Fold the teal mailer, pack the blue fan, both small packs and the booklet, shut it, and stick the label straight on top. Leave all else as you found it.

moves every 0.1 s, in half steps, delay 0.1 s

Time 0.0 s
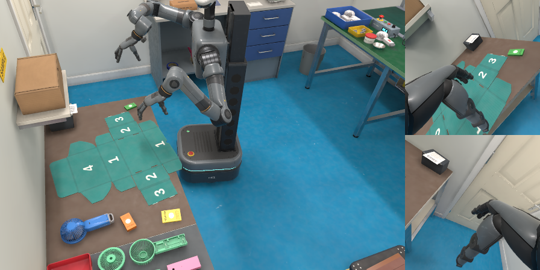C543 R407748666500600500401500489096t517487622i529606624m506607625r482607621e435710758 L453753554500600500599500511096t517513622i529394623m506393625r482393621e536770572

hold
R500496500 L500496500
R500486500e500486500 L500486500e500486500
R500472500e500472500 L500472500e501472502
R501460502e500460500 L501460502e501460502
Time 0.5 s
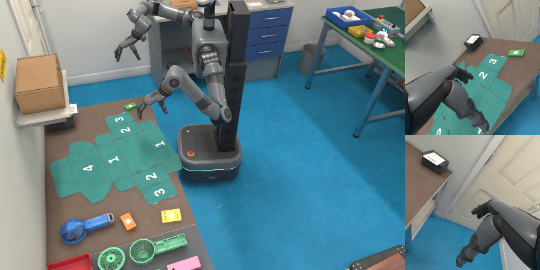C543 R407743666500600500401500489096t517487622i529606624m506607625r482607621e435706758 L453748554500600500599500511096t517513622i529394623m506393625r482393621e536767572

R501452502e500454500 L501452502e499454498
R500446500e500452500 L500446500e496452495
R500450500e500454500 L500450500e497454497
R500456500e500456500 L500458500e500458500
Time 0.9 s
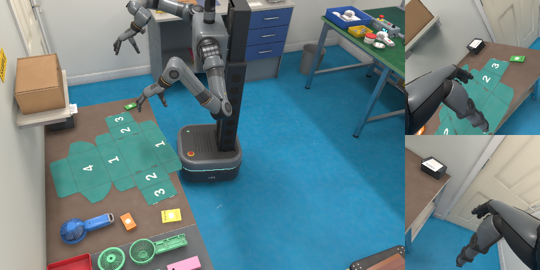C543 R407733666500600500401500489096t517487622i529606624m506607625r482607621e436696758 L453738555500600500599500511096t517513622i529394623m506393625r482393621e535757571

R500460500e500458500 L500460500e502460501
R500458500e500458500 L500458500e500458500
R500456500e500458500 L500456500e499458498
R500460500e500460500 L500460500e500460500
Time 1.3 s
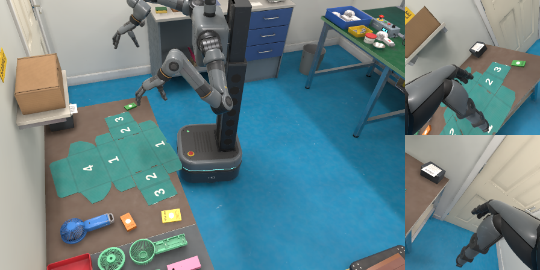C543 R407724666500600500401500489096t517487622i529606624m506607625r482607621e436686758 L453729555500600500599500511096t517513622i529394623m506393625r482393621e535747571

R500464500e500462500 L500462500e501462502
R500462500e500460500 L500460500e501460502
R501460502e500460500 L501462502e502460501
R501468502e501464502 L501470502e506464505
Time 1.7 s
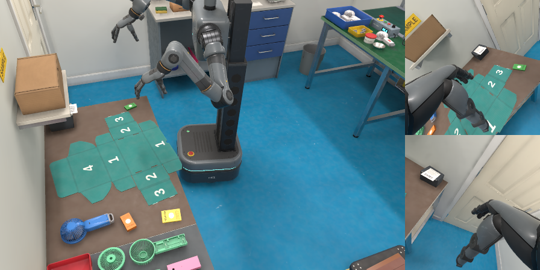C543 R407714666500600500401500489096t517487622i529606624m506607625r482607621e436678758 L453719555500600500599500511096t517513622i529394623m506393625r482393621e535738572

R500482500e500476500 L502482499e506476506
hold
hold
L498498501
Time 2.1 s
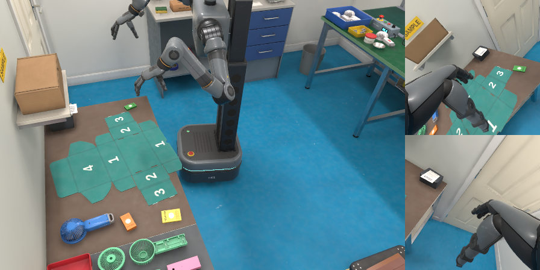C543 R407713666500600500401500489096t517487622i529606624m506607625r482607621e435675758 L453718554500600500599500511096t517513622i529394623m506393625r482393621e536735572

hold
hold
B500500501
B498500506
B495500514
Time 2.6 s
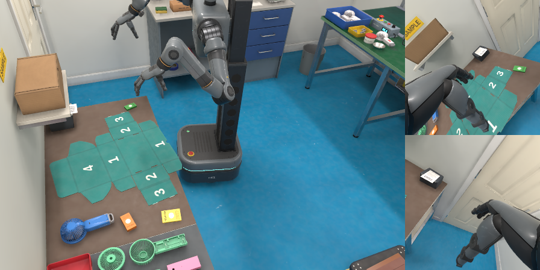C543 R407713666500600500401500489096t517487622i529606623m506607625r482607621e435675758 L453718554500600500599500511096t517513622i529394623m506393625r482393621e537735572

B492500524
L506498498 B490500532
L506500498 B487499540
L504500499 B484499547
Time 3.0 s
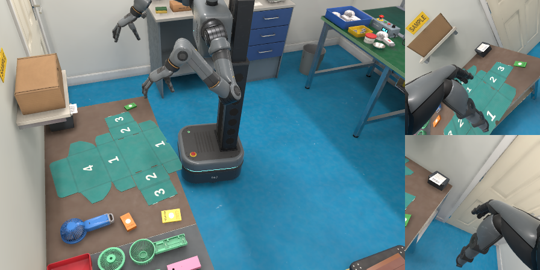C543 R414713655500600500402500480096t517487622i529606623m506607625r482607621e433675749 L470718548500600500598500520096t517513622i529394623m506393625r482393621e551735574

R504498499 B482499552
R504498499 B480499557
B478499563
B477498568
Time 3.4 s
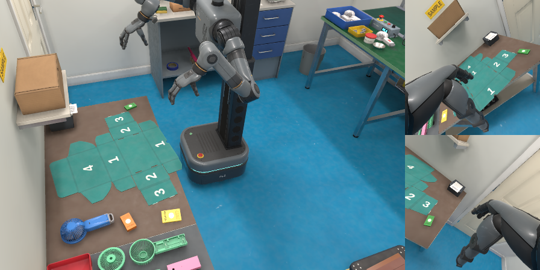C543 R427713639500600500406500465096t517487622i529606623m506607625r482607621e432675732 L499718542500600500594500535096t517513622i529394623m506393625r482393621e579735581

B476498573
L502500501 B474498576
L502500501 B473498577
R502498501 B473498579
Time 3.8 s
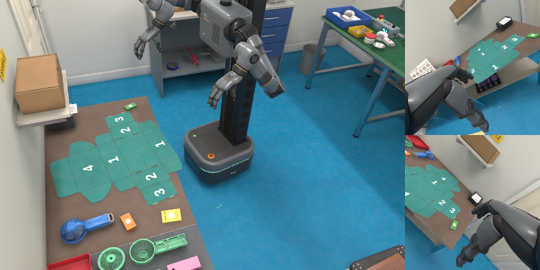C543 R451713618500600501417500445096t517487622i529606624m506607625r482607621e435675710 L544718540500600500583500555096t517513622i529394623m506393625r482393621e613736597

B473498580
L500498500 B472498580
B472498579
B473498578
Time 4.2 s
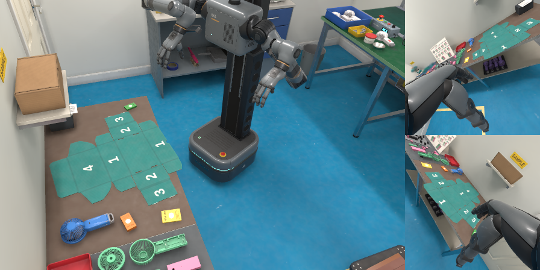C543 R483713603500600501433500426096t517487622i529606623m506607625r482607621e444674688 L591718550500600500567500574096t517513622i529394623m506393625r482393621e644735623

B475498575
B476498572
B477498567
B478498562
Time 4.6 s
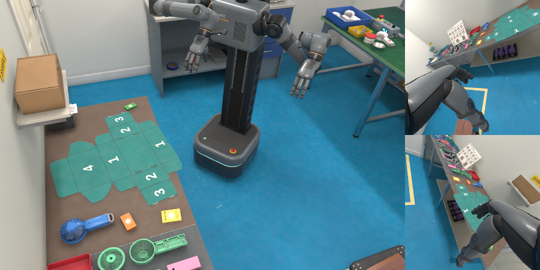C543 R517713596500600501454500411096t517487622i529606623m506607625r482607621e456674670 L636718573500600500546500589096t517513622i529394623m506393625r482393621e666735652

B480498556
L496498501 B483498550
R496500501 B485499543
B487499536
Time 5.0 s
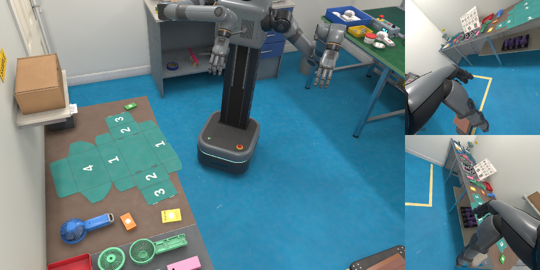C543 R538713597500600500467500405096t517487622i529606624m506607625r482607621e467674660 L658718591500600499532501595096t517513622i529394623m506393625r482393621e678735675

B490499529
L498500499 B493499523
R498500499 B495499515
L497500497
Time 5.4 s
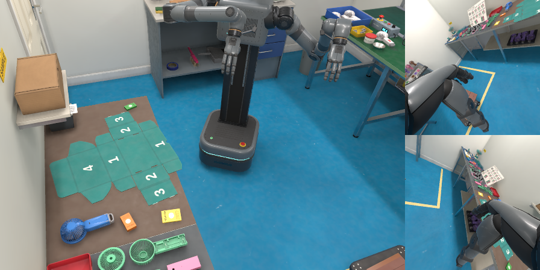C543 R549713598500600500475500403096t517487622i529606624m506607625r482607621e473674656 L669718602500600499525501597096t517513622i529394623m506393625r482393621e681735686

B504499503
B512499505
B520499511
B528500518
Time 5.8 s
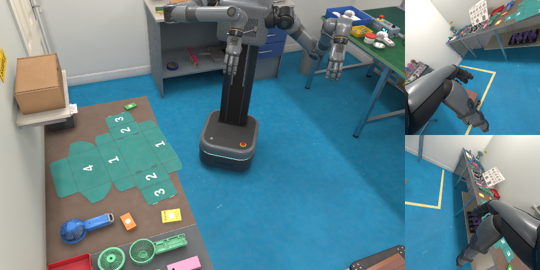C543 R548712596500600500476500403096t517487622i529606624m506607625r482607621e471674651 L669718600500600499524501597096t517513622i529394623m506393625r482393621e680735682

B536500525
L503502497 B543501528
B550501529
L499502498 B555502532
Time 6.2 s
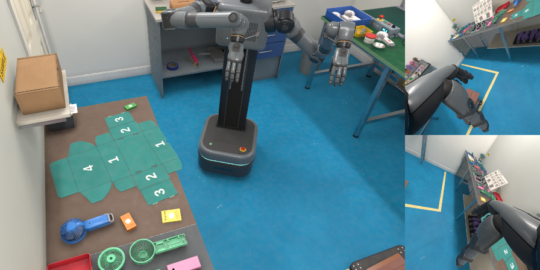C543 R552712574500600500482500402096t517487622i529606624m506607625r482607621e472674627 L672718586500600499518501598096t517513622i529394623m506393625r482393621e678735671

B560502533
B564503534
B567503534
B568503535
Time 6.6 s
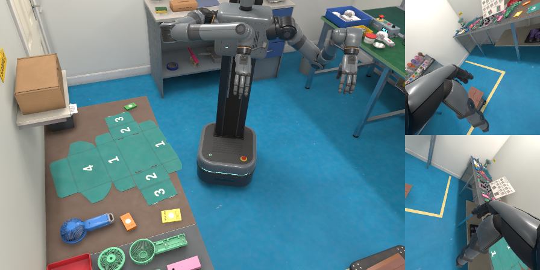C543 R560713545500600500491500400096t517487622i529606624m506607625r482607621e475674590 L678718569500600499508500600096t517513622i529394623m506393625r482393621e677735654

B569503533
B569504533
B567504531
B565503528
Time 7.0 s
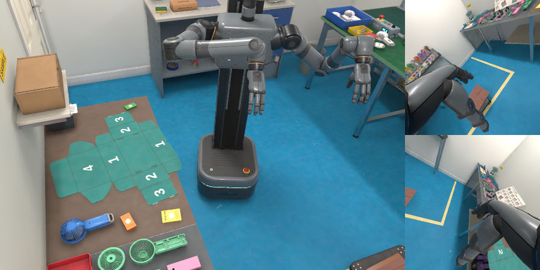C543 R572713514500600500502500400096t517487622i529606624m506607625r482607621e483674551 L687718551500600500498500600096t517513622i529394623m506393625r482393621e677735635

B561503524
B557502523
B551502521
B545502518
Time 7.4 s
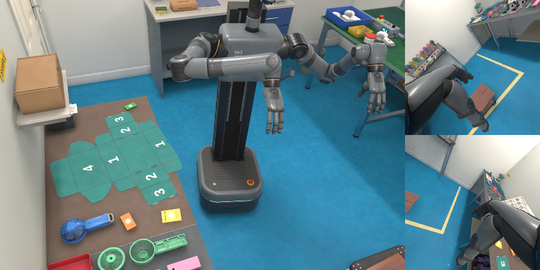C543 R582713492500600500509500400096t517487622i529606623m506607625r482607621e492674519 L695718536500600500491500600096t517513622i529394623m506393625r482393621e678735618

L499498502 B538502516
R499498504 B531501511
B523501507
B514501505
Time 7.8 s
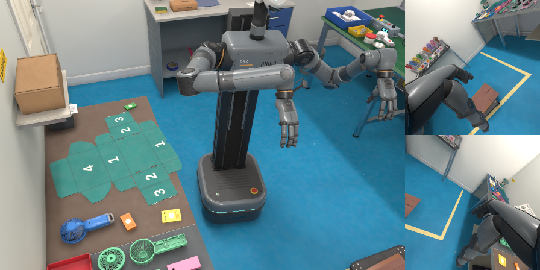C543 R590713477499600500514501401096t517487622i529606623m506607625r482607621e498674502 L700718526500600500486500599096t517513622i529394623m506393625r482393621e680735608

B506501503
B501501498
B500501491
B501501482
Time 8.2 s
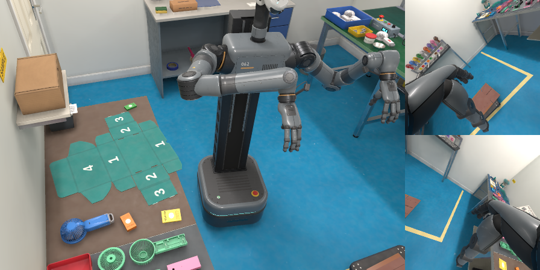C543 R589713475500600500513500401096t517487622i529606623m506607625r482607621e497674501 L700718524500600499487501599096t517513622i529394623m506393625r482393621e680735606

B502501473
R496502495 L498500494 B503501464
B504501456
B505501449
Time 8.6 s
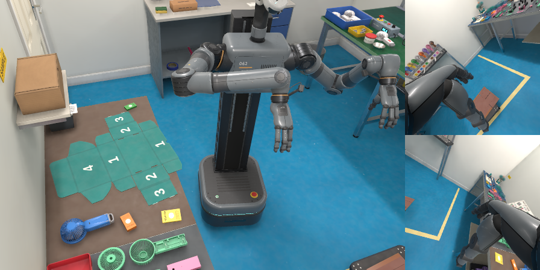C543 R579713472499600500504500400096t517487622i529606623m506607625r482607621e487675508 L693718511500600500495500600096t517513622i529394623m506393625r482393621e681735593

L498500501 B505501443
R498500501 L498500499 B505501436
B506501431
B506501426
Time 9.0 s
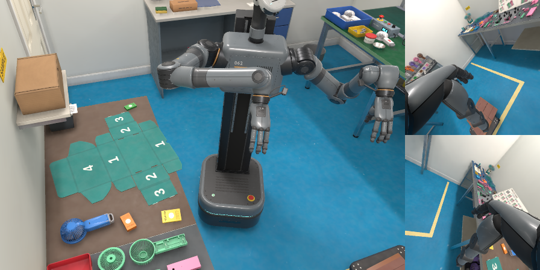C543 R556713471500600500487500401096t517487622i529606623m506607625r482607621e472675522 L676718488500600500513500599096t517513622i529394623m506393625r482393621e678735570

R498500501 B507501422
B507501418
B507501416
R498500501 L498500501 B508501414
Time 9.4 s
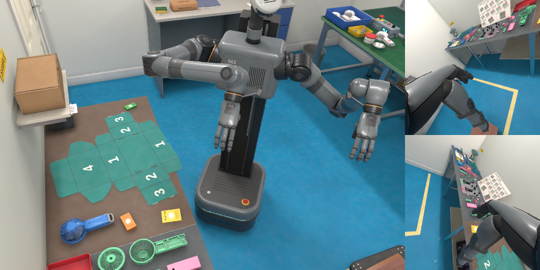C543 R527713474500600500465500407096t517487622i529606623m506607625r482607621e456675544 L647718464500600500535500594096t517513622i529394623m506393625r482393621e668735543

B508501415
B508501414
B508501415
B507501418
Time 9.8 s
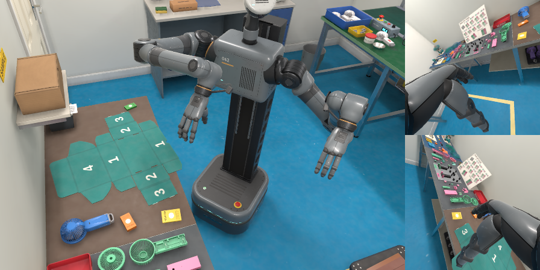C543 R494713487500600501440500420096t517487622i529606623m506607625r482607621e446675571 L607718444500600500560500580096t517513622i529394623m506393625r482393621e651735517

B507501422
B507501427
B507501431
B506501436
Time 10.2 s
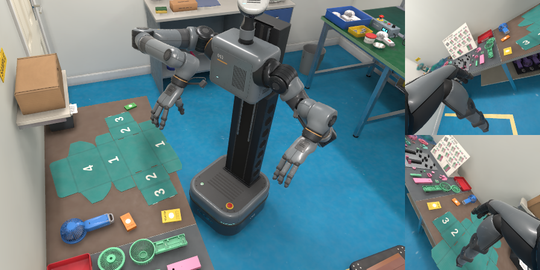C543 R471713504500600500424500435096t517487622i529606623m506607625r482607621e443675595 L572718437500600500576500565096t517513622i529394623m506393625r482393621e631735499

B506501443
R502498499 B506501451
B505501459
L504500499 B504502466
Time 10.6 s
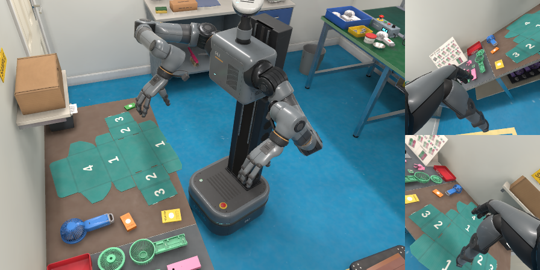C543 R458713518500600500415500447096t517487622i529606623m506607625r482607621e444674612 L548718437500600500585500553096t517513622i529394623m506393625r482393621e615735488

R502500499 B503502475
B503502484
R502500499 L504500499 B502502493
hold
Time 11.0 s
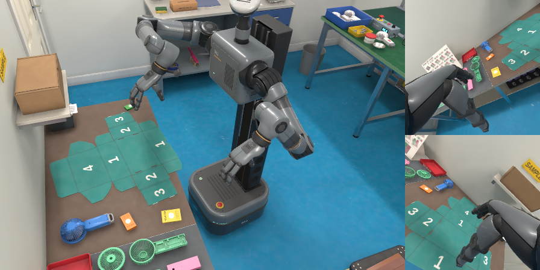C543 R454713523500600500412500452096t517487622i529606623m506607625r482607621e445675619 L539718437500600500588500548096t517513622i529394623m506393625r482393621e609735485

L502500499
hold
hold
R500500500
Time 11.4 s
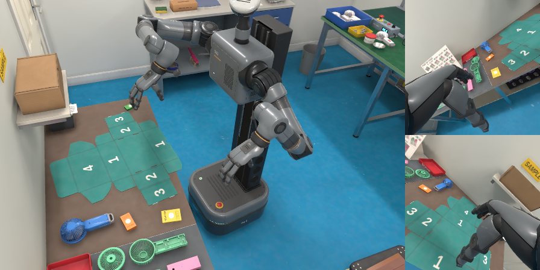C543 R454713523500600500412500452096t517487622i529606623m506607625r482607621e445675618 L539718437500600500588500548096t517513622i529394623m506393625r482393621e609735485

hold
hold
hold
hold
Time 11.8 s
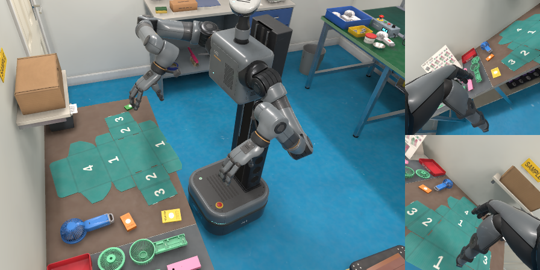C543 R454713523500600500412500452096t517487622i529606623m506607625r482607621e445674618 L539718437500600500588500548096t517513622i529394623m506393625r482393621e609735485

B500500500
Lm500509501r500504501
Lm500534493r502523500
Li500501500m500555472r505557482
Lm500549458r504559456
Lm500526463r502538451
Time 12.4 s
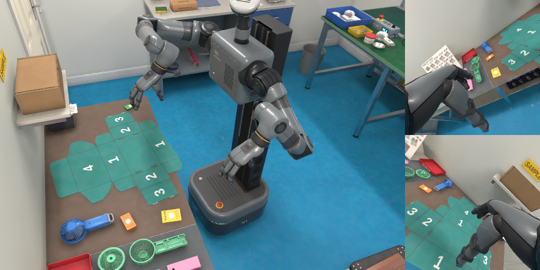C543 R454713523500600500412500452096t517487622i529606623m506607625r482607621e445675618 L539718437500600500588500548078t517513622i529395624m506441607r486438613e609735485

hold
Lm500503492
Lm500501495r500500495
Lm500500496r500499496
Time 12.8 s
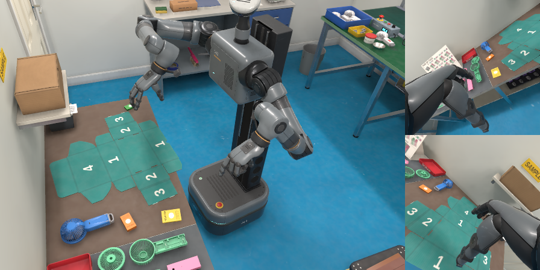C543 R454713523500600500412500452096t517487622i529606623m506607625r482607621e445675618 L539718437500600500588500548071t517513622i529395624m506457578r487461571e609735485

Rm500491501r500497501
Rm500466493r502477499
Rm500445472r505443481
Ri500499500m500451458r504441456
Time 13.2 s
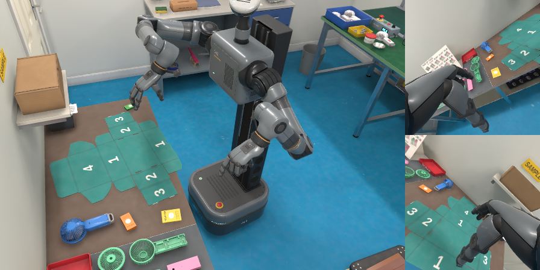C543 R454713523500600500412500452090t517487622i529606623m506582621r484590622e445675618 L539718437500600500588500548071t517513622i529395624m506456575r487460567e609735485

Rm500474463r502463451
hold
Rm500497492
Rm500499495r500500494
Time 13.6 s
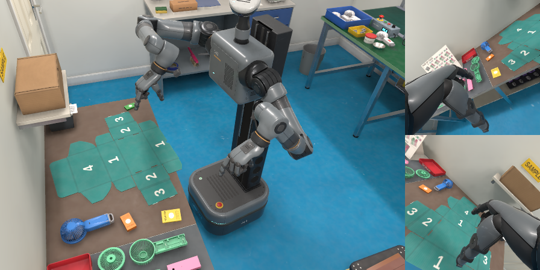C543 R454713523500600500412500452071t517487622i529605624m506544579r487540571e445674618 L539718437500600500588500548071t517513622i529395624m506456575r487460567e609735485

Rm500500496
R504502499499500496500
R510508493495502489500
R521514485490504482500
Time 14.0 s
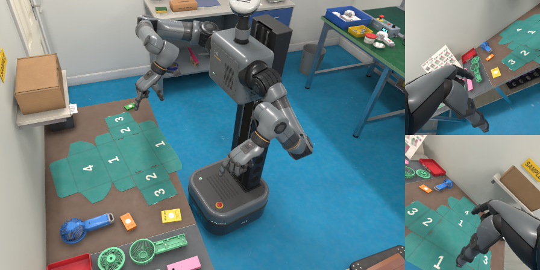C543 R455714522504600499412503452071t517487622i529605624m506544575r487540567e444676618 L539718437500600500588500548071t517513622i529395624m506456575r487460567e609735485

R531520478487506471500e498520499
R542524473482508462500e498520501
R551522468479514452500e498532499
R558516464476518441500e498546499
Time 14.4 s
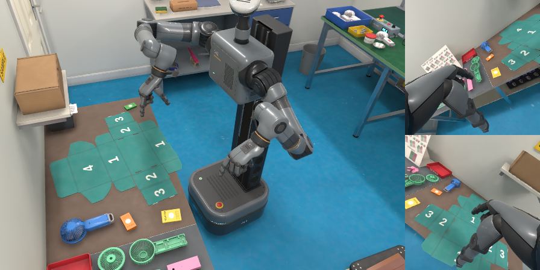C543 R465718515531594485412522457071t517487622i529605624m506544575r487540567e444681617 L539718437500600500588500548071t517513622i529395624m506456575r487460567e609735485

R561508459474524428500e499550502
R559498453473532418500e500554506
R553484448474540408500e502562508
R544466447475544397500e506568506
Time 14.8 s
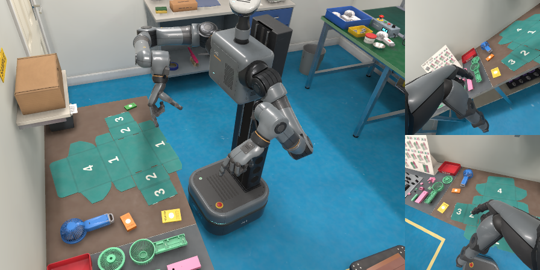C543 R478717505567563460426558467071t517487622i529605624m506544575r487540567e444693618 L539718437500600500588500548071t517513622i529395624m506456575r487460567e609735485

R534444452476542392500e509568510
R522418464474536393500e512566517
R505396475471532392500e514564519
R479386486473532389500e517564520
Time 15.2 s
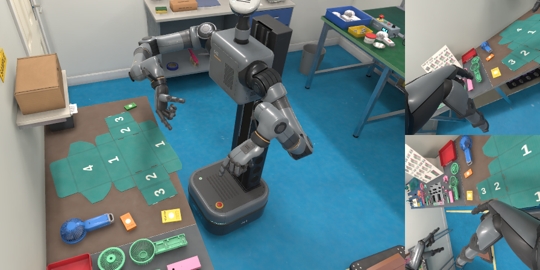C543 R485700495573492432480592467071t517487622i529605624m506544575r487540567e446707621 L539718437500600500588500548071t517513622i529395624m506456575r487460567e609735485

R444390496476534386500e520562523
R405406504480538381500e525566526
R371434514484538377500e529568527
R354460530487538381500e532564530
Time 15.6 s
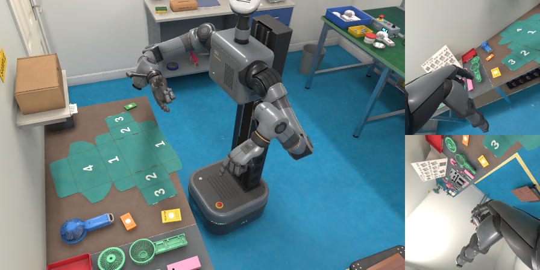C543 R467676494517436425545573449071t517487622i529605624m506544575r487540567e451720626 L539718437500600500588500548071t517513622i529395624m506456575r487460567e609735485

R359476545488536393500e529552533
R376488559489532409500e526540536
R391508562495528420500e524534539
R406530562502526424500e526532538
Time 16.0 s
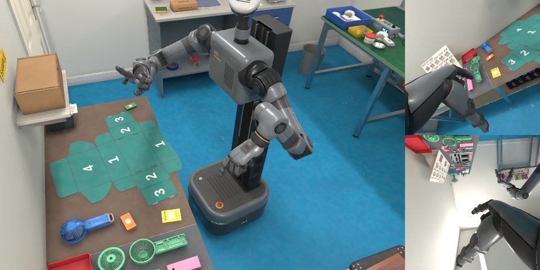C543 R435672504450444434568522430071t517487622i529605624m506544575r487540567e456728634 L539718437500600500588500548071t517513622i529395624m506456575r487460567e609735485

R426556558511522426500e526530538
R447578554518516428500e526526538
R463594551523510430500e524520539
R468612552525506432500e522512544
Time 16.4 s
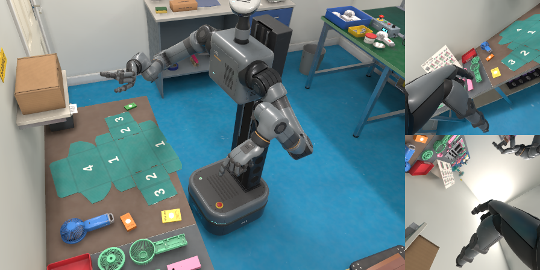C543 R418691519420494441560490420071t517487622i529605624m506544575r487540567e462733643 L539718437500600500588500548071t517513622i529395624m506456575r487460567e609735485

R464630555527506431500e518504547
R464638559529508431500e515494548
R472636565529508431500e514490546
R487626569528506433500e513488544
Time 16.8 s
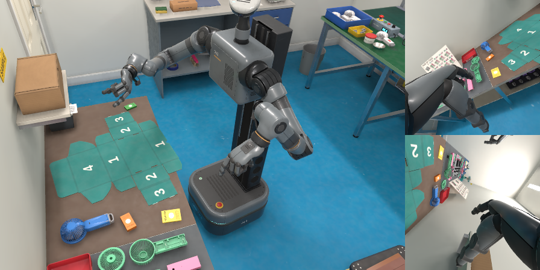C543 R412719530426541448549480415071t517487622i529605624m506544575r487540567e466733653 L539718437500600500588500548071t517513622i529395624m506456575r487460567e609735485

R504610568524506436500e513486542
R516594566522506441500e512486538
R523580562519504446500
R528566558516502449500
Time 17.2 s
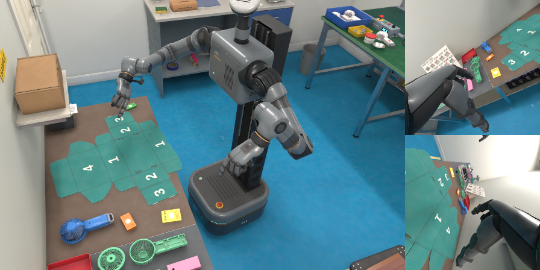C543 R415744546453579461534475409071t517487622i529605624m506544575r487540567e469730662 L539718437500600500588500548071t517513622i529395624m506456575r487460567e609735485

R531554553515502454500
R530544550512502459500
R526536544512502463500e507484523
R520528540509504468500e504482520
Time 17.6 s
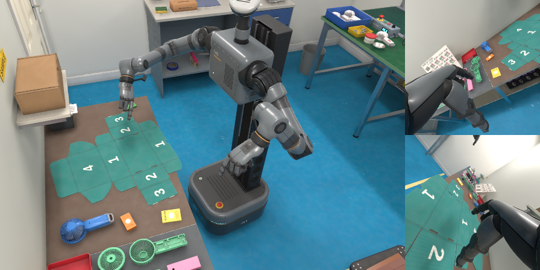C543 R423757559485595471523475406071t517487622i529605624m506544575r487540567e471727668 L539718437500600500588500548071t517513622i529395624m506456575r487460567e609735485

R514522533508506472500e505488515
R509518529505506475500e503492511
R504514522503504482500e503492510
R504508513503502489500
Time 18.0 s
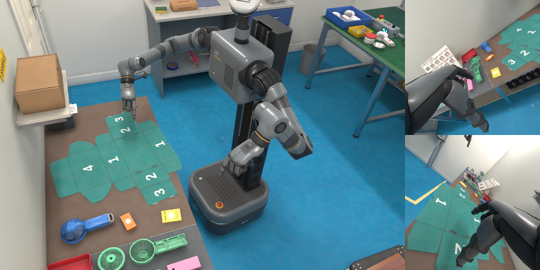C543 R426761565500597475515475404071t517487622i529605624m506544575r487540567e472725671 L539718437500600500588500548071t517513622i529395624m506456575r487460567e609735486

R502502506503502495500
R501500502
hold
hold
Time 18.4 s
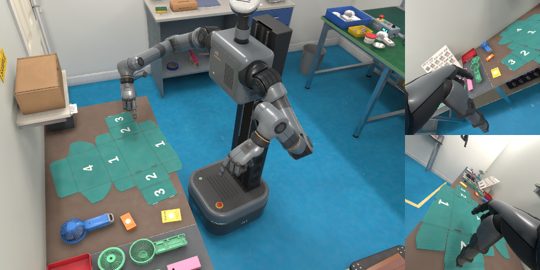C543 R427761566503597476513476404071t517487622i529605624m506544575r487540567e472725671 L539718437500600500588500548071t517513622i529395624m506456575r487460567e609735486

R480508489t500503501i499492502 L461520510501512502500t500497501i499508502e516488499
R460516479t500508502i499487502 L423542521502526506500t500492502i499513502e511488497
R455518474t500512501i499485498 L409550524500530506500t500488501i499515498
R455518476t500510501i499489495 L406550522500530508500t500490501i499511495
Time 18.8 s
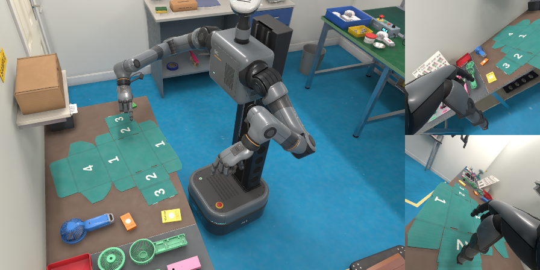C543 R419765562504597476513476404053t517497624i527589624m506544575r487540567e468727665 L523727441497600500595503532053t517503624i527411624m506456575r487460567e610734484

R455518476t500510498i499490489 L409548524500530508500t500490498i499510489
R455518476t500511492i500491487 L411548525500530508500t500489492i499509487
R458518477t500512486i500496493 L411548525500528508500t500488486i500504493
R456518478t500509488i500499498 L409548524500530508500t500491488i500501498
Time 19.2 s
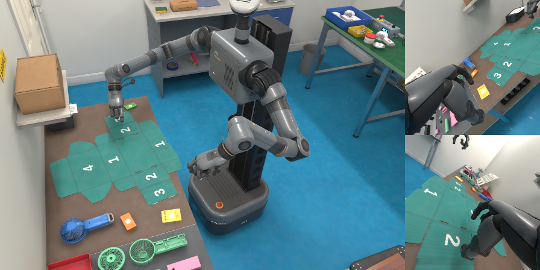C543 R409769557504597476513476404033t517512614i527580612m506544575r487540567e463728656 L504737447492600502599508510033t517488614i527420612m506456575r487460567e602736481

R455518476t500505501i500494498m500500499r500500499 L407548524500530508500t500495501i499506498m500500499r500500498
R455516476t500498501i500498497m500500501r500500501 L407548524500530508500t500502501i500502497m500500501r500500499
R456518478t500501499i500499500m500499500r500500501 L409548524500530508500t500499499i500501500m500500501
R458518477t501512492i500492497m500500498r500500498 L409548524500530508500t501488492i500508497m500500498r500500498
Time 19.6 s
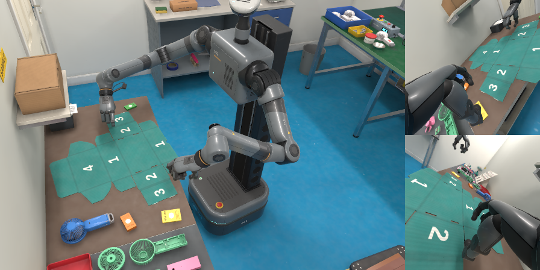C543 R400772553504597476513476404030t517513613i527577610m506544575r487540567e459728644 L486747451489599505599511490030t517487613i527423610m506456575r487460566e590737477

R457518475t500501495i500501499m500500499r500500499 L407548524500528508500t500499495i500499499m500500499r500500501
R455520476m500500501 L407548524500528508500
R458526479r500500501 L409548524500530508500m500500501
R465528481 L409548524500530508500
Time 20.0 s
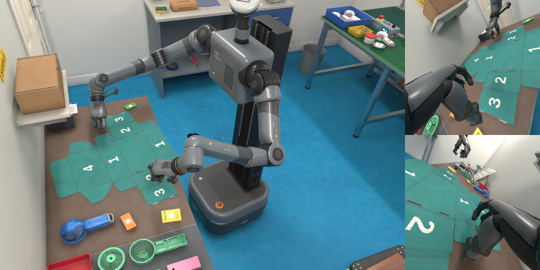C543 R390777547504597476513476404029t517515608i527577609m506543575r487540566e455726631 L466758457486599509593516468029t517485608i527423609m506456574r487460567e574738475

R480516489 L409548524500530508500
R495504497 L407548524500530508500
L409548524500530508500
L409550524500528508500
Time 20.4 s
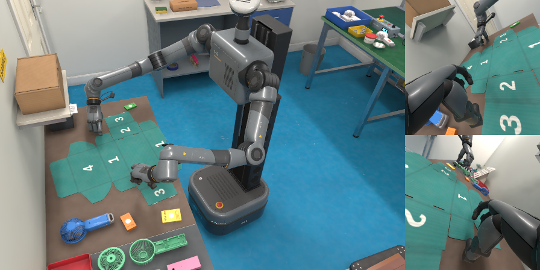C543 R388779546503597476513476404030t517515608i527578609m506543575r487540566e454725626 L446769462483598513583521448030t517485608i527422609m506456575r487460567e553736477

L415554522500526506500
L422554519500524506500
R500510500 L450546513499516504500
R500522500 L481534508
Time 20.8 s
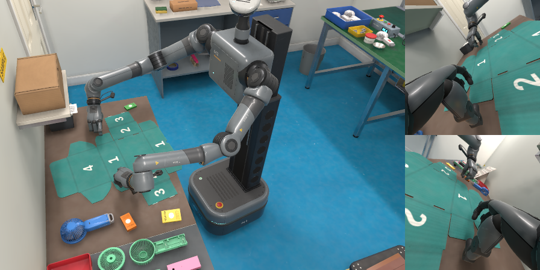C543 R388781546503597476513476404030t517515608i527578609m506543575r487540566e454725626 L430780467483597517572524435030t517485608i527422609m506456575r487460567e530728482

R502522499 L499522502
R503512497 L502514499
hold
R500502500
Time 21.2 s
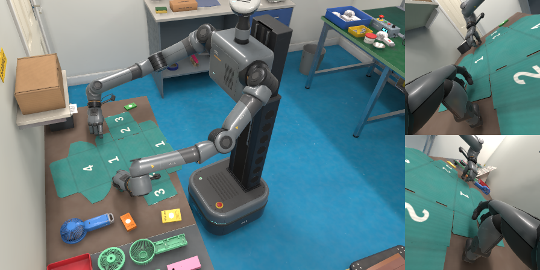C543 R388784546503597476513476404030t517515608i527578609m506543575r487540566e454725624 L430784467482597517572524435030t517485608i527422609m506456575r487460567e529728483

hold
hold
R500504500 L502506499
R500508500 L500510500
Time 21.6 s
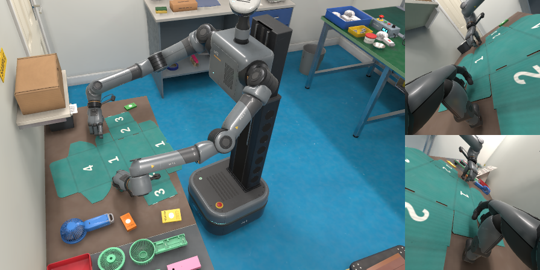C543 R388784546503597476513476404030t517515608i527578609m506543575r487540566e454725624 L430784467482597517572524435029t517485608i527422609m506456575r487460567e529728483

R500506500
hold
hold
hold
R500506500
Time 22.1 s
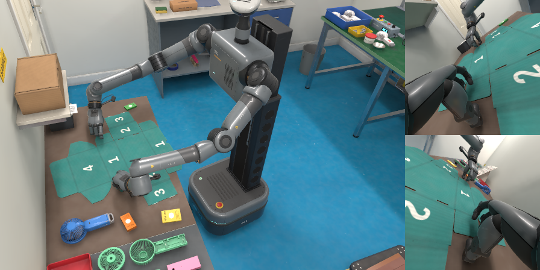C543 R388785546503597476513476404029t517515608i527578609m506543575r487540566e454726624 L430784467483597516572524435029t517485608i527422609m506456575r487460567e528727484

R500510500
R500510500
hold
R499510498
hold
R500510500
L499508502
R505508494 L495506510
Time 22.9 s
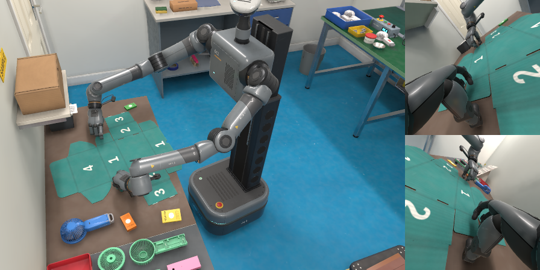C543 R388785546503597477513476404029t517515608i527578609m506543575r487540566e454725623 L430784467482597516572524435030t517485608i527422609m506456575r487460567e528728484

R509504489 L491506517
R512502484 L487504521
R512498484 L489502520t501500500
R509488489 L494492514
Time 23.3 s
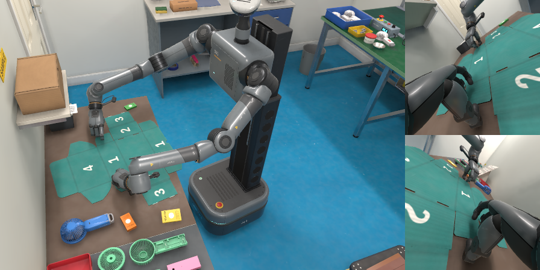C543 R390785544503597477513477404030t517514608i527578609m506543575r487540566e455727624 L428784470483597516572524435030t517486608i527422609m506456575r487460567e528729485

R507478489 L496482514
R507472488t502502499 L494472514
R508468485 L493466517501500502500t502497499
R512464478t503504498e494492508 L488464522
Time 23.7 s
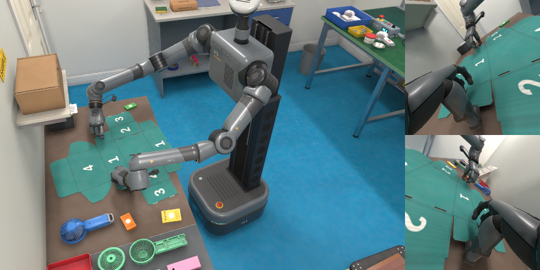C543 R390781543503597477513477404032t516512609i527578609m506543575r487540566e454726626 L428780471483597516572523435033t516488609i527422609m506456575r487460567e530729484

R516464470 L484466530t503496498
R521468460498504499500 L478470538504496499500t503495498
R523476453499510496500t503504499 L474476545504490499500t504495498
R520490450502520493500 L469490549505480496500
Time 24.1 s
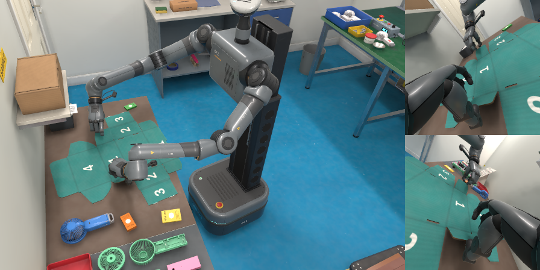C543 R393771538502597477511477403029t516515608i527578609m506543575r487540566e454725628 L425771476482597515573523436029t516485608i527422609m506456575r487460567e531730484

R516502449502530493500 L466502546505470494500
R515510454502534493500t502499500 L468512539505464494500
R511518459502536493500 L472518532506462494500t501503501
R508522464502538493500t499497501 L477522526506462492500t500504501
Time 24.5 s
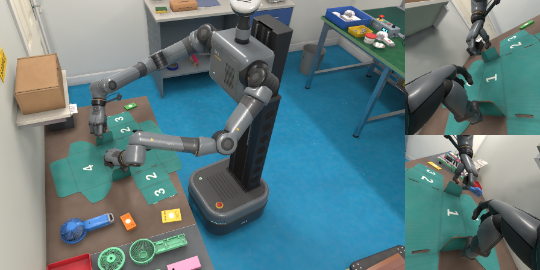C543 R397769528502598479489479403026t520518607i527578609m506543575r487540566e455727627 L419769485483598514587521455025t520480606i527422609m506456575r487460567e532735487

R506526471502540493500t498496501 L479526521504462493500t499505502
R505524474502540493500t498497501 L481524520503462495500t499504501
R506524477503538495500 L484524517503462495500t498503501
R504528484503536495500t499499500 L490528514503464495500
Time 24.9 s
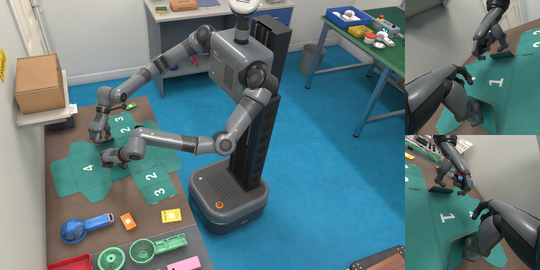C543 R398775521501598481456484412030t518514608i527578609m506543575r487540566e458732625 L414775489485598512598517486030t518486608i527422609m506456575r487460567e532740493

R502534487503532495500t499499500 L490534509503468495500
R503544489501518498500 L492542509501480496500t499500500
R503546489 L492544509
R502528493 L495528506
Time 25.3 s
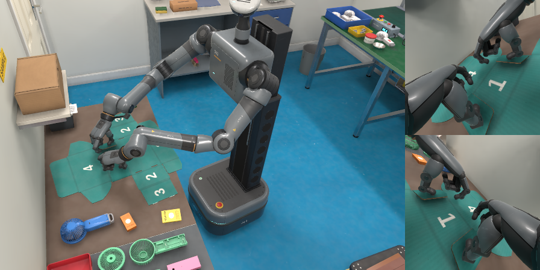C543 R398783519501598482443486419030t517514608i527578609m506543575r487540566e462736621 L412783491486598511599514501031t517487608i527422609m506456575r487460567e531742498

R504506499501498502500 L501506504498502501500t500499500
R510474499500490506500t501500500 L505474509497510505500
R520436502497480511500 L512438513492520509500
R532418517496472514500 L532420515489528512500
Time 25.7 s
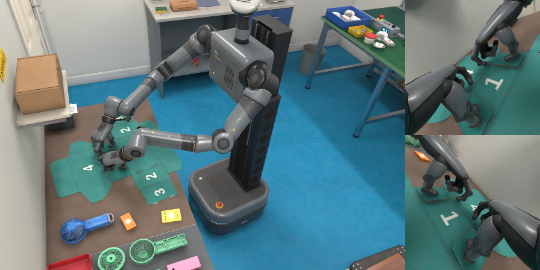C543 R400780518499598482448484416030t517514608i527578609m506543575r487540566e461735624 L413779492485598509599516496030t517486608i527422609m506456575r487460567e533743496

R545428537496470516500 L555428517490532514500
R550448554495470516500e499486586 L572448511490532514500
R551470566496470516500 L583468506489530512500
R550486575496470516500 L590486502491528511500
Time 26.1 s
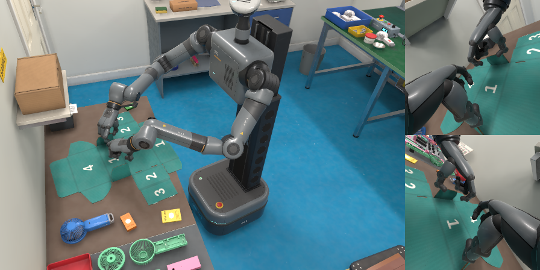C543 R409766527491597478470476408030t517514608i527578609m506543575r487540566e461732642 L425765495476597505593524472030t517486608i527422609m506456575r487460567e548745489

R549498579498472513500 L596498498490528509500
R548506582497474511500 L594506494492526509500
R544514583497476511500 L593512490492524509500
R542520583497476511500 L593520490492524509500
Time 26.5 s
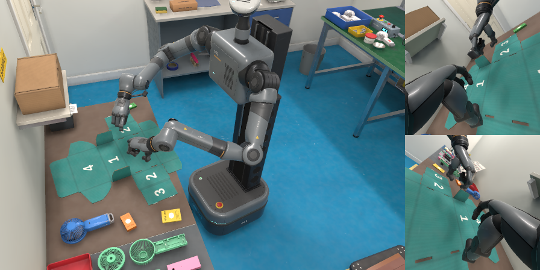C543 R421766546484595472495471404030t517514608i527578609m506543575r487540566e467728663 L448765494468595503582529450030t517486608i527422609m506456575r487460567e568747484

R541526581497476511500 L591526489492524509500
R539532580497474511500 L588532488492526509500e587490503
R536540579498474513500 L586538488491526511500e580490507
R533550567496472516500 L577550491491528511500e569488508
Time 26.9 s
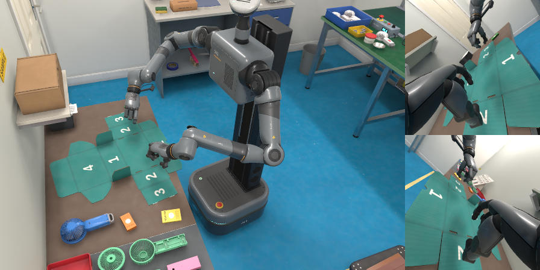C543 R429771562481593467513470406030t517514608i527578609m506543575r487540566e475718678 L465771492463593503570530436030t517486608i527422609m506456575r487460567e588745484

R529556554496472514500 L561558496490528509500
R516550531498482509500 L533552498494518506500
R505542509 L508540500
R499526498 L500526500
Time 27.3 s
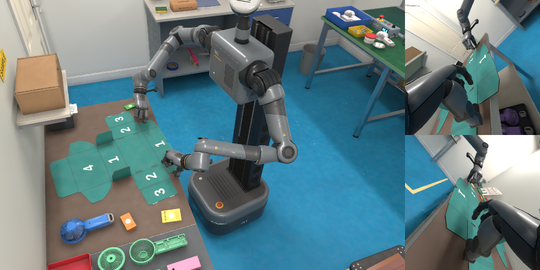C543 R434782571479590462531469410030t517514608i527578609m506543575r487540566e479719681 L476782491457590504557530424030t517486608i527422609m506456575r487460567e595744486

R499512498 L500512500
L500506500
Rt501500500
hold
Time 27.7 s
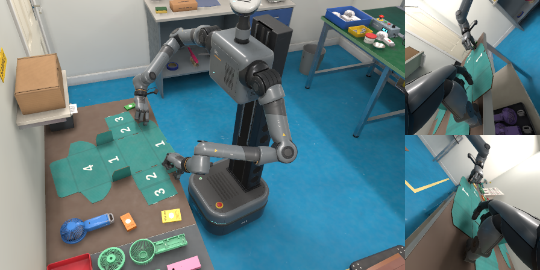C543 R434784571479590463531470410029t516515608i527578609m506543575r487540566e479720681 L476784491457590504557530423029t516485608i527422609m506456575r487460567e594744486

hold
R505506494 L495504510t502501500
R509504489 L491504517
R512504484 L490502522
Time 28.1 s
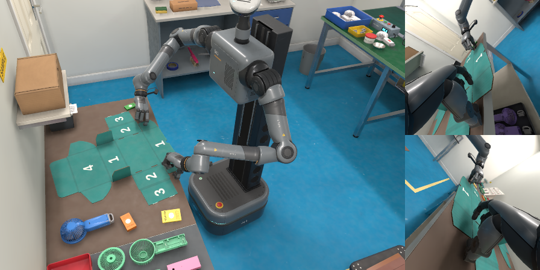C543 R435784570479590463531470410029t516515608i527578609m506543575r487540566e479720681 L475784493458590503557530423030t517485608i527422609m506456575r487460567e594744486

R512500484t502500500 L490500522
R511490488t503500500 L493492517
R508480491t503500500 L495480512
R507472489 L495472512
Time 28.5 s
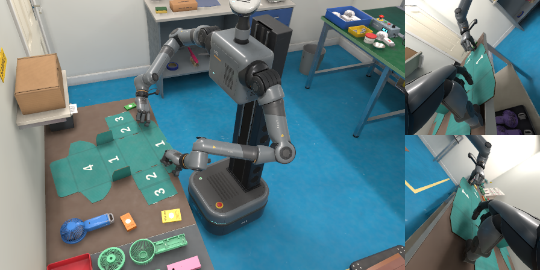C543 R437782568479590463531470410032t517512609i527578609m506543575r487540566e479719681 L474782496458591503557529423032t517488609i527422609m506456575r487460567e593745486

R509468487 L494468514t501497499
R513466479t502503499 L490464522
R517464472t502504498 L483464528t502496498
R520468463499504496500t502505498 L478468536504496499500t502495498
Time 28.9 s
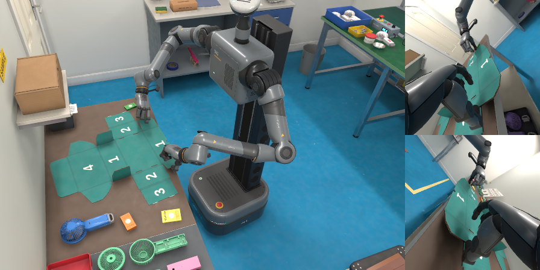C543 R438773565478590464531471409032t516512608i527578609m506543575r487540566e477716681 L472773499458591502558529424032t516487608i527422609m506456575r487460567e592744485

R521476454502512491500 L473476542507488496500
R522488447502522487500t503504499 L466488546510478491500t503496499
R517500445503530482500 L463500543511470488500
R512512448503536482500t504500500 L463510536513466488500t504501500
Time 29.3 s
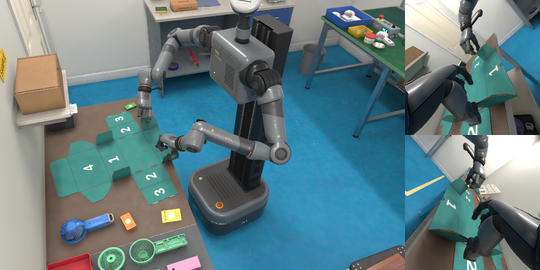C543 R442768556480593469516472405026t516519606i527578609m506543575r487540566e476723676 L467768507463593500569528434025t516481606i527422609m506456575r487460567e587747487

R505520455504538484500t504498501 L465516529512464486500t504503501e468542552
R501526462504538484500t502495501 L467522523510462486500t502505502
R500524465504536484500t501495501 L470524519510462486500t501506502
R501520470504536484500t500497501 L476520518511464488500t500504501
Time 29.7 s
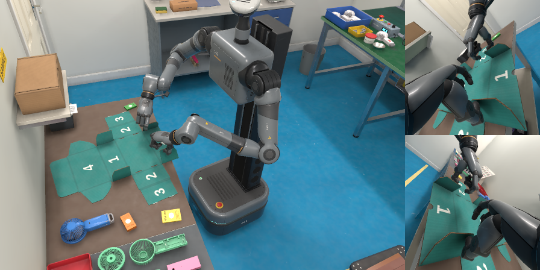C543 R443773547485597479482477404029t520515608i527578609m506543575r487540566e482740665 L460773513475597500589523461029t520485608i527422609m506456575r487460567e579755498

R503522474504536486500 L479524515509464489500
R498530480506536486500t499498500 L481530508509464487500t499502500
R495536485506534486500t499499500 L483534505509466487500t499501500
R498542486505526490500t498499500 L487542506505474490500t498500500
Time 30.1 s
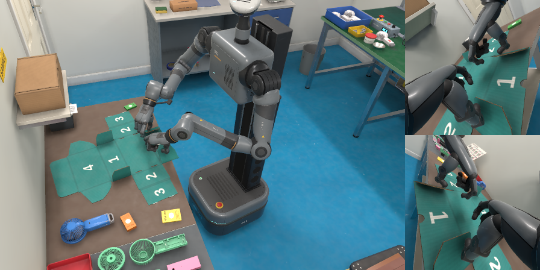C543 R443779543491599486458483411030t519514608i527578609m506543575r487540566e488750655 L457778515483599501597517484031t519487608i527422609m506456575r487460567e574760508

R501544489504518493500 L492544507504482493500
R503528495 L497528503
R500510500t499500500 L498506501t499499500
R494476495498492501500 L493474498501508502500
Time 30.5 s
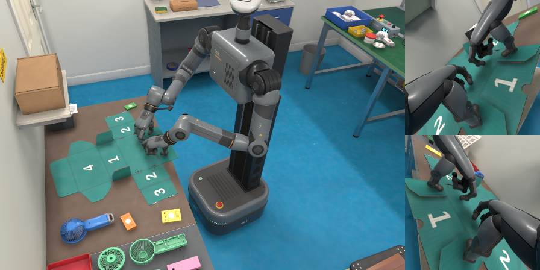C543 R443783542493599488451486414030t516514608i527578609m506543575r487540566e490752651 L456783516486599501599514492030t516486608i527422609m506456575r487460567e572761512

R488438493496482501500t501499500 L488436493501518504500
R470420503494476502500t501500500 L486420473501524504500t501500500
R453428516494474502500 L489430451501528504500
R437452532496474501500t500501500 L494452431502528506500
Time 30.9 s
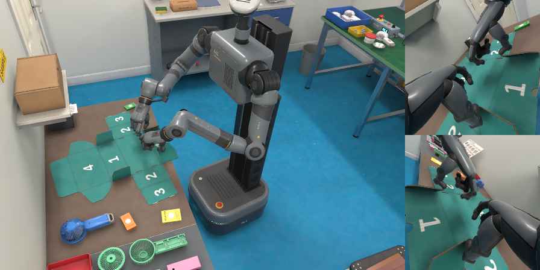C543 R435768544495599484468483407030t517514608i527578609m506543575r487540566e479745654 L453767508484599505595517474030t517486608i527422609m506456575r487460567e567757501

R428474545496474501500e462450533 L497474415501524504500e491474449
R427488556496476499500e474456533 L506490408501522504500
R431498561496480499500 L512502409501520504500
R436508563496482501500 L519510411501518502500
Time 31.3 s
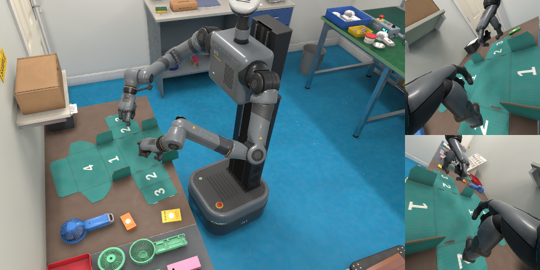C543 R419766557497598480484480403029t517515608i527578609m506543575r487540566e473735662 L454766488482598509589520459030t517486608i527422609m506456575r487460567e566751490

R439514567498482501500 L523516411502518501500
R442520570498482501500 L526522415503518503500
R446524571498484501500 L529524416501516504500
R451530571498482501500 L531528417501518502500
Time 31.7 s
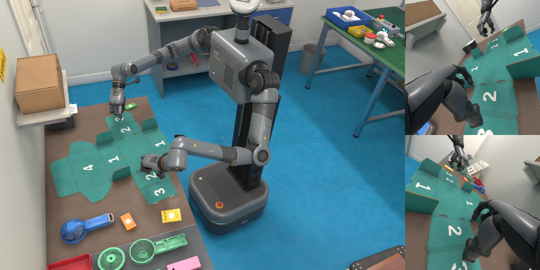C543 R408770570499598478495478402029t517515608i527578609m506543575r487540566e471730665 L460770471482598512583522449030t517486608i527422609m506456575r487460567e567746483

R454534570498480501500 L532534421501518502500
R460544567496478501500 L533546429501522502500
R467552558496478501500 L532554440501522504500
R481550535498486501500 L521548464501514502500
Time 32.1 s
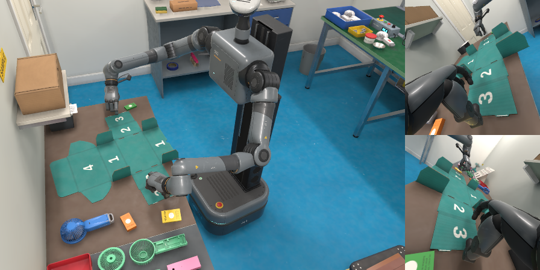C543 R400780585502597476511475404029t517515608i527578609m506543575r487540566e469730662 L467779456482597516573525437030t517486608i527422609m506456575r487460567e565741479

R495540512 L507538489
R501524502 L501524502
R500510500 L501512502
R500506500502500499500
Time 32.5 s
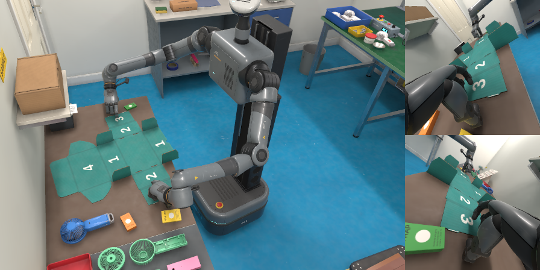C543 R399785586503597475513475404029t517515608i527578609m506543575r487540566e468732660 L468784454482597516572524435030t517485608i527422609m506456575r487460567e563741479

hold
Rt501499500
hold
R501504498 L499508502
R503504491 L497506509
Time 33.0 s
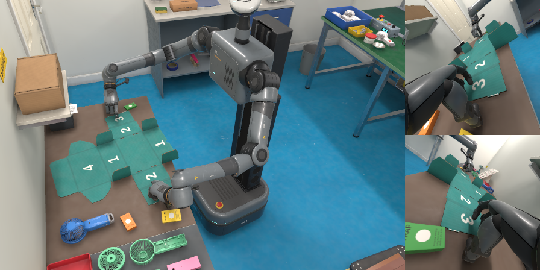C543 R399785586503597476513476404029t517515608i527578609m506543575r487540566e468732659 L468784454482597516572524435030t517486608i527422609m506456575r487460567e563741479

R505504482 L493504517
R508502477 L490502522
R508500479t500499500 L489500520t500499500
R506490486 L494490514
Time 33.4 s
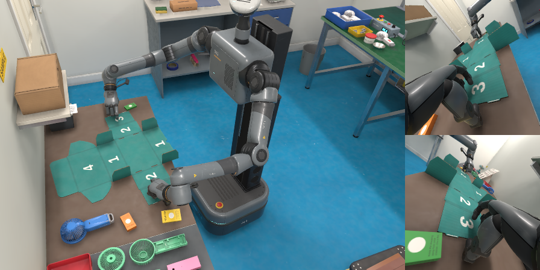C543 R400785583503597477513476404030t517514608i527578609m506543575r487540566e468732659 L466784457483597516572524435030t517486608i527422609m506456575r487460567e563742480

R505478490 L497478509
R505468490 L495466510
R508462485t501502499 L492462515
R512456478t502503499 L488458522t502498498
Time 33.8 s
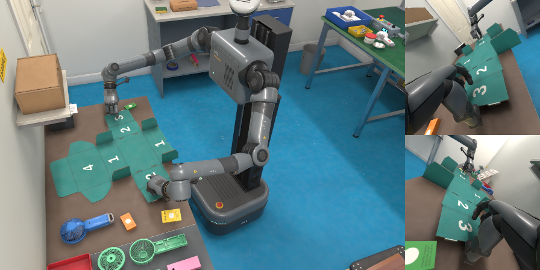C543 R401779582503597477513477404032t516512609i527578609m506543575r487540566e468731660 L466778459482597516572524435031t516487609i527422609m506456575r487460567e564742479

R516454470t502504499 L484454530t502497498
R523454458 L477454542t503497498
R529458445t503505498 L470460553502500501500t503497499
R534470433493500498500 L465472563505500503500
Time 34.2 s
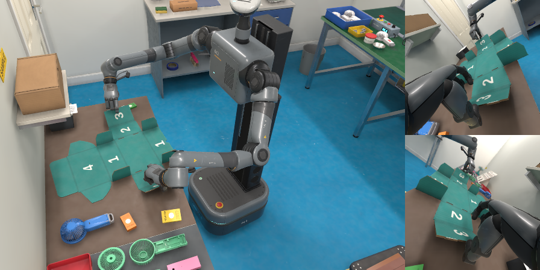C543 R404767575502597477514477404030t516514608i527578609m506543575r487540566e467729661 L462766466482597515572524435029t516485608i527422609m506456575r487460567e563741478

R537486428491500497500t503503499 L462484568507500504500t503498499
R539502428491500497500 L461500572508500506500t503500500
R537516428489500497500 L461514572509500508500t503501500e488530535
R535532435489500497500t500497501 L464530567509498508500t502503501
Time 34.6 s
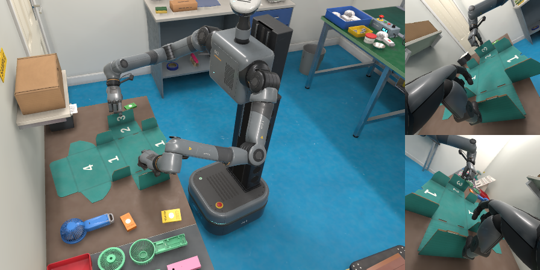C543 R412765560504596471514471405025t520520606i527578609m506543575r487540566e467732657 L454764480478596520570529435025t518481607i527422609m506456575r487460567e560745483

R533544442489500497500t499495501 L469542562509498508500t502505501
R527550450489500499500t498496501e514526479 L475548549507500508500t501503501
R521552464491500498500t498497501 L484554536506500506500t500503500
R509548487494500500500 L494548514504500505500t499502500
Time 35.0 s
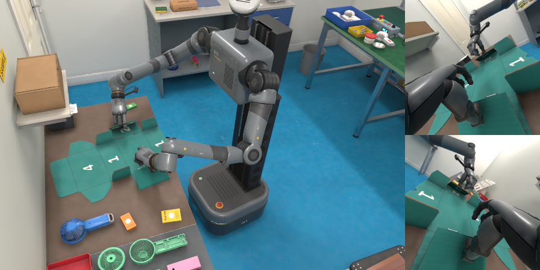C543 R418776548506593464513463408030t518514608i527578609m506543575r487540566e470738652 L448776492473593525569537437030t519486608i527422609m506456575r487460567e559750490

R499538504 L501536498
R496522507 L502520493t498501500
L501508498
Rt499499500
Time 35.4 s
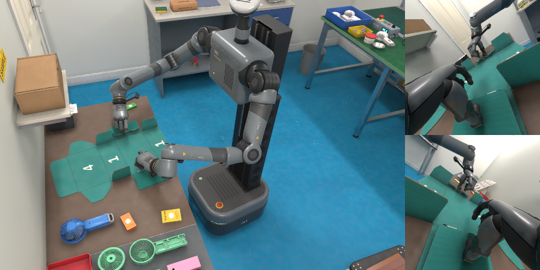C543 R418780549505593463513463408029t517515608i527578609m506543575r487540566e471740651 L449779491472593525569537437030t518486608i527422609m506456575r487460567e559750491

hold
R497502505 L503502495t499501500
R485506526 L513506473
R472510546 L524510449
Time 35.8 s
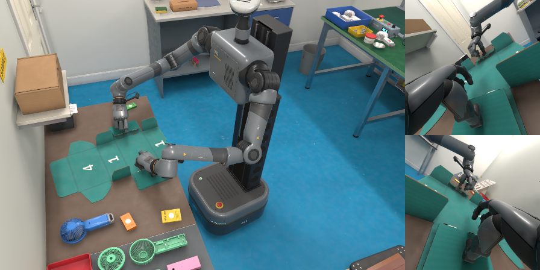C543 R416781553505593463513463408029t517515608i527578609m506543575r487540566e471739652 L450780487472593525569537437030t517486608i527422609m506456575r487460567e560750490

R469510555506502500500 L528510441496500495500t499501500
R470510553515502502500t500498500 L527512446490500488500
R474512544518500503500 L522512456488500487500
R480512531517500501500 L515512468490500486500t500499500
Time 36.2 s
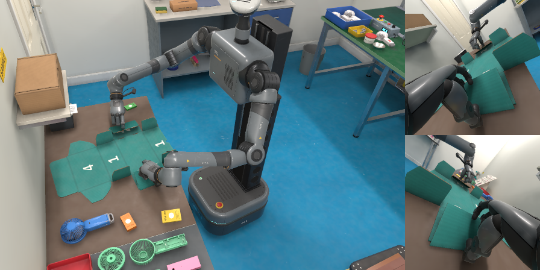C543 R410783564503596473513473405031t517513608i527578609m506543575r487540566e470736655 L456782476480596518571527435031t517486608i527422609m506456575r487460567e562747486

R491514517511500501500t501501500 L507514483493500492500
R497514505 L503514495
R503510497 L499510504
R504506493 L497506509
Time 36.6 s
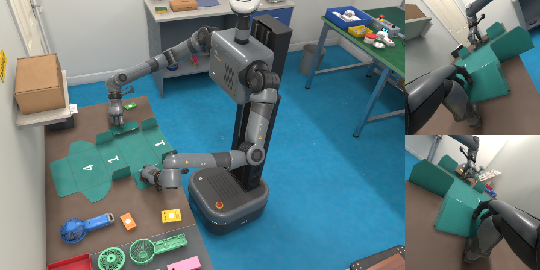C543 R409785565503597476513476404030t517514608i527578609m506543575r487540566e469736655 L457784475482597517572524435029t517485608i527422608m506456575r487460567e561746485

R507506488i500500501 L493504512i500499501
R508504485i500501501 L491500513t501500500
R507492488 L493490511
R505476488i500502501 L492474509
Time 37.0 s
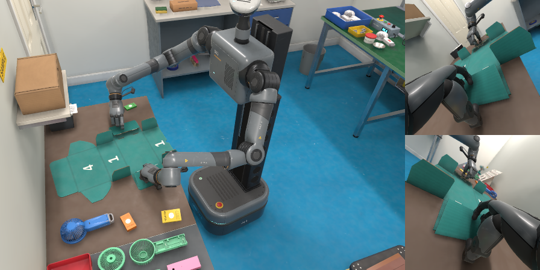C543 R410785563503597476513476404030t517514609i527577609m506543575r487540566e469736655 L456784477482597516572524435030t517486609i527423609m506456575r487460567e561747485

R507460488494500500500t500501499i500502501 L493458512504500505500i500498501
R511448482487500498500 L491448517509500510500t501498499
R517438474478500496500t501503499 L487440527515500516500
R522432464469500495500t501503499i500501500 L482434537520500523500t502497498
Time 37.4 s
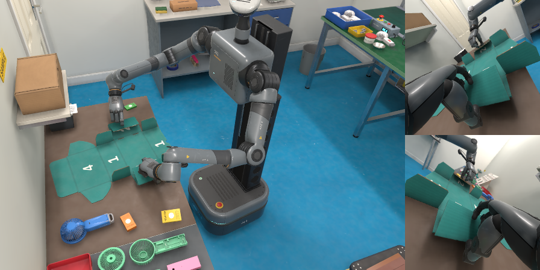C543 R412772560504594465513465407031t516513608i527579610m506543575r487540566e470735656 L454771480474594523569535437032t516487608i527421610m506456575r487460567e561747485

R529438451465500494500t502503499e514516498 L475438549523500527500
R529452450467498493500 L475450549524500524500
R503480495484498496500i500499499 L497478503512500511500t502499499i500501499
R474494545504500501500 L523494453496500495500
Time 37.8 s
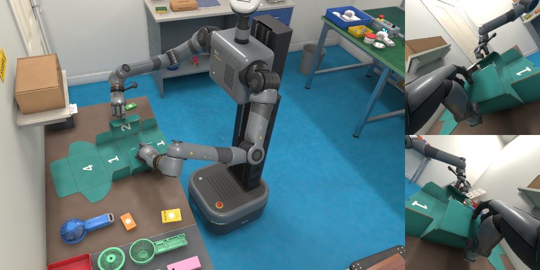C543 R415763554507587451512450414029t518516608i527579609m506543575r487540566e472738656 L451762486463587534564550442029t518484607i527421610m506456575r487460567e562749489

R472468552518502503500i500499500 L529468445488500487500t501501500
R483430532520500502500t500499500 L517432468487500485500t499502500
R499412502518500503500 L501414498488500487500
R511416480515500502500 L489416518490500488500t499501500
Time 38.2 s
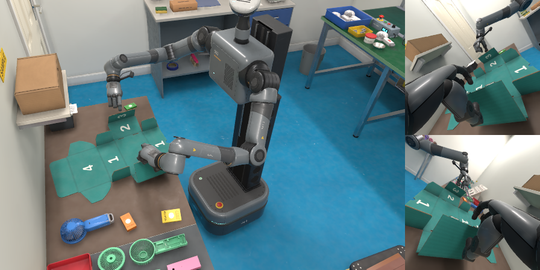C543 R412749561504593464513463408029t518515608i527578609m506543575r487540566e467729660 L454748479473593524569537437029t518485608i527422609m506456575r487460567e561743481

R509450481t499499500 L491448517
R502484493 L496484507
R500498500500500500500 L498500501500500500500
L500500500
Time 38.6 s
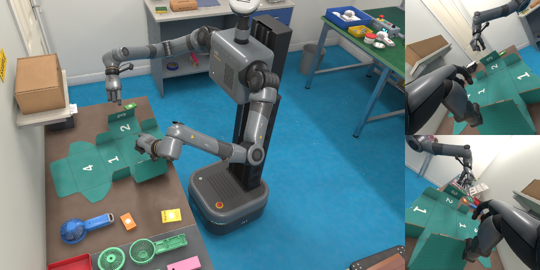C543 R412745559505594466513466407029t517515608i527578609m506543575r487540566e464726659 L454744481475594523569534437029t518485608i527422609m506456575r487460567e558740479

hold
Lt500502503i500497505m500500504r500500501
Lt499509511i501488513m500496521r500501513
Lt499519514i502479514m500475541r500492537
Lt500524510i502478508m500451542r497456551
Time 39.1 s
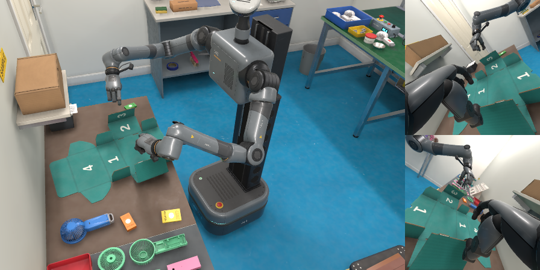C543 R412745559505594466513466407029t517515608i527578609m506543575r487540566e464726659 L454744481474594523569534437040t517490616i527413619m506455589r487461576e558740479

Lm500443526r495439539
L500500500m500467508r496450515
Lt500503499i500499500m500482500r497471500
Lm500493500r499487498
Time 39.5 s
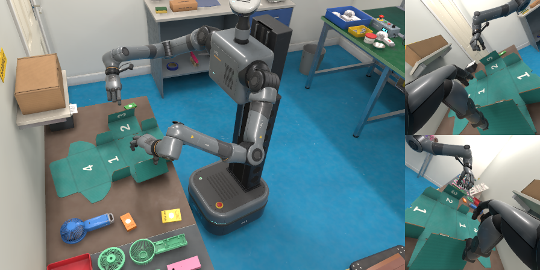C543 R412745559505594466513466407029t517515608i527578609m506543575r487540566e464726659 L454744481474594523569535437096t517512622i529394624m506398625r483400622e558740479

hold
Lm500498500
hold
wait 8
R532510480506512498500 L486504496495504497500t500489502i500504501m500504500r500504500
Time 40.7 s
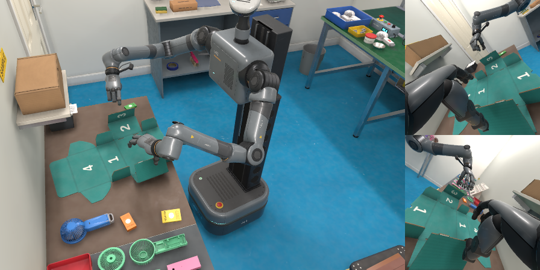C543 R412745559505594466513466407029t517515608i527578609m506543575r487540566e464726659 L454744481474594523569535437096t517513622i529395624m506393625r482393621e558740479

R563522460510524497500 L471510494490508495500t500484502i499510501m500509500r501509500
R576528454510528497500 L467512493489510493500t500483501i499511500m500511499r501511500
R576528456510528497500 L467512493489510493500t500487500i499509499m500511500r501511500
R575532456510526497500 L465512494488510493500t500488500i499508499m500512500r501511500
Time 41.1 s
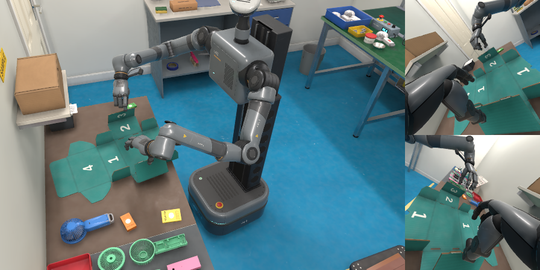C543 R427750550501596473493473404029t517515608i527578609m506543575r487540566e468729663 L447746479481597518566526430071t517494623i528408625m506405624r483405621e550735477

R573534457510526497500 L465514494488510493500t500486500i499511500m500512500r501511500
R571536458510526497500 L467514493488510493500t500483500i499512500m500512500r501511500
R571538458510528499500 L467512495488508493500i499512500m500512500r501511500
R571540460510528499500 L467512495488508493500t500491500i499512500m500512500r501512500
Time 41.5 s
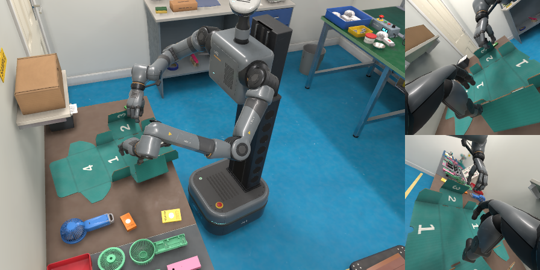C543 R441757542499598480476480405029t517515608i527578609m506543575r487540566e472738657 L440749478486598511562517424043t517478624i527420625m506418625r484418621e540729477

R569540460510526497500 L467514495490510495500t500499500i499512500m500512500r501512500
R567540461510526497500 L466516500490510495500t500499500i500505500m500507500r501508500
R567540461510526499500 L465518502488508493500t500499500i500504500m500505500r501506500
R567542461510526499500 L466520506488510493500m500500499
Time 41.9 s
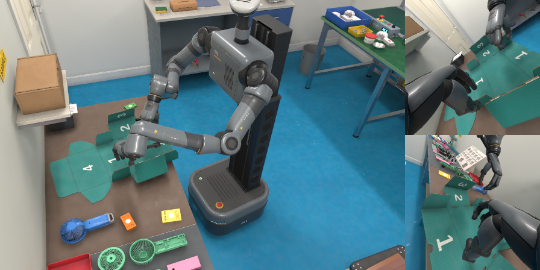C543 R459767532497599489455489412029t517515608i527578609m506543575r487540566e479749645 L432753477493600502557506418026t517474624i525432625m506431625r485431621e530723479

R567542459508526498500 L469522507488510495500t500494498i500505499m500501499
R567544461508524498500 L469528509488508495500t500499500i500501500m500501500
R562546464510522499500 L472530511490508495500t500495499i500503499m500502500
R541534475506516500500 L481522508t500502501i500499500m500500501
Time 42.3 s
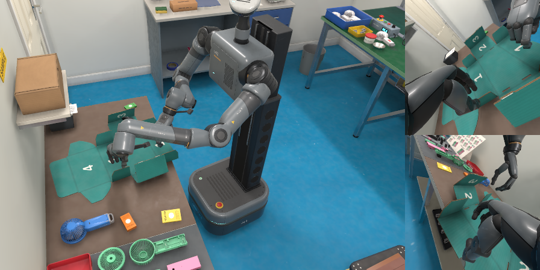C543 R472776524498600495440494420029t517515608i527578609m506543575r487540566e488756631 L426758478497600495551497414021t517471623i525435624m506432624r486433621e520717484

R517518488502508499500 L492512502498502499500m500501500
R508508498 L498504501
Lm500501500
hold
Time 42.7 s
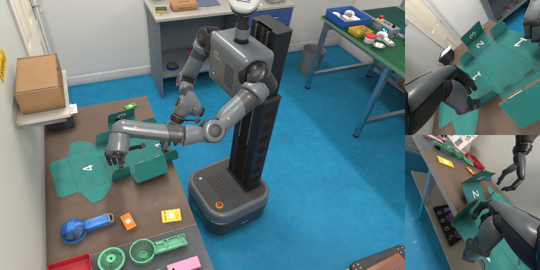C543 R476780522498600497436496424029t517515608i527578609m506543575r487540566e490757629 L425761479498600493550495413021t517472624i525434624m506433624r486433621e519717485

hold
R500522500510500493500 L499534496
R504542499518500484500 L496564495t500497500i500501500m500502500r500504500
R504538499516500485500 L496556495t500495500i500504500m500505500r501506500
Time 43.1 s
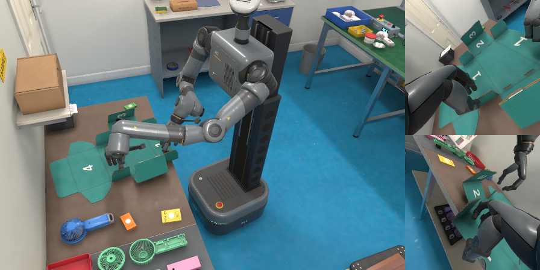C543 R476783522502600502436503424029t517515608i527578609m506543575r487540566e490757627 L424766479498600493550495413021t517472624i525434624m506434624r486433621e517717487

R500526500512500490500 L497530497t500495500r501506500
R503518503 L501512502t500495500i500504500m500505500r501506500
Lt500495500i500504500m500505500r501506500
Ri500502503 Lt500495500i500504500m500505500r501506499
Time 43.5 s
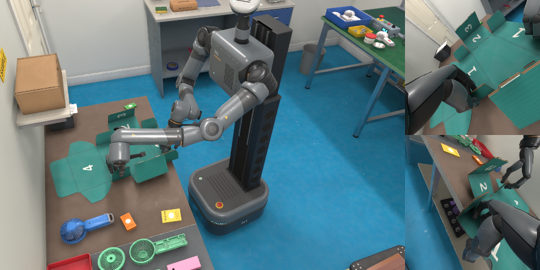C543 R476786522507599507436510424029t517515608i527577607m506543575r487540566e490757625 L424772479498600493550495413010t517466624i525439624m506440625r486441621e517718488

Ri500502503 Lt500495500i500504500m500505500r501506499
Ri500502504 Lt500495500i500504500m500505500
Ri500503504 L499500498t500500499i500504500m500505500r500500499
Ri500503504 Lt500500499i500504500m500501500r500499500
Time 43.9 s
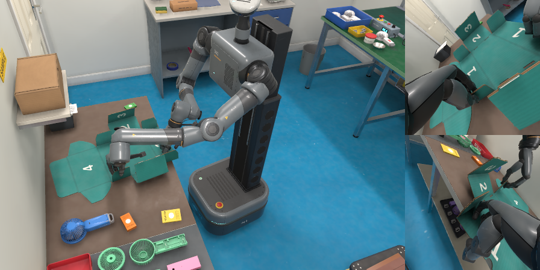C543 R476786522507600507436510424029t517515608i527577608m506543575r487540566e490757625 L424772478498600493550495413001t517463624i524444625m506445625r487446621e517718488

Lt500498499m500501499r500501500
Ri500504504 Lt501490498i500502499m500502499r500500501
L502498501498500501500t501484495i500504497m500504498r500502499
L510492505497500503500t502482494i499507497m500505498r500503499
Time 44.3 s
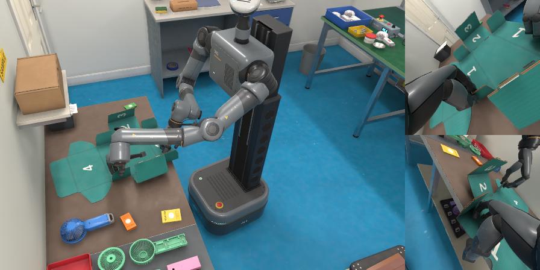C543 R476786522507600507436510424029t517515608i527577608m506543575r487540566e490757625 L424772479497600493550495413000t517461624i524446624m506445625r487445621e518718488

Ri500505504 L519490509498500507500m500506497
Ri500505505 L527488515498498507500r500503499
Ri500506505 L535490519496498507500
L540494521494500508500
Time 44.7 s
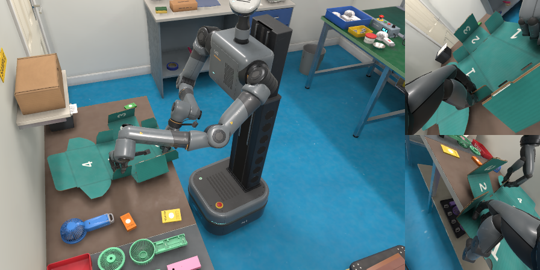C543 R476786522507600507436509424028t517515608i527576608m506543575r487540566e490757625 L428769481492599490550495414000t515461624i524447624m506446624r487446621e528727483

R502520506i500507504 L542500523496500507500
L542504523497500509500t506483494
Ri500508504 L542510523497500509500
L542516523496500507500
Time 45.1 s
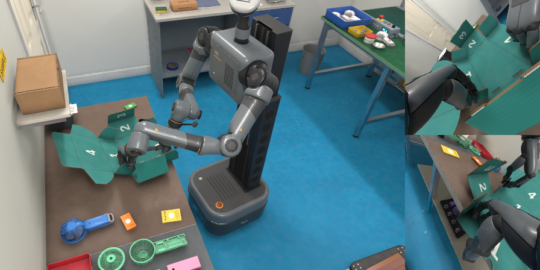C543 R476785522507600506436509424029t517515608i527576609m506543575r487540566e490757625 L436768485483597485551496414000t514461624i524447624m506446624r487446621e541735481

Ri500509504 L539522519496500507500t507483494m500505498
L537528518496498507500
L532534515496498507500
L526538511496500507500
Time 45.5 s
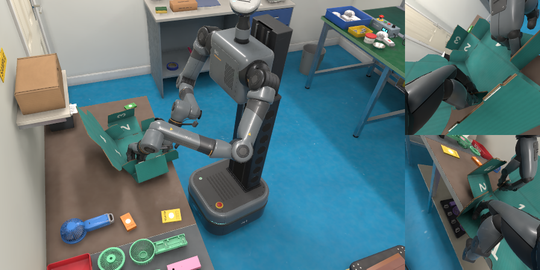C543 R477785522507600506436509424029t517515608i527577609m506543575r487540566e490757625 L443771490475595481551496414000t515461624i524447624m506446624r487446621e552741482

R501520502i500509504 L518534505497500505500
L508524500
hold
hold
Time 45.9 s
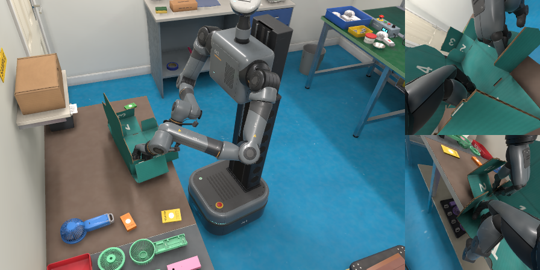C543 R477785522507600506436509424029t517515608i527578609m506543575r487540566e490757625 L446774491471593479551497414000t516461624i524447624m506446624r487446621e556743483

L498518492
Ri500509505 L497524490t506485495i500505498m500504499
L495530489t505487496
R500520500504500499500 L493534490t505488496i500504498m500503499
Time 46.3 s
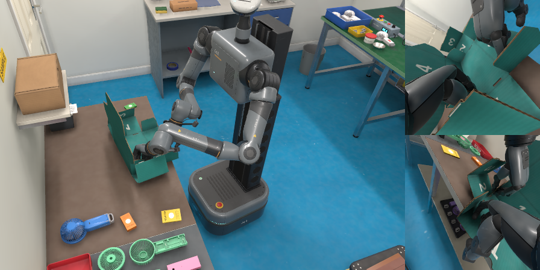C543 R477785522507600506436509424030t517515608i527579609m506543575r487540566e490757625 L446775491471593479551497414000t517461624i524447624m506446625r487446621e556743483

R498510501496500507500 L493534490t503488496
R499498502484500517500 L495532489t502489497i500503499
R497502503477500522500 L497526490t501490497
R499508502477498520500i500501499
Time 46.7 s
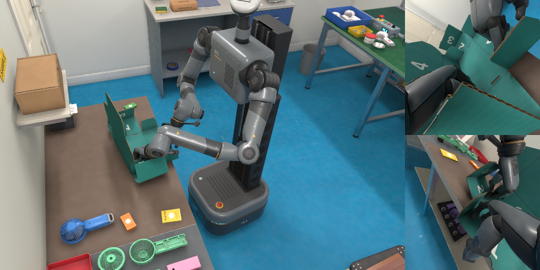C543 R476785522498600497435496424033t517515608i527585613m506543575r487540566e492758632 L445779490471594480551497414000t519461624i524446624m506446625r487445621e555744483

R500506500485498513500i499494496 Lt500490497
Ri499492496 L500516492
hold
hold
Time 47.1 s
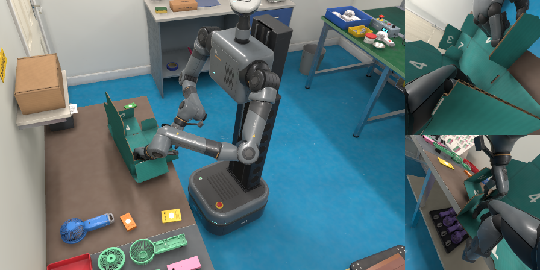C543 R476785522490599488437484424030t517515608i527579609m506543575r487540566e493758635 L445779490471594480550497414000t519461624i524446624m506446625r487445621e555744483

Li500503499
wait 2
R497504497
Lt499491497
R497502497
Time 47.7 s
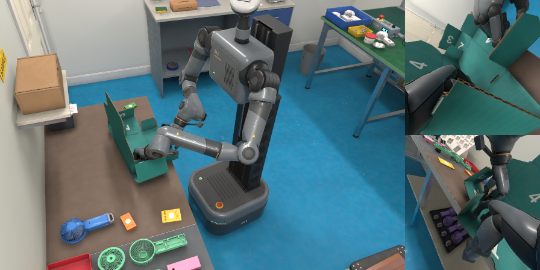C543 R476786522490599488437484424029t517515608i527578609m506543575r487540566e493758635 L445779490471594479550497414000t518461624i524446624m506446625r487445621e555744483

hold
hold
R490500495490500507500 Lt501483494i499507497m500505498r500505498
R483498491480500517500 Lt502473488i499512494m500508496r500506497
R488494493485500513500 Lt503470486i499514494m500509496
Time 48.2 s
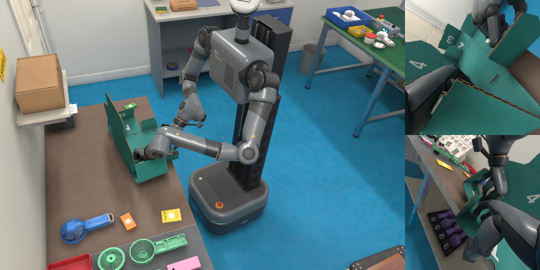C543 R474785521484597481438475426030t517515608i527578609m506543575r487540566e494758638 L445779490471594479550497414000t517460624i524447624m506446624r487446621e555744483

R494490495 Li499514494
R494486495503504497500 Lm500509496
R494480495505508494500
R491468497498514501500t500501500e501502483
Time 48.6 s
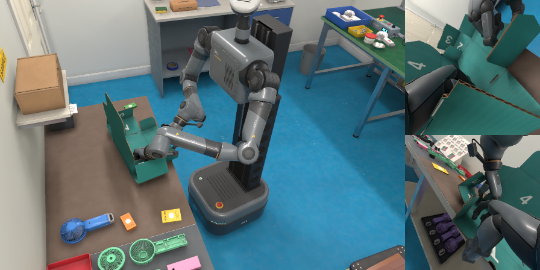C543 R473781521483597481435474429031t517514608i527578609m506543575r487540566e494758636 L445779490471594480551497414000t517460624i524447624m506446624r487446620e555744483

R484454496490520509500e504504486
R477446492486520515500
R469442487483516520500
R461444483482516522500t500503498
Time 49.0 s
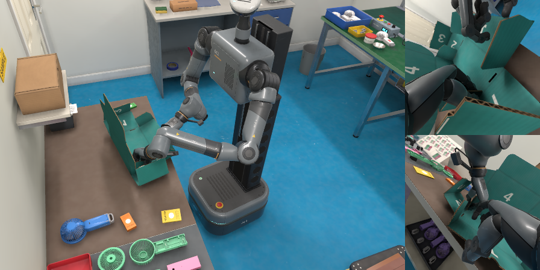C543 R468769520468591474430459442032t517512609i527578609m506543575r487540566e495759634 L444779489471594479551497414000t517460624i524446624m506447624r487448620e555744483

R456452480480518525500t500504498
R456462478481518527500 Lt503470485i499515493r500502499
R456472478481518527500t501503499e487496477
R458482479482518524500t501502499e486496475
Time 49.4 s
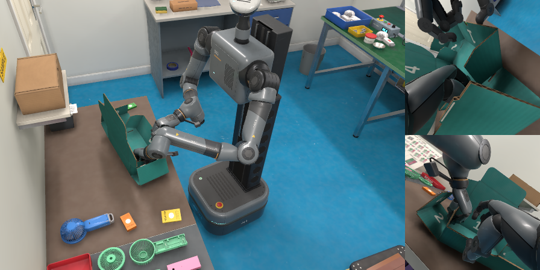C543 R458761515448579467433438458029t517516608i527578609m506543575r487540566e493758630 L444779489471593479551497414000t517460624i524447624m506447624r487448620e555744483

R464490484487518521500e491496476
R478496490493510512500
Rt501500500
hold
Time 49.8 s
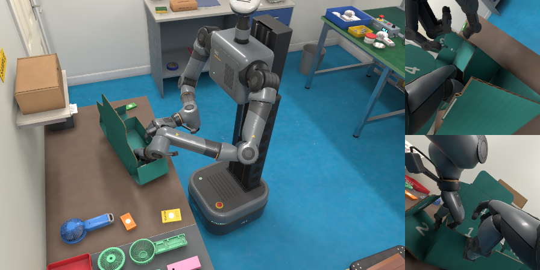C543 R455760514440573467436432465028t517516607i527578609m506543575r487540566e492758626 L444779490471593479551497414000t517460623i524446624m506447624r487448620e555744483

Rt500499500
hold
Le503486482
Rt501499500 Le506470465
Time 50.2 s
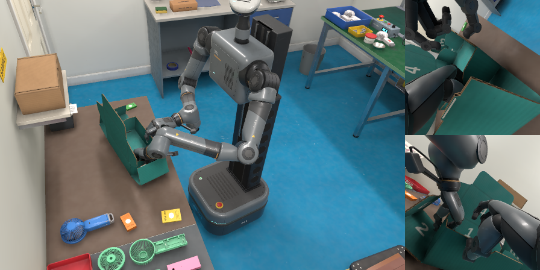C543 R454760514440573467436432465029t517515608i527578609m506543575r487540566e492758627 L444779490471593479551497414000t517460623i524446624m506447624r487448620e555742482

R499502496500502500500 Le507462460
Rt501499500 L502514499e505460461
R494504495 L503514503498494501500e508476477
R489506493 L502514508491488505500
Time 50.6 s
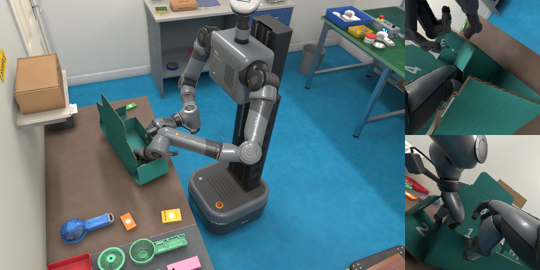C543 R454760514440573468436432466030t517515608i527578609m506543575r487540566e492758626 L444779490471593478553496415000t517460623i524447624m506447624r487447620e557735474

R490506495 L501514510487484506500
L500514513488482508500
L500514515485484511500
R497500497 L499516519477490515500
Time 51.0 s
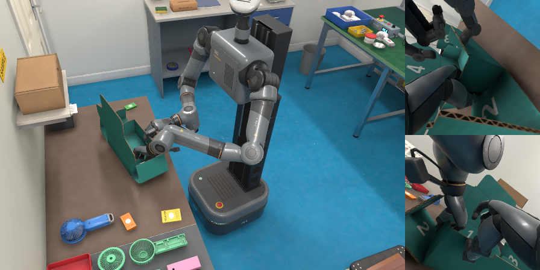C543 R453761513440573468436432465030t517514608i527578609m506543575r487540566e492758626 L443779491467587464563492423000t516460623i524447624m506446625r487447620e560739477

L499514519477494520500
R498500499 L499514519480498523500
R504494507 L501512516486500517500t506470485r500501500
R513484517
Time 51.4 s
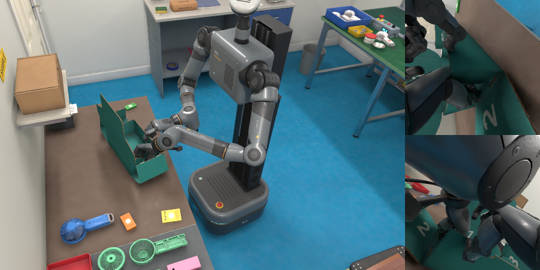C543 R454759514440573468436432465030t518514608i527578609m506543575r487540566e492758626 L443780494456576451567491426000t516460623i524446624m506447624r487448620e564744481

R511478522505494494500 L502510508
R500478521510486486500 L502510506498502501500
R491478519513482481500
R489480520515480481500 L502510506498500501500
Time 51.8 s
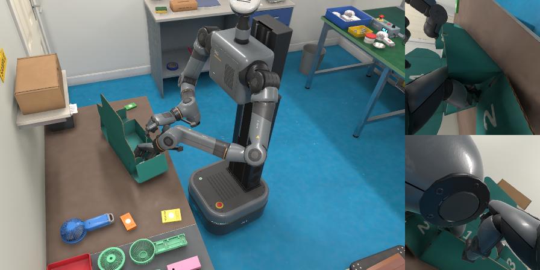C543 R455755518451581468433442453030t518515608i527578609m506543575r487540566e491757631 L442780494456575452566491425000t516460623i524446624m506447624r487448620e565744481

R486482523515480481500t499500500
R482484524515480481500
R477486528515480481500
R474488531513480481500e461476531
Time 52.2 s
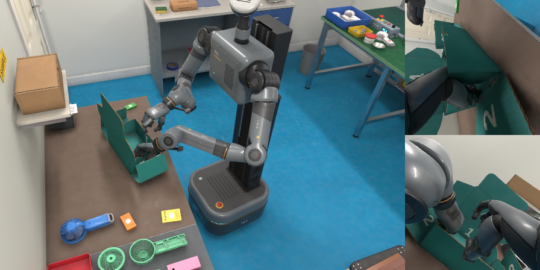C543 R451752524469591471435458437030t517515608i527578609m506543575r487540566e486754636 L442780494456575452566491426000t516460623i524446624m506447624r487448620e565744481

R482492524509486487500e470480524
R493498511505494494500e488492508
hold
hold
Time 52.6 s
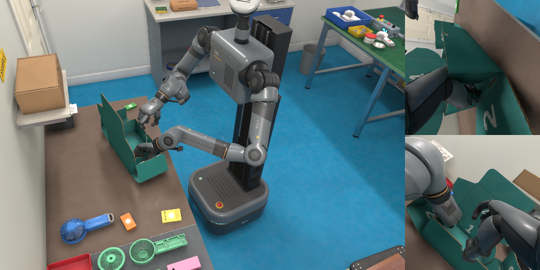C543 R450752527474593473436462433030t517515608i527578609m506543575r487540566e482752639 L442780494455575452566491426000t516460623i524446624m506447624r487448620e565744481

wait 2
R501500502
R501498502 Lt507470485
hold
R499500502
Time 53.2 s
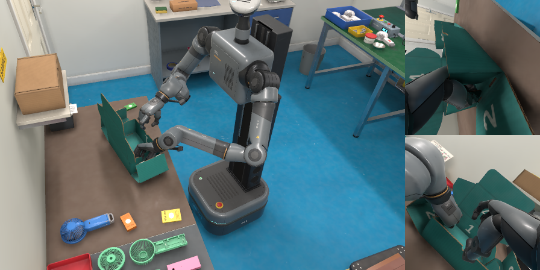C543 R450751527474593473436462433030t517515608i527578609m506543575r487540566e482752639 L442780494455575452566491426000t516460623i524446624m506447624r487448620e565744481

hold
hold
hold
Rt500498505i500504507m500501506r500500502
Rt500490512i501514514m500506524r501498517
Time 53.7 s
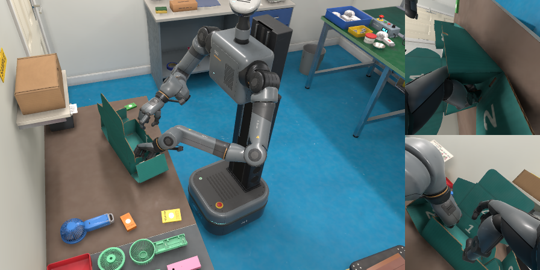C543 R450751527474593473436462433031t517514609i527579611m506543577r487540567e482752639 L442780494455575452566491425000t516460623i524446624m506447624r487448620e565744481

Rt500480514i502523513m500530543r499518544
Rt500477508i502521506m500552540r497549551
Rm500551522r495564534
Rm500531506r496543511
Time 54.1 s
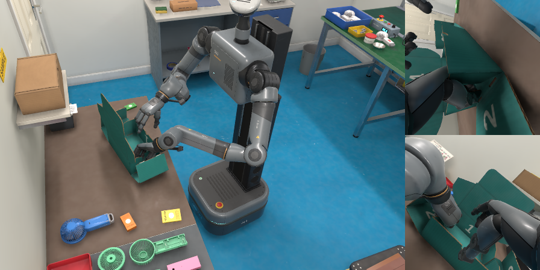C543 R450751527474593473436462433095t517490622i529606624m506596625r483592623e482752639 L442780494455575452566491425000t516460623i524446624m506447624r487448620e565744481

Rt500496500m500517500r498519499
Rr499510498
hold
hold
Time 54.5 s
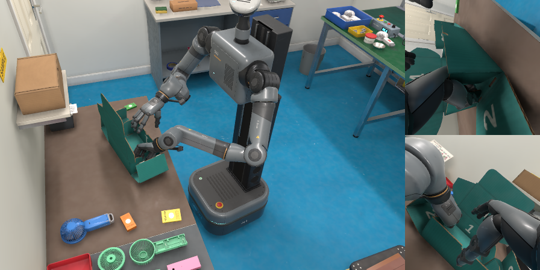C543 R450751527474593473436462433096t517487622i529606624m506607625r482606621e482752639 L442780494455575452566491425000t516460623i524446624m506447624r487448620e565744481

hold
hold
hold
hold
hold
hold
Lt507469485r500500501
hold
hold
Lr500504498
hold
hold
hold
Lr500502499
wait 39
Lt508469485
hold
hold
hold
hold
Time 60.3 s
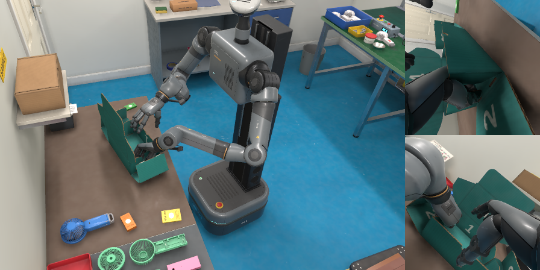C543 R450751527474593473436462433096t517487621i529606624m506607625r482607621e482752639 L442780494455575452566491425000t517460624i524446624m506447624r487449620e565744481

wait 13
R477498526505488496500t500511502i500497501m500497500r500497500
R453496552509474495500t500516502i499492501m500491500r501491500
R444492563509470495500t500518502i499489501m500488500r501489500
R444492563511472495500t500514501i499488500m500488500r501489500
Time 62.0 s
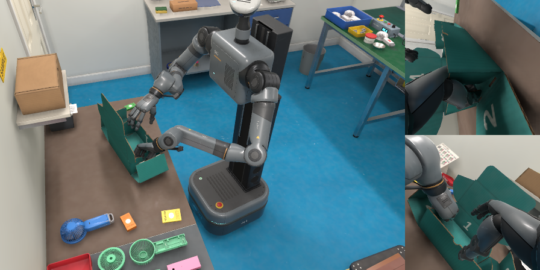C543 R442751536480595475446468422080t517502624i528597625m506599625r483599621e477745650 L442780494455575452566491425000t517460624i524446624m506447624r487449620e565744481

R447492560511472495500t500512500i499489500m500488500r501489500
R449492559510470493500t500505500i499489500m500488500r501489500
R447492560510470493500i500495500m500493500r501493500
R447492560511472495500t501509499i500498500m500499500r500495500
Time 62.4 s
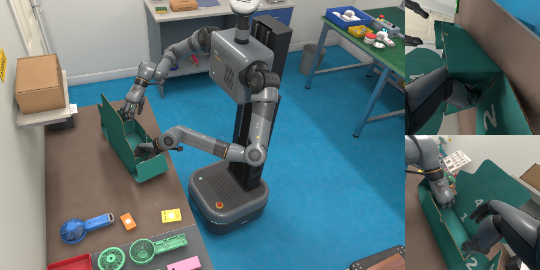C543 R431749550490597479464477409057t517511624i527584625m506585625r484586621e470730664 L442780494455575452566491425000t517460624i524446624m506447624r487449620e565744481

R447494560511472495500t500501500i500499500m500498500r500498500
R447496560508474493500t500501500i500498500r500496500
R439500562498484492500t500511498i499490499m500493499
R432508567484494490500t500499500i500498500m500498500r500498500
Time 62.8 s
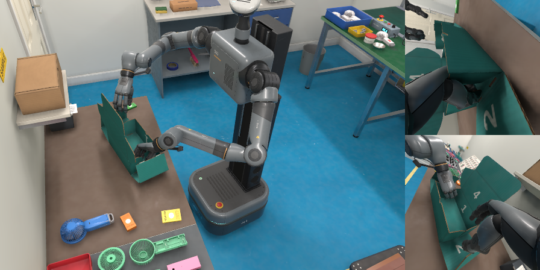C543 R417749565498598480480480404043t517520623i526578624m506580624r484581621e468718671 L442780494455575452566491425000t517460624i524446624m506447624r487449620e565744481

R435518560473500487500t500502500i500498500m500498500r500499500
R442526549468500485500t500493500i500502500
R450536536466500485500t500496500
R456544526466502485500
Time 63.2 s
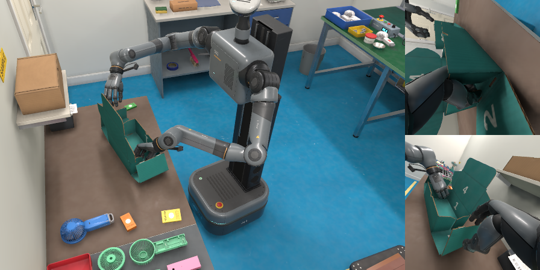C543 R406753574507591460478462410049t517515623i527580625m506580624r484581621e473724672 L442780494455575452566491425000t517460624i524446624m506447624r487449620e565744481

R460556520466502485500
R465566515466500485500
R467572508466500485500
R471572500469500487500
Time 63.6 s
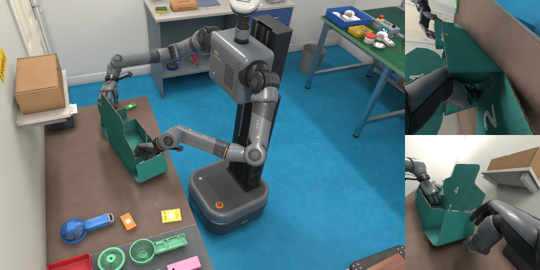C543 R397768576517574435471441425050t517514623i527580625m506580624r484581621e474737661 L442780494455575452566491425000t517460624i524446624m506447624r487449620e565744481

R482554495478500490500
R490530495490502495500
R496512499
R501504502500500500500 Lt506469485
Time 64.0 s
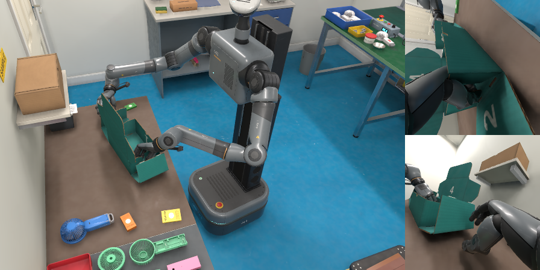C543 R396774575519568429468436430050t517514623i527580625m506580624r484581621e472740653 L442780494455575452566491425000t517460624i524446624m506447624r487449620e565744482

hold
R498500501
hold
R503502495
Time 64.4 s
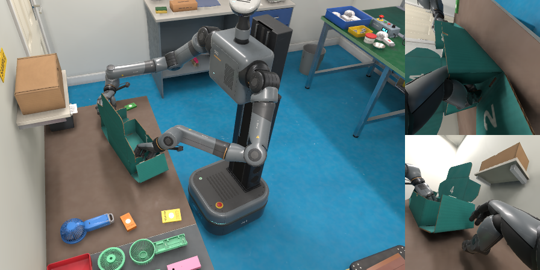C543 R396774575520568429468436430050t517514623i527580625m506580624r484581621e472740653 L442780494455575452566491425000t517460624i524446624m506447624r487449620e565744481

R520510475501502498500
R535518456
R537514449e520514502
R532506455501498502500
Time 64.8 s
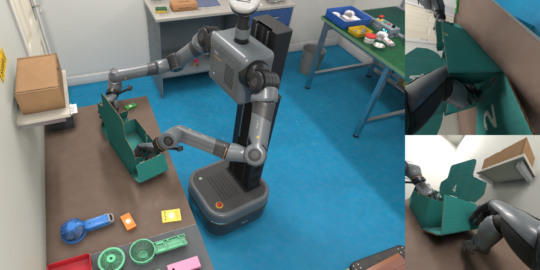C543 R401777567520568429467437430050t517514623i527580624m506580624r484581621e476743653 L442780494455575452566491425000t517460624i524446624m506447624r487449620e565744481

R520492471497490509500
R512478484493482519500
R509472489492478523500
R511474488493476525500m500501500
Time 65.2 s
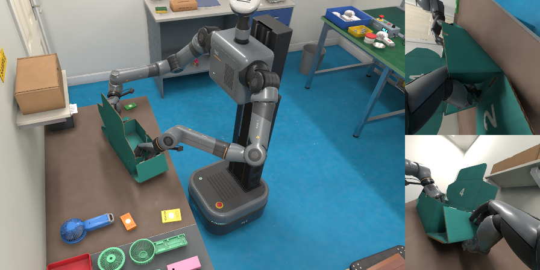C543 R405773563519567429483431430050t517514623i527580624m506580624r484581621e475743651 L442780494455575452566491425000t517460624i524446624m506447624r487449620e565744481

R511476488495476525500
R510474486494478523500
R512476486492478523500
R514480485492476523500
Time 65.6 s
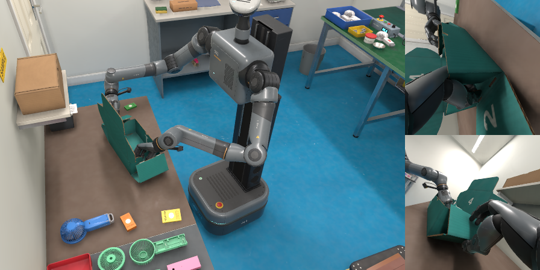C543 R408767560519568429509427433051t517513623i527580624m506581624r484581621e471742647 L442780494456575452566491425000t517460624i524446624m506447624r487449620e565744481

R514482485492476523500 L502510501
R514482485492478523500
R514484483492478523500
R515484481497478524500t500502500
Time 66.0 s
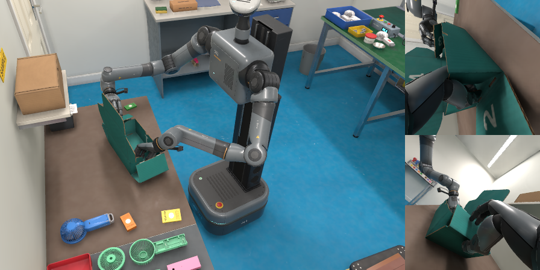C543 R411763556519567429537428442052t517512623i527580624m506581624r484581621e468740643 L443780494456575452566491425000t517460624i524446624m506447624r487449620e565744481

R520484471510484520500
R526482461522490516500e488484508
R529486458528494517500
R529494458529496518500t499503500
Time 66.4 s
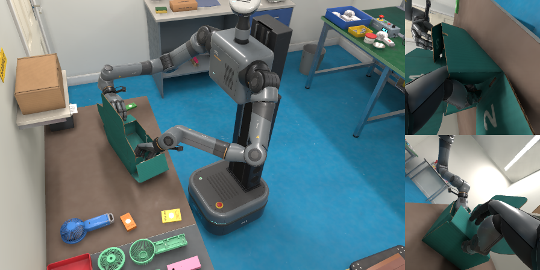C543 R417761548514581443550444434052t517511623i527580624m506581624r484581621e465737643 L442780494455575452566491425000t517460624i524446624m506447624r487449620e565744481

R520508469524496524500t499504500
R510524484519498528500
R504532493515504529500t500504500
R502532493513508529500t500501500i500497500m500498500r500497500
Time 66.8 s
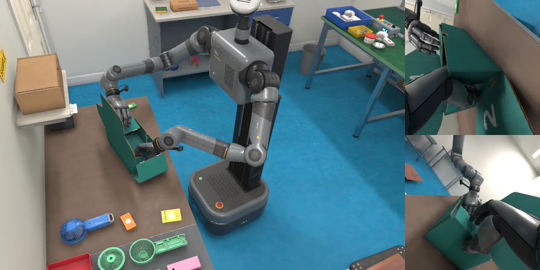C543 R418765545498589454559464428050t516513623i527580624m506581624r484581621e464735645 L443780494455575452566491425000t517460624i524446624m506447624r487449620e565744481

R500530494511508528500t501507500i500496500r501494500
R496528495506508527500
R496528499504506522500t501507500i500497500m500498500r500496500
R496526501503506518500t500507499i500496500m500497500r500497500
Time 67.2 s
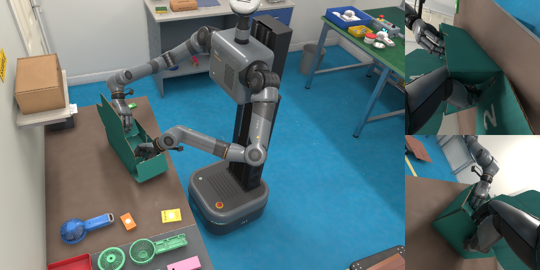C543 R417771545478589460560480423043t517518624i526577625m506578624r485575621e467737648 L443780494455575452566491425000t517460624i524446624m506447624r487449620e565744481

R492524500504506513500t500506499i500495500m500497500r500497500
R492520500506504506500t500505499i500494499m500497499r500496500
R492518500507504504500t501506499i500494499m500496499
R492518502506504505500t501507499i500495499m500496500r500497500
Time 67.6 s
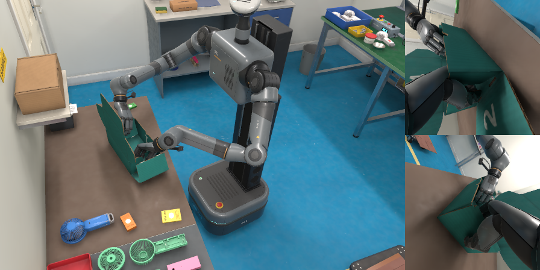C543 R416775545471589465558488420032t517525623i526573624m506574624r485571621e467737648 L443780494455575452566491425000t517460624i524446624m506447624r487449620e565744481

R493520504503502503500t501507499i500495500
R491520505t500506499i499493499m500497500r500498500
R491520505t500507499i499491499m500497500r500498500
R492518507t500507499i499489499m500496500r500498500
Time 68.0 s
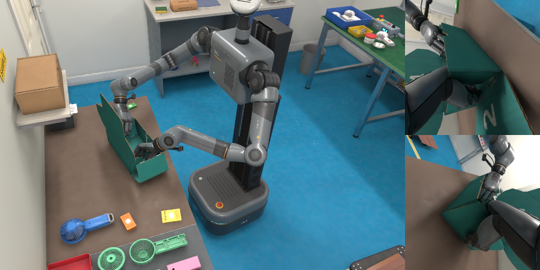C543 R415778545469589466558489419025t517530622i526572624m506571624r486568621e468738648 L443780494455575451566491425000t517460624i524446624m506447624r487449620e565744481

R492516507502502499500t501507498i499489498m500496499r500498500
R490514507500504500500t501508498i499489498m500495499r500497500
Rt502509498i499489498m500495499r500497500
R493510504r500496499
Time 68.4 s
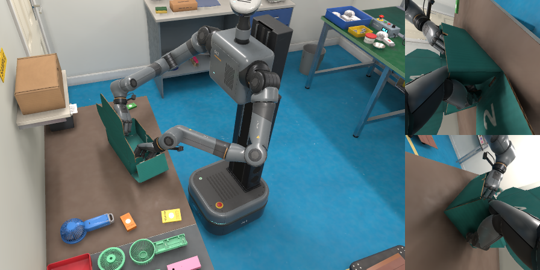C543 R414779546469589466557489418017t517534621i525567624m506567624r486566622e468738649 L443780494455575451566491425000t517460624i524446624m506447624r487449620e565744481

Rt502510498i499489498m500495499r500495498
Rt502511497i499488497m500495499
R493516504t502512497i499488497m500494499
R493522504t503514496i499487497r500497499
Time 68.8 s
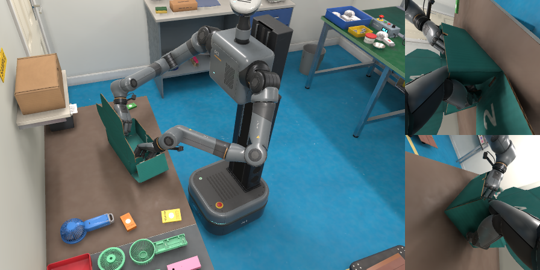C543 R414779546469589467557489418013t516535621i525565624m506565624r486564621e468738649 L443780494455575452566491425000t517460624i524446624m506447624r487449620e565744481

R495528504t503515495i499487496m500494498
R494532502501500498500t503517494
R494532502t503518493i499489496m500495498
R495532504
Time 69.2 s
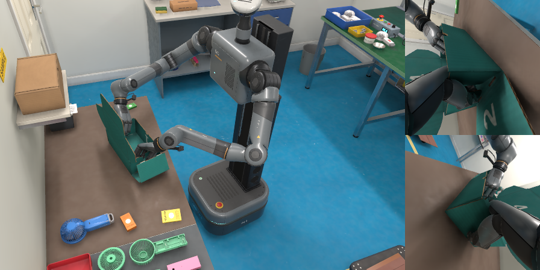C543 R414779546468589468556490418008t515537621i525561623m506562623r486563620e468738648 L443780494455575451566491425000t517460624i524446624m506447624r487449620e565744482

Rt504519493i499489497r500498500
hold
Rt505520492i499488496m500495499
Rt505521491r500497499
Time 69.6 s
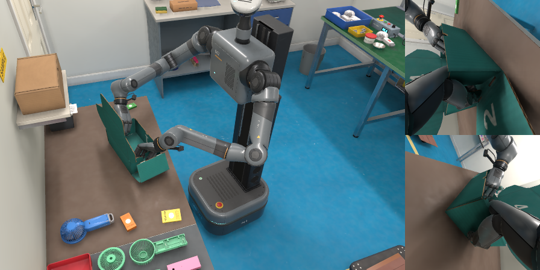C543 R414779547468589469555491417006t515538621i525559623m506561623r486562620e468738648 L443780494455575451566491426000t517460624i524446624m506447624r487449620e565744482

Ri499488495
R494532502t505522490i499488495m500495498r500497499
R494536502t505523490i499488495
R494540502t505524489i499488495
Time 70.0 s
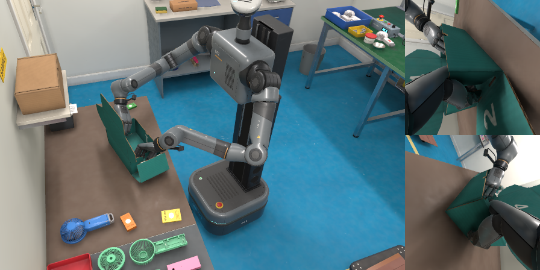C543 R414780547468589469555491417004t515538620i525558623m506560623r486561620e468738648 L443779494455575451566491426000t517460624i524446624m506447624r487449620e565744482

R494544502t506524489i499488495m500495498
Rt503513495i500494498m500498499r500499500
R494544502t500499500i500501500m500501500r500500501
Rr500501500
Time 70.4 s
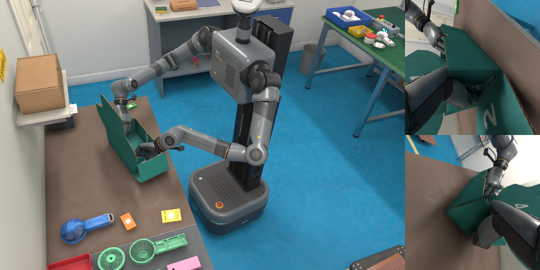C543 R414780547468590469555491417005t514537620i525558623m506560623r486562620e468738648 L444779494455575451566491426000t517460624i524446624m506447624r487449620e565744482

R494544502
hold
hold
R493534504t501501499i500502500m500502500r500502500
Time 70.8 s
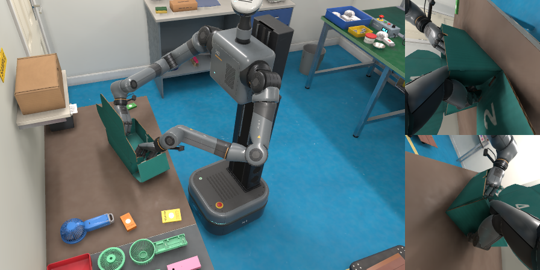C543 R414780546469590469555490417009t514535621i525559623m506561623r486562620e468738647 L444779494455575451566491426000t517460624i524446624m506447624r487449620e565744482

R493524504
R492514502t502502499i500501500
R494504502
R494500502i500499500
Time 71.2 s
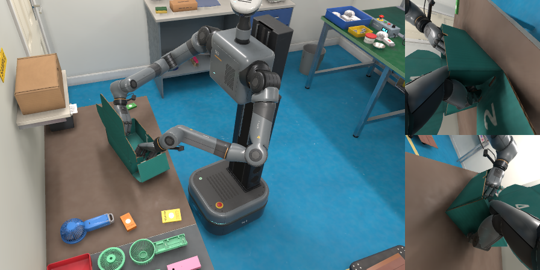C543 R414780546469590469556491418011t515535621i525561623m506563623r486564620e468738648 L443780495455575452566491425000t517460624i524446624m506448624r487449620e565744482

R494500502
hold
Rt500503500
Ri500498500
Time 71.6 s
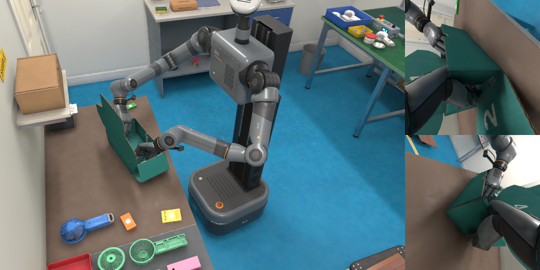C543 R414779546469590468556490418010t515535621i525561623m506563623r486564620e468738648 L443780495455575452566491425000t517460624i524446624m506448624r487449620e565744482

R496502501498498499500t502497502i500502501m500502501r500497501
R496498499498496499500t503507498i500497499m500499500
R495496497498494499500t504519493i499490496m500495499
Rt504528487i499484494m500492497r500494498
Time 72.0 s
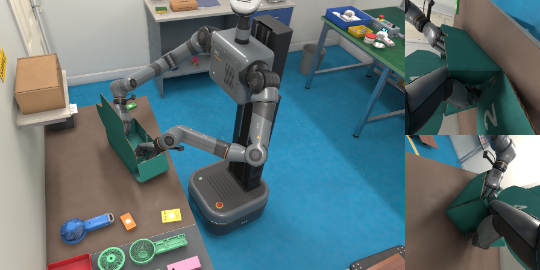C543 R414779546470589467558490419007t517537621i525559622m506562623r486562621e467738648 L443780495455575452566491425000t517460624i524446624m506448624r487450620e565744482

R499500498r500494498
Rt504528487i499486495m500493498 Li499517492r500501500
Rt504528486i499486494
Rt504529486i499485494m500492498
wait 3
R499510498t504530485
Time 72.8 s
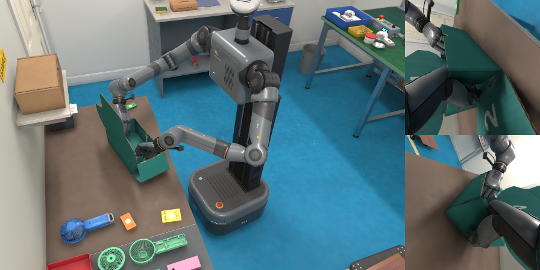C543 R414779546470589467558490419003t517538621i524557623m506558623r486560621e467738648 L443780495455575452566491425000t517460624i524446624m506448624r487450620e565744482

R499518498
R499526498
R499534498
R498542499
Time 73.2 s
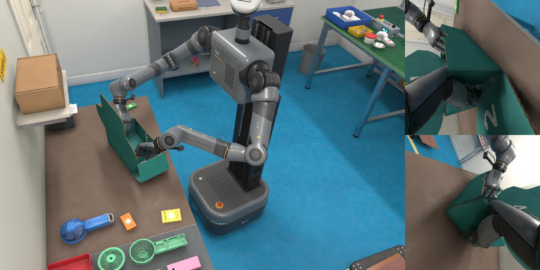C543 R414779546469589466558489419003t516538621i524557623m506558623r486560621e468738648 L443779495455575451566491425000t517460624i524446624m506448624r487450620e565744482

R498548499t504523490i499488496m500495498r500497499
R498548499t501508498i500496499m500498500r500499500
Rt500499500i500501500m500501500r500501500
R498546499t501499500i500502500r500502500
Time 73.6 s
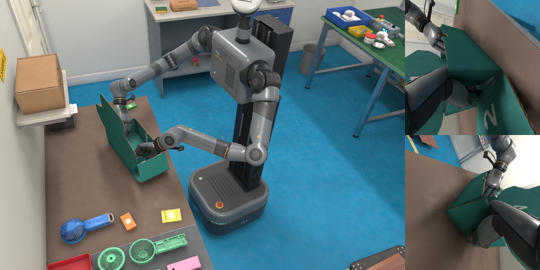C543 R414780546470590467558489419007t515534622i524557623m506558623r486560621e467738647 L443779495455575451566491425000t517460624i524446624m506448624r487449620e565744482

Rt501500499i500503500m500503500r500503500
hold
Ri500501500
R495540504t502503499i500499500
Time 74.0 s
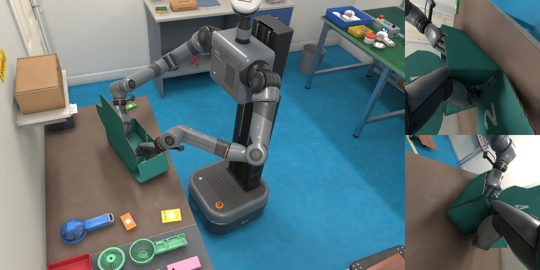C543 R414780546471590467558489419011t515532622i525559623m506561623r486563621e467738646 L443779495455575451566491425000t517460624i524446624m506448624r487449620e565744482

hold
Rt502504499
Rt502502499i500502500m500502500r500502500
R495530504 Lt505470485r500503499
R495518504t502503499r500502500
R495508504t502503499
R497498503
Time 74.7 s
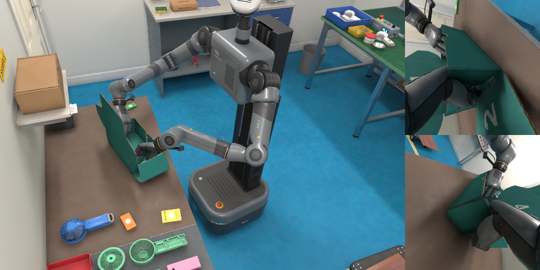C543 R414780546471590467558489419013t517533621i525561623m506563623r486565621e467738647 L443780495455575452566491425000t517460624i524446624m506448624r487450620e565744482

R496498501
Ri500499500
hold
Rt499502500i500498500
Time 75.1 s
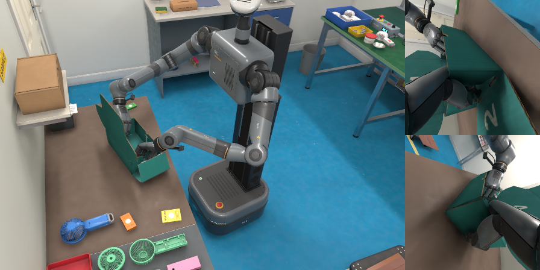C543 R414779546470589467558489419013t518533621i525562623m506563623r486565621e467738647 L443780495455575452566491425000t517460624i524446624m506448624r487450620e565744482

Rt499495502i500504501m500500501r500498500
R496500501t499494502m500498501r500496500
R494500500498498501500t500494502m500497501r500496500
R494500500t500503500i500498500m500500499r500496500
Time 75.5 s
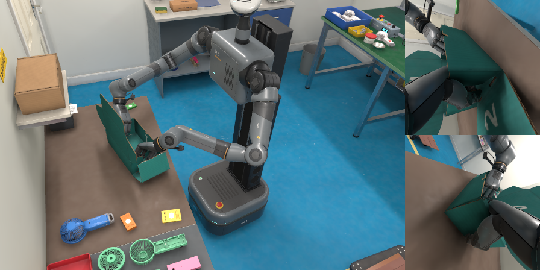C543 R414779546470589466559489420019t517528623i525565624m506562625r486562621e467738647 L443780495455575452566491425000t517460624i524446624m506448624r487450620e565744482

Rt502518495i499490497m500497498r500498499
Rt503530488i499483494m500493496r500496499
Rt504528487i499484494m500492497r500495498
Rt503525489m500493498
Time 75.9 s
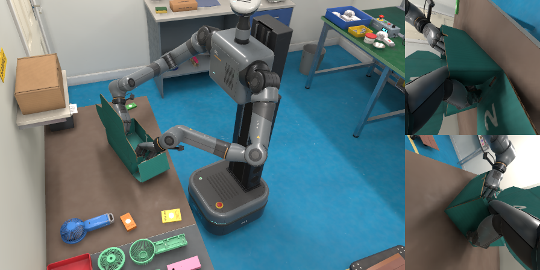C543 R413779546470589466559489420004t517538621i524557622m506559623r486560620e467738647 L443780495455575452566491425000t517460624i524446624m506448624r487450620e565744482

Rr500496499
R498510499t504526488i499487495m500493498
R498518499i499486495m500492497
R498524501t504527488r500495498
R498532501
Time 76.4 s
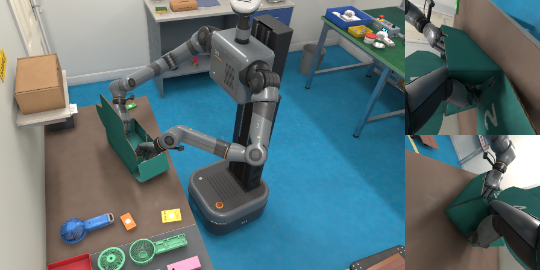C543 R413779546469589466559489420003t517538622i524557623m506558623r486559620e467738647 L443779495455575452566491425000t517460624i524446624m506448624r487450620e565744482

hold
R496532501t504527487i499486494r500497499
hold
hold
R496536501t504522491i499489496m500494498
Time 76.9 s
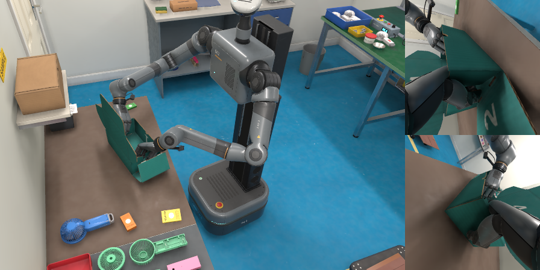C543 R413779546469589466558489420003t516538621i524557623m506558623r486560620e467738647 L443779495455575451566491425000t517460624i524446624m506448624r487450620e565744482

R496538501t503518493i499491497m500495499r500498499
R496542501t503515495i499493498m500496499
R496544499t502513496i500494498m500497499r500499500
R496544499t502511496i500495498
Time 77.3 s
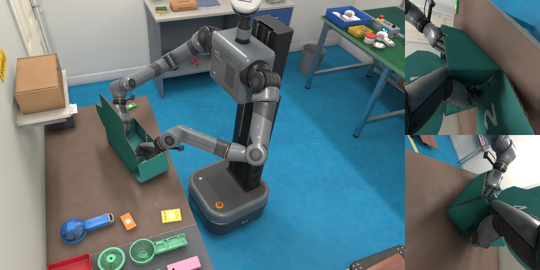C543 R414780546469589466558490419004t516537622i524557623m506558623r486560620e467738647 L443779495455575451566491425000t517460624i524446624m506448624r487450620e565744482

R496542501t502511496m500498499
Rt503510497i500496499 Lm500506497
Ri500497499
Rt502507498i500498499m500499500
R496544501t501503499i500499499
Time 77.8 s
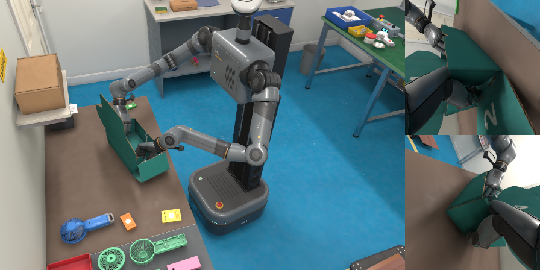C543 R414780546470589467558489419006t515535622i524557623m506558623r486559621e467738647 L443779495455575451566491425000t517460623i524446624m506447624r487450620e565744482

R496546501t500500499i500501500m500501500r500501500
R494546502t500499500m500502500r500502500
Ri500501500
Ri500501500
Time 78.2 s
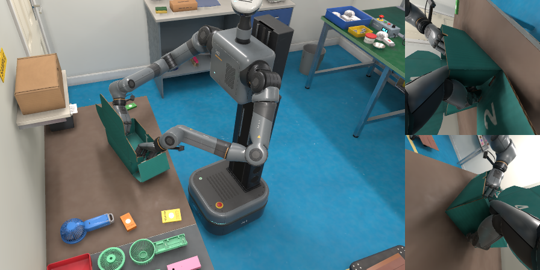C543 R414780546471590467558489420010t515533622i525558623m506560623r486561621e467738646 L444779495455575451566491425000t517460623i524446624m506447624r487450620e565744482

R495544504499498502500
hold
Rt501502499
R493546504t501503499
R491556505
R492564507
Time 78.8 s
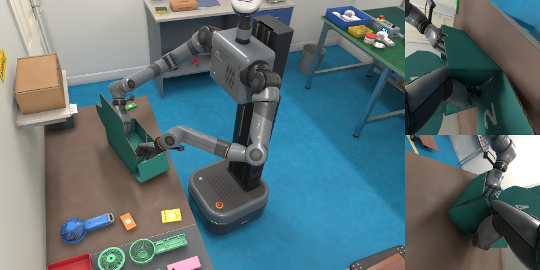C543 R414781546471590467558489420010t515533622i525558623m506560623r486561621e467738646 L444779495455575451566491425000t517460623i524446624m506447625r487450621e565744482

R492558507t501504499
R492550507
R492536507
R493526504
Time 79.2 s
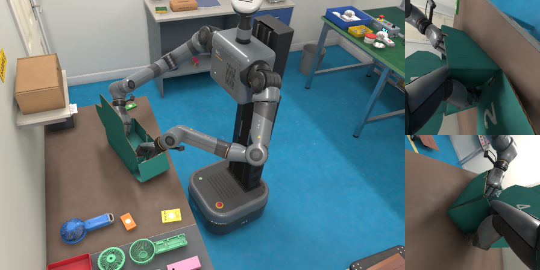C543 R414781546471590468558490419010t515533622i525558623m506560623r486561621e467738646 L444779495455575452566491425000t517460623i524446624m506447624r487450620e565744482

R493524504
R493524504t502504500
hold
hold
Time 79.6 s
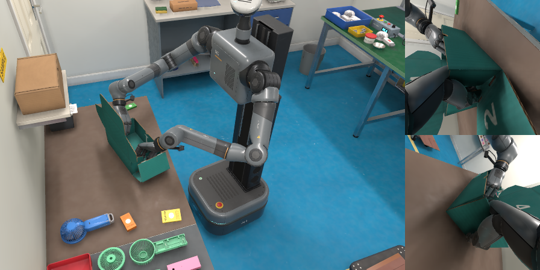C543 R414781546470590467558490419009t516533622i525558623m506560623r486561621e467738646 L443779495455575452566491425000t517460623i524446624m506447624r487450620e565744482

Rt501505499 L500504494506500494500t504477490i499513495m500505498
L507498488515502489500t501492497i500504498m500502499r500501500
Rt500504498 L505496488521504487500t500501500i500499500m500499500r500500499
Rt500504498 L503494489522506489500t500501500i500498500r500500499
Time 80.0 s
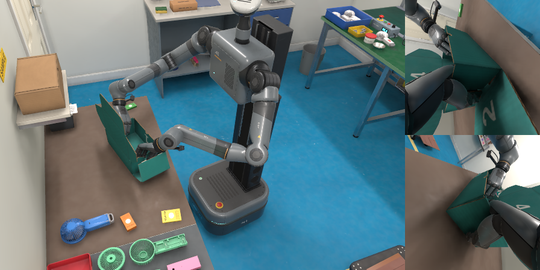C543 R413781546470590467558490419008t516534622i525559623m506560623r486561621e467738647 L445778494460584462564496423001t516463624i524446624m506446625r487447621e565741478

L502488493524506489500t501500500i500497501m500498500r500499499
L503478497524506489500t501498499i500499500m500500499r500501500
L509454502527504492500t501501499i500497500m500497500r500499500
Rt500503499 L516428505530502495500t501508499i501491500m500491500r499492499
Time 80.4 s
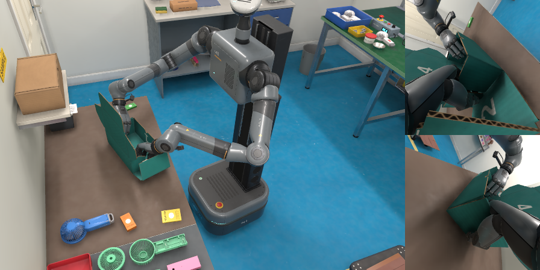C543 R413781546471590467559489420008t516535621i525559623m506560624r486561621e467738647 L447773494464591478561505421004t517465624i524444624m506445624r487444622e564735473

Ri500499500 L517412509522500497500t501515499i501485501m500485500r499485499
Rt500501500 L517410509512496498500t500519499i502482501m500482500r498479499
Ri500498500 L518416497515492502500t499516500i502483500m500483500r498481500
Rt500501500 L521430481524486503500i501490500r499490500
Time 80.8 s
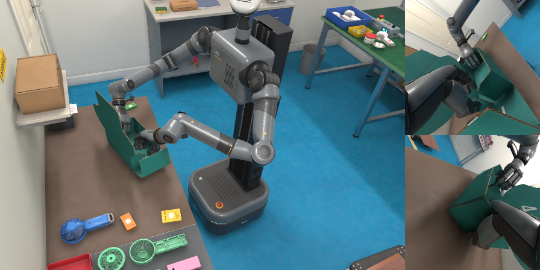C543 R413781546471590467559489420008t516535621i525559623m506560624r486561621e467738646 L452751495464593492564518425046t517485623i526422625m506423625r484421621e568730469

L526454467528484504500t500504501i500496500
L527476458529482506500
L526494456531482505500
Rt500501500i500499499 L525508457530482503500
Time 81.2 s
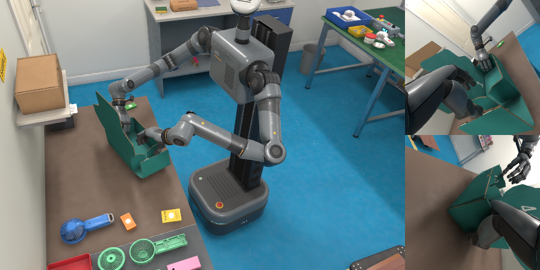C543 R413781546471590467559489420008t515535622i525558623m506560624r486561621e467738646 L458745488461592506571534439051t517487624i527420625m506420625r484419621e579730469

L524518455530482503500
L525524457531484505500
L523530459531482505500
L523534459530482503500
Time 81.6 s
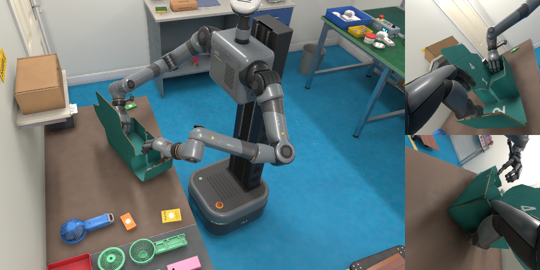C543 R413781546471590467559490420009t515534622i525558623m506560624r486561621e467738646 L464749479455587522576550459050t517487624i527420625m506420625r484419621e588734474

L522540462528482504500
L519548465529482506500
Rt500502499 L514556471531482505500
L511562474531482505500t500500499
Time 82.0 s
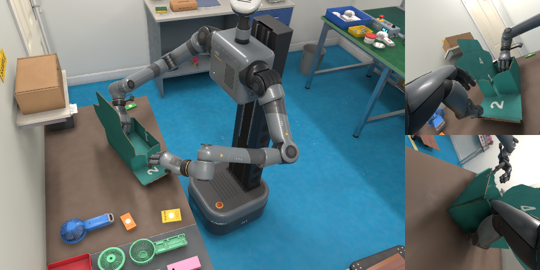C543 R413781546471590467559490420009t515534622i525558623m506560624r486561621e467738646 L469761472447577536578561485050t517487624i527420625m506420625r484419621e594741482

L508568479528484504500
L504566484528484504500
L498550492520488502500
L495528497509494502500
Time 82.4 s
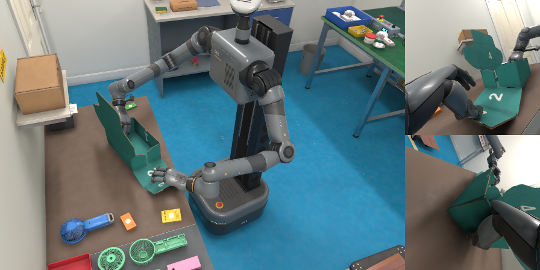C543 R413781546471590467559490420009t515534622i525558623m506560624r486561621e467738646 L470772469441568543577564504050t517486623i527420625m506420625r484419621e593748491

L495512497
hold
Ri500500501 L496502499t499501501
hold
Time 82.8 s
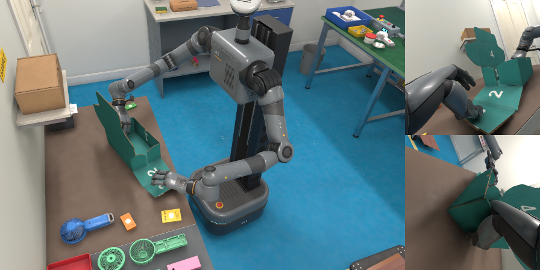C543 R413781546471590467559490420009t515534622i525558623m506560624r486561621e467738646 L470773469441568543577564505050t517486623i527420625m506420625r484419621e592749491

hold
hold
Ri500500499 L494502500
Rt500502500 L494504500
hold
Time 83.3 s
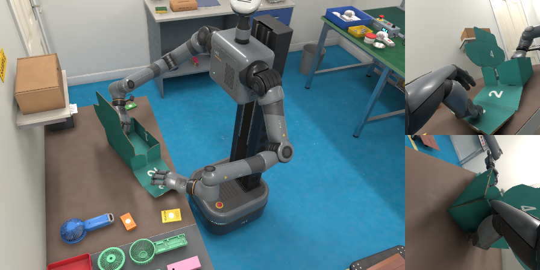C543 R413781546471590467559490420009t515534622i525559623m506560624r486561621e467738646 L470773469441568543577564505050t517487624i527420625m506420625r484419621e592749491

L496502499
hold
hold
hold
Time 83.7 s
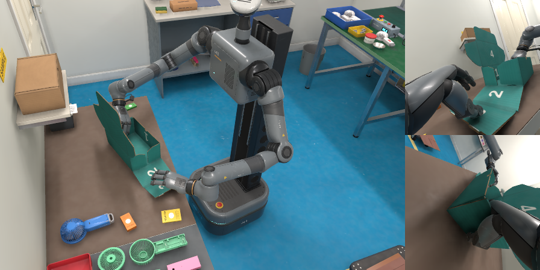C543 R413781546471590467559490420009t515534622i525559623m506560624r486561621e467738646 L470773469441568543577564505050t517487624i527420625m506420625r484419621e592749491

R500518500 L520498471
R501516498 L542494445t500500499
R503516495 L542494445
R505514494 L531496457
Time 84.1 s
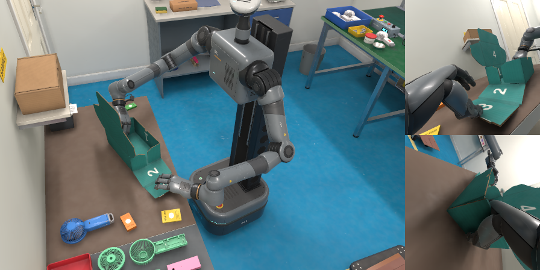C543 R414781546471590467559490420010t515533622i525559623m506560624r486561621e467738646 L477772460441568543577564505050t517486623i527420625m506420625r484419621e594747490

L516500476
hold
L498502499t500500501
Rt501505498
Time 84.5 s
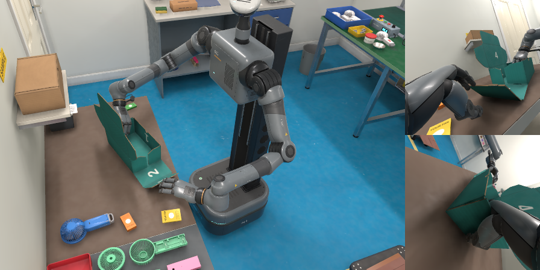C543 R414781545470590467559490420011t515532622i525559623m506560624r486561621e467738646 L479772457441568543577564505050t517487623i527420625m506420625r484419621e594747490

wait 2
Rt501506498 L499502498
hold
Rt501507498
hold
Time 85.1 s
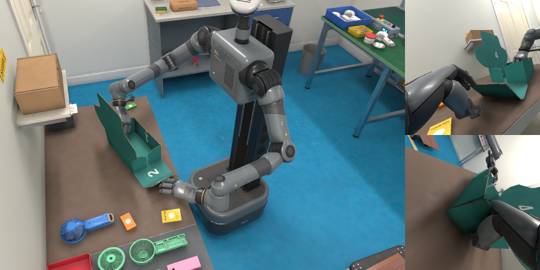C543 R414781545470590467559490420010t515532622i525559623m506560624r486561621e467738646 L479772457441568543577564505050t517487624i527420625m506420625r484419621e594747490

hold
R500510500t501505499i500502501m500502500r500503500 L499518523502496499500
R501506502 L498532549e522508525
R499502502i500502500 L487522554497502503500
R499500502498496501500t501504499 L474500545492510507500t500503500i500497500m500497500r500497500
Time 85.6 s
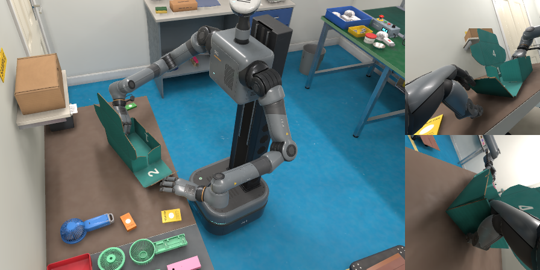C543 R414781545470590467559490420011t516534622i525560623m506562624r486564621e467738647 L478776465440568543576565505050t517487624i527420625m506420625r484419621e597748493

R499496502 L467474541485518511500
R499494502t500502499 L464454540479522515500
R499494502 L461452543477524515500t500504500i500496500m500497500r500497500
Rt499501499 L459460544477526515500t500503500
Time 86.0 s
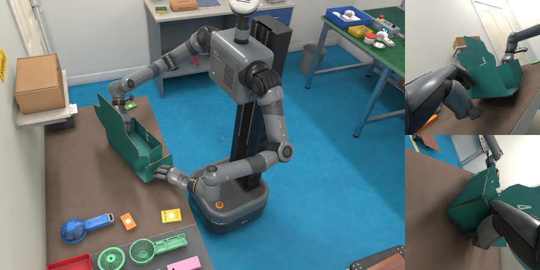C543 R413780546471589466560490421010t516535621i525561623m506562624r486564621e467738647 L470768474440568542569571484056t516490624i527417625m506416624r484416621e591749492

Rt499500500 L460472541477526515500t500505500i501493500m500495500r500496500
Rt500499500 L462484539477526515500i501494499
L463490536478526517500i500497500
Rt500498500 L465494536478524517500i500502500m500502500r500501500
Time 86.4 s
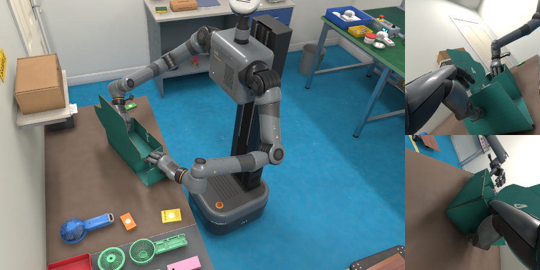C543 R413780546471589466560489421011t515534621i525561623m506562624r486564621e467738647 L461764483440568543554574459067t517495624i527410625m506412624r484413621e581750489

L469496535477524515500t500498500m500501500
Rt500498501 L472498532479524515500t501491500i500505500m500503500
L482498518488514510500t501490500i500505500r500501500
L494500506t501490500i500505500m500503500
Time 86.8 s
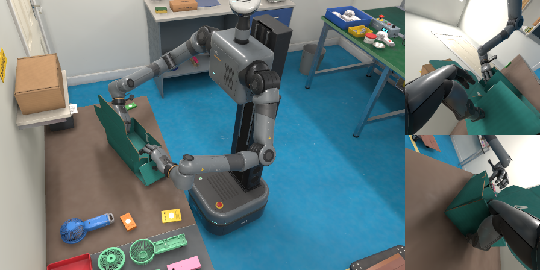C543 R413780546471589466560489421014t515531622i525561623m506562624r486564621e467738647 L455763490440568543538571441056t517488624i527416625m506415625r484414621e572749488

Rt501499501i500502501m500502501r500502500 Lt500503500i500499500m500499500
Rt501498501i500503501m500503501 Lt499506500m500499500
Rt501497501i500504501 L500500500t499508499
Rm500502500
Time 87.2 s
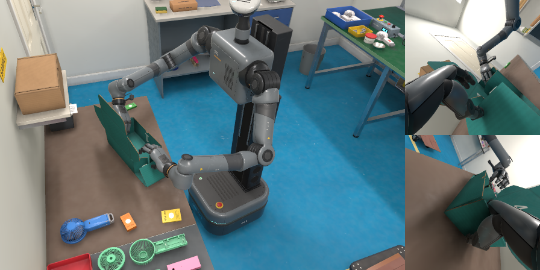C543 R413780546471589466560489421018t516529623i525564624m506565624r486566621e467738647 L456763490440567543538571441061t517492624i527415625m506414625r484414621e572749488

L501500502t500503499
Ri500501500 L502498501
hold
Lt500499500
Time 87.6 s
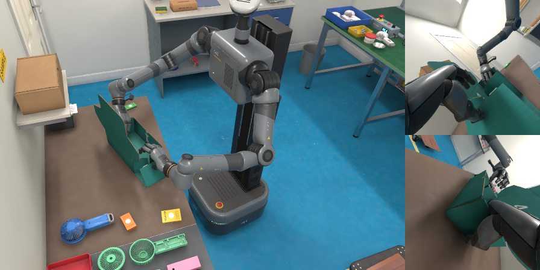C543 R413780546471589466560489421021t516528623i525565624m506566624r486566621e467738647 L456763490440567543538571441064t516495623i527415625m506414625r484414621e573750488

Lt501499501
Lt501498501
R498504501500498500500t500504500i500497500m500496500r500496500 L507494489505496496500t501496501i500501500r500503500
R494510502500494500500 L524486468514486490500t501490500i500504500m500502500e532494495
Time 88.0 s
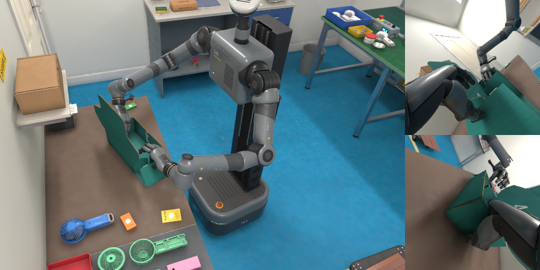C543 R413780546471589466560489421020t516529623i525565624m506565624r486565621e467738647 L456762489440568543540572443062t517493624i527415625m506414625r484415621e573749488

R494514502500494500500t500504500i500497500m500495500r500496500 L540482452519478488500t501486500i500507500m500504500r500505500e551492495
R495516504t500504500i500497500m500495500r500496500 L550486443521476487500t501482498i499510499m500506499
R497518503500498500500i500497500m500495500r500496500 L553494442521476485500t501483497i499510499m500507499
Rt500499500i500497500m500495500r500496500 L552502443521476485500t499506500i500498500m500502500
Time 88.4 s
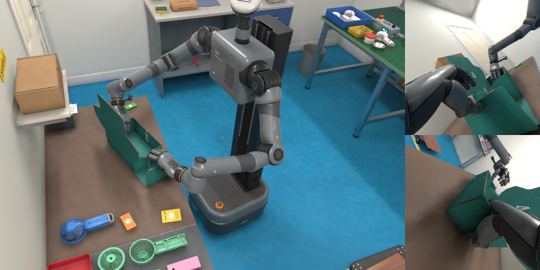C543 R413780546472589465563489423010t516533624i525561624m506558624r486560621e466737646 L467759477439567542556574463035t518474622i526425624m506420624r484419621e585748487

R495518504498500499500i500496500m500495500r500495500 L546516451521476485500
R495518504495500497500m500501500r500495500 L536530462521476485500
R494516506493500496500i500496500r500501500 L521544479521474485500
R492516507490500495500i500496500r500501500 L503552497521476485500t500502500
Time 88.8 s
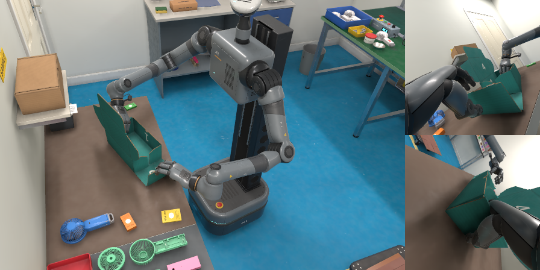C543 R413780546474589462562486423010t516531623i524557624m506557625r487557621e466738645 L476765468439567541569571487049t517485623i527420625m506420624r484420621e595748491

R494518506490500495500i500496500 L486552510521476485500
R494518506492500494500t501503500i500499500m500499500r500499500 L475544520520476483500
R495518506493500496500t501510498i500496498m500497499r500498499 L477530520515480487500e512498505
Rt502516495i499492496m500495498r500497499 L486512510507490496500
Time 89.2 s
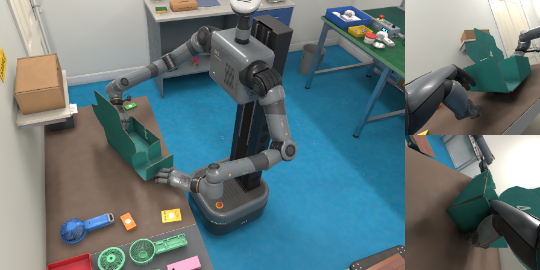C543 R412780547478588457562478424007t517534623i524556625m506558625r486558621e467738645 L472774472439568541577564509050t517486623i527420625m506420624r484420621e597749494

Rt502517494i499490496m500495498r500496499 L495504504502498499500
Ri499489496m500494497
hold
Rm500494498 L491494511
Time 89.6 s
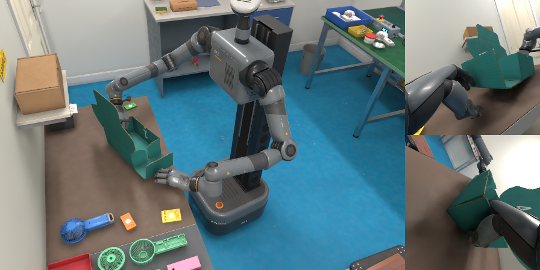C543 R412781547478588457562478424005t517535623i524555624m506557624r487557621e467738645 L472774472439568541577563510050t517486623i527420625m506420624r484420621e597749494

Ri499490496r500496498 L476486537
L464484553498500501500
L459490556494504502500
R496516501501500504500 L463494545490512507500
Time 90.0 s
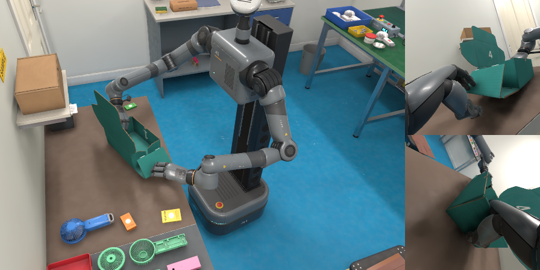C543 R412780547478588458562479424004t517535623i524555624m506556625r487557621e467738645 L465771483438568540576565507050t517486623i527420625m506420624r484420621e596749494

R499516498506500506500 L475492528481520512500
R501516498509500510500 L485488519477526513500
R501518498510500512500 L488484516477526515500
R499518498507500510500 L490482514477526515500
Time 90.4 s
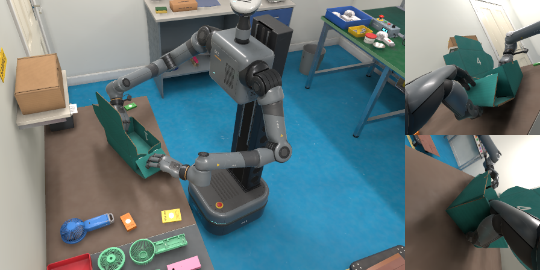C543 R413781546473589464563489423004t517535623i524555624m506556625r487557621e466737645 L462768487438567540567572482051t517488623i527420625m506420624r484420621e590751494

R500516500504500505500 L490482514477524513500m500499501
Rr500498499 L488480514479524513500
L486482517479524513500t500498500
L485482519477524515500
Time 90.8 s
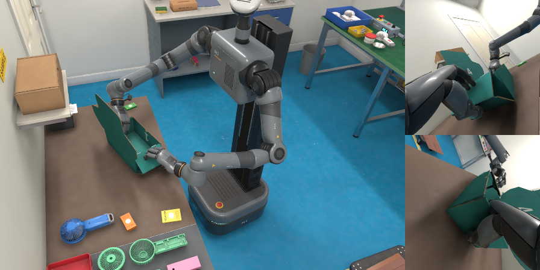C543 R413781546472589465563490423004t517535623i524555624m506556624r487557621e466737645 L460764491438568540553573458052t517488623i527420625m506419625r484420621e584751491

L486484521477526515500t500497500m500501499
L480484525477522507500
L473484533477516492500t500496500
L466486540475510480500e470468455
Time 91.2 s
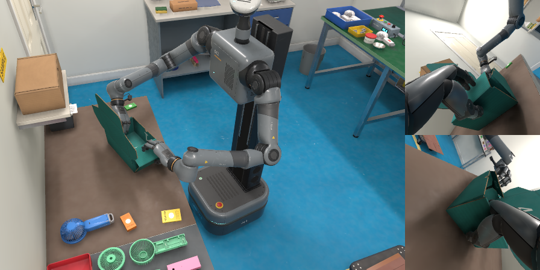C543 R413781546472589465563490423004t517534623i524555624m506556624r487557621e466737645 L457760496442572538544567440051t517488624i527420625m506420624r484420621e577748486

L463490543474506477500
L469502535471504480500
L482518522469502487500
L489528512466500492500t500497500
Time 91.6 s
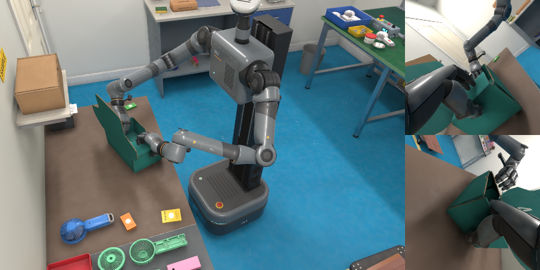C543 R413781546472590465563490423004t517534623i524555624m506556624r487557621e466737645 L451761503455586521550545426050t517486624i527420625m506420624r484420621e570742479

L491532505467496495500
L492532502470492499500t500497500i500502500r500505500
L494532500473492500500t500494499i500504500m500502500
L495528497475492501500
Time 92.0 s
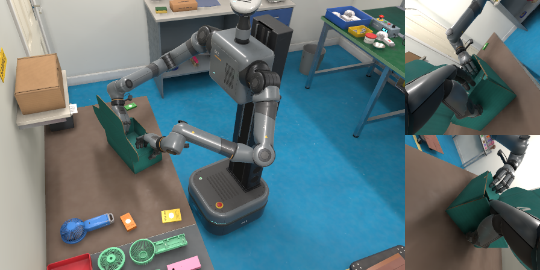C543 R413781546471590466563491423004t516534623i524554624m506556624r487557621e466737645 L450768503456590498554525420046t517483623i526421625m506420624r485423621e570741478

L494526495478494503500t500494500i500504500m500502500r500503500
L494524495484494501500i500504500m500502500r500503500
L494524495489496497500t500495500i500504500m500503500r500503500
L496522495492496494500t501494499i500505499m500504500r500503500
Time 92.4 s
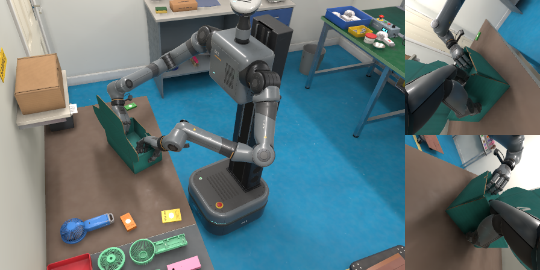C543 R413781546471590466563491423004t516534623i524554624m506556624r487557621e466737645 L450773501456589484558514420037t517478623i526425625m506424624r485427621e570742479

L496520495494496494500t501492499i500505500m500504500r500503500
Rt503518494i499492497 L498518492496496495500t501492499i500506500m500504500r500503500
L500516492t501492499i500506500r500503500
L500516492t500491498i499508498m500504499r500503500
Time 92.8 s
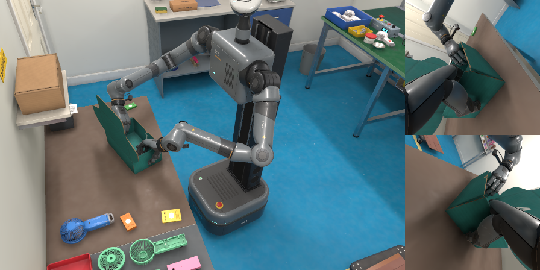C543 R413781546471590466563491423005t517534623i524555624m506556624r487557621e466737645 L450775500459589481560511421029t517473623i526428625m506428624r485431621e570743479

L499516490t501491498i499509498m500504499r500503500
L498516492t501491498i499510498
Lt501491498i499510498m500503499r500502500
Lt501490498i499510498m500503500
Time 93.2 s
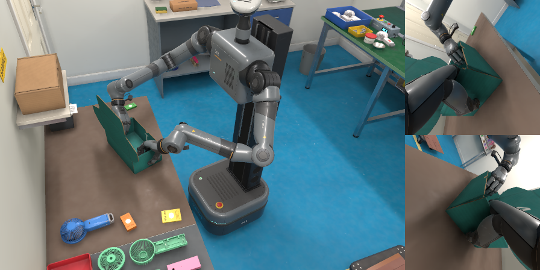C543 R413781546471590466563491422004t517534623i524555624m506556624r487557621e466737645 L450776499459589481560511421021t516469622i526431624m506432623r486434621e570743479

Lt502489498m500503500r500502500
Lt502489497i499510498m500503500
Lt502489497m500504499r500502500
Lt502489497i499510498
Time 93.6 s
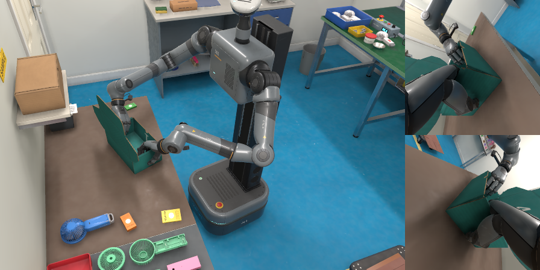C543 R413781546471590466563491423004t517534623i524555624m506556624r487557621e466737645 L451777499459589481560510421018t516468622i525433624m506434624r486435621e570743479

hold
hold
hold
L497500497t503485496i499511497m500504499r500501500
L498496494502498499500t504481494i499513496m500505498
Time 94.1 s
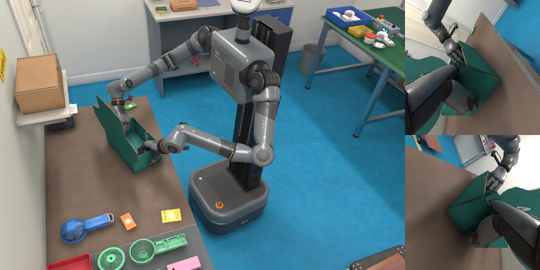C543 R413781546471590466563491423004t517534623i524555624m506556624r487557621e466737645 L451776499459589481560510421017t516467622i525434624m506434624r486436621e570742479

L496496495t504480493i499515495m500507498r500504499
L496498495t504480493i499516495m500508498r500505498
Lt504480493i499516495r500506498
Lt505479492i499516495m500508497
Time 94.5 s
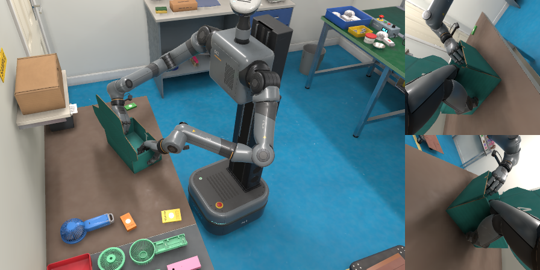C543 R413781546471590466563491423004t517534623i524555624m506556624r487557621e466737646 L451776498460589481560511421012t515465621i525436624m506436624r486436621e570742479

Lt505478492i499516495m500509497
L498502499501498502500t506477491i499517494
Lt506476490i499517494m500510496r500505498
Lt506475490i499518494r500506498
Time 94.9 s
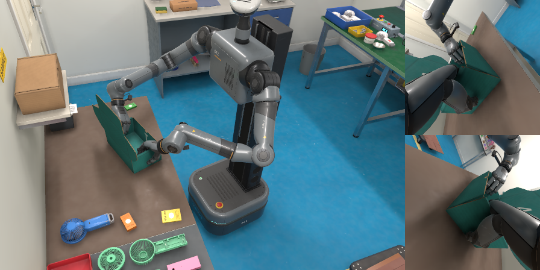C543 R413781546471590466563491423004t517534623i524555624m506556624r487557621e466737645 L451776498459589480561511421010t515463621i525438624m506437624r486437621e571742479

hold
hold
hold
L498502499500500500500t505481493i499513495m500507497r500504499
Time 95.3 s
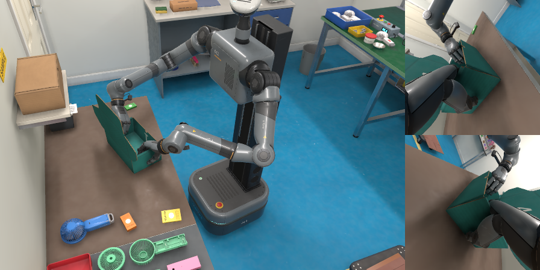C543 R413781546471590466563491423004t517534623i524555624m506556624r487557621e466737645 L451776498459589481561511421008t515463622i525438624m506438624r486437621e571742479

Rm500494497r500499500 Lt502494498i500504499m500502499r500501500
Lt500501500i500499500m500499500r500499500
L495506497t500501500i500499500m500499500r500499500
L494508495
L494510495
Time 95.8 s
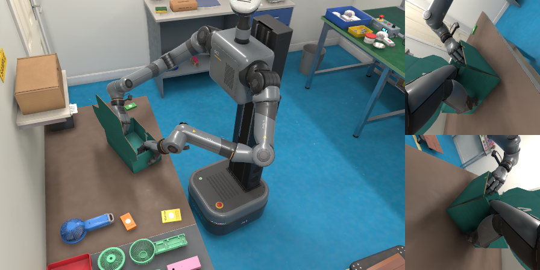C543 R413781546471590466563491423004t517534623i524555624m506555624r487557621e466737645 L451776498459589481561511421014t515465622i525435625m506435624r486435621e571742479

L493510496
L494508495i500502499
Lm500501499r500500499
Li500503499
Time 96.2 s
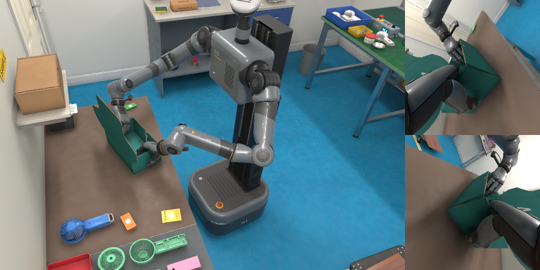C543 R413781546471590466562491422004t517534623i524555624m506555624r487557621e466737645 L450777498459589481561511421014t515466622i525435624m506435624r486435621e570743479

Lt502499500m500501500r500501500
Lt503485495i499510497m500505499r500502500
Lt505473488i499517494m500509497r500503499
Lt505470485i499518493m500510496r500505499
Lt505472487i499517494r500505499
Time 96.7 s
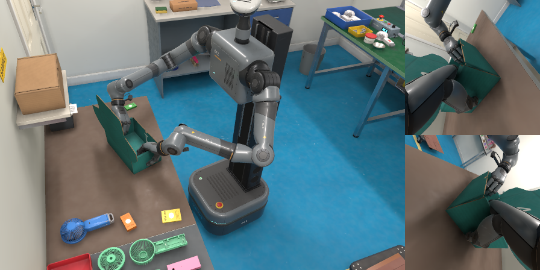C543 R413781546471590466562491422004t517534623i524554624m506555624r487557621e466737646 L450777497459589480561511421006t516462621i525439623m506438623r486437620e570743479

Li499515494
Lr500505499
hold
hold
hold
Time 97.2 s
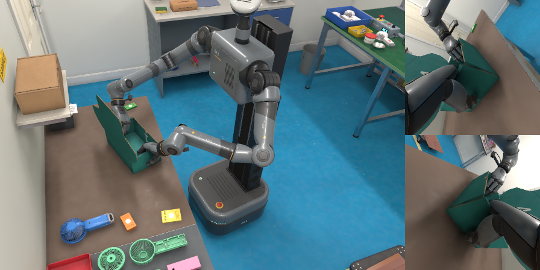C543 R413781546471590466562491422004t517534623i524554624m506555624r487557621e466737646 L450778497460589480561510422004t515460621i525441623m506439623r486438621e570742479

L496512501t504479490i499511496m500505498
L498524501t504483493i499508497m500504499r500504499
L500532500t503486495i500506498m500503500
L500540500t503490497i500504499m500502500r500502499
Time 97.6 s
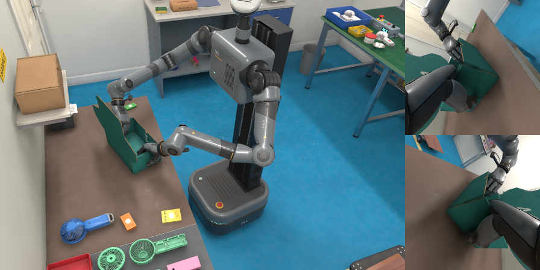C543 R413781546471590466562491422004t517534623i524554624m506555624r487557621e466737645 L450778497458589480561511422004t515461621i525441623m506440623r486439621e571743480

R498518501 L501544498t501496499i500501500m500501500r500501500
L501544498t501500499i500499500m500499499r500499500
L503542495t501500499i500498500m500498499r500498500
L503540495t501498499m500498500
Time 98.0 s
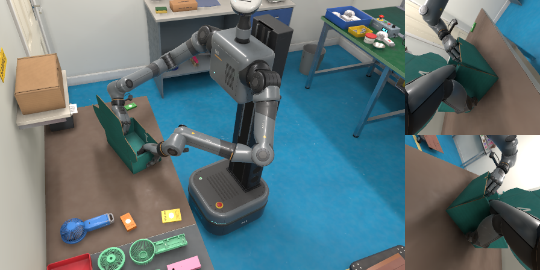C543 R413781546471590466562491422004t517534623i524554624m506555624r487557621e466737645 L450780498460590481562511422009t514465621i525440623m506439623r486438620e570743480

Lm500500501
L502536493i500501500m500501500
Lt502496499
Lt502495499
L502538493
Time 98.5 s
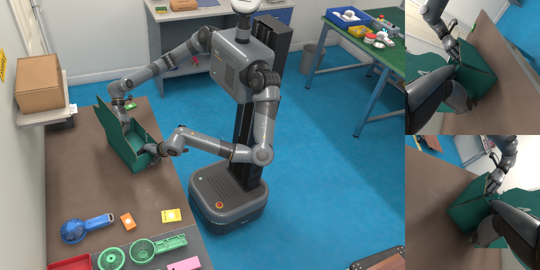C543 R413781546471590466562491422004t517534623i524554624m506555624r487557621e466737645 L450780498460590481562511422009t514465621i525441623m506439623r486437620e570743480

L502546493t503494499
Ri500493497m500495497r500498499 L502554493
L503544495t503493498
R496516499 L503530497t504502502i500498502m500499502r500502501
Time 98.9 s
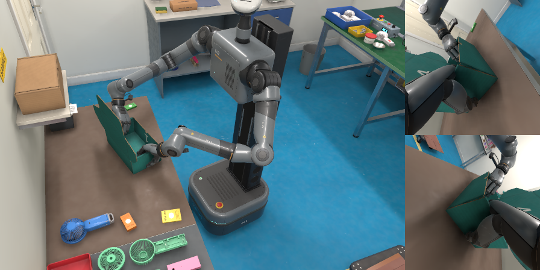C543 R413781546471590467562491422004t517534623i524554624m506555624r487556621e466737645 L450780498461590481562511422009t514465622i525441623m506439623r486437620e570743480

R496508501 L501512498t503504502i500500502m500501502r500504501
R499500502 L501496496497504505500t502504501i500502501m500502501r500504500
R506498505498506501500 L493494492497510505500i499506500m500505500r501506500
R511498509496512501500 L488496489497516505500i499506500m500505500r500501499
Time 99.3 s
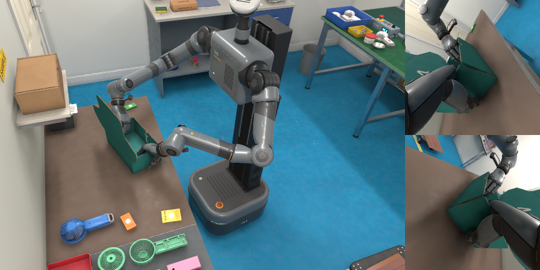C543 R413780547470590468560492421005t517534623i524555624m506556624r487557621e467737647 L449779497461590482560510420011t517469623i524442625m506441625r486441622e569742479

R516500512496514499500 L488498489499518504500i499506500m500505500
R516500512498516499500 L488500489501518502500t500499500i500502499m500500499r500502499
R511500509498514499500e513502523 L488502489501514502500t500494499i500504498m500501499r500501500
R508500506498508499500t502514496i500494498m500496498r500499500 L491502490501510502500t501492498i500505497r500499500
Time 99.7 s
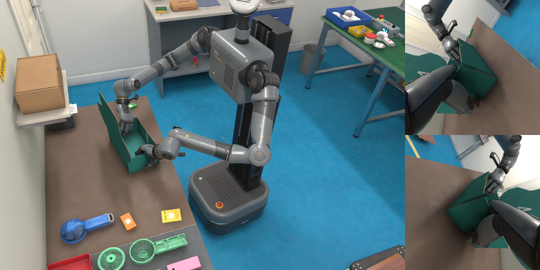C543 R416780549466590471550491414005t517535623i524555624m506556624r487557621e470739652 L446779495457589487549511413007t517467623i524445625m506443624r486442621e565739476

R506500505498504501500t500504499i500498499m500498499 Lt500496499i500501499m500499500r500497500
Rt500499500i500501500m500501500r500501500 Lt500502500i501494500m500494500r499494500
Rt500499500i500501500m500501500 Lt500506501i501489500m500491500r499492500
Rt500499500i500502500m500502500r500502500 Lt500507501i501489500m500492500
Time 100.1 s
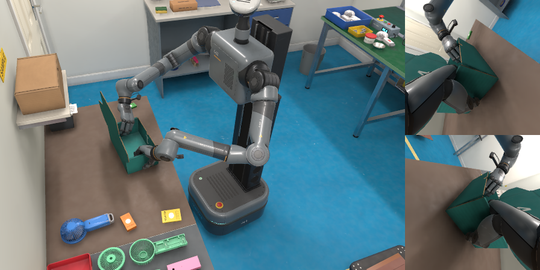C543 R417780549465589471549491413008t517532624i524557625m506557624r486558621e471739653 L446779495457589487548511413014t517469623i525439625m506438624r486436621e564738476

Rt500498500i500502500m500503500r500503500
Rt500495500i501507500m500507500r499507500 Lt500502500i500498500
Rt500493500i501509500m500508500r499508500
Rt500496500
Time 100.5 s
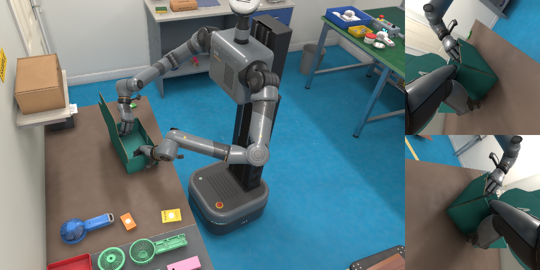C543 R417780549466589471549491413019t516528624i525563624m506564624r486564621e471739653 L446779495457589487548511413024t517473624i525433625m506433624r486433621e564738476

hold
hold
hold
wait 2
R506482506t500495500i501505500m500506500r500505500 L509482503t500506500i501494500m500494500r500495500
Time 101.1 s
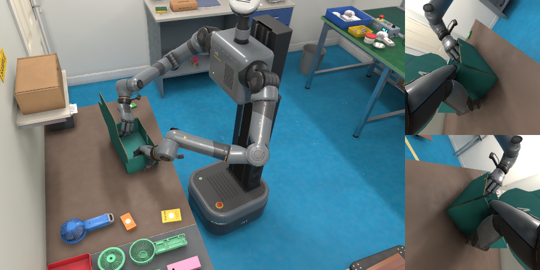C543 R417780549466589471549491413024t516526624i525567625m506567624r486567621e471739653 L446779495457589487548511413024t517473623i525433625m506433624r486433621e564738476

R515464514t500492500i501508500m500509500r499508500 L520462504t500508500i501492500m500492500r499492500
R520454517m500507500 L523452508t500507500
R519450515499500498500t500499500i500501500m500501500r500501500 L523450508502500499500t500501500i500499500m500499500r500499500
R519446515503510489500t500496500i500504500m500504500r500504500 L528442508507496489500t500505500i500496500m500496500r500496500
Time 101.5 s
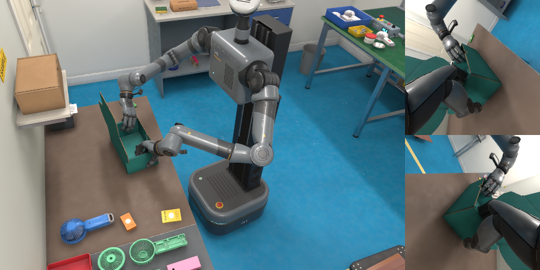C543 R421769553467590472548490413038t516520624i526574625m506574624r485574621e472736658 L452768496458590488548511413037t517480624i526426625m506426624r485426621e569736473

R520440517505520482500t500491500i501509500m500509500r499509500 L529434506513490479500t500510500i501491500m500490500r499491500
R518444518506524477500t500485500i501515500m500515500r499515500 L526434503516488476500t500515500i501485500m500485500r499485500
R513450517508524477500t500483500i502517500m500517500r498517500 L523444499515488474500t500517500i502483500m500483500r498483500
R509458516508524477500t500482500i501515500m500517500r499516500 L516456491515486474500t500518500i501485500m500483500r498483500
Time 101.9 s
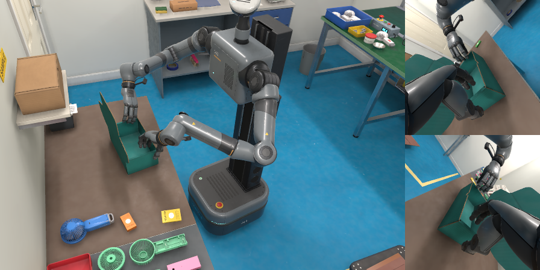C543 R425757557478596481530488405072t516503624i528592625m506592625r483592621e471733661 L458755497476597496558511419073t517498624i528408625m506408625r483408621e568730469

R505466515506524477500t501482498i501513500m500517500r499516500 L509468483517486474500t500518498i501487500m500483500r499484500
R499474517506524477500t501487498i501509500m500513500r499509500 L503482470517486474500i501491500m500488500r499491500
R493480519508522477500i501508499r499508499 L497492463516488476500i501493498r499493500
R488488522508522477500 L497498478510494484500
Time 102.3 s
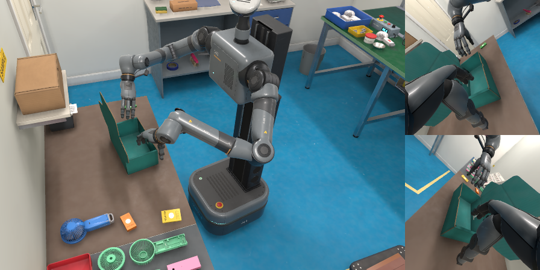C543 R425752561491599488512489401096t517487622i529604624m506607625r482604621e469731662 L459751491492600505567509426096t517512622i529397625m506394625r482395621e563726467

R484496522506522477500r500503500 L500500494503498495500m500499500
R490498514502514487500
hold
R501500502 L500500500
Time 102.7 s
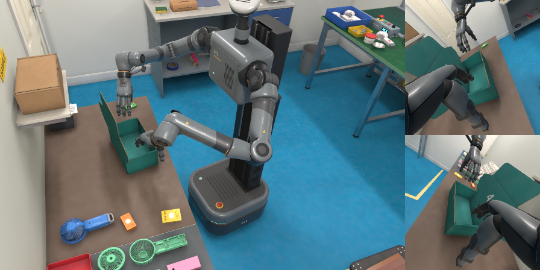C543 R423752564500600491500491400096t517487622i529606623m506607625r482607621e469730663 L459751491494600506568509427096t517512622i529398625m506393625r482393621e562726467

hold
hold
hold
hold
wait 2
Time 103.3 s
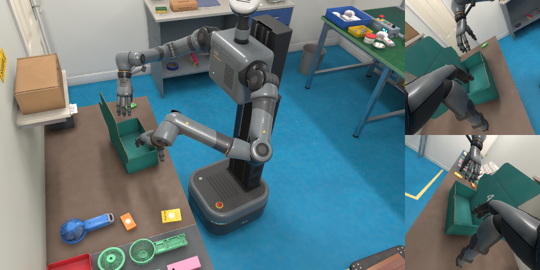C543 R423752564500600491501491400096t517487622i529606623m506607625r482607621e469730663 L459751491494600506568509427096t517512622i529398625m506393625r482393621e562726467

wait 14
Lr500502500
Lr502520501
Lr504552487
Lr505562458
Lr503541448
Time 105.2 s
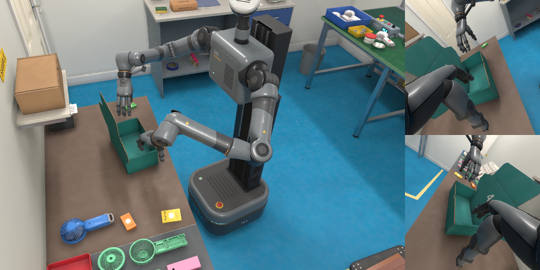C543 R423752564500600491501491400096t517487622i529606623m506607625r482607621e469730663 L459751491494600506568509427096t517512622i529398625m506393625r487455594e562726467

hold
Lr500502487
Lr500500495
hold
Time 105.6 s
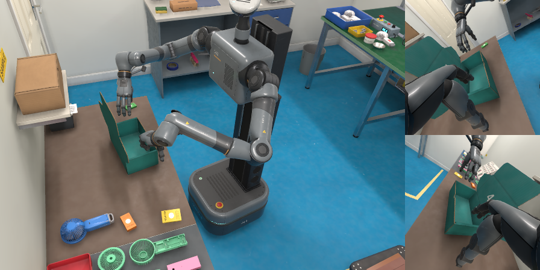C543 R423752564500600491501491400096t517487622i529606623m506607625r482607621e469730663 L459751491494600506568509427096t517512622i529398625m506393625r487460569e562726467

hold
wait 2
Rr501494501
Rr503466498
Rr505439474
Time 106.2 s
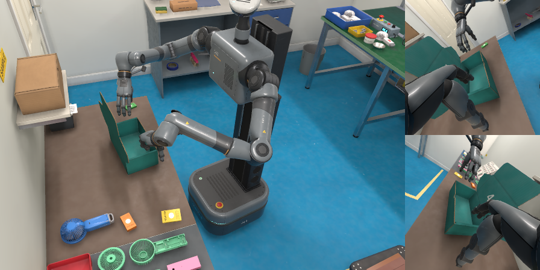C543 R423752564500600491501491400096t517487622i529606623m506607625r483595623e469730663 L459751491494600506568509427096t517512622i529398625m506393625r487460567e562726467

Rr504446453
Rr502472451
Rr500493471
Rr500499489
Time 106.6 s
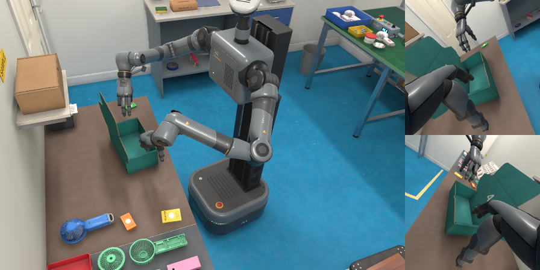C543 R423752564500600491501491400096t517487622i529606623m506607625r487541570e469730663 L459751491494600506568509427096t517512622i529398625m506393625r487460567e562726467

hold
Rr500500499
hold
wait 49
R497510526502516499500t500502501i499494502m500498500 L497510463495506506500t500492502i500501501m500502500
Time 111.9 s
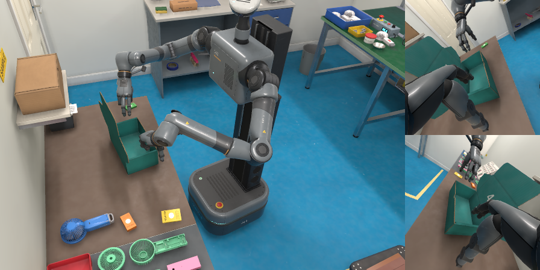C543 R423752564500600491501491400096t517487622i529606623m506607625r487540567e469730663 L459751491494600506568509427096t517512622i529396624m506393625r487460567e562726467

R495520552502530499500t500508502i499490502m500492500 L494518426488512510500t500486502i499507501m500508500
R496522562502534499500t500511502i499492501m500488500 L493520414487516512500t500483501i499512500m500511499
R496522562502534499500i500496500m500489500 L492520412487516512500t500488500i499511500m500511500
R493522561502532499500t500505500i500497500m500496500 L488522414487514512500t500490500i499510500m500512500
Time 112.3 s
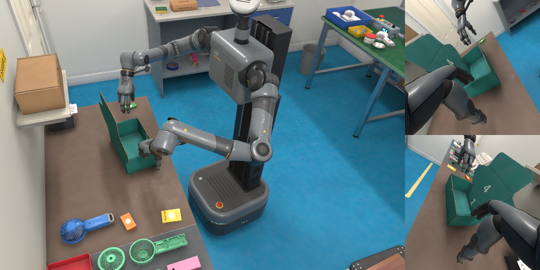C543 R422756575498600492479492402085t517496624i528597625m506598625r487540567e479730673 L457755475487599500560508420076t517497624i528407625m506403624r487460567e561724466

R493522561501532498500t500503500i500496500m500497500 L485524415485514513500i499510500m500512500
R493522561501534498500t500506501m500497500r500500499 L477524419485516513500t500495500i500504500m500510500
R493524561502534499500t499501500i500500499m500498500e554510525 L467522424487516512500i500503500m500505500
R496524562502534499500t500506500i500498500m500497500e554512521 L455522428486514510500t500497500m500501500
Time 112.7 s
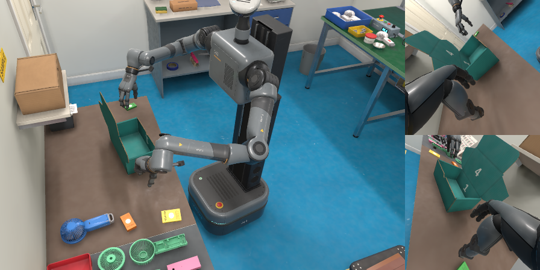C543 R421761590498600494452493412074t517502624i528593625m506593625r487540566e490731680 L451760454476597492548504413056t517489624i527416625m506417625r487460567e554722466

R493524561502534499500t500515500i500493501m500493500r500500497 L446524433486512510500t501488499i500506499m500504499r500500498
R493522559502532499500t500499500i500499501m500499500r500500501 L444524440486512510500t500499500i500500499m500501500r500500499
R494522556502530499500t500493500i500502500m500503500 L446524445486512510500t500503500i500500499
R495526558502530499500t500491499r500500502 L464516465490508507500i500499500r500500501
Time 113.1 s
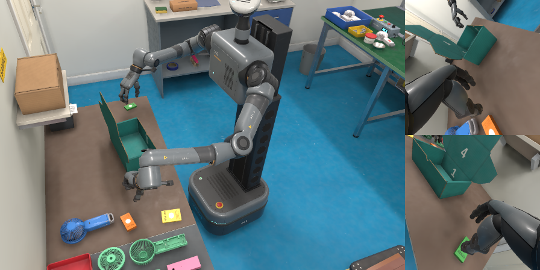C543 R420766602497600495434494425066t517507625i527590626m506589625r487540566e502733684 L441765442469594487540501409049t517484623i527418624m506418624r487460566e535716471

R495528558502532499500t500496499i500502499 L486504488
R500518540502522499500
R502506514
hold
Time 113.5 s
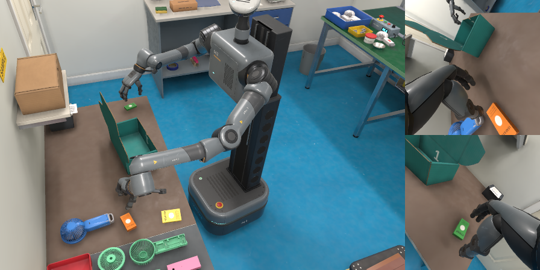C543 R419770612496600496421495439075t517501624i528593625m506593625r487540567e508735685 L438766439466593484538498408053t517488624i527418624m506418625r487460567e532714472

R498502499502500499500
hold
hold
hold
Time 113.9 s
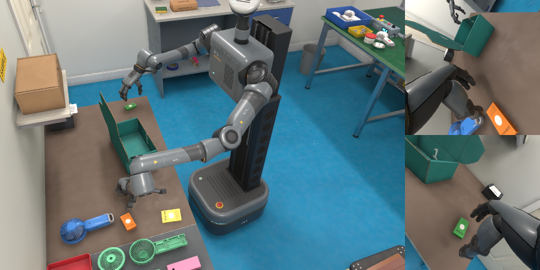C543 R419770612497600497421496439076t517501624i528593625m506593625r487540567e508735684 L438766439466593484538498408053t517488624i527418624m506418625r487460567e532714472

R502498499
hold
hold
hold
R502498499 B507500500
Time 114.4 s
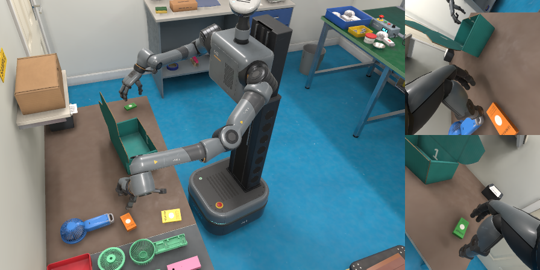C543 R419770612497600497421496439076t517501624i528593625m506593625r487540567e508735684 L438766439466593484538498408053t517488624i527418624m506418625r487460567e532714472

B520500500
R495502497 B535500500
L493508496 B547500500
B553500499
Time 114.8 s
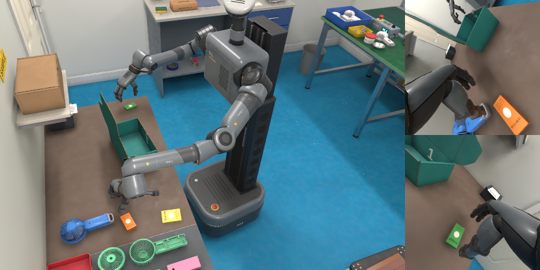C543 R407770605496600497421495439076t517501624i528593625m506593625r487540567e496735678 L426766432466593484538498408053t517488624i527418624m506418625r487460567e520714465

B553500499
B546500499
B535500500
B520500500
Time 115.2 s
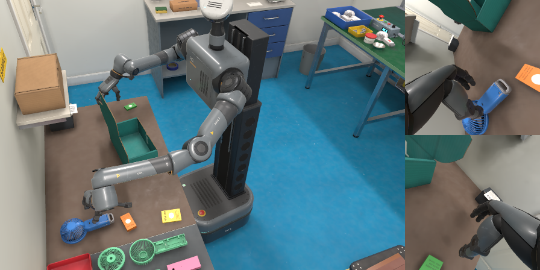C543 R387771595497600498421496439076t517501624i528593625m506593625r487540567e478735668 L406767422467593485538498408053t517488624i527418624m506418625r487460567e502714456

hold
hold
hold
hold
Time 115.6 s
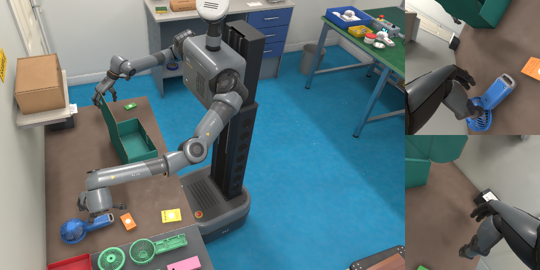C543 R388770595496600497421496439076t517501624i528593625m506593625r487540567e477735667 L406766422466593484538498408053t517488624i527418624m506418625r487460567e501714455

hold
hold
hold
hold
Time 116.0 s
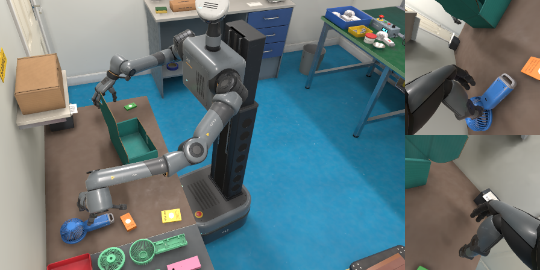C543 R388770595497600497421496439076t517501624i528593625m506593625r487540567e477735667 L406766422466593484538498408053t517488624i527418624m506418625r487460567e501714455

L514516498t500502500i500498500m500499500
L524538495
L524548495500498500500m500499500
L516546497
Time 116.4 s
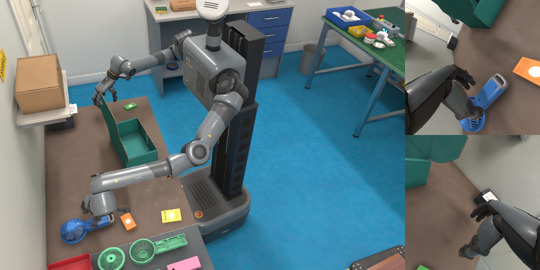C543 R388770595497600497421496439076t517501624i528593625m506593625r487540567e477735667 L410774421466593484539498408056t517490624i527417624m506417625r487460567e504718454

L508538500
L502528499t500497500i500503500m500503500
L498516501t500495500i499505500m500505500
L498508501t500495500i499505500m500505500
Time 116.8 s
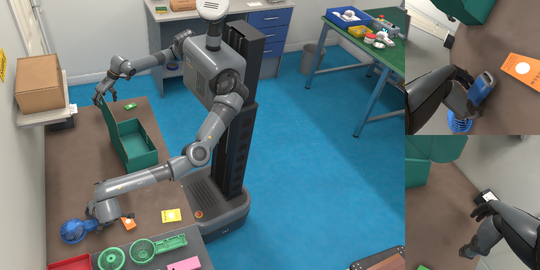C543 R388770595497600497421496439076t517501624i528593625m506593625r487540567e477735667 L410780421466593484539498408050t517487624i527420624m506420625r487460567e503719456

Lt500496500i500505500m500505500
L502500499t500496500i500505500m500505500
Lt500496500m500505500
Lt500496500i500504500m500505500
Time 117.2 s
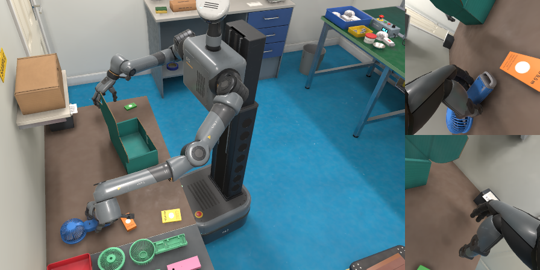C543 R388770595497600497421496439076t517501624i528593625m506593625r487540567e477735667 L411780421466593484539498408041t517483624i526425624m506425625r487460567e503719456

Lt500496500i500504500m500499500
Lt500501500i500504500m500499500
Lt500495499i500501500m500504499
Lt501484497i500506499m500510498r500500498
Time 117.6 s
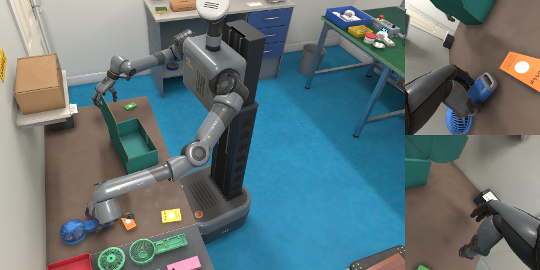C543 R388770595497600497421496439076t517501624i528593625m506593625r487540567e477735667 L411780421466593484539498408039t517482624i526427625m506426625r487460567e503719456

Lt502473493i499511498m500513496r500500497
Lt503471492i499513497m500514495r500500497
L501496502t503471492i499514497m500515495r500500497
L504474505r500500497
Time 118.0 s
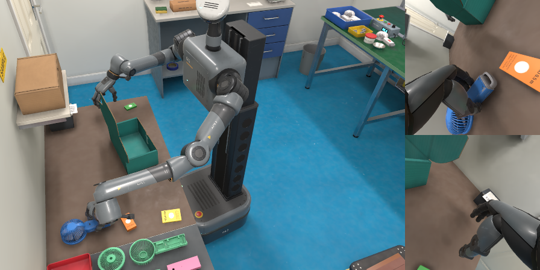C543 R388770595497600497421496439076t517501624i528593625m506593625r487540567e477735667 L411779421466593484539498408035t517479623i526428624m506428624r487460563e503719456

L511452507r500500497
L521446513501500502500r500500497
L527454519
L519472513r500499497
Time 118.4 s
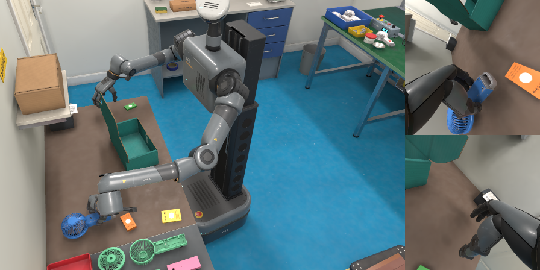C543 R388770595497600497421496439076t517501624i528593625m506593625r487540567e477735667 L415769424466593484539498408035t517479623i526428624m506428625r487460560e513721452

L506490505
hold
Lr500499499
hold
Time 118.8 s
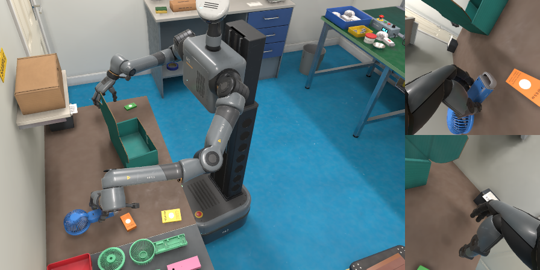C543 R387770595497600497421496439076t517501624i528593625m506593625r487540567e477735667 L415768424466593484539499408035t517479623i526428624m506428625r487459557e514722451

hold
B496500500
B484500500
B468500500
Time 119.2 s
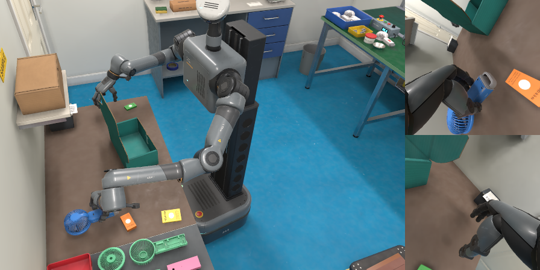C543 R389771596497600498421496439076t517501624i528593625m506593625r487540567e479735669 L417769425466593485539499408035t517479623i526428624m506428625r487458557e517721453

B456500500
B450500501
B450500501
B458500500
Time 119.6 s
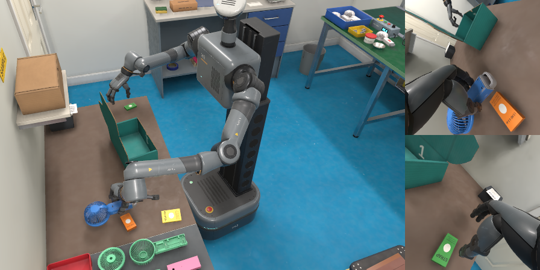C543 R411770608496600497421495439076t517501624i528593625m506593625r487540567e497735679 L439768437466593484539499408035t517479623i526428624m506428625r487458557e535721463

B471500500
B487500500
hold
hold
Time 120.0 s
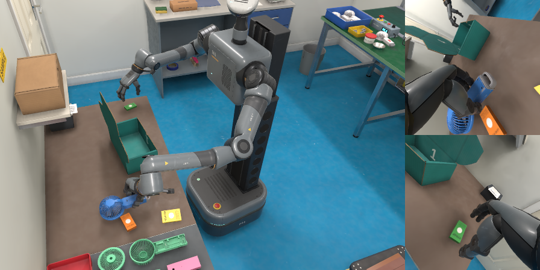C543 R415770610497600497421496439076t517501624i528593625m506593625r487540567e504735682 L443768439466593484539499408035t517479623i526428624m506428625r487458557e542722466

hold
hold
hold
hold
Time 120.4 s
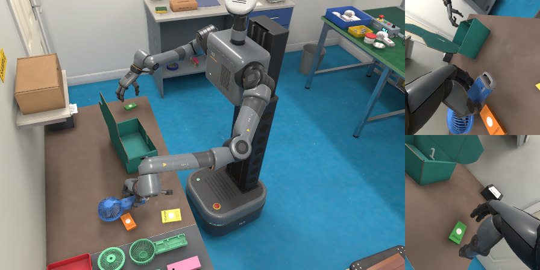C543 R415770610497600497421496439076t517501624i528593625m506593625r487540567e504735682 L443768439466593484539499408035t517479623i526428624m506428625r487458557e542721466

hold
L518508532500484500500
L539512566500468500500
L548510575500464500500
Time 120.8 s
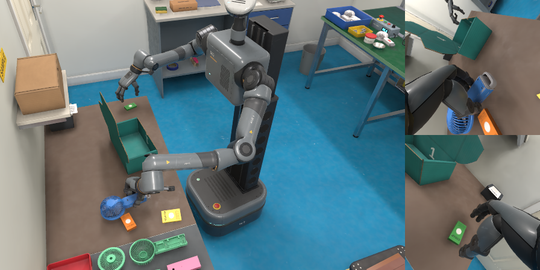C543 R415770610497600497421496439076t517501624i528593625m506593625r487540567e504735682 L448770448469593479553498415035t517479623i526428624m506428625r487458557e553727466

L542508571500464500500
L532510563500464500500
L521508554501464502500
L512498547501464502500
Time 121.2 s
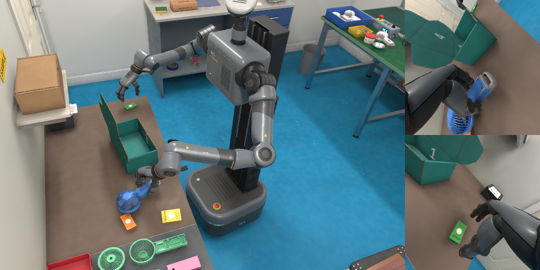C543 R415770610497600497421496439076t517501624i528593625m506593625r487540567e504735682 L454772459475593472572498431035t517479623i526428624m506428625r487458557e569733468

L506488542502464499500
L499478538502462499500
L495472537500462500500
L491462538498464501500
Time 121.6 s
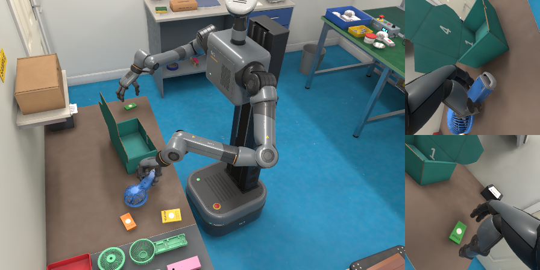C543 R415770610497600497421496439076t517501624i528593625m506593625r487540567e504735682 L455768468484593466589499454035t517479623i526428624m506428625r487458557e571738472

L489450541500464500500
L495442552500464500500
L501440566500464500500
L500450582500466500500
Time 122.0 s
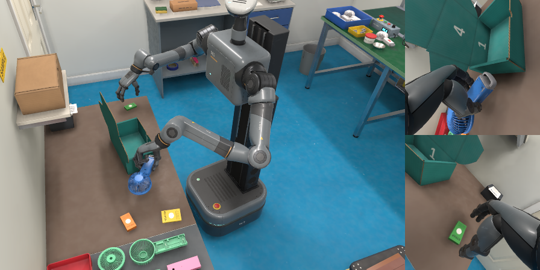C543 R415770610497600497421496439076t517501624i528593625m506593625r487540567e504735682 L454756479493593463598499480035t517479623i526428624m506428625r487458557e563742476

L492464592499470498500
L479478596499474498500
L467486598500476500500
L455496593500480500500
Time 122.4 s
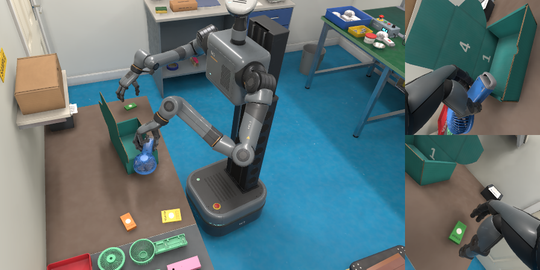C543 R415770610497600497421496439076t517501624i528593625m506593625r487540567e504735682 L449751503502593463600499503035t517479623i526428624m506428625r487458557e547745484

L446502590499482498500
L440508585499484498500
L437516582500484500500
L438528579500484500500e432480552
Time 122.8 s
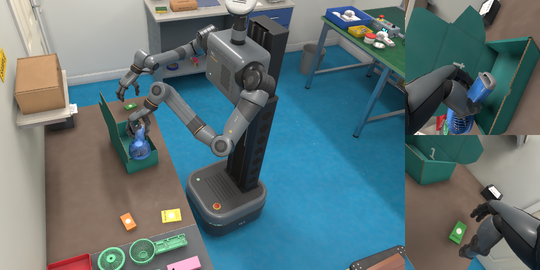C543 R415770610497600497421496439076t517501624i528593625m506593625r487540567e504735682 L438753520507593463599498515035t517479623i526428624m506428625r487458557e528744497

L444536569500486500500e438466529
L466524540501492502500e461474510
hold
L501500498501500502500
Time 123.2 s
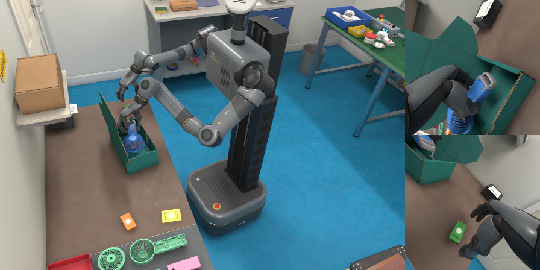C543 R415770610497600497421496439076t517501624i528593625m506593625r487540567e504735682 L430758530510593463598498522035t517479623i526428624m506428625r487458557e519739501

hold
R501504498 L500506500t502474493i499513497m500514496r500499499
R500530485 L497534503t501478494i499511497m500512496e502494487
R501556475 L497564503t501480496i499510498m500511497e505496484
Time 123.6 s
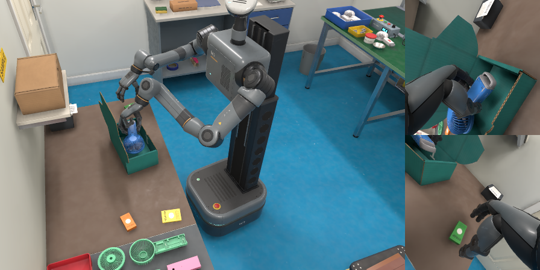C543 R415775608497600497421496439076t517501624i528593625m506593625r487540567e504736681 L430763530509593463598499522035t517480623i526428624m506428625r486457556e520738500

R502556479 L498576501t501482496i499509498m500510497e511506495
R501542489t500503500i500496500m500497500 L498574501t501483496i500508498m500509497
R499524498t500505500i499494500m500495500 L499556502t501484497i500507499
R501510502t500505500i499494500 L501536504t501488498i500505499m500507498
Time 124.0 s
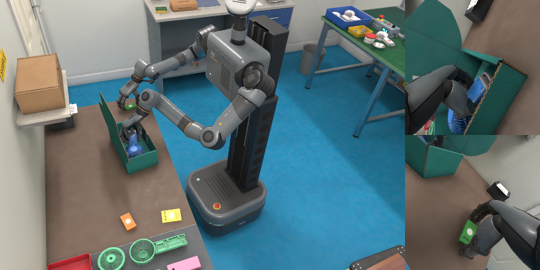C543 R415782605497600497421496439071t517502624i527589625m506590625r487540567e504739678 L429776530509593463598499522036t516480623i526428624m506428625r486457556e522740500

R501504502t500505500i499494500m500495500 L501518502t500496500i500502500m500502500
Rt499506500i499495500m500495500 L500508500t500501500i500499500m500499500
Ri499495500m500495500
Rt500506500i499495500m500495500 Lt500501500i500498500m500498500
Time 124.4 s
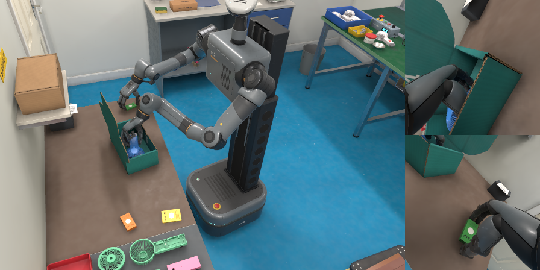C543 R415782606497600498421496439063t517504623i527583625m506584625r487540567e504739679 L430779530509593463598499522039t516482624i526426624m506426625r486457556e523741501

Ri500495500m500495500 Lt500502500i500498500m500498500
Rt500507500i500495500m500495500 L498500499t500505500i501495500m500494500r500501502
Ri500495500m500495500 Li500495500r500501505
Rt500502500i500501500m500494500 Lr500501505
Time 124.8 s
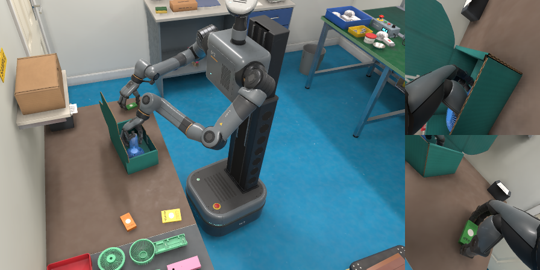C543 R415782606497600498421496439057t517504623i526578625m506578625r487540567e504739679 L429779530509593463598499522048t516486624i526422624m506421625r487458558e523741501

Rt500506501i500499500m500499500 Li500498500r500501505
Rt500512501i500497500m500498499r500500498 Lm500499499r500501505
Rt500518500i500494499m500496498r500500497 Lr500501505
Rm500495498r500500497 L500502500t501500500
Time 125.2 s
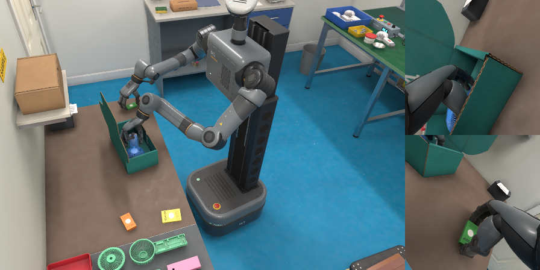C543 R415782606497600498421496439055t517505624i526577624m506577624r487540565e504739679 L430779530509593463598499522051t516487624i527420624m506419624r487459566e523741501

Ri500494499r500500497
Rm500495499r500500497
Rr500500497
Rr500500497
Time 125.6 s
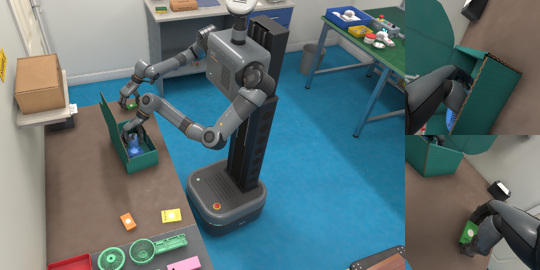C543 R415782606497600498421496439055t517505624i526577624m506577624r487540561e504739679 L430779530509593463598499522051t517487624i527420624m506419624r487459566e523741501

R501488483498498501500t501515500i500496500r500500497 L497476497
R507462454498494501500t501514500m500496500 L498434492502498499500
R511444434501490502500t501512500r500501498 L504410478504496501500
R515440424501490502500t501510500m500495499 L518410457505496503500e504484465
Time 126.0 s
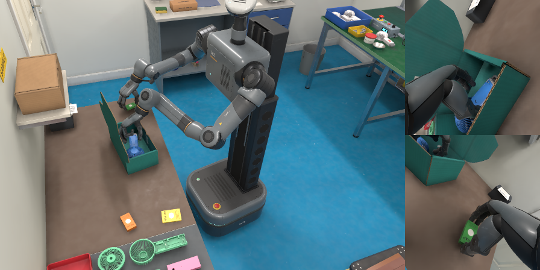C543 R416776597497600497424496435055t517507624i526578625m506578625r487541558e499740677 L429767528509593465597499523051t517487624i527420624m506419624r487459566e522739499

R517444419500490500500r500501499 L530420441505494503500t500501500i500498500m500499500
R517446419500488500500t501509500r500501499 L535432431507494502500
R515450420500488500500r500501499 L539442423507492504500
R515452418500490500500m500496499r500501499 L544450418507492504500
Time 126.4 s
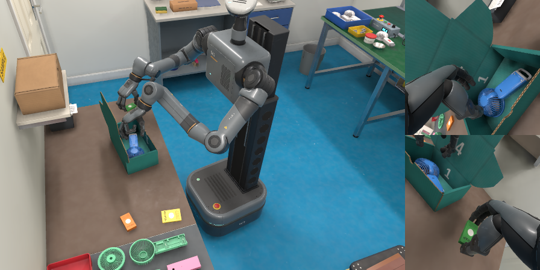C543 R420764579497600497429496429055t517506624i526578625m506578625r487542557e487741669 L437752513508595471596501528053t517488624i527418624m506418624r487459566e528738489

R516456416498488501500 L547460415507492504500
R518460415498488499500 L549472412508492506500e561502459
R519470413499488498500i500496499 L552486411508490506500e570504462
R520484408500488500500 L555496412509490503500e577506470
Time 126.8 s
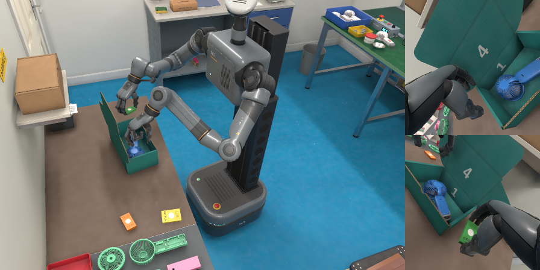C543 R424755560498600497436496423055t517506624i526578625m506578625r486543556e474742656 L448745494505597477594503534053t517488624i527418624m506418624r487459566e542739480

R520502408500488500500 L548508410509492503500e577506477
R519520413500488500500 L532520405508492506500e568504482
R519538419498488501500 L512528402508492506500
R517554426498488501500 L494534404507492504500
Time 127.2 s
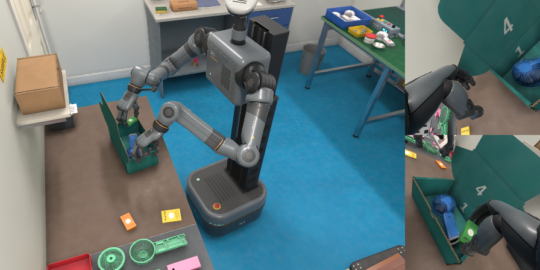C543 R428759540498600497443496418055t517507624i526578624m506578625r486543556e468744642 L455749473503599485592504540053t517488624i527418624m506418624r487459566e557740475

R512548448498492501500 L482536405507492504500
R504524478498496501500 L475536405507492504500
L474536408506494505500
L472538408506494505500
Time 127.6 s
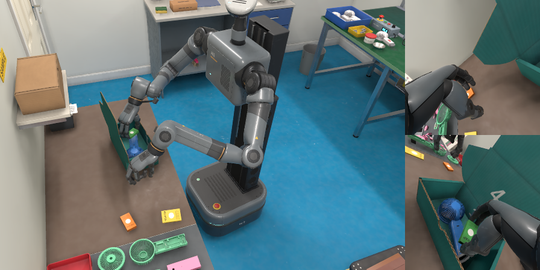C543 R429766533498600496447496415055t517507624i526578624m506578625r486543556e468745638 L450757452501600491589503545053t517488624i527418624m506418624r487459566e557738474

R501500502 L470538409506494505500
L468540409506494505500
L468540409506494505500
L466540410504494505500
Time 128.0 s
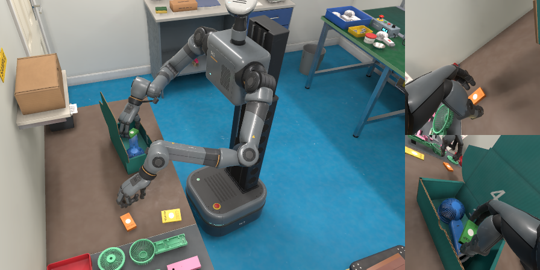C543 R429766533498600496447495415055t517507624i526578624m506578625r486543556e469745638 L442767429498600497587503550053t517488624i527418624m506418624r487459566e550735473

L475530432504494505500
L489514470
hold
L499498502
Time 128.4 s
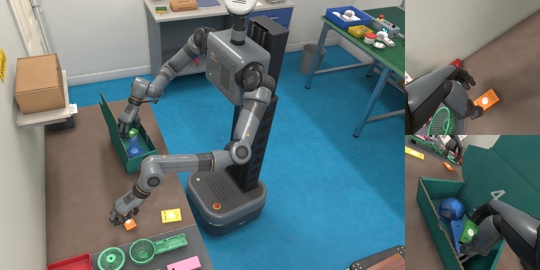C543 R429766533498600496447495415055t517507624i526578624m506578625r486543556e469745638 L440770422496600499586504551053t517488624i527418624m506418624r487459566e544732473

hold
R502512501500496500500 L499518502
R504534501500488500500 L497546509500496500500
R506542500500486500500 L497558511500494500500
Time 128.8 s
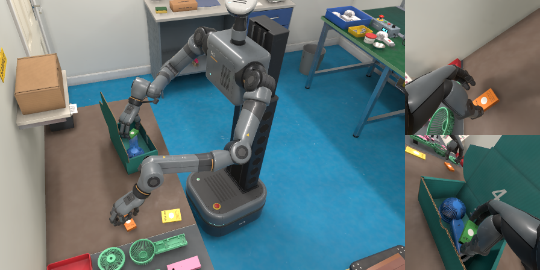C543 R430770534498600496452496413055t517507624i526578624m506578625r486543556e469745639 L440776424496600498585504553053t517488624i527418624m506418624r487459566e544734474

R504532501500490500500 L498548507
R502520501t500504500i500498500m500498500 L501532502498498501500t500495500i500505500m500505500
R500510500t500501500i500499500m500499500 L502516499
Rt500499500i500501500m500501500 Lt500495500i500505500m500505500
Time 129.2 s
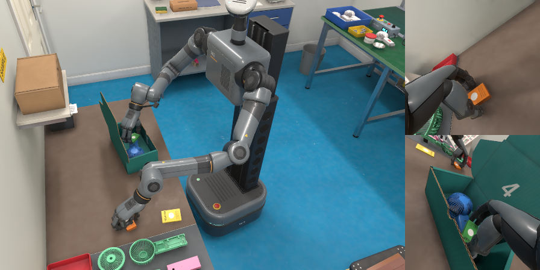C543 R431774534498600496454496411057t517505624i526578624m506579625r486543556e470746640 L440781424496600497584505554047t517486624i526422624m506423624r487459566e544736476

R499500498t500499500i500502500m500502500 Lt500495500i500505500m500505500
Rt500498500i500503500m500503500 Li500505500m500505500
Rt500498500i500503500m500503500 L499506498t500495500i500504500m500504500
Rt500494500i501510500m500510500r500499504 L499506498500500500500i500504500m500504500
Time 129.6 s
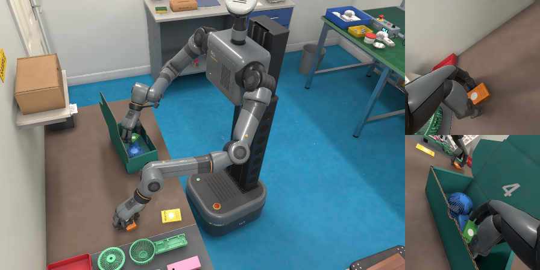C543 R431774534498600496454495411063t517503624i527582624m506582625r486543556e470746640 L440781424497600498584504554042t517486624i526428624m506428624r487459566e544736476

Rt500496500r500499505 Lt500494499i500504500m500504500
Rt500499500r500499505 Li500504500m500504500
Rt500503500r500499505 Lt500493499i500504500m500504500
Ri500501500r500499505 Li500504500m500504500
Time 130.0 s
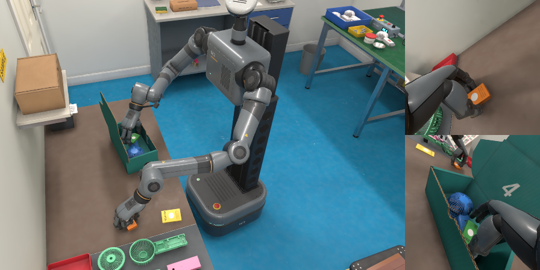C543 R431774534498600496454495411073t517501624i528590624m506590625r487541562e470746640 L440781424497600498584504554036t517485623i525432625m506432624r487459566e543736476

Rr500499504 Lt500498500i500499500m500499500
Lt500494500i500501500m500501500
R498502499 Lt500490499i500503499m500503499r500500497
hold
R499502498 Lt501489499i500504499m500504499r500500497
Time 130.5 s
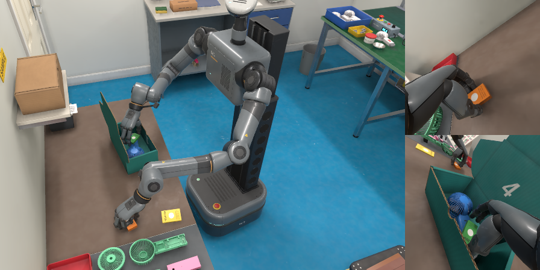C543 R430774534498600496454495411072t517502624i528590624m506591625r487540566e470746640 L440781424497600498584504554035t517484624i525433624m506433624r487459565e543736476

Lr500500497
Lr500500497
R498494501 L501502504r500500497
R494458506499502498500 L510482533
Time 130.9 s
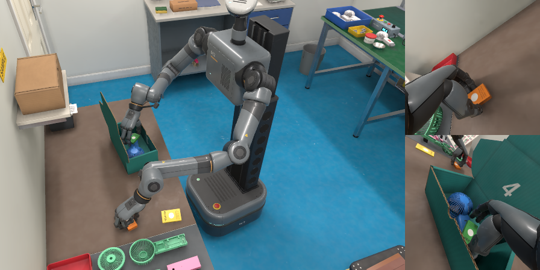C543 R430774534498600496454495411072t517502624i528590624m506591625r487540566e470746640 L440781425497600498584504554034t516483624i525433624m506433625r487459561e544736476

R487420512496504495500 L520460565r500499497
R483406528493506492500 L529448581e551518501
R479408542491510490500t500502500i500496500m500497500 L531450587
R473414550488512487500t500508500i499491500m500492500 L529456589r500499498
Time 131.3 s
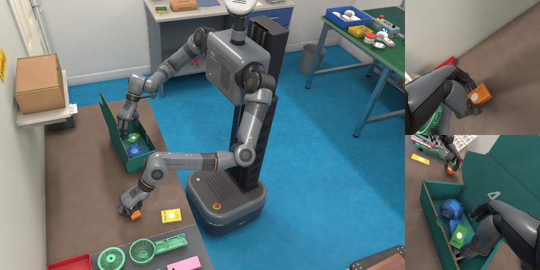C543 R427755539503600491449494414071t517503624i527590624m506590625r487540566e466742643 L445772441496600497584505554033t517483624i525433624m506433625r487458558e554741477

R468420552487514483500t500511500i499487500m500488500 L527458588
R462422553487514483500t500511500i499487500m500488500 L525460589
R457424553487516483500t500510500i499488500m500487500 L525460591
R451426546486518481500t500510500i500495500m500494500 L522460592
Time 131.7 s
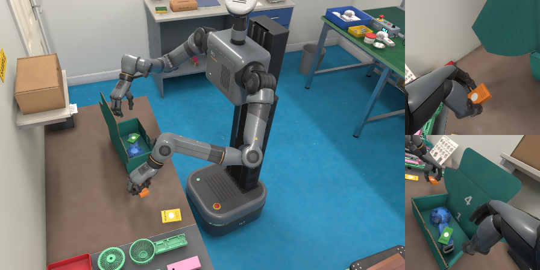C543 R420740549512597481441492420046t517514624i526576625m506577625r487540566e465738648 L450765458496600497584505554033t517483624i525433624m506433625r486458556e560745480

R443428540483518480500t500509500i500495500m500494500 L516462593
R431436534482518481500t500501500i500498500m500497499 L501466594
R423450528482520481500t500500499 L489470593
R419476523481520479500t500501500 L476476593
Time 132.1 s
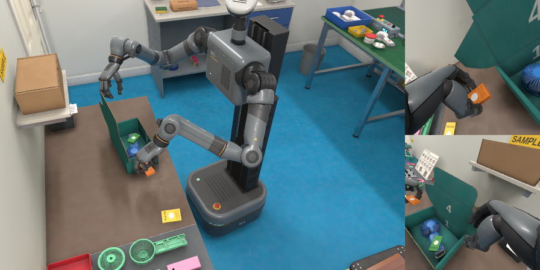C543 R407724557523591466429492430032t517521624i526570625m506570625r487540566e461734646 L452757478496600497584505554033t517483624i525433624m506433625r486458556e556747484

R423502521481520479500t500506499i500498500m500498500r500500499 L468484593e443502519
R434532522481520479500t500501500i500499500m500500501r500500501 L461492593e441500524
R449554526481522479500t500502500i500499500m500499500 L458500590502500499500e440500531
R468574531483522478500m500501500r500500501 L458506590e444500536
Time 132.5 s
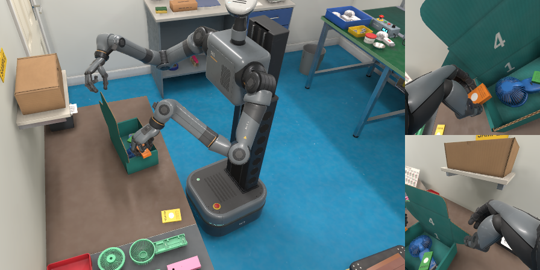C543 R392727562531580449418496443028t517524623i525569625m506569625r487540566e462737644 L445754499496600497584505554033t517483624i525433624m506433625r486458556e543748490

R483582532483520480500 L458512590e447498539
R496552520488512489500i500501500 L458518588
R500518508 L457522586
L457524586e451486532
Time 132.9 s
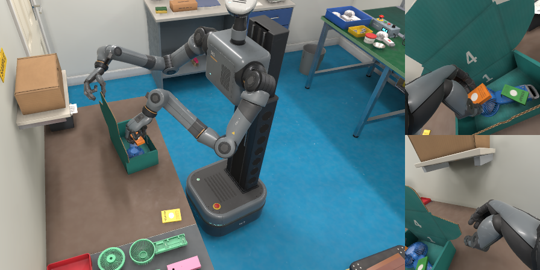C543 R388740567533570437412500453028t517525623i526569625m506569625r487540567e468742645 L434758521497600498584504554033t517483624i525433624m506433625r486458556e532747499

L461524579e449472509
L477516547e468478497
L494506514
hold
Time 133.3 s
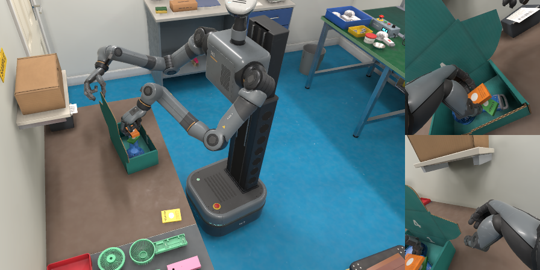C543 R388740567533570437412500453028t517525623i526569625m506569625r487540567e468742645 L429762532497600497584504554033t517483624i525433624m506433625r486458556e525743501

hold
hold
R500500500
L499512498
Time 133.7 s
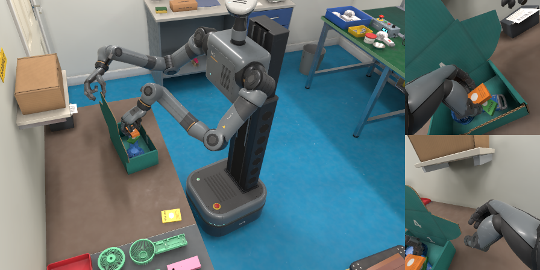C543 R388740567533571437412500453028t517525623i526569625m506569625r487540567e468742645 L429762532496600498584504554033t517483624i525433624m506433625r486458556e525743501

L500532494
L500540494
L501532496500502500500
L502522499t500495499i500502499m500502499
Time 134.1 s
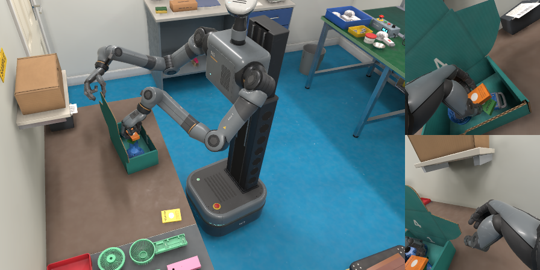C543 R388739567533571437412500453028t517525623i526569625m506569625r487540567e468742645 L429769531496600498584504554033t517483624i525433624m506433625r486458556e528745500

L501510502t500499500i500501500m500501500
Lt500501500i500499500m500499500
L500500500t500502500i500498500m500498500
Lt500502500i500497500m500497500
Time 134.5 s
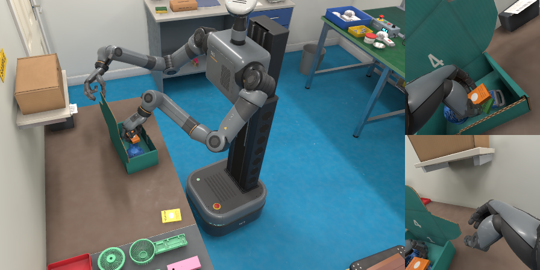C543 R388739567533571437412500453028t517525623i526569625m506569625r487540567e468742645 L429770531496600498584504553036t517485624i525432624m506432625r486458556e528745500

Lt500503500i500497500m500497500
Lt500505500i501491500m500490500r500501504
Lt500502500r500502506
Lt500499500r500502507
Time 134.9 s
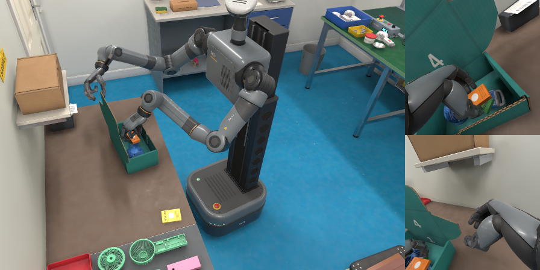C543 R388740567533571437412500453028t517525623i526569625m506569625r487540567e468742645 L429770531496600498584504553047t517489624i526425625m506425625r487458558e528745500

Lt500497500r500501506
L504484486i500499500r500500504
L512458463500504500500
L524446441500508500500r500500501
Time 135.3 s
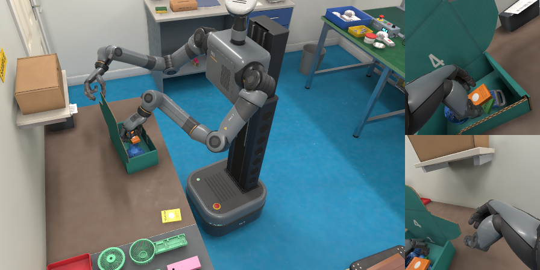C543 R388740567533571437412500453028t517525623i526569625m506569625r487540567e468742645 L430766527496600498585504552048t517486624i526421624m506421625r487460566e529745498

L536454424500508500500r500500501e536490447
L542466418499508498500t500505500i501494500m500494500e548492444
L543472416499508498500t500511500i501489500m500489500e553494448
L546478417500508500500t500516500i501485500m500484500e559494453
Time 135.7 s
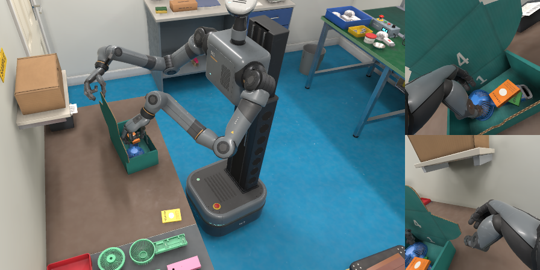C543 R388740567533571437412500453028t517525623i526569625m506569625r487540567e468742645 L437758512497600498588504548054t517488624i527418625m506418625r487460566e539743486

L546482417500510500500t500515500i501487500m500486500e564492457
L547490415499510498500i501491500e567490461
L547500415499508498500e571488466
L547508415502508499500
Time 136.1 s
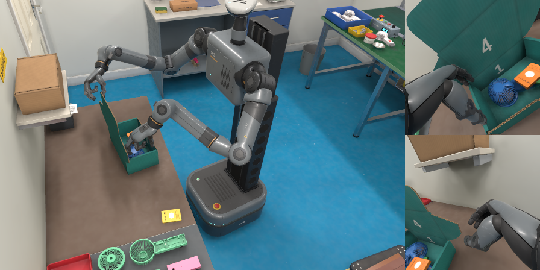C543 R388739567533571437412500453028t517525623i526569625m506569625r487540567e468742645 L448755493497600498591504541087t517505624i528402625m506402625r487460567e554741477

L545514415502510499500
L545518415499510498500
L545518415499510498500
L543520416500510500500
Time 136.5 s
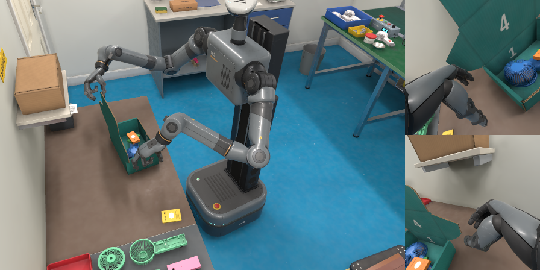C543 R388739567533571437412500453028t517525623i526569625m506569625r487540567e468742645 L458758474498600499594503534088t517506624i528401625m506402625r487460567e570738473

L543522414500508500500
L543522414500508500500
L543522416500510500500
L543524416499510498500
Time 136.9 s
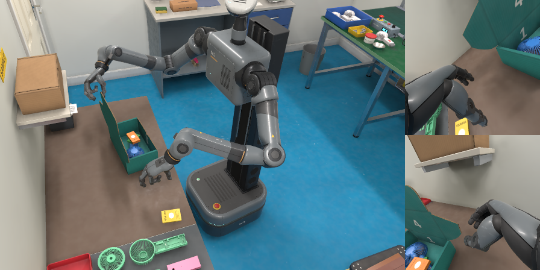C543 R388739567533571437412500453028t517525623i526569625m506569625r487540567e468742645 L468764453497600500597503526088t517506624i528401625m506402625r487460567e581733470

L543524414499510498500
L541524414500510500500
L541526416500510500500
L533520436
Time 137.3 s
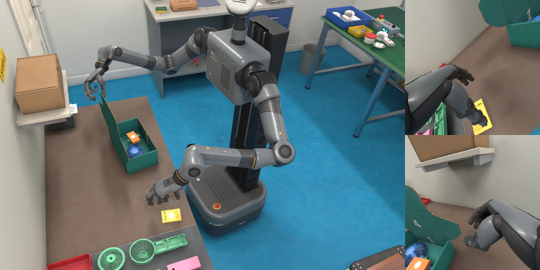C543 R388739567533571437412500453028t517525623i526569625m506569625r487540567e468742645 L477768436498600500598502519088t517506624i528401625m506402625r487460567e586728468

L516508470500502500500
hold
hold
L499500502
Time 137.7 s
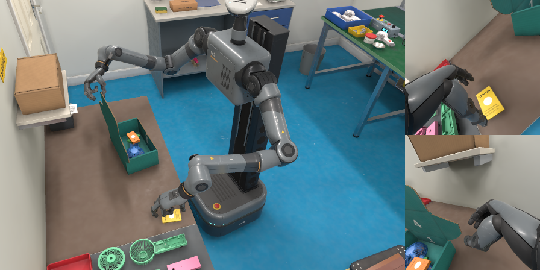C543 R388740567533571437412500453028t517525623i526569625m506569625r487540567e468742645 L480770430498600500599502517088t517506624i528401625m506402625r487460567e587727468

hold
L501506502
L503528511
L506550521
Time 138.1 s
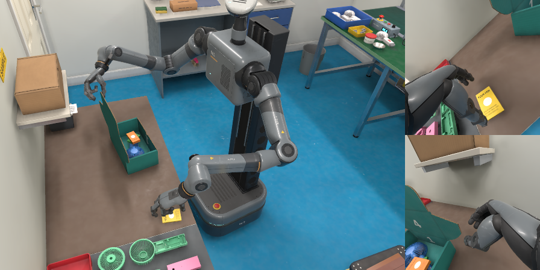C543 R388739567533571437412500453028t517525623i526569625m506569625r487540567e468742645 L480773431498600500599502517088t517506624i528401625m506402625r487460567e587728469

L505552517500498500500
L502540508t500498500i500503500m500502500
L501526502t500496500i499505500m500504500
L499516502t500496500i500505500m500504500
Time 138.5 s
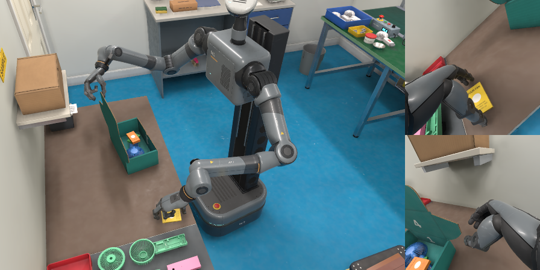C543 R388739567533571437412500453028t517525623i526569625m506569625r487540567e468742645 L481781433498600500598502518085t517504624i528403625m506403625r487460567e588732471

L501508502t500496500i500505500m500504500
Lt500495500i500505500m500505500
Li500505500
Lt501494500i500505500m500505500
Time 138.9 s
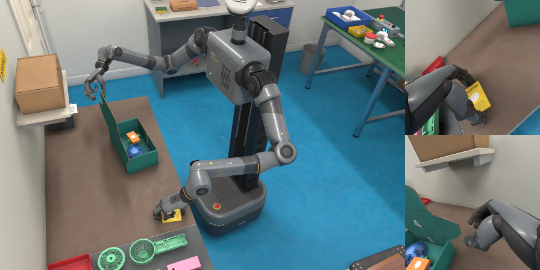C543 R388739567533571437412500453028t517525623i526569625m506569625r487540567e468742645 L480782433498600500598502518079t516503623i528410625m506405625r487460567e588732471

R499500498 Lt501493500i500505500m500505500
Lt501492501i500505500m500505500
L500506500t501497501i500501500m500505500
L500502500m500505500
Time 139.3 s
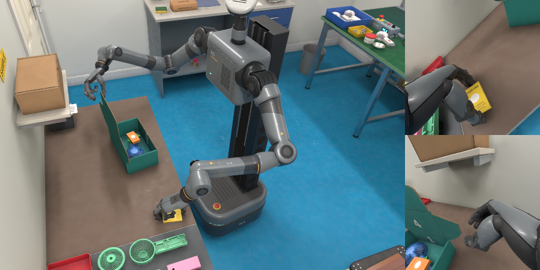C543 R389739567533571437412500453028t517525623i526569625m506569625r487540567e468742645 L480782433498600500598502518074t516502623i527414625m506408624r487460567e588732471

L500500500m500505500
L502498499t501498500m500505500
Lt500499500m500505500
Lm500505500
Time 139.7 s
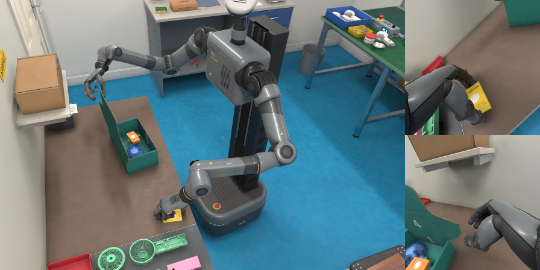C543 R388739567533571437412500453028t517525623i526569625m506569625r487540567e468742645 L481782433498600500598502518072t517502623i527413625m506413624r487460567e588732471

Lt500496501m500501500
Lt500490501i500504500m500502500r500500499
Lr500500497
hold
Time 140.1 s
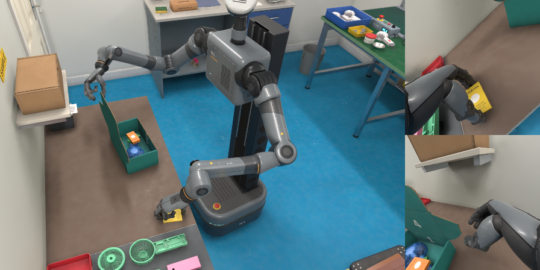C543 R388739567533571437412500453028t517525623i526569625m506569625r487540567e468742645 L481782433498600500598502518069t517499624i527415625m506414625r487460565e588732471

Lm500503499r500500497
L500504500499500498500i500504500m500504499
Lt500494500m500504500r500499498
L500504500
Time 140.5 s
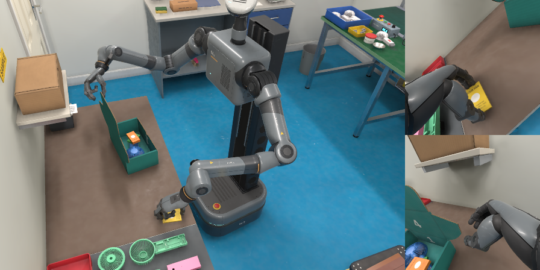C543 R388739567533571437412500453028t517525623i526569625m506569625r487540567e468742645 L480781433498600499598502518064t517497624i527417625m506416624r487459562e588732471

hold
Lt501493500i500503500m500504500
hold
Lt501492500i500503500r500500498
Lt501492500m500505499
Lt500491500i500503500r500499498
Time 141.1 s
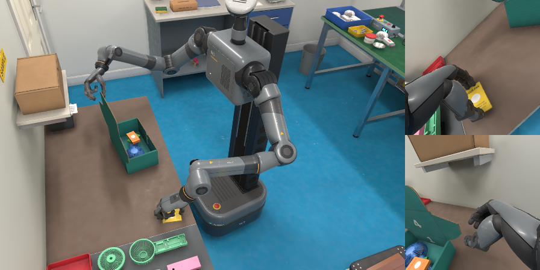C543 R388739567533571437412500453028t517525623i526569625m506569625r487540567e468742645 L480781433498600499598502518057t517492624i527420625m506417624r487459560e588731471

L500502506t500492500i500503500m500505499r500499498
L485480534500504500500r500499498
L469456564501510502500r500499498
L459446577501512502500t501493500
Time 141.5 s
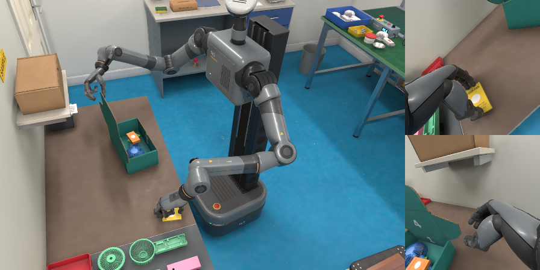C543 R388739566533571437412500453028t517525623i526569625m506569625r487540567e468742645 L477776440498600500599502514055t516491624i527421625m506417624r486457558e587731471

L456450582500514500500t501494500r500500499
L457454584500514500500
L459454584500512500500
L457456584500512500500
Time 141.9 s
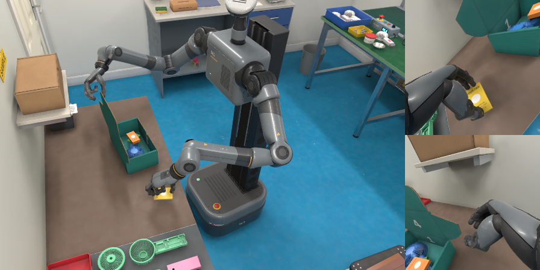C543 R388739567533571437412500453028t517525623i526569625m506569625r487540567e468742645 L469767457498600500600502506055t517491624i527421625m506418624r486457557e581732469

L457456584500514500500
L455458585502514499500
L455460585502514499500
L455468587501512502500
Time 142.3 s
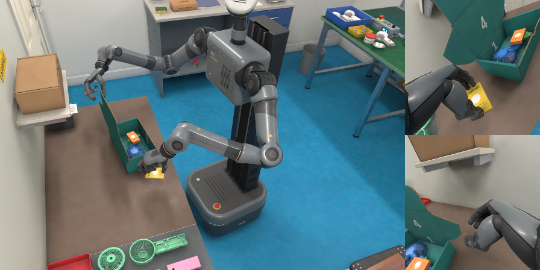C543 R388739567533571437412500453028t517525623i526569625m506569625r487540567e468742645 L458757478499600500600501494055t517491624i526421625m506418624r486457557e569733469

L454476589501512502500
L453486592500514500500
L451496592500514500500
L450502590502512501500
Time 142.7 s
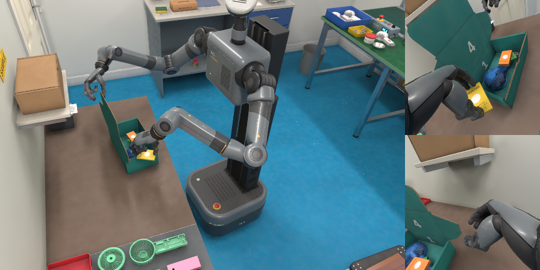C543 R388739567533571437412500453028t517525623i526569625m506569625r487540567e468742645 L447753498499600500599501484055t517491624i526421625m506418624r486457557e554734471

L450506590502512501500
L450508590500512500500
L453510592500512500500
L455514593501512502500
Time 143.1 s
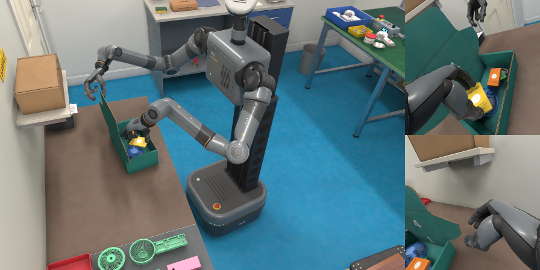C543 R388739566533571437412500453028t517525623i526569625m506569625r487540567e468742645 L437755516499600500597501476055t517491624i526421625m506418624r486457557e539736479

L462514587501512502500
L478508553
L493502517
hold
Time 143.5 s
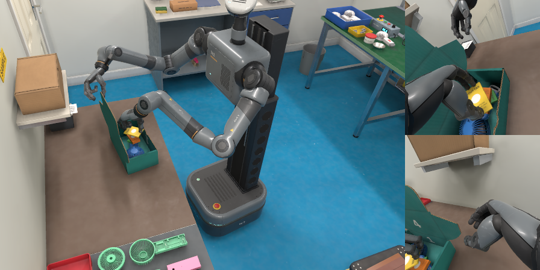C543 R388740567533571437412500453028t517525623i526569625m506569625r487540567e468742645 L431757531499600500595501470055t517491624i526421625m506418624r486457557e531736484

hold
L501500498
hold
hold
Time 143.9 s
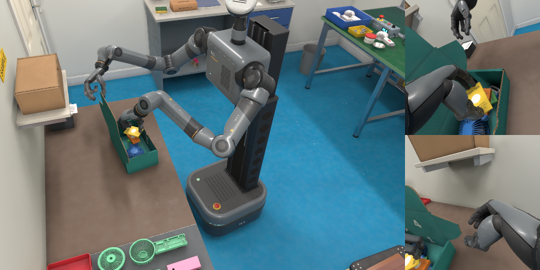C543 R388739567533571437412500453028t517525623i526569625m506569625r487540567e468742645 L431757531498600501595502470055t517491624i526421625m506418624r486457557e531736484

L501500498
hold
hold
hold
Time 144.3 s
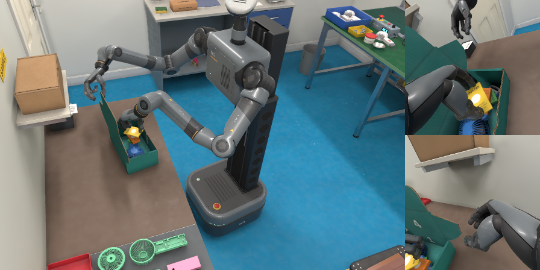C543 R388739567533571437412500453028t517525623i526569625m506569625r487540567e468742645 L431757531498600501595502470055t517491624i526421625m506418624r486457557e532736484

L496522499
L493542498
L495540497
L498526501i500502500m500504500
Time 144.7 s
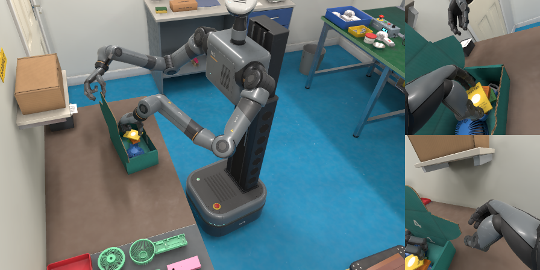C543 R388740566533571437412500453028t517525623i526569625m506569625r487540567e468742645 L430765530499600501595502470055t517491624i526421625m506418624r486457557e533738485

L501514502t500498500i500498500m500499500r500501502
L500506500t500506500i501490500m500492500r500501505
L500502500t500511500i501485500m500488500r500502509
Li501487500m500489500r500502507
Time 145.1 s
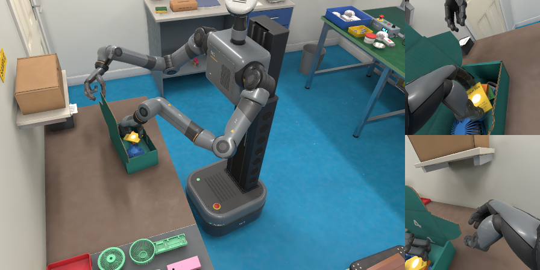C543 R388739567533571437412500453028t517525623i526569625m506569625r487540567e468742645 L430766530499600501595502470068t517496624i527411625m506411625r487459562e533739485

Lr500501505
hold
hold
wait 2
L517476466509492502500
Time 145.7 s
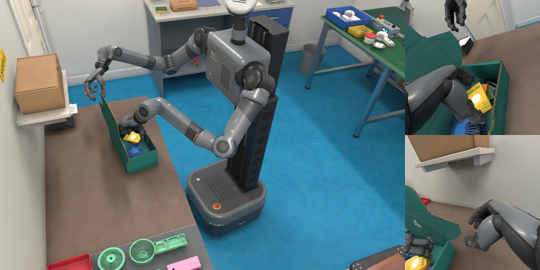C543 R388739567533571437412500453028t517525623i526569625m506569625r487540567e468742645 L430766530498600501595502470081t517502624i528405625m506405624r487460567e533739485

L535454431519482501500
L547456415523478501500
L550466412525476501500t500498500i500502500m500503500
L550472410525476501500t500492500i499507500m500509500
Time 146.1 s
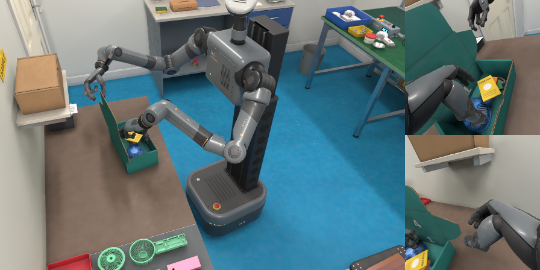C543 R388739566533571437412500453028t517525623i526569625m506569625r487540567e468742645 L439757514496598517599507486080t517501624i528405625m506405624r487460567e547740478

L548472410525476501500t500489500i499511500m500512500
L548474410527476500500t500489500i499511500m500512500
L546474411528476502500t500490500i499511500m500512500
L542474412526476503500t500490500i499511500m500512500
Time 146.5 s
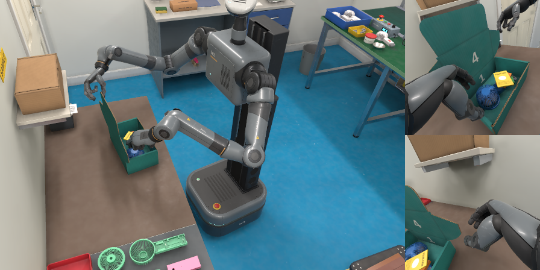C543 R388739567533571437412500453028t517525623i526569625m506569625r487540567e468742645 L449751494489593536599509506053t517489624i527418625m506420625r487460567e563740475

L536474412525476501500t500491500i499512500m500511500
L523476411525476501500t500491500i499506500m500505500
L507476414525476501500t500500499m500501500
L486476421527476500500t500497499i500504499m500503499r500500499
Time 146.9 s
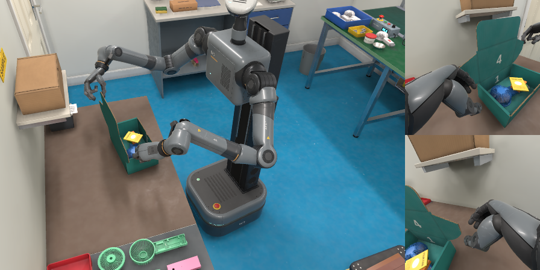C543 R388739567533571437412500453028t517525623i526569625m506569625r487540567e468742645 L454745475480584551596507526034t517479624i526428625m506429625r487460567e570739474

L467476426527476500500t500499500i500502500m500502500r500499500
L446476439526476503500t500496500m500501500r500500501
L438476454523476501500t500499500i500501500r500500501
L459484475513484500500t500495499i500503499m500502499r500500499
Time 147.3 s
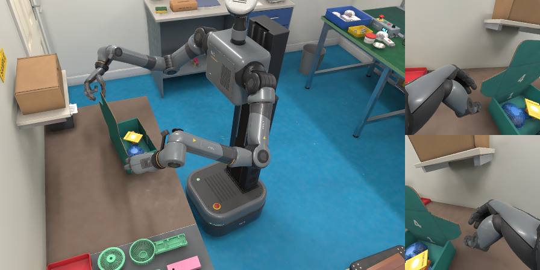C543 R388739566533571437412500453028t517525623i526569625m506569625r487540567e468742645 L443739462469572563590500544030t517477623i526431625m506431624r487460567e560737472

L486494494t500499500i500501500m500501500r500500499
Lt500496500i500502500m500502500r500500499
Lt501493499i500503499m500503499r500500497
L501502502500500500500t500501500i500499500m500498500r500500501
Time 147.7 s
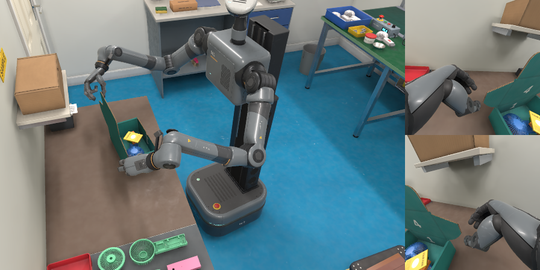C543 R388739567533571437412500453028t517525623i526569625m506569625r487540567e468742645 L441738461467571562589500546021t517471623i525434624m506434623r487459565e559737472

Lr500500501
L499502502m500497501
hold
L501500502i500499500
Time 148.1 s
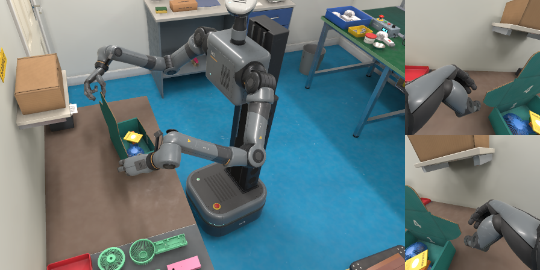C543 R388739567533571437412500453028t517525623i526569625m506569625r487540567e468742645 L441738462467571563589500546028t517476623i525432625m506431624r487460566e559737472

hold
hold
R504504480 L496504514
R509506460 L490508530
R515508454 L484508538
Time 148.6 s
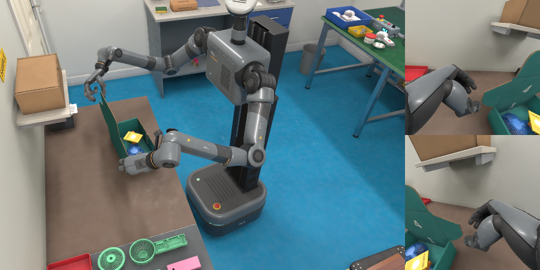C543 R389740562533571437412500453028t517525623i526569625m506569625r487540567e468742643 L440739465468571563589500546029t517476623i526431625m506431624r487460566e558738473

R520508454 L479506542
R521506464 L482504537
R515504474 L487504527
R509502487 L494502514
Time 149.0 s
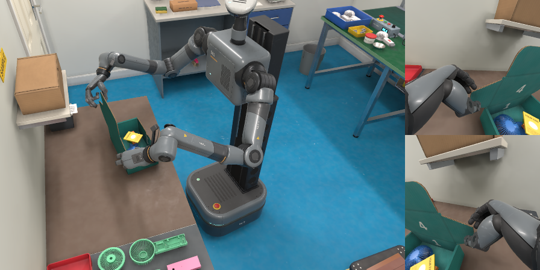C543 R393742554533571437412500453028t517525623i526569625m506569625r487540567e469744641 L436741473468571563589500546029t517476623i526431625m506431624r487460566e556740475

hold
R500500500
Rt500502500i500498500m500497500 L500500500t500498500i500503500m500503500
Rt500504500i500495500m500495500 Lt500496500i500505500m500505500
Rt500504500m500495500 Lm500505500
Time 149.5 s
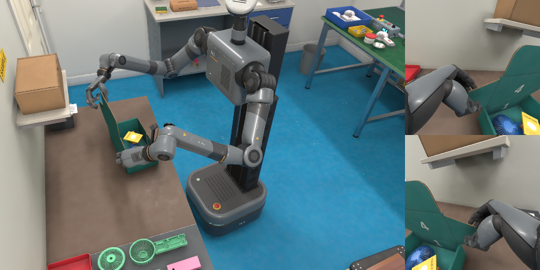C543 R393742554533571437412500453022t517527623i525566625m506566625r487540567e469744640 L436741473468571563589500546022t517473623i525434625m506434624r487460566e556740476

Rt500504500i500495500m500495500 Lt500497500i500505500m500505500
Rt500503500i500495500m500495500 Lt500497500i500505500m500505500
Rt500503500i500495500m500495500 Li500505500m500505500
Rt500504500i500495500m500495500 Lt500497500i500505500m500505500
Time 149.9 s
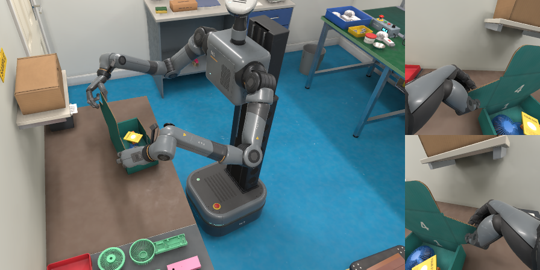C543 R393742554533571437412500453012t517531623i525560625m506560625r487540567e469744640 L436741473468571563589500546014t517470623i525440625m506440625r487460566e556740476

Ri500495500m500495500 Lt500497500i500505500m500505500
Rt500504500i500495500m500495500 Lt500497500i500505500m500505500
Rt500504500i500495500m500495500 Lt500497501i499506500m500505500
Rt500504500i499495500m500495500 Lt500497501m500505500
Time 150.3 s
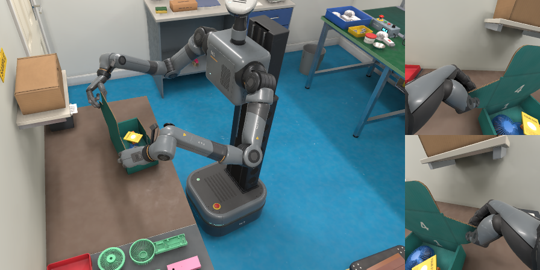C543 R393742554533571437412500453003t517535623i524555625m506555625r487540567e469744640 L436741473468571563589500546005t517467623i524445625m506445625r487460566e556740476

Rt500504500 Lt500495500
Rt500503499i500498499m500498499 Lt500494500
Rt501510496i500496498m500496497r500500497 Lt500496499i500503499m500502499
Rt502517493i499493496m500492495 Lt501490496i499507497m500505497r500500498
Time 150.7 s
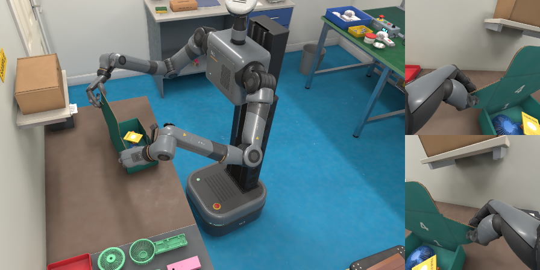C543 R393742554533571437412500453000t517537623i524553624m506553625r487540565e469744640 L436741473468571563589500546000t517464624i524447625m506448625r487460566e556740476

Rt502517493i499492496r500500497 Lt502484494i499510496m500509495r500500497
Rt502517494m500491496r500500497 Lt502481493i499511496m500509495
Rr500500497 Li499510496r500500497
R501498502500504500500r500500497 L502498501500496500500r500500497
R510500505502518499500r500500497 L510500505500482500500
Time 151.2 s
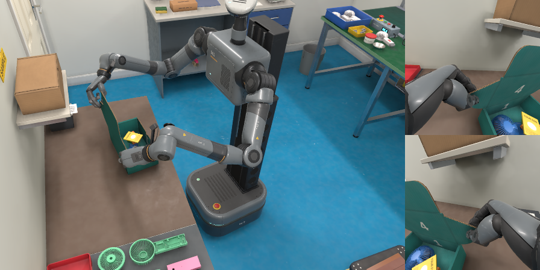C543 R393742553533571437411500454000t517538623i524552624m506552625r487540562e469745640 L436741473467571562588500547000t517463623i524449625m506449624r487459562e556740476

R520500511502530499500 L518500511500470500500r500500497
R526500511500536500500i499492497m500491495r500501497 L524500516500464500500
R525502507498538501500e551536495 L522500516500462500500
R525502505499538498500 L516500518500462500500r500499498
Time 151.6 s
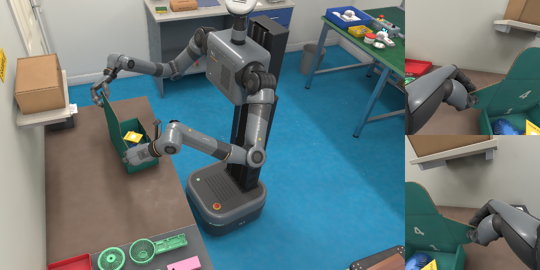C543 R397742555517571432403500475000t517538623i524552624m506553625r487541558e479751642 L440741475454571553575500566000t516463623i524449625m506449624r487459559e563746481

R526502503499538498500r500501499 L515498521500462500500
R527502500500538500500 L513498523502462499500
R527502498500538500500 L512498526502462499500t504483494m500510495r500499499
R527502494499538498500 L510500526500462500500
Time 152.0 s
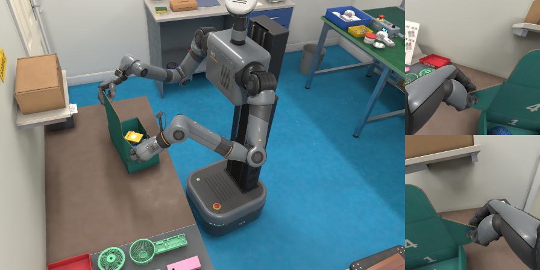C543 R402742556494571430400499508000t516538623i524552624m506553625r487542557e488757638 L443741479439571535550500587000t516463623i524449624m506448625r487458557e564753491

R526502490499538498500 L506500527500462500500
R526502488501538498500 L504502528500462500500
R525504486501536498500t502512496i500494498m500493496r500501500 L502502529500464500500t503487495i499507497m500507496
R530504482500530500500t501504499i500498499m500497499e511504480 L502502535502470499500t501495499i500503499m500502499
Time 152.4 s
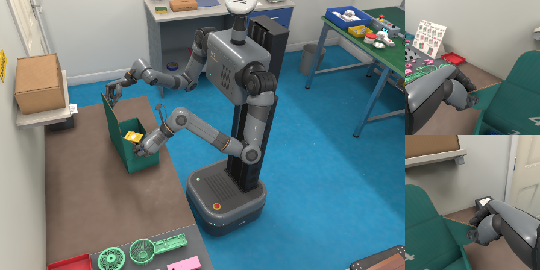C543 R406741555477571433406500533000t517538623i524552624m506553625r487542557e495760629 L445741483432571518526500597000t516463623i524449625m506449624r486458557e560757500

R535504479500520500500t500499500i500501500m500501500r500499500e498500501 L502500541502480499500t500501500i500500499m500499500
R542504479500506500500t500499500r500499500e502500508 L506500546500496500500t499501500i500499500m500498500
R546504480501490498500t499498500i500501500m500503500e512502513 L511500549500510500500t499502499m500497500
R538504480501476498500t500498500i500501499m500503500e508500519 L505500543500524500500t500502499i500500499m500497500
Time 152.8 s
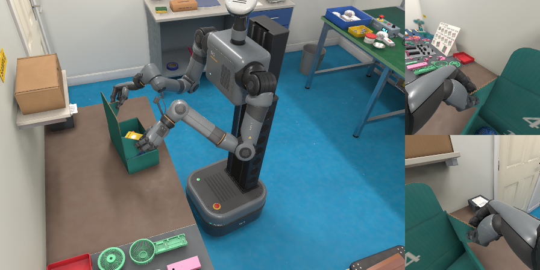C543 R415742551470571436409500542003t517536623i524557625m506554624r487542557e496760631 L447741493430570512517500599004t516466624i524444626m506447624r486458557e559759505

R524502482500466500500t500495500i500505499m500508500r500500502e498498528 L498500528500534500500t500505500i500496499m500493501r500501502
R505500509500462500500t500488499i501511499m500512500r500499505 L508498500499536498500t500510500i501485500m500488501r500501505
R486496542500462500500t499482499i502516498m500516500r500498506 L526496467500538500500t500515499i502484497m500484500r500502506
R459494558500464500500t500480499i502521497m500517500r500499506 L526496436500538500500t500517499i502479496m500482499r500501506e557474445
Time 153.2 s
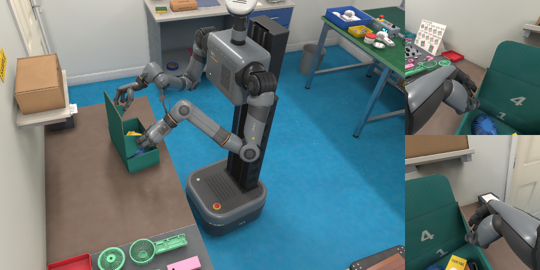C543 R418742551486571431402500520022t517527623i525567625m506564624r487541560e496759640 L448741495435571527538500592023t517474624i525433626m506437625r487459560e567757499

R435494560500464500500t500483500i502524497m500518500r500500505 L513496412500538500500t500516500i502478496m500482500r500501505e540464433
R413496545500464500500t500491500i501511500 L489498403500536500500i501488500m500486500r500500503e512458429
R403498525500464500500t500497501i500501502 L468500407500536500500t500504500i500498502
R424498496498464501500 L455500441501536502500r500500501
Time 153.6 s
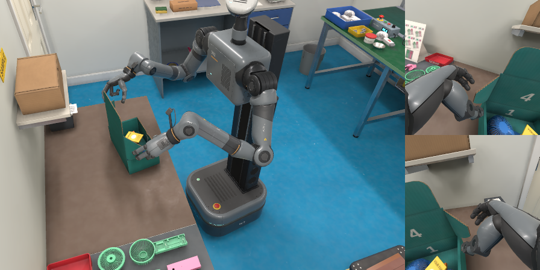C543 R403741563505571430400500492062t517508623i528589623m506584624r487540566e483751650 L449740476445571544563500578062t516492623i527411623m506417625r487460566e570748484

R455496470497464503500i500497501 L450496480499536504500i500503501
R494494452496466507500 L456494520494534508500i500502501
R520494442495468512500 L463494549493530511500
R530494441495470512500 L467496558493530511500
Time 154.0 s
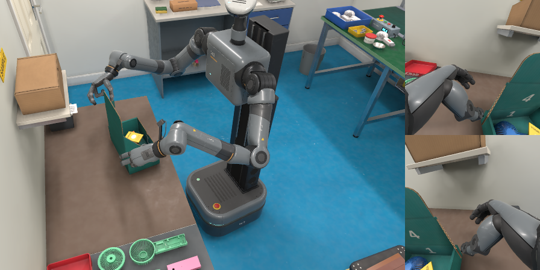C543 R396740555521570432406495466060t517508624i527586624m506585624r487540566e474746647 L439739475456570556581505558060t517491623i527415625m506415625r487460567e562743478

R528494441496470514500 L469494555491532511500
R526494442498470513500 L466494554490532509500t501500501
R523494445498472513500 L465494550492528509500
R514496464498482507500 L478496532495516506500
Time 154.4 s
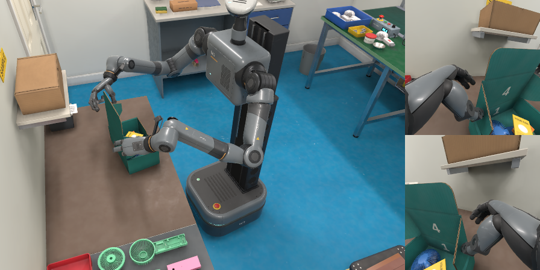C543 R403738543530571436418485445061t516508624i527586624m506585624r487540566e469744642 L432737487465571561592515536061t516493623i527415625m506415625r487460567e555741477

hold
R502500499500500500500
Rt501502499 L501500502500500500500
R500500500t502502499 Lt502499500
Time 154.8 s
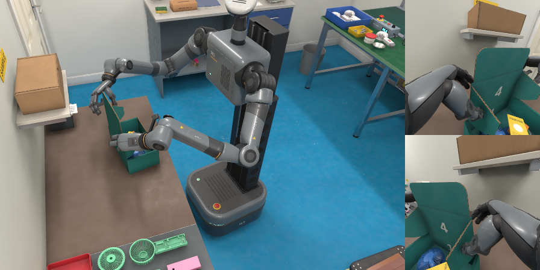C543 R404738540532572438421483441061t516508624i527586624m506585624r487540566e468744641 L431737489466572561593517531061t516492624i527415625m506415625r487460567e554741477

R505500503499498502500 L505502503498502501500
R531506513498486509500t502502500 L531508518494510506500t502499500
R559512522498474513500 L555514536489520512500
R560518519497468518500 L551518539487526512500
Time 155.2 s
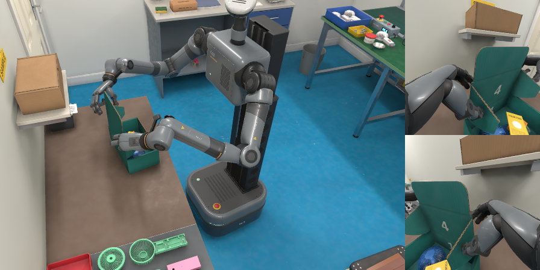C543 R408739542533573440427479435059t517509623i527586624m506585624r487540566e471745645 L435739492468573561595521525060t517491624i527415625m506415625r487460567e560742477

R545524511498468520500t501500501 L534522529485528511500
R530532503500468521500 L520530523483530512500
R523536501502468520500 L515536521484532509500
R521534502506470513500t501500500i500498500 L513536517486532502500i500502500
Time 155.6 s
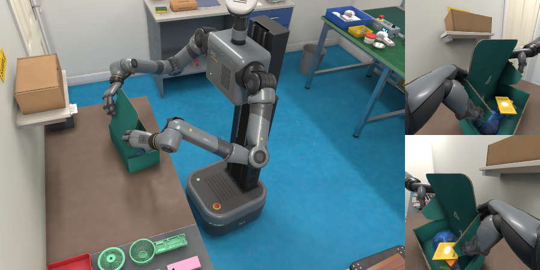C543 R418746544535578449452468418061t517508624i527587624m506585624r487540566e473745648 L443745499475578557595532497061t517492624i527413625m506415625r487460567e564742476

R518530505510470505500i500498501 L516526512484530496500t500495500m500503500
R510528512515472493500i500497501 L522492491479524498500t500493500i500504500r500500498
R501526516519478482500 L532458474471520502500m500503500
R499526519522482475500t500502500 L551454497466518506500t500494500i500504500m500504500r500500498
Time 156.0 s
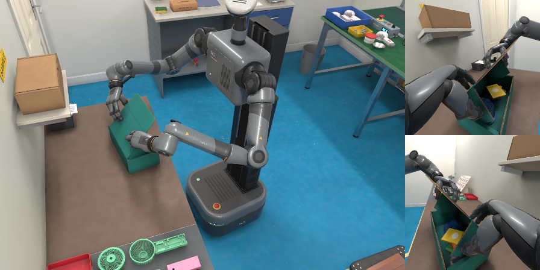C543 R421752547547581465469478408062t518508624i527587625m506587624r487540566e467741646 L448744497485587547592530474053t517486624i527416625m506417625r487460565e563737472

R501524516521482473500t499504500i500499500m500497500 L569472540467516508500t500494499i500505500m500505499r500499498
R502524512521484473500t499507500i500499500m500494500r500500498 L559498576467516508500t499498500m500504500r500500502
R502524508519486473500t500507500m500492500r500500497 L537520595466518506500t500497500i500505500m500505500
R502522506513490481500t500497500i500500499m500494500r500500501 L518540599466518506500t500497500i500505500m500504500
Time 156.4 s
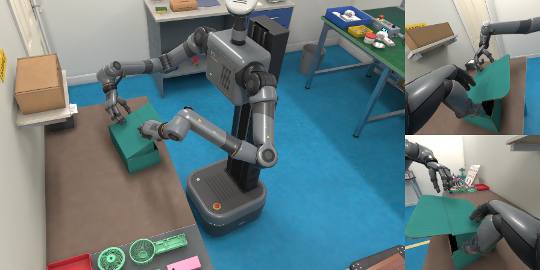C543 R422756550564574480477494403058t517513624i527585625m506590624r487540565e460737639 L460743507485595528587527458044t517482624i526421625m506422624r487460565e570735470

R501516504508496491500i500501500m500494500 L506552594466516506500i500505500m500505500
R501510502505498496500i500501500 L501536565478512504500t500496500i500505500m500505500
Rm500495500 Li500505500m500504500
Rm500495500 L501502502t500497500i500505500m500505500
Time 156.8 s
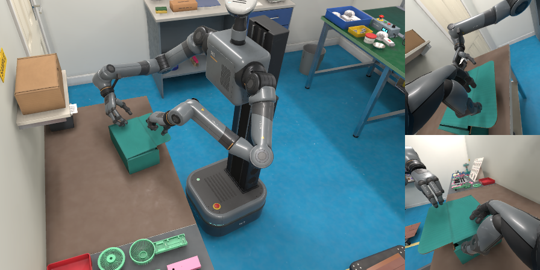C543 R422758550570570486481499402060t517509624i527585625m506587624r487540567e459736638 L461751523483598510581520444034t517478624i526427625m506428624r487460567e567737472

Rm500495500 L499500498500500500500t500496500i500505500m500505500
Rm500495500 Lt500496500i499505500m500505500
Lt500496500i499505500m500505500
L500500500t500496500i499505500m500505500
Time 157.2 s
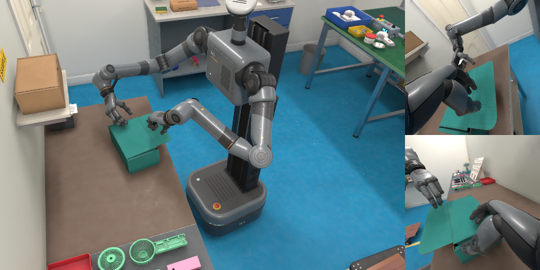C543 R422758550570570486481499402059t517509624i527585625m506585624r487540567e459736638 L461751523483598510581520444024t517474624i525433625m506434624r487460567e567737472

R500500500500500500500 L500500500t500496500i499506500m500505500
Lt500496500i499506500m500505500
Lt500495500i499506500m500505500
Rm500499500 Lt500495500i499506500m500505500
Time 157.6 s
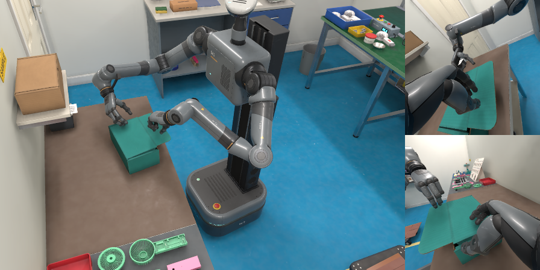C543 R422758550570570486482498402058t517509624i527585625m506582624r487540567e459736637 L461751523483598510581520444013t517470624i525440625m506441625r487460567e567737472

Rm500501500 Lt499495500i499506500m500505500
Lt499495500i499506500m500505500
Lt500495500m500504500
R501502502m500502500 L497510518492504502500t500495500m500503500
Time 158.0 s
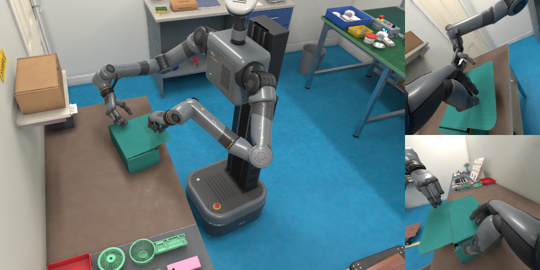C543 R422758550570570486482499402059t517509624i527585625m506583624r487540567e459736637 L461751523483598510581520444000t517463624i524448625m506447625r487460567e567737472

R501504504504502499500 L494530548480510504500t500495500i500502499m500501500
R502504506 L501548558473514506500t502485494i499508496m500507496r500500498
Rm500502501 L516556545469514507500t503479491i499511495m500510495r500500497
L518556526475512506500t503482493i499510496m500508496r500500497
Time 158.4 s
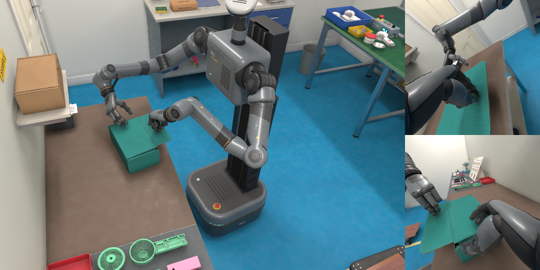C543 R422758551570570486481500402060t517509624i527585625m506585625r487540567e460736638 L462760533479598493574511434000t516457623i524449625m506451623r487460565e563740475

R499498498501500502500 L507550510486508502500t502489496i499507497m500505498r500500497
R499498498 L494544502t504479490i499513494m500509495r500500497
R498500499m500501500 L487538498t506468482i499518491m500514492r500500497
L502528506504496493500r500500497
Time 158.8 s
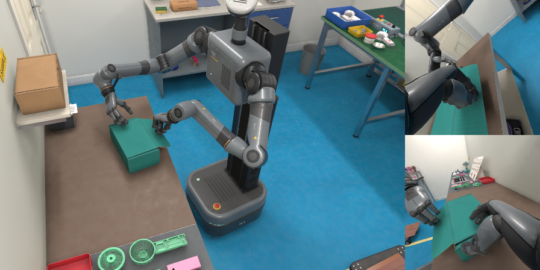C543 R423757551569571486481500402059t517509624i527585625m506585625r487540567e459736638 L462768534477596487572508431000t516457623i524449624m506453622r487460562e563742476

R498500499 L537514524511494482500t505469483m500511493r500500497
R494482502497508497500t500505500i500495500m500495500 L552500532513494481500
R487456506488522495500 L542488529507496489500m500511493r500499498
R469444495484530495500t500505500i500495500m500495500 L523480520
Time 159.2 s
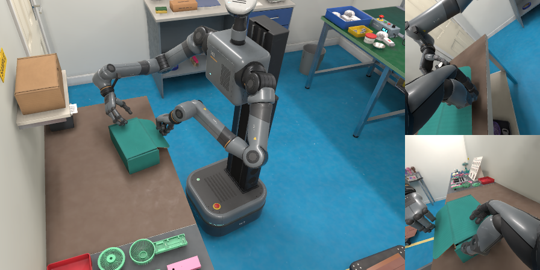C543 R421755551570570482476499403055t517511624i527583625m506583625r487540567e461737641 L470770539487599492575505434000t516456622i524449624m506454622r487460558e565743478

R443452471481532493500t500504500i500495500m500495500 L505480511t505473485i499516492m500509494r500499498
R434470447486524494500t500504500i500495500m500495500 L494482502t503481490i499511495m500506497r500499498
R443490430t500504500i500495500m500494500 L491482497t502488494i499507497m500502499r500499498
R460508418t500504500i499495500m500494500 L494486495t500496498i500503499m500499501r500499498
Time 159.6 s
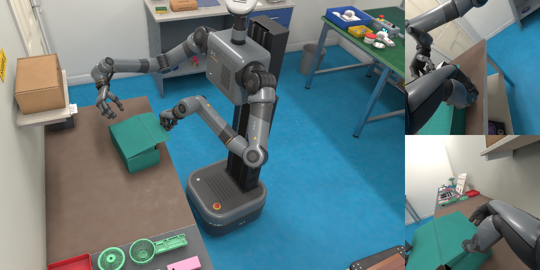C543 R409746543567563461457489410044t517516624i526576625m506576625r487540567e457734633 L471765542488599493575505434000t516456622i524449625m506453623r487458556e563743478

R474520414500502500500t500504500i499495500m500494500 Lt500502500i500499500m500496502r500499499
R485532417t500504500i499494500m500494500 Lr500499501
R494542418t500504500i499494500m500494500 Lr500500504
R504552424t500504500i499494500m500494500 Li500501500r500501504
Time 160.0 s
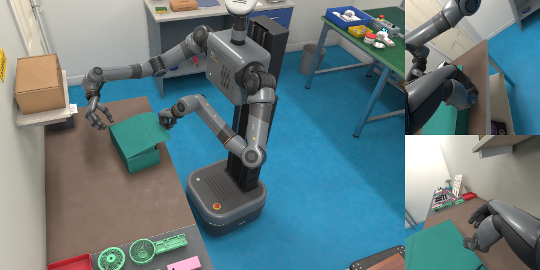C543 R404751525567563460457489411032t517521624i526570625m506569625r487540567e453729616 L470764541488599493575505434000t516459622i524447625m506449624r486457556e563743478

R517562432t500504500i499494500m500494500 Lr500501504
R525560451t500504500i499494500m500494500
R525548473t500505500i499494500m500494500 Lr500501502
R520530490t500505500i499494500m500494500 Li500502500m500501500
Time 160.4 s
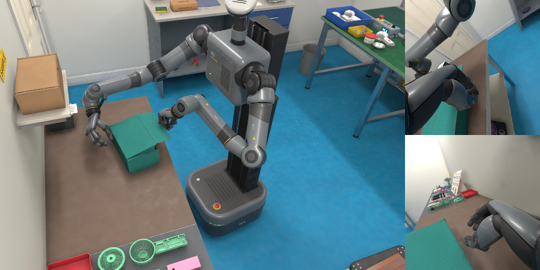C543 R407763512567563460457489410020t517526624i525562625m506561625r487540567e455730607 L470764541488599493575505434000t516459622i524447625m506449625r487458560e563743478

R510512497t500505500i499494500m500494500
Rt500505500i499493500m500494500 Lt500498499i500502499
R500502500t500505500i499494500m500494500 Lt500498500
Rt499505500i500496499m500496499
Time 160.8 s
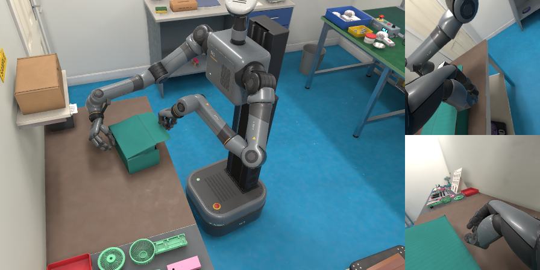C543 R409766511566563460456489411005t517532624i524554626m506553625r487540567e456731607 L470764541488599493575505434000t516460622i524448625m506449625r487459561e563743478

Rt499505500 Lm500501499
Rt500505500 Lt501498499
R501498502t500506500 L499498498
Rt500506500 Li500502499
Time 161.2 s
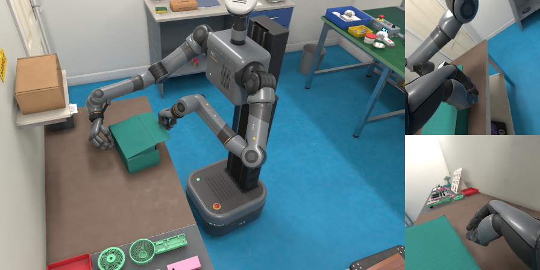C543 R409766511566563460456489411000t517537624i524552624m506551624r487540567e456731607 L470764541488599493575505434000t516459622i524448625m506449624r487459561e563743477

Rt501509497i500495499m500497499r500500499 L500498500
Rt503520491i499489496m500491495r500500497 Lm500501500
Rt501511496i499493498m500495498
Rt501504499i500497499m500499500r500500497
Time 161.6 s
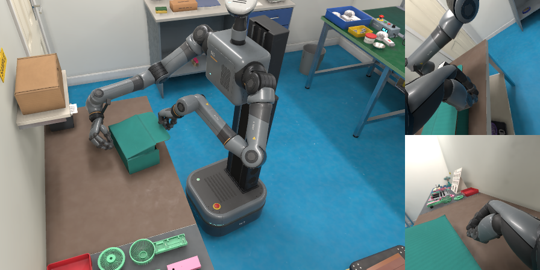C543 R409766511566563460456489411000t516542623i524552625m506549623r487541564e456731607 L470764541488599493575505434000t516459622i524448625m506450624r487459561e562743477

Rt500501499i500498499m500501500r500500497 Li500502500
R505502503t500501499i500499499r500500497 L494498495
R510502505t500502499i500498499r500501498 L486496490t501497500i500503499m500501499
R512502507m500499500 L474498485
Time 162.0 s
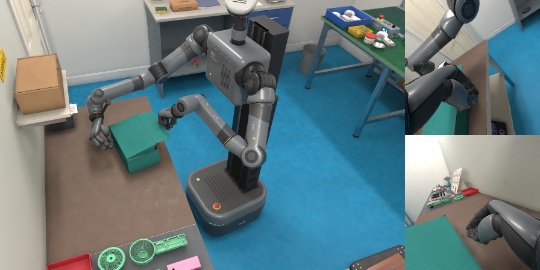C543 R410766512566563460456489411000t516540623i524552625m506550624r487541561e457732608 L469763540488599493575505434000t516459622i524448625m506450624r487459561e562742477

R510502505 L467500481
R509504503 L462496478
Rt501500500 L459494475
L461490476
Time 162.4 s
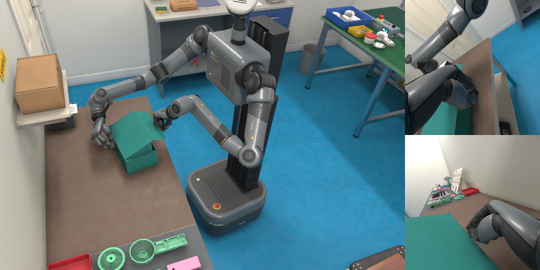C543 R411766513566564460456489411000t516543622i524553625m506551625r487541561e457734610 L462762536487599493575505434000t517459623i524448625m506450624r487459561e557741476

Ri500497499 L464486478
L464484479
Rm500499499 L464484479
L466490479
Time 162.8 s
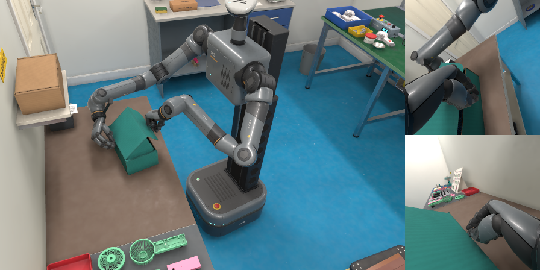C543 R411766513566564460457489411000t516543623i524553625m506551624r487541561e457734610 L455759533487599493575505434000t517459623i524448625m506450624r487459561e551738475

L471494482501500498500
Ri500498499 L486496490507500489500t500498499
L505496496511498480500
L513496500513498475500
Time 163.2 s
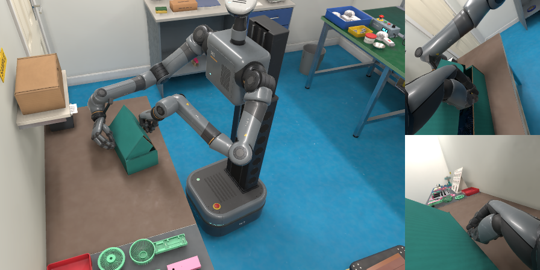C543 R411766513566563460457489411000t516543623i524553625m506551624r487541561e457734610 L451758530492600496575503434000t516459623i524448625m506450624r487459561e547736475

L515498502513500475500
L515498502513500475500
L515500500513498475500
L508516500
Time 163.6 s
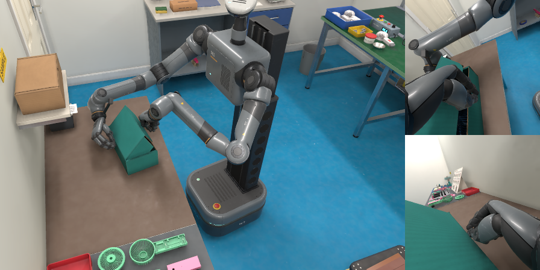C543 R411766513566564460457489411000t516543623i524553625m506551624r487541561e457734610 L455757531510599506575496434000t516459623i524448625m506450624r487459561e544735475

L504534499504500493500t501497500
L502546499501500498500
L502544499
L501530498
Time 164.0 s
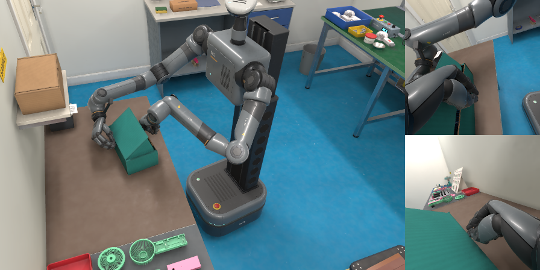C543 R411766513566564460456489411000t516543622i524553625m506551624r487541561e457734610 L456764531514599508575495434000t516459623i524448625m506450624r487459561e546737476

hold
Rt502498500 L496510495t500498499
Rm500498500
R502496499
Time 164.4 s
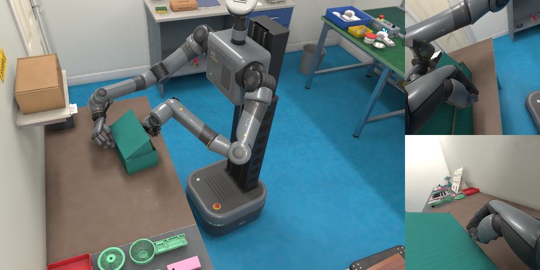C543 R411766513566564460457489411000t516544622i524554625m506552624r487541561e457734610 L456765532512599507575496434000t516459623i524448625m506450624r487459561e547738476

R497464505
R495426512 L494506494
R513416528500498500500t502504498i500495498m500496498r500500501e494502548
R534428542t501501499i500498499m500500499r500500499 L497502497
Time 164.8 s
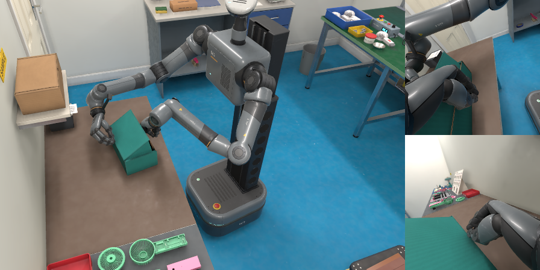C543 R411756515566564460457489411000t517541623i524552625m506550624r487541561e456733616 L455766531513599507575495434000t516459623i524448625m506450624r487459561e546737476

R556452552i500499500r500500499 Lt501498499
R564474554i500499500
R552494547m500499500r500500501 L498500501
R534508536499498498500 L497500503
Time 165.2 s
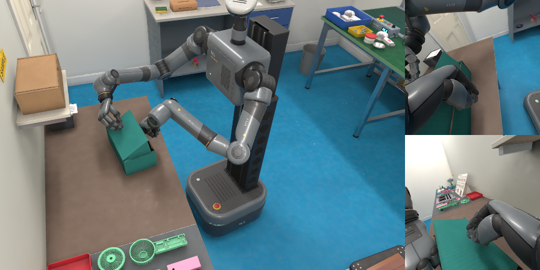C543 R423747526566564460457489410000t517540622i524552625m506551624r487541560e462740631 L455766531514599508575495434000t517459623i524448625m506450624r487459561e546737476

R519518521 L499500504
R512522511i500498500 L508500506
R511526507 L523496514t501497500
R512530505i500498499 L537490520
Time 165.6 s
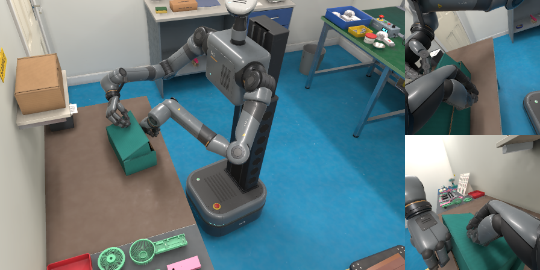C543 R427750530567563461457489410000t517540622i524552625m506551624r487541561e465743635 L456766532515599508575494434000t517459623i524448625m506450624r487459561e547738476

R510530505t501502500 L548478515e530506497
R510530505 L551466501
R507532504 L547452477t500498499
R503526503 L539442457500502500500
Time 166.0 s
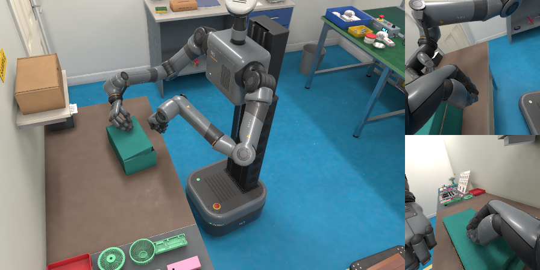C543 R430756531567563461458489410000t517540622i524552624m506550624r487542561e468745636 L467760534515599508575494434000t517459623i524448625m506450624r487459561e554737473

R495492506t500497500i500503500m500504500r500499501 L524442441498508509500
R485458513501502502500t500489501i501512501m500513501r500499504 L506452431496514520500
R466454527503510511500t500483501i501515501m500518501r500499505 L486466425494516523500
R450470540506520519500i501515500m500515500 L470476421496516520500
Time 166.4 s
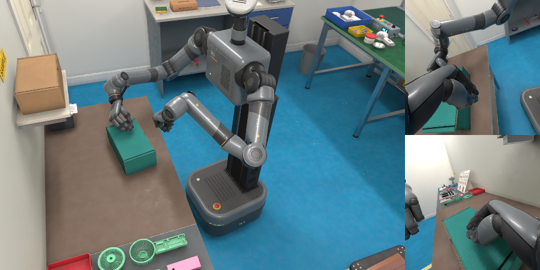C543 R426752534563566460455489411015t517531623i525562625m506562625r487540565e467743638 L469748518503600505569502428000t516459623i524448625m506450624r487459561e562732468

R445486546504524522500r500500502 L457486421497512518500
R447494545505526524500t500498500i500504499 L451494423496510516500
R450494542507526523500i500501500 L448496426496510514500
R454494541507524523500 L450498432498508513500
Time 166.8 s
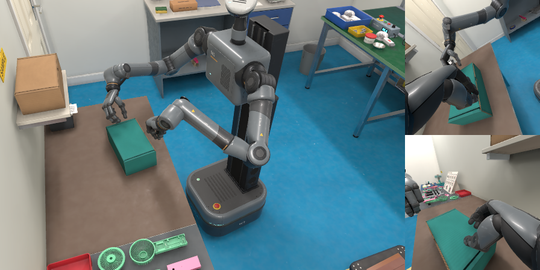C543 R414750544542578453441484421030t517524623i526570624m506570624r487540566e468742647 L459745500491600503562508422000t516459623i524448625m506450624r487459561e559729466

R454496541507524523500 L469500459498504509500
R452498542507526523500 L492500488
R454498541505526524500
R456498541505524524500 L502500501
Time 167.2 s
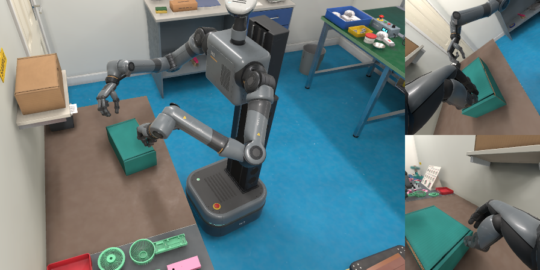C543 R403750552521585451431477431030t517524623i526570625m506570624r487540566e472742653 L454745495487599503560510421000t516459623i524448625m506450624r487459561e557728466

R453498539507526523500
R453500537507526523500
R455500537507524523500
R455500539507526523500
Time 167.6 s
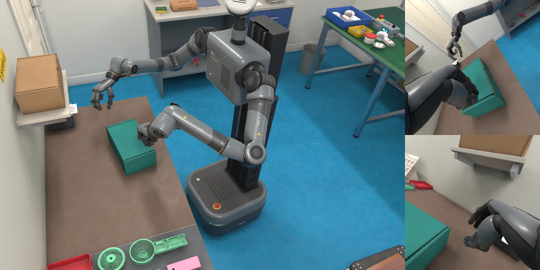C543 R392750561496589454424468443030t517524623i526570625m506570624r487540566e475743655 L455745495487599503560510421000t516459623i524448625m506450624r487459561e557728466

R453500539507526523500
R453502539507526523500
R453500537508526525500
R453500537508526525500
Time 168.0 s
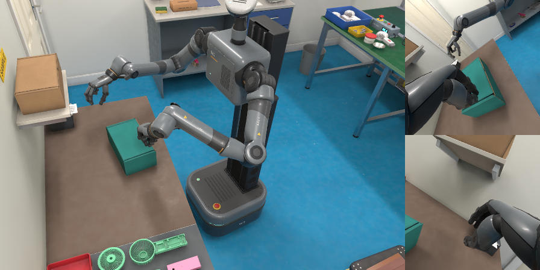C543 R381749570472588462421456457030t517524623i526570625m506570624r487540566e479747653 L455745495487599502560510421000t516459623i524448625m506450624r487459561e557728466

R455502537507524523500
R453502539507526523500
R451502540505526524500
R456502534507524523500
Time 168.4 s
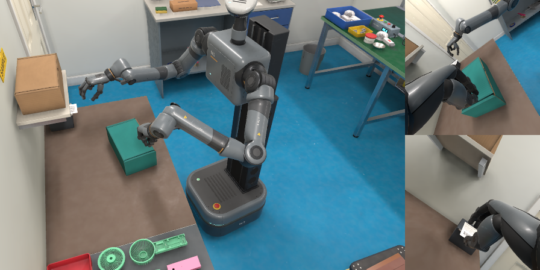C543 R370749580451583474423444469030t517524623i526570625m506570624r487540566e483752646 L455745495487599502560510421000t516459623i524448625m506450624r487459561e557728466

R475502520505514515500
hold
R498498501500502500500
hold
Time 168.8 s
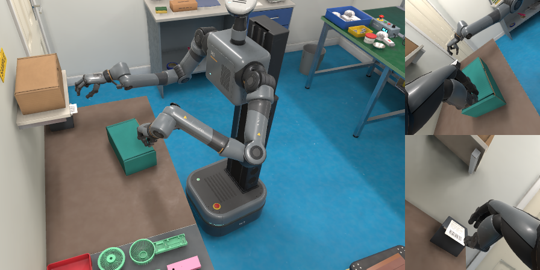C543 R365749583442579480426438474030t517524623i526570625m506570624r487540566e484754642 L455745495487599502560510421000t516459623i524448625m506450624r487459561e557728466

R500500500
R502506499499500502500
R499540498497500509500
R494576495493500519500
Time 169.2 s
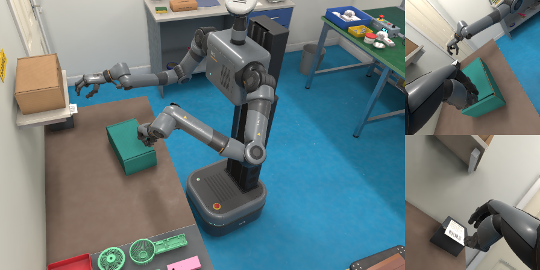C543 R365751583440578480426437475030t517524623i526570625m506570624r487540566e486755640 L455745495487599502560510421000t516459623i524448625m506450624r487459561e557728466

R474578489492498528500
R457564482490498530500
R455542476491498526500
R462522478493498519500
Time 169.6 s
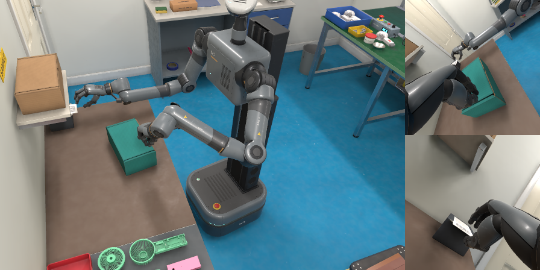C543 R358766581427564475440423479030t517524623i526570625m506570624r487540566e490758619 L455745495487599502560510421000t516459623i524448625m506450624r487459561e557728466

R478504490497500511500
hold
R501498502
Rt500503500i500497500m500498500
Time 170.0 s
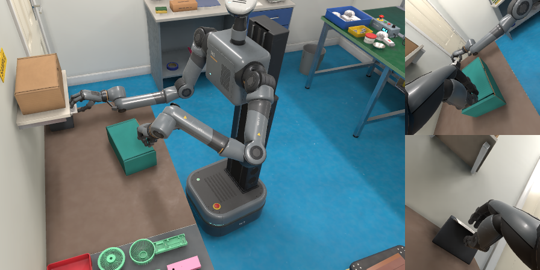C543 R353767578423558473446418480030t517524623i526570625m506570624r487540566e488757613 L455745495487599502560510421000t516459623i524448625m506450624r487459561e557728466

Rt500505500i499495500m500496500
Ri499494500m500496500
Rt500504500i499494500m500496500
Rt500503500i499494500m500495500
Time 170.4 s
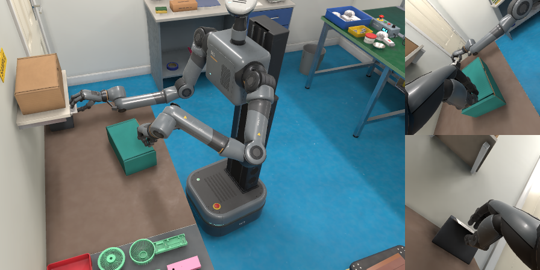C543 R353767578423558473446418480021t517528623i525565625m506566624r487540566e488757613 L455745495487599502560510421000t516459623i524448625m506450624r487459561e557728466

Rt500504500i499494500
Rt500504500i499494500m500495500
Rt500504500i499494499m500495500
Rt500504500i499493499m500495500
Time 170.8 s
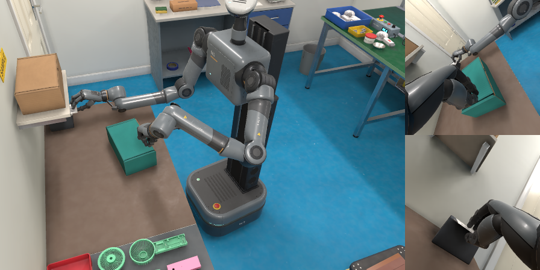C543 R353767578423558473446418480010t517533624i524557625m506561624r487540566e488757613 L455745495487599502560510421000t516459623i524448625m506450624r487459561e557728466

Rt500504500m500495500
Rt500504500i500501500m500495500
Rt499500500i500501500m500495500
Rt500503499i500497499m500500499
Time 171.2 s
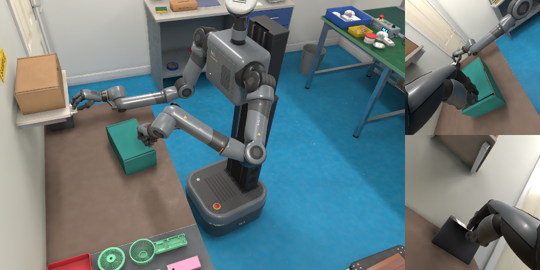C543 R353766578423558473446418480003t517535624i524555625m506555625r487540566e488757613 L455745495487599502560510421000t516459623i524448625m506450624r487459561e557728466

Rt501508497i500494498m500498498r500500499
Rt501513496i499493498m500496497r500500497
Rt501513496i499493498m500494498
Rm500494497r500500497
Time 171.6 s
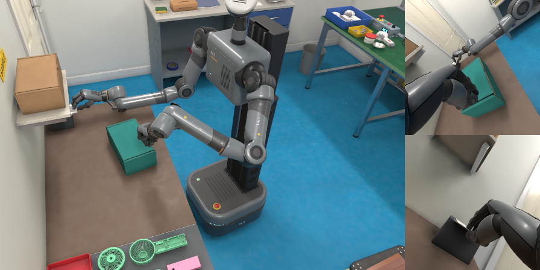C543 R353766578423557473446418480001t517537623i524554625m506555624r487540565e488757613 L455745495487599502560510421000t516459623i524448625m506450624r487459561e557728466

Ri499492497r500500497
Rr500500497
Rr500500497
Rr500500497
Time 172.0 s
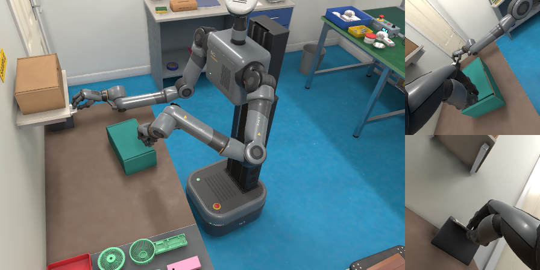C543 R353766578422557473446418480000t517538623i524553625m506555624r487540561e488757613 L455745495487599502560510421000t516459623i524448625m506450624r487459561e557728466

hold
Rr500501498
R501502502499500498500
R507482504500500494500
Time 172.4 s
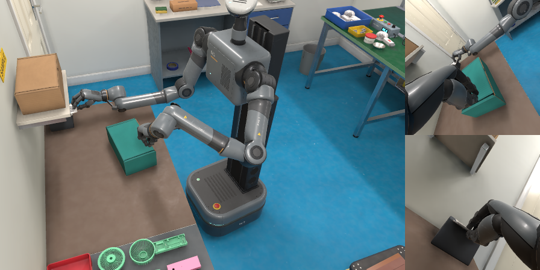C543 R353766578423557473446418481000t517538623i524553625m506554624r487541558e488757613 L455745495487599502560510421000t516459623i524448625m506450624r487459561e557728466

R515460508503500491500t502510497r500501499
R524446509505500488500
R526442509505500488500i499493497m500497499r500501499
R521446506505500488500
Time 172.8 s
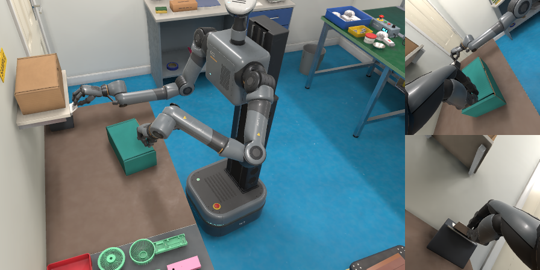C543 R357757580427563475440423479000t517540623i524552624m506553623r487542557e488758628 L455745495487599503560510421000t516459623i524448625m506450624r487459561e557728466

R522448504505498488500
R541448496504494486500
R563448487505492484500
R572454474508490485500
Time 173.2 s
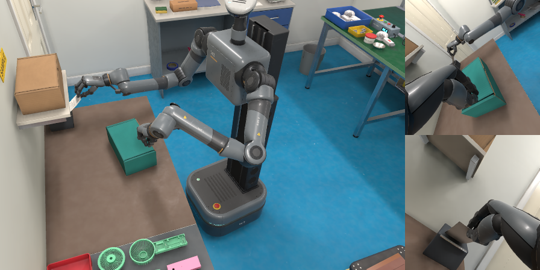C543 R367745579436572475432431474000t517540623i524552624m506553623r486543556e485754644 L454745495487599503560510421000t516459623i524448625m506450624r487459561e557728466

R571462460508490485500
R565470447506492486500
R562476442507492488500
R561480438505492488500
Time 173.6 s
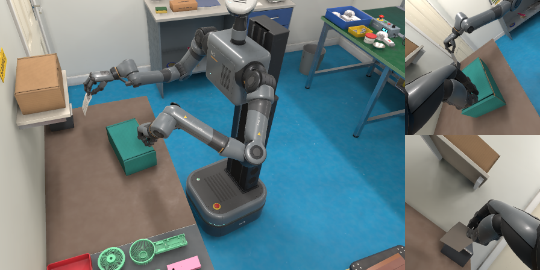C543 R381739570444579475428439467000t517540623i524552624m506553624r486543556e483752646 L455745495487599502560510421000t516459623i524448625m506450624r487459561e557728466

R559482434503494489500
R558486430503494491500e482500468
R558490430504494493500
R564498437499496504500
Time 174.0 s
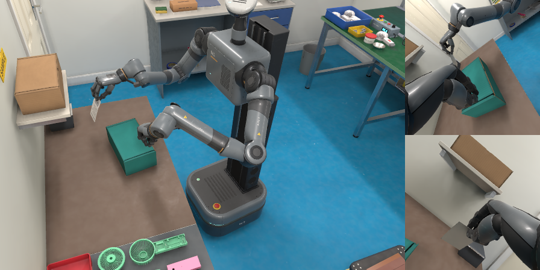C543 R394735555451584475426445461000t517540623i524552624m506553624r486543556e480753639 L455745495487599502560510421000t516459623i524448625m506450624r487459561e557728466

R572506441492498515500 L496500499
R577510443487500521500 L482500495500502500500
R577512445487500521500 L464502492
R575514444489500520500e557522483 L455504491500502500500
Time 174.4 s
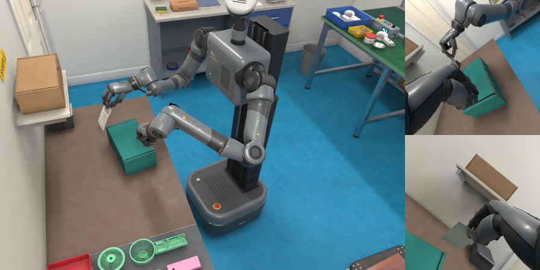C543 R412736540441575469434434465000t517540623i524552624m506553624r486543556e492759634 L451746494487599503560510420000t516459623i524448625m506450624r487459561e553728467

R574514442489498520500e552516484 L453504491
R574512442488498522500e549514483 L453502491500502500500
R574512446489500520500e526506490 L455500491
R558510457492500515500e494498502 L455502491
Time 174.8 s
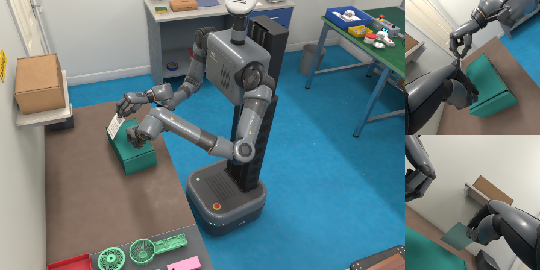C543 R428739527430562464445422471000t517540623i524552624m506553624r486543556e502762630 L440746492488599503558510419000t516459623i524448625m506450624r487459561e543726468

R536506472495498510500e488498502 L457504490498502501500
R515502489497498505500e496500501 L474502495
R503500497 L491500498501500502500
hold
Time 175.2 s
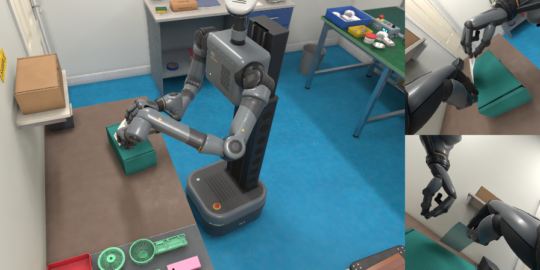C543 R433739523428558462449418473000t517540623i524552624m506553624r486543556e500761630 L434747491488599503557509419000t516459623i524448625m506450624r487459561e537724470

hold
R509508502500504500500
R515516502500506500500 L497500503
R513518500500504500500 L489498518
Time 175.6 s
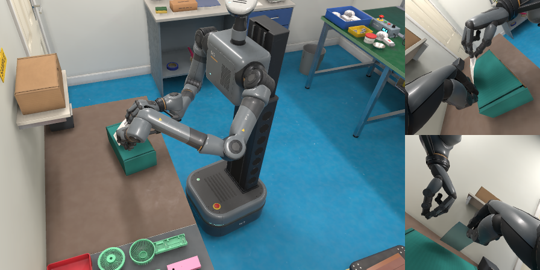C543 R434741523427558463449418474000t517540623i524552624m506553624r486543556e502762630 L434747491487599503558510419000t516459623i524448625m506450624r487459561e537724470

R507520502 L477498534
R513540509 L468500545
R521558514 L462502553
R521552514 L462502560
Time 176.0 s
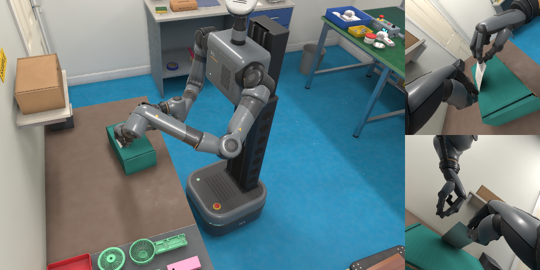C543 R438750525427558464449418474000t517540623i524552624m506553624r486543556e504762634 L427747500487599503558510419000t516459623i524448625m506450624r487459561e531724474

R517538509t501507498i499492497 L464508559
R517532507 L470518551
R515530508 L475528543
R508518506t502509497i499491497m500496499 L483540528
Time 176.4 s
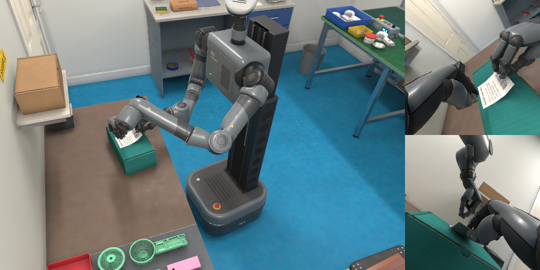C543 R441757527427557464449418474000t517539623i524552624m506553623r486543556e506762638 L420751512487599503558510419000t516459623i524448625m506450624r487459561e524725479

L492546515
R502500499 L499540504
L501528502
L502516499
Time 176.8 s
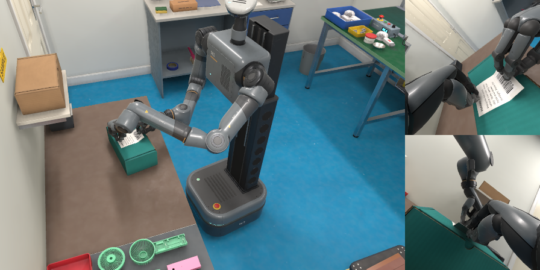C543 R442758527427558464449418474000t517539623i524551625m506552624r486543556e506761638 L419758514487599503558510419000t516459623i524448625m506450624r487459561e524728482

Lt501497500
Lt502486495i499509497m500507497
Lt504474488i499515493m500513493r500500499
Rt501508498i500494498m500498499 Lt506468483i498519491m500515491r500499498
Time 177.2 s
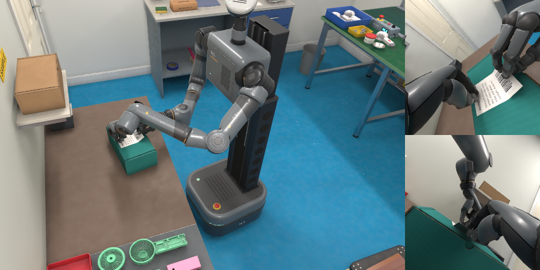C543 R442758527427558464449418474000t517539623i524551625m506552624r486543556e506761638 L419759514487599503558510419000t516457623i524449625m506451624r487459561e524728482

Rt500503499i500498499m500499499 Lm500514491r500499497
Rt500499500i500501500m500501500 Lt506470483
Rt500499500i500501500m500501500 Lt506472485i499517492r500499498
Rt500498500i500502500m500502500 Lm500513492
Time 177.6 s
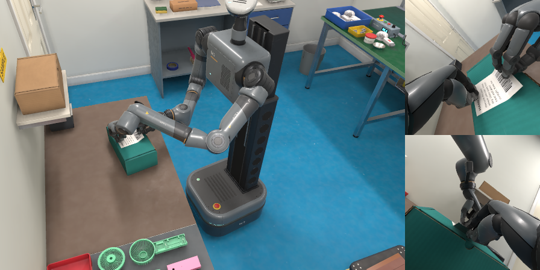C543 R442758527427558464449418474000t516538623i524552625m506553624r486543556e506761638 L419759514487599503558510419000t516455622i524449625m506452623r487458558e524728482

Rt500498500i500503500m500503500 Lt505473485i499517492m500512492
Rt501494500i501507500m500507500r500499502 Lt505474486i499516492
Rt501488500i501512500m500510501r500499505
Rt501486500r500499505 Lt505472485i499517492m500513492
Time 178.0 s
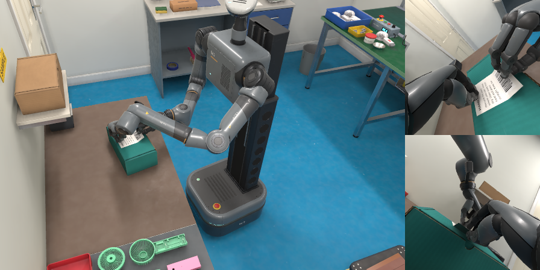C543 R442758527427558464449418474010t517533623i525559625m506560624r487542559e506761638 L419759514487599503558510419000t516455622i524449624m506452623r486457557e524728482

Rt500487500r500499506 Lt504478488i499514494m500510494r500499498
Rt500490500i500502500m500502500r500499505 Lt505477489
Rr500499504 Lt506472485i499517492m500513492
Lt506471484i499518491m500514491
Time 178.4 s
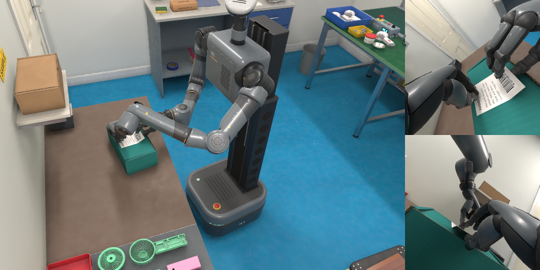C543 R441758527426557464449418474022t517527622i525565625m506565625r487540565e506761638 L419759514487599503558510419000t516455622i524449625m506452623r486456555e524728482

Rr500500501 Lm500513491r500501501
Rt499493501r500500501
Rt499493502
R505504503 Lm500513492
R515506508 Lt505474486i499516492m500511493r500499499
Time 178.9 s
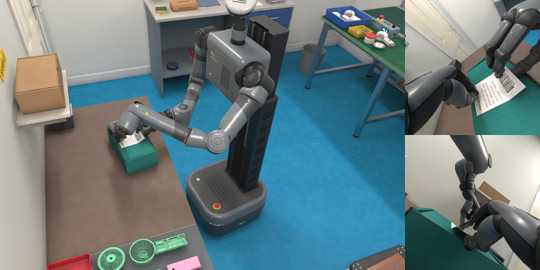C543 R442758527427557464449418474023t517526623i525565625m506565625r487540567e506761638 L419759514487599503558510419000t516455622i524449625m506452623r486457556e524728482

R530506516 Lt503482491i499512495m500507496r500499498
R550506527 Lt502489494i499507497m500504498r500499498
R555504536 L504504501t501497498i500503499m500501500r500499498
R529504546t499494501 L520504511t500503500i500499500m500497501r500499499
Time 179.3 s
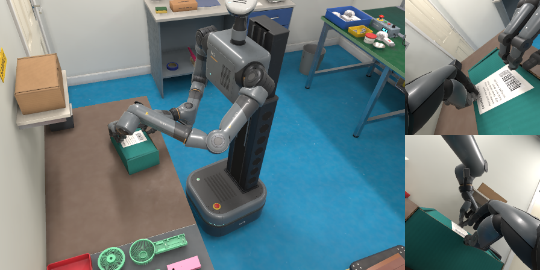C543 R451758532427558464449418474027t517521624i525565625m506565625r487540567e511761644 L420759514487599503558510419000t516457622i524448625m506451624r486457554e524728482

R495500554t500505500e497482553 L537504520r500501502
R475498556t500508499 L545506524t500495498i500503499m500501499r500502504
R464498555 L545506524t502482492i499511495m500508495r500502505
R459498552 L545504524t505471485i499517492m500514492r500500502
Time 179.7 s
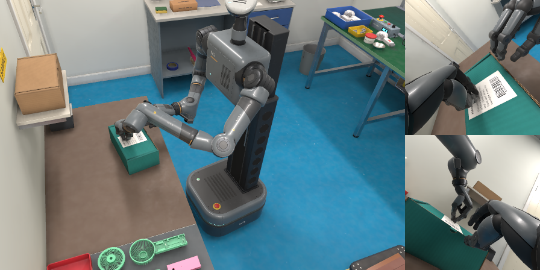C543 R447758544427558464448418474022t516527624i525565625m506565625r487540567e510756656 L428760519486599503558510419000t516457621i524449624m506450624r487458558e532732479

R461498545 L545504524t505471484i499517491m500514491r500499500
R477498528 L544504522i499517492m500514492r500499498
L542504521t506473485
R500500500 L527502513
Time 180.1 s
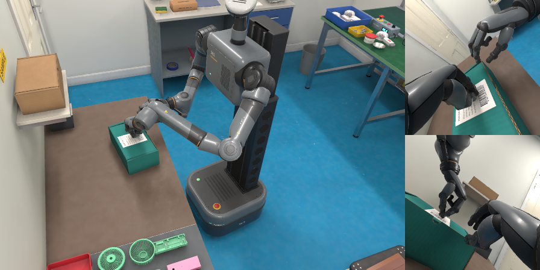C543 R442758551427558464448418474021t516528623i525565625m506565625r487540567e509753662 L438760524487599503558510419000t515454620i524449624m506451623r486457557e539736478

Lt506473485i499518491m500514491
L502502499t505476488i499516493m500512493r500499499
L500502500t503483492i499512495m500509495r500499498
R496496501t500497500i500504500m500504500 Lt502491495i499507497m500505497r500499498
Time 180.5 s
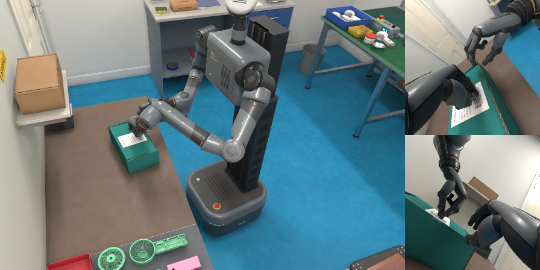C543 R442758551427558464448418474021t516528623i525565625m506565625r487540567e509753662 L439760524487599503558510419000t515454621i524449625m506451624r486457556e540736478

R471482502t500491500i501509500m500509500 L505502503t501498498i500503499m500501500r500499498
R444466507t500486500i501514500m500514500 L511504507t500504500i500499500m500498501
R428462511 L512504507r500501502
R427468516 L514498504r500502504
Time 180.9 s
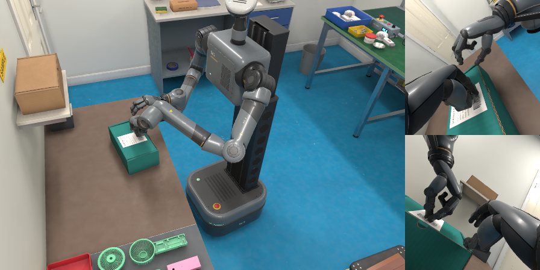C543 R432752552427558464448418474046t516516623i526578625m506578625r487540567e504753661 L441761525487599503558510419000t516458621i524448625m506449624r486457555e541736478

R429474528e465484515 L513472488r500502505
R434478543e471476528 L511442467
R440474552e479470536 L515436452t499508502i501493502m500492502r500501503
R449474551e487470533 L519446438t499520502i501484502m500479502r500501505
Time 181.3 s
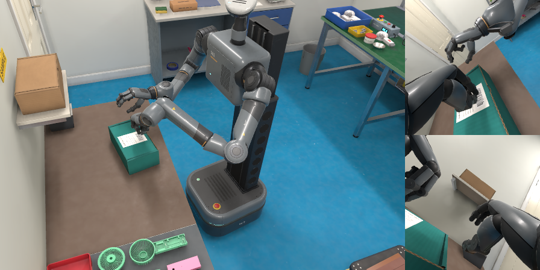C543 R417747561427558464448419474050t516514623i527580625m506580625r487540567e498748667 L444751519487599503558510419000t515460621i524446625m506447625r487459560e543733474

R472484532e494482521 L520456429t500527501i502476501m500477500r500500506
R493494511e498494507 L519462425t501521500m500479499r500500505
R500500500 L521466425t501512500i501486499
L521468425i501494499
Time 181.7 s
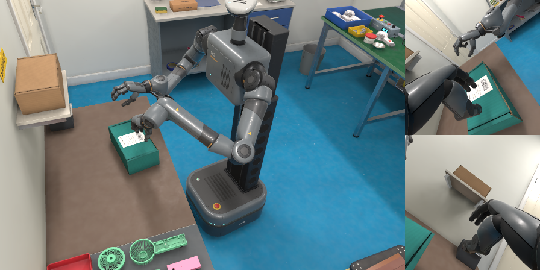C543 R413744565427558464448418474050t516514623i527580625m506580625r487540567e497745670 L448742503487599503558510419049t516486623i526422626m506421625r487459566e548728468

L520472423t500501501
L520476427
L512484457t501499500m500501499
L504494486t501499500i500501499
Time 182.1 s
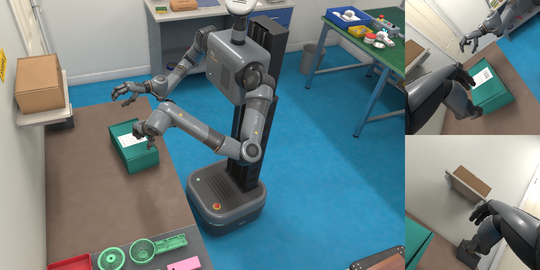C543 R413744565427558464448418474050t516514623i527580625m506580625r487540567e497745670 L452736488487599503558511419051t516487623i527419625m506420625r487459567e552724465

Lt501499500
hold
hold
hold
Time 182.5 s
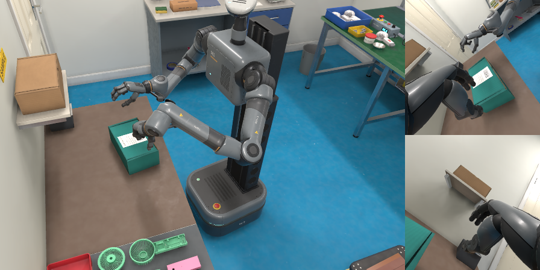C543 R413744565427558464448418474050t516514623i527580625m506580625r487540567e497745670 L452736489487599503558510419050t517487623i527420624m506420624r487459567e552724465

hold
hold
hold
hold
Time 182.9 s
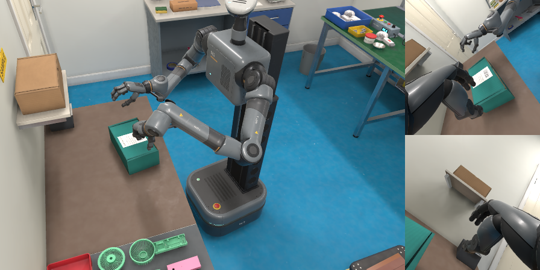C543 R413744565427558464448418474050t516514623i527580625m506580625r487540567e497745670 L452736489487599503558510419050t517487623i527420624m506420624r487459567e552724465

hold
hold
hold
hold
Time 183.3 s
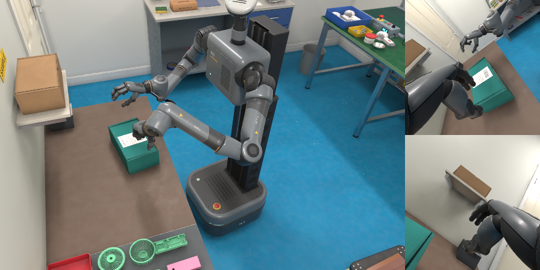C543 R413744565427558464448418474050t516514623i527580625m506580625r487540567e497745670 L452736489487599503558510419050t517487623i527420624m506420624r487459567e552724465

done
